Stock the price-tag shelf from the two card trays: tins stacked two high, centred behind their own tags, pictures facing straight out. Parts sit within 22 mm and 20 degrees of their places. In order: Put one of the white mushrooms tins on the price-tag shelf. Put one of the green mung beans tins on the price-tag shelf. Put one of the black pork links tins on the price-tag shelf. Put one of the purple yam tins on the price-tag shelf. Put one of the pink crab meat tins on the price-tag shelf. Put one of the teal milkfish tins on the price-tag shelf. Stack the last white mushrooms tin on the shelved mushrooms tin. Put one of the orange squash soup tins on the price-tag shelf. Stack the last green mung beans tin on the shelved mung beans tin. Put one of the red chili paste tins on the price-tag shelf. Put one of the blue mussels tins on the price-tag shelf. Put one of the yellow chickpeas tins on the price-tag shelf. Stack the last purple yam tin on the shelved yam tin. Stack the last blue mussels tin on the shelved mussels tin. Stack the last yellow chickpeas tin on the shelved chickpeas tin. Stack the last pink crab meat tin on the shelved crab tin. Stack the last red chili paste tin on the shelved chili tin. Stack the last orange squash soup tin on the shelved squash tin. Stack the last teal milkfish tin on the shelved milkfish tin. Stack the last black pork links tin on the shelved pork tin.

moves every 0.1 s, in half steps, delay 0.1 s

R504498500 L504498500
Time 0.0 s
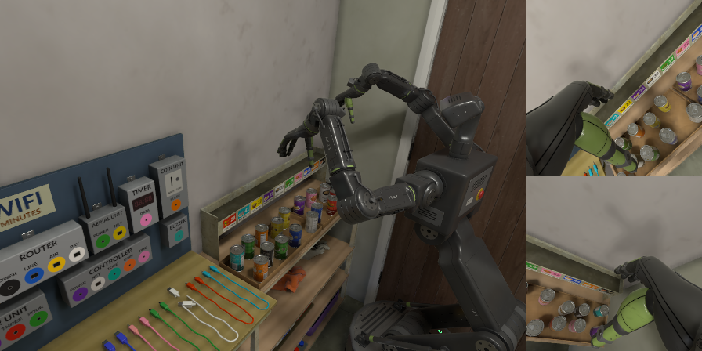C526 R586598599501600499436501576096t515488623i521606624m504606625r487607622l472604602e670578604 L534610511500600500565500424096t515512623i521394624m504394625r487393622l472396602e569616444

hold
Li501500500r500511501l500502501
L503496501i502500500m501500500r500542494l502524507
Li502500500m502500500r502563467l506554496
Lr503549448l507560468
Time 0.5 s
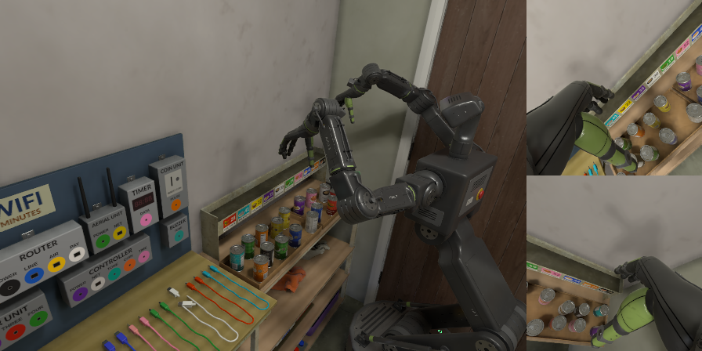C526 R586598599501600499436501576096t515488623i521606624m504606625r487607622l472604602e670578604 L534610512500600500565500424096t515512623i523395624m505394625r488439612l474425609e569615444

Ll505537455
Lr501503481l501510466
Ll500500486
Lr500500498l500498495
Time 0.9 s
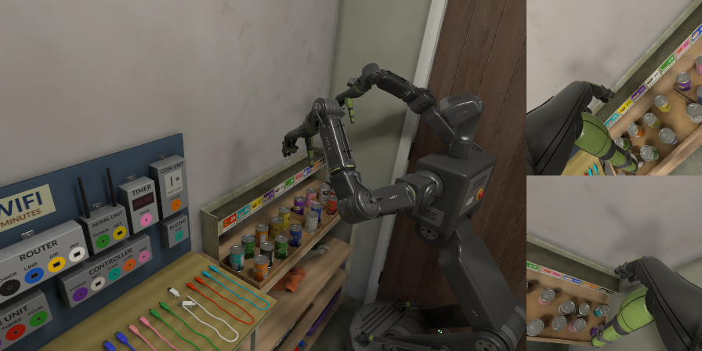C526 R586598599501600499436501576096t515488623i521606624m504606625r487607622l472604602e670578604 L534610512500600500565500424096t515512623i523394624m506394625r490460571l478462563e569615444

Lr500499496l500499497
Ri501500500r500489501l500498501
Ri502500500m501500500r500458494l502476507 Lr500500498
Ri502500500m502500500r502437467l506446496 Lr500500499
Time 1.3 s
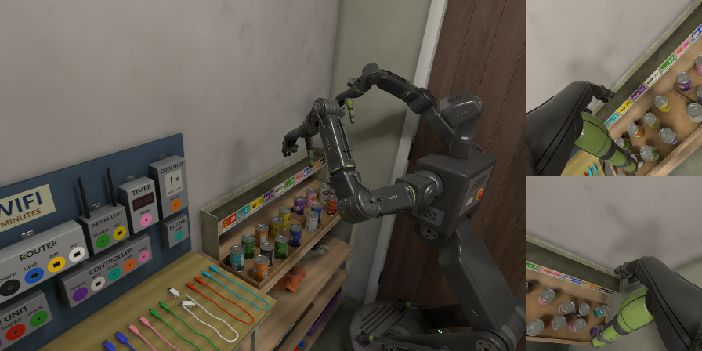C526 R586598599501600499436501576096t515488623i522605624m504606625r487589622l472597606e670578604 L534610512500600500565500424096t515512623i523394624m506394625r490460567l478461560e569615444

Rm502500500r503451448l507440468
Rl505463455
Rl501490466
Rl500500486
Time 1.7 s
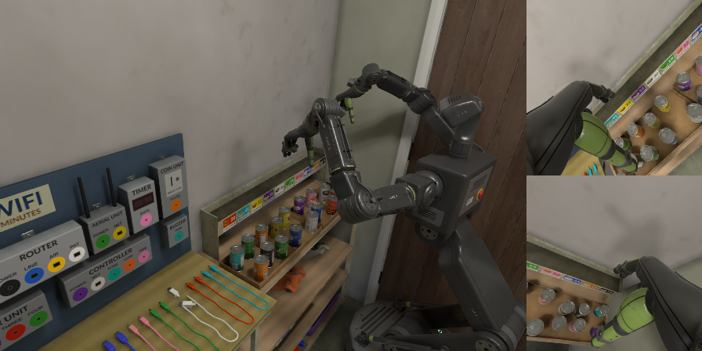C526 R586598599501600499436501576096t515488623i523606624m506606625r490540571l479538566e670578604 L534610512500600500565500424096t515512623i523394624m506394625r490460566l478461560e569615444

Rr500500498l500502495
R503492501r500501496l500501497 L503492498
R503480501e496482498 L503480498e500486500
R503464498r500500498e497464499 L504464500e500468500
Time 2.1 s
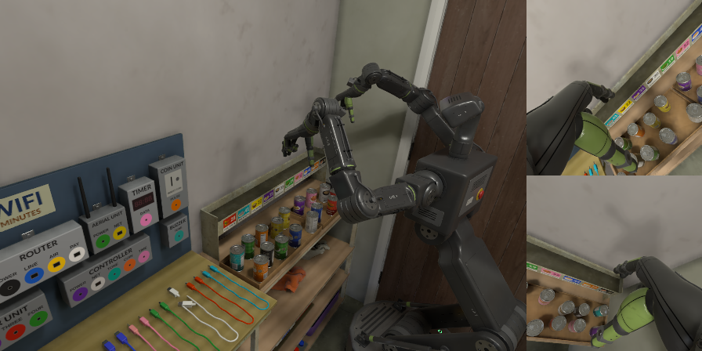C526 R586598599501600499436501576096t515488623i523606624m506606625r490540568l478539561e670578604 L534609511500600500565500424096t515512623i523394624m506394625r490460566l478461560e569615444

R504450500r500500499e498454497 L503450501e500456500
R504446500e497454490 L503444501e501450502
R504450500e496456493 L504448500e500454500
R504454500e496458498 L504452500e500458500
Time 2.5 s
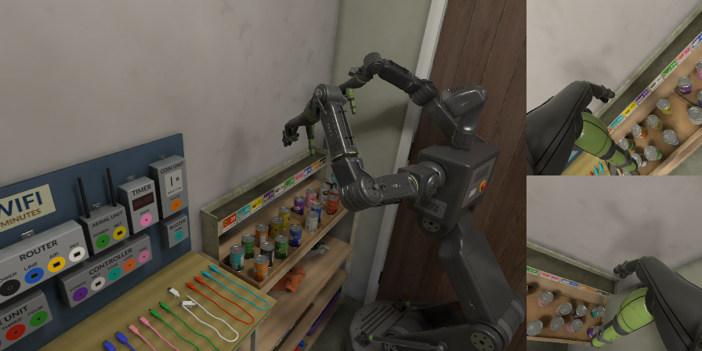C526 R586586599501600499436501576096t515488623i523606624m506606625r490540566l478539560e670566603 L534597511500600500565500424096t515512623i523394624m506394625r490460566l478461560e570603444

R504456500e496458498 L503456501e500462500
R503456501e498458497 L503456501e500462500
R504464500e498460501 L504464500e499468498
R503480498e499472505 L503480498e498484497
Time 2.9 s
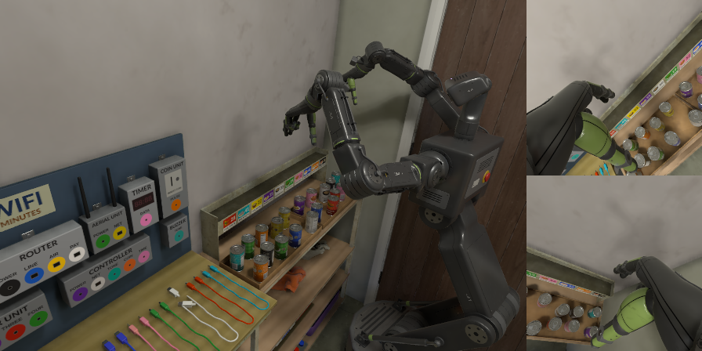C526 R586577599501600499436501576096t515488623i523606624m506606625r490540566l478539560e670557604 L534589512500600500565500424096t515512623i523394624m506394625r490460566l478461560e570594444

Re498490501
hold
hold
R506494499
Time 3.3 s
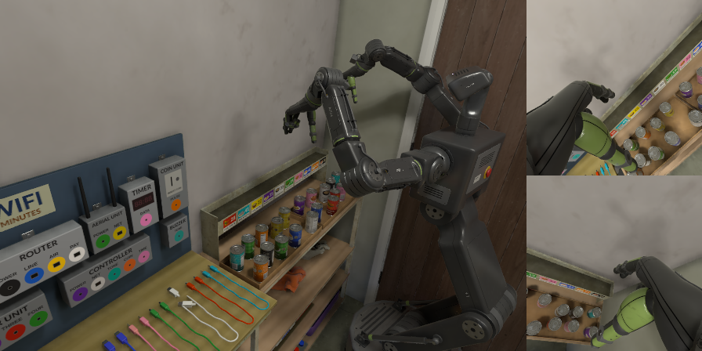C526 R586577599501600499436501576096t515488623i523606624m506606625r490540566l478539560e670556604 L533589511500600500565500424096t515512623i523394624m506394625r490460566l478461560e569594444

hold
B500502501
B501508504
B501517509
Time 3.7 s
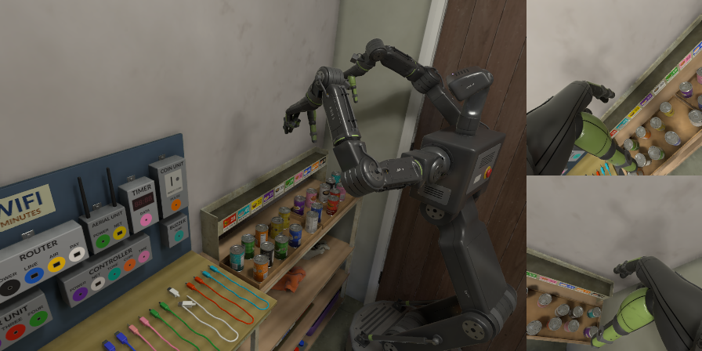C526 R585577599500600499435501576096t515488623i523606624m506606625r490540566l478539560e669556603 L533588511500600500565500424096t515512623i523394624m506394625r490460566l478461560e569594443

B502525513
B502533517
B502540520
L501498497 B502545522
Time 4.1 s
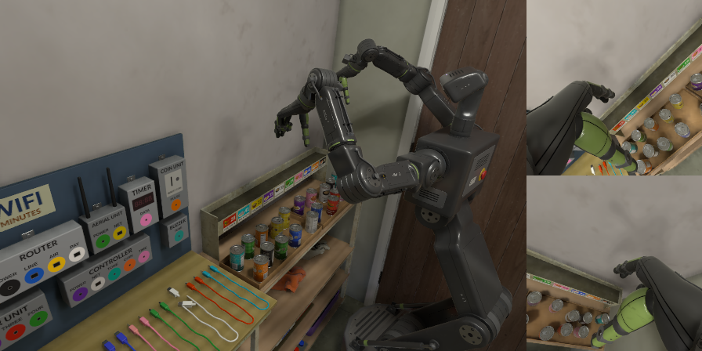C526 R570577585501600499432501573096t515488623i523606624m506606625r490540566l478539560e654556594 L523588495500600500569500427096t515512623i523394624m506394625r490460566l478461560e562594429

B503548524
B503551526
B503553528
B503554528
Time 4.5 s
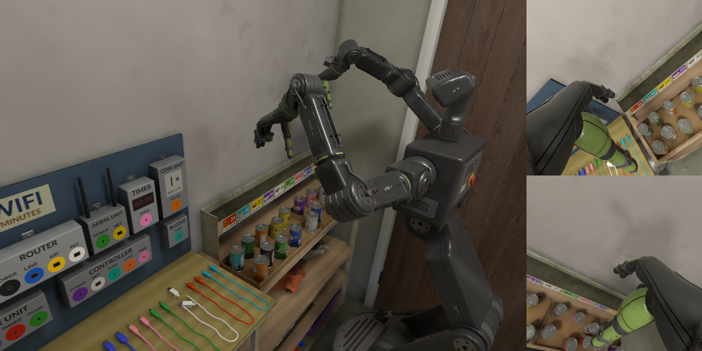C526 R548577563501600499426501567096t515488623i523606624m506606625r490540566l478539560e631556579 L508588469500600500574500433096t515512623i523394624m506394625r490460566l478461560e552594407

B503552527
B502550525
B502546523
B502540520
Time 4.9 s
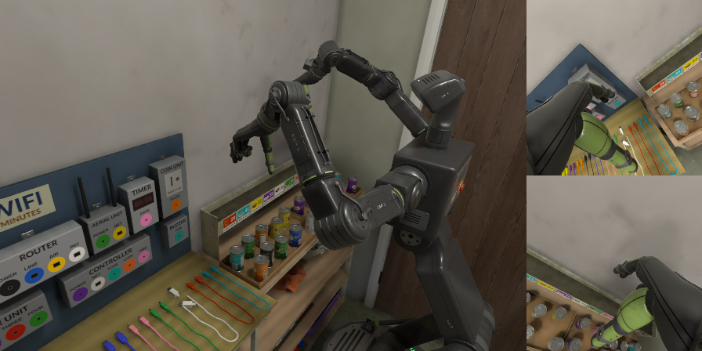C526 R529577541501600500422501562096t515488623i523606624m506606625r490540566l478539560e614556565 L496589445500600500578500438096t515512623i523394624m506394625r490460566l478461560e545594389

B502534517
B502527514
B502519510
B501511506
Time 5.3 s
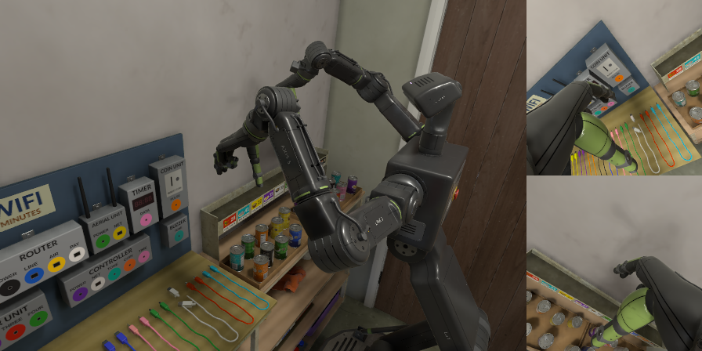C526 R517577525501600500419501558096t515488623i523606624m506606625r490540566l478539560e598556552 L488588427500600500582500442096t515512623i523394624m506394625r490460566l478461560e540593371

hold
hold
hold
hold
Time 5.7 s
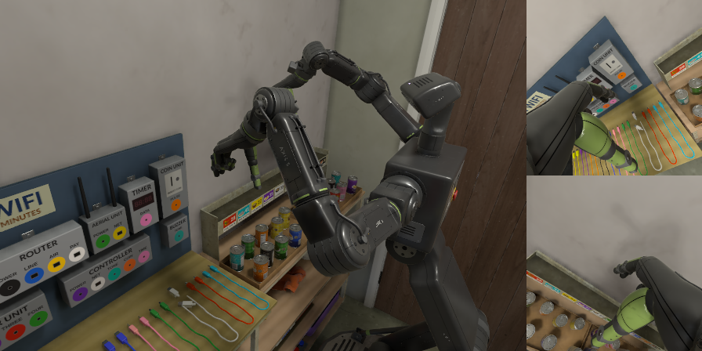C526 R517577525501600499418501558096t515488623i523606624m506606625r490540566l478539560e597556551 L488588427500600500582500442096t515512623i523394624m506394625r490460566l478461560e540593370

hold
R500498496 L500500496
hold
L504500502
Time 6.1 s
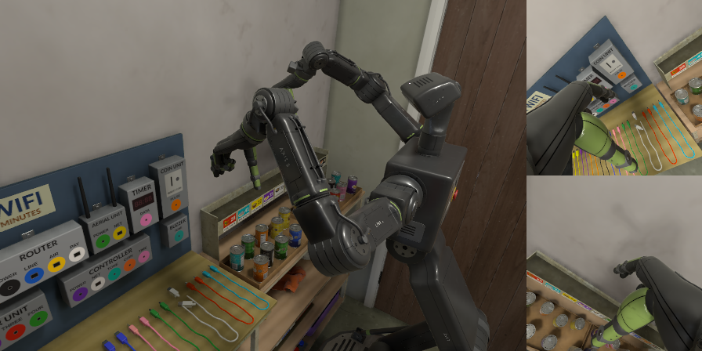C526 R516577524501600500418501558096t515488623i523606624m506606625r490540566l478539560e597556550 L488588426500600500582500442096t515512623i523394624m506394625r490460566l478461560e540594370

L502506503498498501500
L497514502
L491522501498496501500
L488530500497496499500
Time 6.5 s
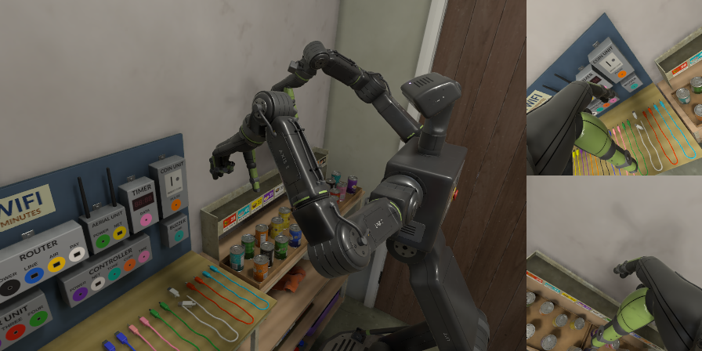C526 R517576524501600500418501558096t515488623i523606624m506606625r490540566l478539560e597556550 L487592426500600499583500444096t515512623i523394624m506394625r490460566l478461560e539596370

L489536502496496500500
L489540504496496500500
L487544510496496500500
L487550514496496500500
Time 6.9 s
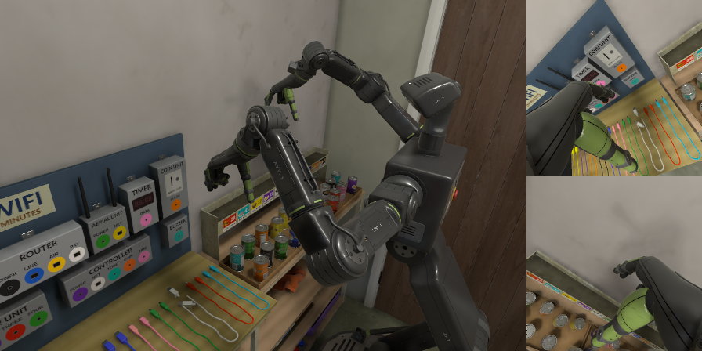C526 R517577524501600500418501558096t515488623i523606624m506606625r490540566l478539560e597556550 L483601427500600496584497446096t515512623i523394624m506394625r490460566l478461560e539600369

L489554518497498502500
L490556522497500502500
L491558528495502503500e497516499
L495560535495506503500e498510501
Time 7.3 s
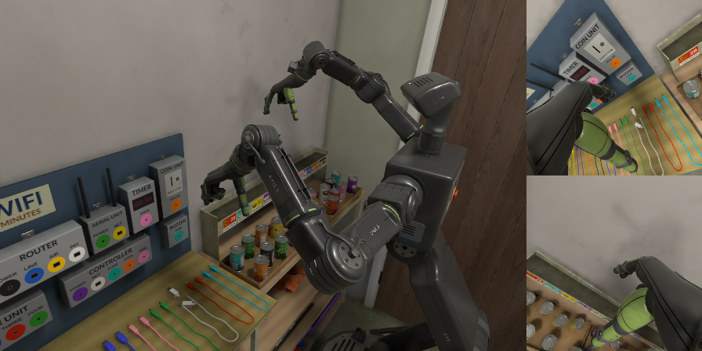C526 R517577524501600500418501558096t515488623i523606624m506606625r490540566l478539560e597556550 L480614431499600492585496447096t515512623i523394624m506394625r490460566l478461560e539604369

L498560540495508503500e498502501
Re496498498 L502558547496508505500e475548521
L506556554496510505500e468562528
L509560576495518507500e459564537
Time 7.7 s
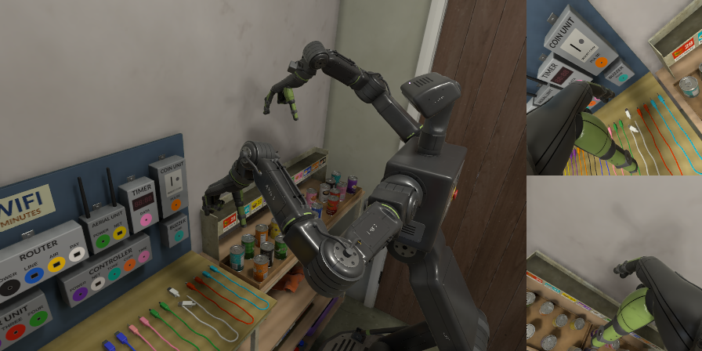C526 R517577524501600500418501558096t515488623i523606624m506606625r490540566l478539560e597556550 L479624436498599490583496445096t515512623i523394624m506394625r490460566l478461560e538607370

L515572598492524509500e454550545
L520570611491528512500e454538548
L525560606493528511500e461524541
L528546583494524510500e472512532
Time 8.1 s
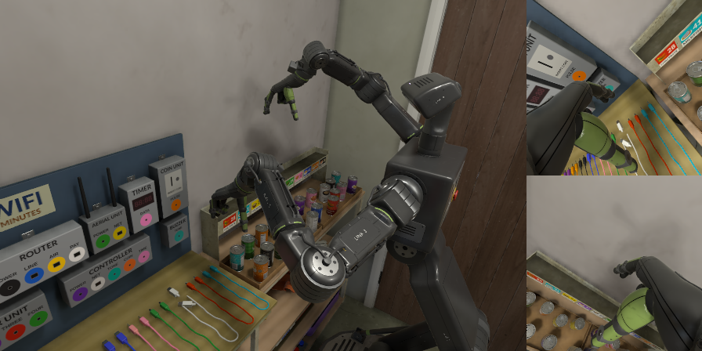C526 R516577524501600500418501558096t515488623i523606624m506606625r490540566l478539560e597556550 L481638453491599486574497433096t515512623i523394624m506394625r490460566l478461560e530616378

L527534558495520507500e483504519
L528528548497518506500e485500518
L528522544499516505500e487500517
L526520541499514505500e487500517
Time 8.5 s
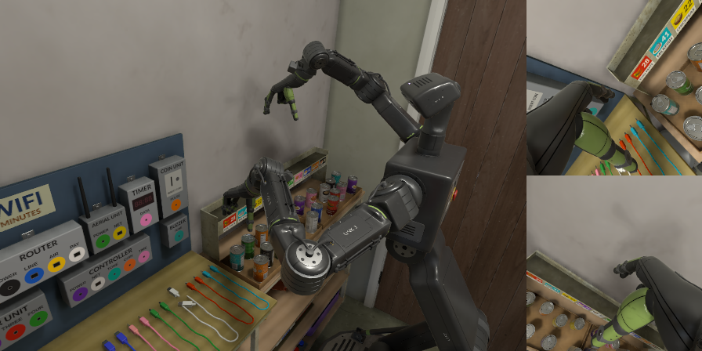C526 R517577524501600500418501558096t515488623i523606624m506606625r490540566l478539560e597556550 L485644463484597484566498425096t515512623i523394624m506394625r490460566l478461560e527616381

L521516536499512505500e489502513
L520512530499512505500e491502512
L519508524500510504500e495500507
L515506517499506503500e495496503
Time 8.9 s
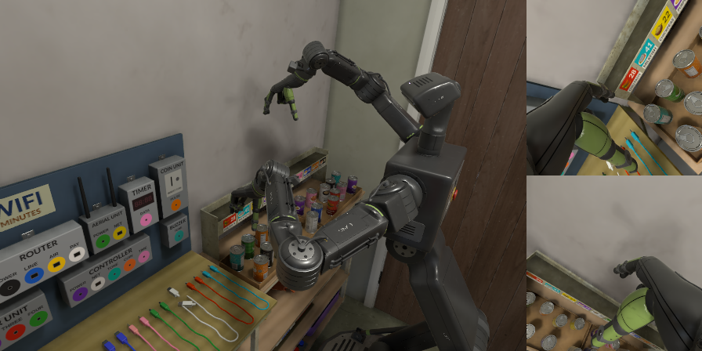C526 R517577524501600500418501558096t515488623i523606624m506606625r490540566l478539560e597556550 L489648471479596485558500418096t515512623i523394624m506394625r490460566l478461560e524617385

L510502510498504501500e496498505
hold
hold
hold
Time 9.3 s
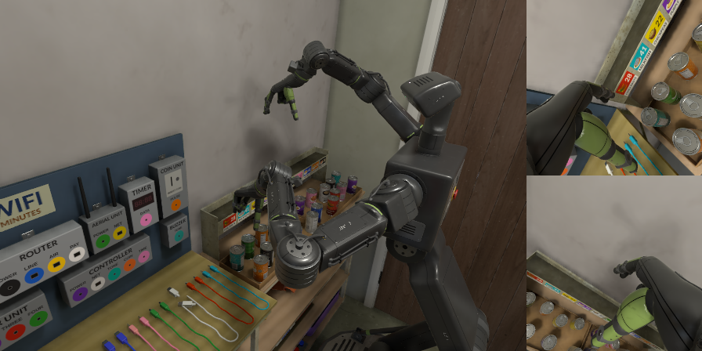C526 R517577524501600500418501558096t515488623i523606624m506606625r490540566l478539560e597556550 L490649472478596484556500417096t515512623i523394624m506394625r490460566l478461560e524616386

hold
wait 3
L505496501
L505494501
L505494501
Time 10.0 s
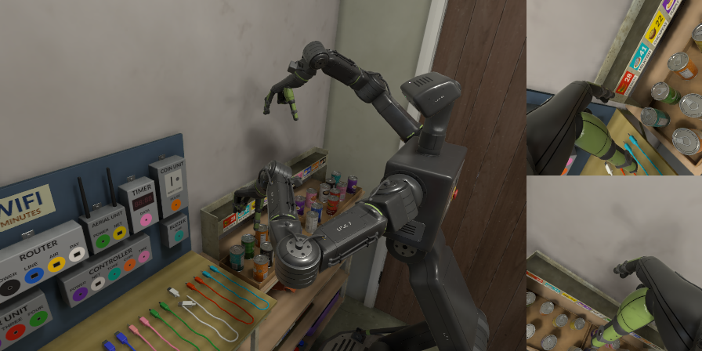C526 R517577524501600500418501558096t515488623i523606624m506606625r490540566l478539560e597556550 L490648472478596484557499417096t515512623i523394624m506394625r490460566l478461560e524616386

hold
hold
R509508508500498500500t500504501i500494501m500495500 L503498501
R518522519500496500500t500512501i500485501m500488500
R530540536502492499500t500512501i500486501m500488500
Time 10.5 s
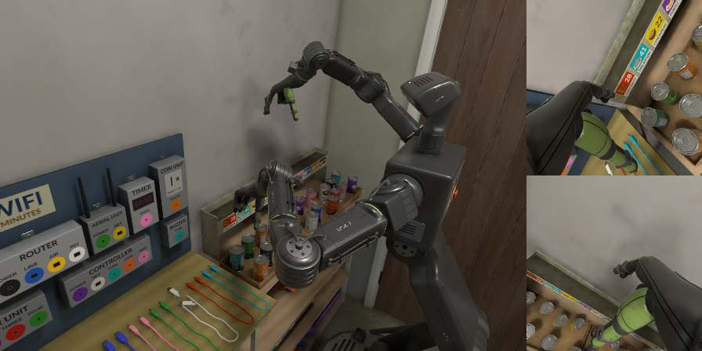C526 R517578525501600500418501557096t515490624i523601625m506603625r490540566l478539560e598557554 L490648472478596484556500417096t515512623i523394624m506394625r490460566l478461560e524616386

R540556549503488498500t500511500i501496500m500489500
R547566556503484498500t500505500i501497500m500495500
R550574559503484498500t500502500i500499500m500499500
R551576560503484498500t500507501i500495500m500497500r500500499l501500499e550542575
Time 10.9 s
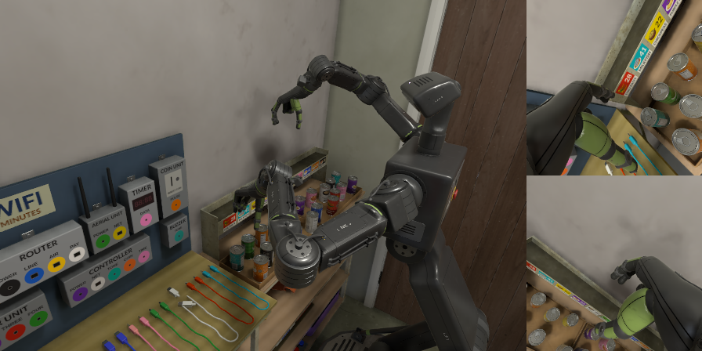C526 R526591536502600502413501549073t515503624i524591626m506591625r490540566l478539560e606565572 L490648472478596484556499417096t515512623i523394624m506394625r490460566l478461560e524616386

R551576560505484497500t500501500i500501500m501500500r500500499
R550574559502482496500t500505500i500499500m500497500
R549572560503482498500t500498500m500499500r500500501
R550574561503484498500t500498500
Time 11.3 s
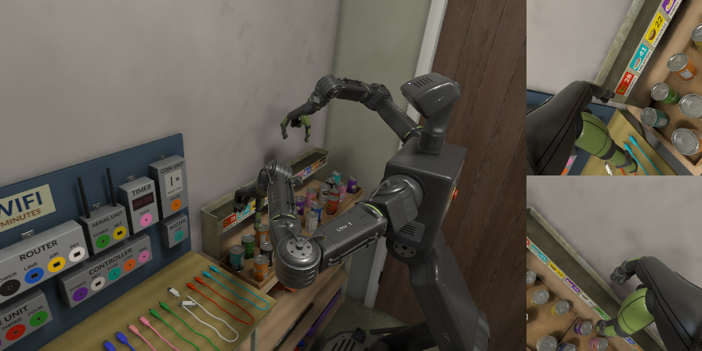C526 R536608549503600505407501537067t515507625i524589626m506589625r490540566l479539559e619575586 L490648472478596484556500417096t515512623i523394624m506394625r490460566l478461560e524617386

R551576563503484498500
R551574560503484498500e571548542
R551576560506484499500
R550574559506484499500i500501500
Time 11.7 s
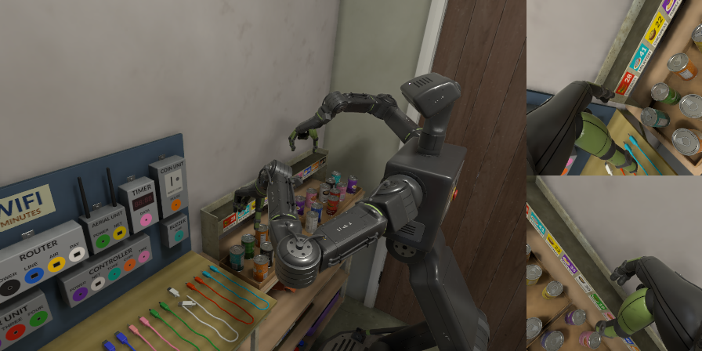C526 R545622561503600508404501527069t515505625i524588626m506589625r490540566l479539559e630584594 L490648472478596484556499417096t515512623i523394624m506394625r490460566l478461560e524616386

R551576560503484498500
R550574561504484500500
R550576561504484500500
R549574560504484500500
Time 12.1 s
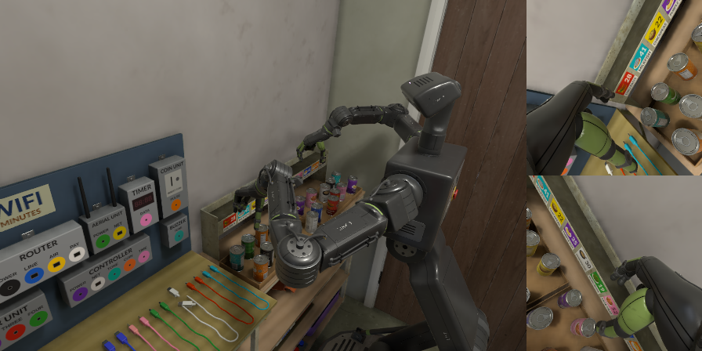C526 R555639574503599512401501515070t515505625i524589626m506589625r490540566l479539559e647595600 L490648472478596484556499417096t515512623i523394624m506394625r490460566l478461560e524616386

R550576561504484500500
R549574560504484500500
R550574559504484500500
R549574560505484501500
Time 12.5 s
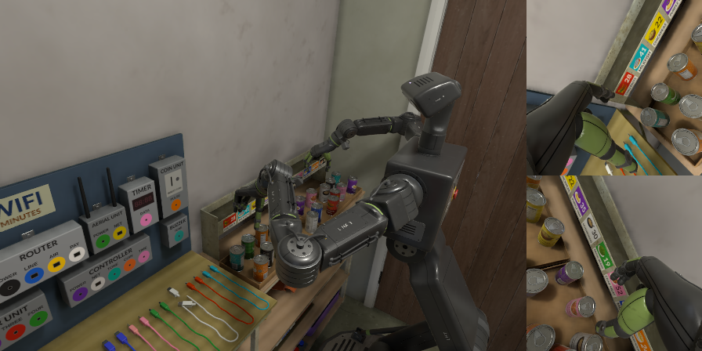C526 R567658589501599516400501501070t515505625i524589626m506589625r490540566l479539559e666605599 L491648472478596484556499417096t515512623i523394624m506394625r490460566l478461560e524616386

R548574558504484502500
R545568553503484501500
R539558547504486500500
R529542534504490500500
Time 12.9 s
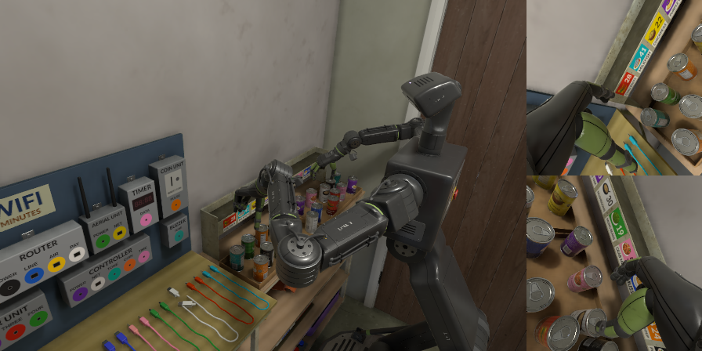C526 R577674601498598519401500490070t515505625i524589626m506589625r490540566l479539559e676609597 L491648472478596484556499417096t515512623i523394624m506394625r490460566l478461560e524616386

R519524521
R510510510500498500500
hold
hold
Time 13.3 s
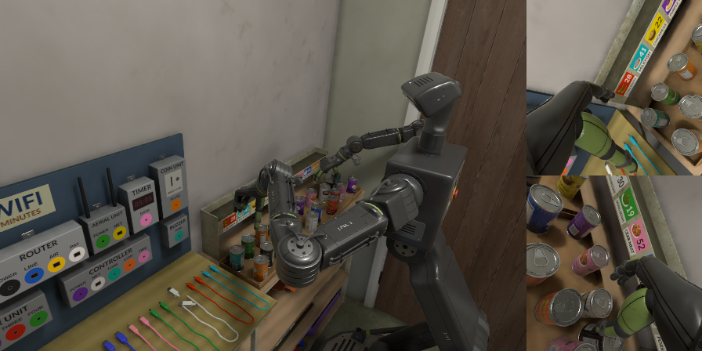C526 R580679606498598520401500486070t515505625i524589626m506589625r490540566l479539559e677610596 L491648472478596484556499417096t515512623i523394624m506394625r490460566l478461560e524616386

hold
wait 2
R501496497
hold
hold
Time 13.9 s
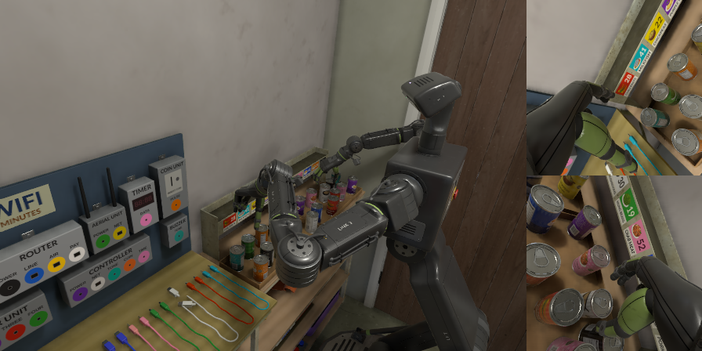C526 R580679605498598520401500486070t515505625i524589626m506589625r490540566l479539559e677610596 L491648472478596484556499417096t515512623i523394624m506394625r490460566l478461560e524616386

hold
R502512499501498502500e497498502
R504528500e492500502
R504536502502498499500
R504536502502498499500
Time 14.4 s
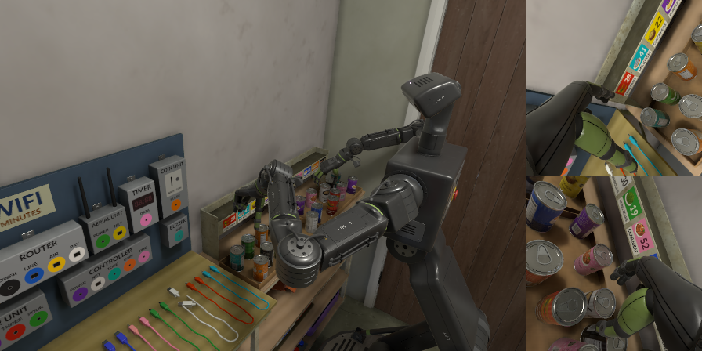C526 R580683605497598520401500485070t515505625i524589626m506589625r490540566l479539559e676610597 L491648472478596484556499417096t515512623i523394624m506394625r490460566l478461560e524616386

R503528501500498500500
R502518499
R502508499
hold
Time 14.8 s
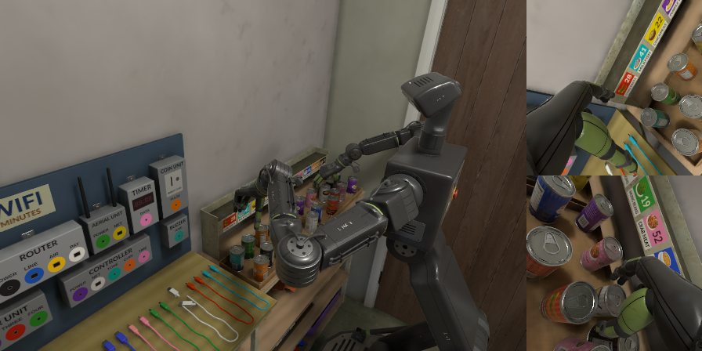C526 R580688606497598520401500484070t515505625i524589626m506589625r490540566l479539559e675611597 L491648472478596484556499417096t515512623i523394624m506394625r490460566l478461560e524616386

hold
hold
Rt500510500i500489500m500488500 L502510508501502502500t500489501i500515501m500512500
R501496497500498500500 L504524519500504504500
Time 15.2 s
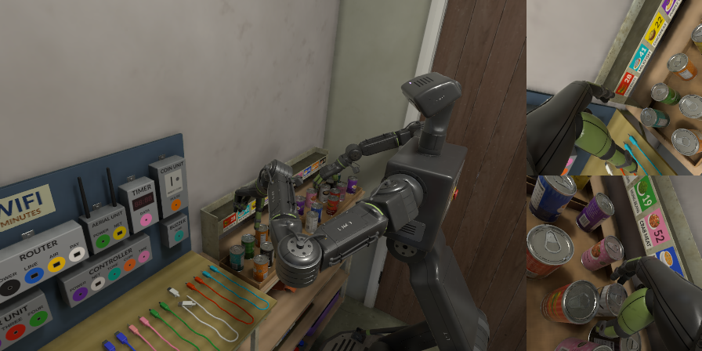C526 R581689606497598520401500484065t515507625i524587626m506586626r490540566l479539559e675611597 L491649473477596485556500417096t515509624i523399625m506397625r490460566l478461560e524617386

Rt500510500i500489500m500488500 L505542536497508506500t500487501i500512500m500512500
R500498500t500509500 L507560552495512507500t500496501i500499500m500502500l501500499
R500500500500498500500t500503500i500494500m500500499 L508574562496516509500t500485501i500505501m500507500r500500498l501500498
R502498499t500508499i499495499m500495498r500500499 L508578565497516511500t500496500i500503500m500502500r500500499l501500500
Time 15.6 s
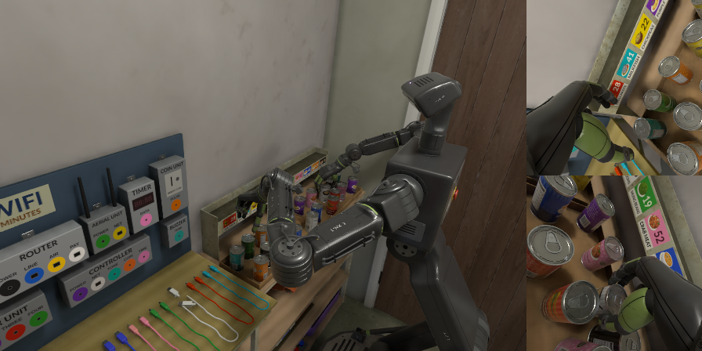C526 R580688606497598520402501482046t515515625i524575626m506577626r490540566l479539559e675611597 L491662483471594484549500413073t515496625i523409626m506408625r490460566l479461559e520625395

R502496499t501519496i499491498m500489497r500500497l500500498 L508574562497514511500t500487500i500509500m500507500r500500498l500500499
R502492499501498502500t502529493i499487497m499485496 L508564553497512511500t500504499i501499499m500501500r500500501l500500501e491538549
R502480499r500500497l501500497 L506546538500510507500
R501466497t501529492i498484496m500483495r500500497 L503526521500506504500i500496500
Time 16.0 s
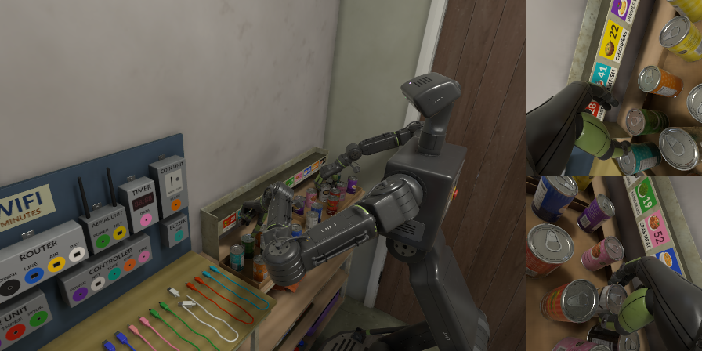C526 R581687606496598520402500481043t516517624i524574625m506575625r490540563l479539557e675611597 L492676495463592484540501409065t515493625i524413625m506412625r490460566l479461559e518633404

R495448496500498500500t501527493i498485497m500483496r500500497l501500498 L502512508
R490434494500496500500t501526494i498486497m500484496r500500497l500500498
R473420490500490500500t501525495i499488498m500486497r500500497l500500498
R459412482500484500500t501522495i499490498m500488496l500500498
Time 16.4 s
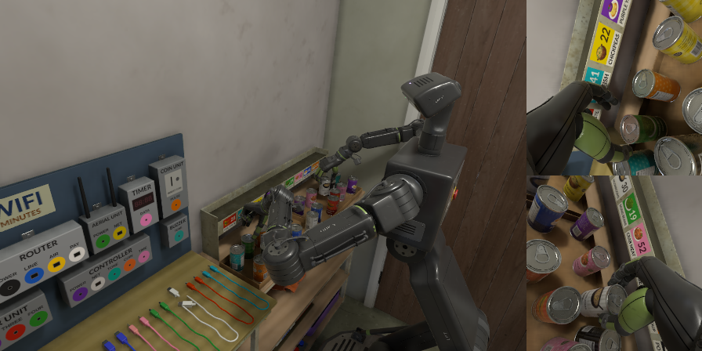C526 R578674605495598520403500477043t515516625i524573625m506574626r491540560l479539554e676608597 L492677497462591485539501408069t515495624i523411626m506412625r490460566l479461560e518634406

R451410471500480500500t501520496i499491498m500489497r500501497l500501498e460478514
R447414461500480500500t500517497i499492499m500490497e453474511
R444420452500482500500i499493499l500501499e444476512 L502498499
R445430444500482500500t500516498r499501499l500501499e439478510
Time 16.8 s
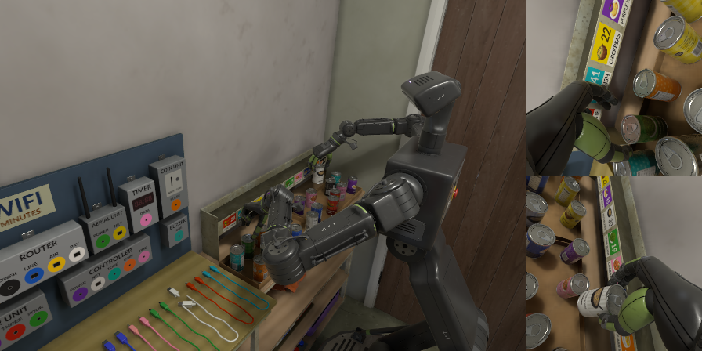C526 R568658599493598519406500465044t515516624i524573625m506575626r491541557l479540552e669605598 L492678497462591485539501408069t515495624i523411626m506412625r490460566l479461560e518634406

R443434438500482500500m500491498e435474508
R438438437500482500500
R432450438500482500500t500517497r500502499l500501499
R422458441500480500500
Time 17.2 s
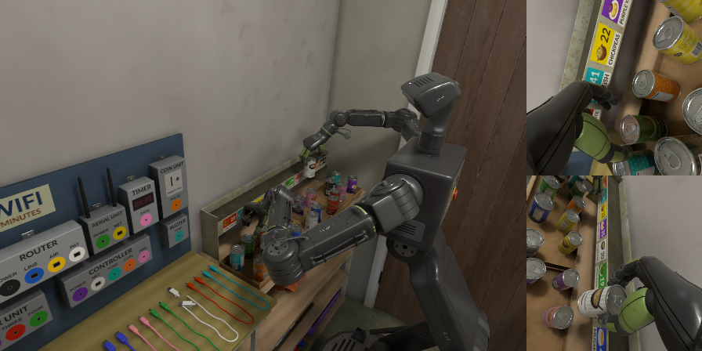C526 R552644585490598518413500451044t515515625i524573626m506575626r490542556l478541551e651598600 L492677497462591485539501408069t515495624i523411626m506412625r490460566l479461560e518634406

R414470448500480500500
R408480454500480500500
R407490459501480502500e396496477
R406496466499482503500e400502470
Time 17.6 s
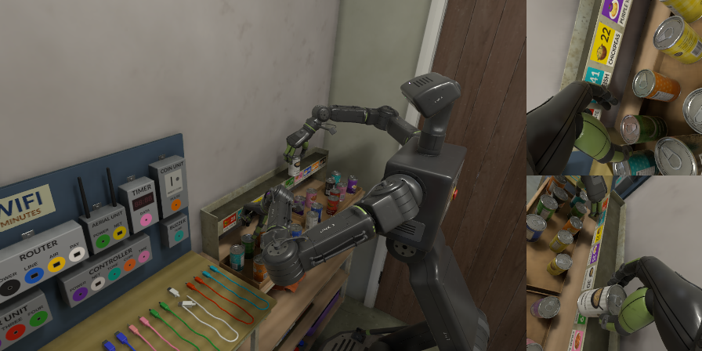C526 R532640575488598516421500439044t515516625i524573626m506575626r490543556l478542551e629597597 L492678497462591485539501408069t515495624i523411626m506412625r490460566l479461560e518634406

R414504471499484503500t501518497m500490497e406506466
R430512478501488502500
R455518487501492502500
R480518493
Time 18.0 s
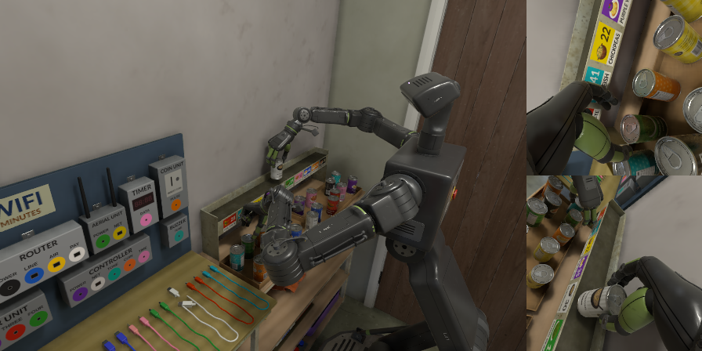C526 R516643570486598514427500431044t515516625i524573626m507575626r490543556l478542551e613599590 L492678496462591485539501408069t515495624i523411626m506412625r490460566l479461560e518634406

R497510499
hold
R504498500
hold
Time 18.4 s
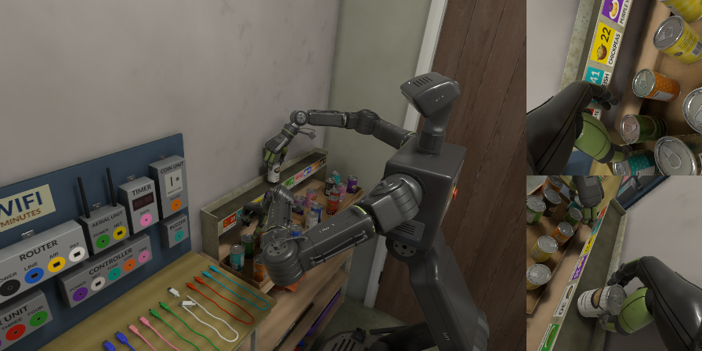C526 R515645569486598514428499431044t515516625i524573626m507575626r490543556l478542551e612600590 L492678496462591485539501408069t515495624i523411626m506412625r490460566l479461560e518634406

hold
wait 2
R505496501500498500500
hold
R503498501
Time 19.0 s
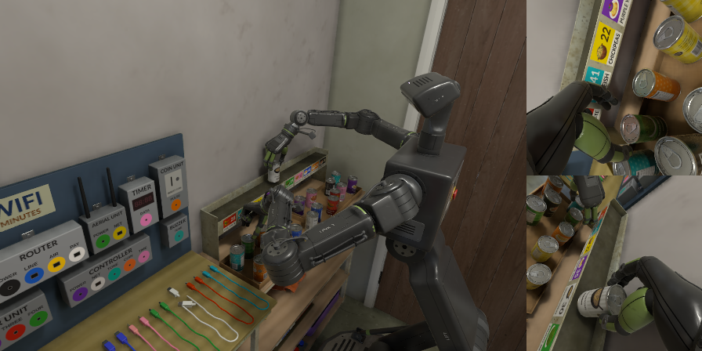C526 R516645570486598514428500430044t515516625i524573626m507575626r490543556l478542551e613600590 L492678496462591485539501408069t515495624i523411626m506412625r490460566l479461560e518634406

hold
hold
R503500501 L501516497
R503502501 L499532494498498501500
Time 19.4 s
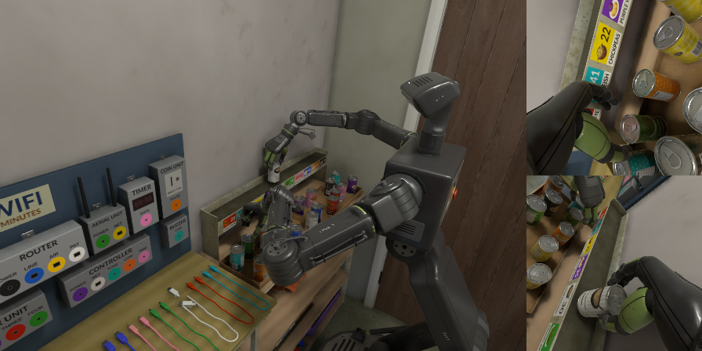C526 R515645570486598514428500430044t515516625i524573626m507575626r490543556l478542551e612600590 L492679496462591485539501408069t515495624i523411626m506412625r490460566l479461560e519635405

R503504501 L499542491497498499500
R503502501 L500540493499498498500
R504502500 L501532497
L502520499
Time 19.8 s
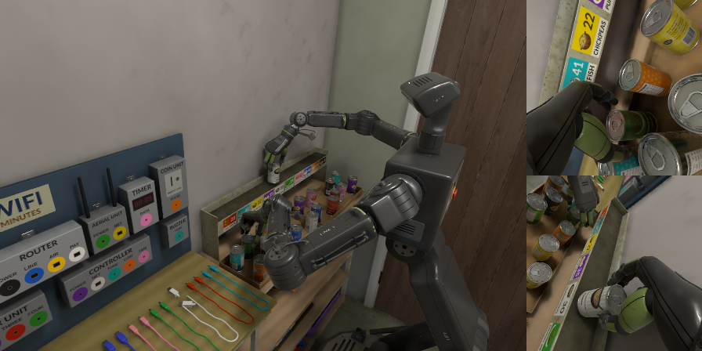C526 R515646570486598514428500430044t515516625i524573626m507575626r490543556l478542551e613601590 L491687495463591483541500409069t515495624i523411626m506412625r490460566l479461560e520638405

hold
Rt502517497
L503498501
hold
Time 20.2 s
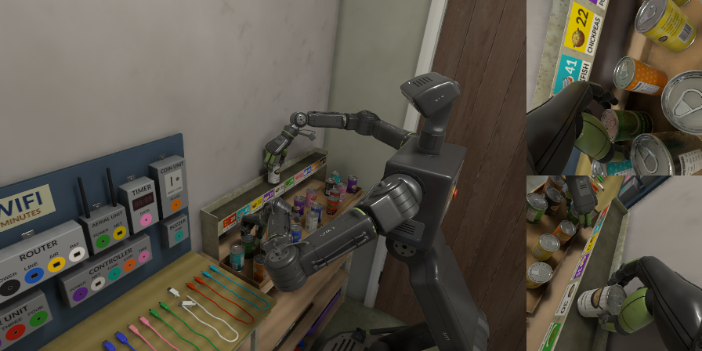C526 R516646570486598514428500430044t516516625i524573626m507574626r490543556l478542551e613601590 L491689495463591483541500409069t515495624i523411626m506412625r490460566l479461560e520638405

R502498499t501518497
R502502499
R502506499
R503506498
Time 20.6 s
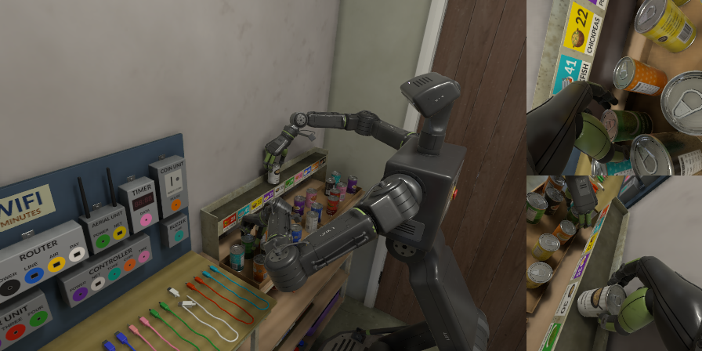C526 R515647570486598514428500431044t516516625i524573626m506574626r490543556l478542551e612601590 L491689495463591483541500409069t515495624i523411626m506412625r490460566l479461560e520639405

R503506498
R503508501
R503508501
R503508501
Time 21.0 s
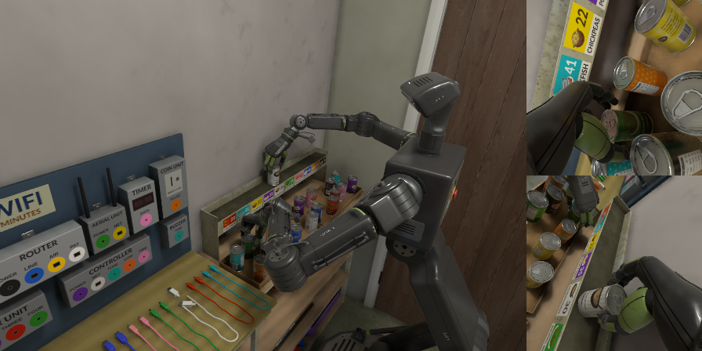C526 R515649570485598514428499431044t516516625i524573626m506574625r490543556l478542551e612602590 L491689495463591483541500409069t515495624i523411626m506412625r490460566l479461560e520638405

R504496500
hold
hold
hold
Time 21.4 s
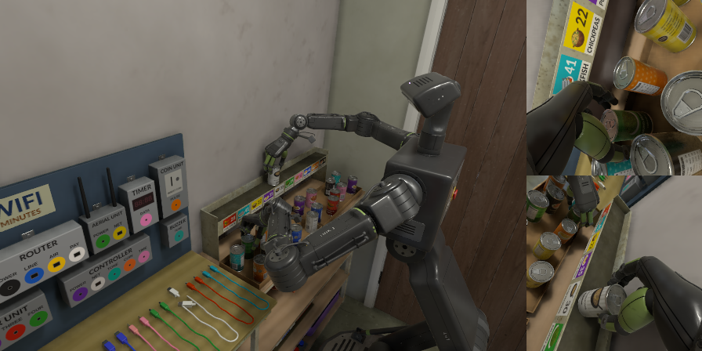C526 R515649570486598514428500430044t516516625i524573626m506574625r490543556l478542551e613602590 L491689495463591483541500409069t515495624i523411626m506412625r490460566l479461560e520639405

Rt500519496i499492498m499490497
hold
R503498501t500509499i499496500m500495499 Lt500488500i500511500m500512500
Rt501500500i500500501m501500500
Rt500498500i500502500m501502500 L502498499500502500500t500489500i500511500m500512500
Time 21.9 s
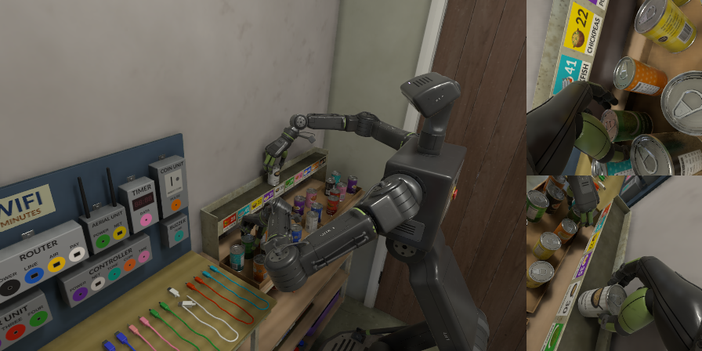C526 R516649570486598514428500430044t516516624i524574625m506575625r490543556l478542551e613602590 L491689495463591483541500409063t515493625i523414626m506414626r490460566l479461560e520639405

R503498501500498500500t500496500i500504500m500504500 Lt500496500
Rt500491500i500512499m500511500r500499502l500499501 L503498501500502500500t500503500i500505500m501500500
Rt499489500i500514500m500513500r500497504l501497503 Lt500491499i500504499m500505498r500500499l500500499
R503492498t499494500i500510500r500499505l500499504 L502496499500502500500t501478496i499509498m500510497r500500497l500500497
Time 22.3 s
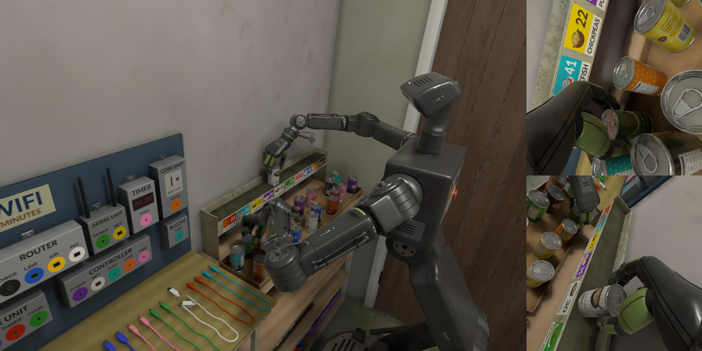C526 R516649570486598514429500430060t516508625i524583626m506583626r490542557l478541551e612603590 L491689495463591484539500408047t515486625i524425626m506423626r490460566l479461560e520638405

R503482498i500504500m500504500r500499503l500499503 L502494499t503469492i499512497m499514495
R504468500r500500502l500499505 L502486499r500500497l501500497
R504458500500498500500r500500502 L503472501t502470492i499515497m500517495r500500497
R515458505r500500502l501500504 L506456499500502500500t501472493r500500497l501499498
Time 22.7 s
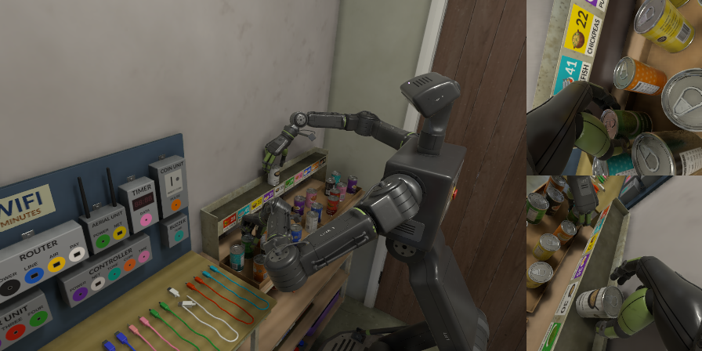C526 R516646570485598514429500430071t515504625i524589626m507590626r490541561l478539556e613601590 L491688495463592484539500408043t516482624i524425625m506424625r490460563l479461557e520638405

R533462513r500500502l501500502 L513440499500504500500t501474494i498514497m500516496r500500497l500500498
R554470524499500498500r500500502 L525424504500508500500t501476495i498512498m500514497r500500497l500500498
R570480533498500497500r500500502e558490524 L541410511501514502500t501479495i498510498m500512497l500500498
R577494541496500498500 L552410525498518501500t500481496i499509498m500511497r500499498l500499498
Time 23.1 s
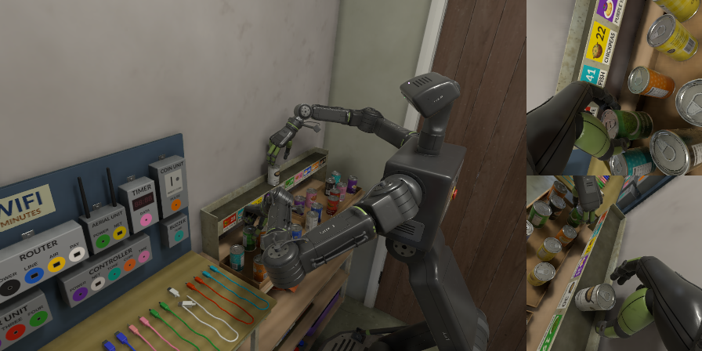C526 R523637574486598514429500429071t515504625i524589626m507590626r490541564l479539559e621598594 L494674496463592486535500406043t516483624i524426625m506425626r491460559l479460554e518632404

R579508544495498496500r500499501 L554420545498520501500t500483497i499508499m500510497
R574524547494498494500r500499501 L553434567500520500500t500484497i499507499r499499498l500499499
R569536548494498494500 L552446581500520500500t501482497i499508499r499499499l500499499
R566542545494498494500 L548456587500520500500e482490596
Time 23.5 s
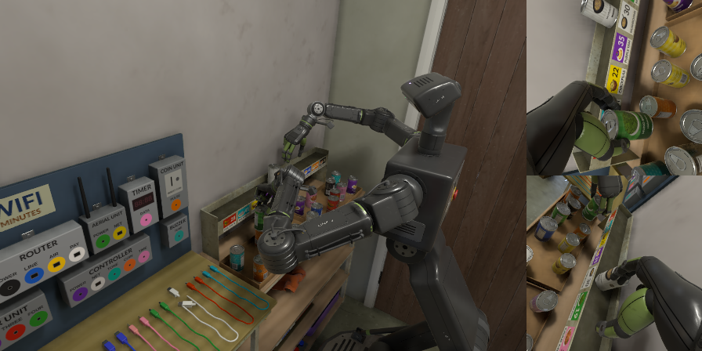C526 R540641583489599510430500429071t515504625i524589626m507590626r490540566l479539560e636602599 L506658507461592492520500402043t515484624i524426625m507425626r490459557l478459552e513630418

R563542544494498494500 L547464588500518500500t501480496m499511497r500498499l500499499e487488598
R563544544496498493500 L548468590500518500500e494490598
R565546543496498493500 L549470589502518499500e502488598
R562544543494498494500 L549470589502518499500i499509498
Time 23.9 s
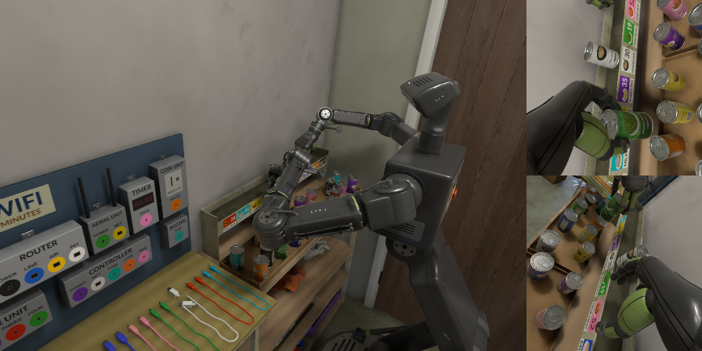C526 R552649592493600507431500428071t515504625i524589626m507590626r490540566l479539560e644605600 L514652525460592496508499400043t515484624i524426626m506425626r490457556l478458551e511628434

R562544543494498494500 L551470588502520499500
R562544543496498493500e532510500 L549470589502520499500
R564544542495498491500 L549472589501520502500
R562542543493500492500 L546472591501520502500t501479496
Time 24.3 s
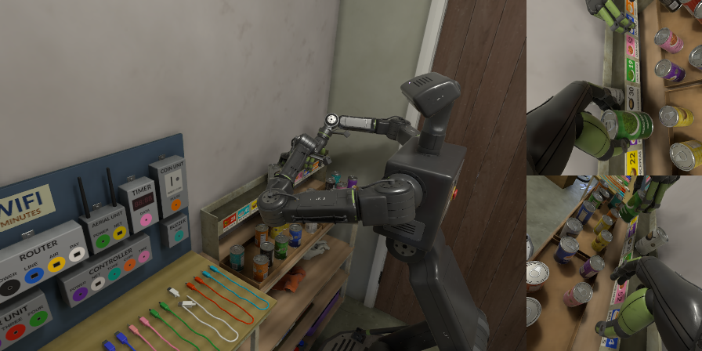C526 R567661603498600502432500426071t515504625i524589626m507590626r490540566l479539560e654609600 L526645548461592503492499400043t515484624i524426625m506425626r490457556l478458551e515623460

R562544543493498492500 L540474593502522499500t501478496m500512497
R560546544495498491500 L526480596502522499500
R557546543495498491500 L504490599503522501500
R549540541494498494500 L483500591503520501500
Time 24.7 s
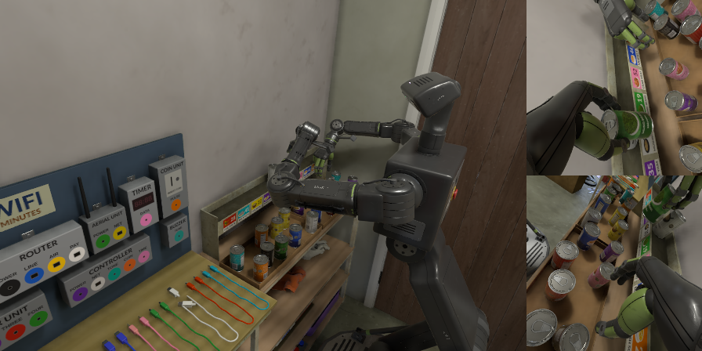C526 R581671613504600497433500426071t515504625i524589626m507590626r490540566l479539560e658613600 L532641570462592509476499403043t516484624i524426625m506425626r490457556l478458551e524619477

R542534536494498494500 L467512575502516499500t501480496
R531524526497498495500 L467520551502510499500e525482534
R521516516 L477524525503506501500e507480512
R511506507501500497500 L487516505e500486504
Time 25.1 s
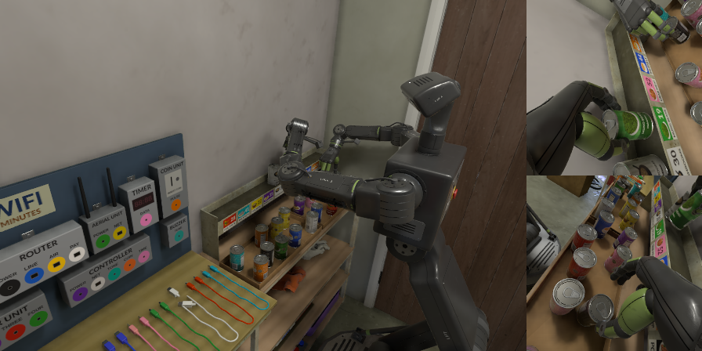C526 R589679621507600493434500425071t515504625i524589626m507590626r490540566l479539560e657616600 L527645585463592513467499406043t516484624i524426625m506425626r490457556l478458551e529615484

L494506497
hold
R501498497
hold
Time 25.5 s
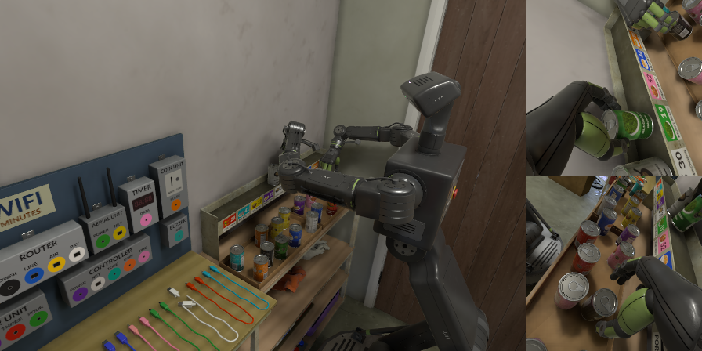C526 R590679622508599494434501425071t515504625i524589626m507590626r490540566l479539560e656616600 L525647586463592514466500406043t516484624i524426625m506425626r490457556l478458551e528614484

R501498497
hold
R499498494 L500496493
L498496492
hold
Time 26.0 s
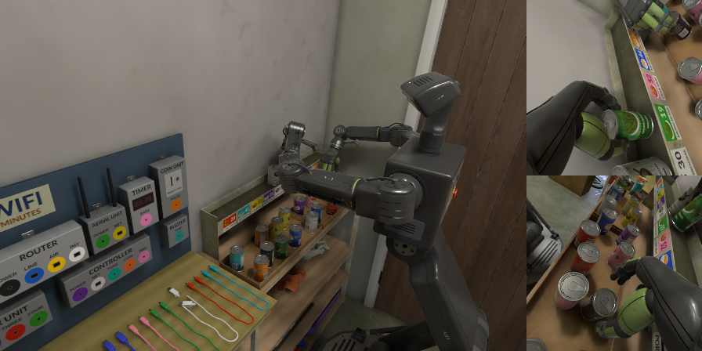C526 R590680621508599494434501425071t515504625i524589626m507590626r490540566l479539560e656616600 L525647585463592514466500406043t516484624i524426625m506425626r490457556l478458551e528615483

R500496496
L502498496
hold
R501506497500502500500 L500500496
R501520497500506500500 L500504496
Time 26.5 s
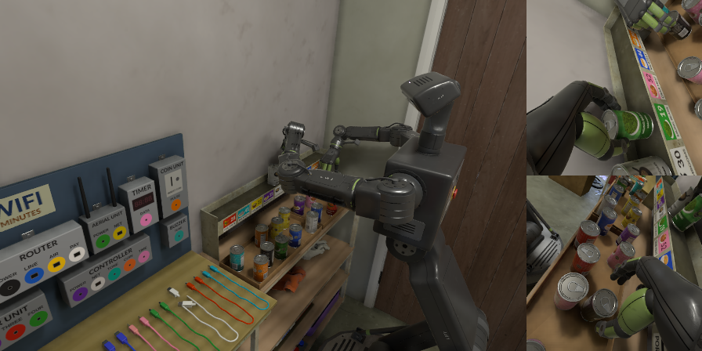C526 R589680621508599494434501425071t515504625i524589626m507590626r490540566l479539560e656616600 L525647585463592514466500406043t516484624i524426625m506425626r490457556l478458551e528615483

R501530497500508500500 L500506496e500496500
R501532497500508500500e493508500 L500506496e497488499
R501528497500506500500 L498502497e499490498
R501518497 L500502496
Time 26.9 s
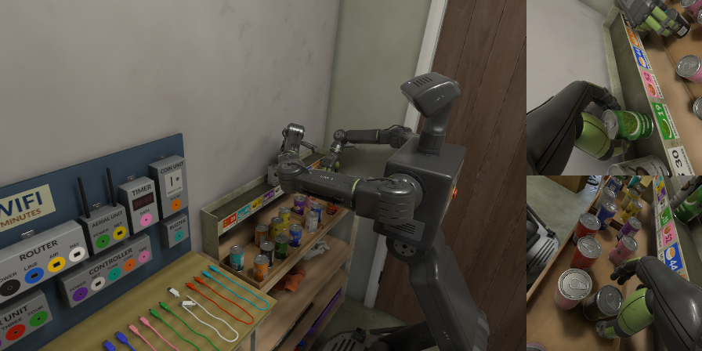C526 R590687621508599493430501429071t515504625i524589626m507590626r490540566l479539560e656618600 L525649585463592514466500406043t516484624i524426625m506425626r490457556l478458551e527614482

R500510496 Lt500480497m500511497
hold
hold
hold
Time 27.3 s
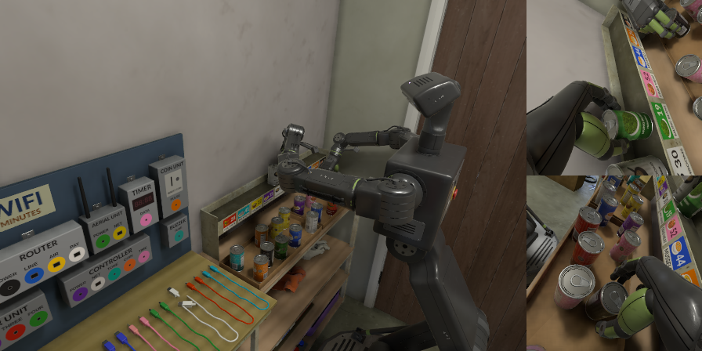C526 R589689621508599493429500429071t515504625i524589626m507590626r490540566l479539560e655619599 L525649585463592514466500406043t515484625i524426625m506425626r490457556l478458551e527614482

hold
Lt501481497i499508499
hold
R501496497
Li499507499m500510497
hold
Lt501482497
Rt500507500i500494500m500493500 Lt501488498i499505499m500507498
Rt500511500i500489500m500488500 Lt500496500i500501500m500502500
Rt500511500i500489500m500488500 Lt500501500i500499500m500499500
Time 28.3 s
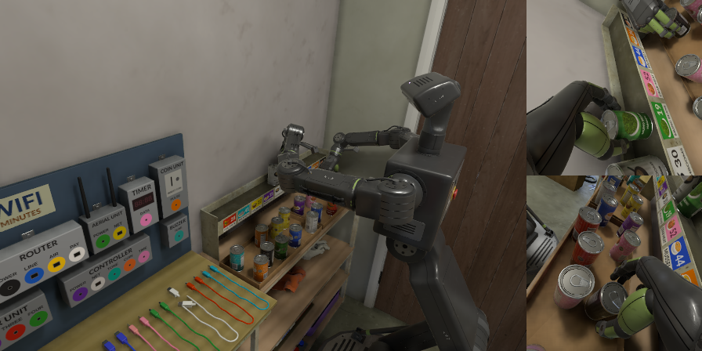C526 R589689621508599493429501429063t515508625i524586626m506586626r490540566l479539560e655619599 L525649585463592514466500406044t515485625i524426626m506425626r490457556l478458551e527614482

R501496497500502500500t500510500i500489500m500489500 L501498497500498500500t500503500i500496500m500496500
Rt500508500i500495500m500494500 Lt500504500i500493500m500494500
R502496496500502500500t500499500i500499500m500498499 L501496497501498502500t501513500i500486500m500487500r500501502l500501501
R502496496500502500500t501511498i499495499m500494498r500501499l500500499 L501494497t501509500r500502506l501502505
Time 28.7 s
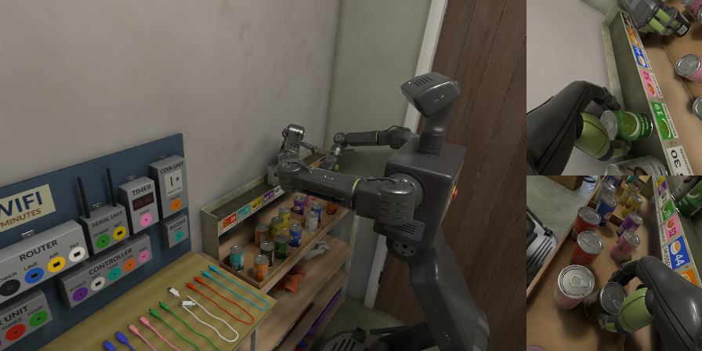C526 R589689621508599493429500430046t515515625i524576626m507576626r490540566l479539560e656619599 L525649585462592513467500406054t514489625i524420626m506419626r490457556l478458551e527613482

R501494497t502523495i498489498m499488496r500500497l500500497 L502482496t500505500m500494500r500501504l500502504
R500490496500502500500t502530492i498486497m499486495l501500497 L502470496r500503504l501502506
R500476496t502527493r500500497 L504458495t500499500r500502504
R501462497t502528493i499484497m500484496r500500497l501501497 L510458494501498497500l501500504e502466508
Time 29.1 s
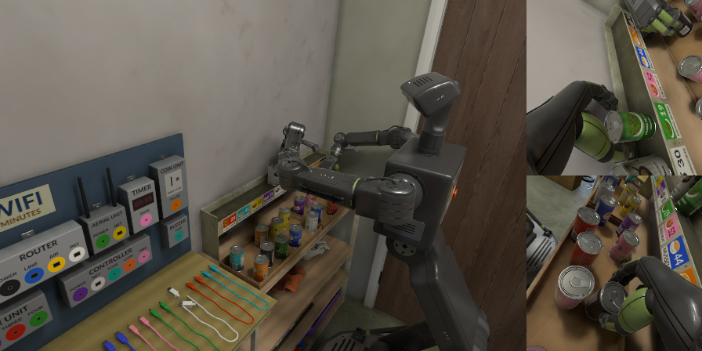C526 R589688621508599492428500431043t516517624i523575626m506575625r490540563l479539557e656618599 L525646585462591513467500405071t515496625i524411626m506411626r490459561l478461556e527612483

R500442500501506502500t501527494 L531476489500494493500l500500502e499468503
R501426502500514500500t501525494i499485497m500486496r500500497l500500498 L550502483502490487500r500499502e496492498
R501416509500526500500t501523495i498488497m500488496r500500497l500500498 L561530474503486482500e492522491
R501412513500534500500t501519496i498490498m500489497l500500498 L563550466503484477500e488540479
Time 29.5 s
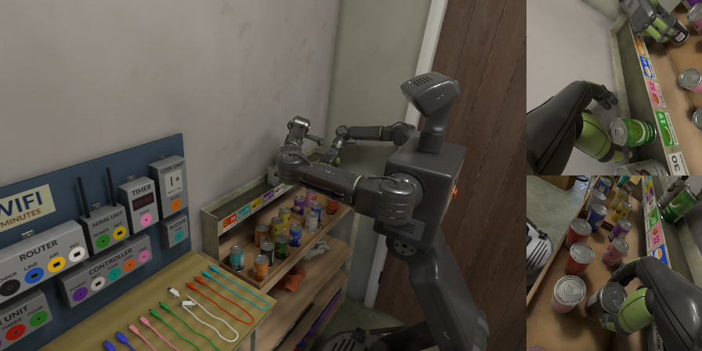C526 R589675622507599492423500436043t515517624i524574626m506574626r491540560l479539554e662612600 L533643583468594513473503404070t515496625i524411626m506411626r490460565l478461560e525609481

R499418514500538500500t500517497i499491498m500491497r499501498l500501498 L558566460505484476500e486552476
R496428514500538500500t500515498i499492499m501492498 L545574458508482474500
R498438513500538500500l500501499 L528584461507480473500
R498438513500538500500t501518497r500501499l500501499 L511584468509482472500
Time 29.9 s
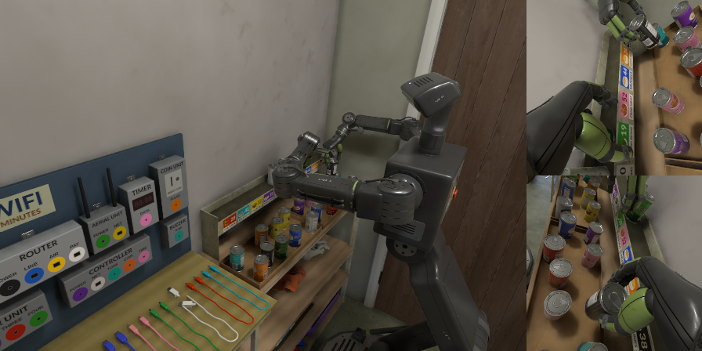C526 R589659626505599490408500460044t515516625i524574625m506574625r490541557l479540552e668608599 L544658576483598514487512402070t515496625i524411626m506411626r490460566l478461560e522622473

R498448513500538500500 L496580477509484476500
R498454513500538500500 L488566486510486481500
R498460513500538500500m500491498r500502499l500501500 L490548494505490485500
R498464513500538500500 L492530498504494491500
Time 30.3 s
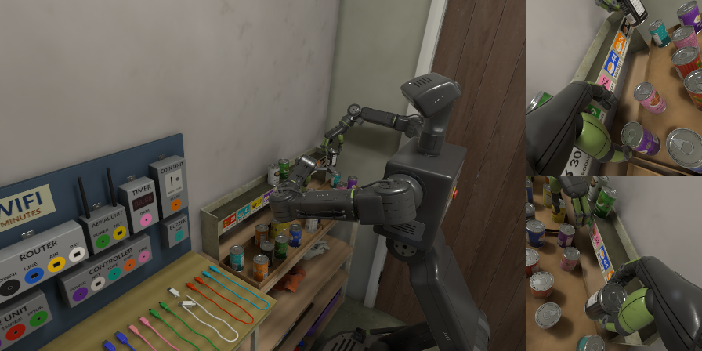C526 R588650629502599489401501484044t515516625i524574626m507574626r490541556l478541551e672606598 L544673572496598519500519402070t515496625i524411626m506411626r490460566l478461560e522633467

R495470512500538500500 L496512498
R494474510501538502500e511488496
R496478509500538500500
R496482509500538500500
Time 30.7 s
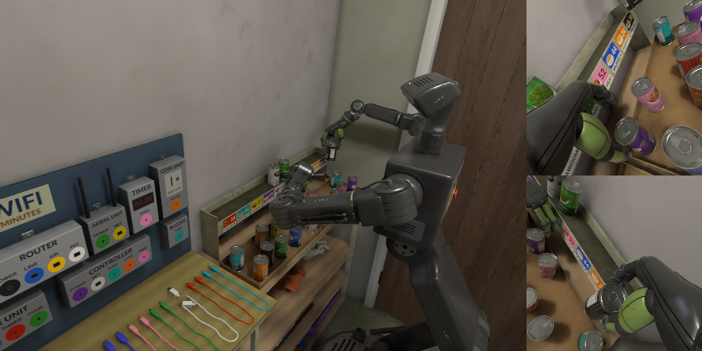C526 R587643633498599489401500516044t515516625i524574626m507574626r490543556l478542551e676603597 L543678572500598520503520402070t515496625i524411626m506411626r490460566l478461560e523636465

R496488509500540500500 L501498497
R493488508500540500500
R493490508500538500500
R493492508502538499500
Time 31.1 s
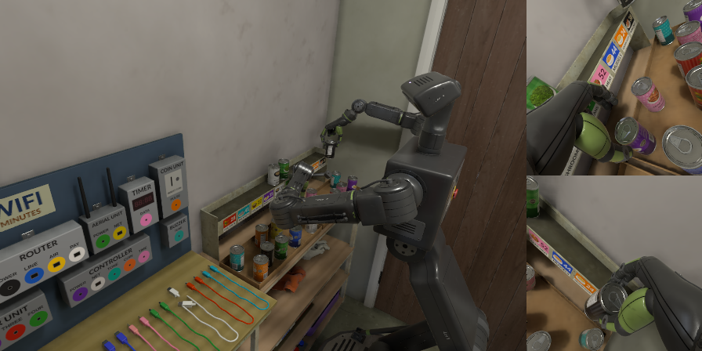C526 R586641635496599490410501544044t515516625i524574626m507574626r490543556l478542551e677603596 L543678572500598520503520402070t515496625i524411626m506411626r490460566l478461560e523636465

R493494508502538499500
R492496507500538500500
R493498508500538500500
R493498508500538500500
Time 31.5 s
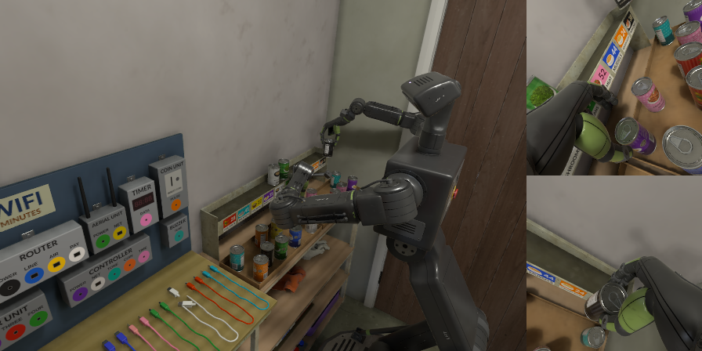C526 R584641638494599492426501568044t515516625i524574626m507574626r490543556l478542551e675603597 L543678572500598520503520402070t515496625i524411626m506411626r490460566l478461560e523636466

R492500509500538500500
R490500510500538500500e473490506
R490500510500540500500
R488498511503540501500
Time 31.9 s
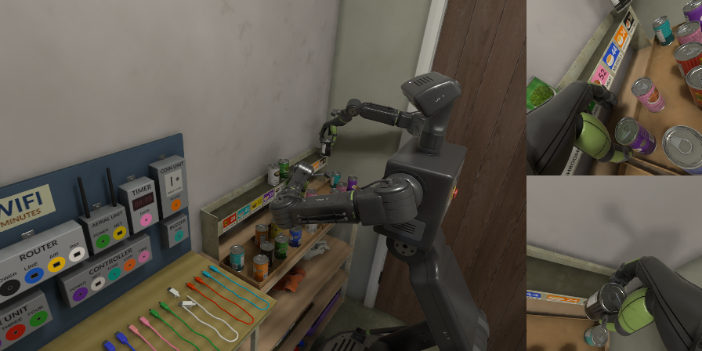C526 R582642641492599493445501584044t515516625i524574626m507574626r490543556l478542551e672602598 L543678572499598520503520402070t515496625i524411626m506411626r490460566l478461560e523637466

R487500514502538499500
R487500517500538500500
R484500521500538500500
R483500522500538500500
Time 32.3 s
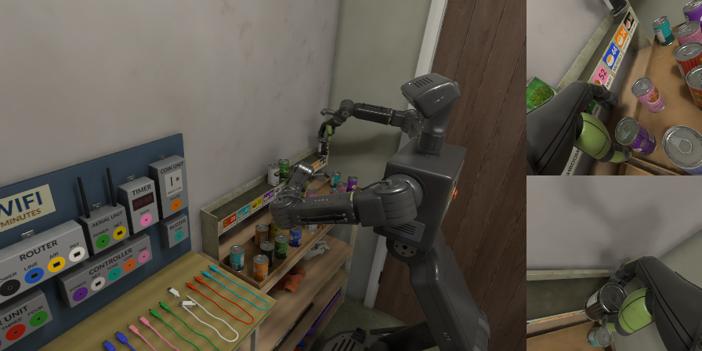C526 R579642644490599497472501596044t515516625i524574626m507574626r490543556l478542551e665601599 L543678572499598520503520402070t515496625i524411626m506411626r490460566l478461560e523637466

R482502520500534500500
R483506519500528500500t502518497
R489512513502520499500
R494514506502512499500
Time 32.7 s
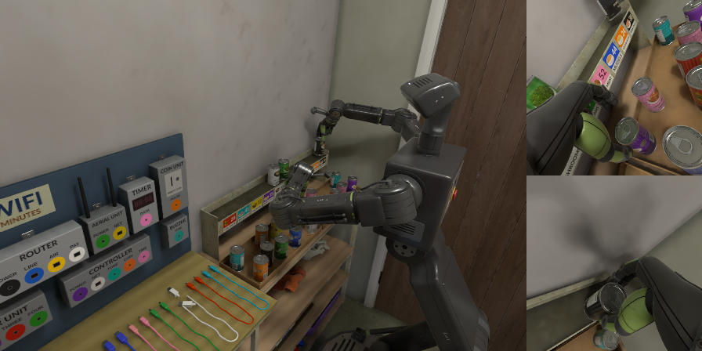C526 R575644650490600499499501600044t515516625i524574626m507574626r490543556l478542551e653600600 L543678572500598520503520402070t515496625i524411626m506411626r490460566l478461560e523637466

R498508501
hold
hold
L501500497
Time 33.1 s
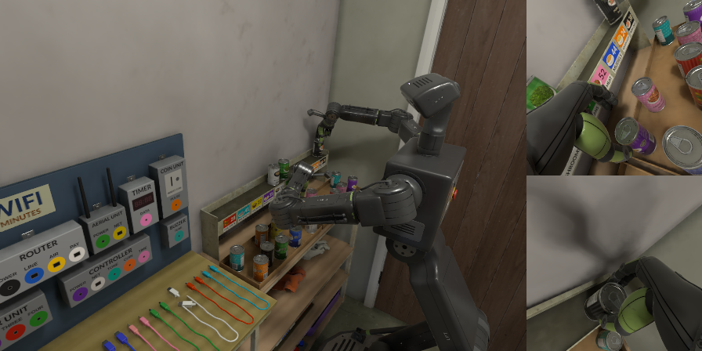C526 R575646651490600500502501600044t515516625i524574626m507574626r490543556l478542551e652601600 L543678572500598520503520402070t515496625i524411626m506411626r490460566l478461560e523637466

R500500496501504502500 L501516497500496500500e506504503
R501506497501506502500 L501534497500492500500e511516503
R501508497502506499500 L500542500500492500500e514524501
R502508496502504499500 L501542497500492500500e514526501
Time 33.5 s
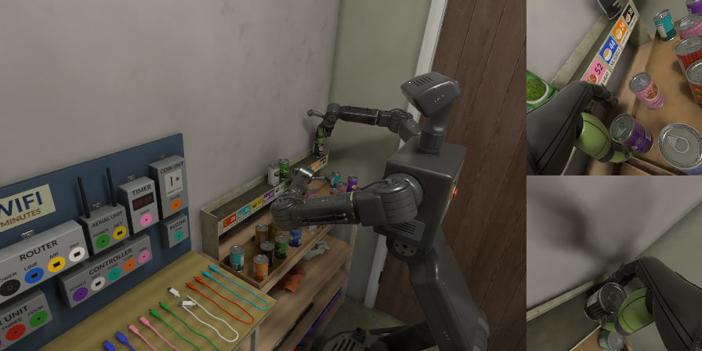C526 R575648651490600501506500600044t515516625i524574626m507574626r490543556l478542551e652601600 L543684572499598520507520402070t515496625i524411626m506411626r490460566l478461560e524640466

R501502495 L501530497
L501522497
R501498497
R501498497 L501502497
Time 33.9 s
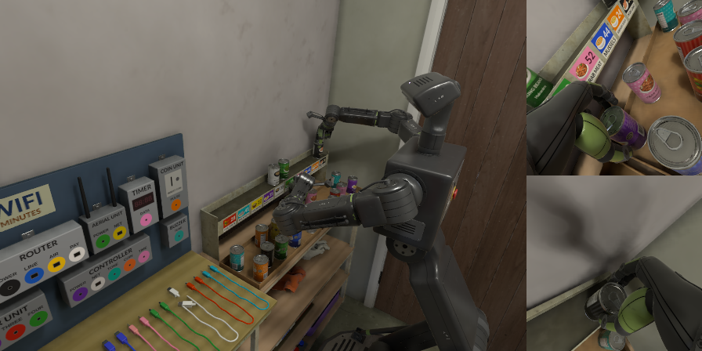C526 R575649651490599501507499600044t516516625i524574626m507574626r490543556l478542551e652601600 L543690572498598520509520402070t515496625i524411626m506411626r490460566l478461560e526643466

hold
hold
Rt501514498i499493499m500493498 Lt500496500i500505500m500506500
Rt500505500i500498500m500498500 Lt500490500i500511500m500512500
R501496497500498500500t500499500i500501500m500501500 L501496497502498499500t500490500i500511500m500512500
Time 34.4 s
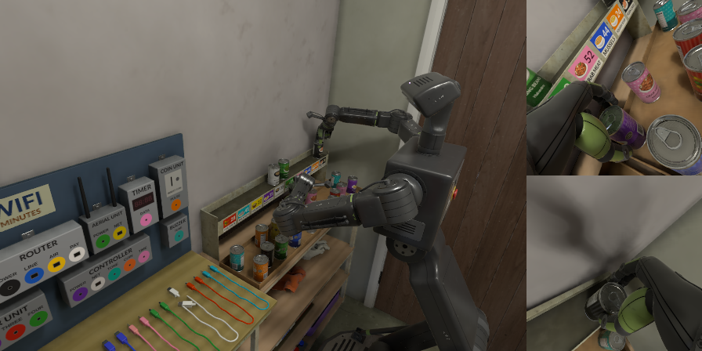C526 R575649651490599501507499600044t516516625i524574626m507574626r490543556l478542551e652601600 L543690572498598520509520402064t515493625i524414626m506414626r490460566l478461560e526643466

Rt500497500i500503500m500503500 Lt500490500i500511500
R501496497500498500500t500495500i500505500m500505500 L501498497500498500500t500491500i500505500m500506500
R501494497t500487499i499515499m500515499r500498504l501498503 Lt500501499i500501499m500502499
R501484497t500491499i499512499m500512499l500499503 L501496497501498502500t501491499i499505499m500507498r500500499l500500499
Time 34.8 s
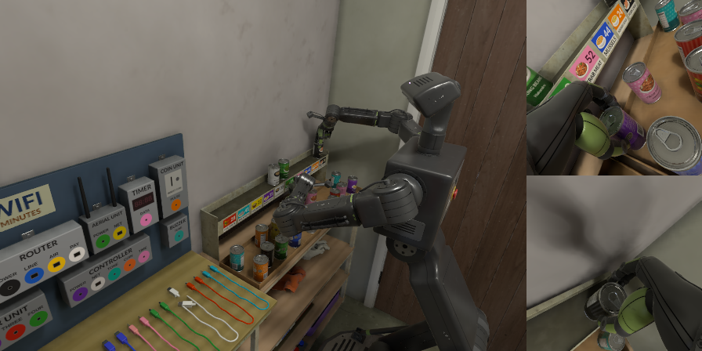C526 R575649651490600501505500600053t516511625i525579626m507579626r490543556l478542551e652601600 L543690572498598520510520403047t515485625i524424626m506423626r490460566l478461560e526643466

R502472496t500495500r500498507l500499504 L501492497t502479496i499511498m500512496r500500497l501500497
R507462496i500501500m500501500r500500504l500499502 L501478497t502470493i499514497m500515495
R515462498498498497500t500501500r500500504l500500502 L500464496500498500500r500500497l501499497
R536482498495498491500l501498503 L503454489500494500500t502469492i498515497m500517495r500500497l501499497
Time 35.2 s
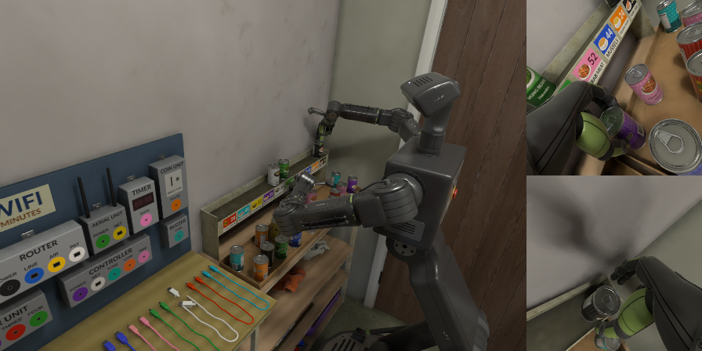C526 R576643651490600501505500600071t515504624i524589625m507589625r490541563l478540555e652600600 L543687572497598520511520403044t515484624i524426625m506425625r490460563l479461557e526643466

R558508492495498487500r500500502 L502450480500486500500r500500497
R563530473493496483500r500500502l501499503 L503450468500476500500t502472493i498514498m499515496r500500497l500500498
R560540451491494480500 L501452458500468500500t502474494i498512498m499514496r500499497l500500498
R545550434490494476500r500499501e526504497 L497454455500464500500t502477495i499511498m500513497l500500498
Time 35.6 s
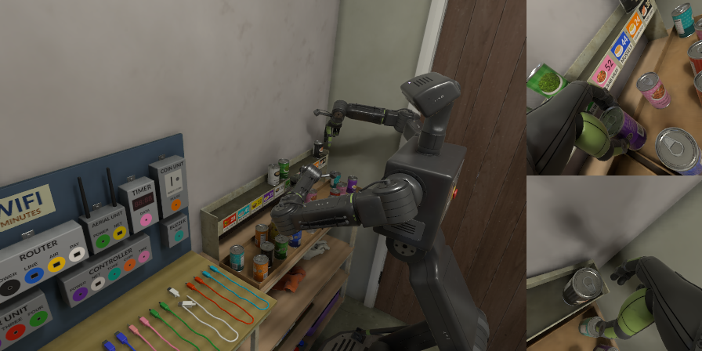C526 R587646648501600496503504600070t516505624i524589625m507589625r490541566l479539559e659600600 L544677568495598520524520405043t515484624i524426625m506426625r490460559l479460554e524641464

R533554425489494474500 L492452458500462500500t501479496i499510498m500511497r499499498l500499498e496492500
R524558421489492474500 L487450461500460500500t501481496i499509498e496486509
R521564421489492474500 L483446466500460500500t501482497i499508498m500510497r500499499
R520562423490492476500 L482446469498462501500t501483498i499507499m500509498l500499499
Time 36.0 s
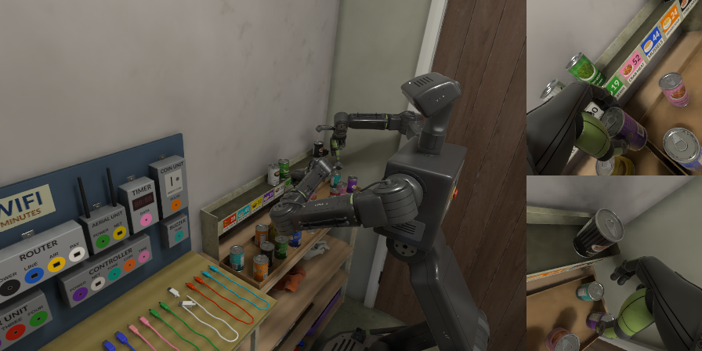C526 R596661630522597488498512599070t516505624i524589625m507589625r490540566l479539559e662603600 L541666558489598518553521418044t515485624i524427625m506426625r490459557l479459552e523640464

R519562424489492477500 L479446473498462501500t501480497i499508499m500510498r500499499
R515556431490492478500 L474446476500460500500t501478496i499509498m500511497r499499499
R513548439493494481500 L473446477499460498500t501478496
R509534456495496487500 L470448480499462498500t501479496i499509498e500462528
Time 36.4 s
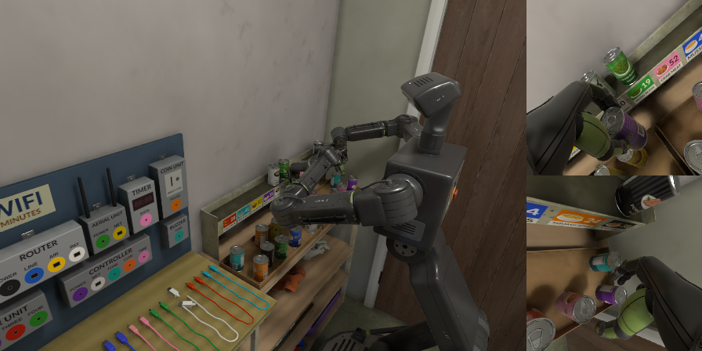C526 R600673615538591484495519598070t516505624i524589625m507589625r490540566l479539559e658606600 L536655553484598514575521437044t515485625i524427625m506426626r490458556l478458551e524636468

R506520471496496493500 L467452482498462501500m500510497r500499500e491442524
R503508485498498497500 L461458485498460501500e489432520
L461462488500460500500e493434520
L458466492500462500500e493432516
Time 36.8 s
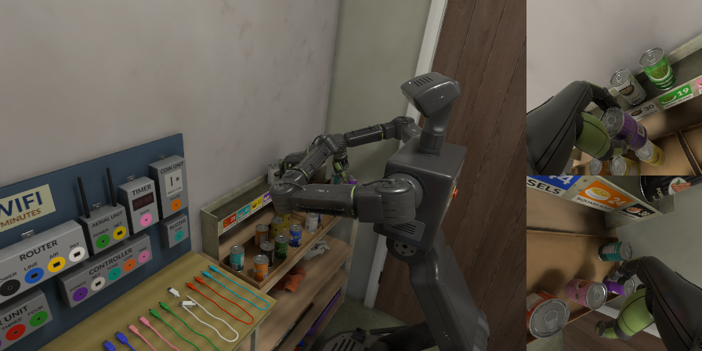C526 R601676612542589483495521598070t516505624i524589625m507589625r490540566l479539559e657607600 L529646550481598509588521458044t515485625i524427625m506426626r490457556l478458551e522626472

L455472494500462500500e499436519
L454476497500462500500e504442519
L453482499500462500500e509440523
Re498498501 L455490503500460500500e513446522
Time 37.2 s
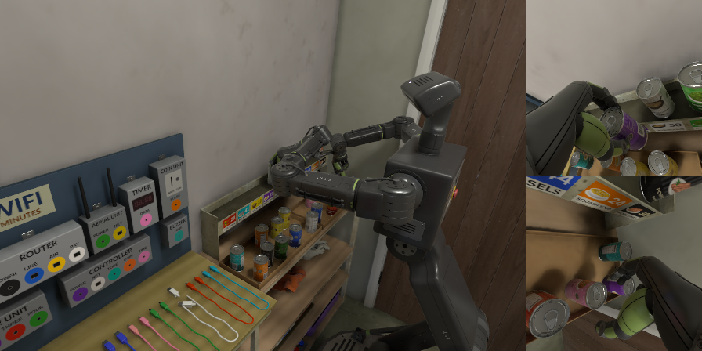C526 R601676612542589483495521598070t516505624i524589625m507589625r490540566l479539559e657608600 L517641550479598503597521489044t515485625i524427625m506426626r490457556l478458551e522610476

Re498494501 L455494506500460500500e519454528
L456496507500462500500e523460528
L454506508500462500500e530468536
L459512510500466500500e534480538
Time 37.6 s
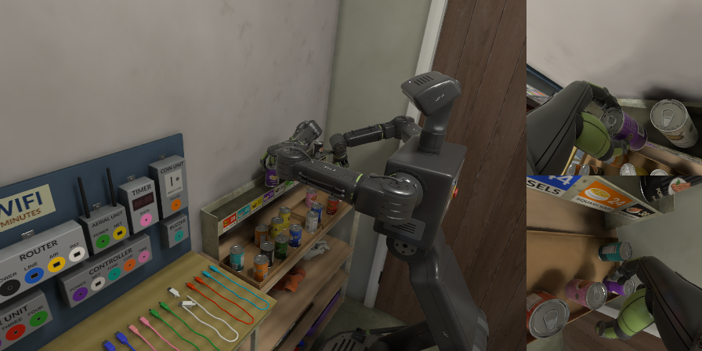C526 R601677612542589483495522598070t516505624i524589625m507589625r490540566l479539559e657607600 L507641551479598497596521518044t515485625i524427625m506426626r490457556l478458551e527601482

L467512510501470502500e533494534
L477518504501478502500
L487520501500488500500
L495514499
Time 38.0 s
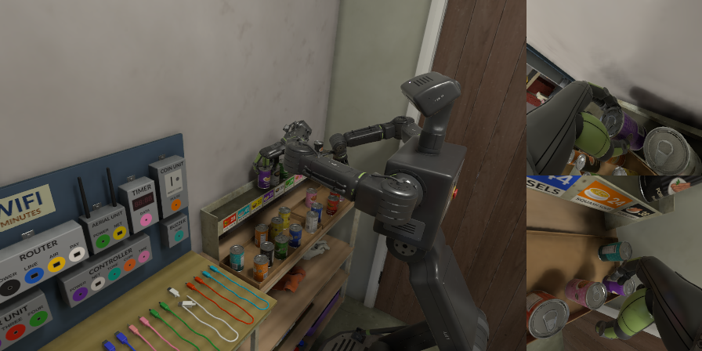C526 R601676612542589483495521598070t516505624i524589625m507589625r490540566l479539559e657607600 L502645553480598494592521534044t515485625i524427625m506426626r490457556l478458551e532602488

hold
hold
hold
R501518497 L500502496502500499500
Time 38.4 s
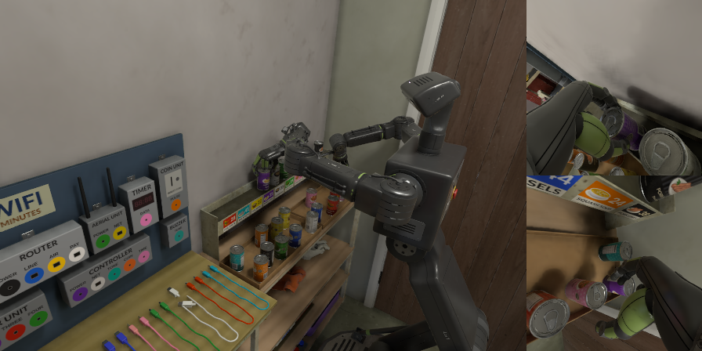C526 R601676612542589483495521598070t516505624i524589625m507589625r490540566l479539559e657607600 L501646553480598494592521534044t515485625i524427625m506426626r490457556l478458551e532602488

R501540497 L499508494502498496500
R501548497 L499510494
R501546497 L500508496501500497500
R501538497e484510500 L502506496
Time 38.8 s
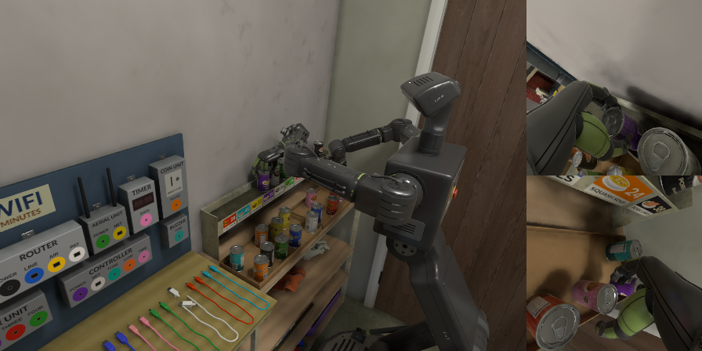C526 R601686612542589483495522598070t516505624i524589625m507589625r490540566l479539559e655611600 L501648553482598494592519535044t515485625i524427625m506426626r490457556l478458551e531603488

R501524497 L502502496
R501508497 L501500495
R501500497 Lt502477496m500511497
hold
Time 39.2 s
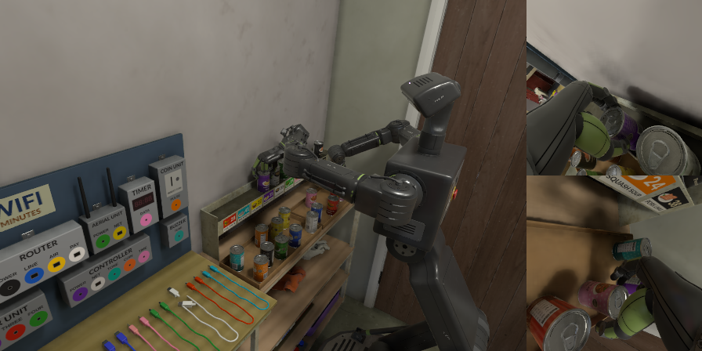C526 R601690612542589483495521598070t516505624i524589625m507589625r490540566l479539559e654611600 L501648553482598495592519535044t515485625i524427625m506426626r490457556l478458551e531604487

hold
Rt499513500i500487500m500488500 Lt501488499i499505500m500506499
L501498497t499500500i500501500m500501500
R501498497500498500500t500512500i500488500m500488500 L501498497500502500500t500502500i500498500m500498500
Rt500502500i500499500m500499500 L502498499t500504500i500496500m500496500
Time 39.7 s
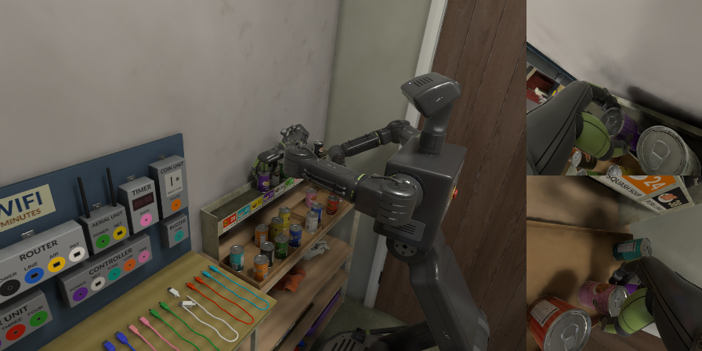C526 R601690612542589483495521598049t515514624i524578625m507578625r490540566l479539559e654611600 L501648553482598494592519535046t515487625i524426625m506425626r490457556l478458551e531604487

Rt501512498i499495499m500497498r500501498l500501498 L501496497500502500500t500509500i500488500m500488500r500501502l500501501
R501496497500498500500t502524495i499490498m499492497r500500497l500500497 L501494497t500511500i500486500m500486500r500500504l501503503
R501494497t503528494i499486498m499488497r500500497l501500497 L501482497t500505500i500490500m500491500r500501504l501502505
R501490497r500500497l501500498 L501468497
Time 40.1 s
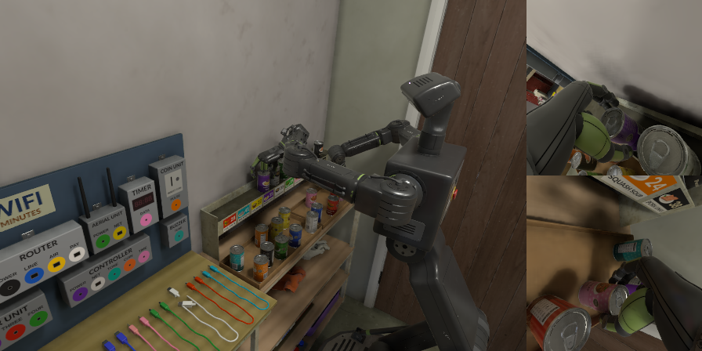C526 R601689612542589483493522597045t515518624i524578625m506577625r490540563l479539557e654611600 L501647553482598495592519533071t515497625i524412626m506411626r490458560l479461554e531603487

R501478497t502529493i498482497m500485496r500500497l501501498 L501456495r500503504l500500502
R498466497502498499500i498481497m500484496r500500497l500500498 L501452490502502499500r500502505l500500502
R494456497502494499500m500485496r500500497l500500498 L506472471501502497500e482478478
R489454497500488500500 L508500447497500495500l500500502e469484463
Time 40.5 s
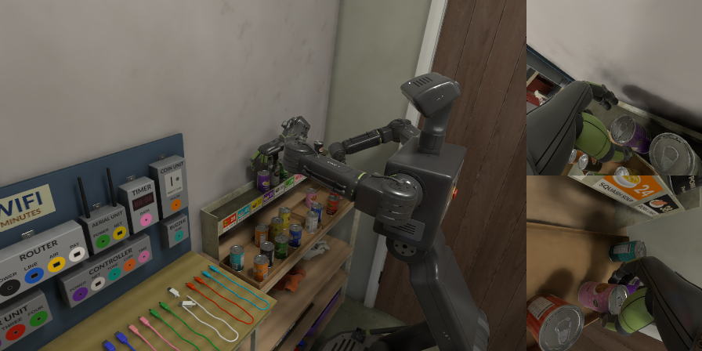C526 R601685612543589484492521597044t514517624i525577626m506576625r490540560l479540554e655610600 L502639552483598495593518533070t515496625i524411626m506411626r490460564l478461557e531600487

R482454497500478500500t503527493i498484496m500487496r500501497l500501498 L504524424495500491500i499500500r500500501e457484442
R475456496500468500500t503526494i498485497m500488497 L500538408494502490500l501500502e454474432
R471460494500464500500t503524494i498486497m500489497l500501498 L493542400494502490500e459466429
R469460495500462500500t503524495r499501499 L486538400494502490500e467460427
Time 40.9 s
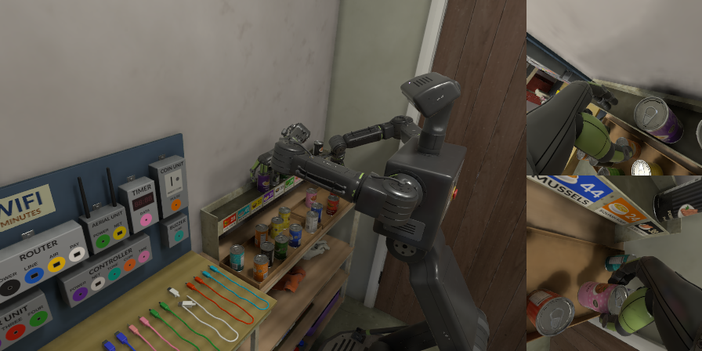C526 R596676612545589492474521594045t514517624i525577625m506576625r491541557l479540552e655607600 L503646535488599492594513531070t515496625i523411626m506411626r490460566l479461559e522595474

R471464494500462500500t503523495l500501499 L481540400491502489500e471472427
R473464493501462502500r499501499 L479540401491502489500e471492427
R473466493501462502500t502523495r500501499 L479540404493502488500e471510422
R473466490500462500500 L477544405493502488500e473518418
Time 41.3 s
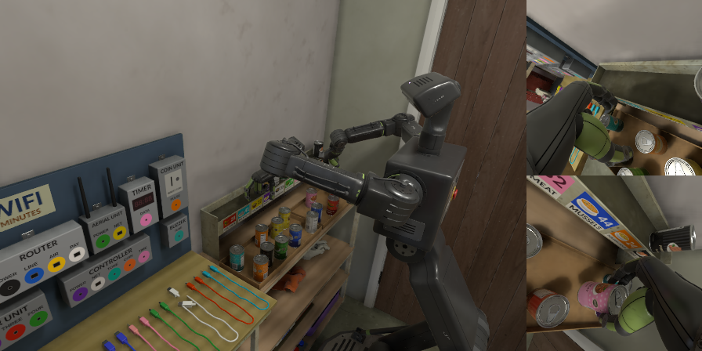C526 R589668611545589507445521581045t515517624i525577625m506576625r490542556l478542551e656603600 L499656512497599487595506529070t515496625i523411626m506411626r490460566l479461559e513590453

R475466489500464500500 L474546407493504488500e480520426
R475466489500464500500 L468548410491504489500
R476468486500462500500 L460550412490504487500
R476470486500462500500 L456548419489504485500
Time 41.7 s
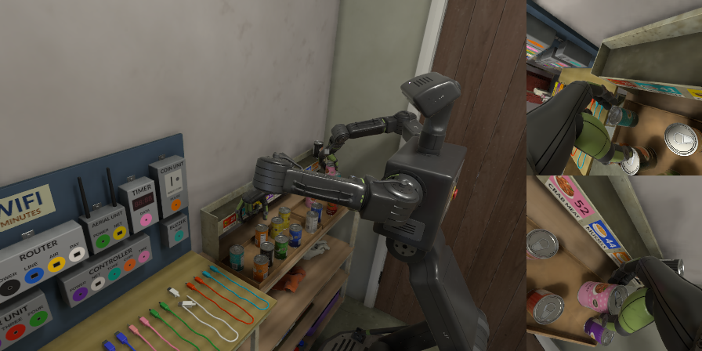C526 R583661610541589519425522562045t515517624i525577625m506576625r490542556l478542551e657601600 L492667492506598481597499526070t515496625i523411626m506411626r490460566l479461559e509595436

R479470487500462500500 L453546430489504485500
R480470489500462500500 L454540445490506487500
R480470489501462502500 L465530463492504491500
R480470486498462501500 L475518477497502495500
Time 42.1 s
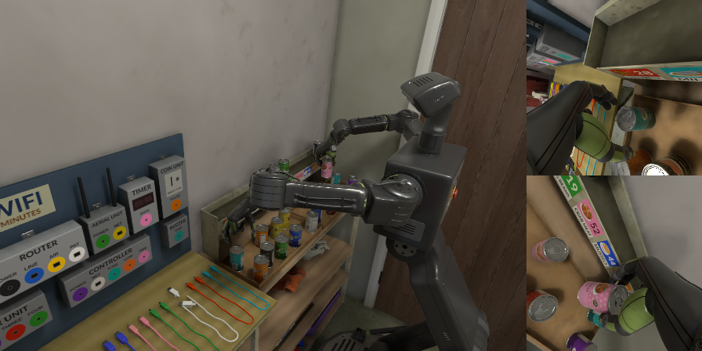C526 R578656608534589530410521539045t515517624i525577625m506576625r490542556l478542551e659600600 L483676480515595474597491523070t515496625i523411626m506411626r490460566l479461559e509599427

R481472488498462501500 L490506490499502498500
R482472489500464500500 L498500497
R482474489500462500500e499488498
R481476488500462500500
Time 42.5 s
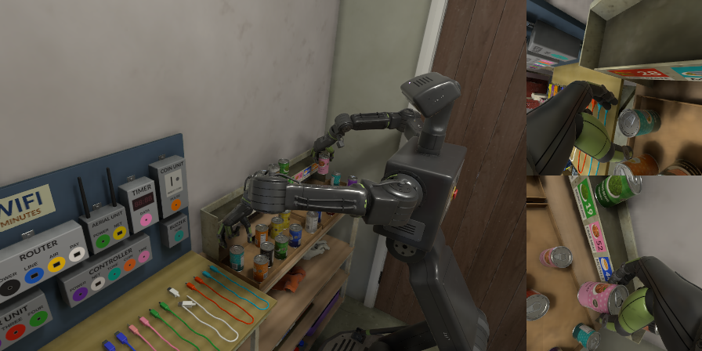C526 R573650606524589538403522512045t515517624i525577625m506576625r490542556l478542551e660598600 L482677478516595473597490522070t515496625i523411626m506411626r490460566l479461559e509600427

R484478488501462502500
R484478488501462502500
R483480491500462500500
R483480491500462500500
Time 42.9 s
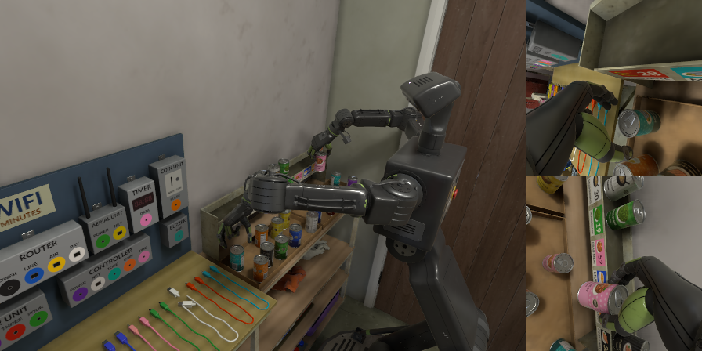C526 R569646604512589543404521484045t515517624i525577625m506576625r490542556l478542551e661598600 L482677478516595473597490522070t515496625i523411626m506411626r490460566l479461559e509600427

R483482491500462500500
R484484493500462500500
R484486493500462500500
R485488495500462500500
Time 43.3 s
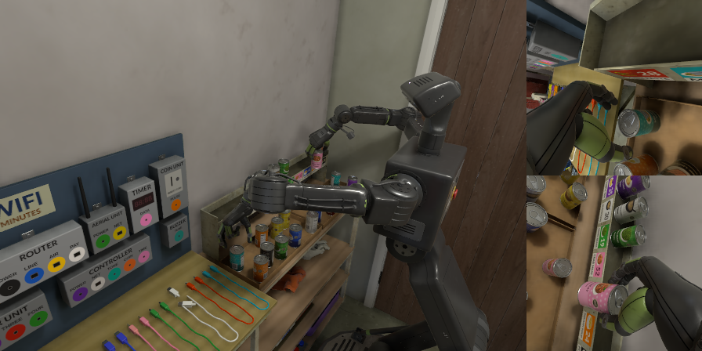C526 R565643603500589545412521457045t515517624i525577625m506576625r490542556l478542551e660598600 L482677478516595473597490522070t515496625i523411626m506411626r490460566l479461559e509600427

R484488496500462500500
R484490496500462500500e482496501
R482492497500462500500
R482492497500462500500
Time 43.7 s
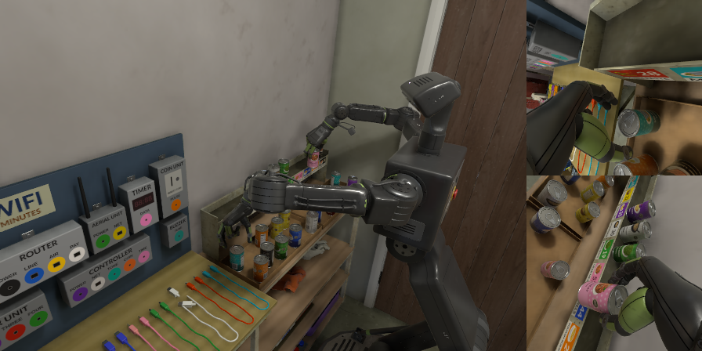C526 R560642603487590542428521434045t515517624i525577625m506576625r490542556l478542551e656598600 L482677479516595473597490522070t515496625i523411626m506411626r490460566l479461559e509600427

R480494498500462500500
R477494497501462502500
R476496498501462502500
R476496498500462500500
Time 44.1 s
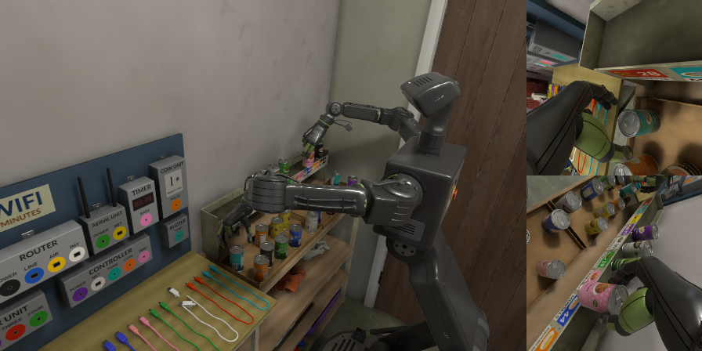C526 R554641602475590537449520416045t515517624i525577625m506576625r490542556l478542551e650599600 L482677479516595473597490522070t515496625i523411626m506411626r490460566l479461559e509600427

R474500499502462499500
R469500499502462499500
R467504498500462500500e440500493
R464504498501464502500
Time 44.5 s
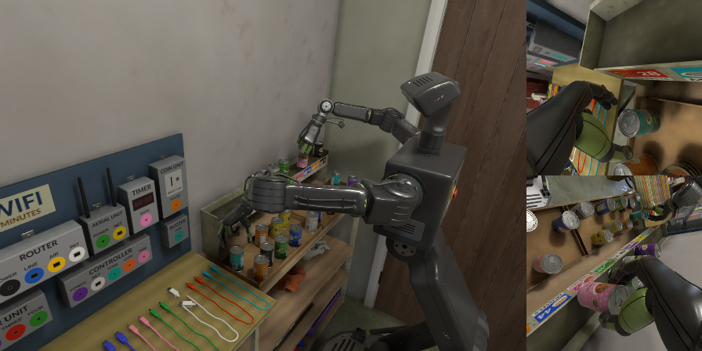C526 R548642602467590529472520406045t515517624i525577625m506576625r490542556l478542551e642600600 L482677479516595473597490522070t515496625i523411626m506411626r490460566l479461559e509600427

R465508499503466501500
R468512500502470499500
R478518499500480500500
R487518498500490500500
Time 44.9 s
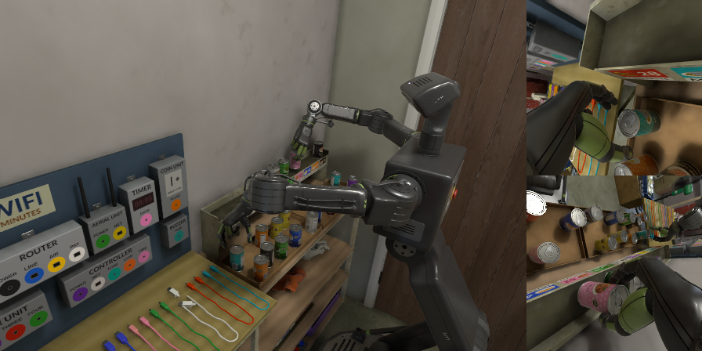C526 R540645602461590520496520402045t515517624i525577625m506576625r490542556l478542551e628602597 L481677478516595473597490522070t515496625i523411626m506411626r490460566l479461559e509600427

R497510499500496500500
R502502499501498502500
hold
Rt502524495i497485497m500490498r500501500
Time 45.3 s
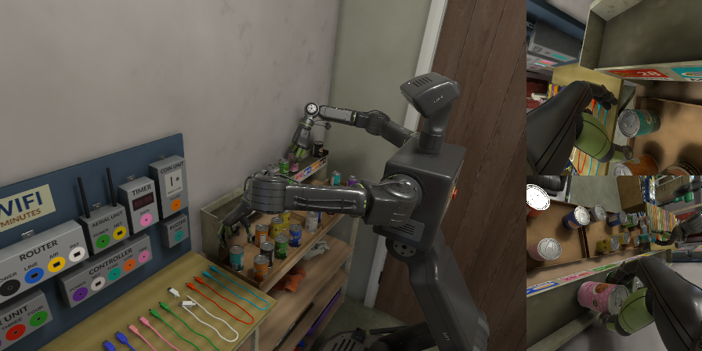C526 R539647602460589520498520402045t515517624i525577625m506576625r490542556l478542551e627603597 L482677478516595473597490522070t515496625i523411626m506411626r490460566l479461559e509600427

hold
hold
hold
R504496500 L503498501
hold
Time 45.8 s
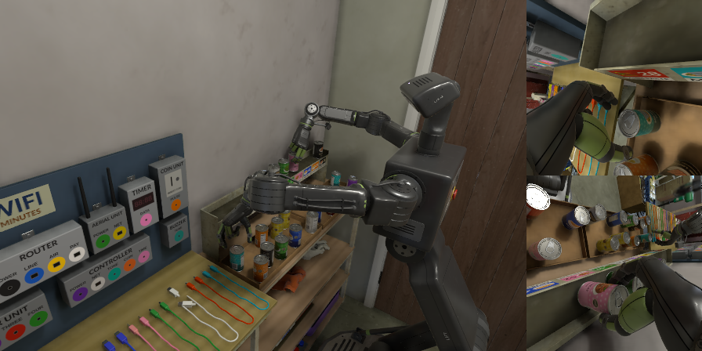C526 R539647602460589520498520402045t515517624i523577625m506576625r490543556l478542551e627603597 L482677478516595473597490522070t515496625i523411626m506411626r490460566l479461559e509600427

hold
R502498499
hold
R501500497499500498500 L502508499
R501504497497500499500 L502526499500504500500
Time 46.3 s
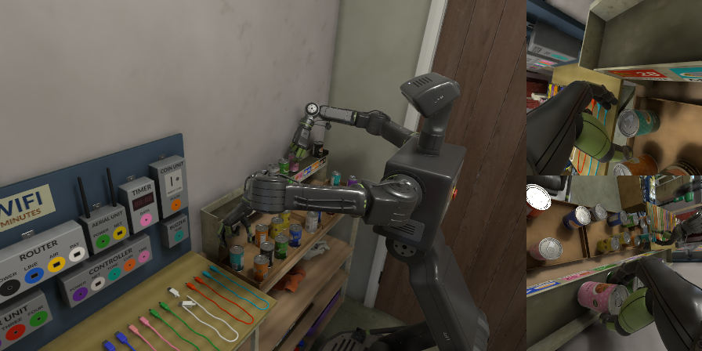C526 R540647603460589520498520402045t515517624i523577625m506576625r490543556l478542551e627603597 L482677479516595473597490522070t515496625i523411626m506411626r490460566l479461559e509601427

R502508499496502500500 L502538496500506500500
R502508499 L502542496500506500500
R503504498 L503538498500504500500
R503502498 L502528499
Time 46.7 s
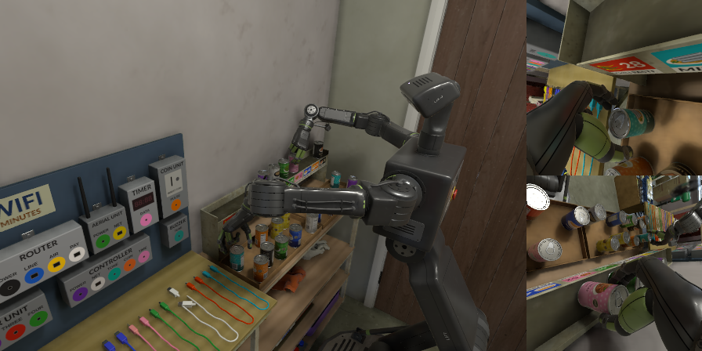C526 R539650602460590518497518402045t515517624i523577625m506576625r490543556l478542551e627604597 L482686478515595472598490519070t515496625i523411626m506411626r490460566l479461559e509605428

L502514499
L502504499
hold
hold
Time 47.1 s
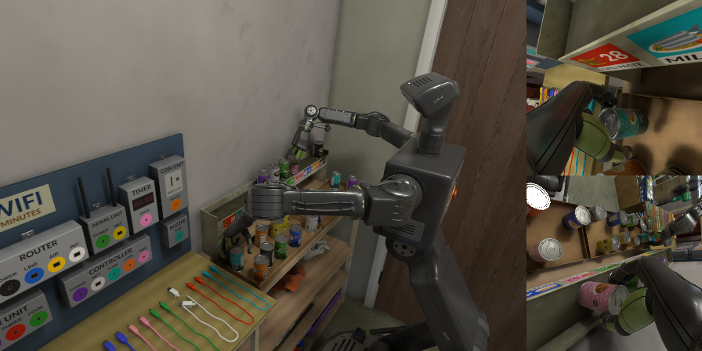C526 R539650603460590518497518402045t515517624i523577625m506576625r490543556l478542551e627604597 L482689479515595472598490518070t515496625i523411626m506411626r490460566l479461559e508606429

hold
R501500497t500512498i499493499m500495499 Lt500490500i500511500m500512500
R501500497500498500500t499500500i500499500m500499500 L501498497500502500500
Rt500498500i500502500m500502500 Lt500490499i500511499m500512499
R503498498t501497500i500505500m500505500 Lt500491500i500505500
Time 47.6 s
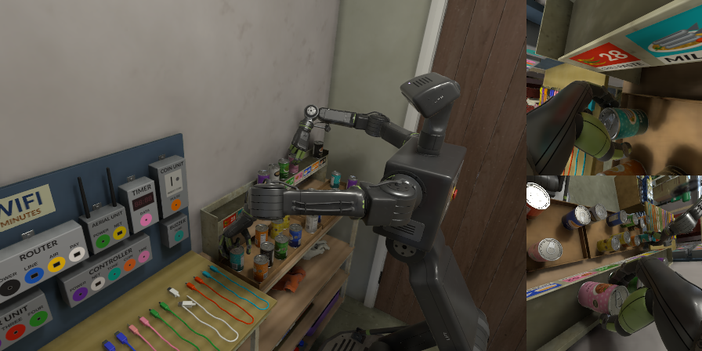C526 R539650602460590518498518402047t514515624i524577625m506576626r490543556l478542551e626604597 L482689478515595472598490518051t515487625i523421626m506421626r490460566l479461559e508606428

R503498498500498500500t501491500i500511500m500511500r500499502l500499501 L502496499500502500500t500497500i500505500m500505500
R503494498t501488500i500510500m500512500r500500504l501497503 Lt500496500i500502500m500503499
R501482497t500492500m500508500r500499504l500498505 L502496499500502500500t501485497i499507498m500509497r500499498l500500498
R501466497t500498500l500499503 L502492499t502472494i499512498m500513496r500500497
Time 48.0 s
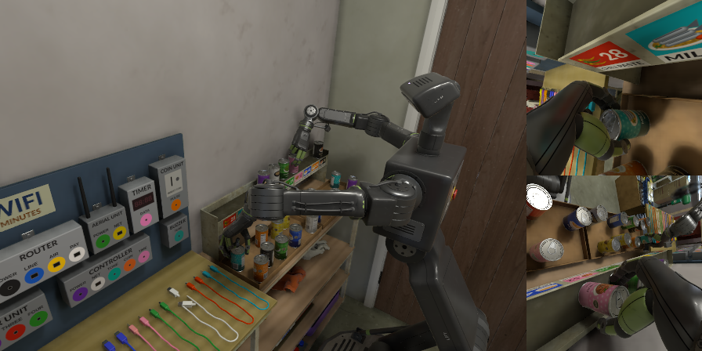C526 R540650602460590517499518402066t515507625i524587626m506586626r490542558l478540552e626604597 L482689478514595471598490517047t515486625i524424626m506424626r490460566l479461559e508606428

R502452499r500497504l500500502 L502478499t502471493i499513498m500514496r500500497l501500497
R504446495500498500500r500498504l501500502e493472495 L504464500500502500500t502469492i499516497m499517495r500500497
R511456475497492499500r500499504 L509456499500506500500t502470492r500500497l501499498
R520472454496484498500l500500502 L515454498501512502500t501471493r500500497l500500498e502474487
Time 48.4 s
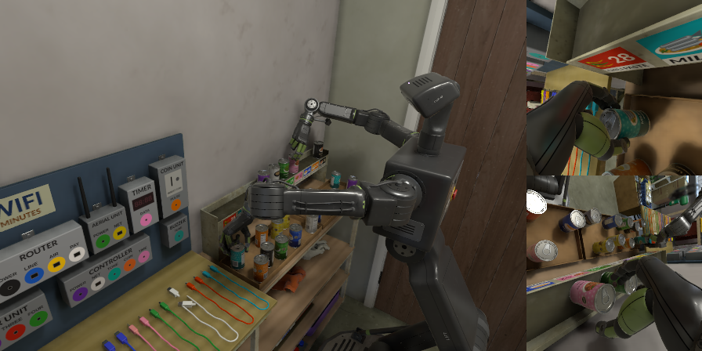C526 R540640602460590516500518402070t515504625i524589625m506589626r490540564l479539557e626599596 L482684478514595471598490515043t516483624i524425625m506425625r490460562l479461556e509603426

R528488428495474496500r500500502l500500502 L523460500500524500500t501473493i498514497m500515495r500500497l500500498e503474485
R533502409495468496500 L529464502500532500500t501475494i498513497m500514496l500500498
R534526406494464494500l500500501 L530468504500536500500t501477495i499512498m501512497r500499497l500499498
R529546411492462493500 L527468507500538500500t501479496i499511498l500499498
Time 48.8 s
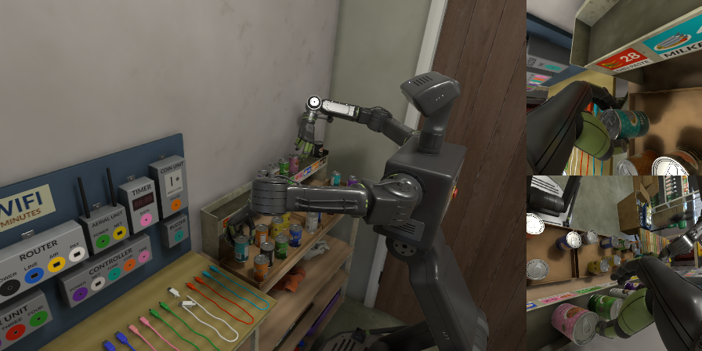C526 R545639585460592505520514403070t515504625i524589625m506589626r490540566l479539559e629601597 L487676479508595469599490496043t515484624i524425625m506426625r490460559l479460553e509598421

R523562420492464493500 L520468511500538500500t501480496i499510498m500511497
R521572425494464494500 L517468513500540500500t501481496r500499499l500499499
R520576426496462493500e469530490 L514468515500540500500t501481497
R520578426496462493500e467528487 L512468516500538500500t501480496r499499499l500499499e506482483
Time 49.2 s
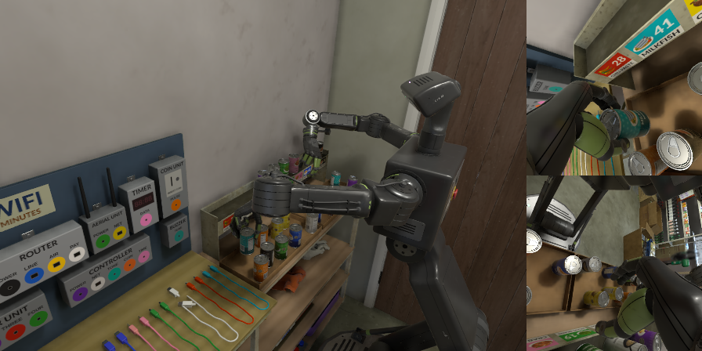C526 R551653567465593490547508412070t515504625i524589625m506589626r490540566l478539559e625608596 L490670482499595468594490467044t515484624i524425625m506425626r490459557l478459551e511596416

R520576423496462493500e462534483 L507468517500538500500t502478496i499511498m500512497r499499499e507478484
R521572425496464493500e458538480 L504466519502538499500t502477495r500498499
R520568431498466492500e456538477 L505468520502538499500t502476495
R516558440498470492500e458532476 L503466521500538500500i498511498m500512496r500499500
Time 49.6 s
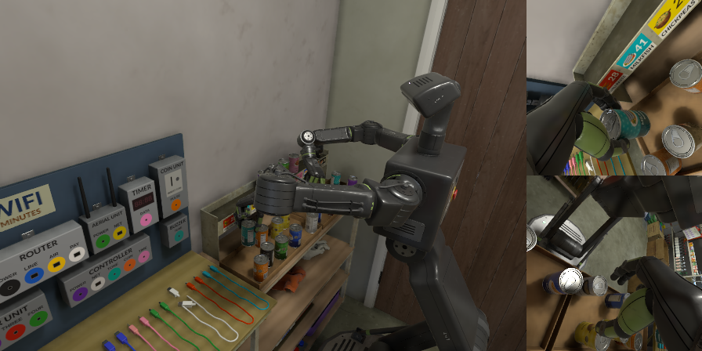C526 R554668553473594480567503426070t515504625i524589625m506589626r490540566l478539559e619614594 L491664485491595470583490445044t515484624i524425625m506426626r490458556l478458551e512592413

R513544455499480494500e467526480 L500468521500538500500
R509526472499488498500e481514488 L500466521500540500500
R506510487500494500500 L502466520500540500500
R504502495 L502468520500538500500
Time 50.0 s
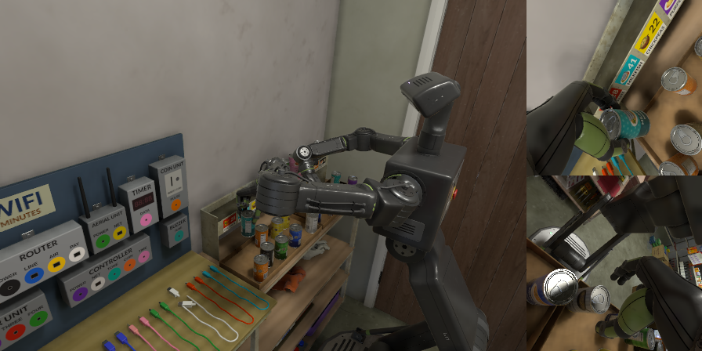C526 R557679542481595475579500439070t515504625i524589625m506589626r490540566l478539559e613619590 L490657491482595474560490421044t515484624i524425625m506426626r490457556l478458551e513590409

L499468519501538502500
L501470518501538502500
L500472516500538500500
L500472516500538500500
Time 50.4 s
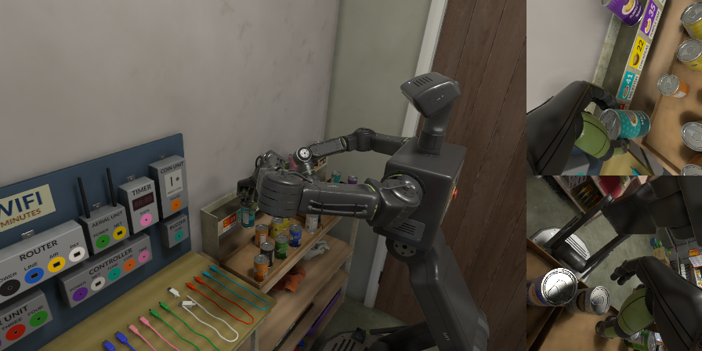C526 R557679542481595475579500439070t515504625i524589625m506589626r490540566l478539559e613619589 L490651495475595481535490407044t515484624i524425625m506426626r490457556l478458551e514589407

L501472513500540500500
L501472513500540500500
L501474513501538502500
L501478513500538500500
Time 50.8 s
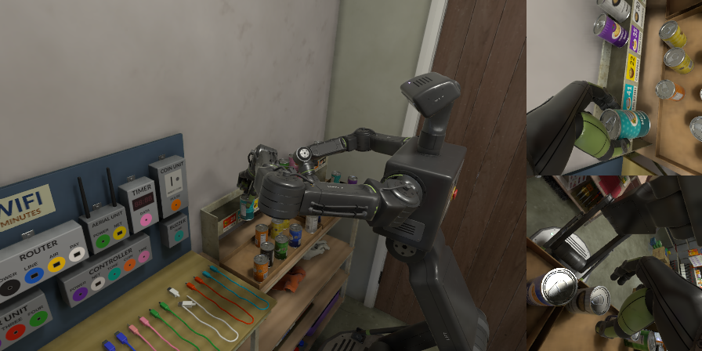C526 R557679542481595475579500439070t515504625i524589625m506589626r490540566l478539559e613619589 L489645498471595489507490401044t515484624i524425625m506426626r490457556l478458551e515589406

L499480514500540500500
R503498501 L500482516500540500500
L498482517500540500500e493504520
L497484518501540502500e492504523
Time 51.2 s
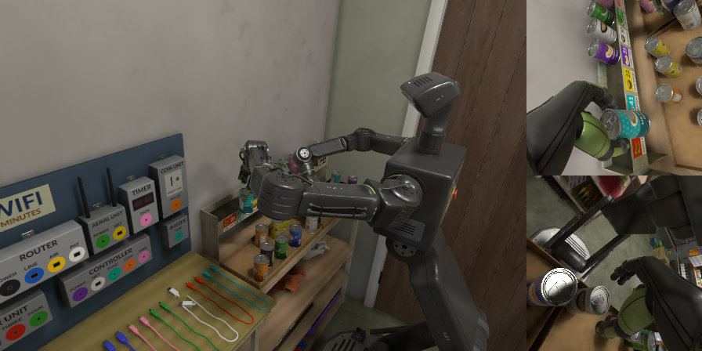C526 R557679542481595475579500439070t515504625i524589625m506589626r490540566l478539559e613619589 L488642502469595498478491403044t515484624i524425625m506426626r490457556l478458551e513590409

L493488520501538502500e491506528
L491490524500538500500
L487494526500540500500
L485496530501540502500
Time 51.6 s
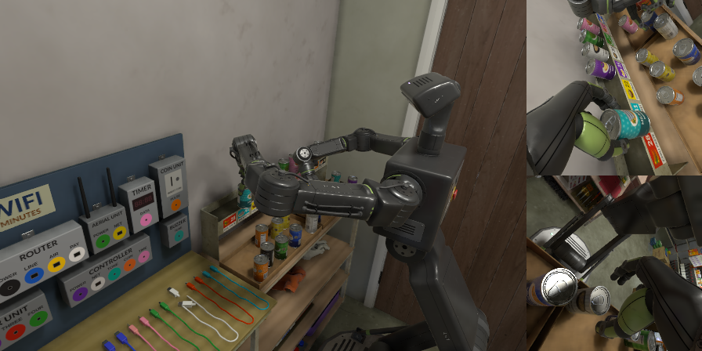C526 R557679542481595475579500439070t515504625i524589625m506589626r490540566l478539559e613619590 L486640507470595507451491413044t515484624i524425625m506426626r490457556l478458551e511592416

L483502535499540503500
L480506537498538501500
L478512538500534500500
L481516534501530502500
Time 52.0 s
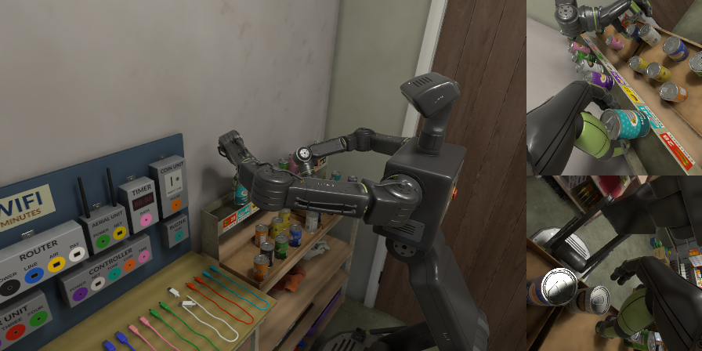C526 R557679542481595475579500439070t515504625i524589625m506589626r490540566l478539559e613619590 L481641515473595516428491431044t515484624i524425625m506426626r490457556l478458551e509596430

L486520524501522502500
L495520515501512502500
L500512504
hold
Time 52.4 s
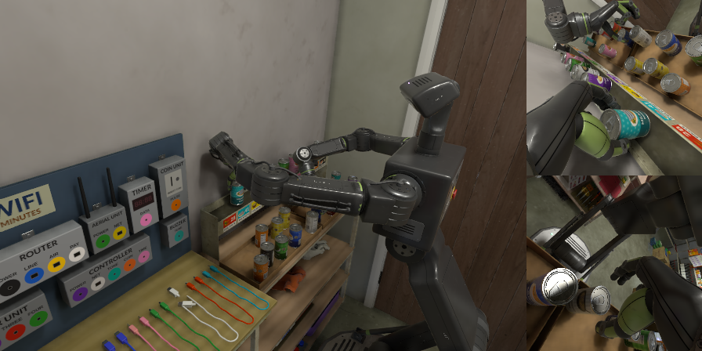C526 R557679542481595475579500439070t515504625i524589625m506589626r490540566l478539559e613619590 L478646520475595520419490442044t515484624i524425625m506426626r490457556l478458551e509599437

hold
hold
hold
hold
hold
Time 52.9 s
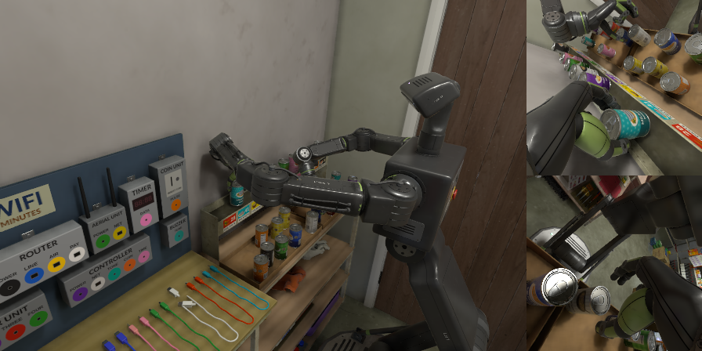C526 R557679542481595475579500439070t515504625i524589625m506589626r490540566l478539559e613619590 L478646520474595520420490441044t515484624i524425625m506426626r490457556l478458551e509599437

L503496501500502500500
hold
hold
hold
R502514499500496500500 L503502498e500496507
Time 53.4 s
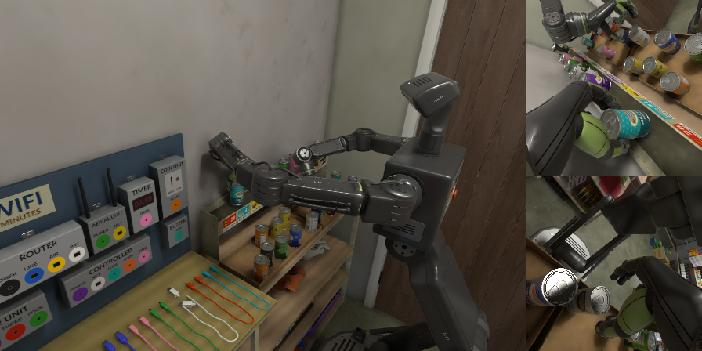C526 R557679542481595475579500439070t515504625i524589625m506589626r490540566l478539559e613619590 L478646520474595520419490442044t515484624i524425625m506426626r490457556l478458551e509599437

R502530499500494500500 L503508498500498500500
R502536499500496500500 L504508500
R503534501500496500500 L503508498
R503528501 L503504498
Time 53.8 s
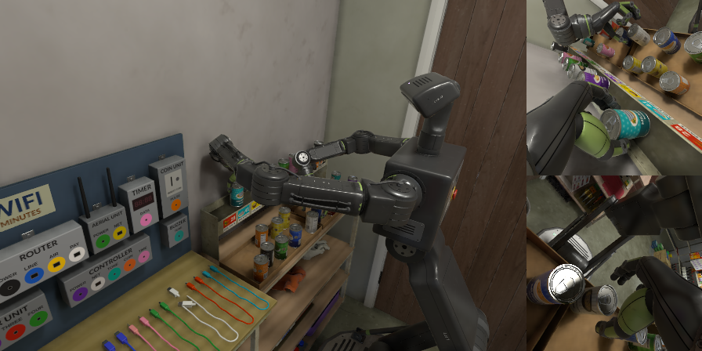C526 R557685542482595475581499441070t515504625i524589625m506589626r490540566l478539559e612623588 L478648520474595520420490441044t515484624i524425625m506426626r490457556l478458551e509600437

R502518499
R502508499 L504498500
hold
hold
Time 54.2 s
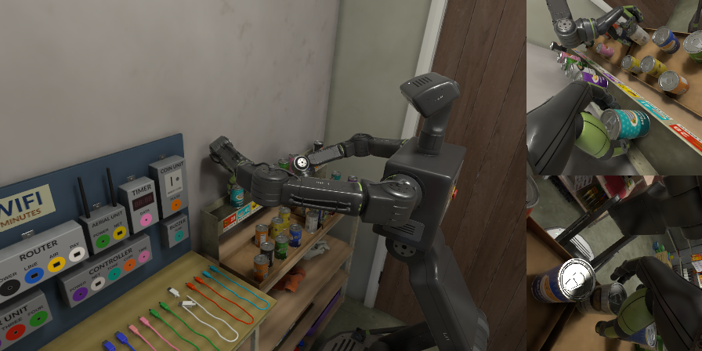C526 R557689542483595475581499442070t515504625i524589625m506589626r490540566l478539559e611624587 L478649520474595520420490441044t515484624i524425625m506426626r490457556l478458551e509600437

hold
Rt500511500i500489500m500488500 L502498499t501488498i499506499m500506498
L502498499500502500500t499500500i500501500m500501500
R503498501500502500500t500511500i500489500m500488500 Lt500502500i500498500m500498500
Rt500509500 Lt500503500i500496500m500496500
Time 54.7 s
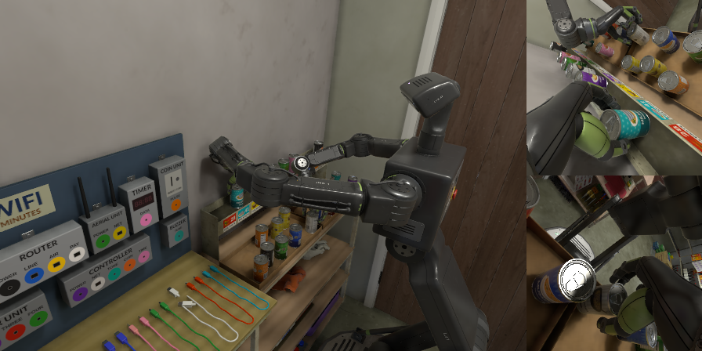C526 R557689542483595475581499442051t515514625i524579626m506579626r490540566l478539559e611624587 L478649520475595520419490442046t515486624i524425625m506425626r490457556l478458551e509600437

R502498499500502500500t500502500i500495500m500498500 L504498500500502500500t500508500i500489500m500488500r500501502l500501501
Rt500503499i500497499m500496498r500500499 L504496500t500512500i500488500m500487500r500500504l501502505
R502496499501502502500t501515497i499492498m500491497r500500498l501501498 L502484499t500507500r500501504l500501504
R502492499t502527494i499487498m500487496r500500497 L502468499t500502500r500503504l501502504
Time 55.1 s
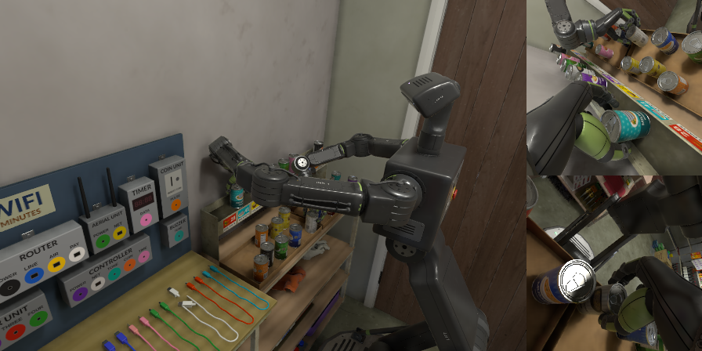C526 R557689542482595475581499441046t515515624i524576625m506575625r490540566l478539559e612624588 L478649520475595520418491443068t515496624i524413625m506413626r490457559l478460554e509600438

R503478501t502530493i499487498m500486496r500500497l501501497 L503454498r500503504l501501504
R503466501500502500500t502530492i498484497m500484496r500500497 L508452493t500499500r500501505l501501504
R500456500500506500500r500500497l500500498e501476506 L523470475500502500500
R497450502498512501500t502528493i498485497r500500497l500500498e505474509 L539498456499504498500r500500502e499494447
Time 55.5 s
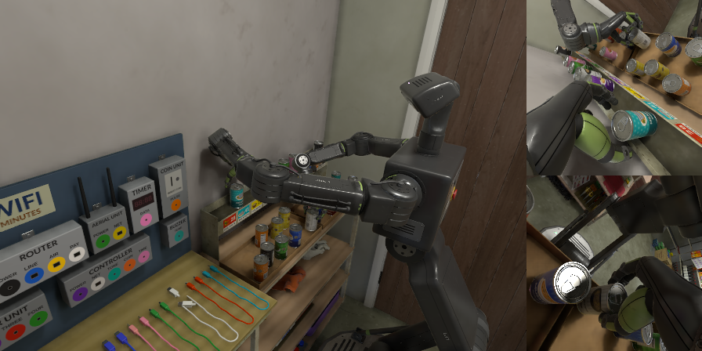C526 R557684542482595476580500439043t516517624i524575625m506575625r490540562l479540556e612621589 L479640519475595520418491443070t515496624i524411625m506411626r490460564l479461558e509596435

R490448506500522500500t501526494i499486497m499486496r500500497l500500498e510478510 L553520439501508497500r500500501e501506426
R484450509500530500500t501524494i499487497m499487496r500500497l500501498e513480511 L561532430501512497500e505518416
R481454511500536500500t501521496i499489498m500488497l500501498e516480512 L561540423502516496500e509524416
R480452514498538501500t500519496i499490498m500489497r500501498l500501498e518480511 L556544417502518496500e516526419
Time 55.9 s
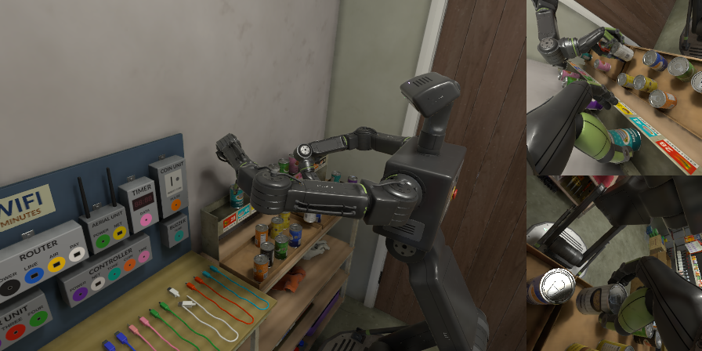C526 R554674544478595479567500426043t516517624i524575625m506575626r491540559l479541553e616616591 L490645506478595522414492449070t515496624i524411625m506411626r490460566l479461559e510599417

R482452513498538501500t500518496m500490497 L541544411501520495500e517526425
R481452511500538500500t500518497i498491499l500501499 L529544407501520495500
R479454512500538500500r499501499 L521546405501522495500
R478450513500538500500t501522496i499490498m500489497 L516548405501522495500
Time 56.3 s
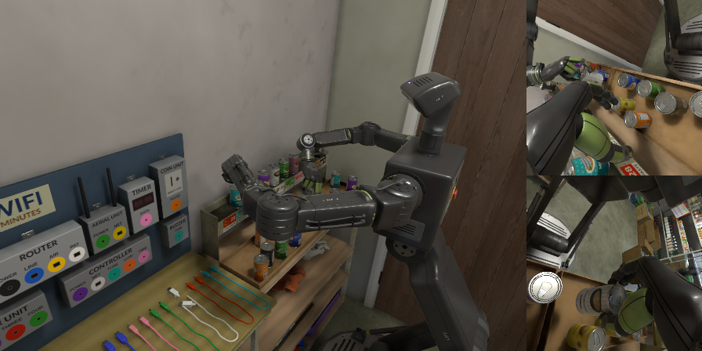C526 R549664547473595486544499410044t515516624i524575625m506574625r491541557l478542551e620612594 L499655487484595527408496462070t515496624i524411625m506411626r490460566l479461559e515605400

R481450511500536500500i499489498r499502499 L514542416501520495500
R482448513501538502500 L512536426500518496500
R480450514501538502500e513470506 L509524448498514497500
R479450512498536501500e509470504 L507514468499510498500
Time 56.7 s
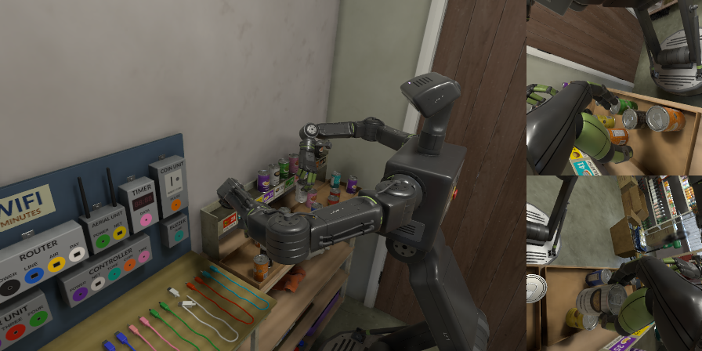C526 R544654550470595495516500401044t515516624i524575625m506574625r490542556l478542551e623606595 L502665469492595530403499475070t515496624i524411625m506411626r490460566l479461559e520608391

R481452511498538501500e508468502 L504506484
R481452511500538500500 Le498500501
R484452509500538500500
R482448508501538502500 L501494502500500500500
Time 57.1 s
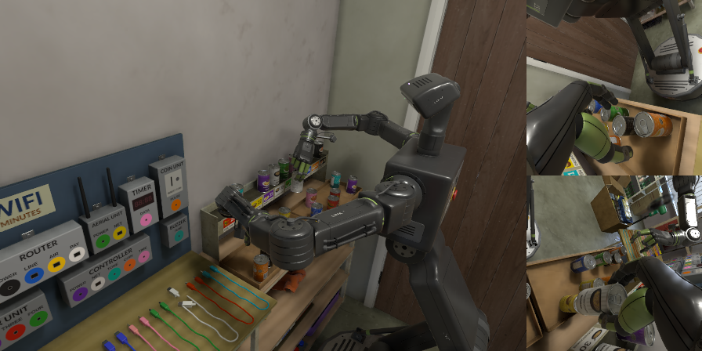C526 R539644552470595503488500401044t515516624i524575625m506574625r490543556l478542551e625599596 L503666466493595530402500479070t515496624i524411625m506411626r490460566l479461559e520607390

R484458509501536502500
R483454510501536502500
R483456510500538500500
R483458510498538501500
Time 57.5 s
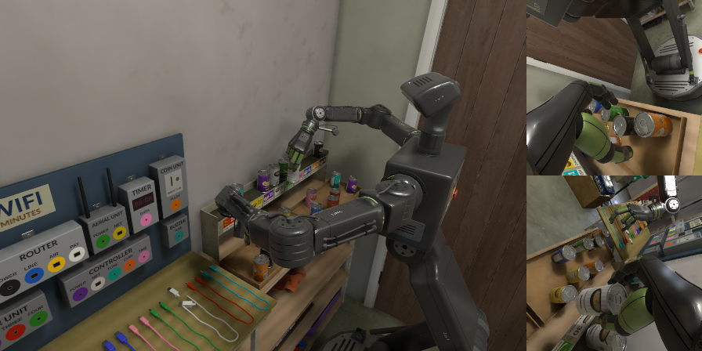C526 R534634555472595512461500408044t515516624i524575625m506574625r490543556l478542551e626592595 L502666466494595530402500479070t515496624i524411625m506411626r490460566l479461559e520607390

R483460510498538501500
R482464513500538500500
R479466515501538502500
R478470518501538502500e489464485
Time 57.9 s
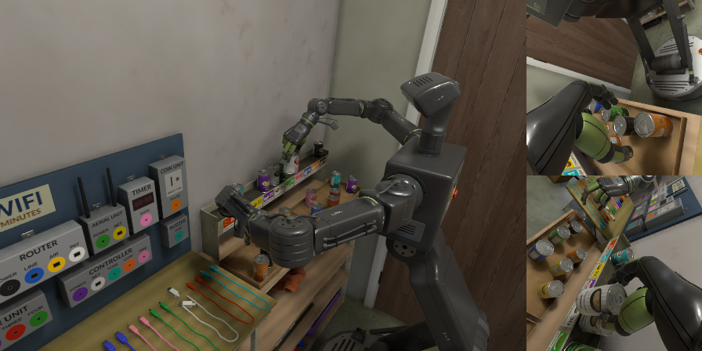C526 R530627558476595519437500423044t515516624i524575625m506574625r490543556l478542551e625585593 L502666466494595530402500479070t515496624i524411625m506411626r490460566l479461559e520607390

R477474520500538500500e485464483
R474478522500538500500e482466481
R469486527500538500500
R465492532501536502500
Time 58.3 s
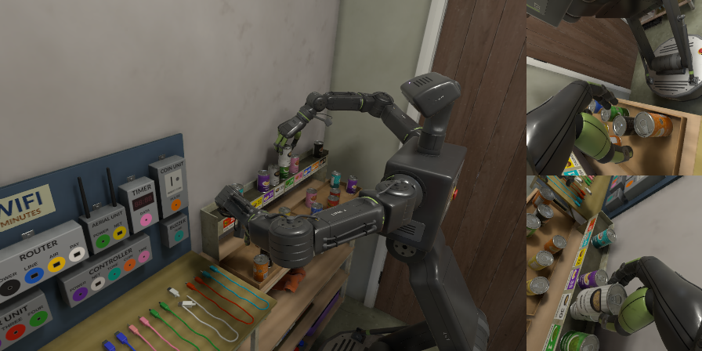C526 R524622562483595525417500444044t515516624i524575625m506574625r490543556l478542551e621578589 L502666466494595530402500479070t515496624i524411625m506411626r490460566l479461559e520607390

R466500533501534502500
R471508530501530502500
R481514523500520500500
R489518513500510500500
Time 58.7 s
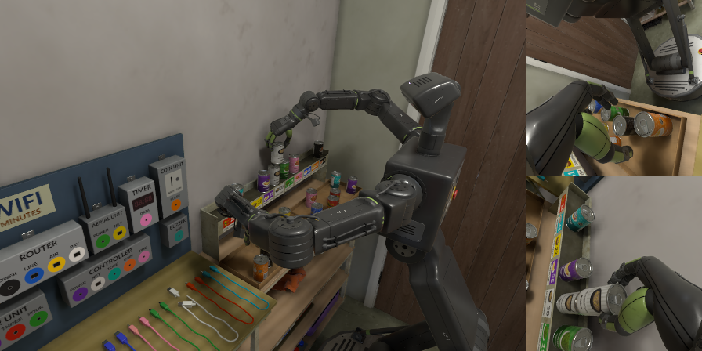C526 R516623569489595529406500465044t515516624i524575625m506574625r490543556l478542551e616577586 L502666466494595530402500479070t515496624i524411625m506411626r490460566l479461559e520607390

R499512505501504502500
hold
hold
hold
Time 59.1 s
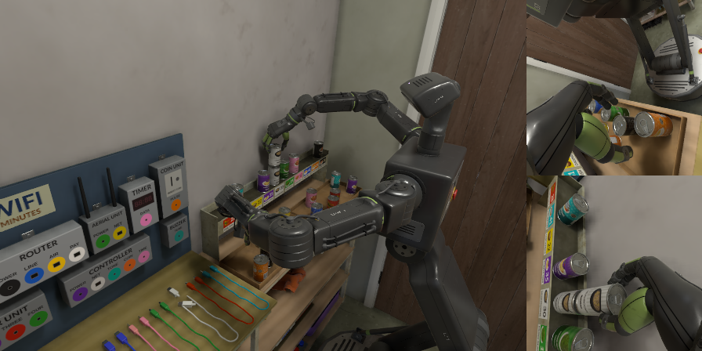C526 R515626570490595529405500468044t515516624i524575625m506574625r490543556l478542551e616578586 L502666466494595530402500479070t515496624i524411625m506411626r490460566l479461559e520607390

hold
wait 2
R504498502
hold
hold
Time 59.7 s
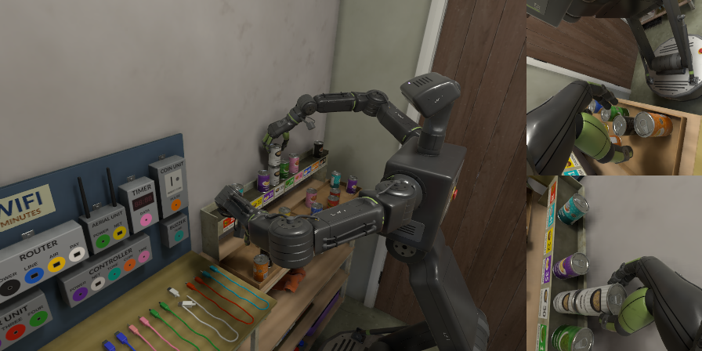C526 R515626570490595529405500468044t515516624i524575625m506574625r490543556l478542551e616578586 L502666466494595530402500479070t515496624i524411625m506411626r490460566l479461559e520607390

hold
R504502500499500498500
R504506500496500498500
R502506499
R503504501
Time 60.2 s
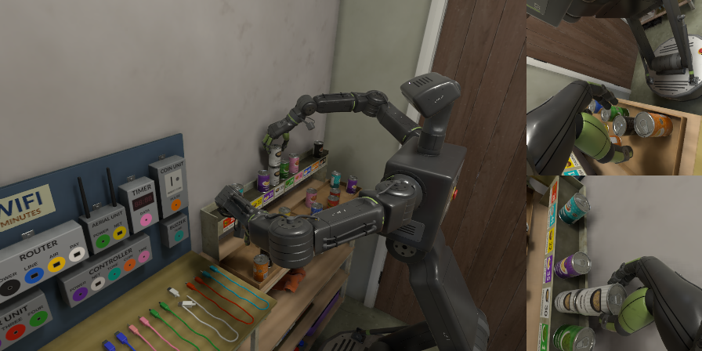C526 R515627570491596528405501467044t515516624i524575625m506574625r490543556l478542551e615579587 L502666466494595530402500479070t515496624i524411625m506411626r490460566l479461559e520607390

hold
R504498500
hold
hold
R503500501t501511499i499495499m500495499
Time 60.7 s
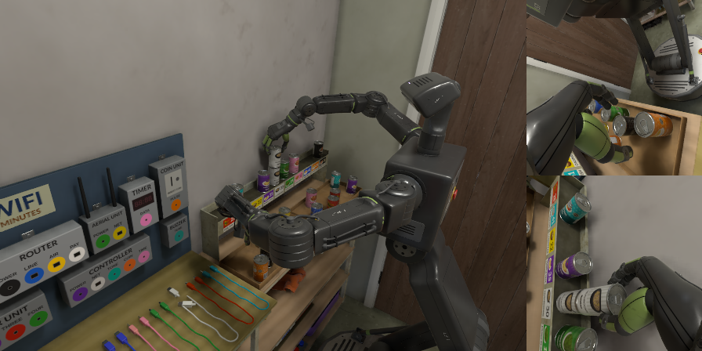C526 R515628570491596528405501468044t515516624i524575625m506574625r490543556l478542551e615579587 L502666466494595530402500479070t515496624i524411625m506411626r490460566l479461559e520607390

Rt501500500i500499500m500499500
R503500501500498500500t500498500i500502500m500502500
R504496500t499496500i500504500m500504500
R504496500500498500500t499491500i500511500m500512500r500499502l500499501
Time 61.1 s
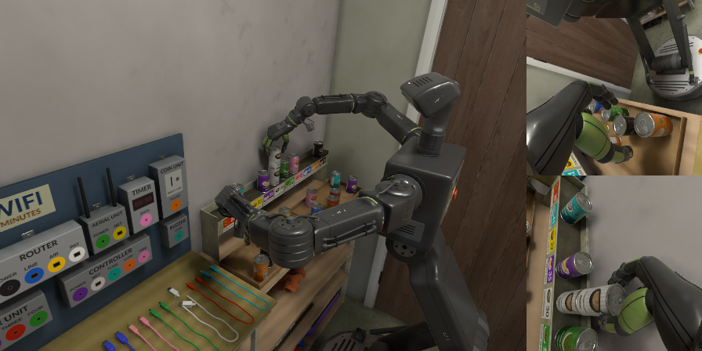C526 R515628570491596528406501467049t516513625i524577625m506577626r490543556l478542551e615580587 L502666466494595530402500479070t515496624i524411625m506411626r490460566l479461559e520607390

R504494500t499489500i500513500m500513500r501497503l501498505
R503484501t500494500i500509500r500498506l500499503e497490495
R504470500r500499504l501498505
R505460493498500501500r500500503l500499504
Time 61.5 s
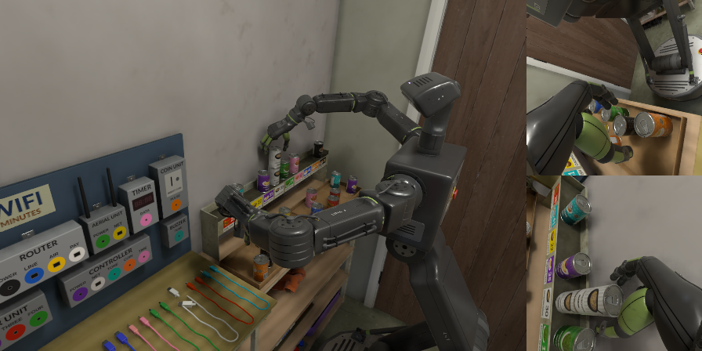C526 R515625570491596528406501466070t515504625i524589626m506589626r490540561l478540555e616578586 L502666466494595530402500479070t515496624i524411625m506411626r490460566l479461559e520607390

R508464482r500500502
R514488460492500502500r500500502
R517520437488500503500r500500502l501500501
R509550428486500504500r500500502e490510499
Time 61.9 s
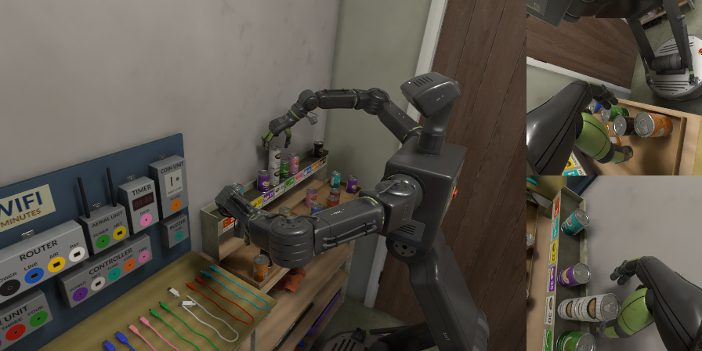C526 R517623562490597523406498466070t515504625i524589626m506589626r490540564l478539559e616576586 L502666466494595530402500479070t515496624i524411625m506411626r490460566l479461559e520607390

R499566422484500505500r500500502e479518496
R493574423484498505500l500500501e471526494
R491578424487498505500
R490578427487500505500
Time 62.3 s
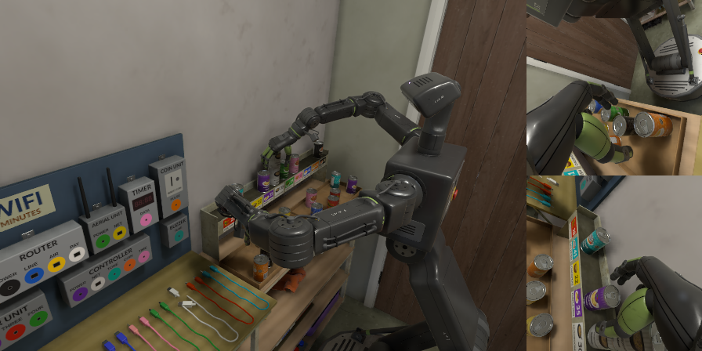C526 R515639545486598512406491466070t515504625i524589626m506589626r490540566l479539560e611581585 L502666466494595530402500478070t515496624i524411625m506411626r490460566l479461559e520607390

R492578426489500504500
R491578429489498504500
R491580429489498504500
R489580433488500503500e454562476
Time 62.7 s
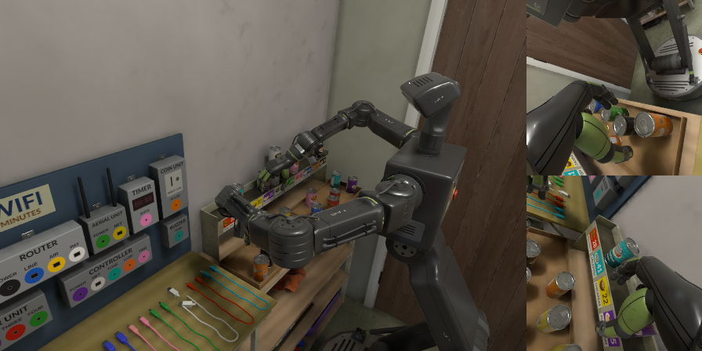C526 R513654530484599505407486466070t515504625i524589626m506589626r490540566l479539560e604588582 L502666466494595530402500479070t515496624i524411625m506411626r490460566l479461559e520607390

R483578436489500504500e457570474
R478574446489498504500e460570470
R473566458489498504500
R476546475
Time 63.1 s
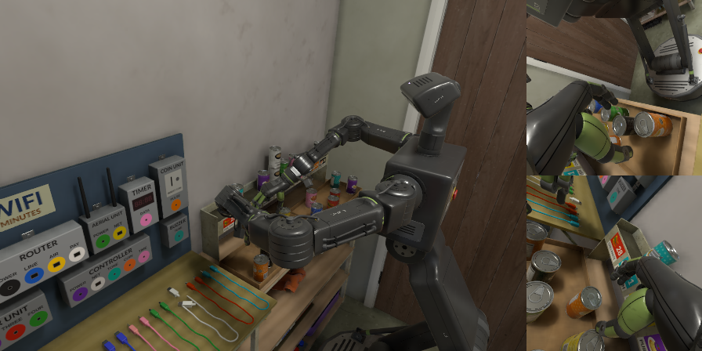C526 R507673516482598495407481467070t515504625i524589626m506589626r490540566l479539560e593606575 L502666466494595530402500479070t515496624i524411625m506411626r490460566l479461559e520607390

R485530486495500503500
R493512495
hold
hold
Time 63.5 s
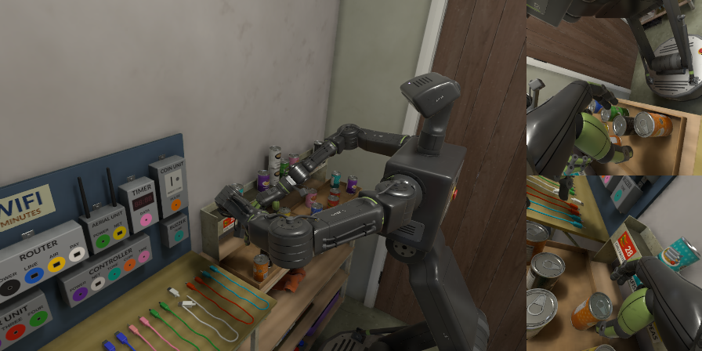C526 R505677514481598493408480467070t515504625i524589626m506589626r490540566l479539560e592610573 L502666466494595530402500479070t515496624i524411625m506411626r490460566l479461559e520607390

hold
R503516501
R503536501
R504546500500498500500
R504542500
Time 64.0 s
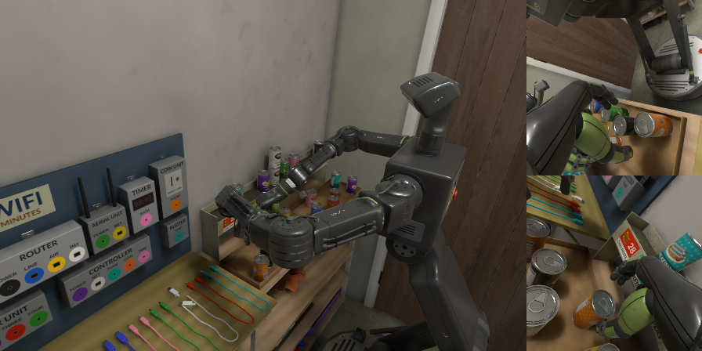C526 R505683514481598493408480467070t515504625i524589626m506589626r490540566l479539560e592615573 L502666466494595530402500479070t515496624i524411625m506411626r490460566l479461559e520607390

R503532501
R502522499
hold
R503500501
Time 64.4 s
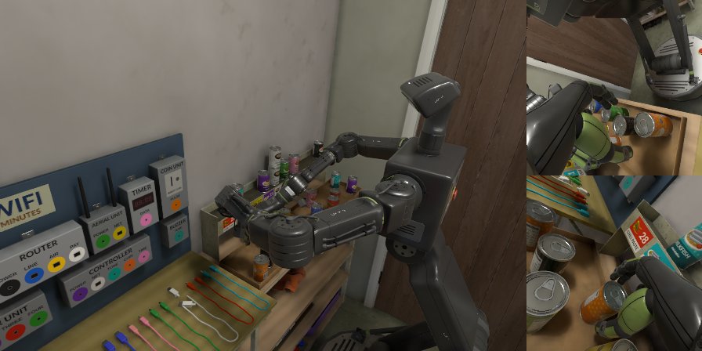C526 R505689514481598493408480467070t515504625i524589626m506589626r490540566l479539560e592620572 L502666466494595530402500479070t515496624i524411625m506411626r490460566l479461559e520607390

hold
hold
Rt500505500i500495500m500494500 L504498502
R504498500500502500500t500511500i500489500m500488500 L505498504500502500500
Rt500511500i500489500m500488500 L506500506500504500500
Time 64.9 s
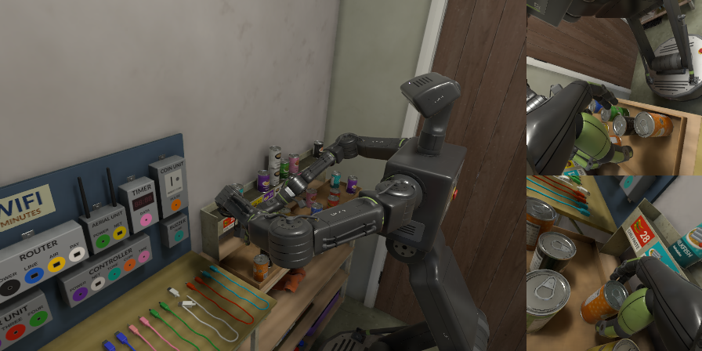C526 R505689514481598493408480467060t515509625i524584626m506583626r490540566l479539560e592620572 L503666466494595530402500479070t515496624i524411625m506411626r490460566l479461559e520607390

R503498501500502500500t500510500i500489500m500489500 L506500506500504500500
Rt500508500i500495500m500494500 L507500508500506500500
R503498501500502500500t500502499m500498499 L509500508500508500500
R503496501t501515497i499493498m500493497r500501498l500500498 L511502512500510500500
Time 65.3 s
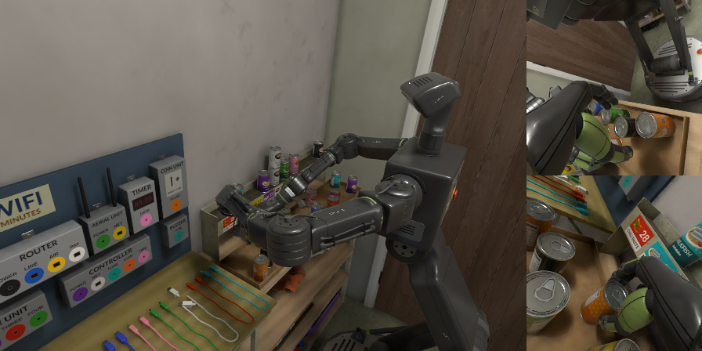C526 R505689514481598493407480468047t515515625i524576626m506576626r490540566l479539560e592620572 L503667468495595530401501483070t515496624i524411625m506411626r490460566l479461559e519608392

R503492501t502526494i498488497m500488495r500500497 L511504515500510500500
R502478499t502530493i498486497m499486496r500500497l501500497e495482499 L512504516501512502500
R503464498501502502500t502531492i498485497m499485496r500500497e497474502 L514504515501514502500
R510446497501506502500r500500497l501501498e499468505 L514504515500514500500
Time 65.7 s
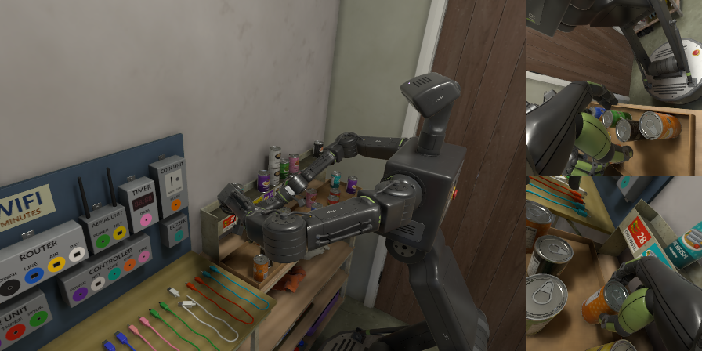C526 R505686514481598493407480469044t516516624i524575625m506575625r490540562l479539557e592617572 L506668471498595531400500493070t515496624i524411625m506411626r490460566l479461559e517608396

R516430495500512500500r500500497l501500498 L513504518498514501500
R528416500500522500500t502529493r500500497l500500498 L514504520498514501500
R543414510500532500500t501527494i499486498m500487497l500500498 L515504517500514500500
R551420528500536500500t501525494i499487498r500501497l500500498 L515504517500514500500
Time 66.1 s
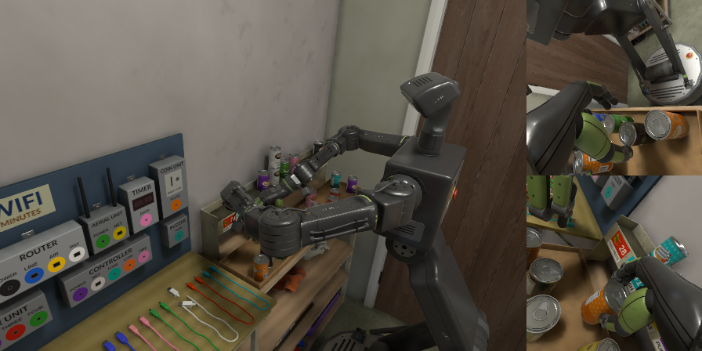C526 R510670514480598497403479484044t516516624i524575625m505574625r490540559l479540554e594610576 L508670475501595530400500503070t515496624i524411625m506411626r490460566l479461559e515609401

R554430545500538500500t501523495i499488498m501489497l500501498e530464531 L515506517500514500500
R557440562500538500500t500521496i499490498m501490497l500501498e539464535 L513506518500514500500
R558446573500538500500t500520496r499501499e543466535 L514504520500514500500
R561456580499538498500t500519497i499491499m500491498l500501499e553472539 L513504518500514500500
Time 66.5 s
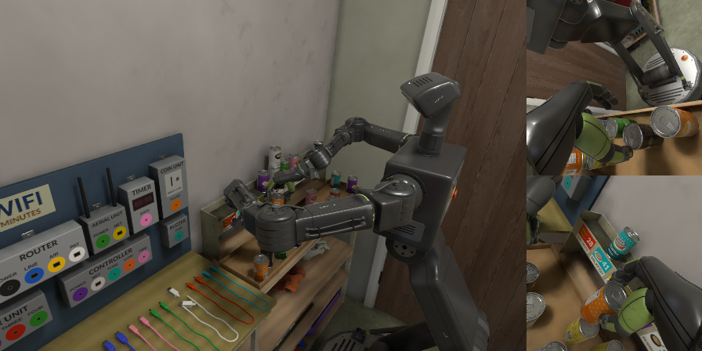C526 R522657527479598502403479512044t515516624i524575625m507574625r490541557l478541552e603603584 L510671479505595530401500514070t515496624i524411625m506411626r490460566l479461559e513610407

R559460586500538500500t500518497i499492499r500501499e556472537 L513504518501514502500
R558464589500536500500t501519497r500502499 L515506517501514502500
R557466590501536497500t501520496 L515504517500514500500e492496530
R558470591501536497500 L513506518500514500500
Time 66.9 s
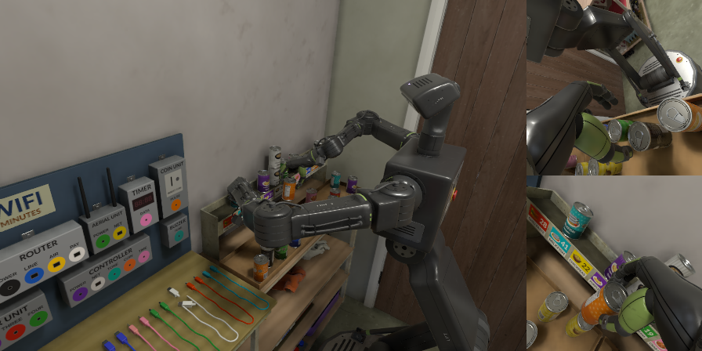C526 R534649546481598507410479537045t515515624i524575626m507575626r490543556l478542551e615598592 L513673483508595530403500524070t515496624i524411625m506411626r490460566l479461559e511611412

R556472592500536500500 L512504521500514500500
R555476595500536500500t502521496i498491498m499490497 L513506518500514500500
R552476594502536499500e562488519 L515504517500514500500
R551478593501536497500t502522496i499490498e560488516 L515504517500514500500
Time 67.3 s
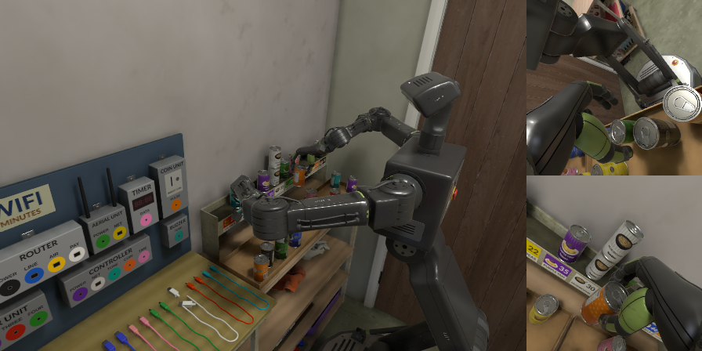C526 R545644566483598513423479560044t515516624i524575625m506574625r490543556l478542551e630596597 L515675487511595529406500535070t515496624i524411625m506411626r490460566l479461559e510611418

R550480594500536500500t501523495i499489498m500489497e558496513 L515504517500514500500
R547482597500538500500t501525495e554498510 L512506516500514500500
R544486599500538500500e548500507 L513506518501514502500
R539490600500538500500t501524495e540504505 L512506516501514502500
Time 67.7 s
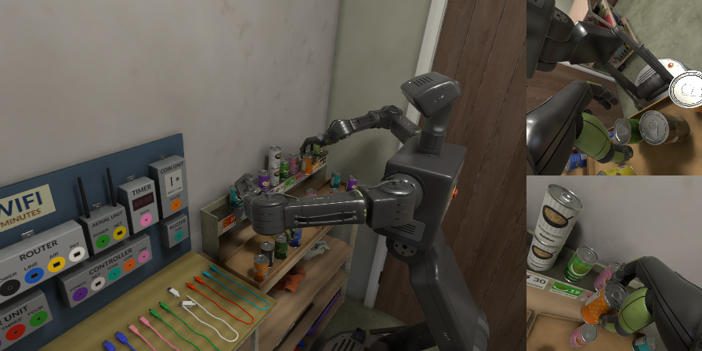C526 R555641587488598516442480579044t515516624i524575625m506574625r490543556l478542551e642596599 L518676491514595527410500544070t515496624i524411625m506411626r490460566l479461559e509612424

R533492601502538499500e530502504 L511504515500514500500
R527496602502538499500e517502502 L510504513500512500500
R521500604500538500500e510502501 L509504511500510500500
R517506606500536500500 L508502509500508500500
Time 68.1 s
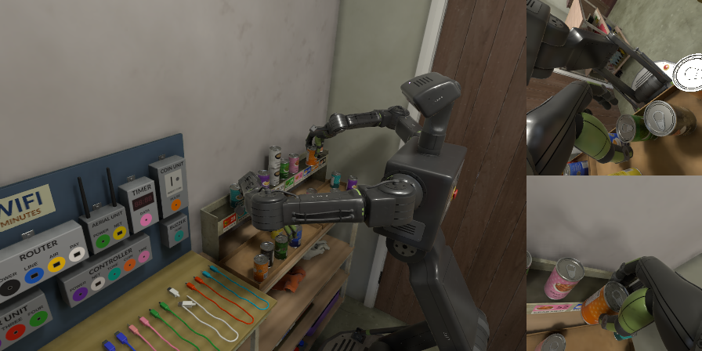C526 R561641610493598519467480592044t515516624i524575625m506574625r490543556l478542551e647596600 L520677494516595526415500553070t515496624i524411625m506411626r490460566l479461559e509613429

R512508604502534499500 L507500508500506500500
R508514593502532499500 L506500506500506500500
R503518577503526501500 L505502504500506500500
R500518551503518501500 L505500501
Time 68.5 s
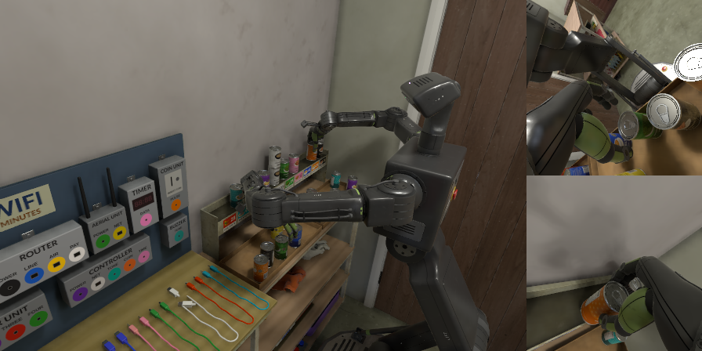C526 R563644629498598520487480597044t515516624i524575625m506574625r490543556l478542551e645598600 L521678496517595525417500556070t515496624i524411625m506411626r490460566l479461559e509613432

R501518525501510502500 L504498500
R500508507
hold
R500496496
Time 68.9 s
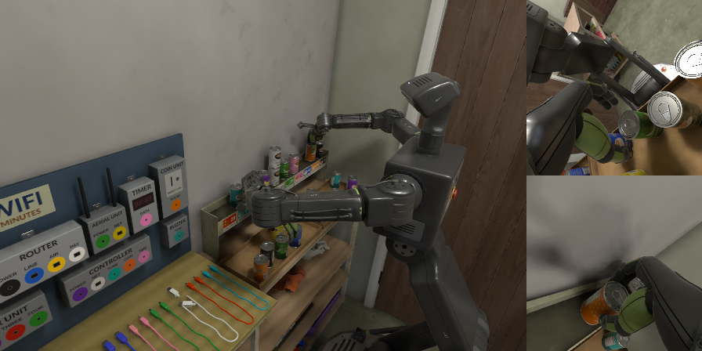C526 R563647635499598520494480598044t515516624i524575625m506574625r490543556l478542551e643600600 L521678496517595525418500557070t515496624i524411625m506411626r490460566l479461559e509614433

hold
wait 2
R500496496 L501500497
R499496494
hold
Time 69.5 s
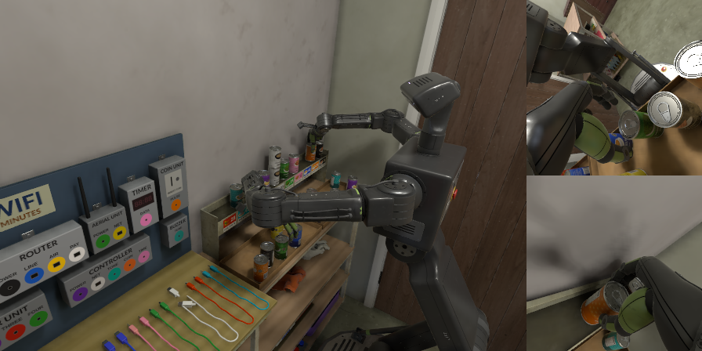C526 R563647635499598520494480598044t515516624i524575625m506574625r490543556l478542551e643600600 L521678496517595525418500557070t515496624i524411625m506411626r490460566l479461559e509614433

hold
L501498497
hold
R502498496499500498500 L501506497
R501504497497500499500 L501520497500502500500
R501506497496500500500 L501532497
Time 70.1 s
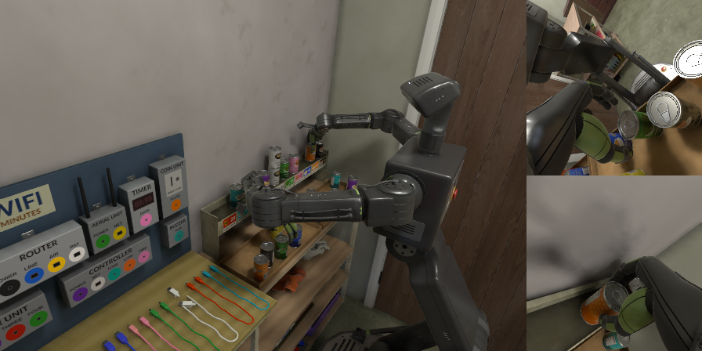C526 R563647635499598520493480598044t515516624i524575625m506574625r490543556l478542551e643600600 L521679496517595525418500557070t515496624i524411625m506411626r490460566l479461559e509614433

R502506499 L502536499
R502504499 L502532499
R502502499500500500500 L502524496e501506506
R501500497 L501514497
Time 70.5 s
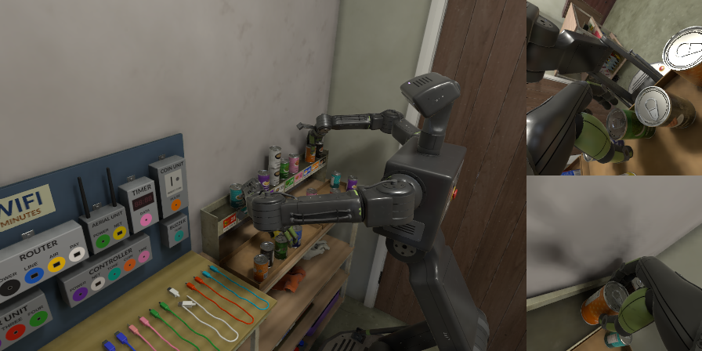C526 R563650635499598518493482598044t515516624i524575625m506574625r490543556l478542551e642601600 L521687496518595524418501558070t515496624i524411625m506411626r490460566l479461559e509618434

hold
hold
hold
R502498499t500513498i499494499m500494499 Lt500489500i500511500m500511500
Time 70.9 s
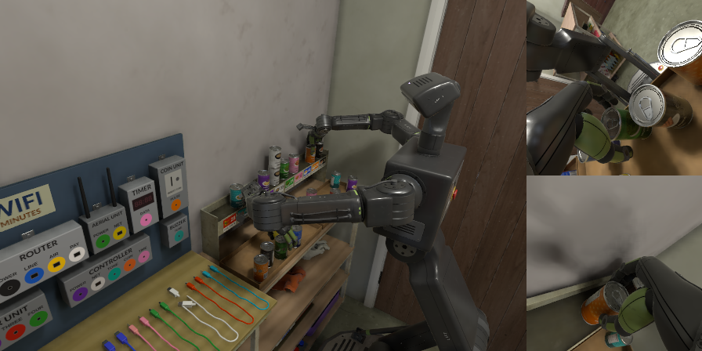C526 R562650635499598518493482598044t515516624i524575625m506574625r490543556l478542551e642601600 L521688496518595524418500558070t515496624i524411625m506411626r490460566l479461559e509618435

R502498499500498500500t500501500i500499500m500499500 Lt500488500i500512500m500512500
Rt500498500i500502500m500502500 L501498497501498502500t500489500i500512500m500512500
R502498496500498500500t500497500i500504500m500504500 Lt500491500i500505500
Rt500492500i500510500m500510500r500499502l500499501e497492499 L501498497500498500500t500502500i500501500
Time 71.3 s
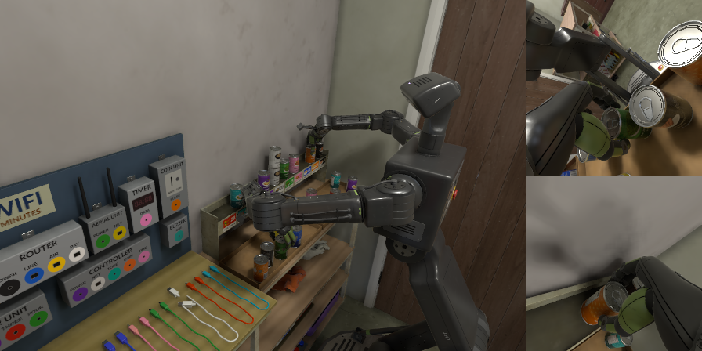C526 R562650635499598518492482598048t515513624i524576625m506576626r490543556l478542551e643601600 L521688496517595525418500557047t515485625i524423625m506423626r490460566l479461559e509618434

R501496497500498500500t500489500i500513500m500513500r500498504 Lt501491498i499505499m500505498r500500499
R501484497t500493500i500509500m500509500r500497505l501498505 L502496499500498500500t502479496i499511498m500510497r500500497l500499498
R501474497t500498500r500499506l501499504 L502492499t502470492i499514497m500513495l501500497
R501458497 L501478497t502472493i499514497r500500497l501500497
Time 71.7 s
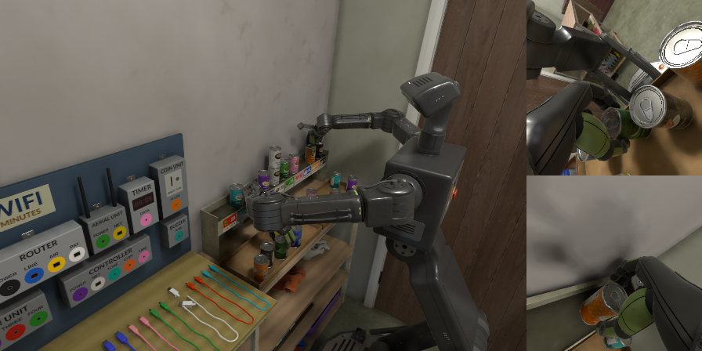C526 R563647635499598517491483598070t515504624i524589626m506589626r490540562l479540555e643599600 L521688496517595525417500556043t515483624i524424625m506425625r490460563l479461557e509618434

R502450496500498500500r500501503l500500502 L501466497502498499500t502470493i498517497m499516496r500500497l501500498
R511458496500492500500r500500502 L500454504502494499500t502471493r500500497l500500498
R521472492500486500500r500500502l500500502 L501444513500488500500t502472493i498516497m499514496r500500497l500500498
R532486491497478499500 L500438528500478500500t501475494i499513497m500512496r500500497l500500498
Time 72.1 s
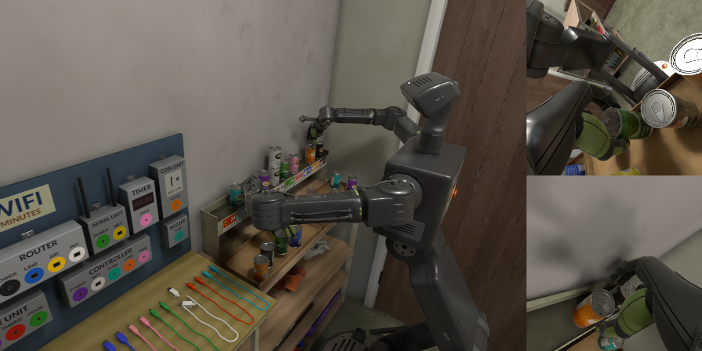C526 R564639634498598517486483597070t515505625i524589626m506589626r490541565l478540558e647597600 L520679498516595526414500552043t515483624i524425625m506426626r490460560l479461554e509614432

R539494487497470499500l500500502 L500440539500470500500t501478496i499512498m500510497l500499498e499474505
R544494484497466499500 L501442546500464500500t501481496i499511498m500509497r500499498e498474513
R546494483497466499500 L502444547500462500500t501482497i499510499m500508498l500499499e499474510
R542494485497468499500 L505446548500462500500t501483497i499509499l500499499
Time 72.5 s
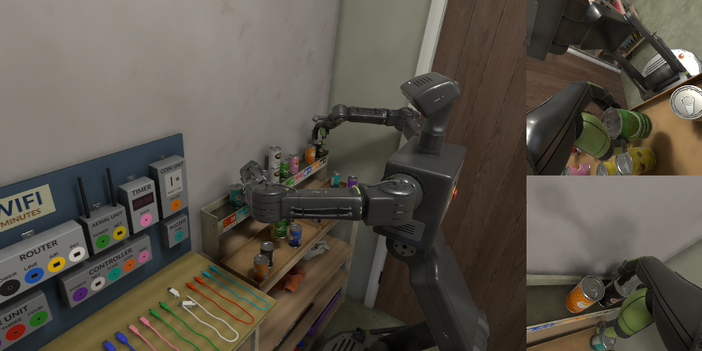C526 R573638631495599514463485592070t515505625i524589626m506589626r490541566l478540559e662599599 L520667508509595529404500529043t515484624i524425626m506426626r491459557l479460552e508609434

R539496484496466498500 L506448550500464500500t501484497r499499499
R533496485496466498500 L508450553502464499500l500499499
R531504486497466499500e554502485 L511452554502462499500m500508498r500499499l500499499
R529508486497466499500e549506485 L513454555500462500500t501482497r500498499
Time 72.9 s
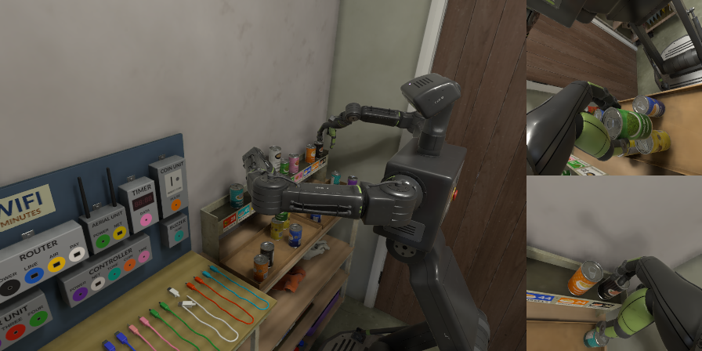C526 R580639628493599510441487580070t515505625i524589626m506589626r490541566l478540559e675601597 L521657520501595530400500501043t515484624i524425626m506426626r490458556l478459551e509605437

R525510488496466498500 L515454554501464502500t501481497i498510498
R521516488496466498500 L518456554503464501500
R519516489499468498500 L517454557502462499500
R519518489498468497500 L517454557502462499500e507466533
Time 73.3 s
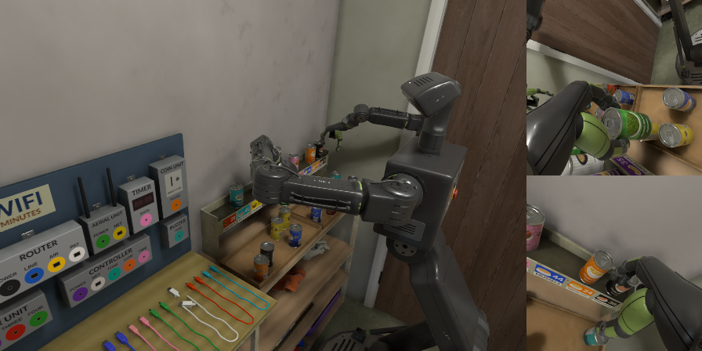C526 R585642626492599506423490563070t515505625i524589626m506589626r490541566l478540559e683603594 L524647533492595529404500474043t515484624i524425626m506426626r490457556l478458551e509599442

R516520488498466497500 L519456556500462500500e510460533
R515520489498466497500 L521456557501464502500e513458534
R516522488498466497500 L521456560503464501500e516458539
R515524489499466498500 L521454560502462499500
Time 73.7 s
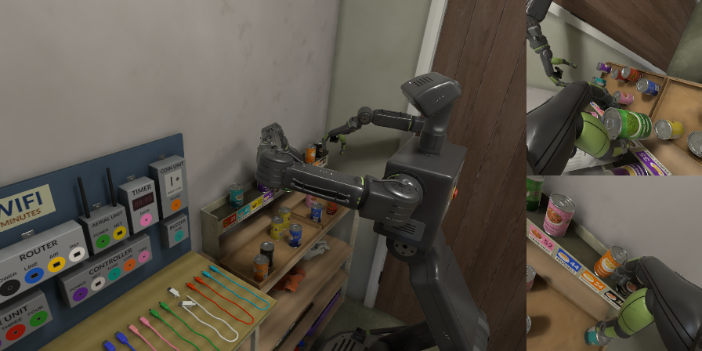C526 R589647624494600503409493542070t515505625i524589626m506589626r490541566l478540559e687604592 L528638546484595527414500448043t515484624i524425626m506426626r490457556l478458551e512590450

R515526489499466498500 L521456560500462500500
R516526491500466496500 L520456562500462500500
R515526489500466496500 L517458562500462500500
R512526489501466497500 L515460561503464501500e542448552
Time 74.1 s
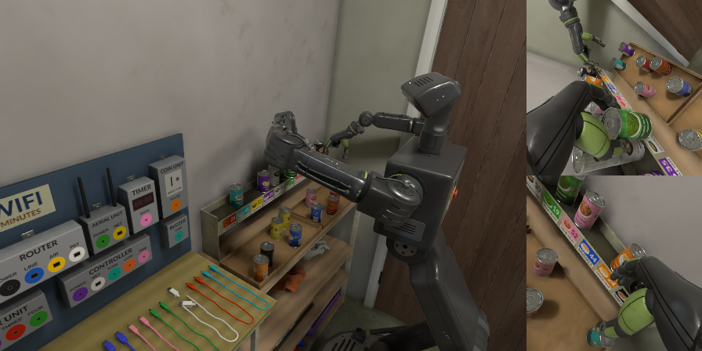C526 R592653623495600501402495518070t515505625i524589626m506589626r490541566l478540559e688605592 L531629560478595521432500426043t515484624i524425626m506426626r490457556l478458551e518580460

R510526490501466497500 L511462558503464501500
R510526490501464497500 L506464559500462500500
R511526491500466496500 L499470558500462500500
R511526491500466496500 L489478557501462502500
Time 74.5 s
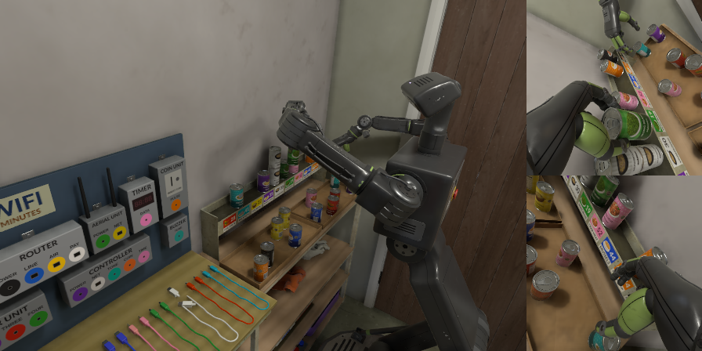C526 R594660621498600500400498492070t515505625i524589626m506589626r490541566l478540559e686606592 L532622573473595514455501411043t515484624i524425626m506426626r490457556l478458551e529571471

R508526491501466497500 L480484553503464501500
R507524492501470497500 L473496546503468501500e532518551
R507520492501476497500 L471506538500472500500e524532546
R505512493502482499500 L476516523500480500500e511534535
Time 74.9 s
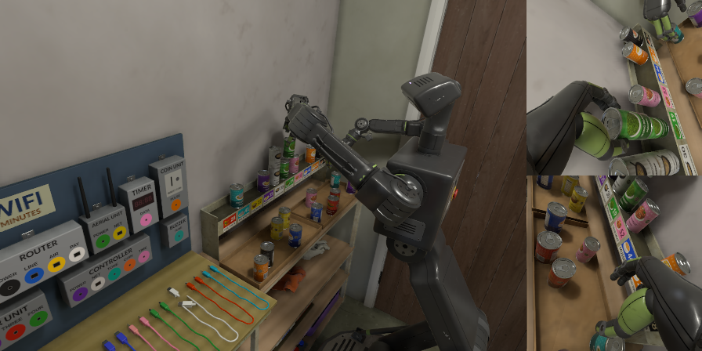C526 R596666620500600499405500470070t515505625i524589626m506589626r490541566l478540559e683607594 L526621584470595507478501402043t515484624i524425626m506426626r490457556l478458551e536574482

R503506494502488499500 L487516510503490501500e500528521
L496510500e497520511
hold
hold
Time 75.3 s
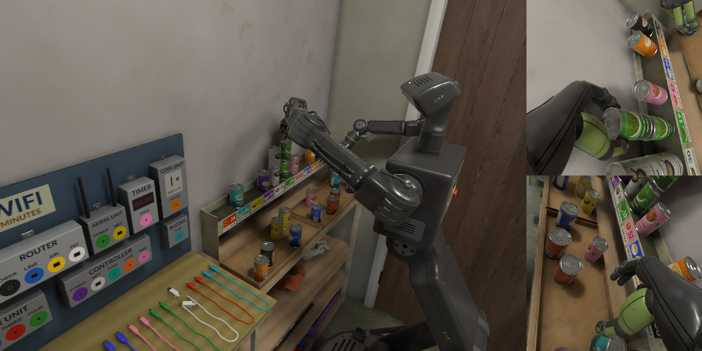C526 R596667620500600500406500465070t515505625i524589626m506589626r490541566l478540559e682607594 L524624586470595507483502401043t515484624i524425626m506426626r490457556l478458551e535577484

hold
hold
hold
L501498495500498500500
hold
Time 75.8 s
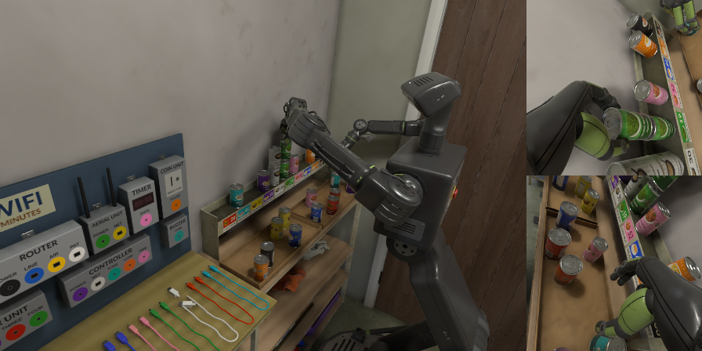C526 R596667620500600500406500465070t515505625i524589626m506589626r490541566l478540559e682607594 L524624586470595507483502401043t515484624i524425626m506426626r490457556l478458551e535577484

hold
hold
L500500496
L500506496
L501508495e496516505
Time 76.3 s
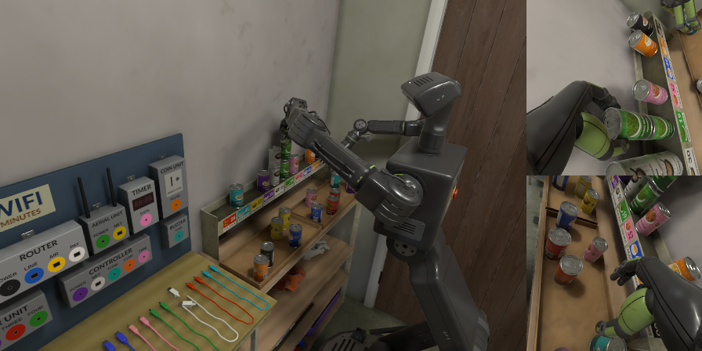C526 R596667620500600500406500465070t515505625i524589626m506589626r490541566l478540559e682607594 L524625586470595506484502401043t515484624i524425626m506426626r490457556l478458551e535577484

L501504495e493520504
hold
L500498496
hold
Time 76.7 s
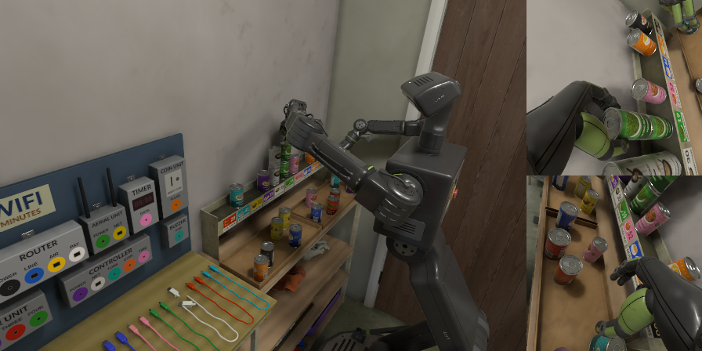C526 R596667620500600500406500465070t515505625i524589626m506589626r490541566l478540559e682607594 L524626586470595506484501401043t515484624i524425626m506426626r490457556l478458551e534580484

hold
L501500497t500485498i499508498m500507498
Lt500495500i500503500m500502500
Lt500501500i500499500m500499500e500514507
L501496497500498500500t500503500i500497500m500497500
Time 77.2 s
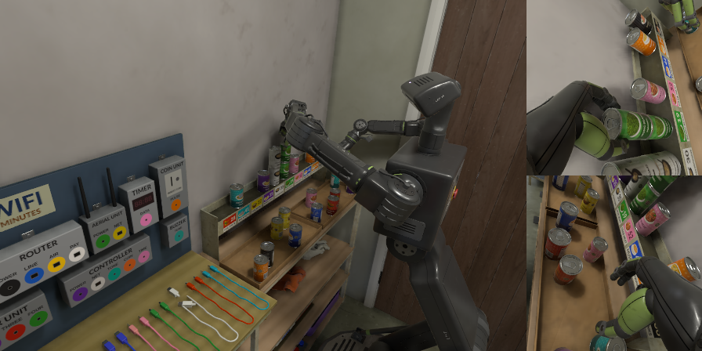C526 R596667620500600500406500465070t515505625i524589626m506589626r490541566l478540559e682607594 L524626586470595506484501401045t515485625i524425626m506425626r490457556l478458551e533581484

L500496496t500504500i500495500m500495500e501514509
L502492496t500513499i500486499m500485499r500502504l500502504e500512504
L501482495t500509500i500489500m500488500r500501503l500501503e500512504
L502470496500498500500t500505500r500502506l501502506e504508507
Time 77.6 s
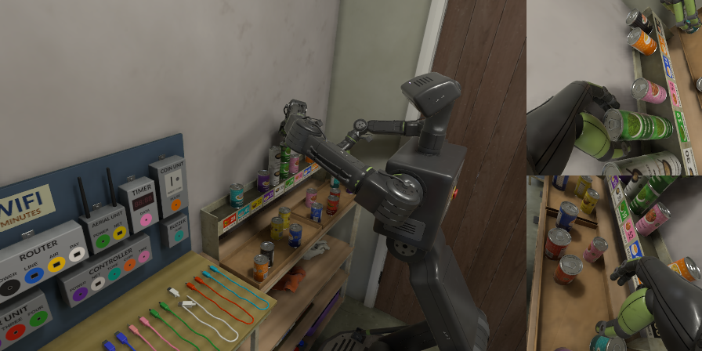C526 R596667620500600500406500465070t515505625i524589626m506589626r490541566l478540559e682607594 L524626586470595506484501401064t515494624i524414625m506414626r490458558l478460553e533583484

L507460496m500499500r500500504l501500503e508504509
L519460496501496497500t500499500r500500504l500500503
L544486495498492489500r500500502l500500502
L569516495497488483500r500500502
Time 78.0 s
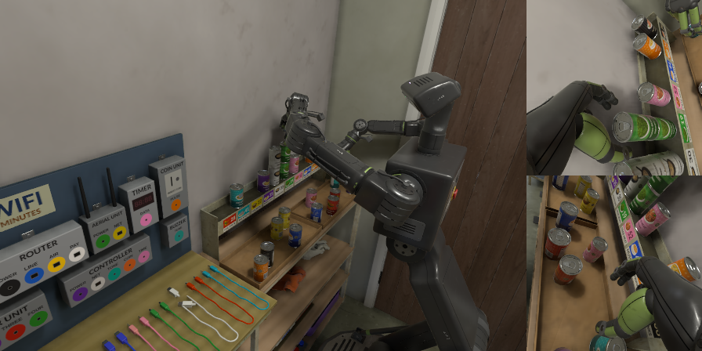C526 R596667620500600500406500465070t515505625i524589626m506589626r490541566l478540559e682607594 L527619585471596505487501401070t515496624i524411626m506411626r490459563l478460557e534582485

L581544492497484479500
L582560490499482475500r500500502l501500501e494530506
L574572487501480474500r500501501e490542506
L567578484500480472500r500501501e487556505
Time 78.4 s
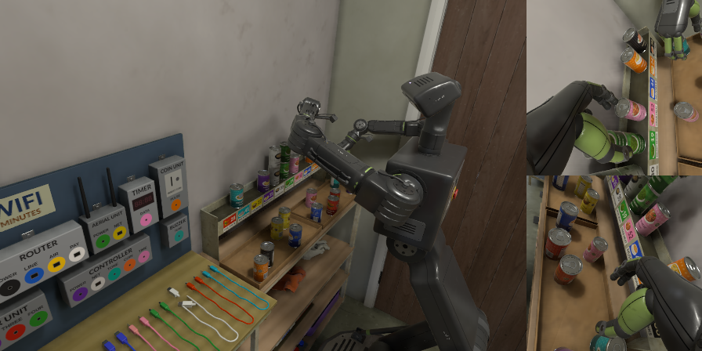C526 R596667620500600500406500465070t515505625i524589626m506589626r490541566l478540559e682607594 L544630585487599501499501400070t515496624i524411626m506411626r490459565l479461559e533587486

L563582482502480471500e485564502
L563584482504478470500
L563586482504478470500e490570499
Re498500501 L563582482504478470500e493584500
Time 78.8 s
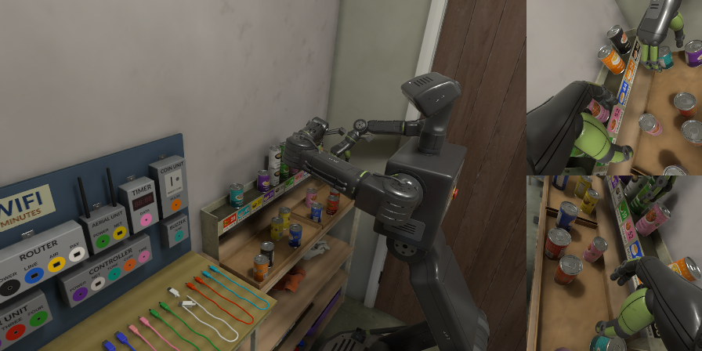C526 R596667620500600500406500465070t515505625i524589626m506589626r490541566l478540559e682607594 L557646582506600502513502401070t515496624i524411626m506411626r490460566l479460559e530597485

L562582480506478471500e496586498
Re497494502 L561582481506478471500e503600494
L556578481507480473500e509600492
L549566485508482477500
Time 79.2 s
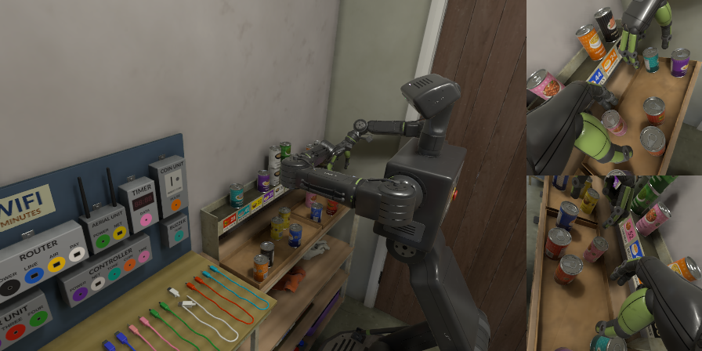C526 R596666620500600500406500465070t515505625i524589626m506589626r490541566l478540559e682606594 L573667579528595510531500405070t515496624i524411626m506411626r490460566l479460559e529621484

L536552486505486485500
L524530490504492491500
L513514495501496495500
hold
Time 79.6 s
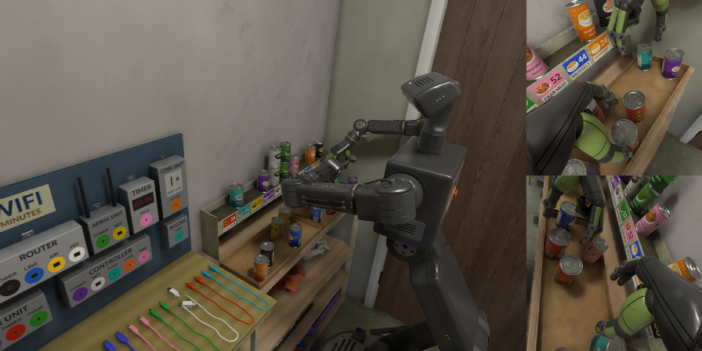C526 R596667620500600500406500465070t515505625i524589626m506589626r490541566l478540559e682606594 L580677577536592516539501408070t515496624i524411626m506411626r490460566l479460559e531629482

hold
hold
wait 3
L499496498
hold
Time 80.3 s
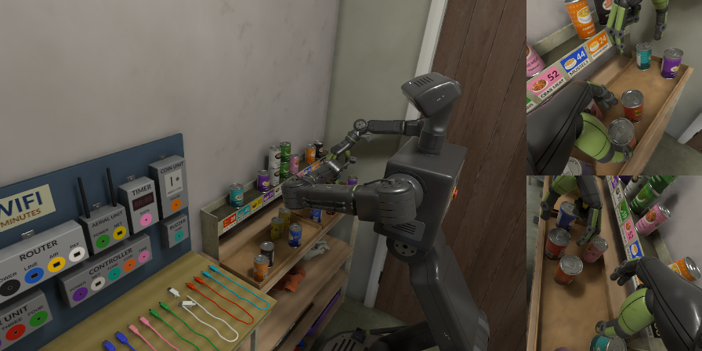C526 R596667620500600500406500465070t515505625i524589626m506589626r490541566l478540559e682606594 L580678577537592516540500408070t515496624i524411626m506411626r490460566l479460559e531630482

hold
hold
L501516495
L503532494e511532496
L501540495e517546493
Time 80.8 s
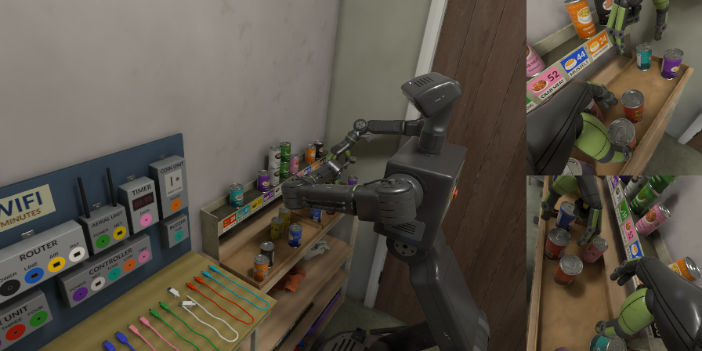C526 R596667620500600500406500465070t515505625i524589626m506589626r490541566l478540559e682606594 L581681577537592516539500408070t515496624i524411626m506411626r490460566l479460559e532633482

L500538496e516538495
L500532496
L501520497500500500500
L501510497
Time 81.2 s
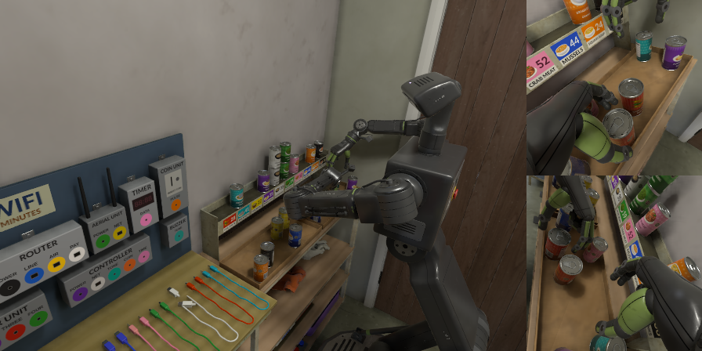C526 R596667620500600500406500465070t515505625i524589626m506589626r490541566l478540559e682606594 L581688577537592516539500408070t515496624i524411626m506411626r490460566l479460559e534638480

hold
hold
hold
Lt500488500i500511500m500512500
L501496497500498500500
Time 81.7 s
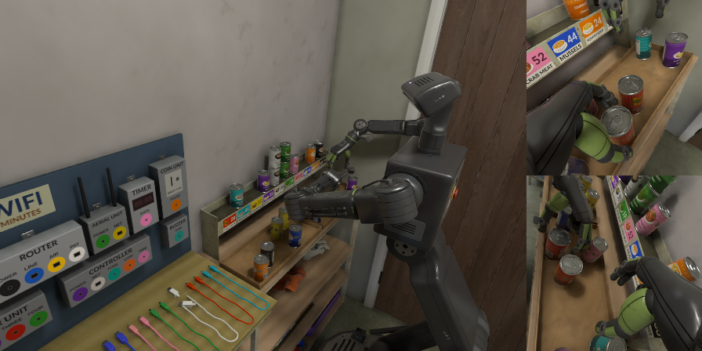C526 R596667620500600500406500465070t515505625i524589626m506589626r490541566l478540559e682606594 L581689577537592515539500408069t515495624i524411626m506412626r490460566l479460559e534639480

Lt500489500i500510500m500512500
L502498499500498500500t500492500i500505500
Lt500503500i500506500m500501500
L501498497500498500500t501496499i500503499m500504498
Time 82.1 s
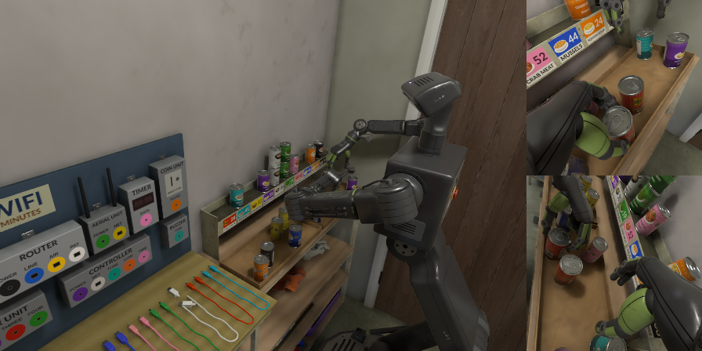C526 R596667620500600500406500465070t515505625i524589626m506589626r490541566l478540559e682606594 L581689577537592516540500409047t515485625i524423626m506423626r490460566l479460559e534639480

L501496497t501483497i499507498m500509497r500500497l500500498
L502492496t502471493i499511497m500513496
L501478497t502470493i499513498m500514496r500500497l500500497
L500464496t503469492i498515497m499516495r500500497
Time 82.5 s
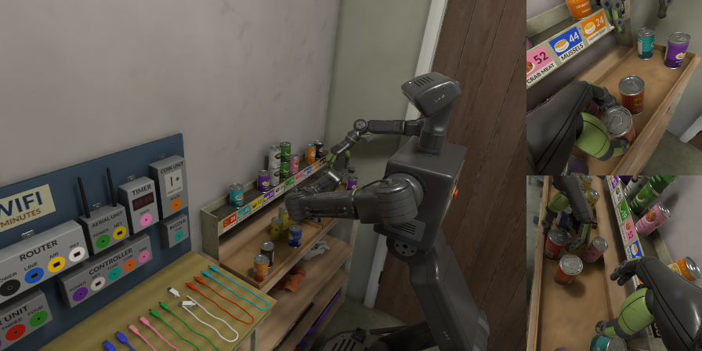C526 R596667620500600500406500465070t515505625i524589626m506589626r490541566l478540559e682606594 L581689577536592516541499409043t515483624i524425625m506425625r490460563l479460557e534639481

L496448493500498500500t503470492r500500497l501499498
L491432489500494500500t503472493m500516496r500500497l501499498
L473422474500486500500t502473493i499514497m500514496r500500497l500499498e473464490
L458416460500480500500t502475495i499513498l500500498e463462475
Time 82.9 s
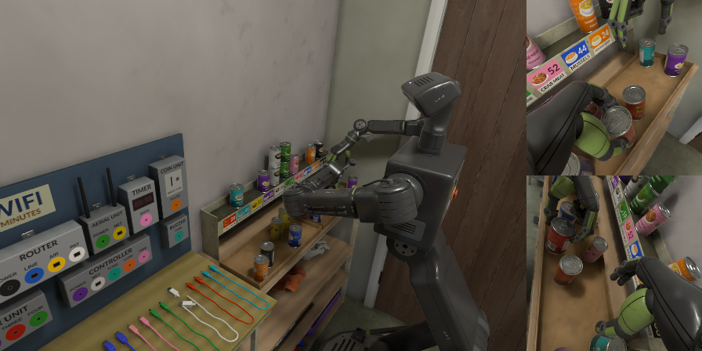C526 R596667620500600500406500465070t515505625i524589626m506589626r490541566l478540559e682606594 L579677575536592517544499410043t515483624i523425625m506425625r490460560l479460554e530633479

L445422449500474500500t502477495i499512498m500513496r500499497l500500498e459464466
L436430442500472500500t502478496i499511498m500512497l500499498e460468459
L430440439500470500500t502480496i499510498m500511497e460472451
L426450436500468500500t502481496i499509498r499499499l500499499e464474449
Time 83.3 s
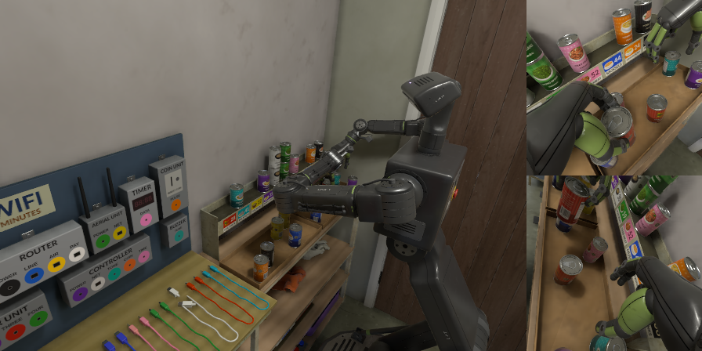C526 R596667619500600500406500465070t515505625i524589626m506589626r490541566l478540559e682606594 L567661565532592524561500421043t515484624i524425625m506425625r490459557l478459552e521626470

L422458434500468500500t502481497m500510498e465478444
L421462435500468500500t501480496r499498499e468480440
L420468433498468501500t502478496i499510498m500512497
R500498496 L417472433498468501500t502477495
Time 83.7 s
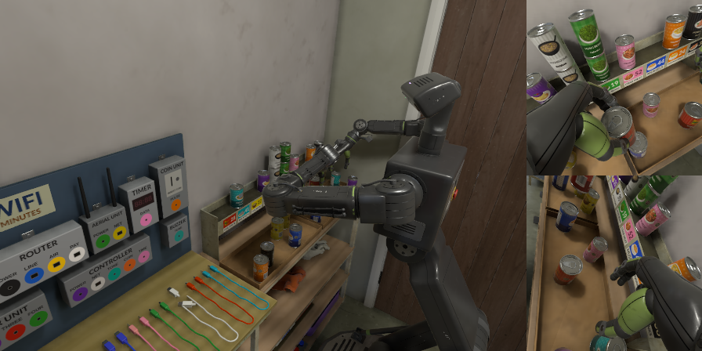C526 R596667620500600500406500465070t515505625i524589626m506589626r490541566l478540559e682606594 L550652551525591532578500438044t515484624i524426625m506425626r490458556l478458551e514622457

R496500489500496500500 L418478430499468498500
R490500476500490500500 L418482430500468500500e482490429
R479502456498482501500 L418482430500470500500e487486429
R470508441497474502500 L418482430500470500500e489484430
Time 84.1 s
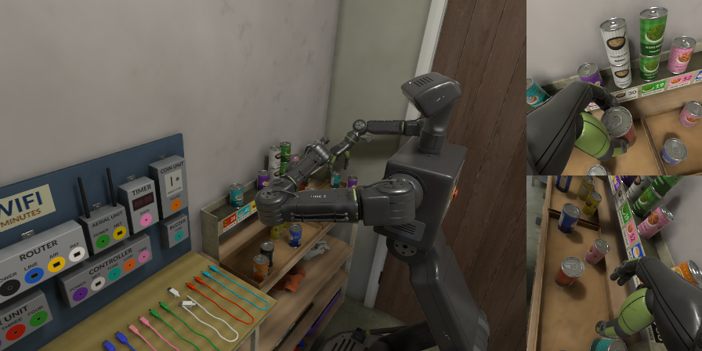C526 R595667616500600500408500461070t515505625i524589626m506589626r490541566l478540559e680606595 L532648537517591537591500458043t515484624i524426625m506425626r490457556l478458551e510620441

R463510429494468501500 L419484429500470500500e493486428
R459510422494466501500 L421486428498470501500e497490430
R457510418496466500500 L421484428498472501500e501488434
R458512420496466500500 L422484430500472500500e504488435
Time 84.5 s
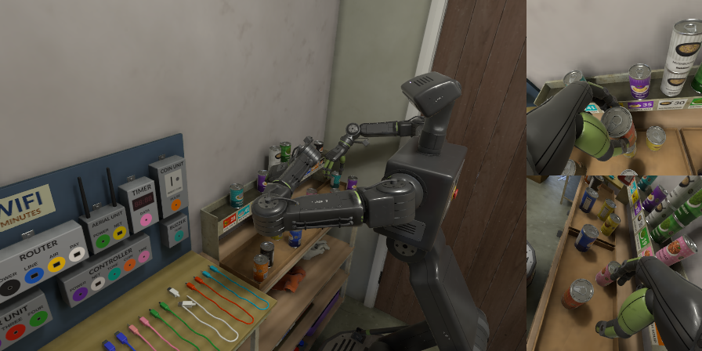C526 R586670601500600495420497440070t515505625i524589626m506589626r490541566l478540559e672607598 L515645522508591539598500479043t515484624i524426625m506425626r490457556l478458551e509617425

R458510420494464501500 L420484431500470500500e506488439
R458510420494464501500 L420484433500470500500e508488447
R458510420496466500500 L414486439500468500500e508492454
R459510422495466499500 L409490447500468500500e507494468
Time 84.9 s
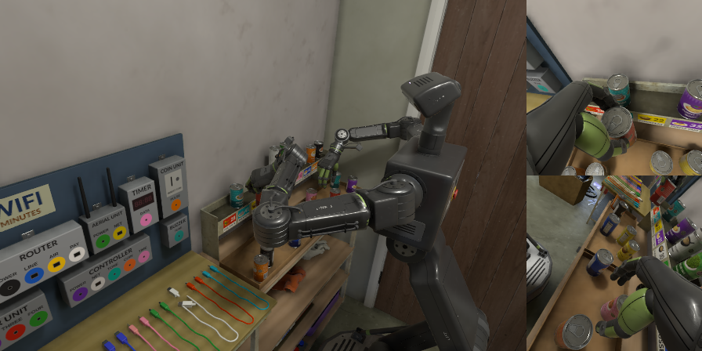C526 R577673584501600492439494421070t515505625i524589626m506589626r490541566l478540559e659608600 L497642507500591541600500501043t515484624i524426625m506425626r490457556l478458551e511615413

R459512422495466499500 L403494464500468500500e502498492
R460512424495466499500 L402498483498468501500e496498516
R464512431495468499500 L410508501498470501500e492500537
R470512441495474499500 L427516514501476502500e491504544
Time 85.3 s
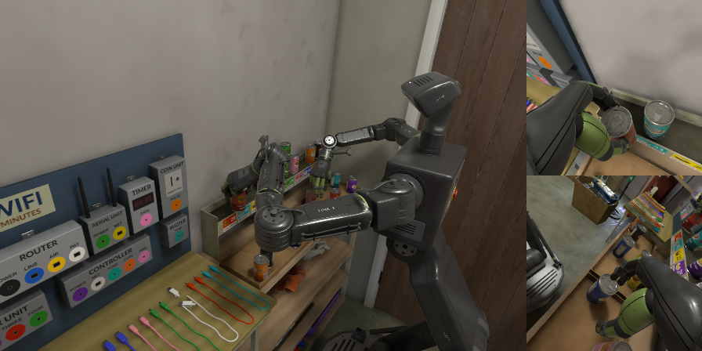C526 R568676567505599488461491409070t515505625i524589626m506589626r490541566l478540559e642611600 L475641500491592539597499525043t515484624i524426625m506425626r490457556l478458551e511614414

R480510458497482499500 L454518517501484502500
R489508474498488501500 L481518511
R497502488 L499510505
R501498495500498500500 L503502501
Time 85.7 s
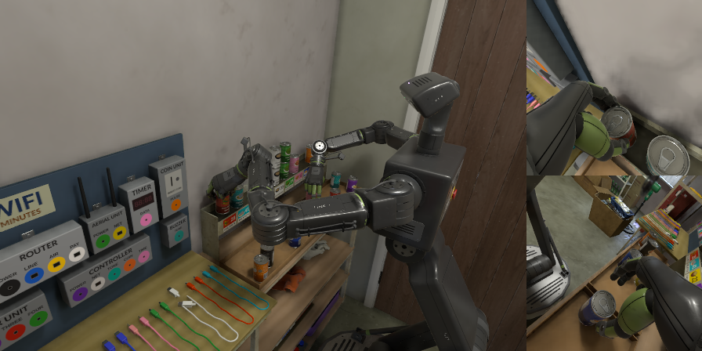C526 R564678559507599487473489404070t515505625i524589626m506589626r490541566l478540559e635613599 L466646503487592538594499534043t515484624i524426625m506425626r490457556l478458551e510616419

R502498499
hold
hold
hold
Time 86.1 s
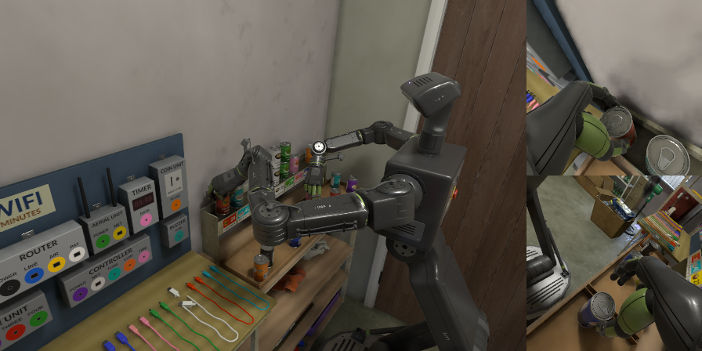C526 R564678559508599487473489404070t515505625i524589626m506589626r490541566l478540559e634613598 L466646503486591538594500534043t515484624i524426625m506425626r490457556l478458551e510616419

R503498501 L504496500
R504498502 L505496501
hold
hold
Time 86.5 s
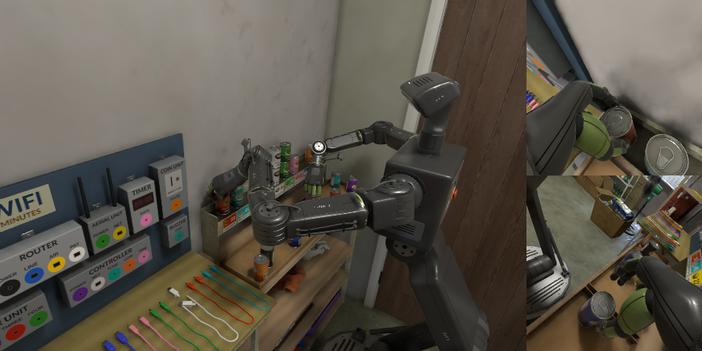C526 R564678559508599487473489404070t515505625i524589626m506589626r490541566l478540559e635613599 L466646503486591538594500534043t515484624i524426625m506425626r490457556l478458551e510616419

hold
R502514499 L502502499
R502532499 L503506498500498500500
R502542499 L503508498
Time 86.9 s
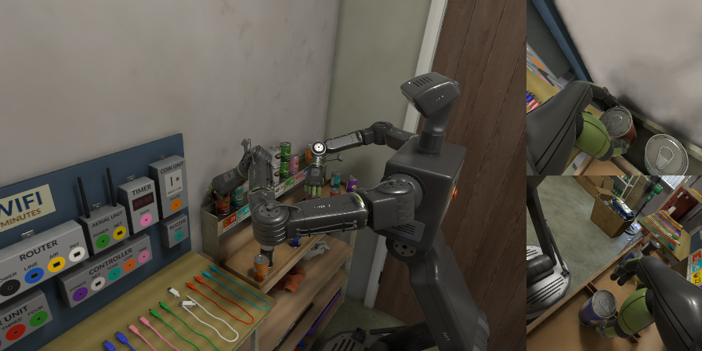C526 R564680559508599487473489404070t515505625i524589626m506589626r490541566l478540559e635614598 L466647503486591538594500534043t515484624i524426625m506425626r490457556l478458551e510616419

R502538499 L503508501
R502530499
R502520499 L503502498t502478496i498510498
hold
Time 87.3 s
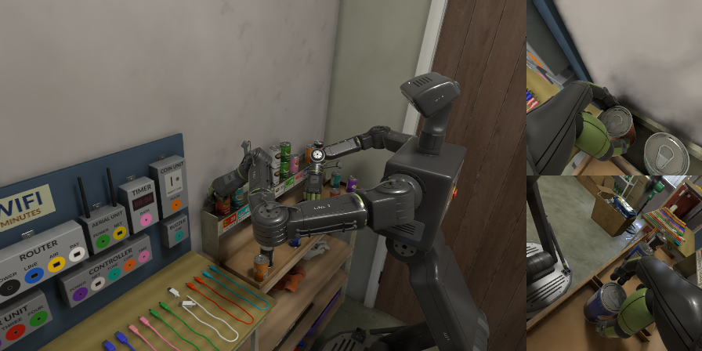C526 R564689559508599487473489404070t515505625i524589626m506589626r490541566l478540559e633619597 L466648503486591538594500535043t515484624i524426625m506425626r490457556l478458551e510617419

hold
R502498499
hold
L502498499500500500500
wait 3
L502496499
hold
hold
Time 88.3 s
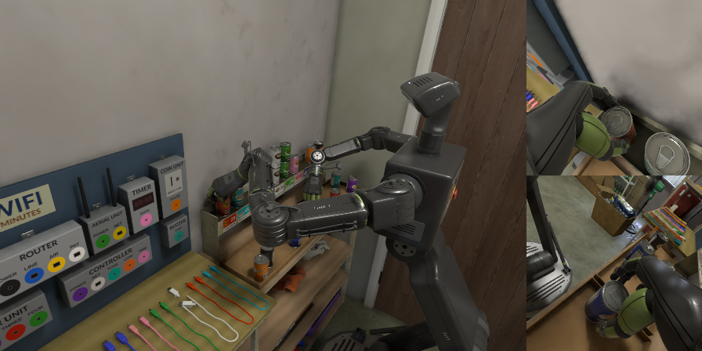C526 R564689559508599487473489404070t515505625i524589626m506589626r490541566l478540559e633619597 L466648503486591538594500535043t515484624i524425625m506425626r490457556l478458551e510617419

hold
Ri500499500m501499500
Rt500511500i500489500m501488500 L503500498t501489499i499505500m500506499
L503502498500502500500t500501500i500499500m500499500
R502498499500502500500t500511500i500489500m500488500 Lt500502500i500498500m500498500
Rt500509500 L501500497500502500500t499504500i500496500m500495500
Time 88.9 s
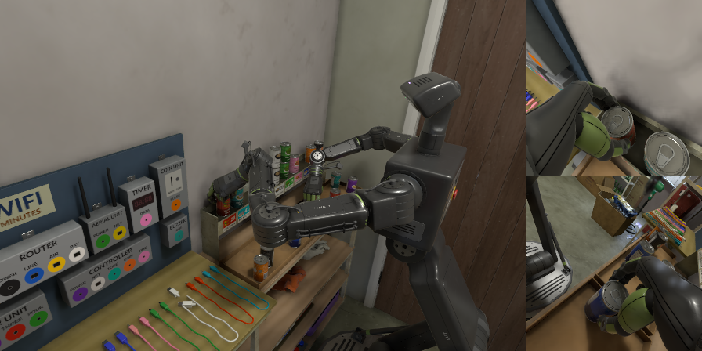C526 R564689559507599487473489404050t515514625i524579626m507578626r490541566l478540559e633619597 L467648503486591538594500534046t516486624i524424625m506424626r490457556l478458551e510617419

R502498499500502500500t500498500i500495500m500500499 Lt499510500i500488500m500488500r500502502l500501502
Rt501508499i499495499m499494498r500500499l501500499 L502494499500502500500t499511500i500488500m500488500r500501504
R502496499500502500500t502521496i499490498m499489497r500500497l501500498 L502482499t500506500r501503505l501502505
R502492499t503531492i498487497m499485496l501500497 L503468501r500501506l500501504
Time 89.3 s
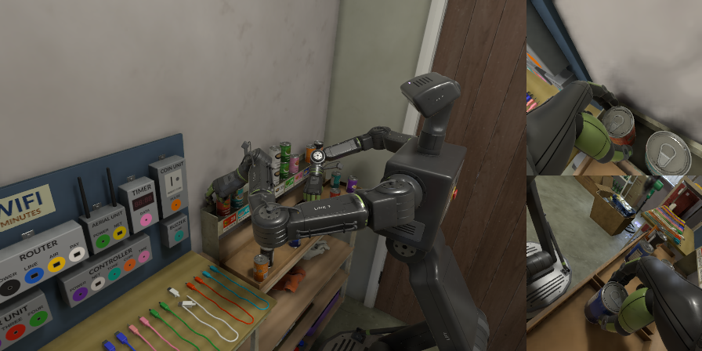C526 R564689559508599487471490405044t515516625i524575625m506575625r490541564l479540558e634619598 L466648503487592538594500533070t515496625i524412625m506412626r490459560l478460554e510617419

R502480499m500487496r500500497 L506458499500502500500t500499500l500500503
R502466499501502502500t502531492i498485497m500484496r500500497l501500498 L512452500498506501500t500499500r500499503l500500502
R503456505501506502500t501528493i499485497l500500498 L525456499496514498500r500500502
R506450515500512500500t501526494i499486497m500485496r500500497l500500498 L540468502494522497500r500500502l501500501
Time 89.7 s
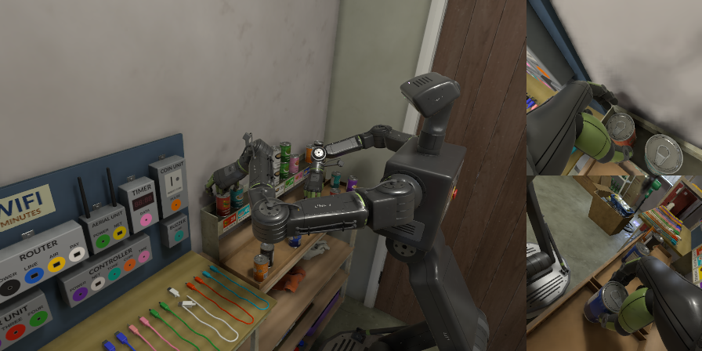C526 R564683560507599487469490406043t516517625i524575625m506574626r490541561l479540555e636616598 L469639503490592538596500528069t515495624i524411625m506411626r490459564l478460558e510613419

R508452525500524500500t500524495i499488498m500487496l500500498 L550476503492528498500l501500501
R510456533500532500500t500521496i499490498m500489497r500501497l500501498 L557484506489534497500r500500501
R511460535500536500500t500518496i499491498m500490497l500501498e548474507 L557490506487536498500l500501501
R511462535500538500500t500517497i499492499m500491498r500501498l500501498 L554492510490534499500
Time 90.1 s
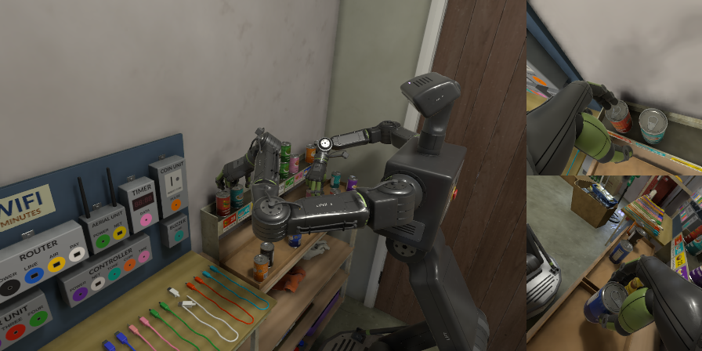C526 R565674567504599486449490414044t515516625i524574625m506574626r490541558l479541553e645611600 L481636505500595532600499505069t515495624i524411625m506411626r490460566l479460559e510611417

R508464534500538500500t500516497 L553496511490534499500
R506468531500538500500t501519497i499492499r499501499l500501499 L551502512488534500500
R504468528498538501500t501520496i499491498m500490497 L549506513488536500500e499492505
R505468525500538500500r499501499 L547510514488536500500
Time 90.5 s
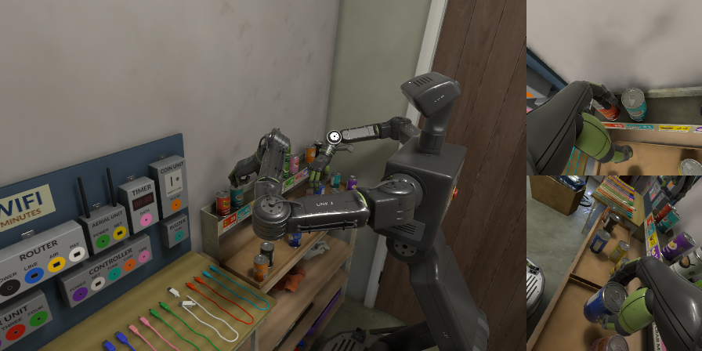C526 R566668573500599485429490430044t515516624i524574626m506574626r490542557l478541551e653608601 L490636507506597524598498482069t515495624i524411625m506411626r490460566l478461559e510611417

R504470523500538500500t501518497r500501499 L546512515489534502500
R503470521500538500500 L542514517490534503500
R503472521500538500500t501521496 L541516518490534503500
R500472521500538500500m500490497e525482495 L536518518489534504500
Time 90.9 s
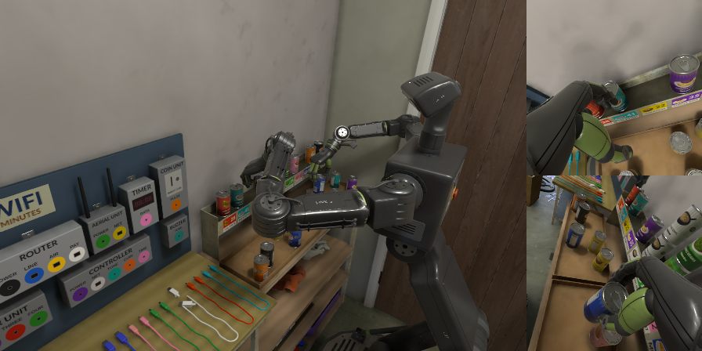C526 R567661579496599486411490456044t515516624i524574625m506574626r490543556l478542551e664605600 L501640511510599512589497455069t515495624i524411625m506411626r490460566l478461559e509611420

R499474519500538500500t501522496i498491499m500489497e520478495 L534520519489534504500
R498474517500538500500e523484496 L532520519491534505500
R500474516500538500500 L527520519492534507500
R498474517500538500500t501520496i499490498 L525522520492536507500
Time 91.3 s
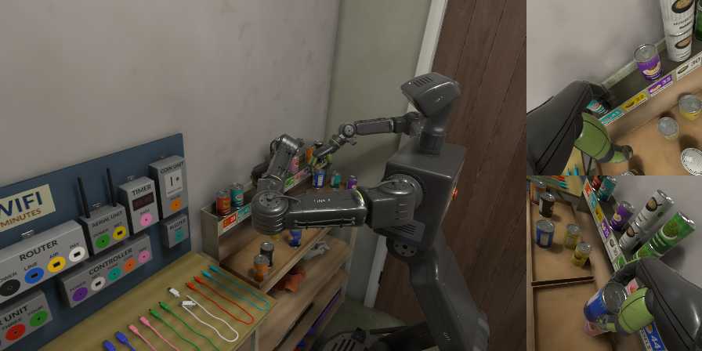C526 R566656584492599488402490483044t515516624i523574626m506574626r490543556l478542551e669601599 L507644516508600502575496434069t515495624i524411625m506411626r490460566l478461559e509612425

R498476517502538499500 L523526519492534507500
R498476517500538500500 L521524520492534507500
R497476518500538500500t501519496i499491498m500490497 L520522518493534508500
R496474521500538500500 L521524520493534508500
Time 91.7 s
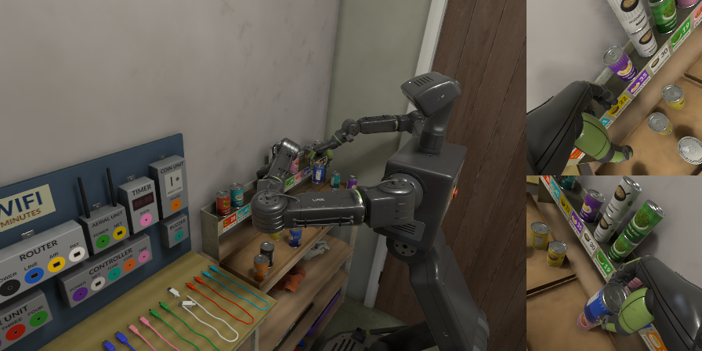C526 R566652588489599491401490511044t515516624i524574625m506574626r490543556l478542551e671600598 L512650520502600494555494417069t515495624i524411625m506411626r490460566l478461559e509614429

R497476518500538500500 L517524520494534510500
R497478518500538500500t501522496 L517524520494534510500
R495478519500538500500 L517524520496534509500
R494478522500540500500t501523495i499490498m500489497e480484502 L517524520496536509500
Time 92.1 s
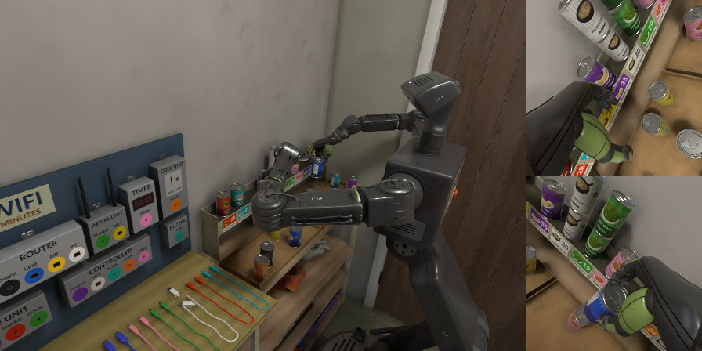C526 R565648593487599494408490538044t514516624i524574625m506574625r490543556l478542551e669599598 L515656525493599490532493406069t515495624i524411625m506411626r490460566l478461559e509616434

R494478522500540500500 L517524520497534511500e500502516
R494478522500538500500 L517524520497534511500
R492480523500538500500t501522496 L517522520499534510500
R491482524502538499500 L517524520499534510500
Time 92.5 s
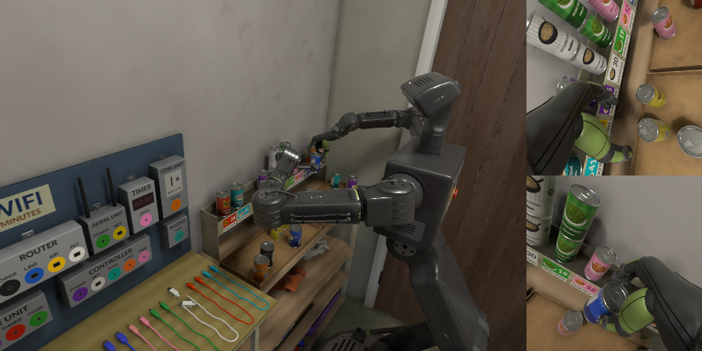C526 R563644599486599498423490563044t514516624i524574625m506574626r490543556l478542551e665595599 L518661531483598491507492401069t515495624i524411625m506411626r490460566l478461559e509617438

R491484524502538499500 L517524520500534512500
R488486523500538500500 L517524520502534511500
R487488526500538500500 L518524519502534511500
R487488526500538500500t501521496i498491498m500490497 L518524519502536511500
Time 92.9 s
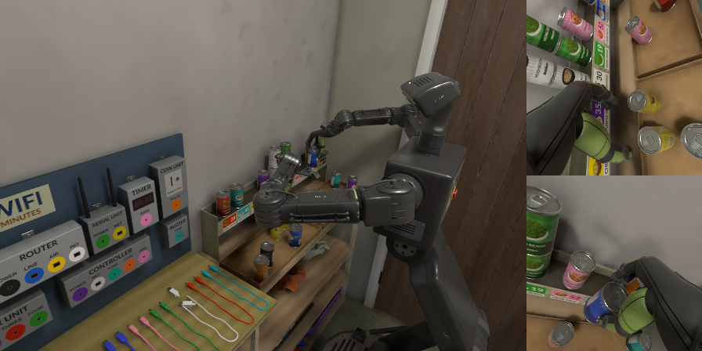C526 R560642605486599502444491582044t514516624i524574625m506574626r490543556l478542551e657593599 L521667536473596496482491402069t515495624i524411625m506411626r490460566l478461559e510619442

R484490528503538501500e451482499 L517522520502534511500
R481494527502538499500 L518522522504534511500
R478498529500538500500 L517524520504534511500
R476504530500538500500t502523496i499490498 L516524519503534510500
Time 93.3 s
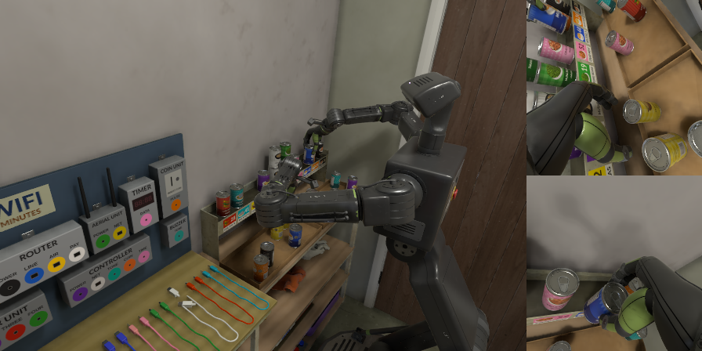C526 R556641612487599506470490595044t514516624i523574625m506574625r490543556l478542551e646590599 L524673542465594505458490410069t515495624i524411625m506411626r490460566l478461559e511622446

R475510528502534499500 L513520518505532509500
R477516525502530499500 L511516515505526509500
R484520516500522500500 L509512508503520505500
R491520508501512502500t501521496 L506508503502512503500
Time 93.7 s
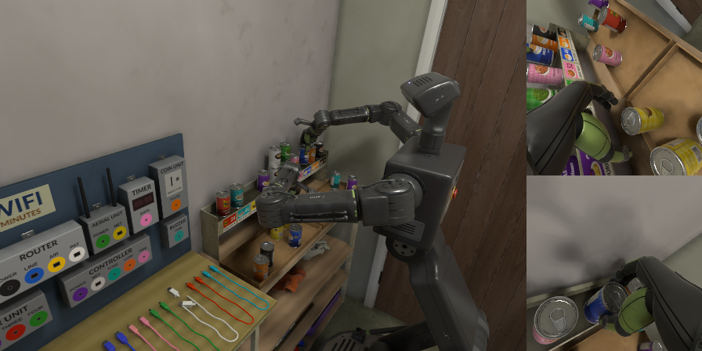C526 R551645618490599509491490599044t515516624i524574625m506574625r490543556l478542551e636591598 L526677546462591515442489420069t515495624i524411625m506411626r490460566l478461559e512624448

R498512501 L503502501503506501500
hold
hold
hold
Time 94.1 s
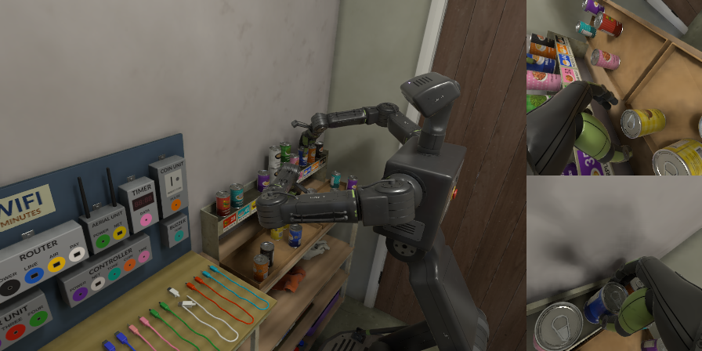C526 R551647619489599509493490599044t514516624i524574625m506574625r490543556l478542551e635592598 L526677546462591517439489421069t515495624i524411625m506411626r490460566l478461559e512624448

hold
hold
R500496496 L500498496
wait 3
R500502496 L501516497
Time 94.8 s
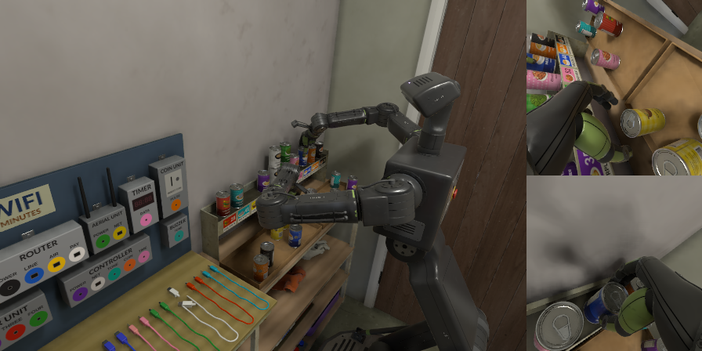C526 R551647619489599509493490599044t514516624i524574625m506574625r490543556l478542551e635592598 L526677546462591517439489421069t515495624i524411625m506411626r490460566l478461559e512624448

R500506496499500498500 L501534497500502500500
R501508497e495498499 L501544497
R501506497 L501542497
L502532496
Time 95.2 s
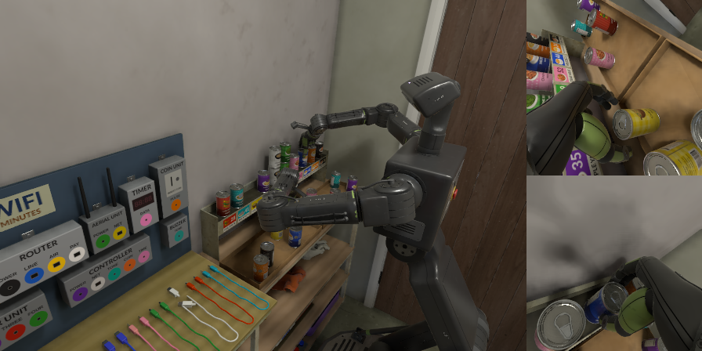C526 R551649619490599509493490599044t514516624i524574625m506574625r490543556l478542551e634592597 L526685546462591517439489422069t515495624i524411625m506411626r490460566l478461559e514629448

R502500496 L502522496
hold
R501498497
hold
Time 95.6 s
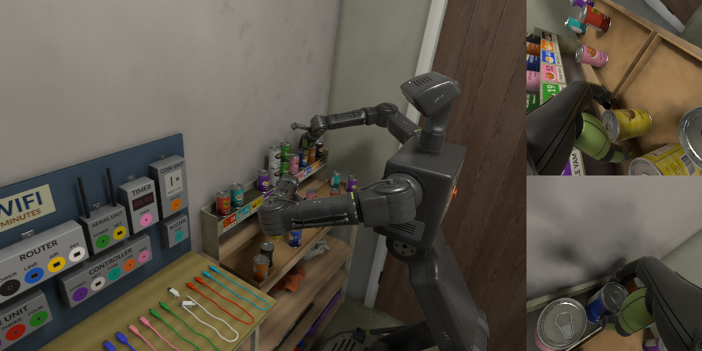C526 R551649619490599509493490599044t514516624i524574625m506574625r490543556l478542551e634593597 L526689546462591517439489422069t515495624i524411625m506411626r490460566l478461559e514630448

L501498497
Rt501516498i499493499m500492498 L501498497500502500500t500494500i500506500m500506500
R501498497t500506500i500498500m500497500 Lt500488500i500512500m500512500
Rt500499500i500501500m500501500 Lt500489500i500512500m500512500
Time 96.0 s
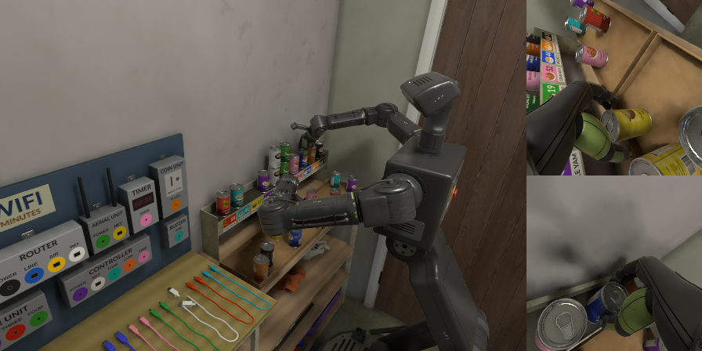C526 R551650619490599509493490599044t514515624i524574625m506574626r490543556l478542551e634593597 L526689546462591517438489422063t515492625i524415625m506414626r490460566l478461559e514630448

R502498496500502500500t500497500i500503500m500503500 Lt500489500i500511500m500511500
Rt500495500i500505500m500505500 L501498497500502500500t500502500i500505500
R501498497500502500500t500487499i500515499m500515499r500498504l501498502 Lt500497500i500502500m500503499
R501494497t500492500i500512500m500512500r500499504l501497503 L499498498500502500500t501483497i499506499m500506497r500500498l501500498
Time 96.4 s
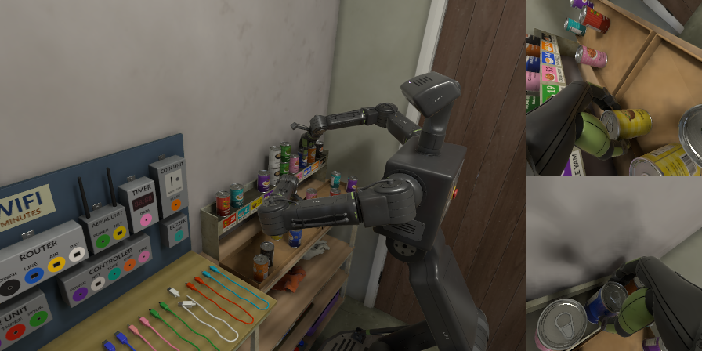C526 R551650619490599509494491599054t514511625i524579626m506579626r490543556l478542551e633593597 L526689546462591517437489423047t515487625i524425626m506425626r490460566l478461559e514630448

R501482497r500498507l500498505 L501496497t502471494i499511498m500510496r500500497
R501468497i500501500m500501500 L501490497501502502500t503469492i499513497m500513496r500500497l501499497
R505454497t501501500r500500503 L501480497t503469492i498517496m500516495r500500497
R516450495500502500500r500500502l501500502 L501468497t502471493i498516497r500500497l500500498e494480501
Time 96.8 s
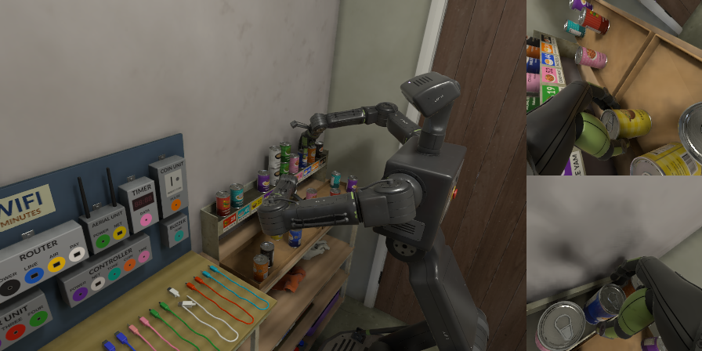C526 R551646619490599509495491599070t514504625i524589625m506589626r490540563l478539556e634591597 L526688546462591518436489424043t515483624i524425626m506425625r490460563l479460556e514629448

R543456494r500500502 L498452497500502500500t502473494m499515496r500500497l500500498e491470501
R573470495502504499500r500500502l501500502 L493436492500504500500t502474494i498514497m499514496r500500497l500500498
R597488497503506498500l500500502e578498508 L484420484500510500500t502477495i499512498m500512497r500499497l500499498
R606508499502508496500r500500501e582508506 L473410474500516500500t502479496i499511498m500511497l500499498
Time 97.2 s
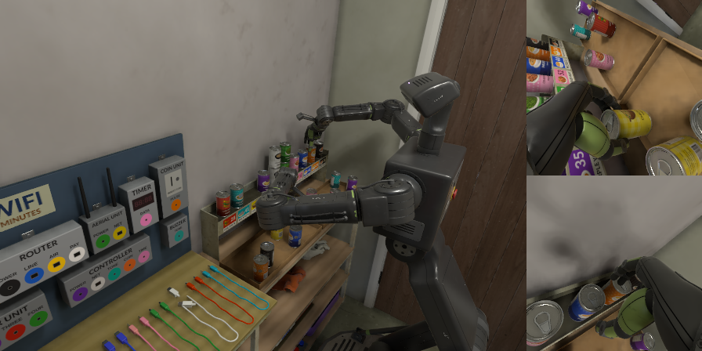C526 R562638618491599510497490599069t515505624i524589625m506589626r490541565l479539558e647589599 L524677545463591519435489425043t515484624i524425626m506425625r490460559l479460554e511622446

R601530506504510495500e576524504 L467406466500518500500t502481496i499510498m500510497r500499498l500499498
R593550513504512495500e570530501 L465406460500520500500t501482497r500499498
R586562517504512495500 L468410456499518498500t501483497m500509498l500499499
R584568518504510495500 L465410456499518498500t501481497m500510498r500499499
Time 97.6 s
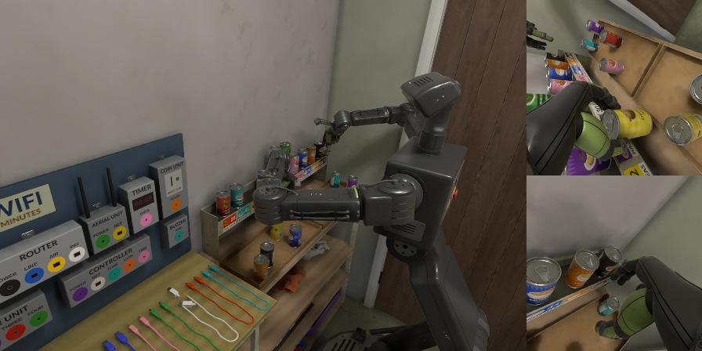C526 R581644620494599513503487599069t515505624i524589625m506589626r490540566l478539559e660593599 L519660539465591524426489434044t515484624i524425626m506425625r490459557l478459552e509615440

R582570517504510495500 L456420463500518500500t501479496r499498499
R581572520504512495500 L443434473500520500500m500510497
R581570520504512495500 L425460490500520500500t501480496
R580568518503512494500 L414486508500520500500
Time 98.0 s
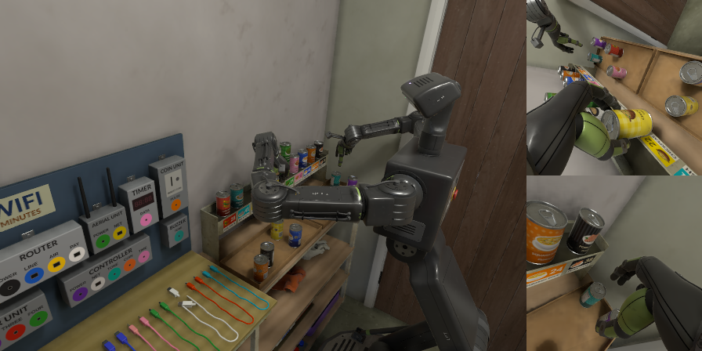C526 R599660625498599517511484598069t515505624i524589625m506589626r490540566l478539560e673601597 L510643532470591529417490445044t515484624i524425626m506425626r490457556l478458551e509610435

R575562517503512494500 L418506518498518501500
R565554516504510495500 L430516520498514501500e509494555
R548538511503508498500 L456520512501508502500t501479496i499511498
R531522505503506498500 L479520503
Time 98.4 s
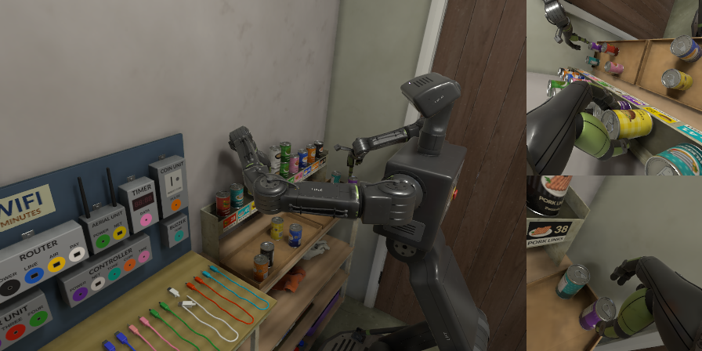C526 R617675630504598519519480596069t515505624i524589625m506589626r490540566l478539560e684607594 L491644536475591532410490457044t515484624i524426626m506426626r489457556l478458551e510609447

R515506498 L494514497
R505500497
hold
hold
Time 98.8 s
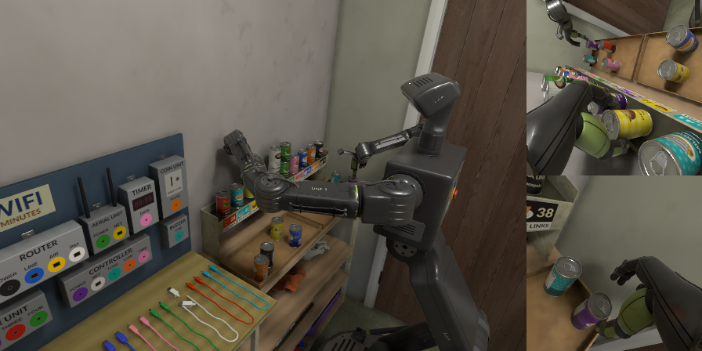C526 R620677630505598520520479596069t515505624i524589625m506589626r490540566l478539560e684607593 L490646536474591533410490457044t515484624i524426626m506426626r489457556l478458551e510610447

hold
hold
R500516496500488500500 L501502497
R500534496500476500500 L501506497
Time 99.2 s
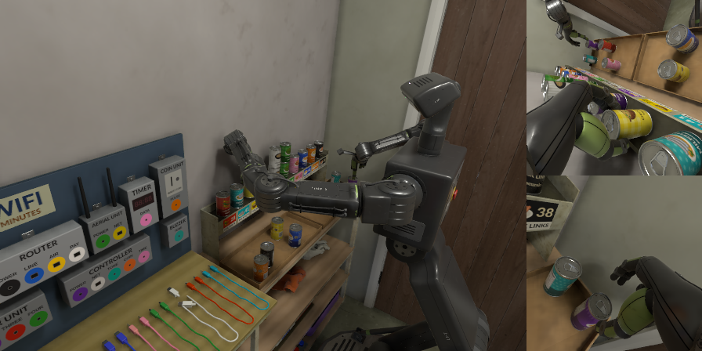C526 R619677630505598520520479596069t515505624i524589625m506589626r490540566l478539560e684607593 L490646536474591533410490457044t515484624i524426626m506426626r489457556l478458551e510610447

R502544496500472500500 L502508496499498498500
R502542499500476500500 L502506496
R501532497500486500500 L501504497
R501520497 L501502497502500499500
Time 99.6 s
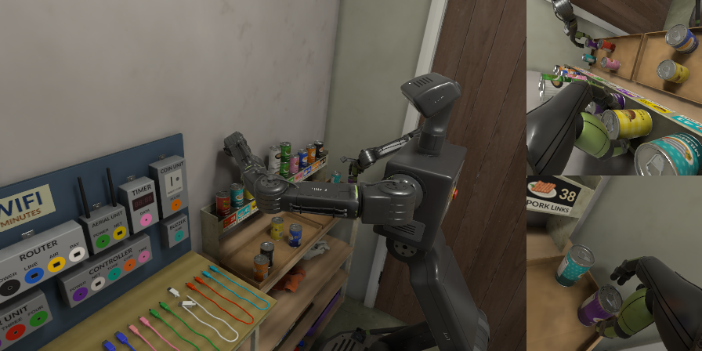C526 R620687630502598520502480598069t515505624i524589625m506589626r490540566l478539560e687609592 L490648536474591532410490456044t515484624i524426626m506426626r489457556l478458551e510611447

R501508497501498502500
L500498496
R501496497500500500500
Lt502480496i498510498
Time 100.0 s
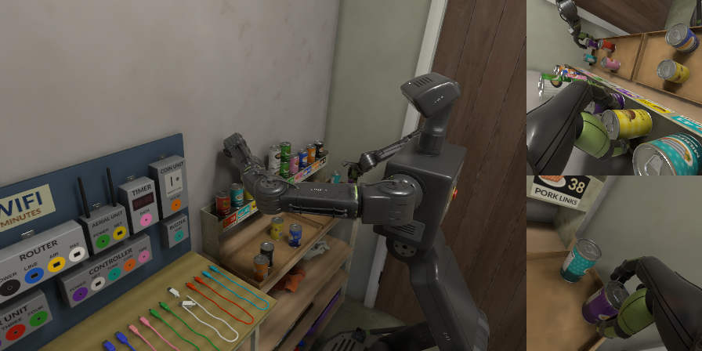C526 R620689630501598520500479598069t515505624i524589625m506589626r490540566l478539560e686609592 L490649536475591532410491456044t515484624i524426626m506425626r489457556l478458551e510612447

hold
Rt500506500i500493500m500494500 Lt502485498i499508499m500508498
Rt500512500i500487500m500488500 L501500497t500495500i500503500m500503500
Rt500512500i500487500m500488500 L501500497500498500500t500501500i500499500m500499500
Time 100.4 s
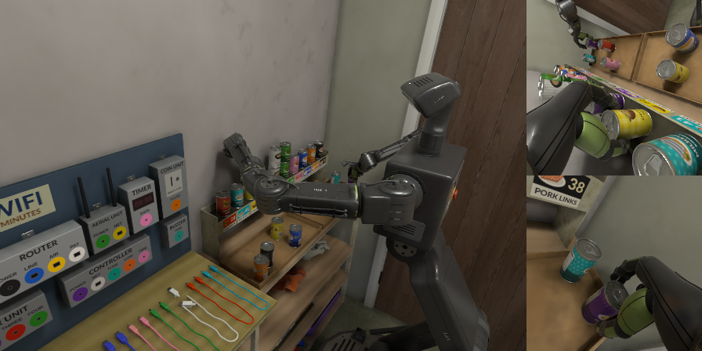C526 R620689630501598520500480598063t515508624i524585625m506585626r490540566l478539560e686609592 L490649536475591532410491456044t515485624i524425626m506426626r489457556l478458551e510612447

R501498497500498500500t500511500i500494500m500490500 Lt500503500i500497500m500497500
Rt500498500i500501500 L501498497500498500500t500504500i500495500m500494500
R501498497500498500500t500508499i499495500m500496499r500500499l501500499 L501498497t500512499i500486499m500485499r500502504l501502503
Rt501520496i499489499m500491497r500500497l501500497 L501496497t500508500i500488500m500488500r500501503l500501503
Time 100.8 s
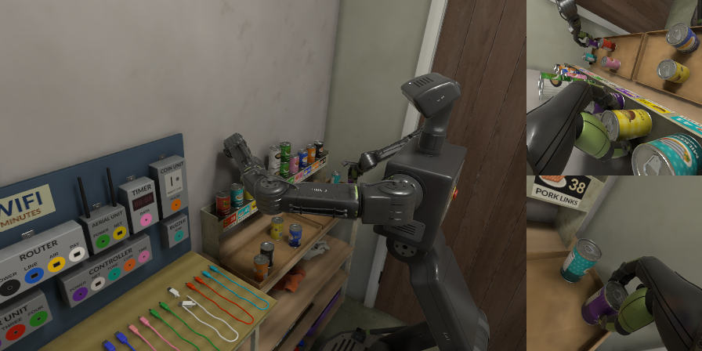C526 R620689630501598520499480598048t515514625i524577625m506576626r490540566l478539559e687609592 L490649536475591532411491455053t515489625i524421626m507421626r490457556l478458551e510612447

R501496497500498500500t502530492i498485497m500487495 L502484496r500502506l501502505
R501490497t502529493r500500497l501500497 L501468495i500499500m500499500r500500504l500501503
R501478497t502530492i498483496m499484495r500500497l501501497 L501454495t500499500r500500504
R498464497i499484497r500500497 L503448489500498500500r500500502l500500502
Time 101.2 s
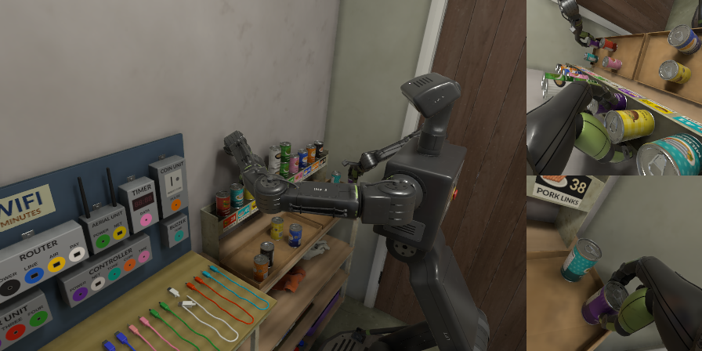C526 R620688630501598520498480598044t515517624i524575625m506575625r490540563l479539556e688609592 L490645536475591532411491455070t515496625i524411626m507411626r490459562l478460556e510609447

R490454487t502529493i499485497m500485496r500500497l500500498 L509456467499498498500r500500502
R479446475t502527494i499486498m500487497r500500497l500500498 L514470441498496497500r500500502l501500502
R455442459500498500500t502525495i498488498m500488497l500500498 L520486415496494493500e491496420
R437440444t501522495i498489498m500489497r500501498l500501498 L522500399493494492500r500501501l501500501
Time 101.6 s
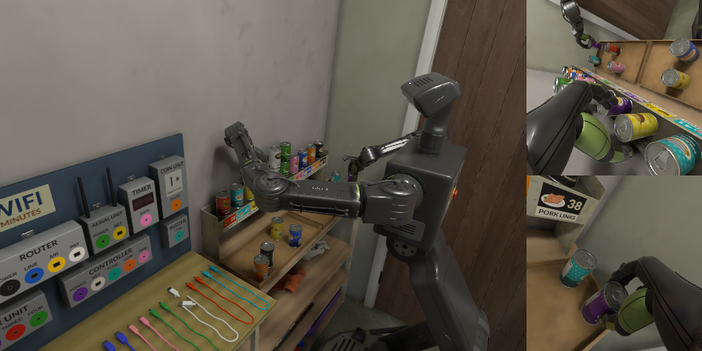C526 R617680628500598520499480598044t515516624i524574625m506575625r490540559l479540553e689608591 L492637530475592531412491454069t515495624i524412625m507411626r490459565l478461558e509607441

R429442437502498499500t501520496i499490498m500490497e434482529 L520516396492492491500
R424444438t501518497i499491498m500491498r500501498l500501499e417478532 L519528397493492488500r500501501l500500501
R420446438500498500500r499501499l500501499e410474529 L513536400492492486500
R422448437r499501499e402474522 L507540401489490485500
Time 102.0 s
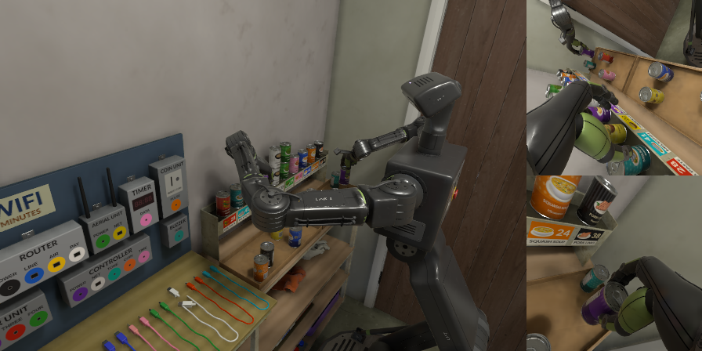C526 R600667614500598521497479598044t515516625i524574625m506575625r490541557l479541551e671604598 L497641505481595525415496448069t515495624i524412625m507411626r490460566l479461559e510610415

R421444440500498500500t501521496r499501499l500501500e395470515 L502542400489490485500
R419444441t501522495i499491498m500491497r500502499e394468508 L497542400491490484500
R419446441i499490498m500490497e394472501 L493544400491490484500
R419446441t502523495e397468493 L488544403491490484500
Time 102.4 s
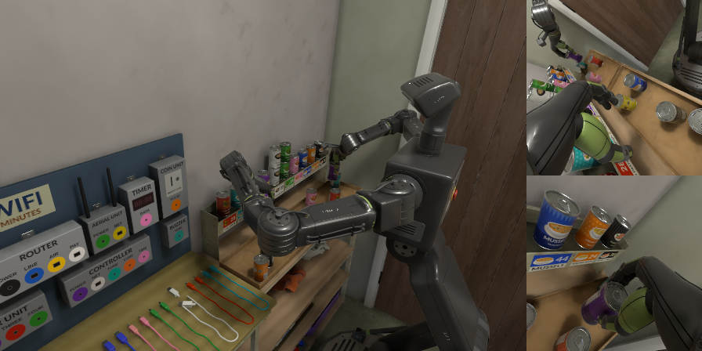C526 R585657603500598521496479598044t515516624i524574625m506575625r490543556l478542551e654599600 L498650487489598518418501443069t515495624i524412625m507411626r490460566l478461560e514612403

R419446441500498500500t502525495i499489498m500489497e396448480 L483544403490490483500
R421446440i498488498e399426466 L482544406490490483500
R425446439e405414451 L483538415491490484500
R426444436t502523495e412410440 L485532426492492486500
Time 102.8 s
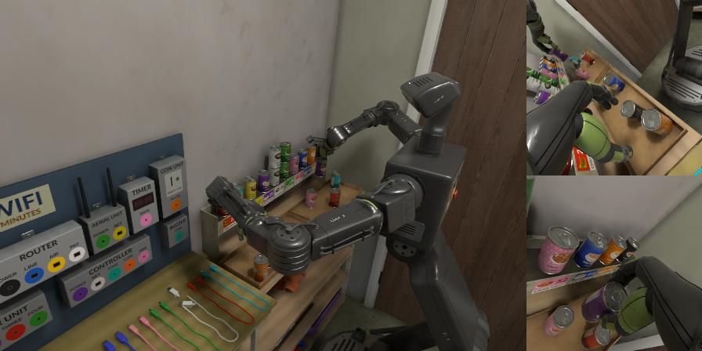C526 R565645588500598521495480598043t515517624i524574625m506575625r490543556l478542551e626583593 L494661463501599510424507436069t515495624i524412625m507411626r490460566l478461560e521614389

R430444434i499489498e420416431 L489524446494494490500
R431446433498498501500t501522496e428426424 L494516466497496495500
R433446432e434442423 L501506486
R435444431t501521496e437464428
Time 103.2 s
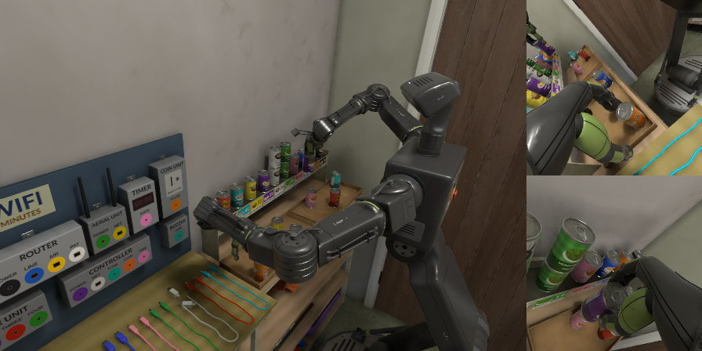C526 R549634574500598520494480598043t515516624i524574625m506575625r490543556l478542551e611567577 L492666452508599507427511432069t515495624i524412625m507411626r490460566l478461560e523614387

R434446430m500490497e437482430
R430450432i498490498e437492430 L503496501
R423454436501498502500e436498426
R416460443e433518428
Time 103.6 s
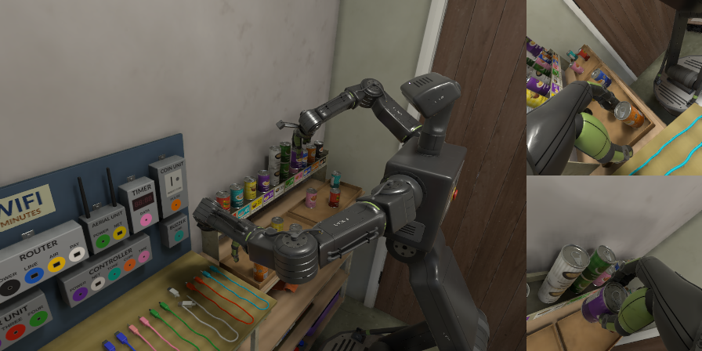C526 R533623559500598520494480598044t515516624i524574625m506575625r490543556l478542551e597564562 L492666452507599507427510432069t515495624i524412625m507411626r490460566l478461560e523614387

R407474459e428548435
R403492480e428570440
R411514503e437578447
R427530514e451576455
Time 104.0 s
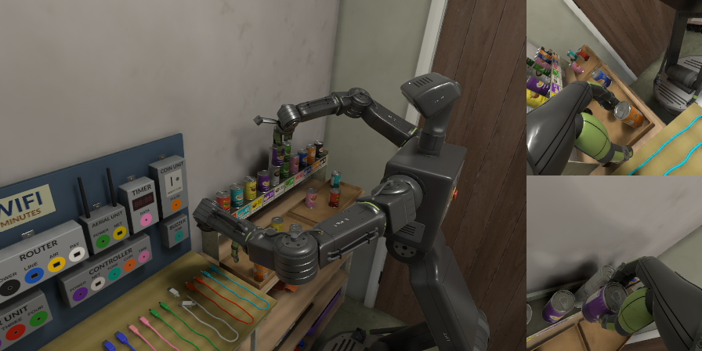C526 R512619551500598520494480598044t515516624i524574625m506575625r490543556l478542551e583577549 L492666452507599507427510432069t515495624i524412625m507411626r490460566l478461560e523614387

R458534515e468560472
R485530511
R500516507
hold
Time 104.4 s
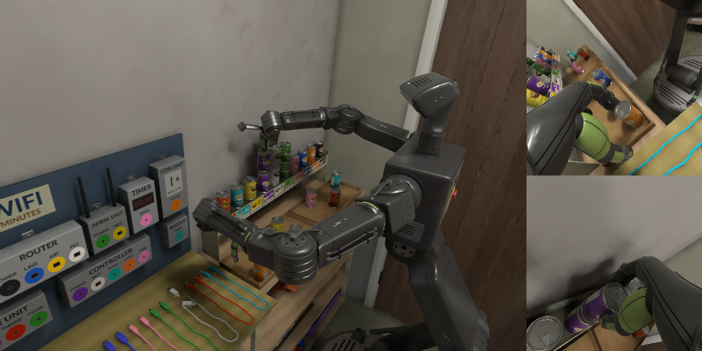C526 R504627553500598520494480598044t515516624i524574625m506575625r490543556l478542551e579585546 L492666452507599507427510432069t515495624i524412625m507411626r490460566l478461560e523614387

hold
hold
R503498501
hold
L504496502
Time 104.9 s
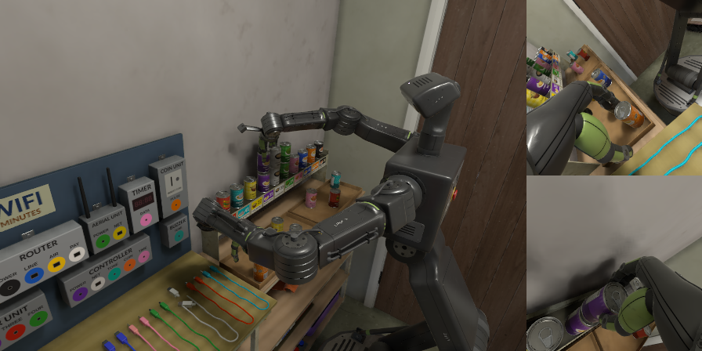C526 R503627553499598520494480598044t515516624i524574625m506575625r490543556l478542551e579585546 L492666452507599507427510432069t515495624i524412625m507411626r490460566l478461560e523614387

L506496503
hold
hold
R505500501493498500500 L503498501
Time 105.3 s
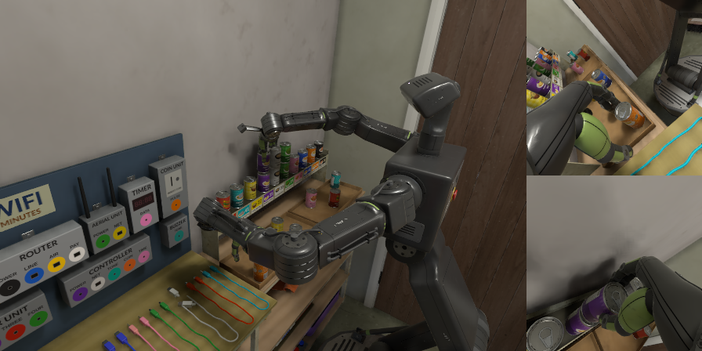C526 R504627553499598520494480598044t515516624i524574625m506575625r490543556l478542551e579585546 L493666452507599507427510432069t515495624i524412625m507411626r490460566l478461560e523614387

R505504504488496500500
R505506504490498499500
R505504501
R504500500498500501500
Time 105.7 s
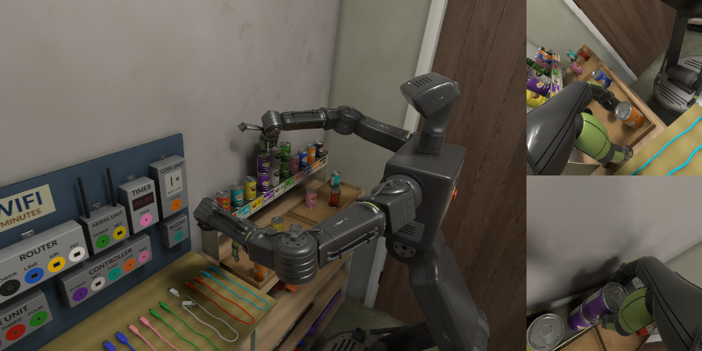C526 R504628554500599514492486599044t515516624i524574625m506575625r490543556l478542551e579586548 L493666453507599507427510432069t515495624i524412625m507411626r490460566l478461560e523614387

hold
hold
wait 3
R505498501
R507498505
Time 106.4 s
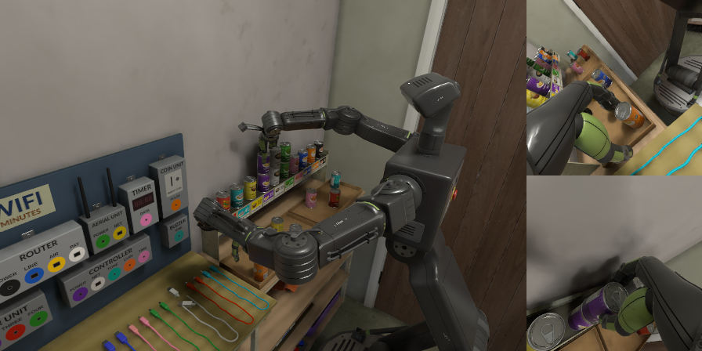C526 R504628554499599514492486599044t515516624i524574625m506575625r490543556l478542551e579586548 L493666452507599507427510432069t515495624i524412625m507411626r490460566l478461560e523614387

hold
hold
R504496500
hold
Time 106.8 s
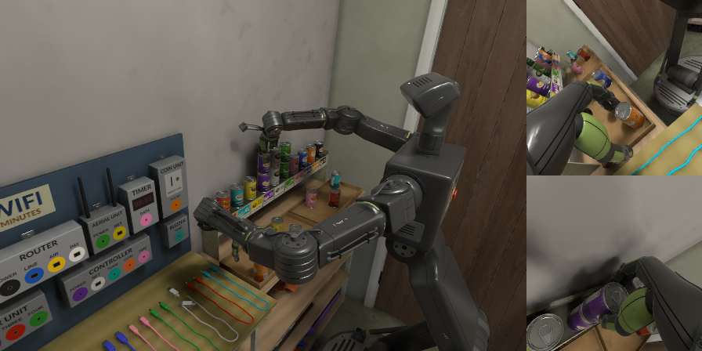C526 R504628554499599514492486599044t515516624i524574625m506575625r490543556l478542551e580586549 L493666452507599507427510432069t515495624i524412625m507411626r490460566l478461560e523614387

R504498500t501515498i499492499m500493499
R504500500500498500500t500504500i500498500m500498500
Rt500499500i500501500m500501500
Rt500497500i500503500m500503500
R504498500500498500500t500495500i500506500m500505500
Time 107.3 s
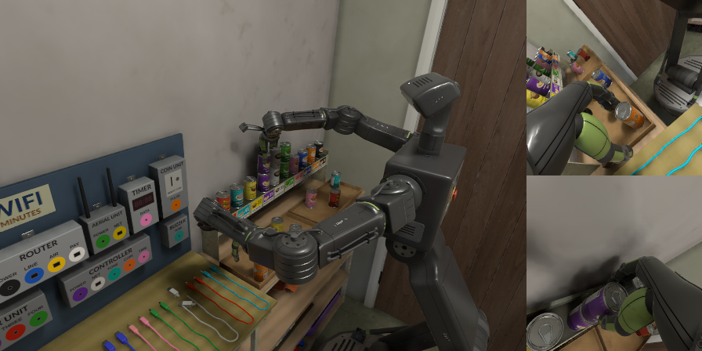C526 R504629554499599514491486599048t515514625i524576626m506577626r490543556l478542551e580586549 L493666452507599507427510432069t515495624i524412625m507411626r490460566l478461560e523614387

Rt500487499i499515499m500514499r500499502l500499501
R503494501t500491500i500512500m500511500r500498506l501498505
R503482501t500495500i500506500r500498504l500498504
R504468500r500498506l501499506
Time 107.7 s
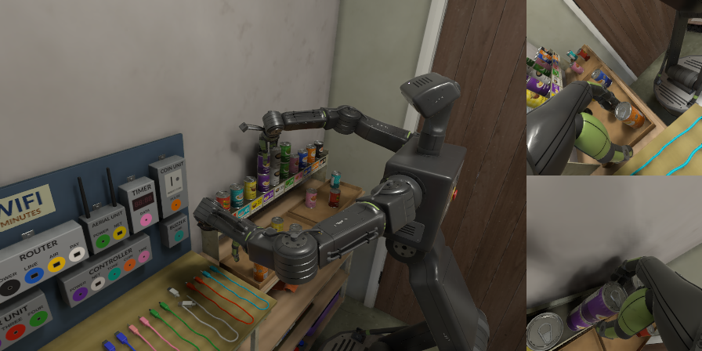C526 R504627554499599514490486599071t515504624i524590625m506589626r490541560l478540555e580585549 L493666452507599507427510432069t515495624i524412625m507411626r490460566l478461560e523614387

R507456500t500501500r500499505
R515454498497498499500l501499504
R536462491496498498500r500500502
R560480484494498494500
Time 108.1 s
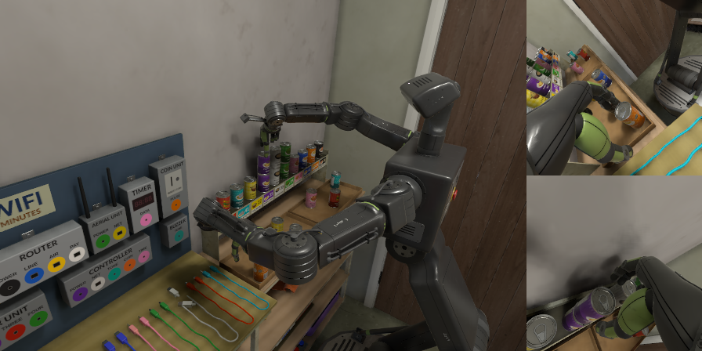C526 R506620553499599513489487599070t515504624i524589626m506589626r490540565l479539559e581582549 L492666452507599507427510432069t515495624i524412625m507411626r490460566l478461560e523614387

R574500476491498492500e524486542
R572520469489498488500e524486533
R557546462488498486500e512486514
R540570461489498485500e498502501
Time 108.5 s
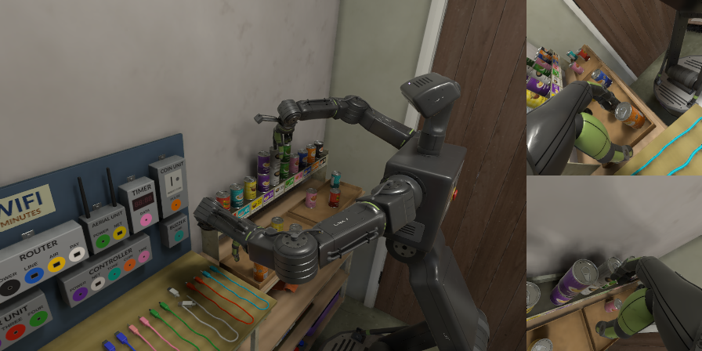C526 R520621547506600506487494599070t515504624i524589626m506589626r490540566l479539560e587578558 L493666453507599507427510432069t515495624i524412625m507411626r490460566l478461560e523614387

R529586458491498489500e487534501
R525592455492498491500
R526590453491498492500
R527588452493498492500
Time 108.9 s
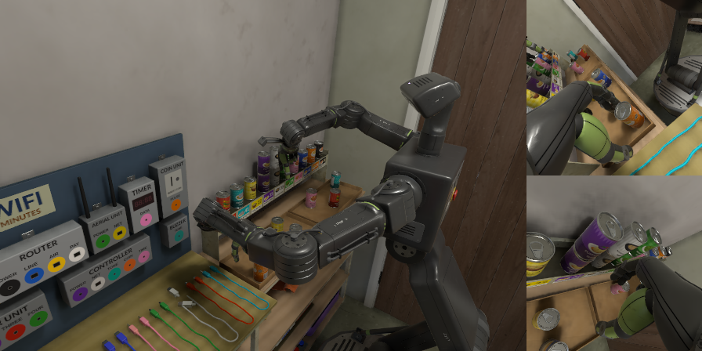C526 R527642536515599499485503599070t515504624i524589626m506589626r490540566l479539560e584586559 L492666452507599507427510432069t515495624i524412625m507411626r490460566l478461560e523614387

R529588451494498494500
R529586451494498494500
R529586451494498494500e481566483
R530584452494498494500e484574484
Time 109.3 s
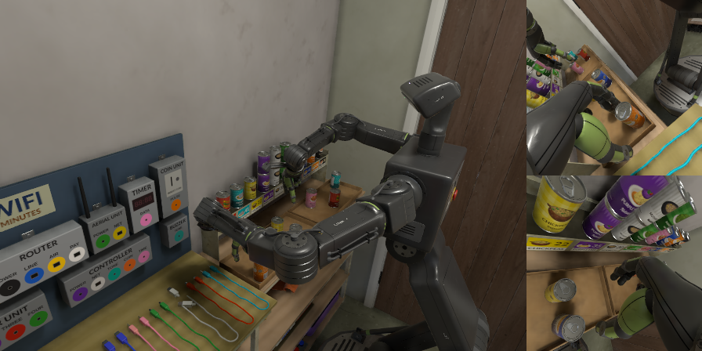C526 R533662525519598496484507598070t515504624i524589626m506589626r490540566l479539560e580599556 L493666452507599507427510432069t515495624i524412625m507411626r490460566l478461560e523614387

R526576457495498496500 Le498504504
R521564465496500498500
R515548475498500497500
R510524485
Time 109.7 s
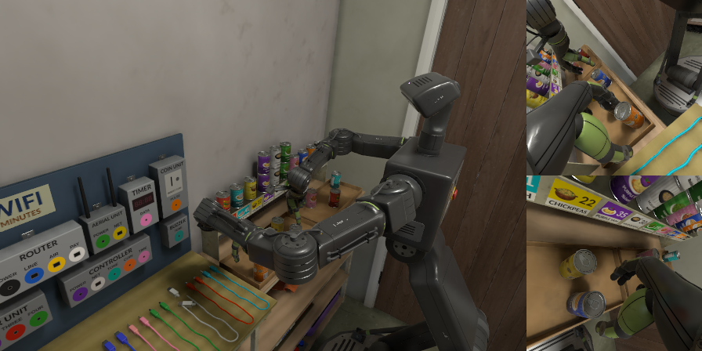C526 R537676517522597493484511598070t515504624i524589626m506589626r490540566l479539560e579610553 L493666452507599507427510432069t515495624i524412625m507411626r490460566l478461560e523614387

R506512494
R504502500
hold
hold
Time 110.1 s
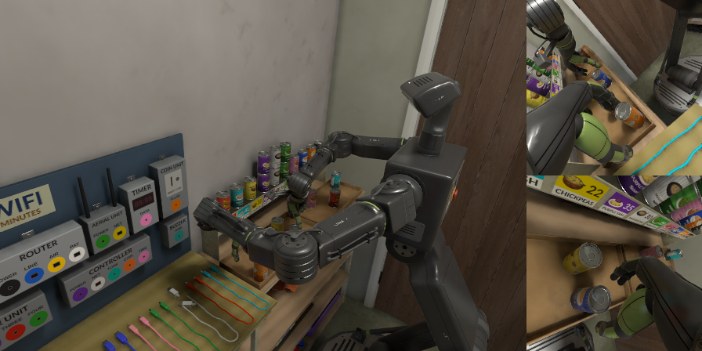C526 R538678516523597493484511598070t515504624i524589626m506589626r490540566l479539560e578611552 L493666452507599507427510432069t515495624i524412625m507411626r490460566l478461560e523614387

R503514501e501528497
R502532499e504550495
R503542501
R501540502e505538493
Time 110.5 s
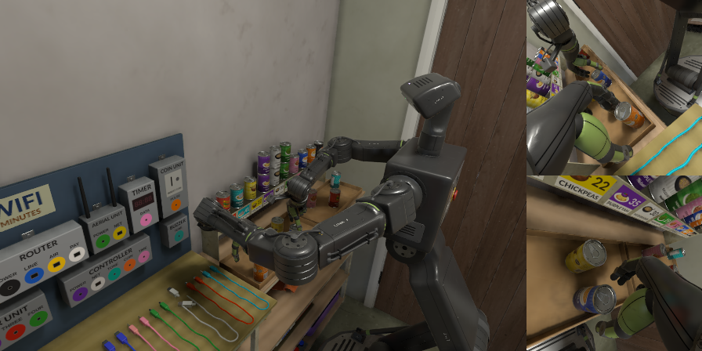C526 R538684516523597493484511598070t515504624i524589626m506589626r490540566l479539560e579618552 L493666452507599507427510432069t515495624i524412625m507411626r490460566l478461560e523614387

R503532501e502532492
R502520499e504526495
hold
hold
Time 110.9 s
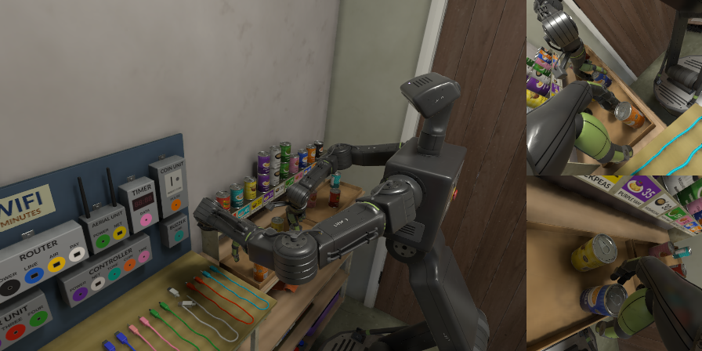C526 R537689516523597493484511598070t515504624i524589626m506589626r490540566l479539560e580624551 L493666452507599507427510432069t515495624i524412625m507411626r490460566l478461560e523614387

R503498501
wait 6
R502498499498498501500t500512500i500489500m500488500
hold
R503498501500498500500t500511500i500489500m500488500
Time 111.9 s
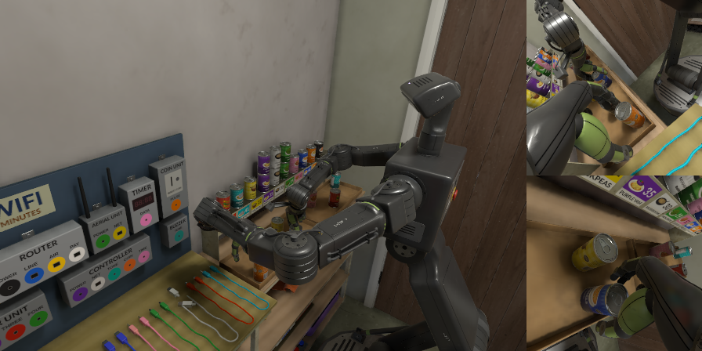C526 R537689516523597493483511598058t515511625i524583626m506583626r490540566l479539560e580624551 L493666452507599507427510432069t515495624i524412625m507411626r490460566l478461560e523614387

Rt500508500
Rt500498500i500498500m501499499
R503498501500498500500t501509499i499495499m500494498r500500499l500501499
R503496501t501521496i499489498m500489497r500500497l500500497
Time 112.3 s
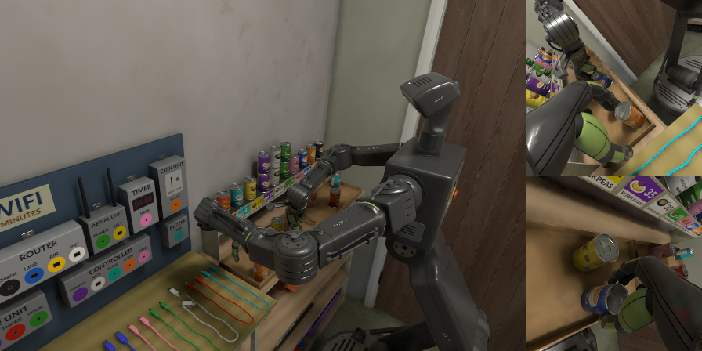C526 R537689516523597493482511598048t515515625i524577626m506577626r490540566l479539560e580624551 L493666452507599507427510432069t515495624i524412625m507411626r490460566l478461560e523614387

R503490501t502530492i498486497m499485495l501500497
R503478501m500486496r500500497l501500497
R504466502500498500500t502530492i498483497m500483495r500500497l501501497
R507458508500494500500
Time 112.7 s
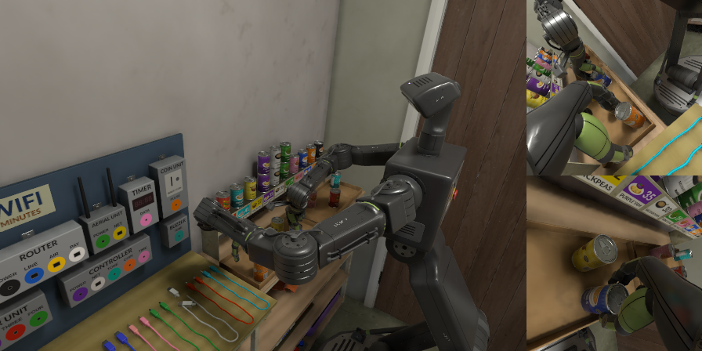C526 R537686516523597493481511598044t515518624i524576625m506576625r490540562l479539556e580622552 L493666452507599507427510432069t515495624i524412625m507411626r490460566l478461560e523614387

R509454516500488500500t502528493i499484497r500500497l500500498
R515456530500478500500t501526494i499486497m500485496l500500498
R521458544500468500500t501524495i499488498m500487497r500501497l500500498e522452554
R522460550500464500500t501522496i498489498m500488497l500501498e527430558
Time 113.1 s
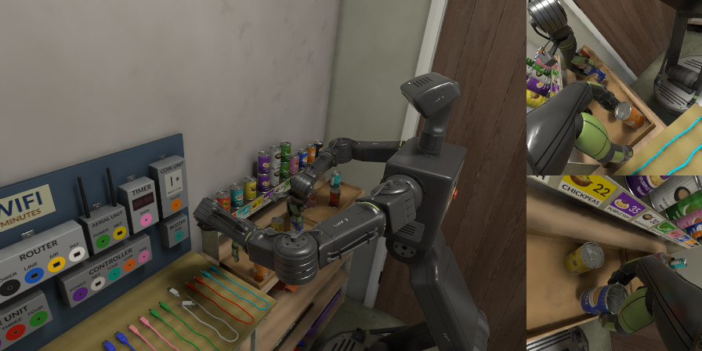C526 R539678521524597496469511594044t515517624i524575625m506576625r490540559l479540553e583615561 L492666452507599507427510432069t515495624i524412625m507411626r490460566l478461560e523614387

R521462552500464500500t501520496i498490498e530418552 Le498500504
R521464552500462500500t501519496m500489497r499501499l500501499e537432552
R520462555500462500500t501518496i499491498m500490497l500501499
R520460555500462500500t501519496r500501499
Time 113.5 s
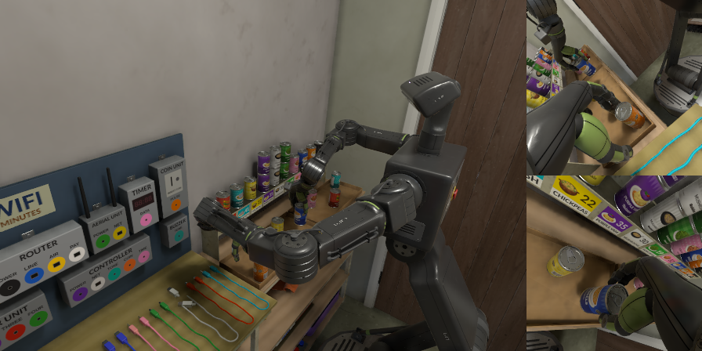C526 R543670532523597503444511582044t515516624i524575625m506575626r490541557l478541552e592601573 L493666452507599507427510432069t515495624i524412625m507411626r490460566l478461560e523615387

R519458556500464500500t501522496i499489498m499488497r500502499
R519460556500462500500t502525494i498488498m499487496
R519460556500462500500t502527494i498487498
R517458557500462500500
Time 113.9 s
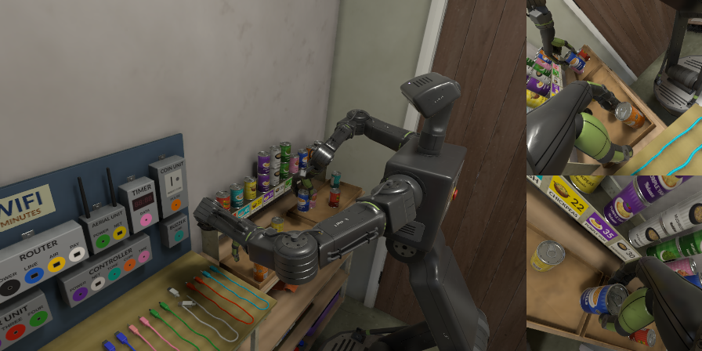C526 R547662545522597509423511563044t515517624i524575625m506575626r490543556l478541551e606595585 L493666453507599507427510432069t515495624i524412625m507411626r490460566l478461560e523614387

R517456557500462500500t502526494
R518456554500464500500t502525494
R518458554500464500500t501524495i499488498
R518456554500462500500t501523496m500488497
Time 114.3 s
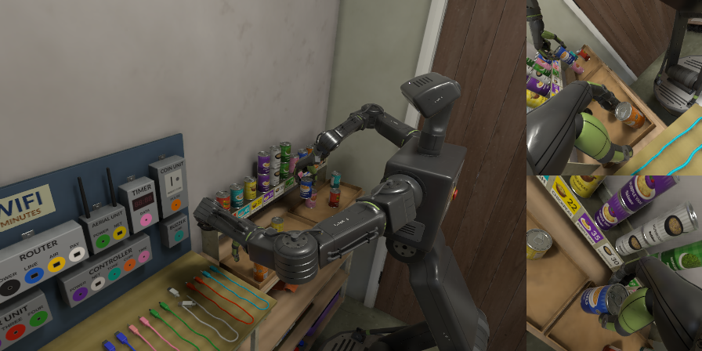C526 R550653557518597515409511539044t515517624i524575626m506575626r490543556l478541551e622592594 L493666452507599507427510432069t515495624i524412625m507411626r490460566l478461560e523614387

R518456554500462500500t501522496i499489498 L504498502
R518454554500462500500 L508500514
R518456554500462500500t501521496i499490498m500489497 L513502527500498500500
R517456553500462500500t501520496 L521504548500496500500
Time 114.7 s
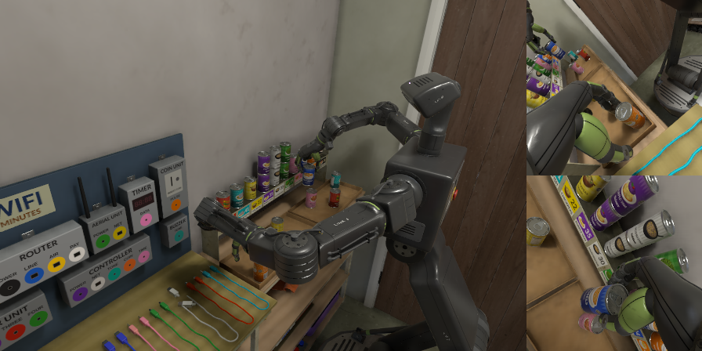C526 R552645568514597518402511516044t515517624i524575626m506575626r490543556l478541551e634591597 L493666454507599507427510432069t515495624i524412625m507411626r490460566l478461560e523615387

R516456551502462499500t501519496m500490497 L527506567500496500500
R514456552502460499500i498491498 L533508585500496500500
R514458552500462500500 L535510593500494500500e476512546
R513460555500462500500t501522496i498490498m500489497 L537510596500494500500e475508552
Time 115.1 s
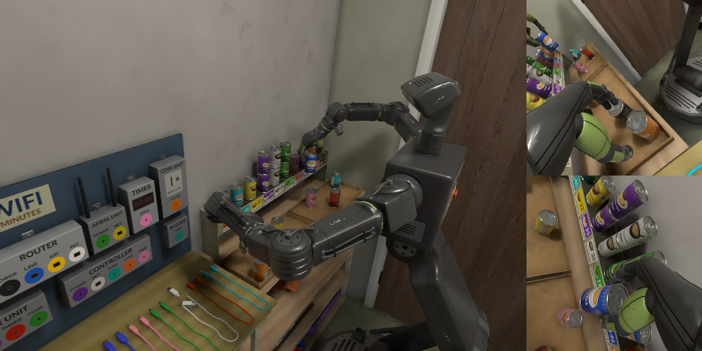C526 R555635581508597522402511483044t515516624i524575625m506575626r490543556l478541551e648592599 L499668470508599507430510430069t515495624i524412625m507411626r490460566l478461560e518618395

R512462556501462502500t502524495i499489498m500488497 L536510595500494500500
R509466555500462500500t502525494i499488498m500487496 L538512594500494500500
R504468555500462500500 L538510594501494502500
R499470558502460499500 L536512595501494502500
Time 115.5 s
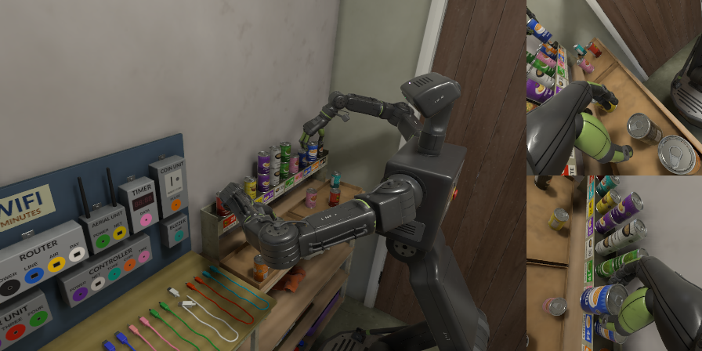C526 R556628591502597523409511460044t515517624i524575625m506575626r490543556l478541551e650593599 L505671488508600506433510427069t515495624i524412625m507411626r490460566l478461560e515620404

R495476563503460501500t501524495 L536512595e484510572
R490482566503462501500 L535512593502494499500
R487488570500462500500t501523496m500488497 L535510593503494501500
R486496564500466500500t501522496i499489498 L531512581501494502500
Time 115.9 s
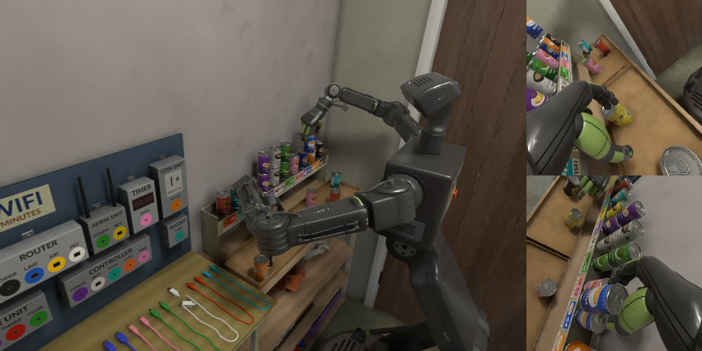C526 R555624605495597522424511436044t515517624i524575625m506575626r490543556l478541551e644593599 L512674510507600507435510424069t515495624i524412625m507411626r490460566l478461560e511623420

R484502556502470499500 L526512568
R490510538503480501500t501521496i498490498m500489497 L520510546502496499500
R495514519503488501500t501520496i498490498e471500494 L513508527
R499510505e488498495 L506502510
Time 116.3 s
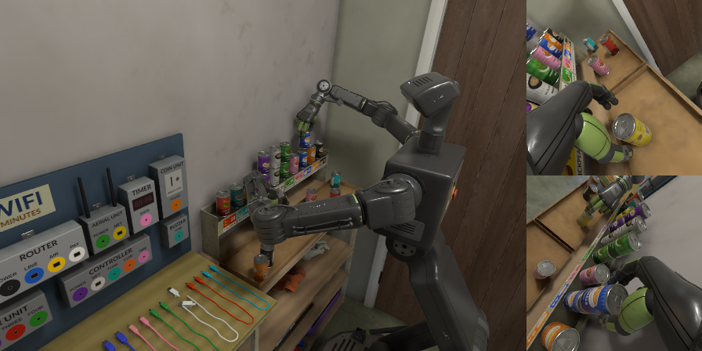C526 R551626618490597520440510420044t515516624i524575625m506575626r490543556l478541551e632594597 L517678526507600507438510422069t515495624i524412625m507411626r490460566l478461560e511626433

Rt501521496 L503498501501500502500
R502496496
hold
hold
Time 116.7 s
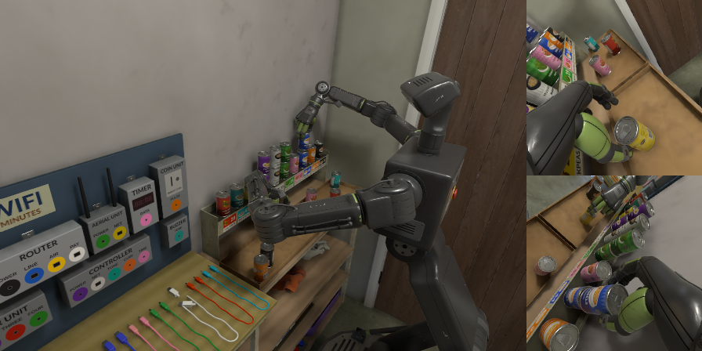C526 R551627619490597521441511420044t515516624i524575625m506575626r490543556l478541551e632594597 L518678527506600507438509422069t515495624i524412625m507411626r490460566l478461560e511626434

hold
R500496496
R499496494 L500498496
hold
L500498496
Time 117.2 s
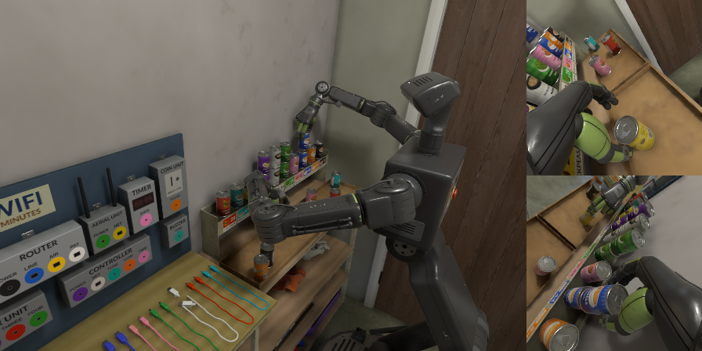C526 R551627619490597521441511420044t515516624i524575625m506575626r490543556l478541551e631594597 L518678527506600507438509422069t515495624i524412625m507411626r490460566l478461560e511626434

hold
hold
R502500496 L502514499
R502504496498500501500 L502530499e503510505
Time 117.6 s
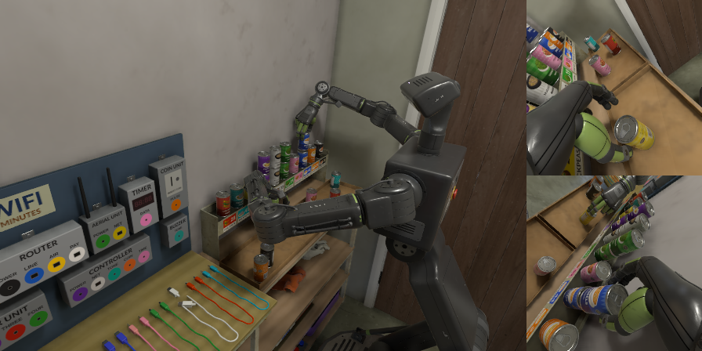C526 R551627619490597521441511420044t515516624i524575625m506575626r490543556l478541551e631594597 L517679527506600507438509422069t515495624i524412625m507411626r490460566l478461560e511627434

R501506497 L501538497
R501504497 L501536497
R501500495 L502530496
R501498495 L501518497
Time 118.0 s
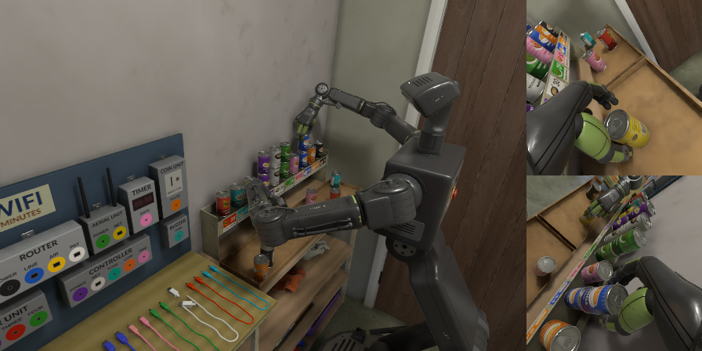C526 R551629618489597520441510420044t515516624i524575625m506575626r490543556l478541551e632595597 L518687526506600507438509422069t515495624i524412625m507411626r490460566l478461560e512630434

L501508497
hold
hold
hold
R501500497t500511498i499495499m500494498 Lt500488500i499512500m500512500
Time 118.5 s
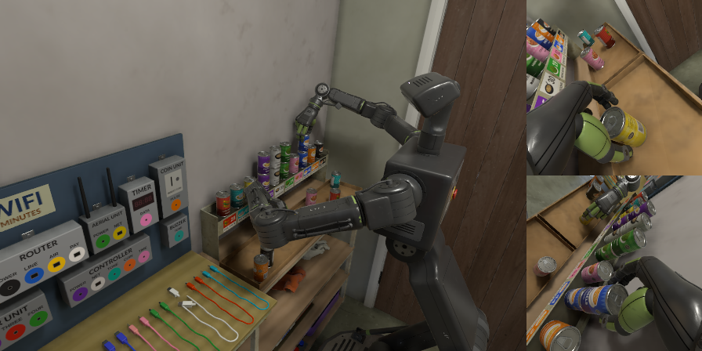C526 R551629618489597520441510420044t515516624i524575625m506575626r490543556l478541551e632595597 L518689526506600507438509422069t515495624i524412625m507411626r490460566l478461560e512631435

R501502497500498500500t499500500i500499500m500499500
R502500496t500498500i500502500m500502500 L500498500502498499500t500489500i500512500m500512500
R502496496500498500500t500496500i500504500m500504500 Lt500492500i500505500
Rt500491500i500511500m500511500r500499502l500499501 L501498497500498500500t500501500i500501500m500501500
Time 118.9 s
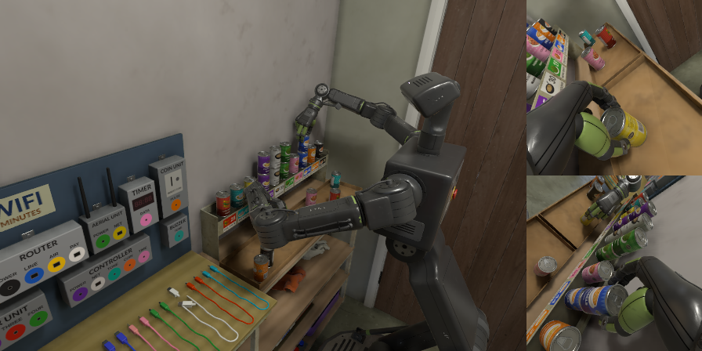C526 R551629618489597520442510419048t515514625i524577625m506577626r490543556l478541551e632595597 L517689527507599508439510422046t515485625i524424626m507423626r490460566l478461560e512631434

R501494497t500489500i500512500m500513500r500497503l501497503 Lt500490498i499505499m500505498r500500498l501500499
R501484497t500493500i500508500m500509500r500499505l501498505 L501496497500498500500t501478495i499511498m499511496r500500497l501500497
R502470496t500498500m500503500r500499503 L501490497t502470493i499514497m499514495
R506456494500498500500r500500502l500500502 L501478497r500500497l501500497
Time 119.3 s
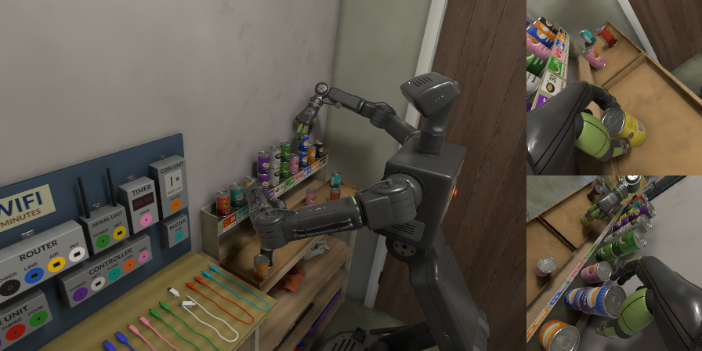C526 R551626618489597520442510419070t515504625i524589626m506589626r490541561l479539555e631594597 L517688526506600507440510421043t515483624i524425625m506425625r490460564l479461557e512630434

R512454489501498502500r500499505l500500502 L502466499500498500500t503470492i498516496m500516495r500500497
R530478476505496504500 L502458499500494500500i498516497m500516496r500500497l500500498
R549510460507492508500r500499503e582514517 L499452498500488500500t503471493m500515496r500500497l500500498
R554546450507490512500m500500499r500500501l500500502 L496452500501478502500t502472493i499515497m500514496l500500498
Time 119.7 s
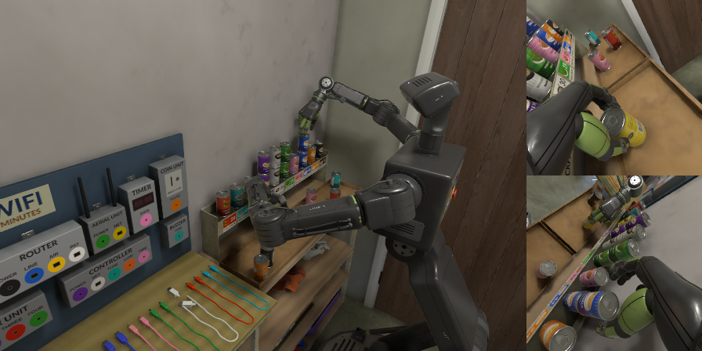C526 R556622614485596522445511417070t515504625i524589626m506589626r490540565l478539557e640593599 L517680527506600508444510418043t515483624i524426625m506425625r490460560l479460555e511627432

R548572444508488514500r500500501 L493456500501470502500t502474494i499513497m500513496r500499497l500499498e492468479
R530592448508488514500 L493460500500466500500t502477495i499512498m500511497l500499498
R513598455507488512500l501500501 L491460501500464500500t502479496i498510498r500499498
R503602461506488510500 L493462500502462499500t502481496m500510497r500499499l500499499
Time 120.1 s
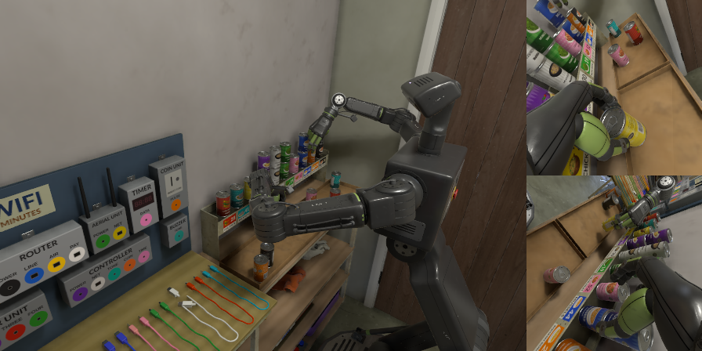C526 R563640604474593526451511413070t515504625i524589626m506589625r490540566l478539559e656603600 L515672527503600509465510407043t515484624i524426625m506425625r490459557l478459552e510620427

R501604462506490510500 L495464499502462499500t502482497i499509499m500509498r500499499l500499499
R501604462504490511500e520532498 L496464498500462500500r500499499
R503600466504490511500e512528497 L499462498500462500500t501479496i499510498m500510498r500499499
R505592469504490511500e510532497 L501462497500462500500
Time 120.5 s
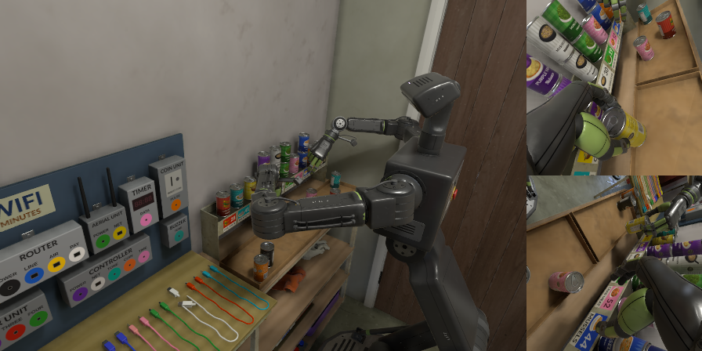C526 R562663596465589527457511410070t515504625i524589626m506589625r490540566l479539559e661610600 L514664527500599511493510401044t515484624i524426626m506425626r490458556l478459551e509614424

R505582472506492510500e510528497 L501462497499462498500
R502560480504494507500 L499464498499462498500t502480496r499499499
R504538486502496503500 L499462498500462500500
R502514492 L501462497500462500500
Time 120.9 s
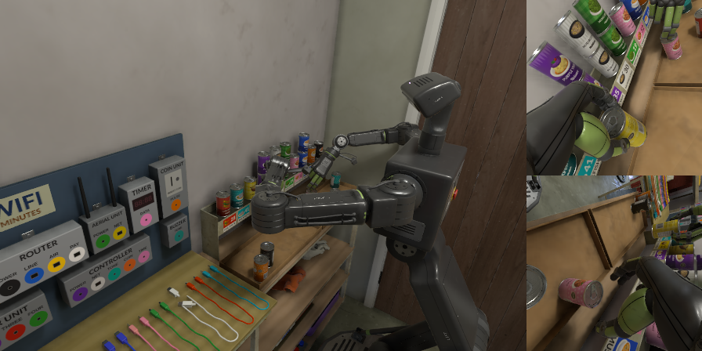C526 R563677592459587528461511409070t515504625i524589626m506589625r490540566l479539559e662615599 L514657527498599510521510403044t515484624i524426625m507425626r490457556l478458551e509610424

R502502496501500502500 L501462497500462500500e497476511
L501464497500464500500t502479496
L501462497500462500500
R499496498 L500460500500462500500
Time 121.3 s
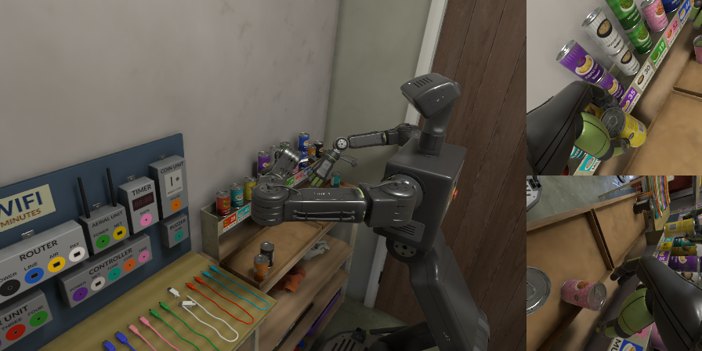C526 R563678592458586528461511409070t515504625i524589626m506589625r490540566l479539559e663615599 L513650527495599509544510411044t516484624i524426625m507425626r490457556l478458551e509607426

L499462498500462500500
L497462499500462500500
L496462498500464500500
L495462499500464500500
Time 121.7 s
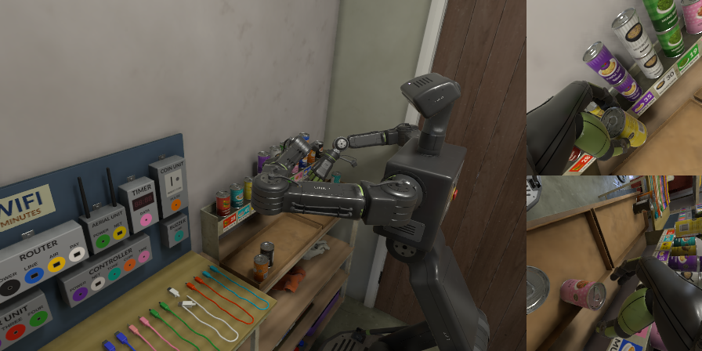C526 R563677592458586528461511409070t515504625i524589626m506589625r490540566l479539559e663615599 L513641527493599508570511429044t516484624i524426625m507425626r490457556l478458551e509601434

L494462501500462500500
L492462502500462500500
L489462502500462500500e508470542
L488462500500464500500e510470541
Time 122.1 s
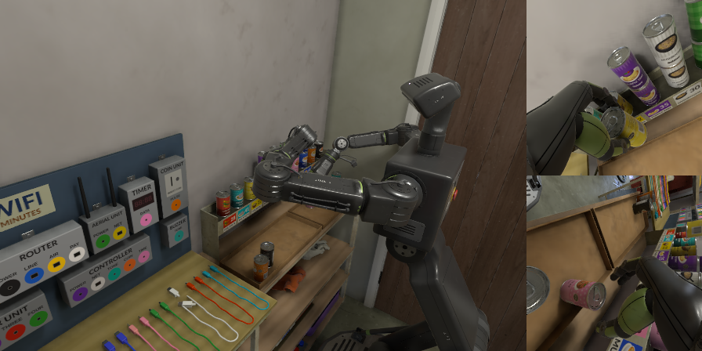C526 R563677592458586528461511409070t515504625i524589626m506589625r490540566l479539559e663615599 L511633528491599506587511452044t516484624i524426625m507425626r490457556l478458551e510596442

L487464501500464500500e510474538
L483466503500462500500e512478541
L480468505500462500500e514474540
L477468509500464500500e518462538
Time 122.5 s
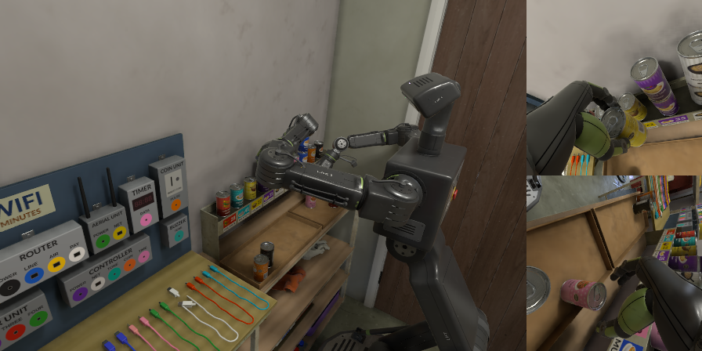C526 R563677592458586528461511409070t515504625i524589626m506589625r490540566l479539559e663615599 L507626529490599503597510478044t516484624i524426625m507425626r490457556l478458551e512590450

L475474508500464500500e522450534
L471478510500462500500e527448538
L466482513500462500500e530452540
L461486516500464500500e526476545
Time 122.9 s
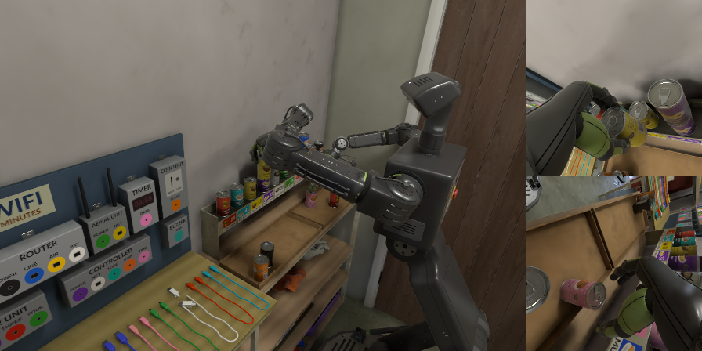C526 R563677592458586528461511409070t515504625i524589626m506589625r490540566l479539559e663615599 L500622532490600500599510506044t516484624i524426625m507425626r490457556l478458551e518580458

L458490515501464502500e522496550
L458500515501466502500
L462508515501472502500
L474516511500480500500
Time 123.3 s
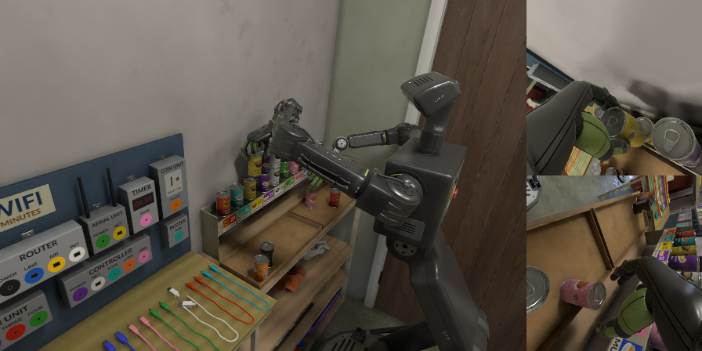C526 R563678592458586528461511409070t515504625i524589626m506589625r490540566l479539559e663615599 L491622536490599498595510530044t516484624i524426625m507425626r490457556l478458551e522580468

L486518504500490500500
L495510499501496502500
hold
hold
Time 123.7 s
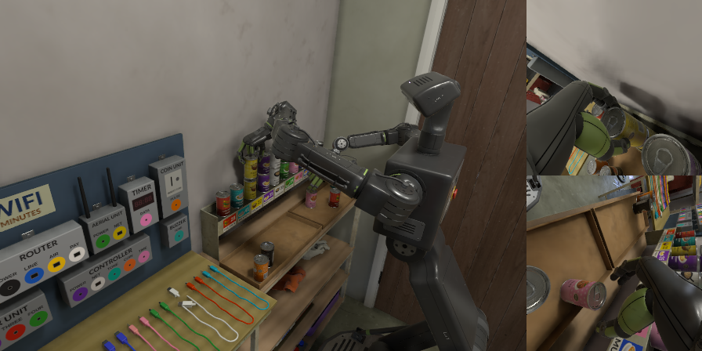C526 R563677592458586528461511409070t515504625i524589626m506589625r490540566l479539559e663615599 L489624537490599497593511535044t516484624i524426625m507425626r490457556l478458551e522582470

hold
R501516497 L501502497
R501536497 L501506497499500498500
R501546497 L500506496
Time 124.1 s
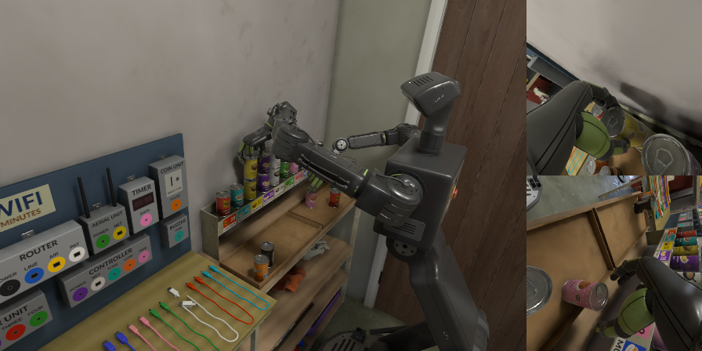C526 R563681592458586528461511409070t515504625i524589626m506589625r490540566l479539559e662616599 L489625537490599497593510535044t516484624i524426625m507425626r490457556l478458551e522583470

R501542497 L500504496
R500532496
R500520496 L502500496
R501510497 Lt501479496i498511498m500510497
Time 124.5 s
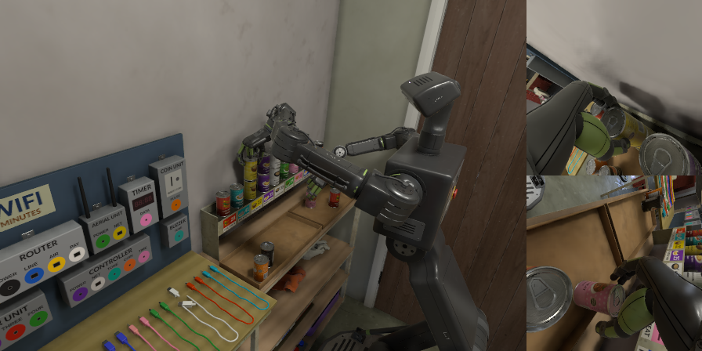C526 R563689592458586528461511409070t515504625i524589626m506589625r490540566l479539559e661619599 L489626537490599497593510535044t516484624i524426625m507425626r490457556l478458551e522583470

hold
hold
hold
R501496497t500511500i500489500m500488500 L500500496t500489499i499505499m500505499
R501496497500498500500 L501502497t500499500i501500500m500501500
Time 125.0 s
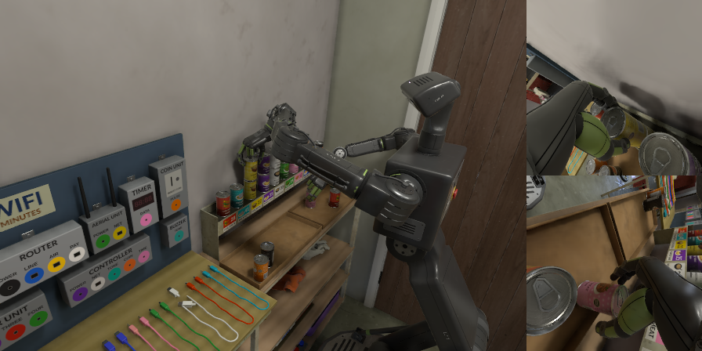C526 R563690592458586528461511409065t515507625i524586626m506586625r490540566l479539559e661620599 L489627537490599497593510535044t516485624i523426625m507425626r490457556l478458551e522584470

Rt500510500i500489500m500488500 L501500497t500502500i500498500m500498500
R501498497500498500500t500509500m500495500 L501496497500502500500t500503500i500496500m500496500
Rt500498500i500501500m500495500 Lt500509500i499489500m500489500r500501502l500501501
R501496497500498500500t501508499i499495499m500496499r500500499l500500499 Lt500510500i500487500m500487500r500502506l500501503
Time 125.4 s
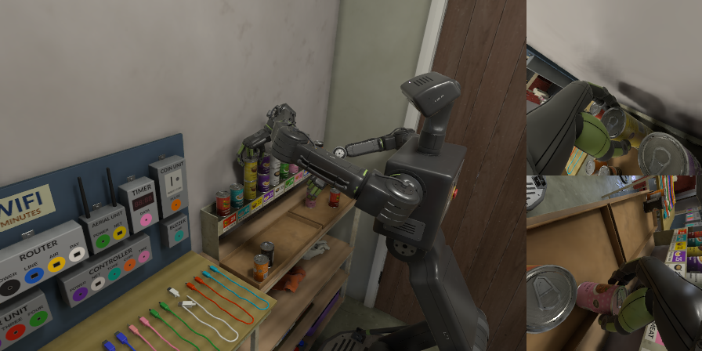C526 R563690592458586528462511408048t515515625i524578626m506576625r490540566l479539559e660620599 L489627537490599497594510534054t515489625i523420626m507420626r490458556l478459551e522584470

R501494497t502520496i499489498m500491497r500500497l500500498 L500488496t500507500i500491500m500491500r500501504
R501490497500498500500t503531493i498485497m500488496l501500497 L500478496t500502500l501501506
R501478497t502529493m500487496r500500497 L502464496r500501505
R501462497t502530492i498482497m500484496r500500497l501501497 L504458495500502500500l500500503
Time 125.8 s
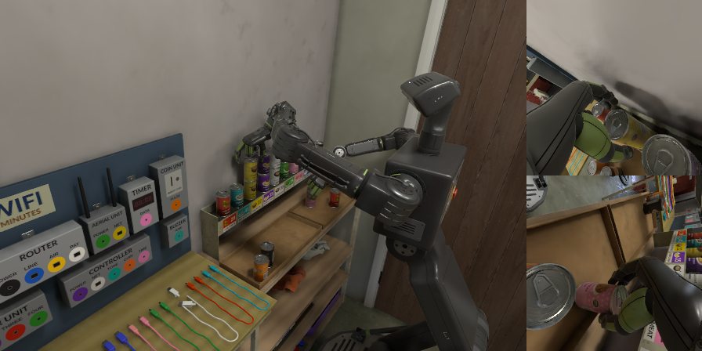C526 R563688592457586527463511408044t515517624i524576625m506575625r490540563l479539557e661619599 L489623537490599497594510534070t515496625i523411626m507411626r490459562l478460557e523582470

R498442497501498502500r500500497 L504466484502506499500r500501504l500500502
R497424495500496500500r500500497l500500498e500472504 L504484467502510499500r500500502e485486462
R490404494500490500500t501528493i499484496m499486495r500500497l500500498e493468504 L506506450502516499500e473494442
R484392493500486500500t501525494i499486497m499488496l500500498e484470505 L509524439501522497500l501501501e466506425
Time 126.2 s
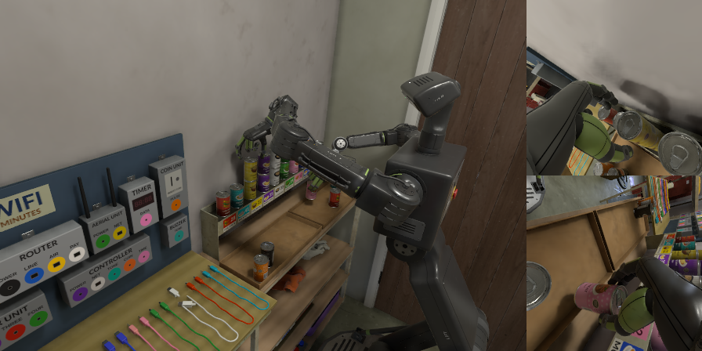C526 R562673592456586525467510406044t515516624i524575626m506575626r491540560l479539554e661614599 L490619531491600498596510527069t515495625i523411626m507411626r490460566l478460559e520579462

R483388491500482500500t501522496i499488498m500489497r500501498l500501498e477470504 L516536435501528495500e464516419
R484386493500482500500t501520496i498490498m500490497 L521542437501530495500e470520420
R485384495500482500500t501519496m500491497r499501498l500501499 L528546440500530496500
R486384496500484500500t501518497r499501499l500501499 L530548441500530496500
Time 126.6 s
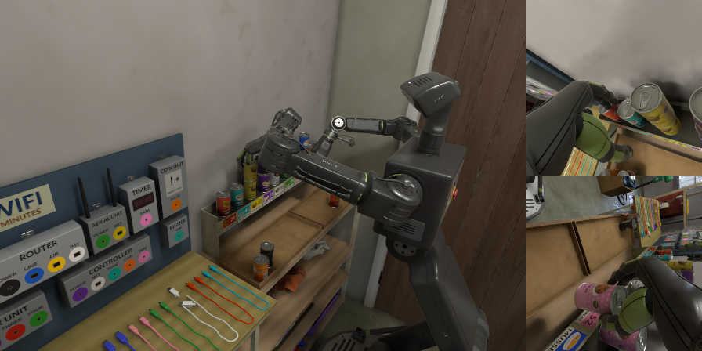C526 R558652591453586520478510403044t515516624i524575626m506574625r491541558l479540552e658609600 L494627520493600501599507509069t515495625i523411626m507411626r490460566l479461560e514581448

R480386498502484499500 L530548441500530496500
R472394500502484499500t502523496i499488498m500489497r500502499e439458498 L529548442499528494500
R455414510500484500500t502525495 L527548443499528494500
R441438525500486500500t502526495i499488498m500489497 L526546445500528496500e498524429
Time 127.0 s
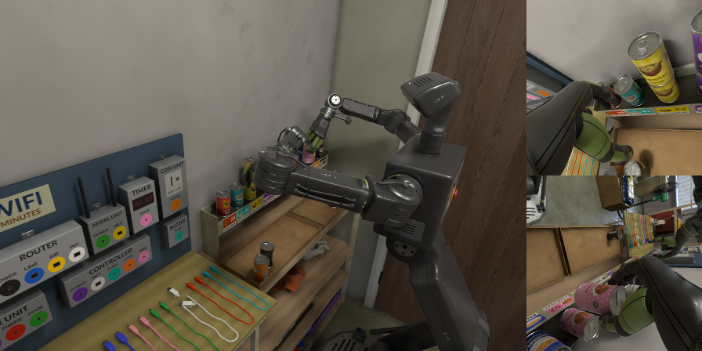C526 R552627592451586513491510401044t515516624i524575626m506574625r490542556l478541551e645600600 L501640507497600501599503484069t515495625i523411626m507411626r490460566l479461560e510589428

R438470545500488500500 L523538452500524496500
R447496556500492500500t502524495 L519530461498520497500
R466516545t502523495 L514522473498514497500
R486520524 L511512482499510498500
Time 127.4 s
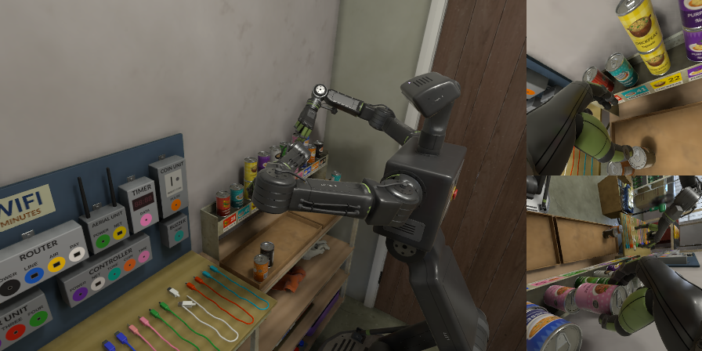C526 R540625601451587509498509400044t515516624i524575626m507575625r490543556l478541551e628598597 L505647498500600501595500469069t515495625i523411626m507411626r490460566l479461560e511593416

R501514509t502522496i498488498m499489497 L507504492
hold
hold
L502498499
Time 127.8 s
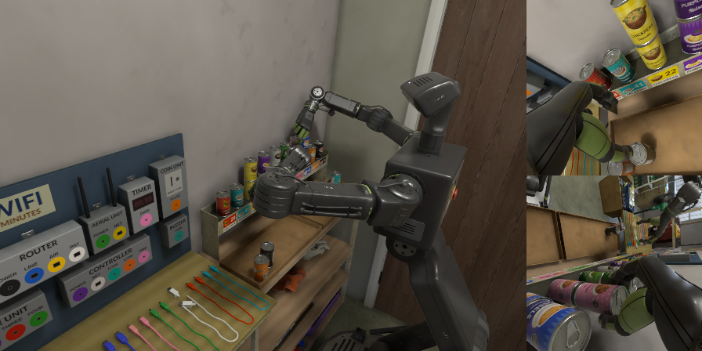C526 R540627603450586510498510401044t515516624i524575626m506574625r490543556l478541551e628598597 L506648498500600500594500467069t515495625i523411626m507411626r490460566l479461560e511594415

hold
hold
R501502497499498498500
R502506499496498498500
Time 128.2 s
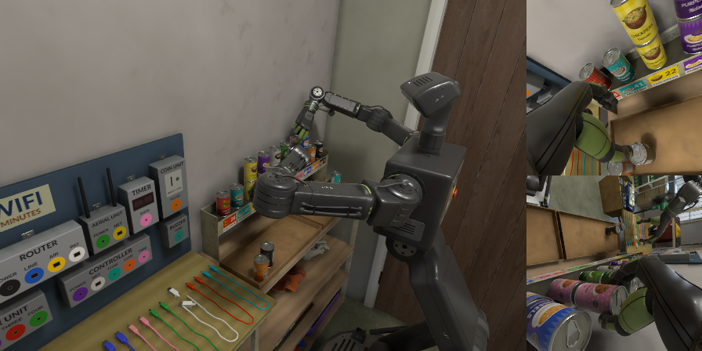C526 R539627603451587509498510400044t515516624i524575626m506574625r490543556l478541551e627599596 L506648498500600500594500467069t515495625i523411626m507411626r490460566l479461560e511594415

R503506498
R502504496
hold
hold
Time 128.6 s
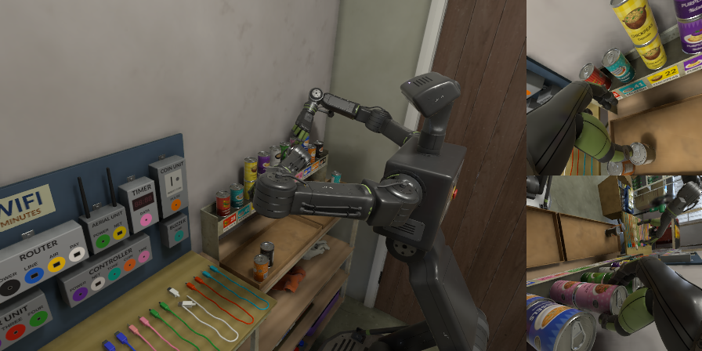C526 R539629602451587508499508400044t515516624i524575626m506574625r490543556l478541551e627599596 L506648498500600500594500467069t515495625i523411626m507411626r490460566l479461560e511594415

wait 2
R502500499t501517497i499491498m500492497 L507498505
R502502499500502500500t500506499i500497499m500497499 L514498515
Rt500499500i500501500m500501500 L524498530
R503498498500502500500t500497500i500503500m500503500 L533498541
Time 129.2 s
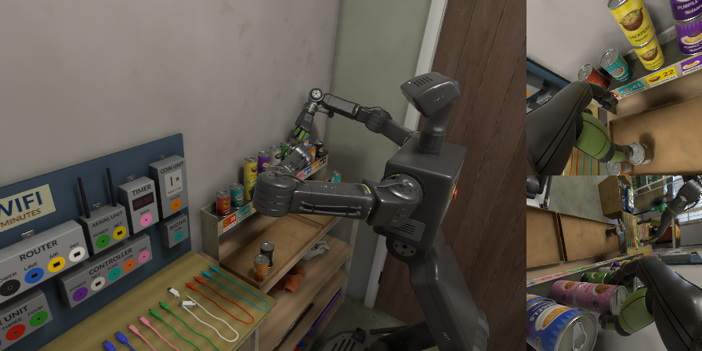C526 R539630602452587508498508400046t515515624i524576625m506575625r490543556l478541551e627600596 L507648500500600500594500467069t515495625i523411626m507411626r490460566l479461560e510593420

Rt500495500i500505500m500505500 L535500544
R502494499500502500500t500488500i500514500m500514500r500500503l500500503 L533500541e497490555
R502482499t500491500i500511500m500511500r500499504l500499503 L527498531
R502468496t500496500i500506500r500497505l501498506 L517498518
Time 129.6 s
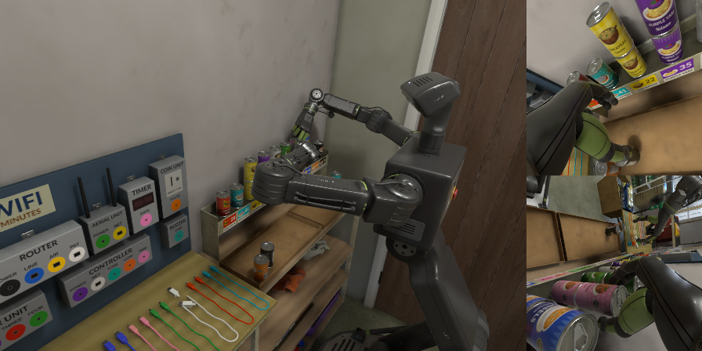C526 R539629603452587508497508400059t515509625i524583626m506582625r490543557l478541552e627600597 L514648509500600500594500467069t515495625i523411626m507411626r490460566l479461560e510592429

R504454495r500498505 L508498507
R511448496r500499505l500500503e495472496
R536456495r500501503l500500502e526478506
R568472498499502498500r500500502l500500502
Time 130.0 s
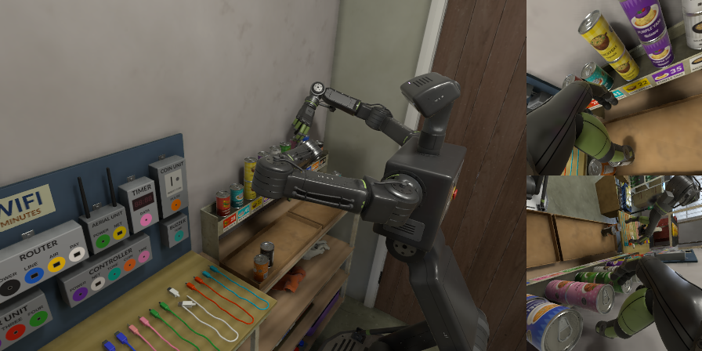C526 R540621603452587509497508400070t515505624i524589626m506589625r490540564l479539557e627596596 L516648512500600500594500467069t515495625i523411626m507411626r490460566l479461560e510592433

R592492502497504495500
R601508506496506493500r500500501
R593540513495506491500
R578566519495506491500
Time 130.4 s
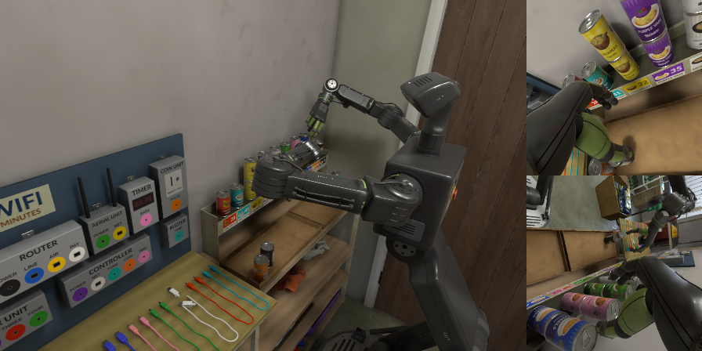C526 R561620604455589509493507400070t515505625i524589626m506589625r490540566l479539559e648598600 L516648512500600500594500467069t515495625i523411626m507411626r490460566l479461560e510592433

R565582525495506491500e563528501
R560586528498508492500
R562586527498506492500
R563584526495506491500
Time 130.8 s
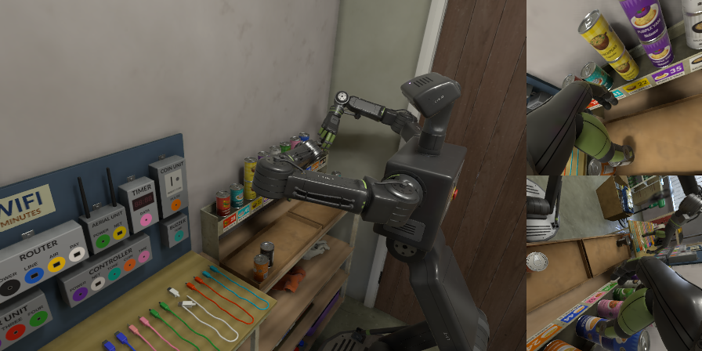C526 R573636609460591508489504401070t515505625i524589626m506589625r490540566l479539559e658603600 L516648512500600500594500467069t515495625i523411626m507411626r490460566l479461560e510592433

R564586527495506491500
R563582528496506493500
R558576524496506493500
R551568521496506493500
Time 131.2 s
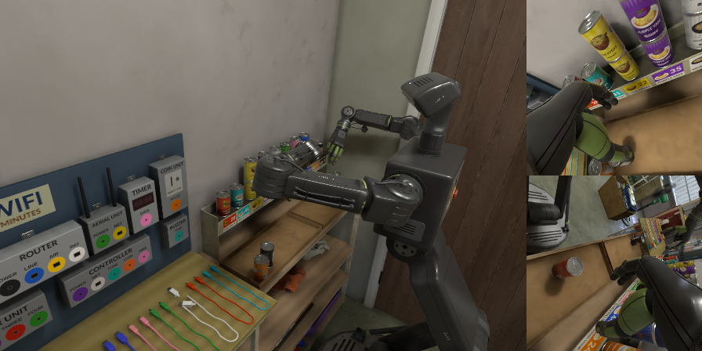C526 R589657616466594507484501401070t515505625i524589626m506589625r490540566l479539559e669610599 L516648512500600500594500467069t515495625i523411626m507411626r490460566l479461560e510592433

R538550513497504495500
R523530508
R511512503
hold
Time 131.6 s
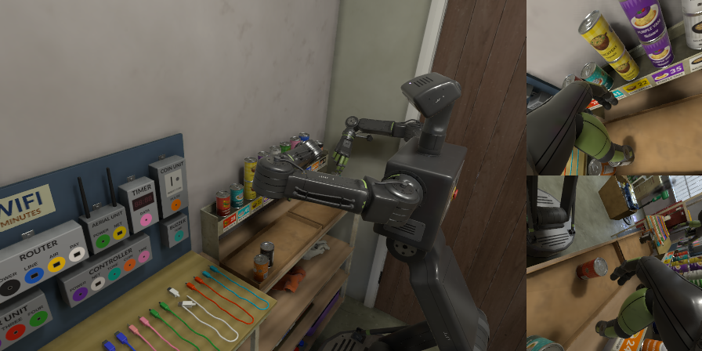C526 R596667619469595505482500402070t515505625i524589626m506589625r490540566l479539559e671612598 L516648512500600500594500467069t515495625i523411626m507411626r490460566l479461560e510592433

hold
B500501500
B500507500
B500520499
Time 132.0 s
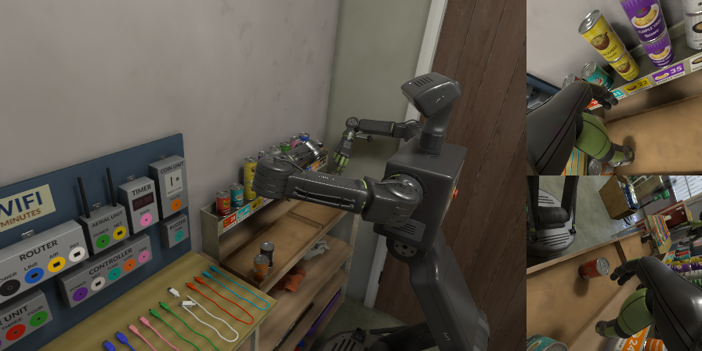C526 R596667619469595505482500402070t515505625i524589626m506589625r490540566l479539559e670612597 L516648511500600500594500467069t515495625i523411626m507411626r490460566l479461560e509592432

B501534498
R493492488502502499500 B501546498
B501555498
R499496494 B500559498
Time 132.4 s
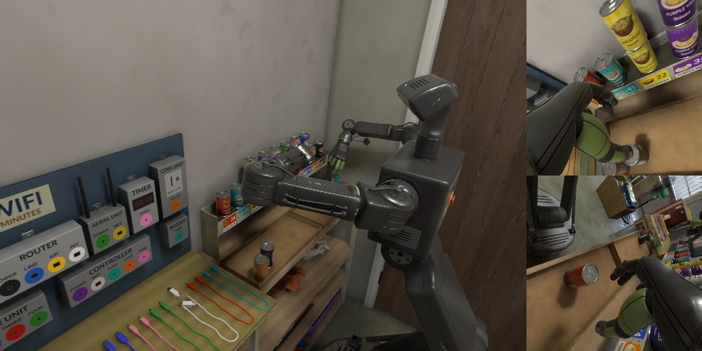C526 R586667604470595506481500402070t515505625i524589626m506589625r490540566l479539559e660612582 L504648496500600500594500466069t515495625i523411626m507411626r490460566l479461560e498592417

B501558498
B501553498
B501545498
B500534498
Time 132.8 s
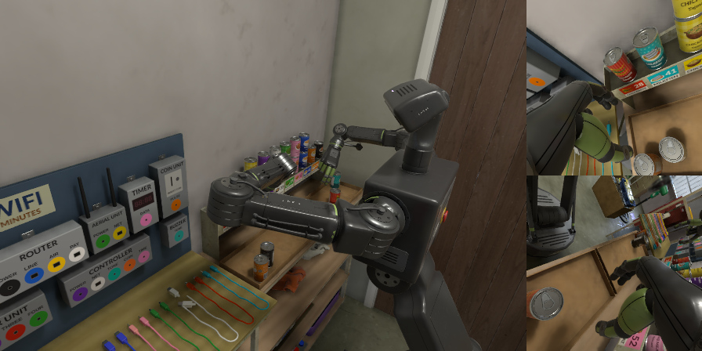C526 R573666585470595507480500402070t515505625i524589626m506589625r490540566l479539559e647612563 L490648478500600501594500466069t515495625i523411626m507411626r490460566l479461560e484592400

B500520499
hold
hold
hold
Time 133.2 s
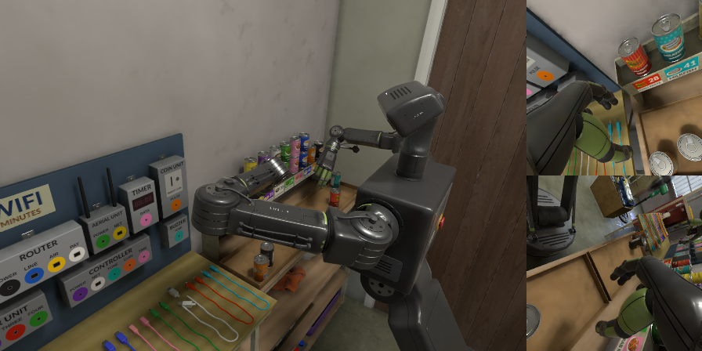C526 R570667581470595506480500402070t515505625i524589626m506589625r490540566l479539559e644612559 L488648475500600500594500466069t515495625i523411626m507411626r490460566l479461560e481592397

hold
hold
hold
hold
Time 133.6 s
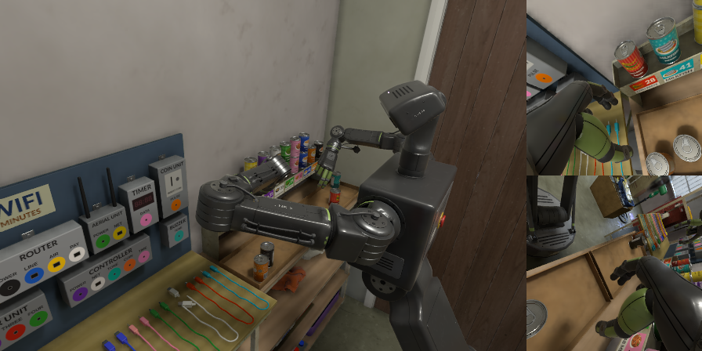C526 R570667581470595506480500402070t515505625i524589626m506589625r490540566l479539559e645612559 L488648475500600500594500466069t515495625i523411626m507411626r490460566l479461560e481592396

hold
hold
hold
R508502502500504500500 L495502484500496500500
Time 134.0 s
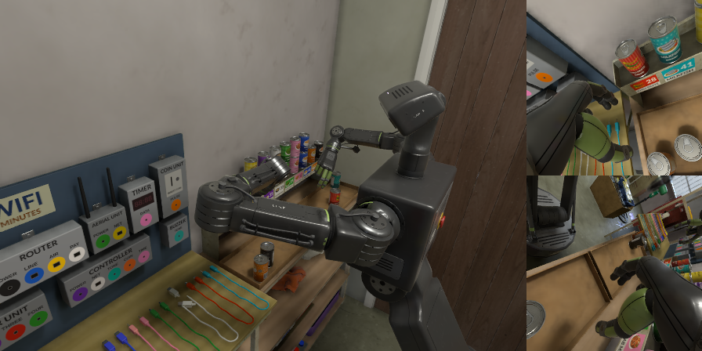C526 R570667582470595506480500402070t515505625i524589626m506589625r490540566l479539559e645612559 L488648475500600500594500466069t515495625i523411626m507411626r490460566l479461560e481592396

R517506506500508500500 L487506466500492500500
R531514514500514500500 L476512442500484500500
R544520523500520500500 L466518422500476500500
R555528531500526500500 L460522407500472500500e505516421
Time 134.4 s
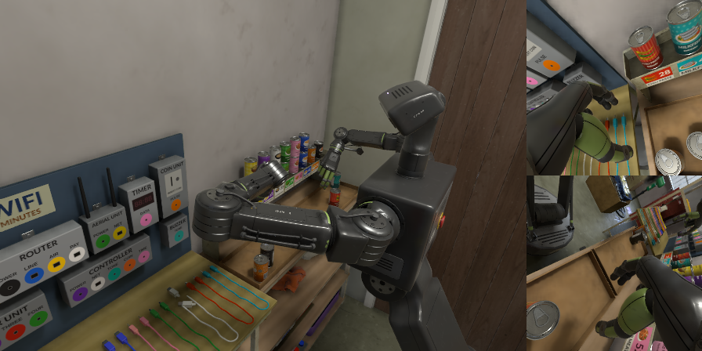C526 R577670586471595509470500405070t515505625i524589626m506589625r490540566l479539559e649612558 L484651464500600500597500476069t515495625i523411626m507411626r490460566l479461560e481594387

R561532534500528500500 L458524400500472500500e512516412
R558530531502526499500 L457522398500472500500e519516413
R547524526502522499500 L455524399500470500500
R532516516500516500500 L456524401500470500500
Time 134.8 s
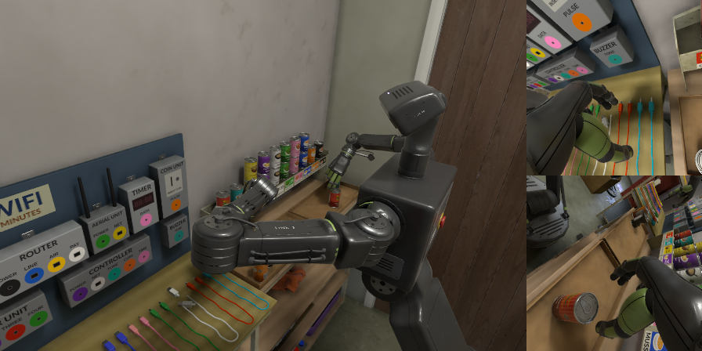C526 R589677593473595515452500412070t515505625i524589626m506589625r490540566l479539559e656612555 L475657443500600501600500498069t515495625i523411626m507411626r490460566l479461560e485598367

R519512510500510500500 L455526399500470500500
R509504504 L455526399498470501500
L456524401498470501500
L461522409500474500500
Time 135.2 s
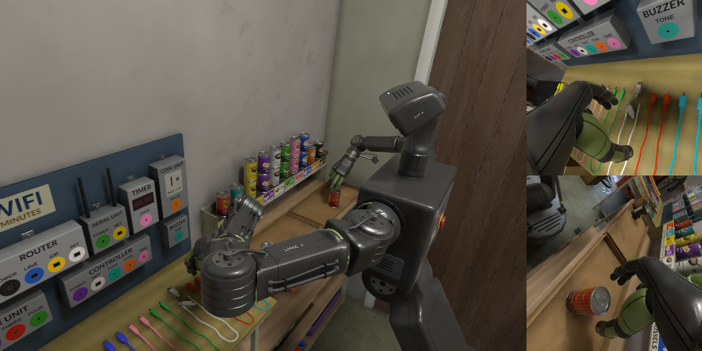C526 R591679594474595516449500414070t515505625i524589626m506589625r490540566l479539559e657612554 L466662423500600500598500518069t515495625i523411626m507411626r490460566l479461560e491603354

L467518420500476500500
L477512440498482501500
L485508462498490501500
R502498499500502500500 L492504482500494500500
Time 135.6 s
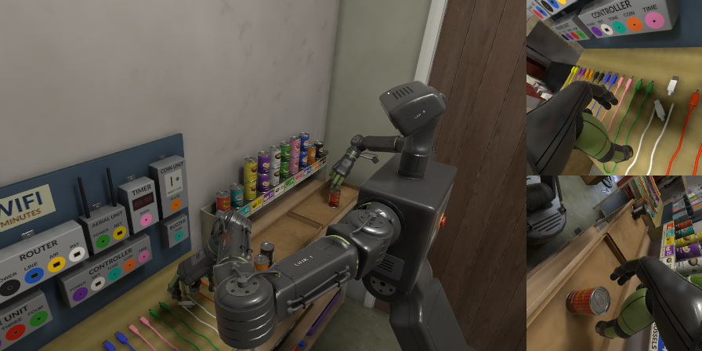C526 R591679594474595516449500414070t515505625i524589626m506589625r490540566l479539559e657612554 L460666407500600500594500533069t515495625i523411626m507411626r490460566l479461560e499606342

hold
hold
R501498497
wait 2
R499514498
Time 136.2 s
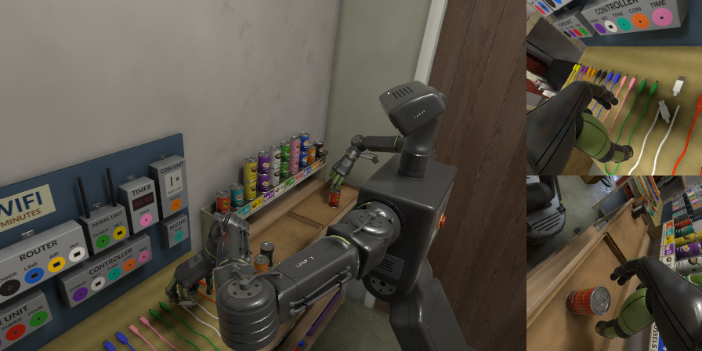C526 R591679594474595516448500415070t515505625i524589626m506589625r490540566l479539559e658612554 L460666407500600500594500534069t515495625i523411626m507411626r490460566l479461560e499606342

R499530498
R501536497
R500534500
R500526500
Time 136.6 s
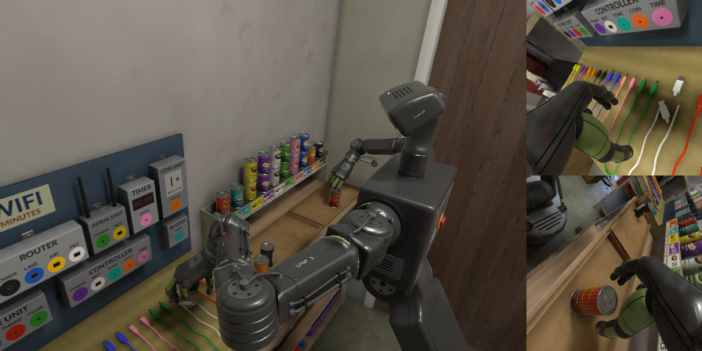C526 R591685594474595516448500415070t515505625i524589626m506589625r490540566l479539559e655614555 L460666407500600500594500534069t515495625i523411626m507411626r490460566l479461560e499606342

R502518499
R501508497
hold
hold
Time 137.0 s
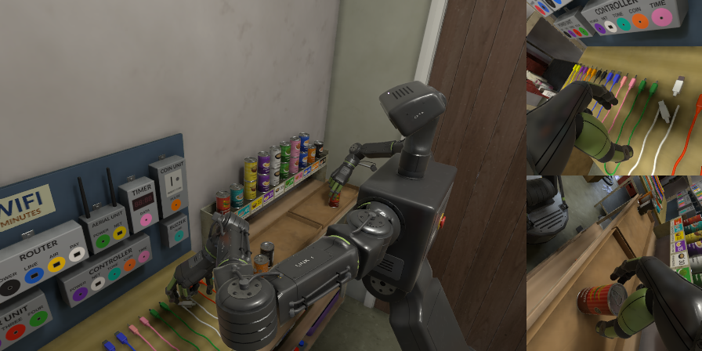C526 R591689595474595516448500415070t515505625i524589626m506589625r490540566l479539559e655615555 L460666407500600500594500534069t515495625i523411626m507411626r490460566l479461560e499606342

hold
R501496497501498502500t500511500i500489500m500488500
hold
R502498499500498500500t500511500i500489500m500488500
R502498499t500509500
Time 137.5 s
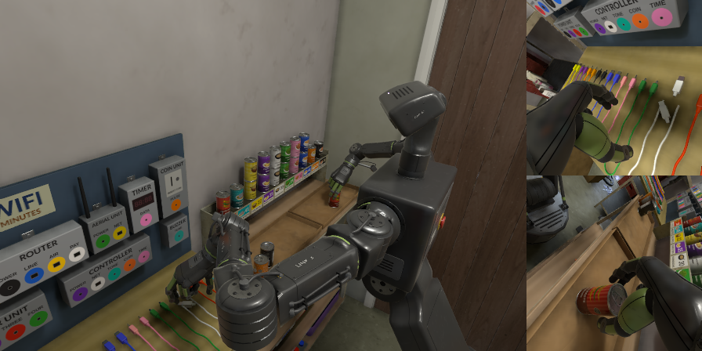C526 R591689594473595516449500414050t515514625i524579626m506578625r490540566l479539559e655615555 L460666407500600500594500534069t515495625i523411626m507411626r490460566l479461560e499606342

Rt500498500i500494500m500498500
R501496497500498500500t501508499i499495499m500495499r500500499l500500499
R502494499t502520496i498490498m500490497r500500497l500500497
R502490499t503531492i498487497m500487495l501500497
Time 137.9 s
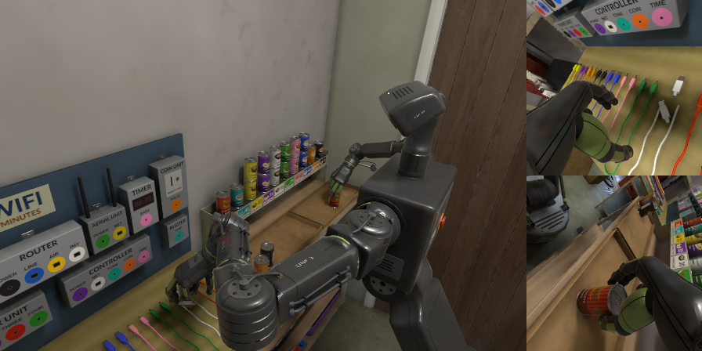C526 R591689594473595515450500413045t515515625i524575626m506575625r490540565l478539559e654615555 L460666407500600500594500534069t515495625i523411626m507411626r490460566l479461560e499606342

R501480497t502529493r500500497
R500468496t502530492i499484496m500484495r500500497l501501498
R492456491t501528493i499484497m500485496l500500498
R481450483t501527493i498486497m500486496r500500497l500500498
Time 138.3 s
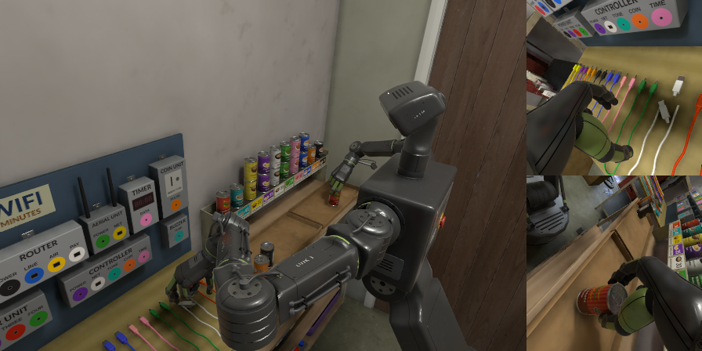C526 R591684594473595515450500413043t515517624i524574625m506574625r490540561l479540555e656613555 L460666407500600500594500534069t515495625i523411626m507411626r490460566l479461560e499606342

R459450466500498500500t501525495i498487498m500487497l500500498
R439450450t501522495i498489498m500488497r500501497l500501498
R428450440t501520496m500489497l500501498
R426448436t501518496i499490498m500490497r500501498l500501498e491490505
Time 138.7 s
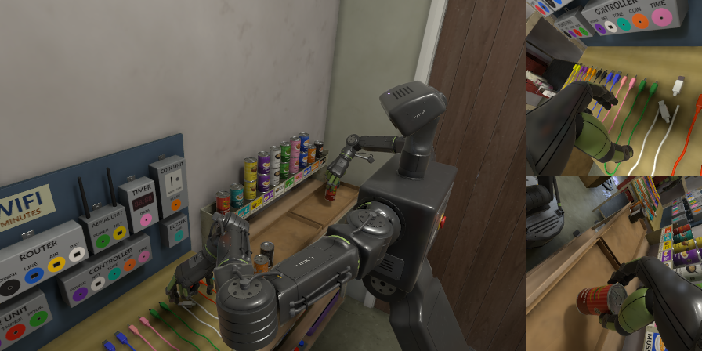C526 R580674586473595515451500413043t515517624i524575626m506575625r490541558l479540553e656612555 L460666407500600500594500534069t515495625i523411626m507411626r490460566l479461560e499606342

R426450436t501517497i499491498e482492508
R426452436r499501499l500501499e475492512
R426452436500498500500t501520496
R427450434t501522496i498490498m499489497r499501499
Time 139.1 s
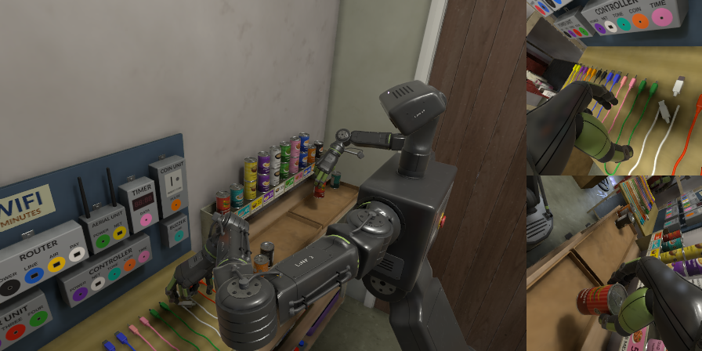C526 R564664573474595515451500413044t515516624i524574625m507574625r490542557l478542551e651610557 L460666407500600500594500534069t515495625i523411626m507411626r490460566l479461560e499606342

R428450435t502523495r500501499
R428450435499498503500i499489498
R428448435
R428448435
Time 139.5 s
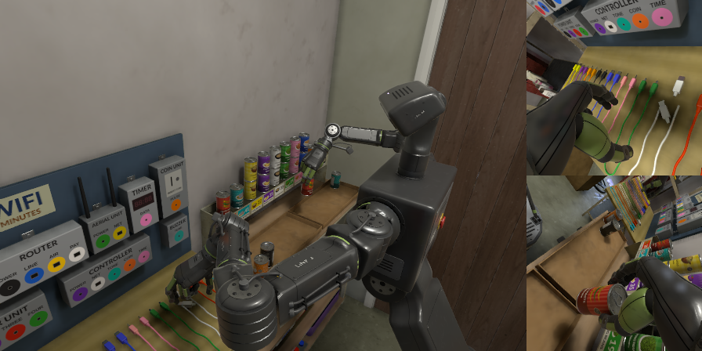C526 R548654559473595515452500412043t515516624i524574625m506574625r490543556l478542551e640609560 L460666407500600500594500534069t515495625i523411626m507411626r490460566l479461560e499606342

R429448437500498500500
R429448437e427480510
R429448437e426472504
R429446437
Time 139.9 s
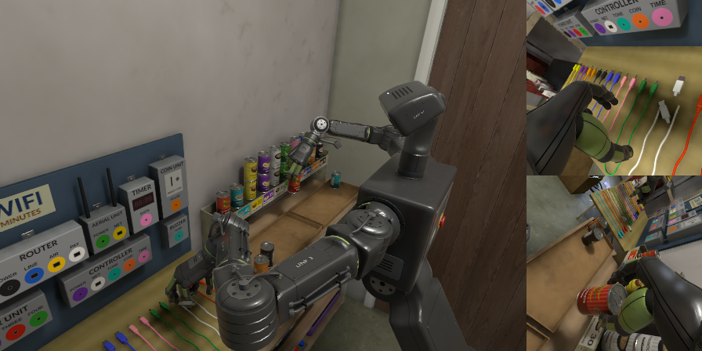C526 R532643546473595514453500412043t515516624i524574625m506574625r490543556l478542551e625605562 L459666407500600500594500534069t515495625i523411626m507411626r490460566l479461560e499606342

R431446436501498502500t501522496
R432448438
R430450439
R425452439498498501500e411472478
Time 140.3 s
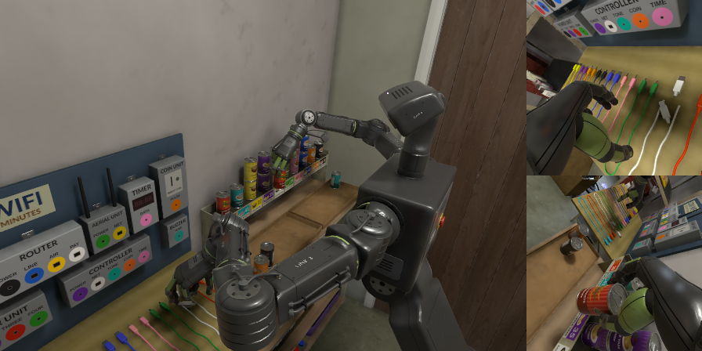C526 R518634534473595514454500411043t515516624i525574625m506574625r490543556l478542551e612602561 L459666407500600500594500534069t515495625i523411626m507411626r490460566l479461560e499606342

R424454440e411466471
R420460442t501521496i498490498
R417468444501498502500
R414474448
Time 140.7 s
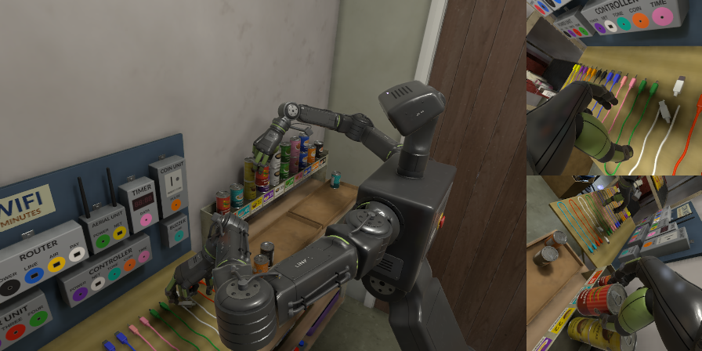C526 R500625521473595513455500411043t515516624i525574625m505574625r490543556l478542551e592595555 L459667407501600500594499534069t515495625i523411626m507411626r490460566l479461560e499606342

R410484453
R410494457e412490433
R416504463e420494431
R428512472e431500433
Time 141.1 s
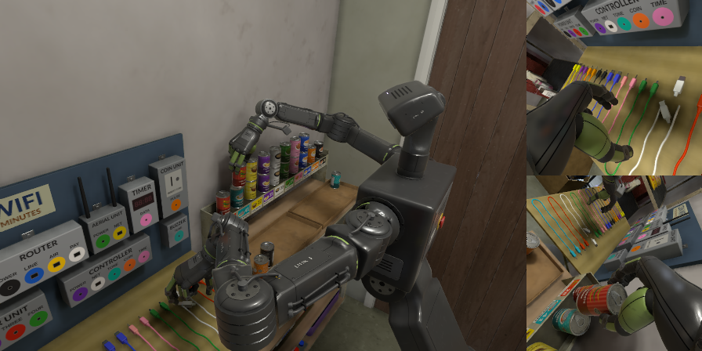C526 R478622509473595513456500410043t515516624i524574625m505574625r490543556l478542551e568592538 L459666407500600500594500534069t515495625i523411626m507411626r490460566l479461560e499606342

R453518483
R480518493
R497510502
hold
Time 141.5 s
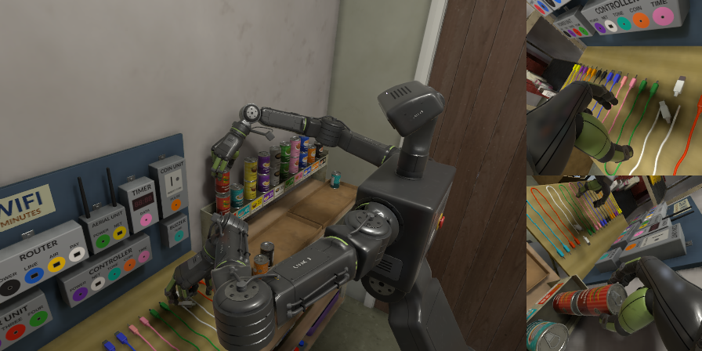C526 R468626505473595514455500410043t515516624i524574625m505574625r490543556l478542551e563594532 L459666407501600500594499534069t515495625i523411626m507411626r490460566l479461560e499606342

R504498500
hold
hold
R503502501499498498500
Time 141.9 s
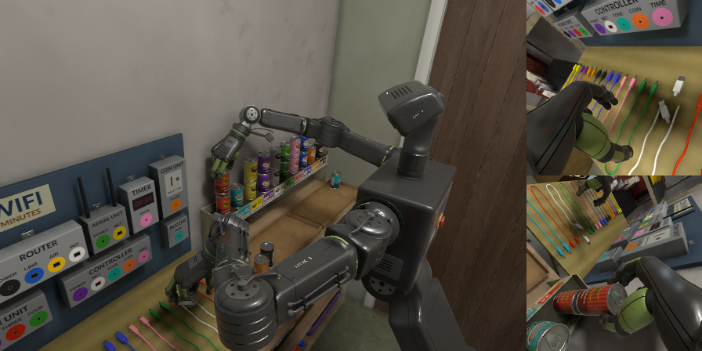C526 R468626505472595514455500410043t515516624i524574625m505574625r490543556l478542551e563594532 L459666407500600500594499534069t515495625i523411626m507411626r490460566l479461560e499606342

R504506502496498498500
R504506502
R505504501
R504502500
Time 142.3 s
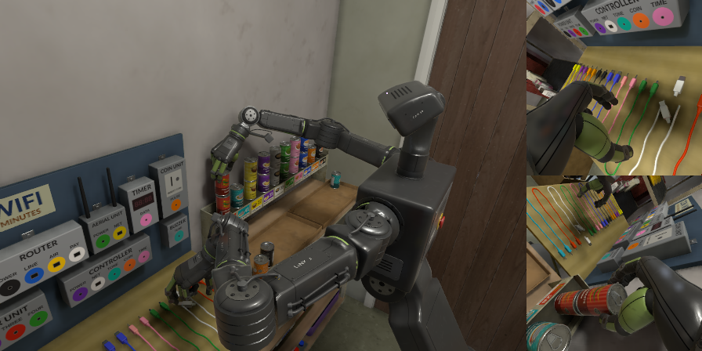C526 R468628506473596512456499410043t515516624i524574625m505574625r490543556l478542551e562595532 L459666407501600500594499534069t515495625i523411626m507411626r490460566l479461560e499606342

hold
hold
hold
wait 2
R506496503
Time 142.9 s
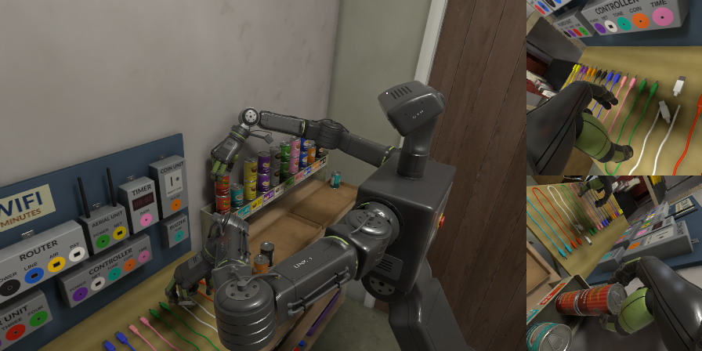C526 R468629506473596512456499410043t515516624i524574625m505574625r490543556l478542551e562595532 L459666407501600500594499534069t515495625i523411626m507411626r490460566l479461560e499606342

Rt500521496m501489497
hold
hold
R504500500t500511499i499495500m500495499
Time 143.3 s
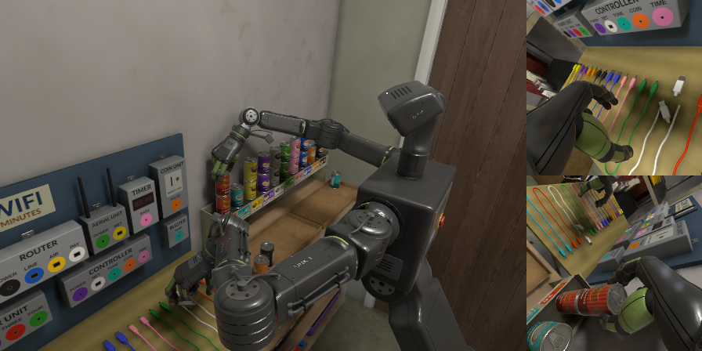C526 R469628506473596512456499410043t514516624i524574625m506574625r490543556l478542551e562595532 L459666407500600500594499534069t515495625i523411626m507411626r490460566l479461560e499606342

Rt501500500i499500500m499500500
R504498500500498500500t501498500i500502500m499502500
Rt501496500i500504500m500504500
Rt500491500i500511500m500511500r500499502l500499501
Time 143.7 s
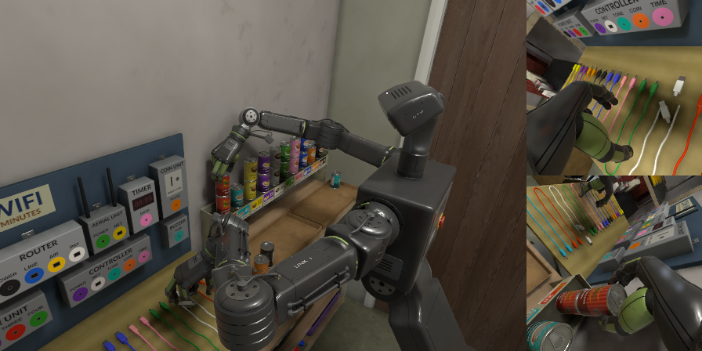C526 R469629506473596512457499410049t515513624i524577626m505577626r490543556l478542551e562596532 L459666407500600500594499534069t515495625i523411626m507411626r490460566l479461560e499606342

R504496500500498500500t500488500i500513500m501513500r500497503l501497503
R504484502t500493500i500509500m501509500r500498506l500499504
R504470500t500498500r500499504l500499503
R510460497500498500500t500501500r500500503l500501504
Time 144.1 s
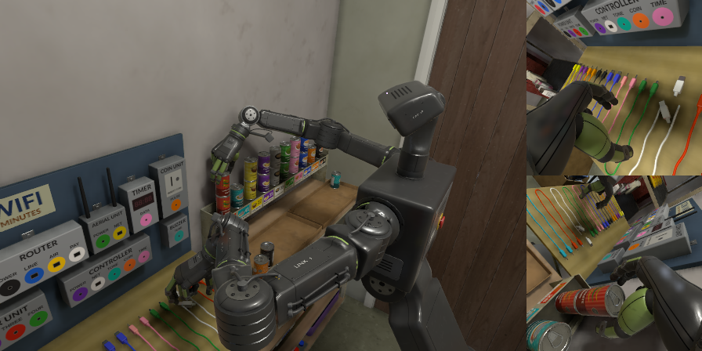C526 R469627506473596511458499409071t515504625i524589626m506589626r490540561l478540554e562595531 L459666407501600500594499534069t515495625i523411626m507411626r490460566l479461560e499606342

R518460494499496498500i499500500r500500502l501499504
R535482484500488496500r500500502l501499504
R552510474498478492500r500500502e516506519
R562532464497470490500r500500502
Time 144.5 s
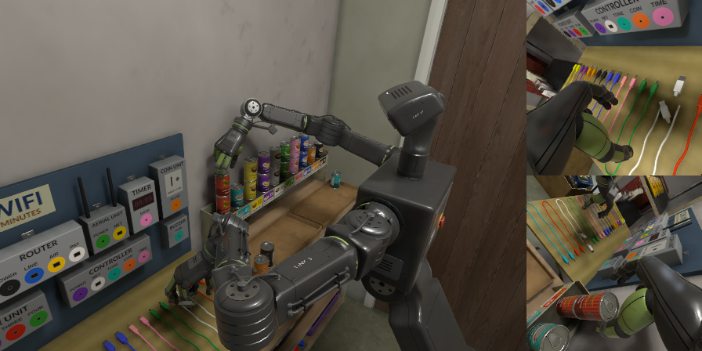C526 R475622502475597508466500406070t515504625i523589626m506589626r490540564l479539559e564593533 L459666407501600500594499534069t515495625i523411626m507411626r490460566l479461560e499606342

R563546457496468489500r500500502
R556554453497466488500
R547558450497466488500
R543562447499466487500e489532488
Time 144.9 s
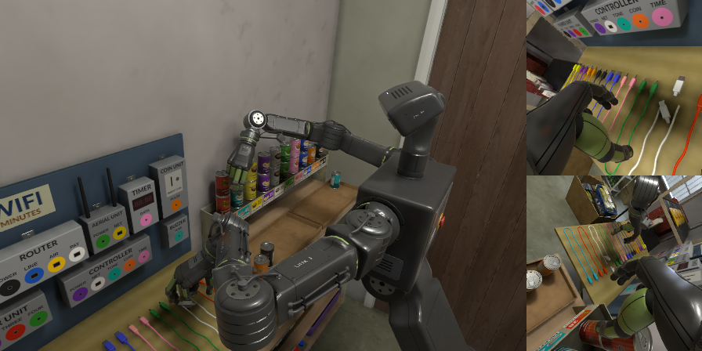C526 R487634492482598501491499400070t515504625i523589626m506589626r490540566l479539560e565600535 L459666407500600500594499534069t515495625i523411626m507411626r490460566l479461560e499606342

R542562448500466488500e484528484
R541560451500466488500
R543562454502466487500
R539562456502466487500
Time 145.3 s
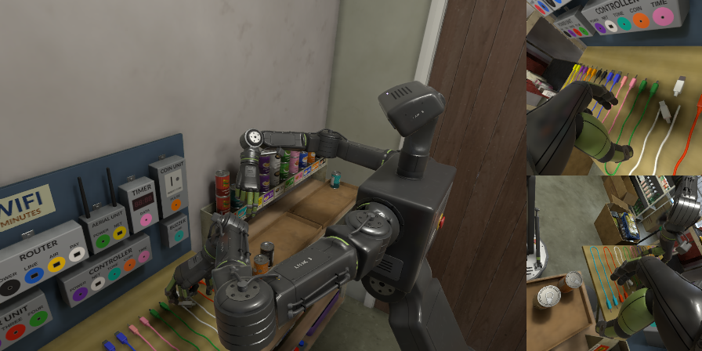C526 R496648481491600498516500401070t515504625i523589626m506589626r490540566l479539560e562607532 L459666407500600500594499534069t515495625i523411626m507411626r490460566l479461560e499606342

R536562458502466487500
R532560460503466489500
R532562463506466490500e473524458
R528564468506466490500e476524454
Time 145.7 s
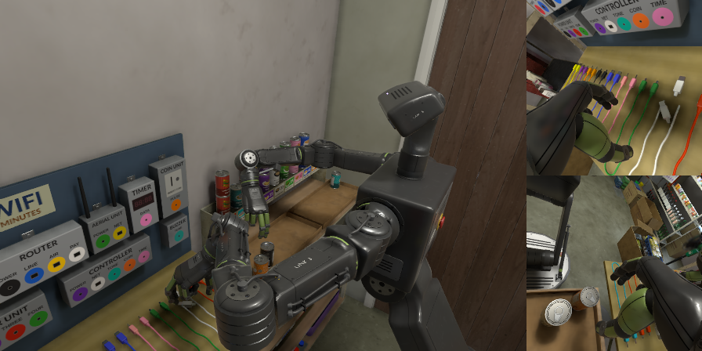C526 R503662472500600500541500409070t515504625i523589626m506589626r490540566l479539560e557614525 L459666407500600500594499534069t515495625i523411626m507411626r490460566l479461560e499606342

R520564475506468490500e473528446
R511562482506470490500e474528439
R502556487505474493500e476522438
R499542494504482495500
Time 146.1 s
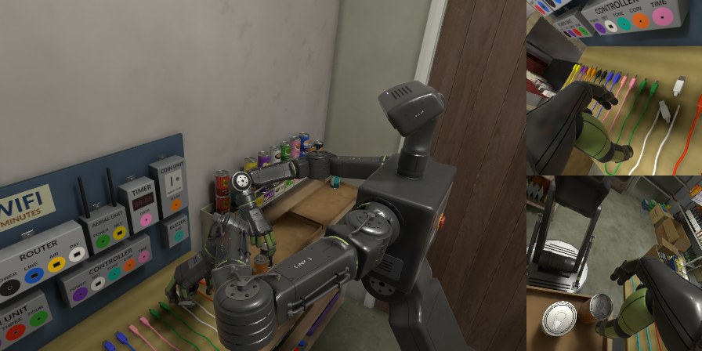C526 R506676468507600504561499420070t515504625i523589626m506589626r490540566l479539560e551619513 L459666407501600500594499534069t515495625i523411626m507411626r490460566l479461560e499606342

R497526499503488498500
hold
R503502501
hold
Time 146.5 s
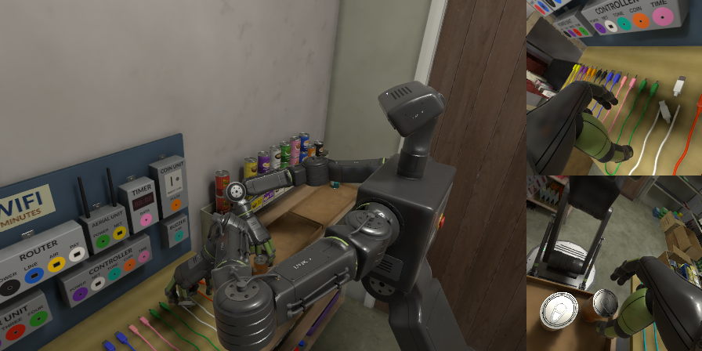C526 R505679468508599506565500424070t515504625i523589626m506589626r490540566l479539560e550621508 L459666407500600500594499534069t515495625i523411626m507411626r490460566l479461560e499606342

hold
R503512501
R503526501
R503534501
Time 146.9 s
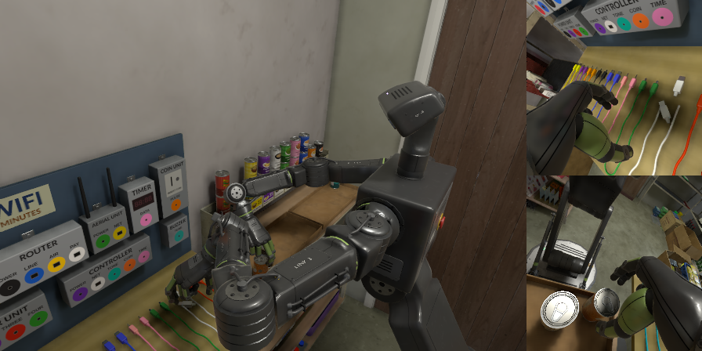C526 R505681468508599506565500424070t515504625i523589626m506589626r490540566l479539560e550621508 L459666407500600500594499534069t515495625i523411626m507411626r490460566l479461560e499606342

R503532501
R503524498
R502516499
hold
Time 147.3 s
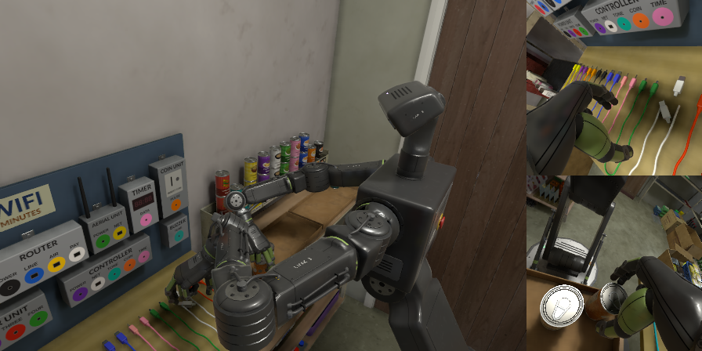C526 R505688468508599506565500424070t515504625i523589626m506589626r490540566l479539560e550626505 L459666407501600500594499534069t515495625i523411626m507411626r490460566l479461560e499606342

hold
hold
R504498502t500511500i500490500m500488500
R504498502500502500500
R504498500t500511500i500490500m500488500
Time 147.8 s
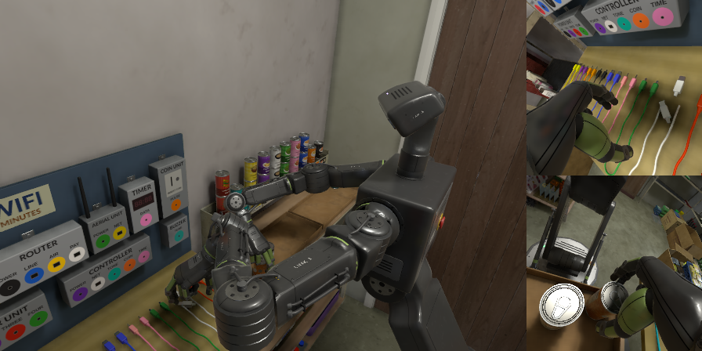C526 R505689468508599506565500424058t515510625i523583626m506582626r490540566l479539560e550626505 L459666407500600500594499534069t515495625i523411626m507411626r490460566l479461560e499606342

R504498500500502500500t500509500
Rt500498500i500494500m500500499
R503496501500502500500t500503499i500497499m500496498
Rt501515497i500492498m500490497r500501498l500501498
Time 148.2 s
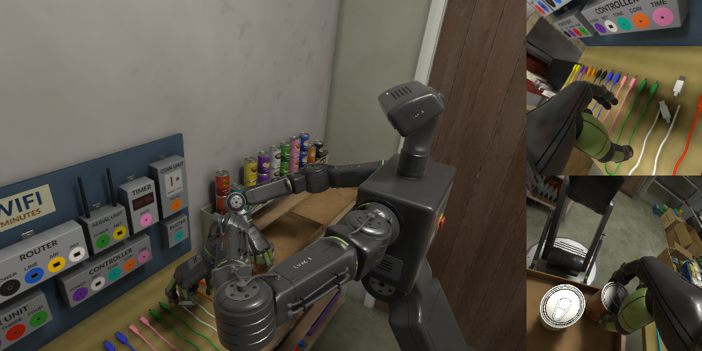C526 R505689468508599506564500423047t515514625i523576626m506577625r490540566l479539560e550626506 L459666407500600500594499534069t515495625i523411626m507411626r490460566l479461560e499606342

R503490501t502528494i499489498m499486497r500500497l501500497
R504478500t502530493i499487498m499486496r500500497l501500497
R504462500500502500500t502531492i498485497m499483495r500500497l501500497
R505442501500504500500t502530492r500500497e498466517
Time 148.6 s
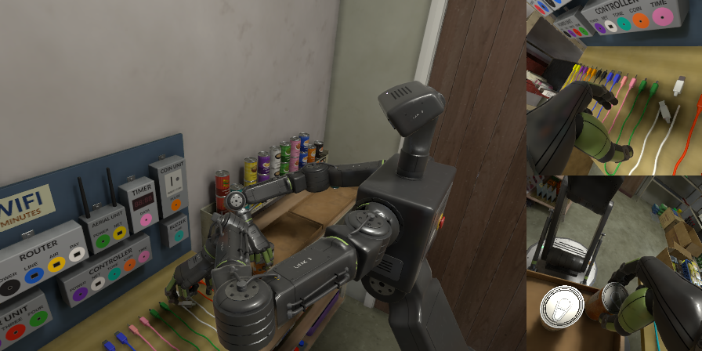C526 R505686468508599506563500422043t515517624i524574625m506575625r490540563l479539557e550624507 L459666407501600500594499534069t515495625i523411626m507411626r490460566l479461560e499606342

R510426506500508500500t502528493i499486497r500500497l500500498
R521416513500518500500t502526494i499487497m500485496r500500497l500500498
R533414520500530500500t501524495i499489498m501486497l500500498
R538426529498536501500t501522495i499490498m501487497r500501498l500501498
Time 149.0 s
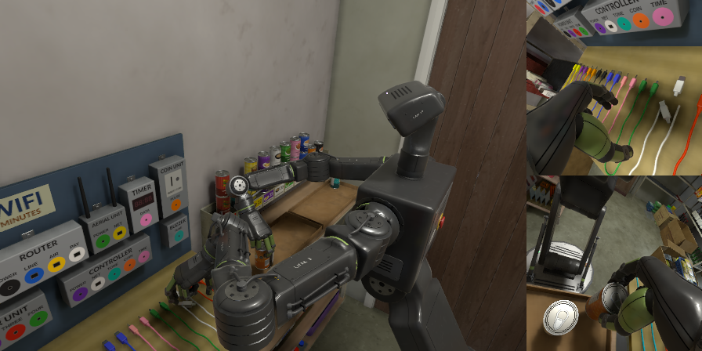C526 R507670470509599506555500416043t516517624i524574625m505575625r490540559l479539554e554616520 L459666407501600500594499534069t515495625i523411626m507411626r490460566l479461560e499606342

R539440531498538501500t500520496i499491499m500488497l500501498e548476579
R538452533500540500500t500518497i499492499m500489497r500501498e548474571
R536458534499540498500t500517497r499501499l500501499
R536466539499540498500t500516497i499493498m500490497r499501499
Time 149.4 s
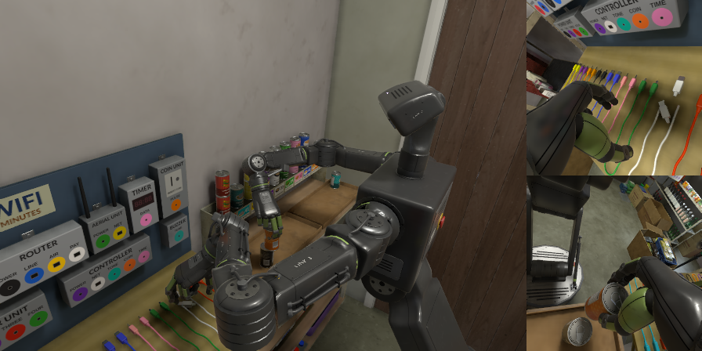C526 R515658476510599503528500404044t515516624i524574626m506575626r490541557l479541552e566611537 L459666407501600500594499534069t515495625i523411626m507411626r490460566l479461560e499606342

R536466542500538500500r499502499l500501499
R535470544500538500500
R534472547500538500500t501520496i498492499m500489497
R533474553500540500500t502523496i498491499m500488497e571480547
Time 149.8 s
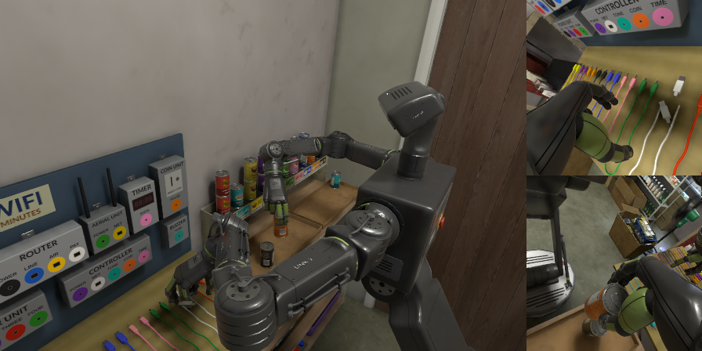C526 R522652485510599500499500400044t515516624i524574625m506575626r490543556l478542551e580609549 L459666407501600500594499534069t515495625i523411626m507411626r490460566l479461560e499606342

R531474554500540500500t502523495
R532476555499538498500i499490498m500487496
R533476557499538498500t501522496
R532476560500538500500t501521496i499491498m500488496
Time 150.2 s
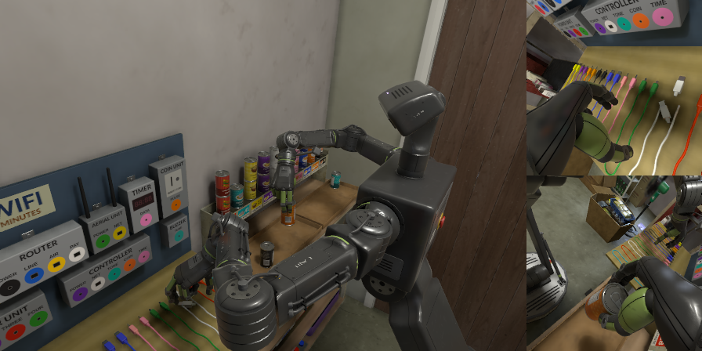C526 R528648496510599497474500404043t516516624i524574626m507575626r490543556l478542551e592606555 L459666407501600500594499534069t515495625i523411626m507411626r490460566l479461560e499606342

R532478563501538502500t501520496
R533480564500538500500m499489497
R532480567500538500500t501520496e574486512
R532480567500538500500m500489497e577484509
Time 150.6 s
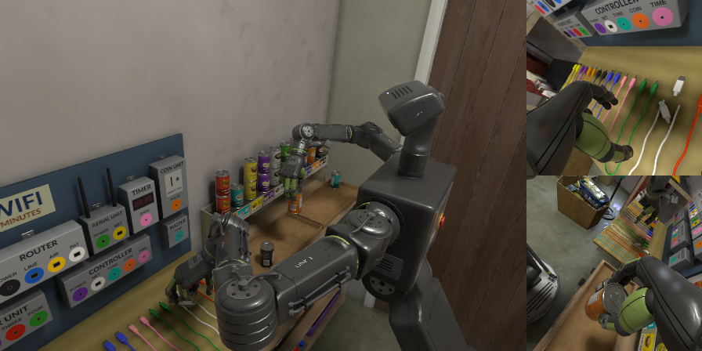C526 R535643511509599494444500417043t515516624i524574625m506575626r490543556l478542551e614604561 L459666407501600500594499534069t515495625i523411626m507411626r490460566l479461560e499606342

R532482567500538500500
R530482568500538500500
R527482563500536500500
R518488538500522500500
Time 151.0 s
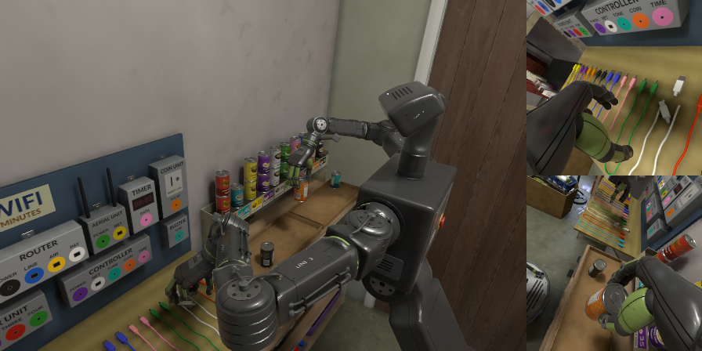C526 R541639526507599491423500437043t515516624i524574625m506575626r490543556l478542551e629602562 L460666407500600500594499534069t515495625i523411626m507411626r490460566l479461560e499606342

R507494512502508499500
R503498501
hold
R504498502500502500500
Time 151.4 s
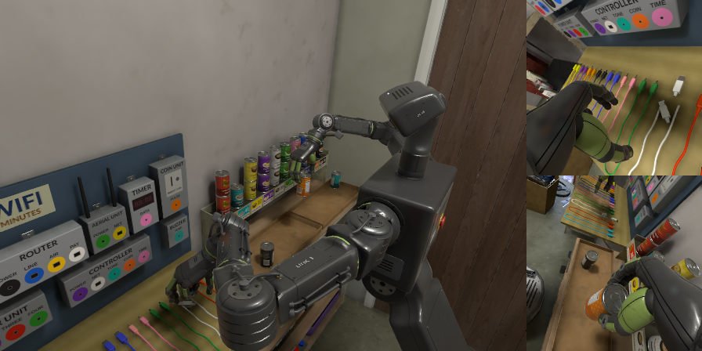C526 R542638529507599491418500442043t515516624i524574625m506575626r490543556l478542551e630602562 L459666407500600500594500534069t515495625i523411626m507411626r490460566l479461560e499606342

R514492529500516500500
R527486554501530502500
R533482569499538503500
R534482570500540500500
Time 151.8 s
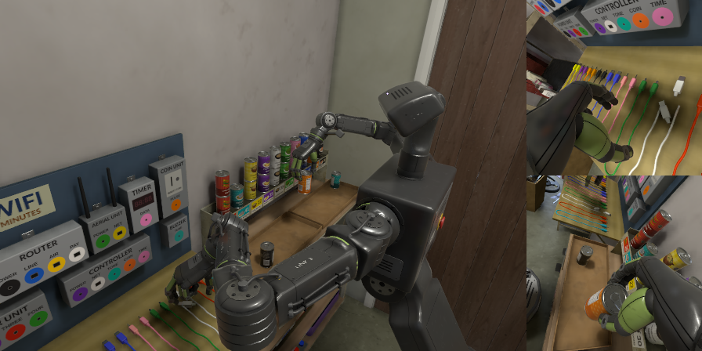C526 R545637537505599491411500455043t515516624i524574625m506575626r490543556l478542551e639603560 L459666407501600500594499534069t515495625i523411626m507411626r490460566l479461560e499606342

R533484569500540500500
R532484567500538500500
R532484567500538500500e543496487
R532484567500538500500e539494487
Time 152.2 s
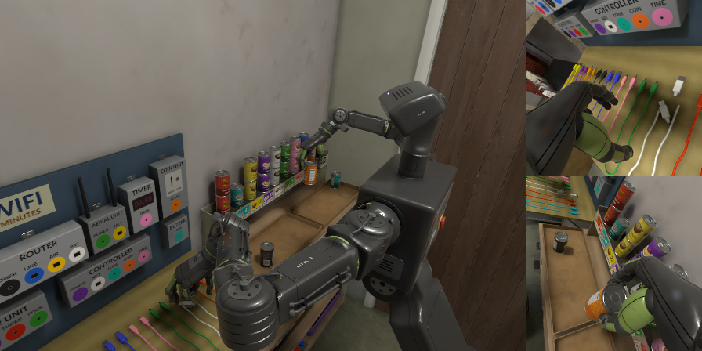C526 R551634550502599489402500480043t515516624i524574625m506575626r490543556l478542551e647603559 L460666407500600500594500534069t515495625i523411626m507411626r490460566l479461560e499606342

R532484567502538499500
R534486566502540499500
R533484564500540500500
R532484563500538500500
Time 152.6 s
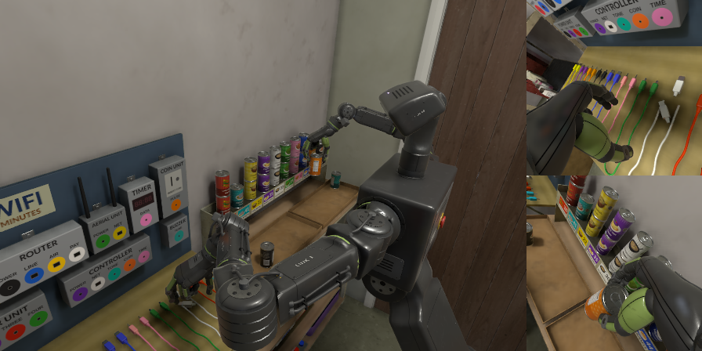C526 R559631567499599489401500513043t515516624i524574625m506575626r490543556l478542551e656603555 L460666407500600500594500534069t515495625i523411626m507411626r490460566l479461560e499606342

R530484564503538501500
R530486564503538501500
R530486564500538500500
R527486563500540500500
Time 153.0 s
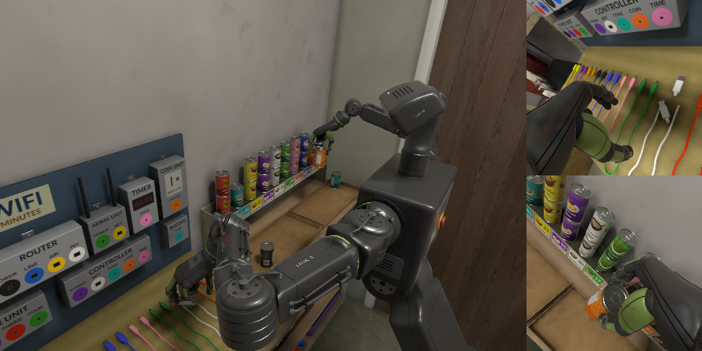C526 R565629581496599490409500541043t515516624i524574625m506575626r490543556l478542551e658603554 L460666407500600500594500534069t515495625i523411626m507411626r490460566l479461560e499606342

R524486562500540500500
R524486562502538499500
R521486560502538499500
R516486560500540500500
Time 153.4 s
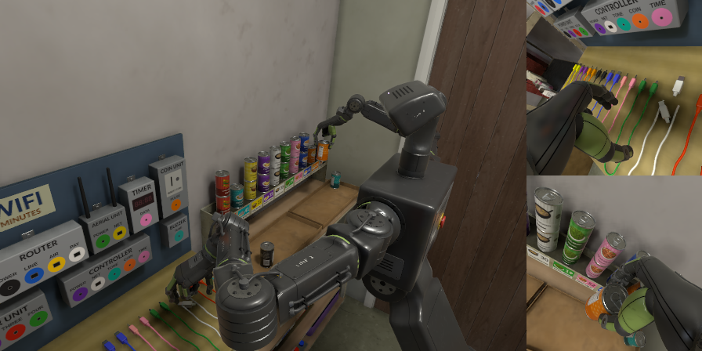C526 R570627593494599491422501563043t515516624i524574625m506575626r490543556l478542551e658603554 L460666407500600500594500534069t515495625i523411626m507411626r490460566l479461560e499606342

R514486559500540500500
R510488561502538499500
R505488560502538499500e471486510
R499490558503538501500
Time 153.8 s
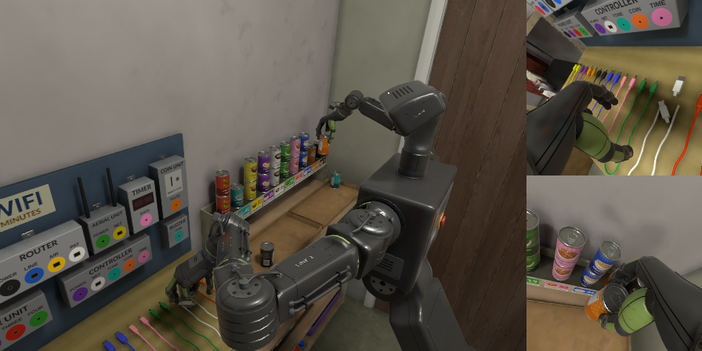C526 R572625609492599494447501585043t515516624i524574625m506575626r490543556l478542551e652601557 L460666407500600500594500534069t515495625i523411626m507411626r490460566l479461560e499606342

R492488558503538501500
R487492558500540500500
R481492559500540500500
R476494558502538499500
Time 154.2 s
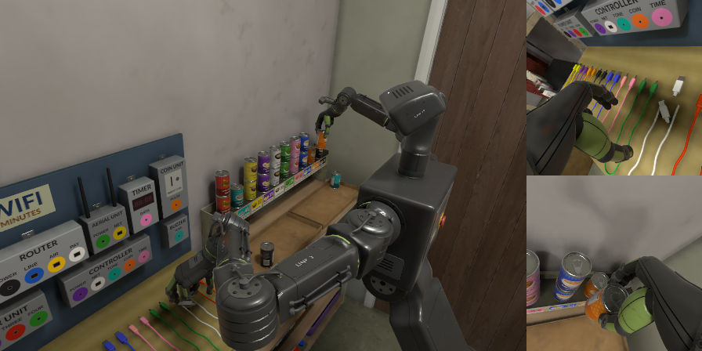C526 R570623622490599496474501596043t515516624i524574625m506575626r490543556l478542551e641598560 L460666407500600500594500534069t515495625i523411626m507411626r490460566l479461560e499606342

R472498551502536499500
R472504544502532499500
R479510531502522499500
R487512517502512499500
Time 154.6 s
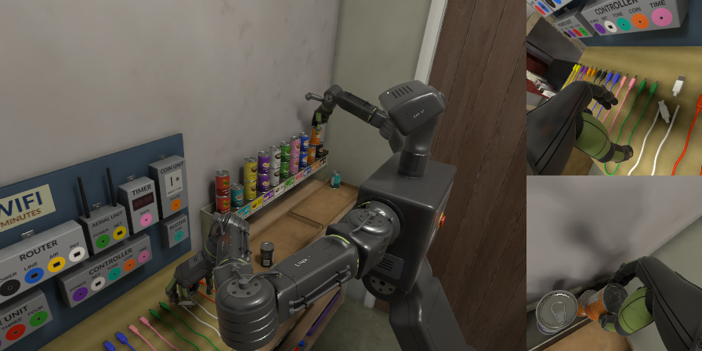C526 R564624634490600499498501600043t515516624i524574625m506575626r490543556l478542551e626596561 L459666407500600500594500534069t515495625i523411626m507411626r490460566l479461560e499606342

R496508505
hold
R502496496501500502500
hold
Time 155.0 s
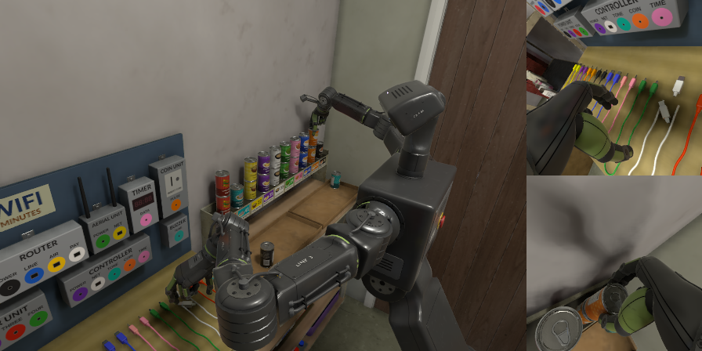C526 R563626635491600500502500600043t515516624i524574625m506575626r490543556l478542551e625596561 L460666407500600500594500534069t515495625i523411626m507411626r490460566l479461560e499606342

hold
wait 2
R501496497
R498496497
hold
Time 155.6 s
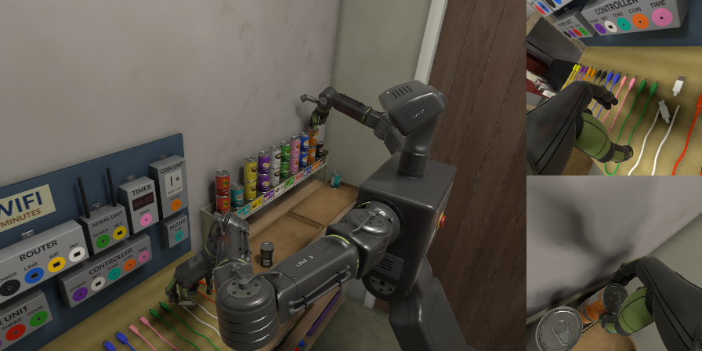C526 R563626635490600500502500600043t515516624i524574625m506575626r490543556l478542551e625596561 L460666407500600500594500534069t515495625i523411626m507411626r490460566l479461560e499606342

hold
hold
R501500497
R501506497502500499500
R501506497
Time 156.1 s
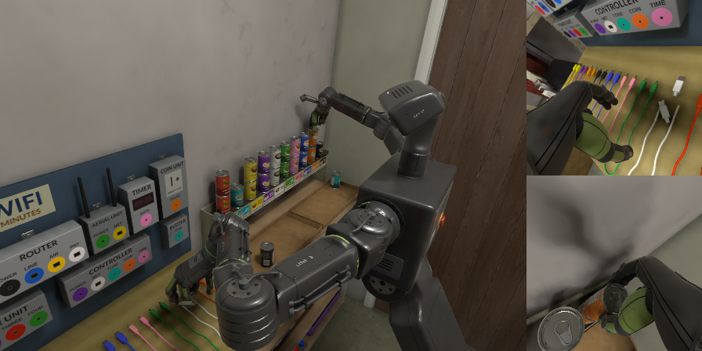C526 R562627635490600500502500600043t515516624i524574625m506575626r490543556l478542551e625597561 L460666407500600500594500534069t515495625i523411626m507411626r490460566l479461560e499606342

R501504497
hold
hold
hold
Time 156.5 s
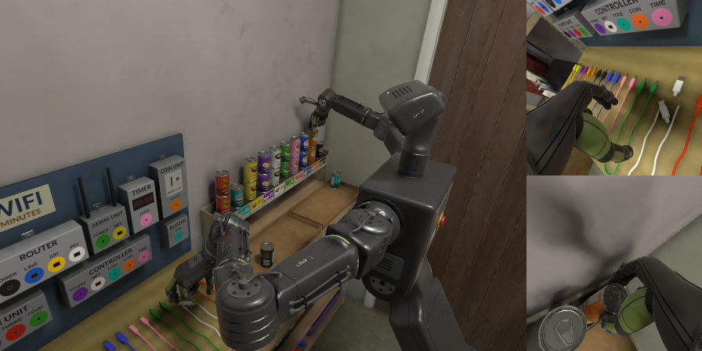C526 R562628635491600501502499600043t515516624i524574625m506575626r490543556l478542551e625597561 L460666407500600500594500534069t515495625i523411626m507411626r490460566l479461560e499606342

R503500498500498500500t500510499i499496500m500494499
Rt499500500i500499500m500499500
Rt500498500i500502500m500502500
R501496497500498500500t500496500i500504500m500504500
Rt500491500i500512500m500511500r500499502l500499501
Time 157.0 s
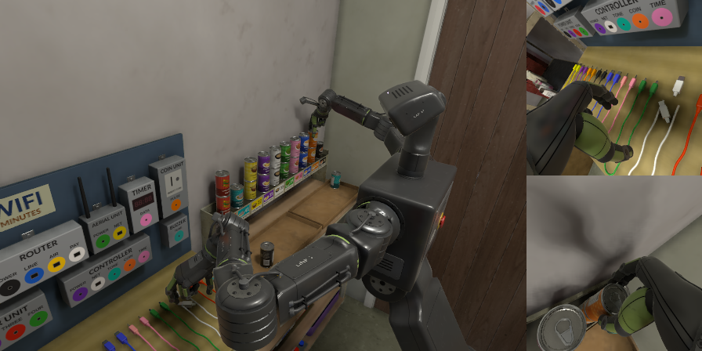C526 R563629635491600501501499600048t515513624i524575626m506576626r490543556l478542551e625597561 L460666407500600500594500534069t515495625i523411626m507411626r490460566l479461560e499606342

R501494497t500489500i500513500m500513500r501497503l501498505
R502482499t500494500m500509500r500498506l500499504e496486498
R503468498r500499504l501498504
R513464499500498500500l501499504
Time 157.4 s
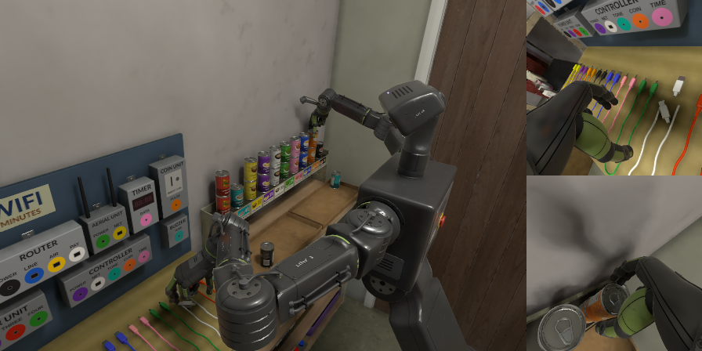C526 R563626635491600501500499600070t515504625i524588626m507589626r490540561l478540555e625595561 L460666407500600500594500534069t515495625i523411626m507411626r490460566l479461560e499606342

R526470501500494500500r500500502l501499504
R553496504503490501500r500500502
R576528504503484501500r500500502
R590554499503478501500r500500502
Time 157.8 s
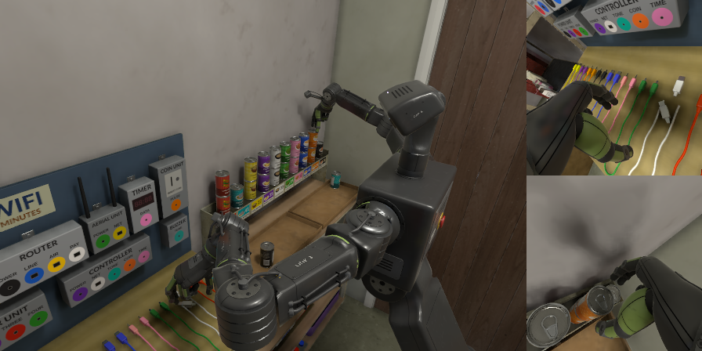C526 R570623636491600501494498600070t515504625i524589626m507589626r490540563l479539559e635597561 L459666407501600500594499534069t515495625i523411626m507411626r490460566l479461560e499606342

R589566494503474501500r500500502
R584576493504472502500r500500502
R576584495504470502500
R563590501504470502500m500500499
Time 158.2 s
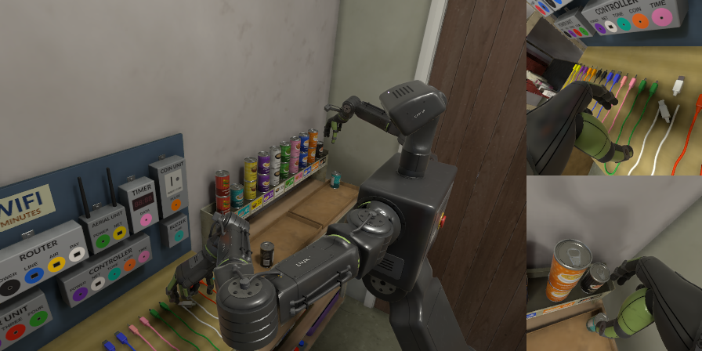C526 R587636635490599502478496597070t515504625i524589626m507589626r490540566l479539559e651603557 L460666407500600500594500534069t515495625i523411626m507411626r490460566l479461560e499606342

R553596508504468502500
R541600515504468502500
R533602520504468502500
R519594524505470501500
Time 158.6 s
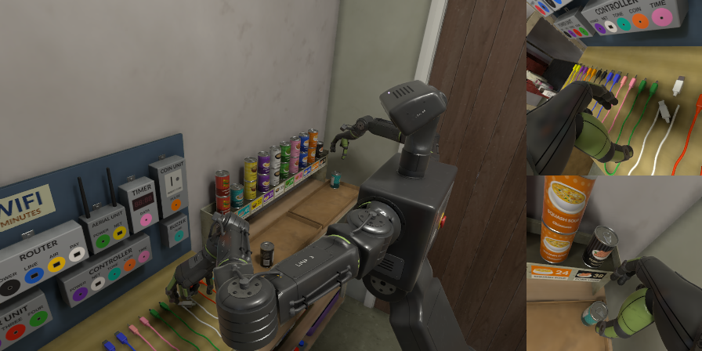C526 R599661638488599501453493588070t515504625i524589626m507589625r490540566l479539559e659608554 L460666407500600500594500534069t515495625i523411626m507411626r490460566l479461560e499606342

R510582524505474501500
R502560520503482501500
R501536513503488501500
R500514504
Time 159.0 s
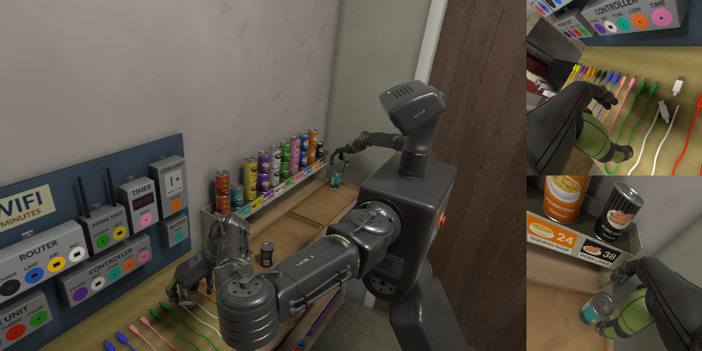C526 R601677643486599501439491579070t515504625i524589626m507589625r490540566l479539559e651614557 L460666407500600500594500534069t515495625i523411626m507411626r490460566l479461560e499606342

hold
hold
hold
R499514498
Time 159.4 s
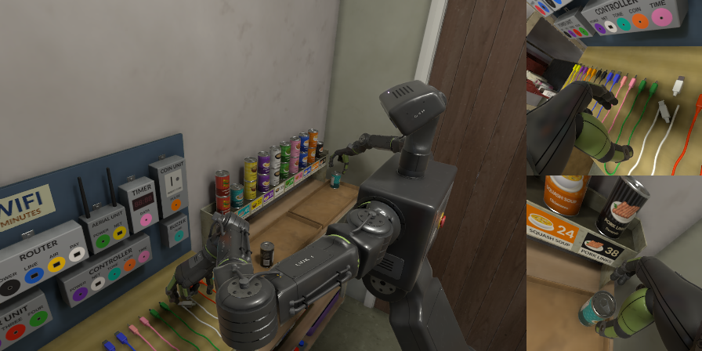C526 R602678643486599502438490578070t515504625i524589626m507589625r490540566l479539559e650614557 L460666407500600500594500534069t515495625i523411626m507411626r490460566l479461560e499606342

R499532498e485512506
R499540498e482514506
R501536497e484516505
R502530496e488516503
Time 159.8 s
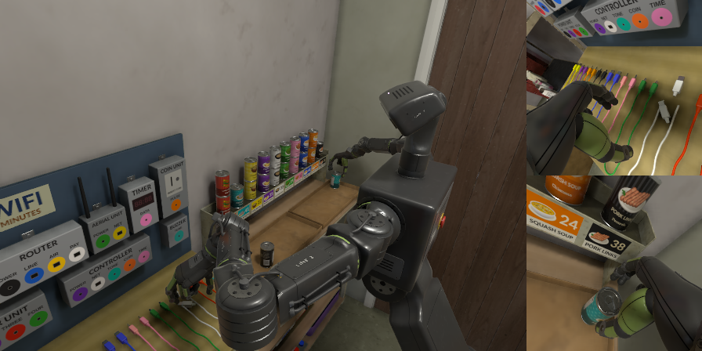C526 R601684644486599502438490578070t515504625i524589626m507589625r490540566l479539559e648616558 L460666407500600500594500534069t515495625i523411626m507411626r490460566l479461560e499606342

R501518497
R501508497
hold
L501498497
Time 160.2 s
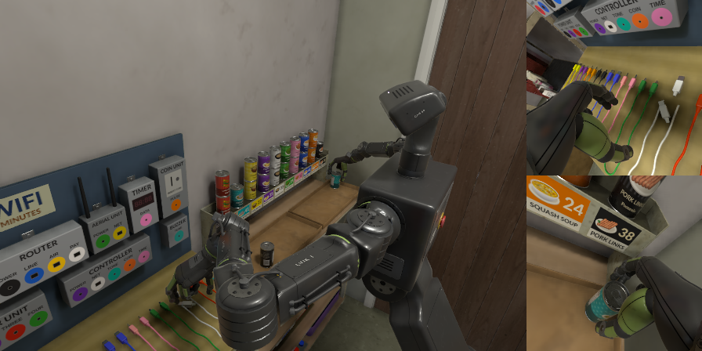C526 R602689643486599502438490578070t515504625i524589626m507589625r490540566l479539559e646619558 L460666407500600500594500534069t515495625i523411626m507411626r490460566l479461560e499606342

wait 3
Rt500511500i500489500m500488500
hold
R499496498498502501500t500510500i500489500m500488500
Rt500509500m500495500
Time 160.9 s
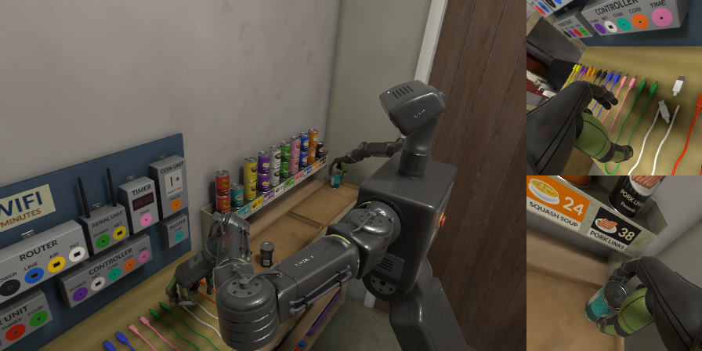C526 R601689643486599502438490578051t515514625i524579626m507579625r490540566l479539559e646619558 L460666407500600500594500534069t515495625i523411626m507411626r490460566l479461560e499606342

R501498497500502500500t500498500i500494500m500499500
Rt500508499i499495499m500496499r500500499
R501494497t501520496i499490498m499490497r500500497l500500498
R502490499500502500500t502530492i498488497m499487496l501500497
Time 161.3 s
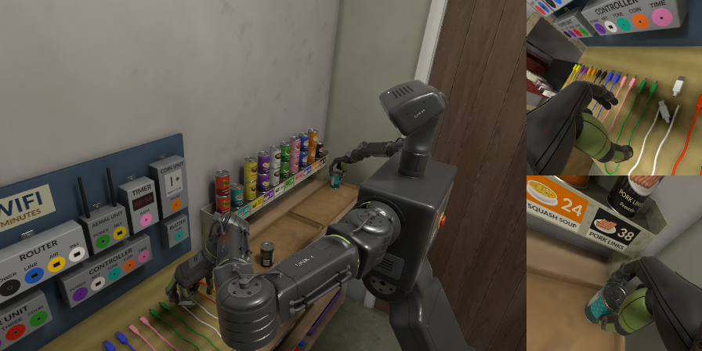C526 R601689643486599501439490579045t515515625i524575626m506576625r490540566l479539559e646618558 L460666407500600500594500534069t515495625i523411626m507411626r490460566l479461560e499606342

R502478499t503529493i498487497r500500497
R500464496t503530492i498484497m500484496r500500497l501501497
R497456483r500500497
R490452467500504500500t502528493m500485496r500500497l500500498
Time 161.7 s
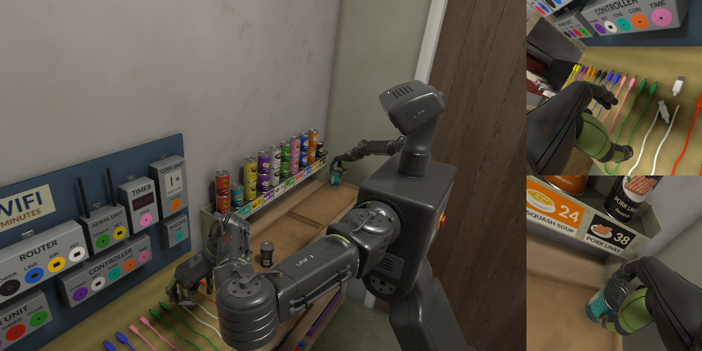C526 R601684643486599502440490579043t515517624i523574625m506575625r490540561l479539555e650615557 L460666407500600500594500534069t515495625i523411626m507411626r490460566l479461560e499606342

R480452442501508502500t501525494i499486497m500486496r500501497l500500498
R467456420501510502500t501521496i499489498m500489497l500501498
R459458406500510500500t501519496i499490498m500490497r500501498l500501498
R451458404500510500500t500518497i499491498m500491498r500501498
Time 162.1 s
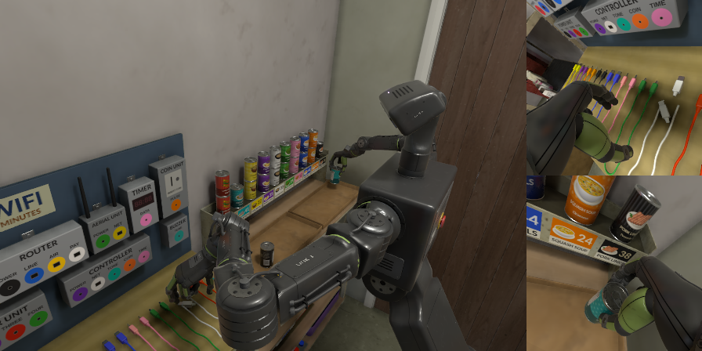C526 R596676630486599503444490582043t515516624i524574626m506575625r490541558l479540553e663608551 L460666407500600500594500534069t515495625i523411626m507411626r490460566l479461560e499606342

R446456407500510500500t500517497l500501499
R442454409498510501500r499501499
R442454411498510501500t501520496r499501499l500501499
R439454415500510500500t501521496i499491498m500490497
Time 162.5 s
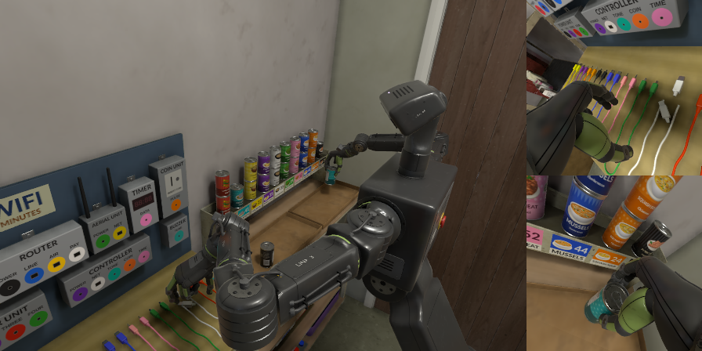C526 R584667610486599504451490586044t515516624i524574625m506575625r490542557l478541551e668607549 L460666407500600500594500534069t515495625i523411626m507411626r490460566l479461560e499606342

R436454417500510500500i499490498r500501499
R433454416498510501500t501522496m500489497
R434454418498508501500
R433452421500508500500e447494528 Le500502500
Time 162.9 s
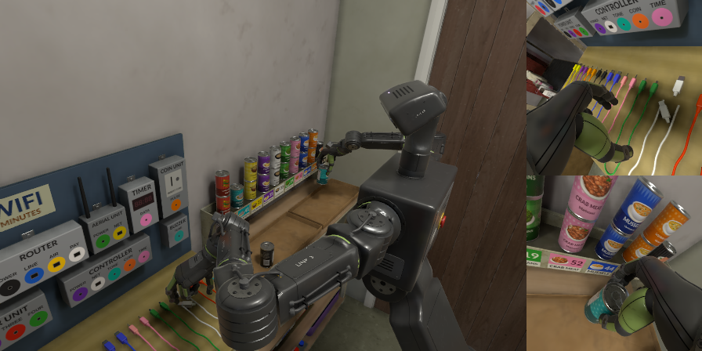C526 R570657593486599505457489590044t515516624i524574625m506575625r490543556l478542551e662607552 L460666407500600500594500534069t515495625i523411626m507411626r490460566l479461560e499606342

R431452422500508500500e435490531 Le500504500
R431452422500506500500e424488533 Le500504500
R433456421497506499500
R433452421497508499500e448494514 Le500492500
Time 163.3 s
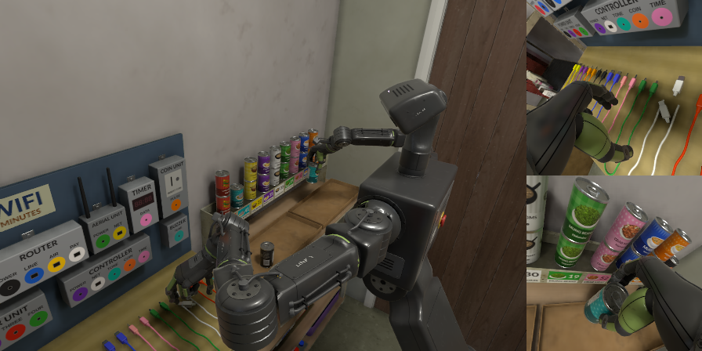C526 R557649578486599506462489592044t515516624i524574625m506575625r490543556l478542551e651605557 L459666407500600500594500534069t515495625i523411626m507411626r490460566l479461560e499606342

R433452421500508500500e398474520
R432452419501508497500
R432452419499508498500
R432454419500508500500
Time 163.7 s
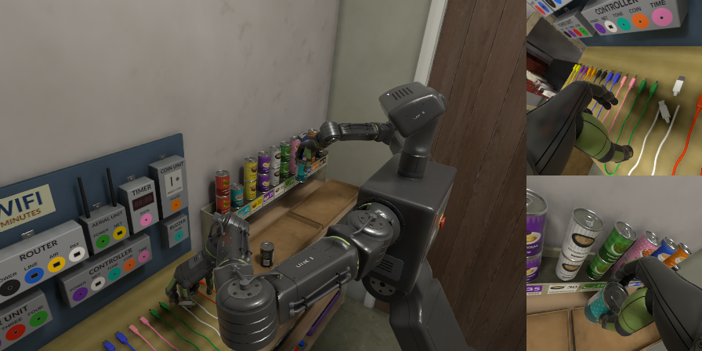C526 R541638559487599506468490594044t515516624i524574625m506575625r490543556l478542551e623599562 L460666407500600500594500534069t515495625i523411626m507411626r490460566l479461560e499606342

R433456421500508500500
R433456421500508500500e389446472
R433456421498506501500e401418458
R431456422500508500500e408408445
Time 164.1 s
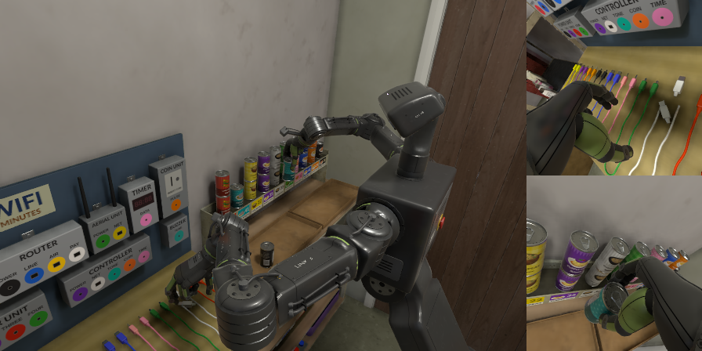C526 R525629542488599507474490596044t515516624i524574625m506575625r490543556l478542551e599587556 L459666407500600500594500534069t515495625i523411626m507411626r490460566l479461560e499605342

R431460425500508500500e413410430
R427460429500508500500e418418418
R418462439500510500500e417446416
R410466448499512503500e413478418
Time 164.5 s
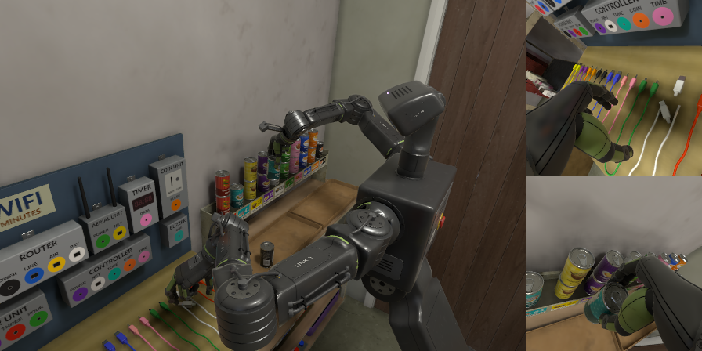C526 R509621526489599508480490597044t515516624i524574625m506575625r490543556l478542551e580571539 L459666407501600500594499534069t515495625i523411626m507411626r490460566l479461560e499606342

R404478466499512503500e414500420
R398492483501512502500e416516419
R410516501501512502500e428532431
R430536511499510503500e442548453
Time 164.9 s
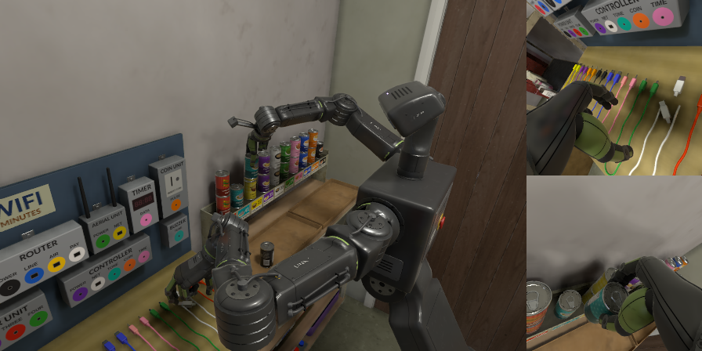C526 R490617519489599509488490599044t515516624i524574625m506575625r490543556l478542551e567572526 L459666407500600500594500534069t515495625i523411626m507411626r490460566l479461560e499605342

R461542513t502522496i498490498e463552480
R487534510501502502500e481544499
R501520506e490528503
hold
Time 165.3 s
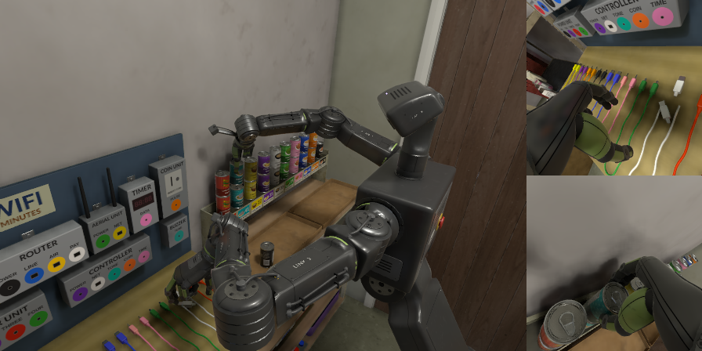C526 R479626521489599509493490599044t515516624i524574625m506575625r490543556l478542551e558582520 L459666407500600500594499534069t515495625i523411626m507411626r490460566l479461560e499605342

hold
hold
hold
hold
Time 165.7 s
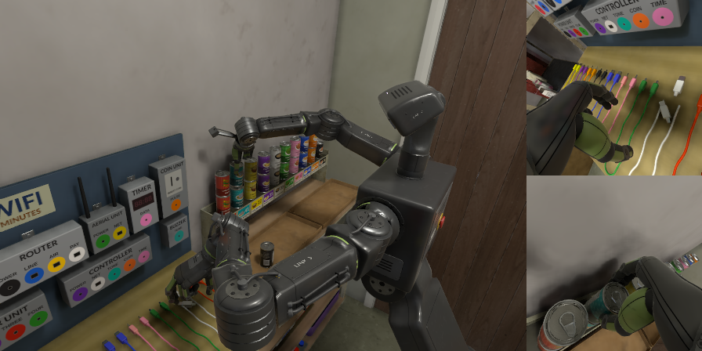C526 R479626521489599510493489599044t515516624i524574625m506575625r490543556l478542551e558582520 L459666407501600500594499534069t515495625i523411626m507411626r490460566l479461560e499605342

R506498503
R507498505
R506498503
hold
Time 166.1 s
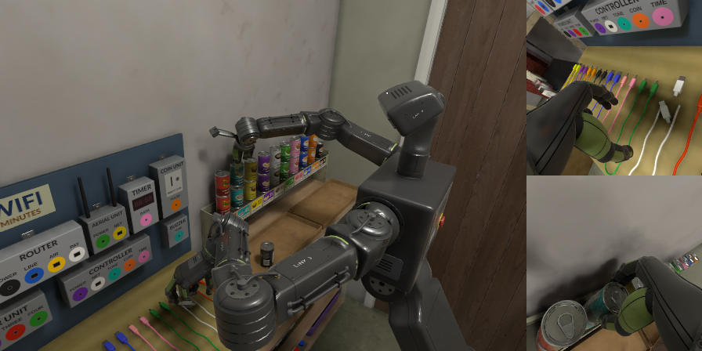C526 R480626521489599510493490599044t515516624i524574625m506575625r490543556l478542551e559582521 L459666407501600500594499534069t515495625i523411626m507411626r490460566l479461560e499605342

hold
R504502500497500499500
R504506500
R504506502
R504504502
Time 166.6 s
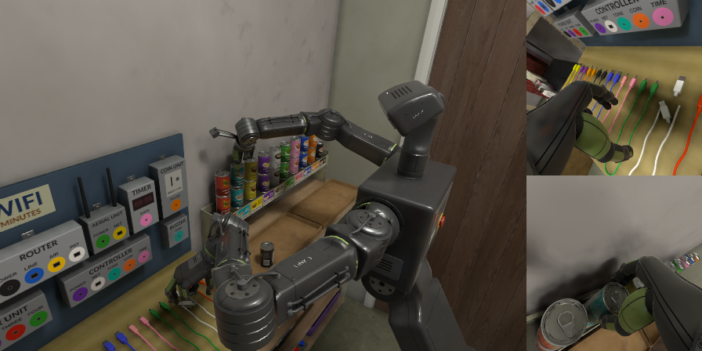C526 R480628521490599508493491599044t515516624i524574625m506575625r490543556l478542551e559583522 L459666407501600500594499534069t515495625i523411626m507411626r490460566l479461560e499605342

hold
R504498500
hold
hold
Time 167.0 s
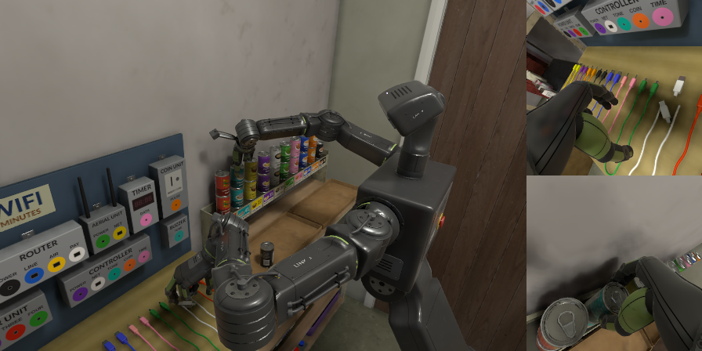C526 R480629521489599509493491599044t515516624i524574625m506575625r490543556l478542551e558583522 L459666407501600500594499534069t515495625i523411626m507411626r490460566l479461560e499605342

R503498501t501517497i499492499m500491498
R503500501t500506499i500497499m500497499
R504500500498498501500t500499500i500501500m500501500
R504496500t500497500i500503500m500503500
R504496500500498500500t500495500i500505500m500505500
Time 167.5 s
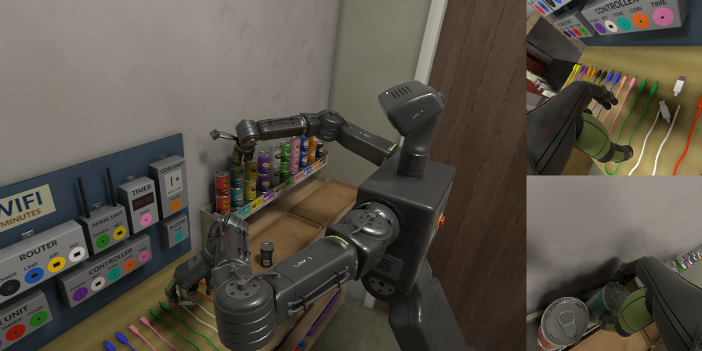C526 R480629521489599508492491599047t515514624i524575625m506576625r490543556l478542551e559584522 L459666407501600500594499534069t515495625i523411626m507411626r490460566l479461560e499605342

R503494501t500488500i500515500m500514500r500498504l500499504
R503484501t500491500i500512500m500511500r500499504l500499503
R504468500t500496500i500507500r500498507l501498506
R506456499500498500500l500499503
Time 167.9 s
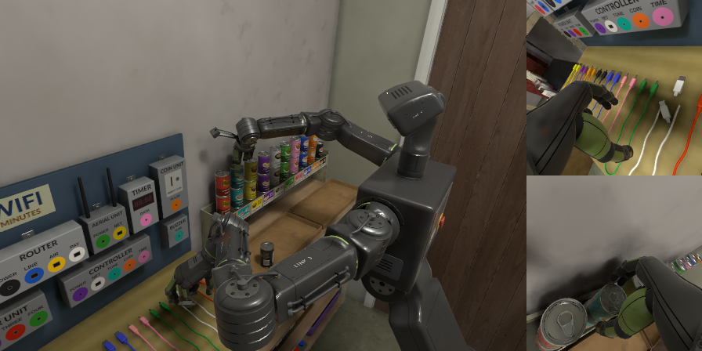C526 R480625521489599508492491599070t515504625i524589625m506589625r490541561l478540555e559582522 L459666407501600500594499534069t515495625i523411626m507411626r490460566l479461560e499605342

R510452494500494500500r500500503l500500503
R520460486498484501500r500500502l500500502
R531476477499474503500r500500502
R537486472498468504500r500500502e537484541
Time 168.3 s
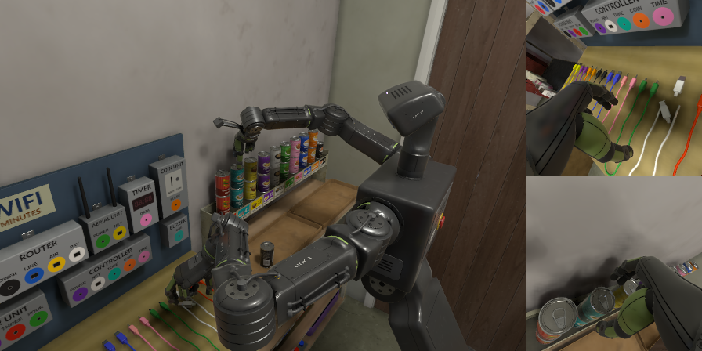C526 R483618518488599506481491598070t515505625i524589625m506589625r490540565l478540558e563578526 L459666407501600500594499534069t515495625i523411626m507411626r490460566l479461560e499605342

R539492468497464502500l501500501e539486540
R538496466497462502500r500500501
R536498467497460502500
R533500469497462502500
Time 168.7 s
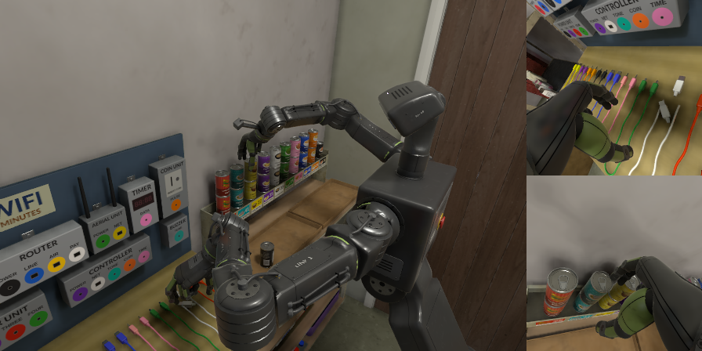C526 R490617511485599500454493589070t515505625i524589625m506589625r490540566l479539559e572576535 L459666407501600500594499534069t515495625i523411626m507411626r490460566l479461560e499605342

R532506472497462502500
R528512477497462502500
R525518479497462502500
R523522480496462500500
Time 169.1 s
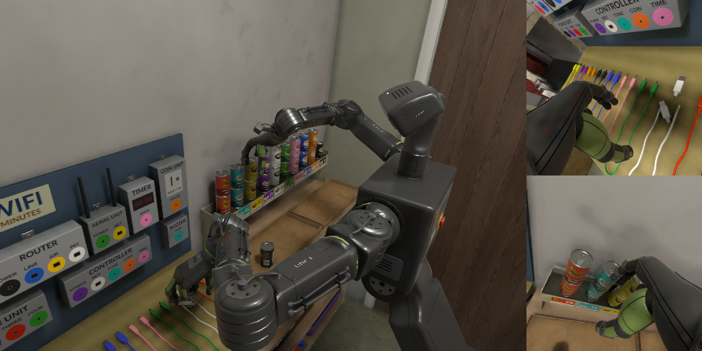C526 R495619506484599495434493575070t515505625i524589625m506589625r490540566l479539559e577578540 L459666407501600500594499534069t515495625i523411626m507411626r490460566l479461560e499605342

R521524481496462500500e529522530
R519530484496462500500
R515534486496462500500
R514536488496462500500
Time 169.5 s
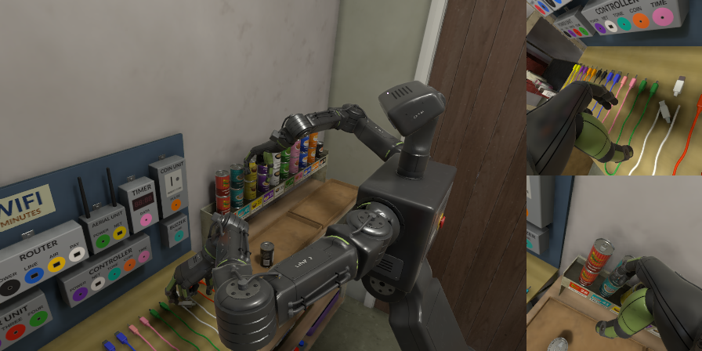C526 R499626501486598486414495550070t515505625i524589625m506589625r490540566l479539559e584586548 L459666407501600500594499534069t515495625i523411626m507411626r490460566l479461560e499605342

R514538488496462500500
R512540489496462500500
R512540489496462500500
R510542490497462499500
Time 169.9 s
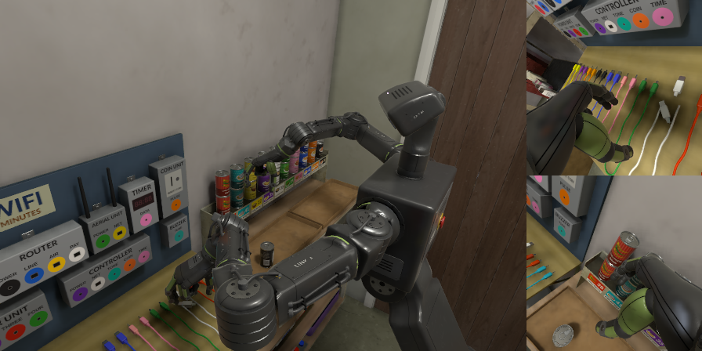C526 R501634498491598481404496527070t515505625i524589625m506589625r490540566l479539559e588592552 L459666407501600500594499534069t515495625i523411626m507411626r490460566l479461560e499605342

R510544490497462499500e509530508
R510546490497460499500
R510546490496462500500
R510546490496462500500
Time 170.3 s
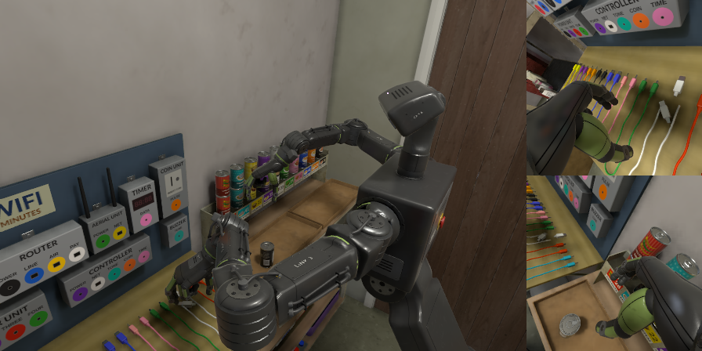C526 R503645495498597476400497495070t515505625i524589625m506589625r490540566l479539559e591602555 L459666407501600500594499534069t515495625i523411626m507411626r490460566l479461560e499605342

R510546490497462499500
R509546488498462497500
R508548486498460497500
R509548488497460499500
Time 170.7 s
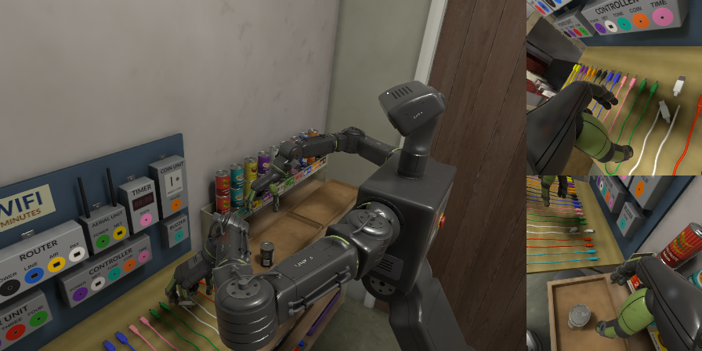C526 R505656493507597475406498467070t515505625i524589625m506589625r490540566l479539559e589610554 L459666407500600500594499534069t515495625i523411626m507411626r490460566l479461560e499605342

R509548488497462499500
R511548487498462497500
R511546487498462497500
R511548487499462498500
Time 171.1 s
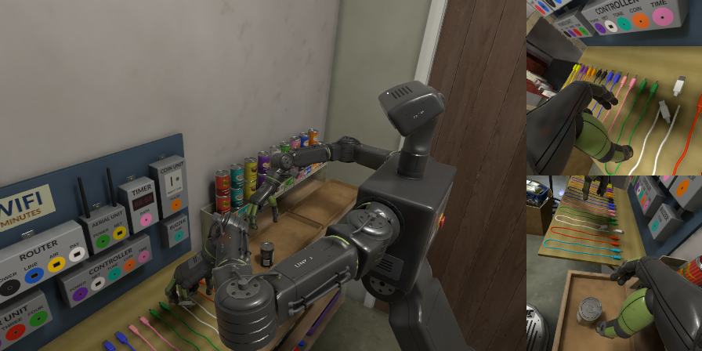C526 R507665490515596476417499444070t515505625i524589625m506589625r490540566l479539559e586617552 L459666407501600500594499534069t515495625i523411626m507411626r490460566l479461560e499605342

R510546485499462498500e473530477
R510542485499464498500e473524477
R509538488499468498500
R508528493499478498500
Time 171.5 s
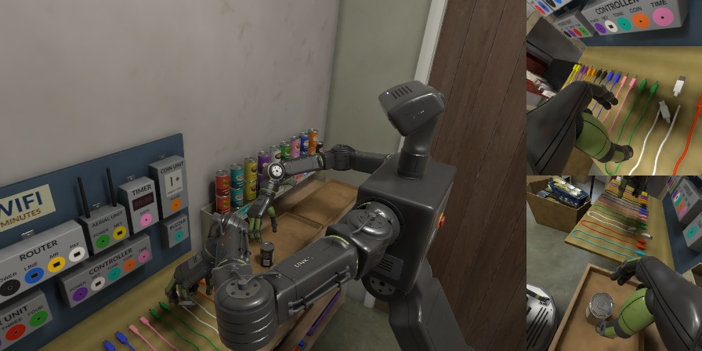C526 R509677487524595480437500422070t515505625i524589625m506589625r490540566l479539559e580625546 L459666407501600500594499534069t515495625i523411626m507411626r490460566l479461560e499605342

R506516494499486498500
hold
hold
R503498501501500502500
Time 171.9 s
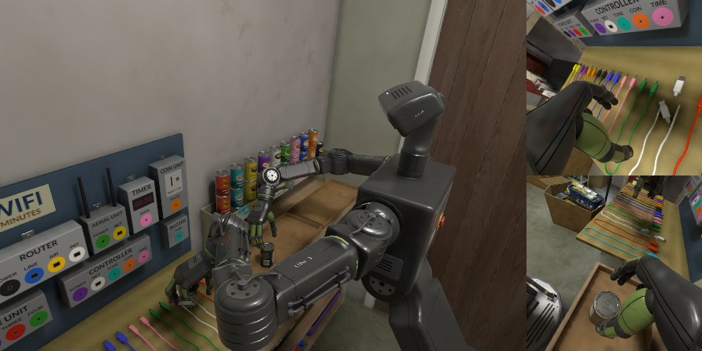C526 R510679486526595481442500418070t515505625i524589625m506589625r490540566l479539559e578627544 L459666407501600500594499534069t515495625i523411626m507411626r490460566l479461560e499605342

hold
R503502501
R503514501
R503528501
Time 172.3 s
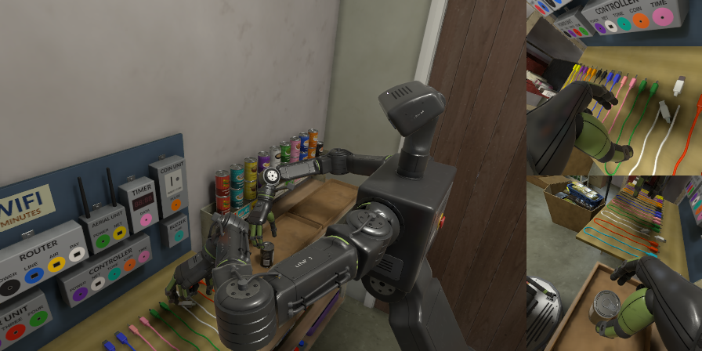C526 R510680486525595482442500418070t515505625i524589625m506589625r490540566l479539559e578628544 L459666407501600500594499534069t515495625i523411626m507411626r490460566l479461560e499605342

R503536501
R503534501
R503528501
R503518501
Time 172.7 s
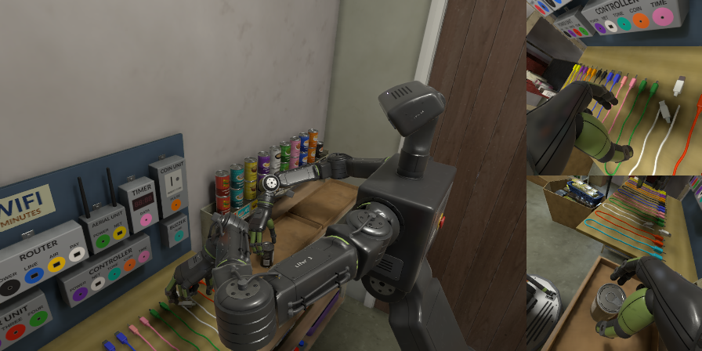C526 R510688486525595482442500418070t515505625i524589625m506589625r490540566l479539559e578632543 L459666407501600500594499534069t515495625i523411626m507411626r490460566l479461560e499605342

hold
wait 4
R502498499
hold
hold
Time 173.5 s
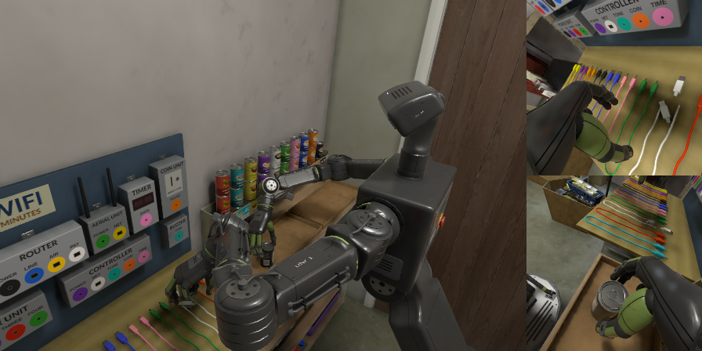C526 R510689486525595482442500418070t515505625i524589625m506589625r490540566l479539559e578632542 L459666407501600500594499534069t515495625i523411626m507411626r490460566l479461560e499605342

hold
Rt500511500i500489500m500488500
hold
R503498501500502500500t500511500i500489500m500488500
Rt500509500
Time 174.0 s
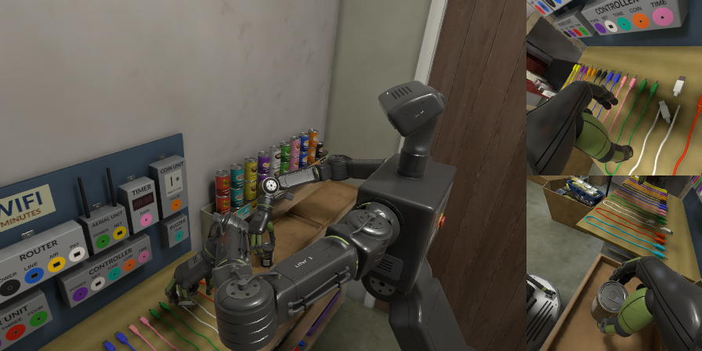C526 R510689486525595482442500418050t515514625i524579626m506578626r490540566l479539559e579632543 L459666407501600500594499534069t515495625i523411626m507411626r490460566l479461560e499605342

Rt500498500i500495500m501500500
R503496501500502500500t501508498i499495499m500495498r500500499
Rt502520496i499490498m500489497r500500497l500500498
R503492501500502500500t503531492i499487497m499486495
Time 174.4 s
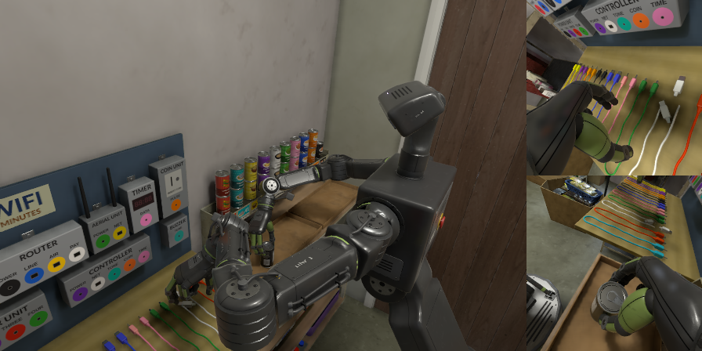C526 R509689486525595482441500419045t515516624i524575625m506575625r490540565l479540559e579632543 L459666407501600500594499534069t515495625i523411626m507411626r490460566l479461560e499605342

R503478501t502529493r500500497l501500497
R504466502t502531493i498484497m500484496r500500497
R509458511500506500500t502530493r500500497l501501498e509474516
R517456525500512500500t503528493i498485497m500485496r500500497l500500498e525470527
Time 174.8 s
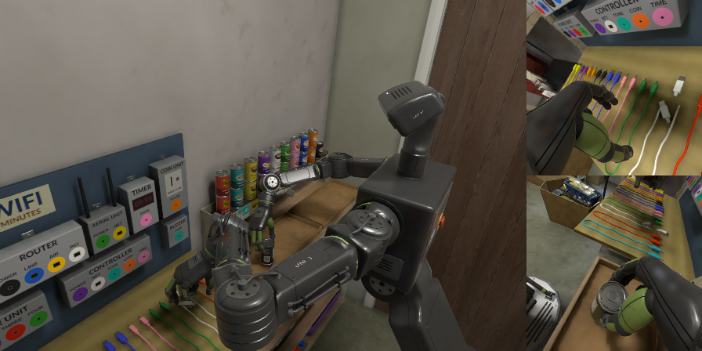C526 R510683487525595481439500421043t514517624i524574625m506575625r490540561l479540555e580629545 L459666407501600500594499534069t515495625i523411626m507411626r490460566l479461560e499605342

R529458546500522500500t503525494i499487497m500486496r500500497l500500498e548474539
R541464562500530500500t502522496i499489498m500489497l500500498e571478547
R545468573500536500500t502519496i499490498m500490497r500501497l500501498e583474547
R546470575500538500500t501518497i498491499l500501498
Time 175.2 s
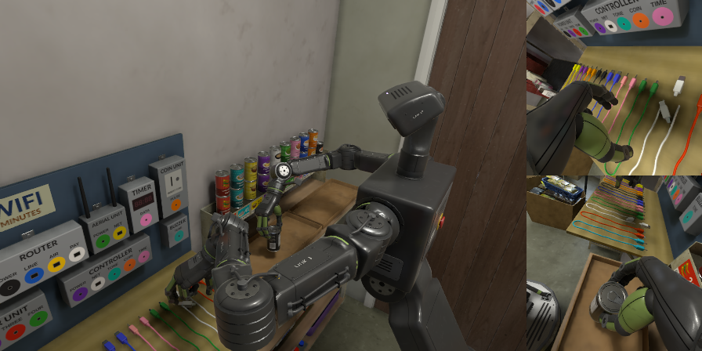C526 R517676499520595477424500435043t515516624i525574625m506575625r490540558l479540553e594623554 L459666407501600500594499534069t515495625i523411626m507411626r490460566l479461560e499605342

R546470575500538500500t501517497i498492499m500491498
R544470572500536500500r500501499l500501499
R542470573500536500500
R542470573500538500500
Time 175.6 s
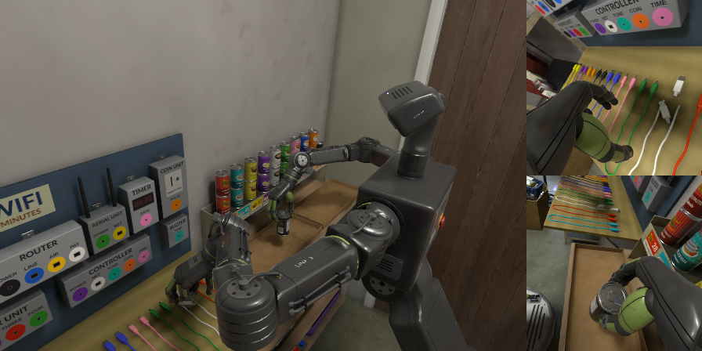C526 R526670515513595472409500459044t515516624i524575626m506575626r490542556l478542551e613619560 L459666407500600500594499534069t515495625i523411626m507411626r490460566l479461560e499605342

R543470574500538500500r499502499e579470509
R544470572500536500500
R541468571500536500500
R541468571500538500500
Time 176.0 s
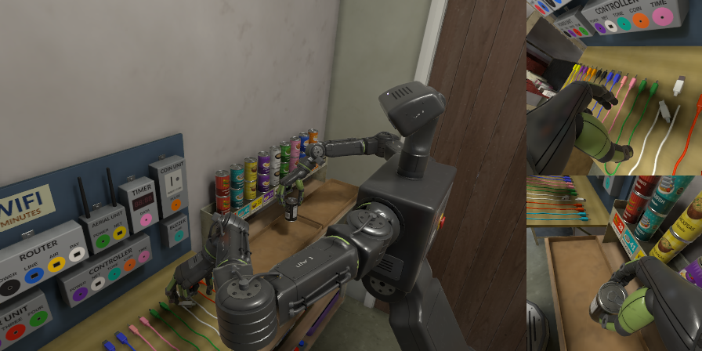C526 R534664531504595470401500486044t515516624i524575626m506575626r490543556l478542551e631613561 L460666407501600500594499534069t515495625i523411626m507411626r490460566l479461560e499606342

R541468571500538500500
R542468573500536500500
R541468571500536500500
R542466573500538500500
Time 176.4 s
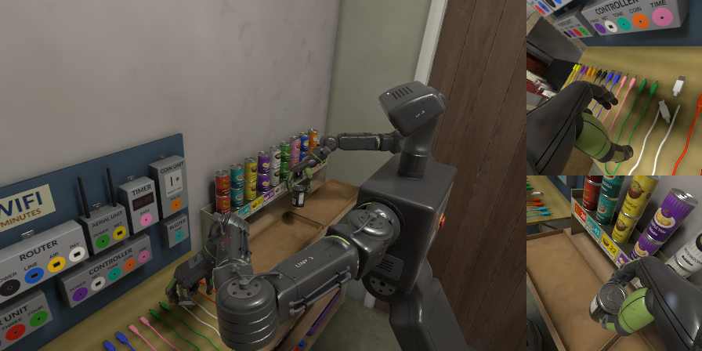C526 R543657547496595470401500514044t515516624i524575626m506575626r490543556l478542551e645610559 L460666407500600500594499534069t515495625i523411626m507411626r490460566l479461560e499606342

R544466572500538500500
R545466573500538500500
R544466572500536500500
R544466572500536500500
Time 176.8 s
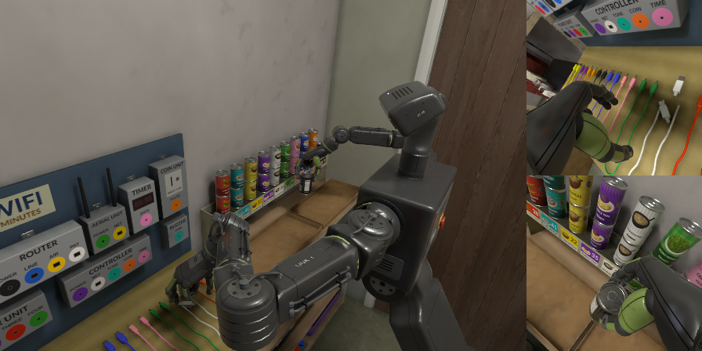C526 R551650563487595472409500541044t515516624i524575626m506575626r490543556l478542551e655608555 L460666407500600500594500534069t515495625i523411626m507411626r490460566l479461560e499606342

R545466573499538498500
R546464575502538499500
R548466574502538499500
R547466572500536500500
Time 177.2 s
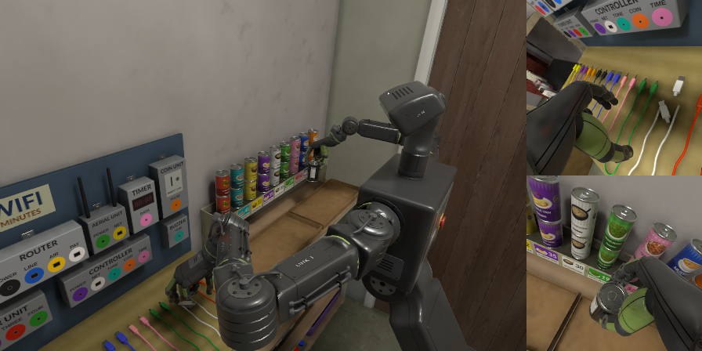C526 R560644578481595476422500563044t515516624i524575626m506575626r490543556l478542551e660607553 L460666407500600500594500534069t515495625i523411626m507411626r490460566l479461560e499606342

R546466575500536500500
R546464575500538500500
R546466575502538499500
R544466576502538499500
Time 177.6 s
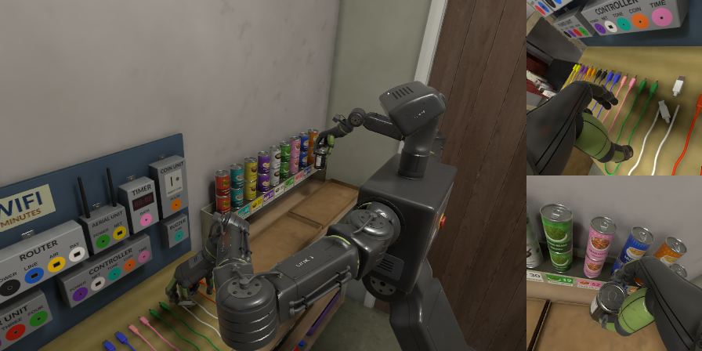C526 R570637597475595483446501584044t515516624i524575626m506575626r490543556l478542551e664606551 L460666407500600500594500534069t515495625i523411626m507411626r490460566l479461560e499606342

R540466574500538500500
R536466574500538500500
R534468575502538499500e480492509
R530470575502536499500e474490511
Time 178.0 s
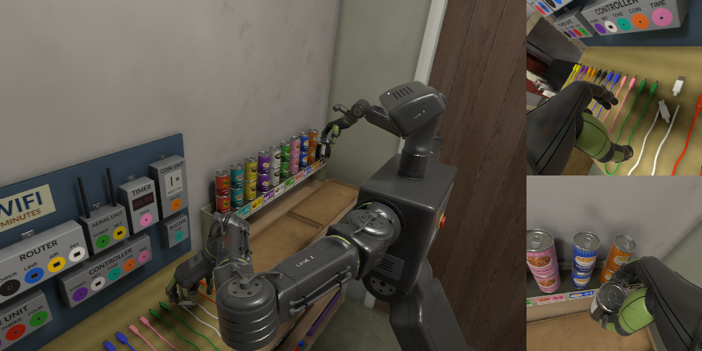C526 R578630614471595490471501596044t515516624i524575626m506575626r490543556l478542551e661605553 L460666407500600500594500534069t515495625i523411626m507411626r490460566l479461560e499605342

R525472575500538500500e467492515
R519474572500538500500e457494518
R509476571502538499500e448490518
R501478569502538499500
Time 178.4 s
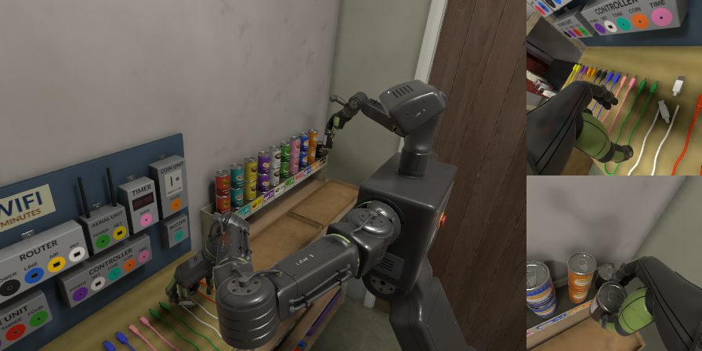C526 R582625631470595499499501600044t515516624i524575626m506575626r490543556l478542551e652603557 L460666407500600500594500534069t515495625i523411626m507411626r490460566l479461560e499605342

R489482569502538499500
R480486569502538499500
R472494560502534499500
R469502550502530499500
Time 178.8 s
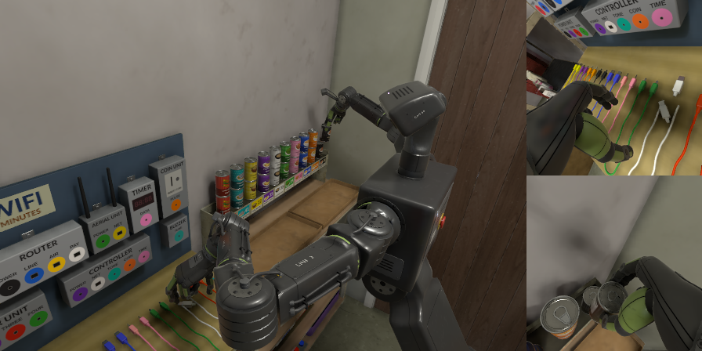C526 R579623646471595507526501597044t515516624i524575626m506575626r490543556l478542551e633599561 L460666407500600500594500534069t515495625i523411626m507411626r490460566l479461560e499605342

R475510533503520501500
R484514516503510501500
R496510505502504499500
hold
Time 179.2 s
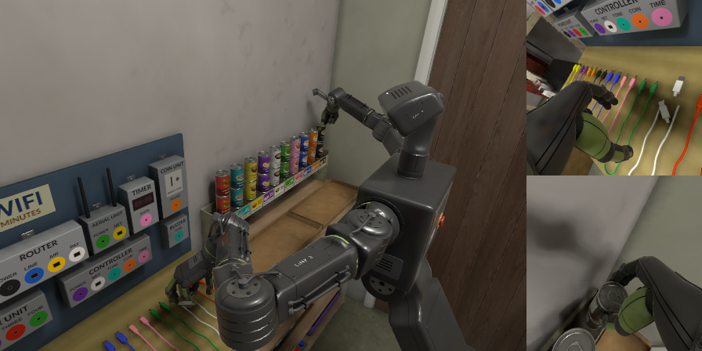C526 R575626651472595510536500593044t515516624i524575626m506575626r490543556l478542551e624599562 L460666407500600500594500534069t515495625i523411626m507411626r490460566l479461560e499605342

hold
hold
hold
hold
R500496496
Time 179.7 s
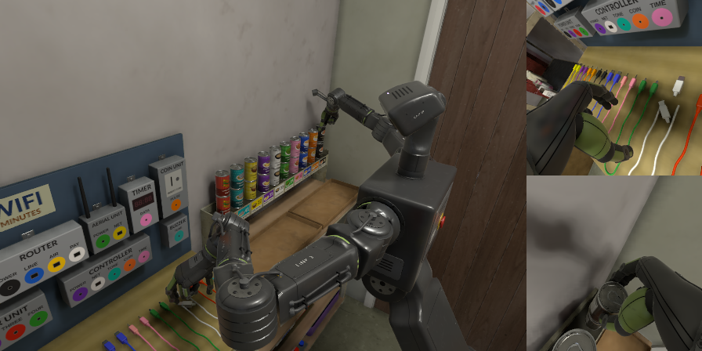C526 R575627651472595511536500593044t515516624i524575626m506575626r490543556l478542551e624599562 L460666407500600500594500534069t515495625i523411626m507411626r490460566l479461560e499605342

R499496494
hold
R500496496
hold
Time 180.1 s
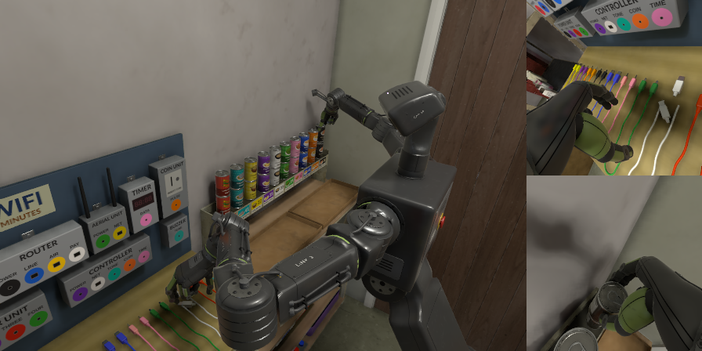C526 R575627651472595511536500593044t515516624i524575626m506575626r490543556l478542551e624599562 L460666407500600500594500534069t515495625i523411626m507411626r490460566l479461560e499605342

hold
R501500497500504500500
R501504497499508498500
R501506497
R502504499499502498500
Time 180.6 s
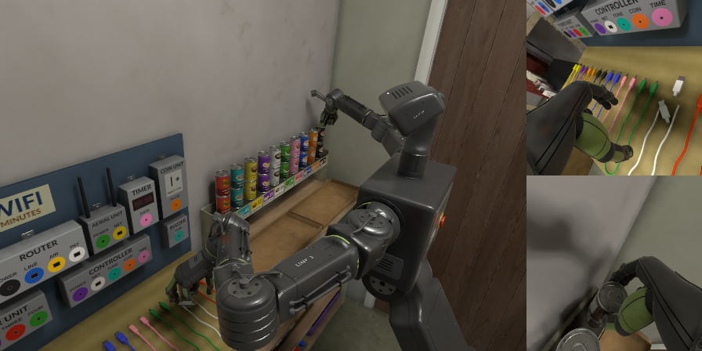C526 R574628651473596511539500592044t515516624i524575626m506575626r490543556l478542551e623599562 L460666407500600500594500534069t515495625i523411626m507411626r490460566l479461560e499605342

hold
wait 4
R502496496
hold
hold
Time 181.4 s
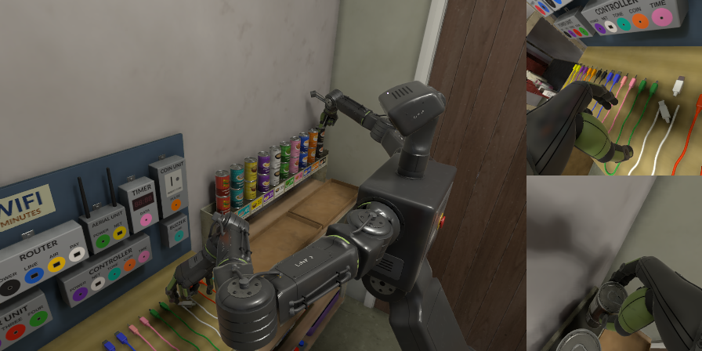C526 R575628651474596511539500592044t515516624i524575626m506575626r490543556l478542551e622599562 L460666407500600500594500534069t515495625i523411626m507411626r490460566l479461560e499605342

hold
R501498497t501509499i500496499m500495499
R501500497500502500500t499500500i500499500m500499500
Rt500498500i500502500m500502500
R502498496500502500500t500496500i500504500m500504500
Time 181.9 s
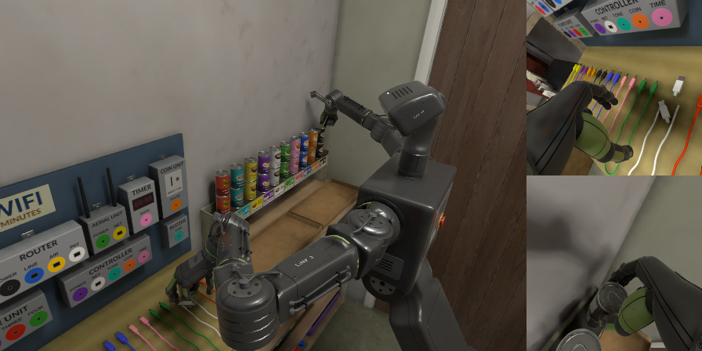C526 R575629651474596511540501592047t515514625i524575626m506576626r490543556l478542551e622599562 L460666407500600500594500534069t515495625i523411626m507411626r490460566l479461560e499605342

Rt500491500i499512500m500511500r500499502l500499501
R501494497500502500500t500489500i500513500m500513500r501496504l500500503
R501484497t500493500i500509500r500499505l500499504
R501472497t500498499m500504499r500499503l501497504
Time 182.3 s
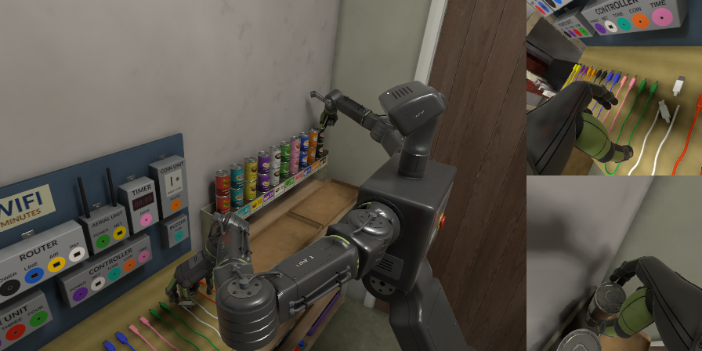C526 R575628651474596511541501591070t515504625i524589626m506589626r490541559l478541554e622599562 L460666407500600500594500534069t515495625i523411626m507411626r490460566l479461560e499605342

R505460497t500501500r500501504l501498505
R512458493
R533480485501500497500i500500499r500501503
R551506477499500494500r500500502l500500502
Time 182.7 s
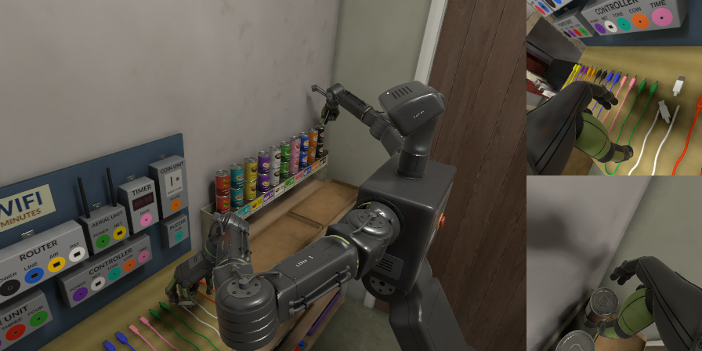C526 R578621650475596511541500591070t515505625i524589626m506589625r490541564l479539558e624597561 L459666407501600500594499534069t515495625i523411626m507411626r490460566l479461560e499605342

R555532463495500491500m500499500e574518496
R546546448493498488500r500499501e573516495
R534558432493498483500r500499501
R523560424493498483500
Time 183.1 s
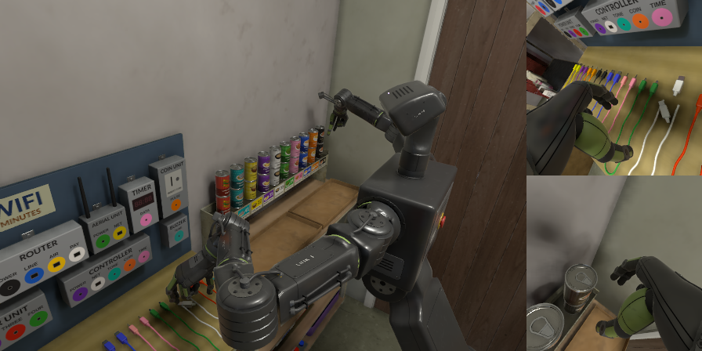C526 R588631639483598508540500591069t515505625i524589625m506589625r490541565l478539560e640601560 L460666407500600500594500534069t515495625i523411626m507411626r490460566l479461560e499605342

R518562420491500484500
R517558421491500484500
R517554430493498483500
R514546441492498486500
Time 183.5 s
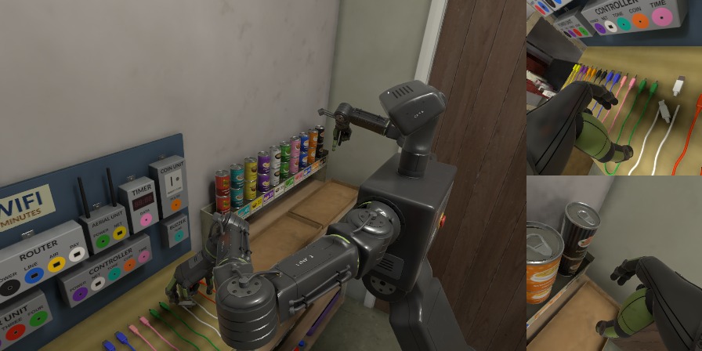C526 R592644623495600503540499592069t515505625i524589625m506589625r490540566l478539560e650605558 L460666407500600500594500534069t515495625i523411626m507411626r490460566l479461560e499605342

R509532456495500491500
R506520471497500495500
hold
R501500495
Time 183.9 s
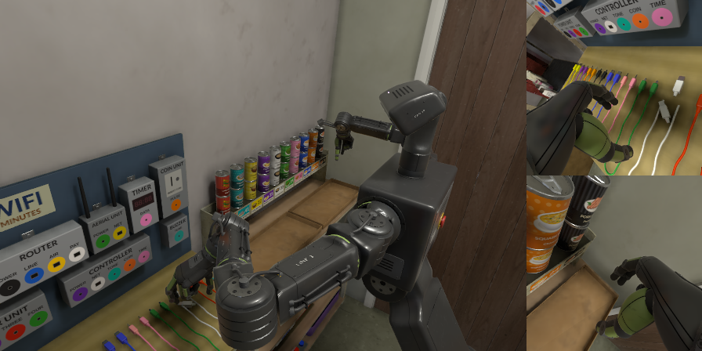C526 R594649616500600500540500592069t515505625i524589625m506589625r490540566l478539560e652606557 L460666407500600500594500534069t515495625i523411626m507411626r490460566l479461560e499605342

hold
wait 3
R502498499
R500498500
hold
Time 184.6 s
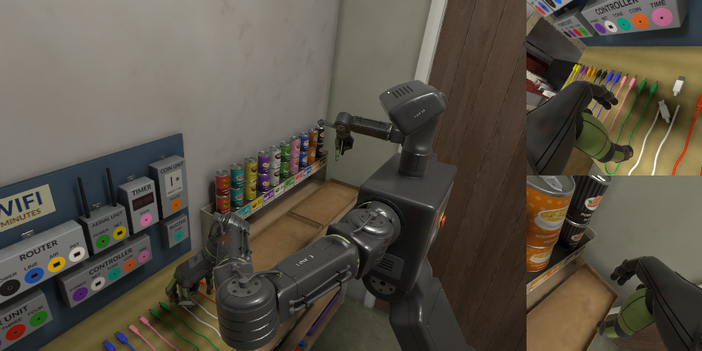C526 R594649616500600500540500592069t515505625i524589625m506589625r490540566l478539560e652606557 L460666407500600500594500534069t515495625i523411626m507411626r490460566l479461560e499605342

R502498499
hold
hold
hold
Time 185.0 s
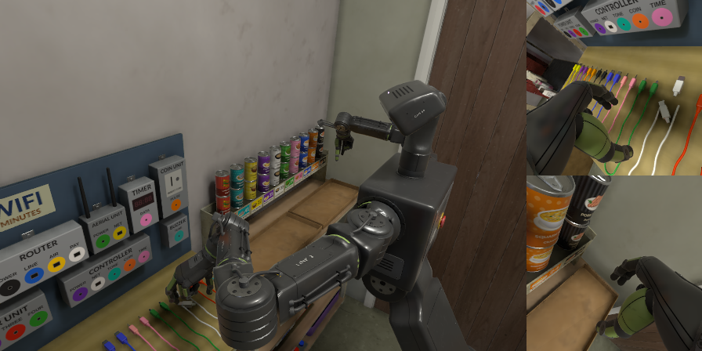C526 R594649616500600500540500592069t515505625i524589625m506589625r490540566l478539560e652606557 L460666407500600500594500534069t515495625i523411626m507411626r490460566l479461560e499605342

hold
hold
hold
hold
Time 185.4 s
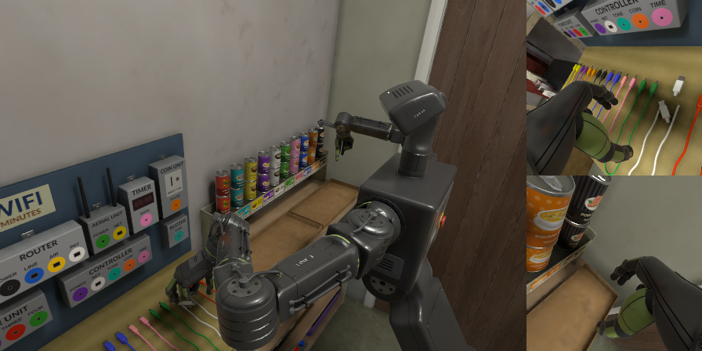C526 R594649616500600500540500592069t515505625i524589625m506589625r490540566l478539560e652606557 L460666407500600500594500534069t515495625i523411626m507411626r490460566l479461560e499605342

done
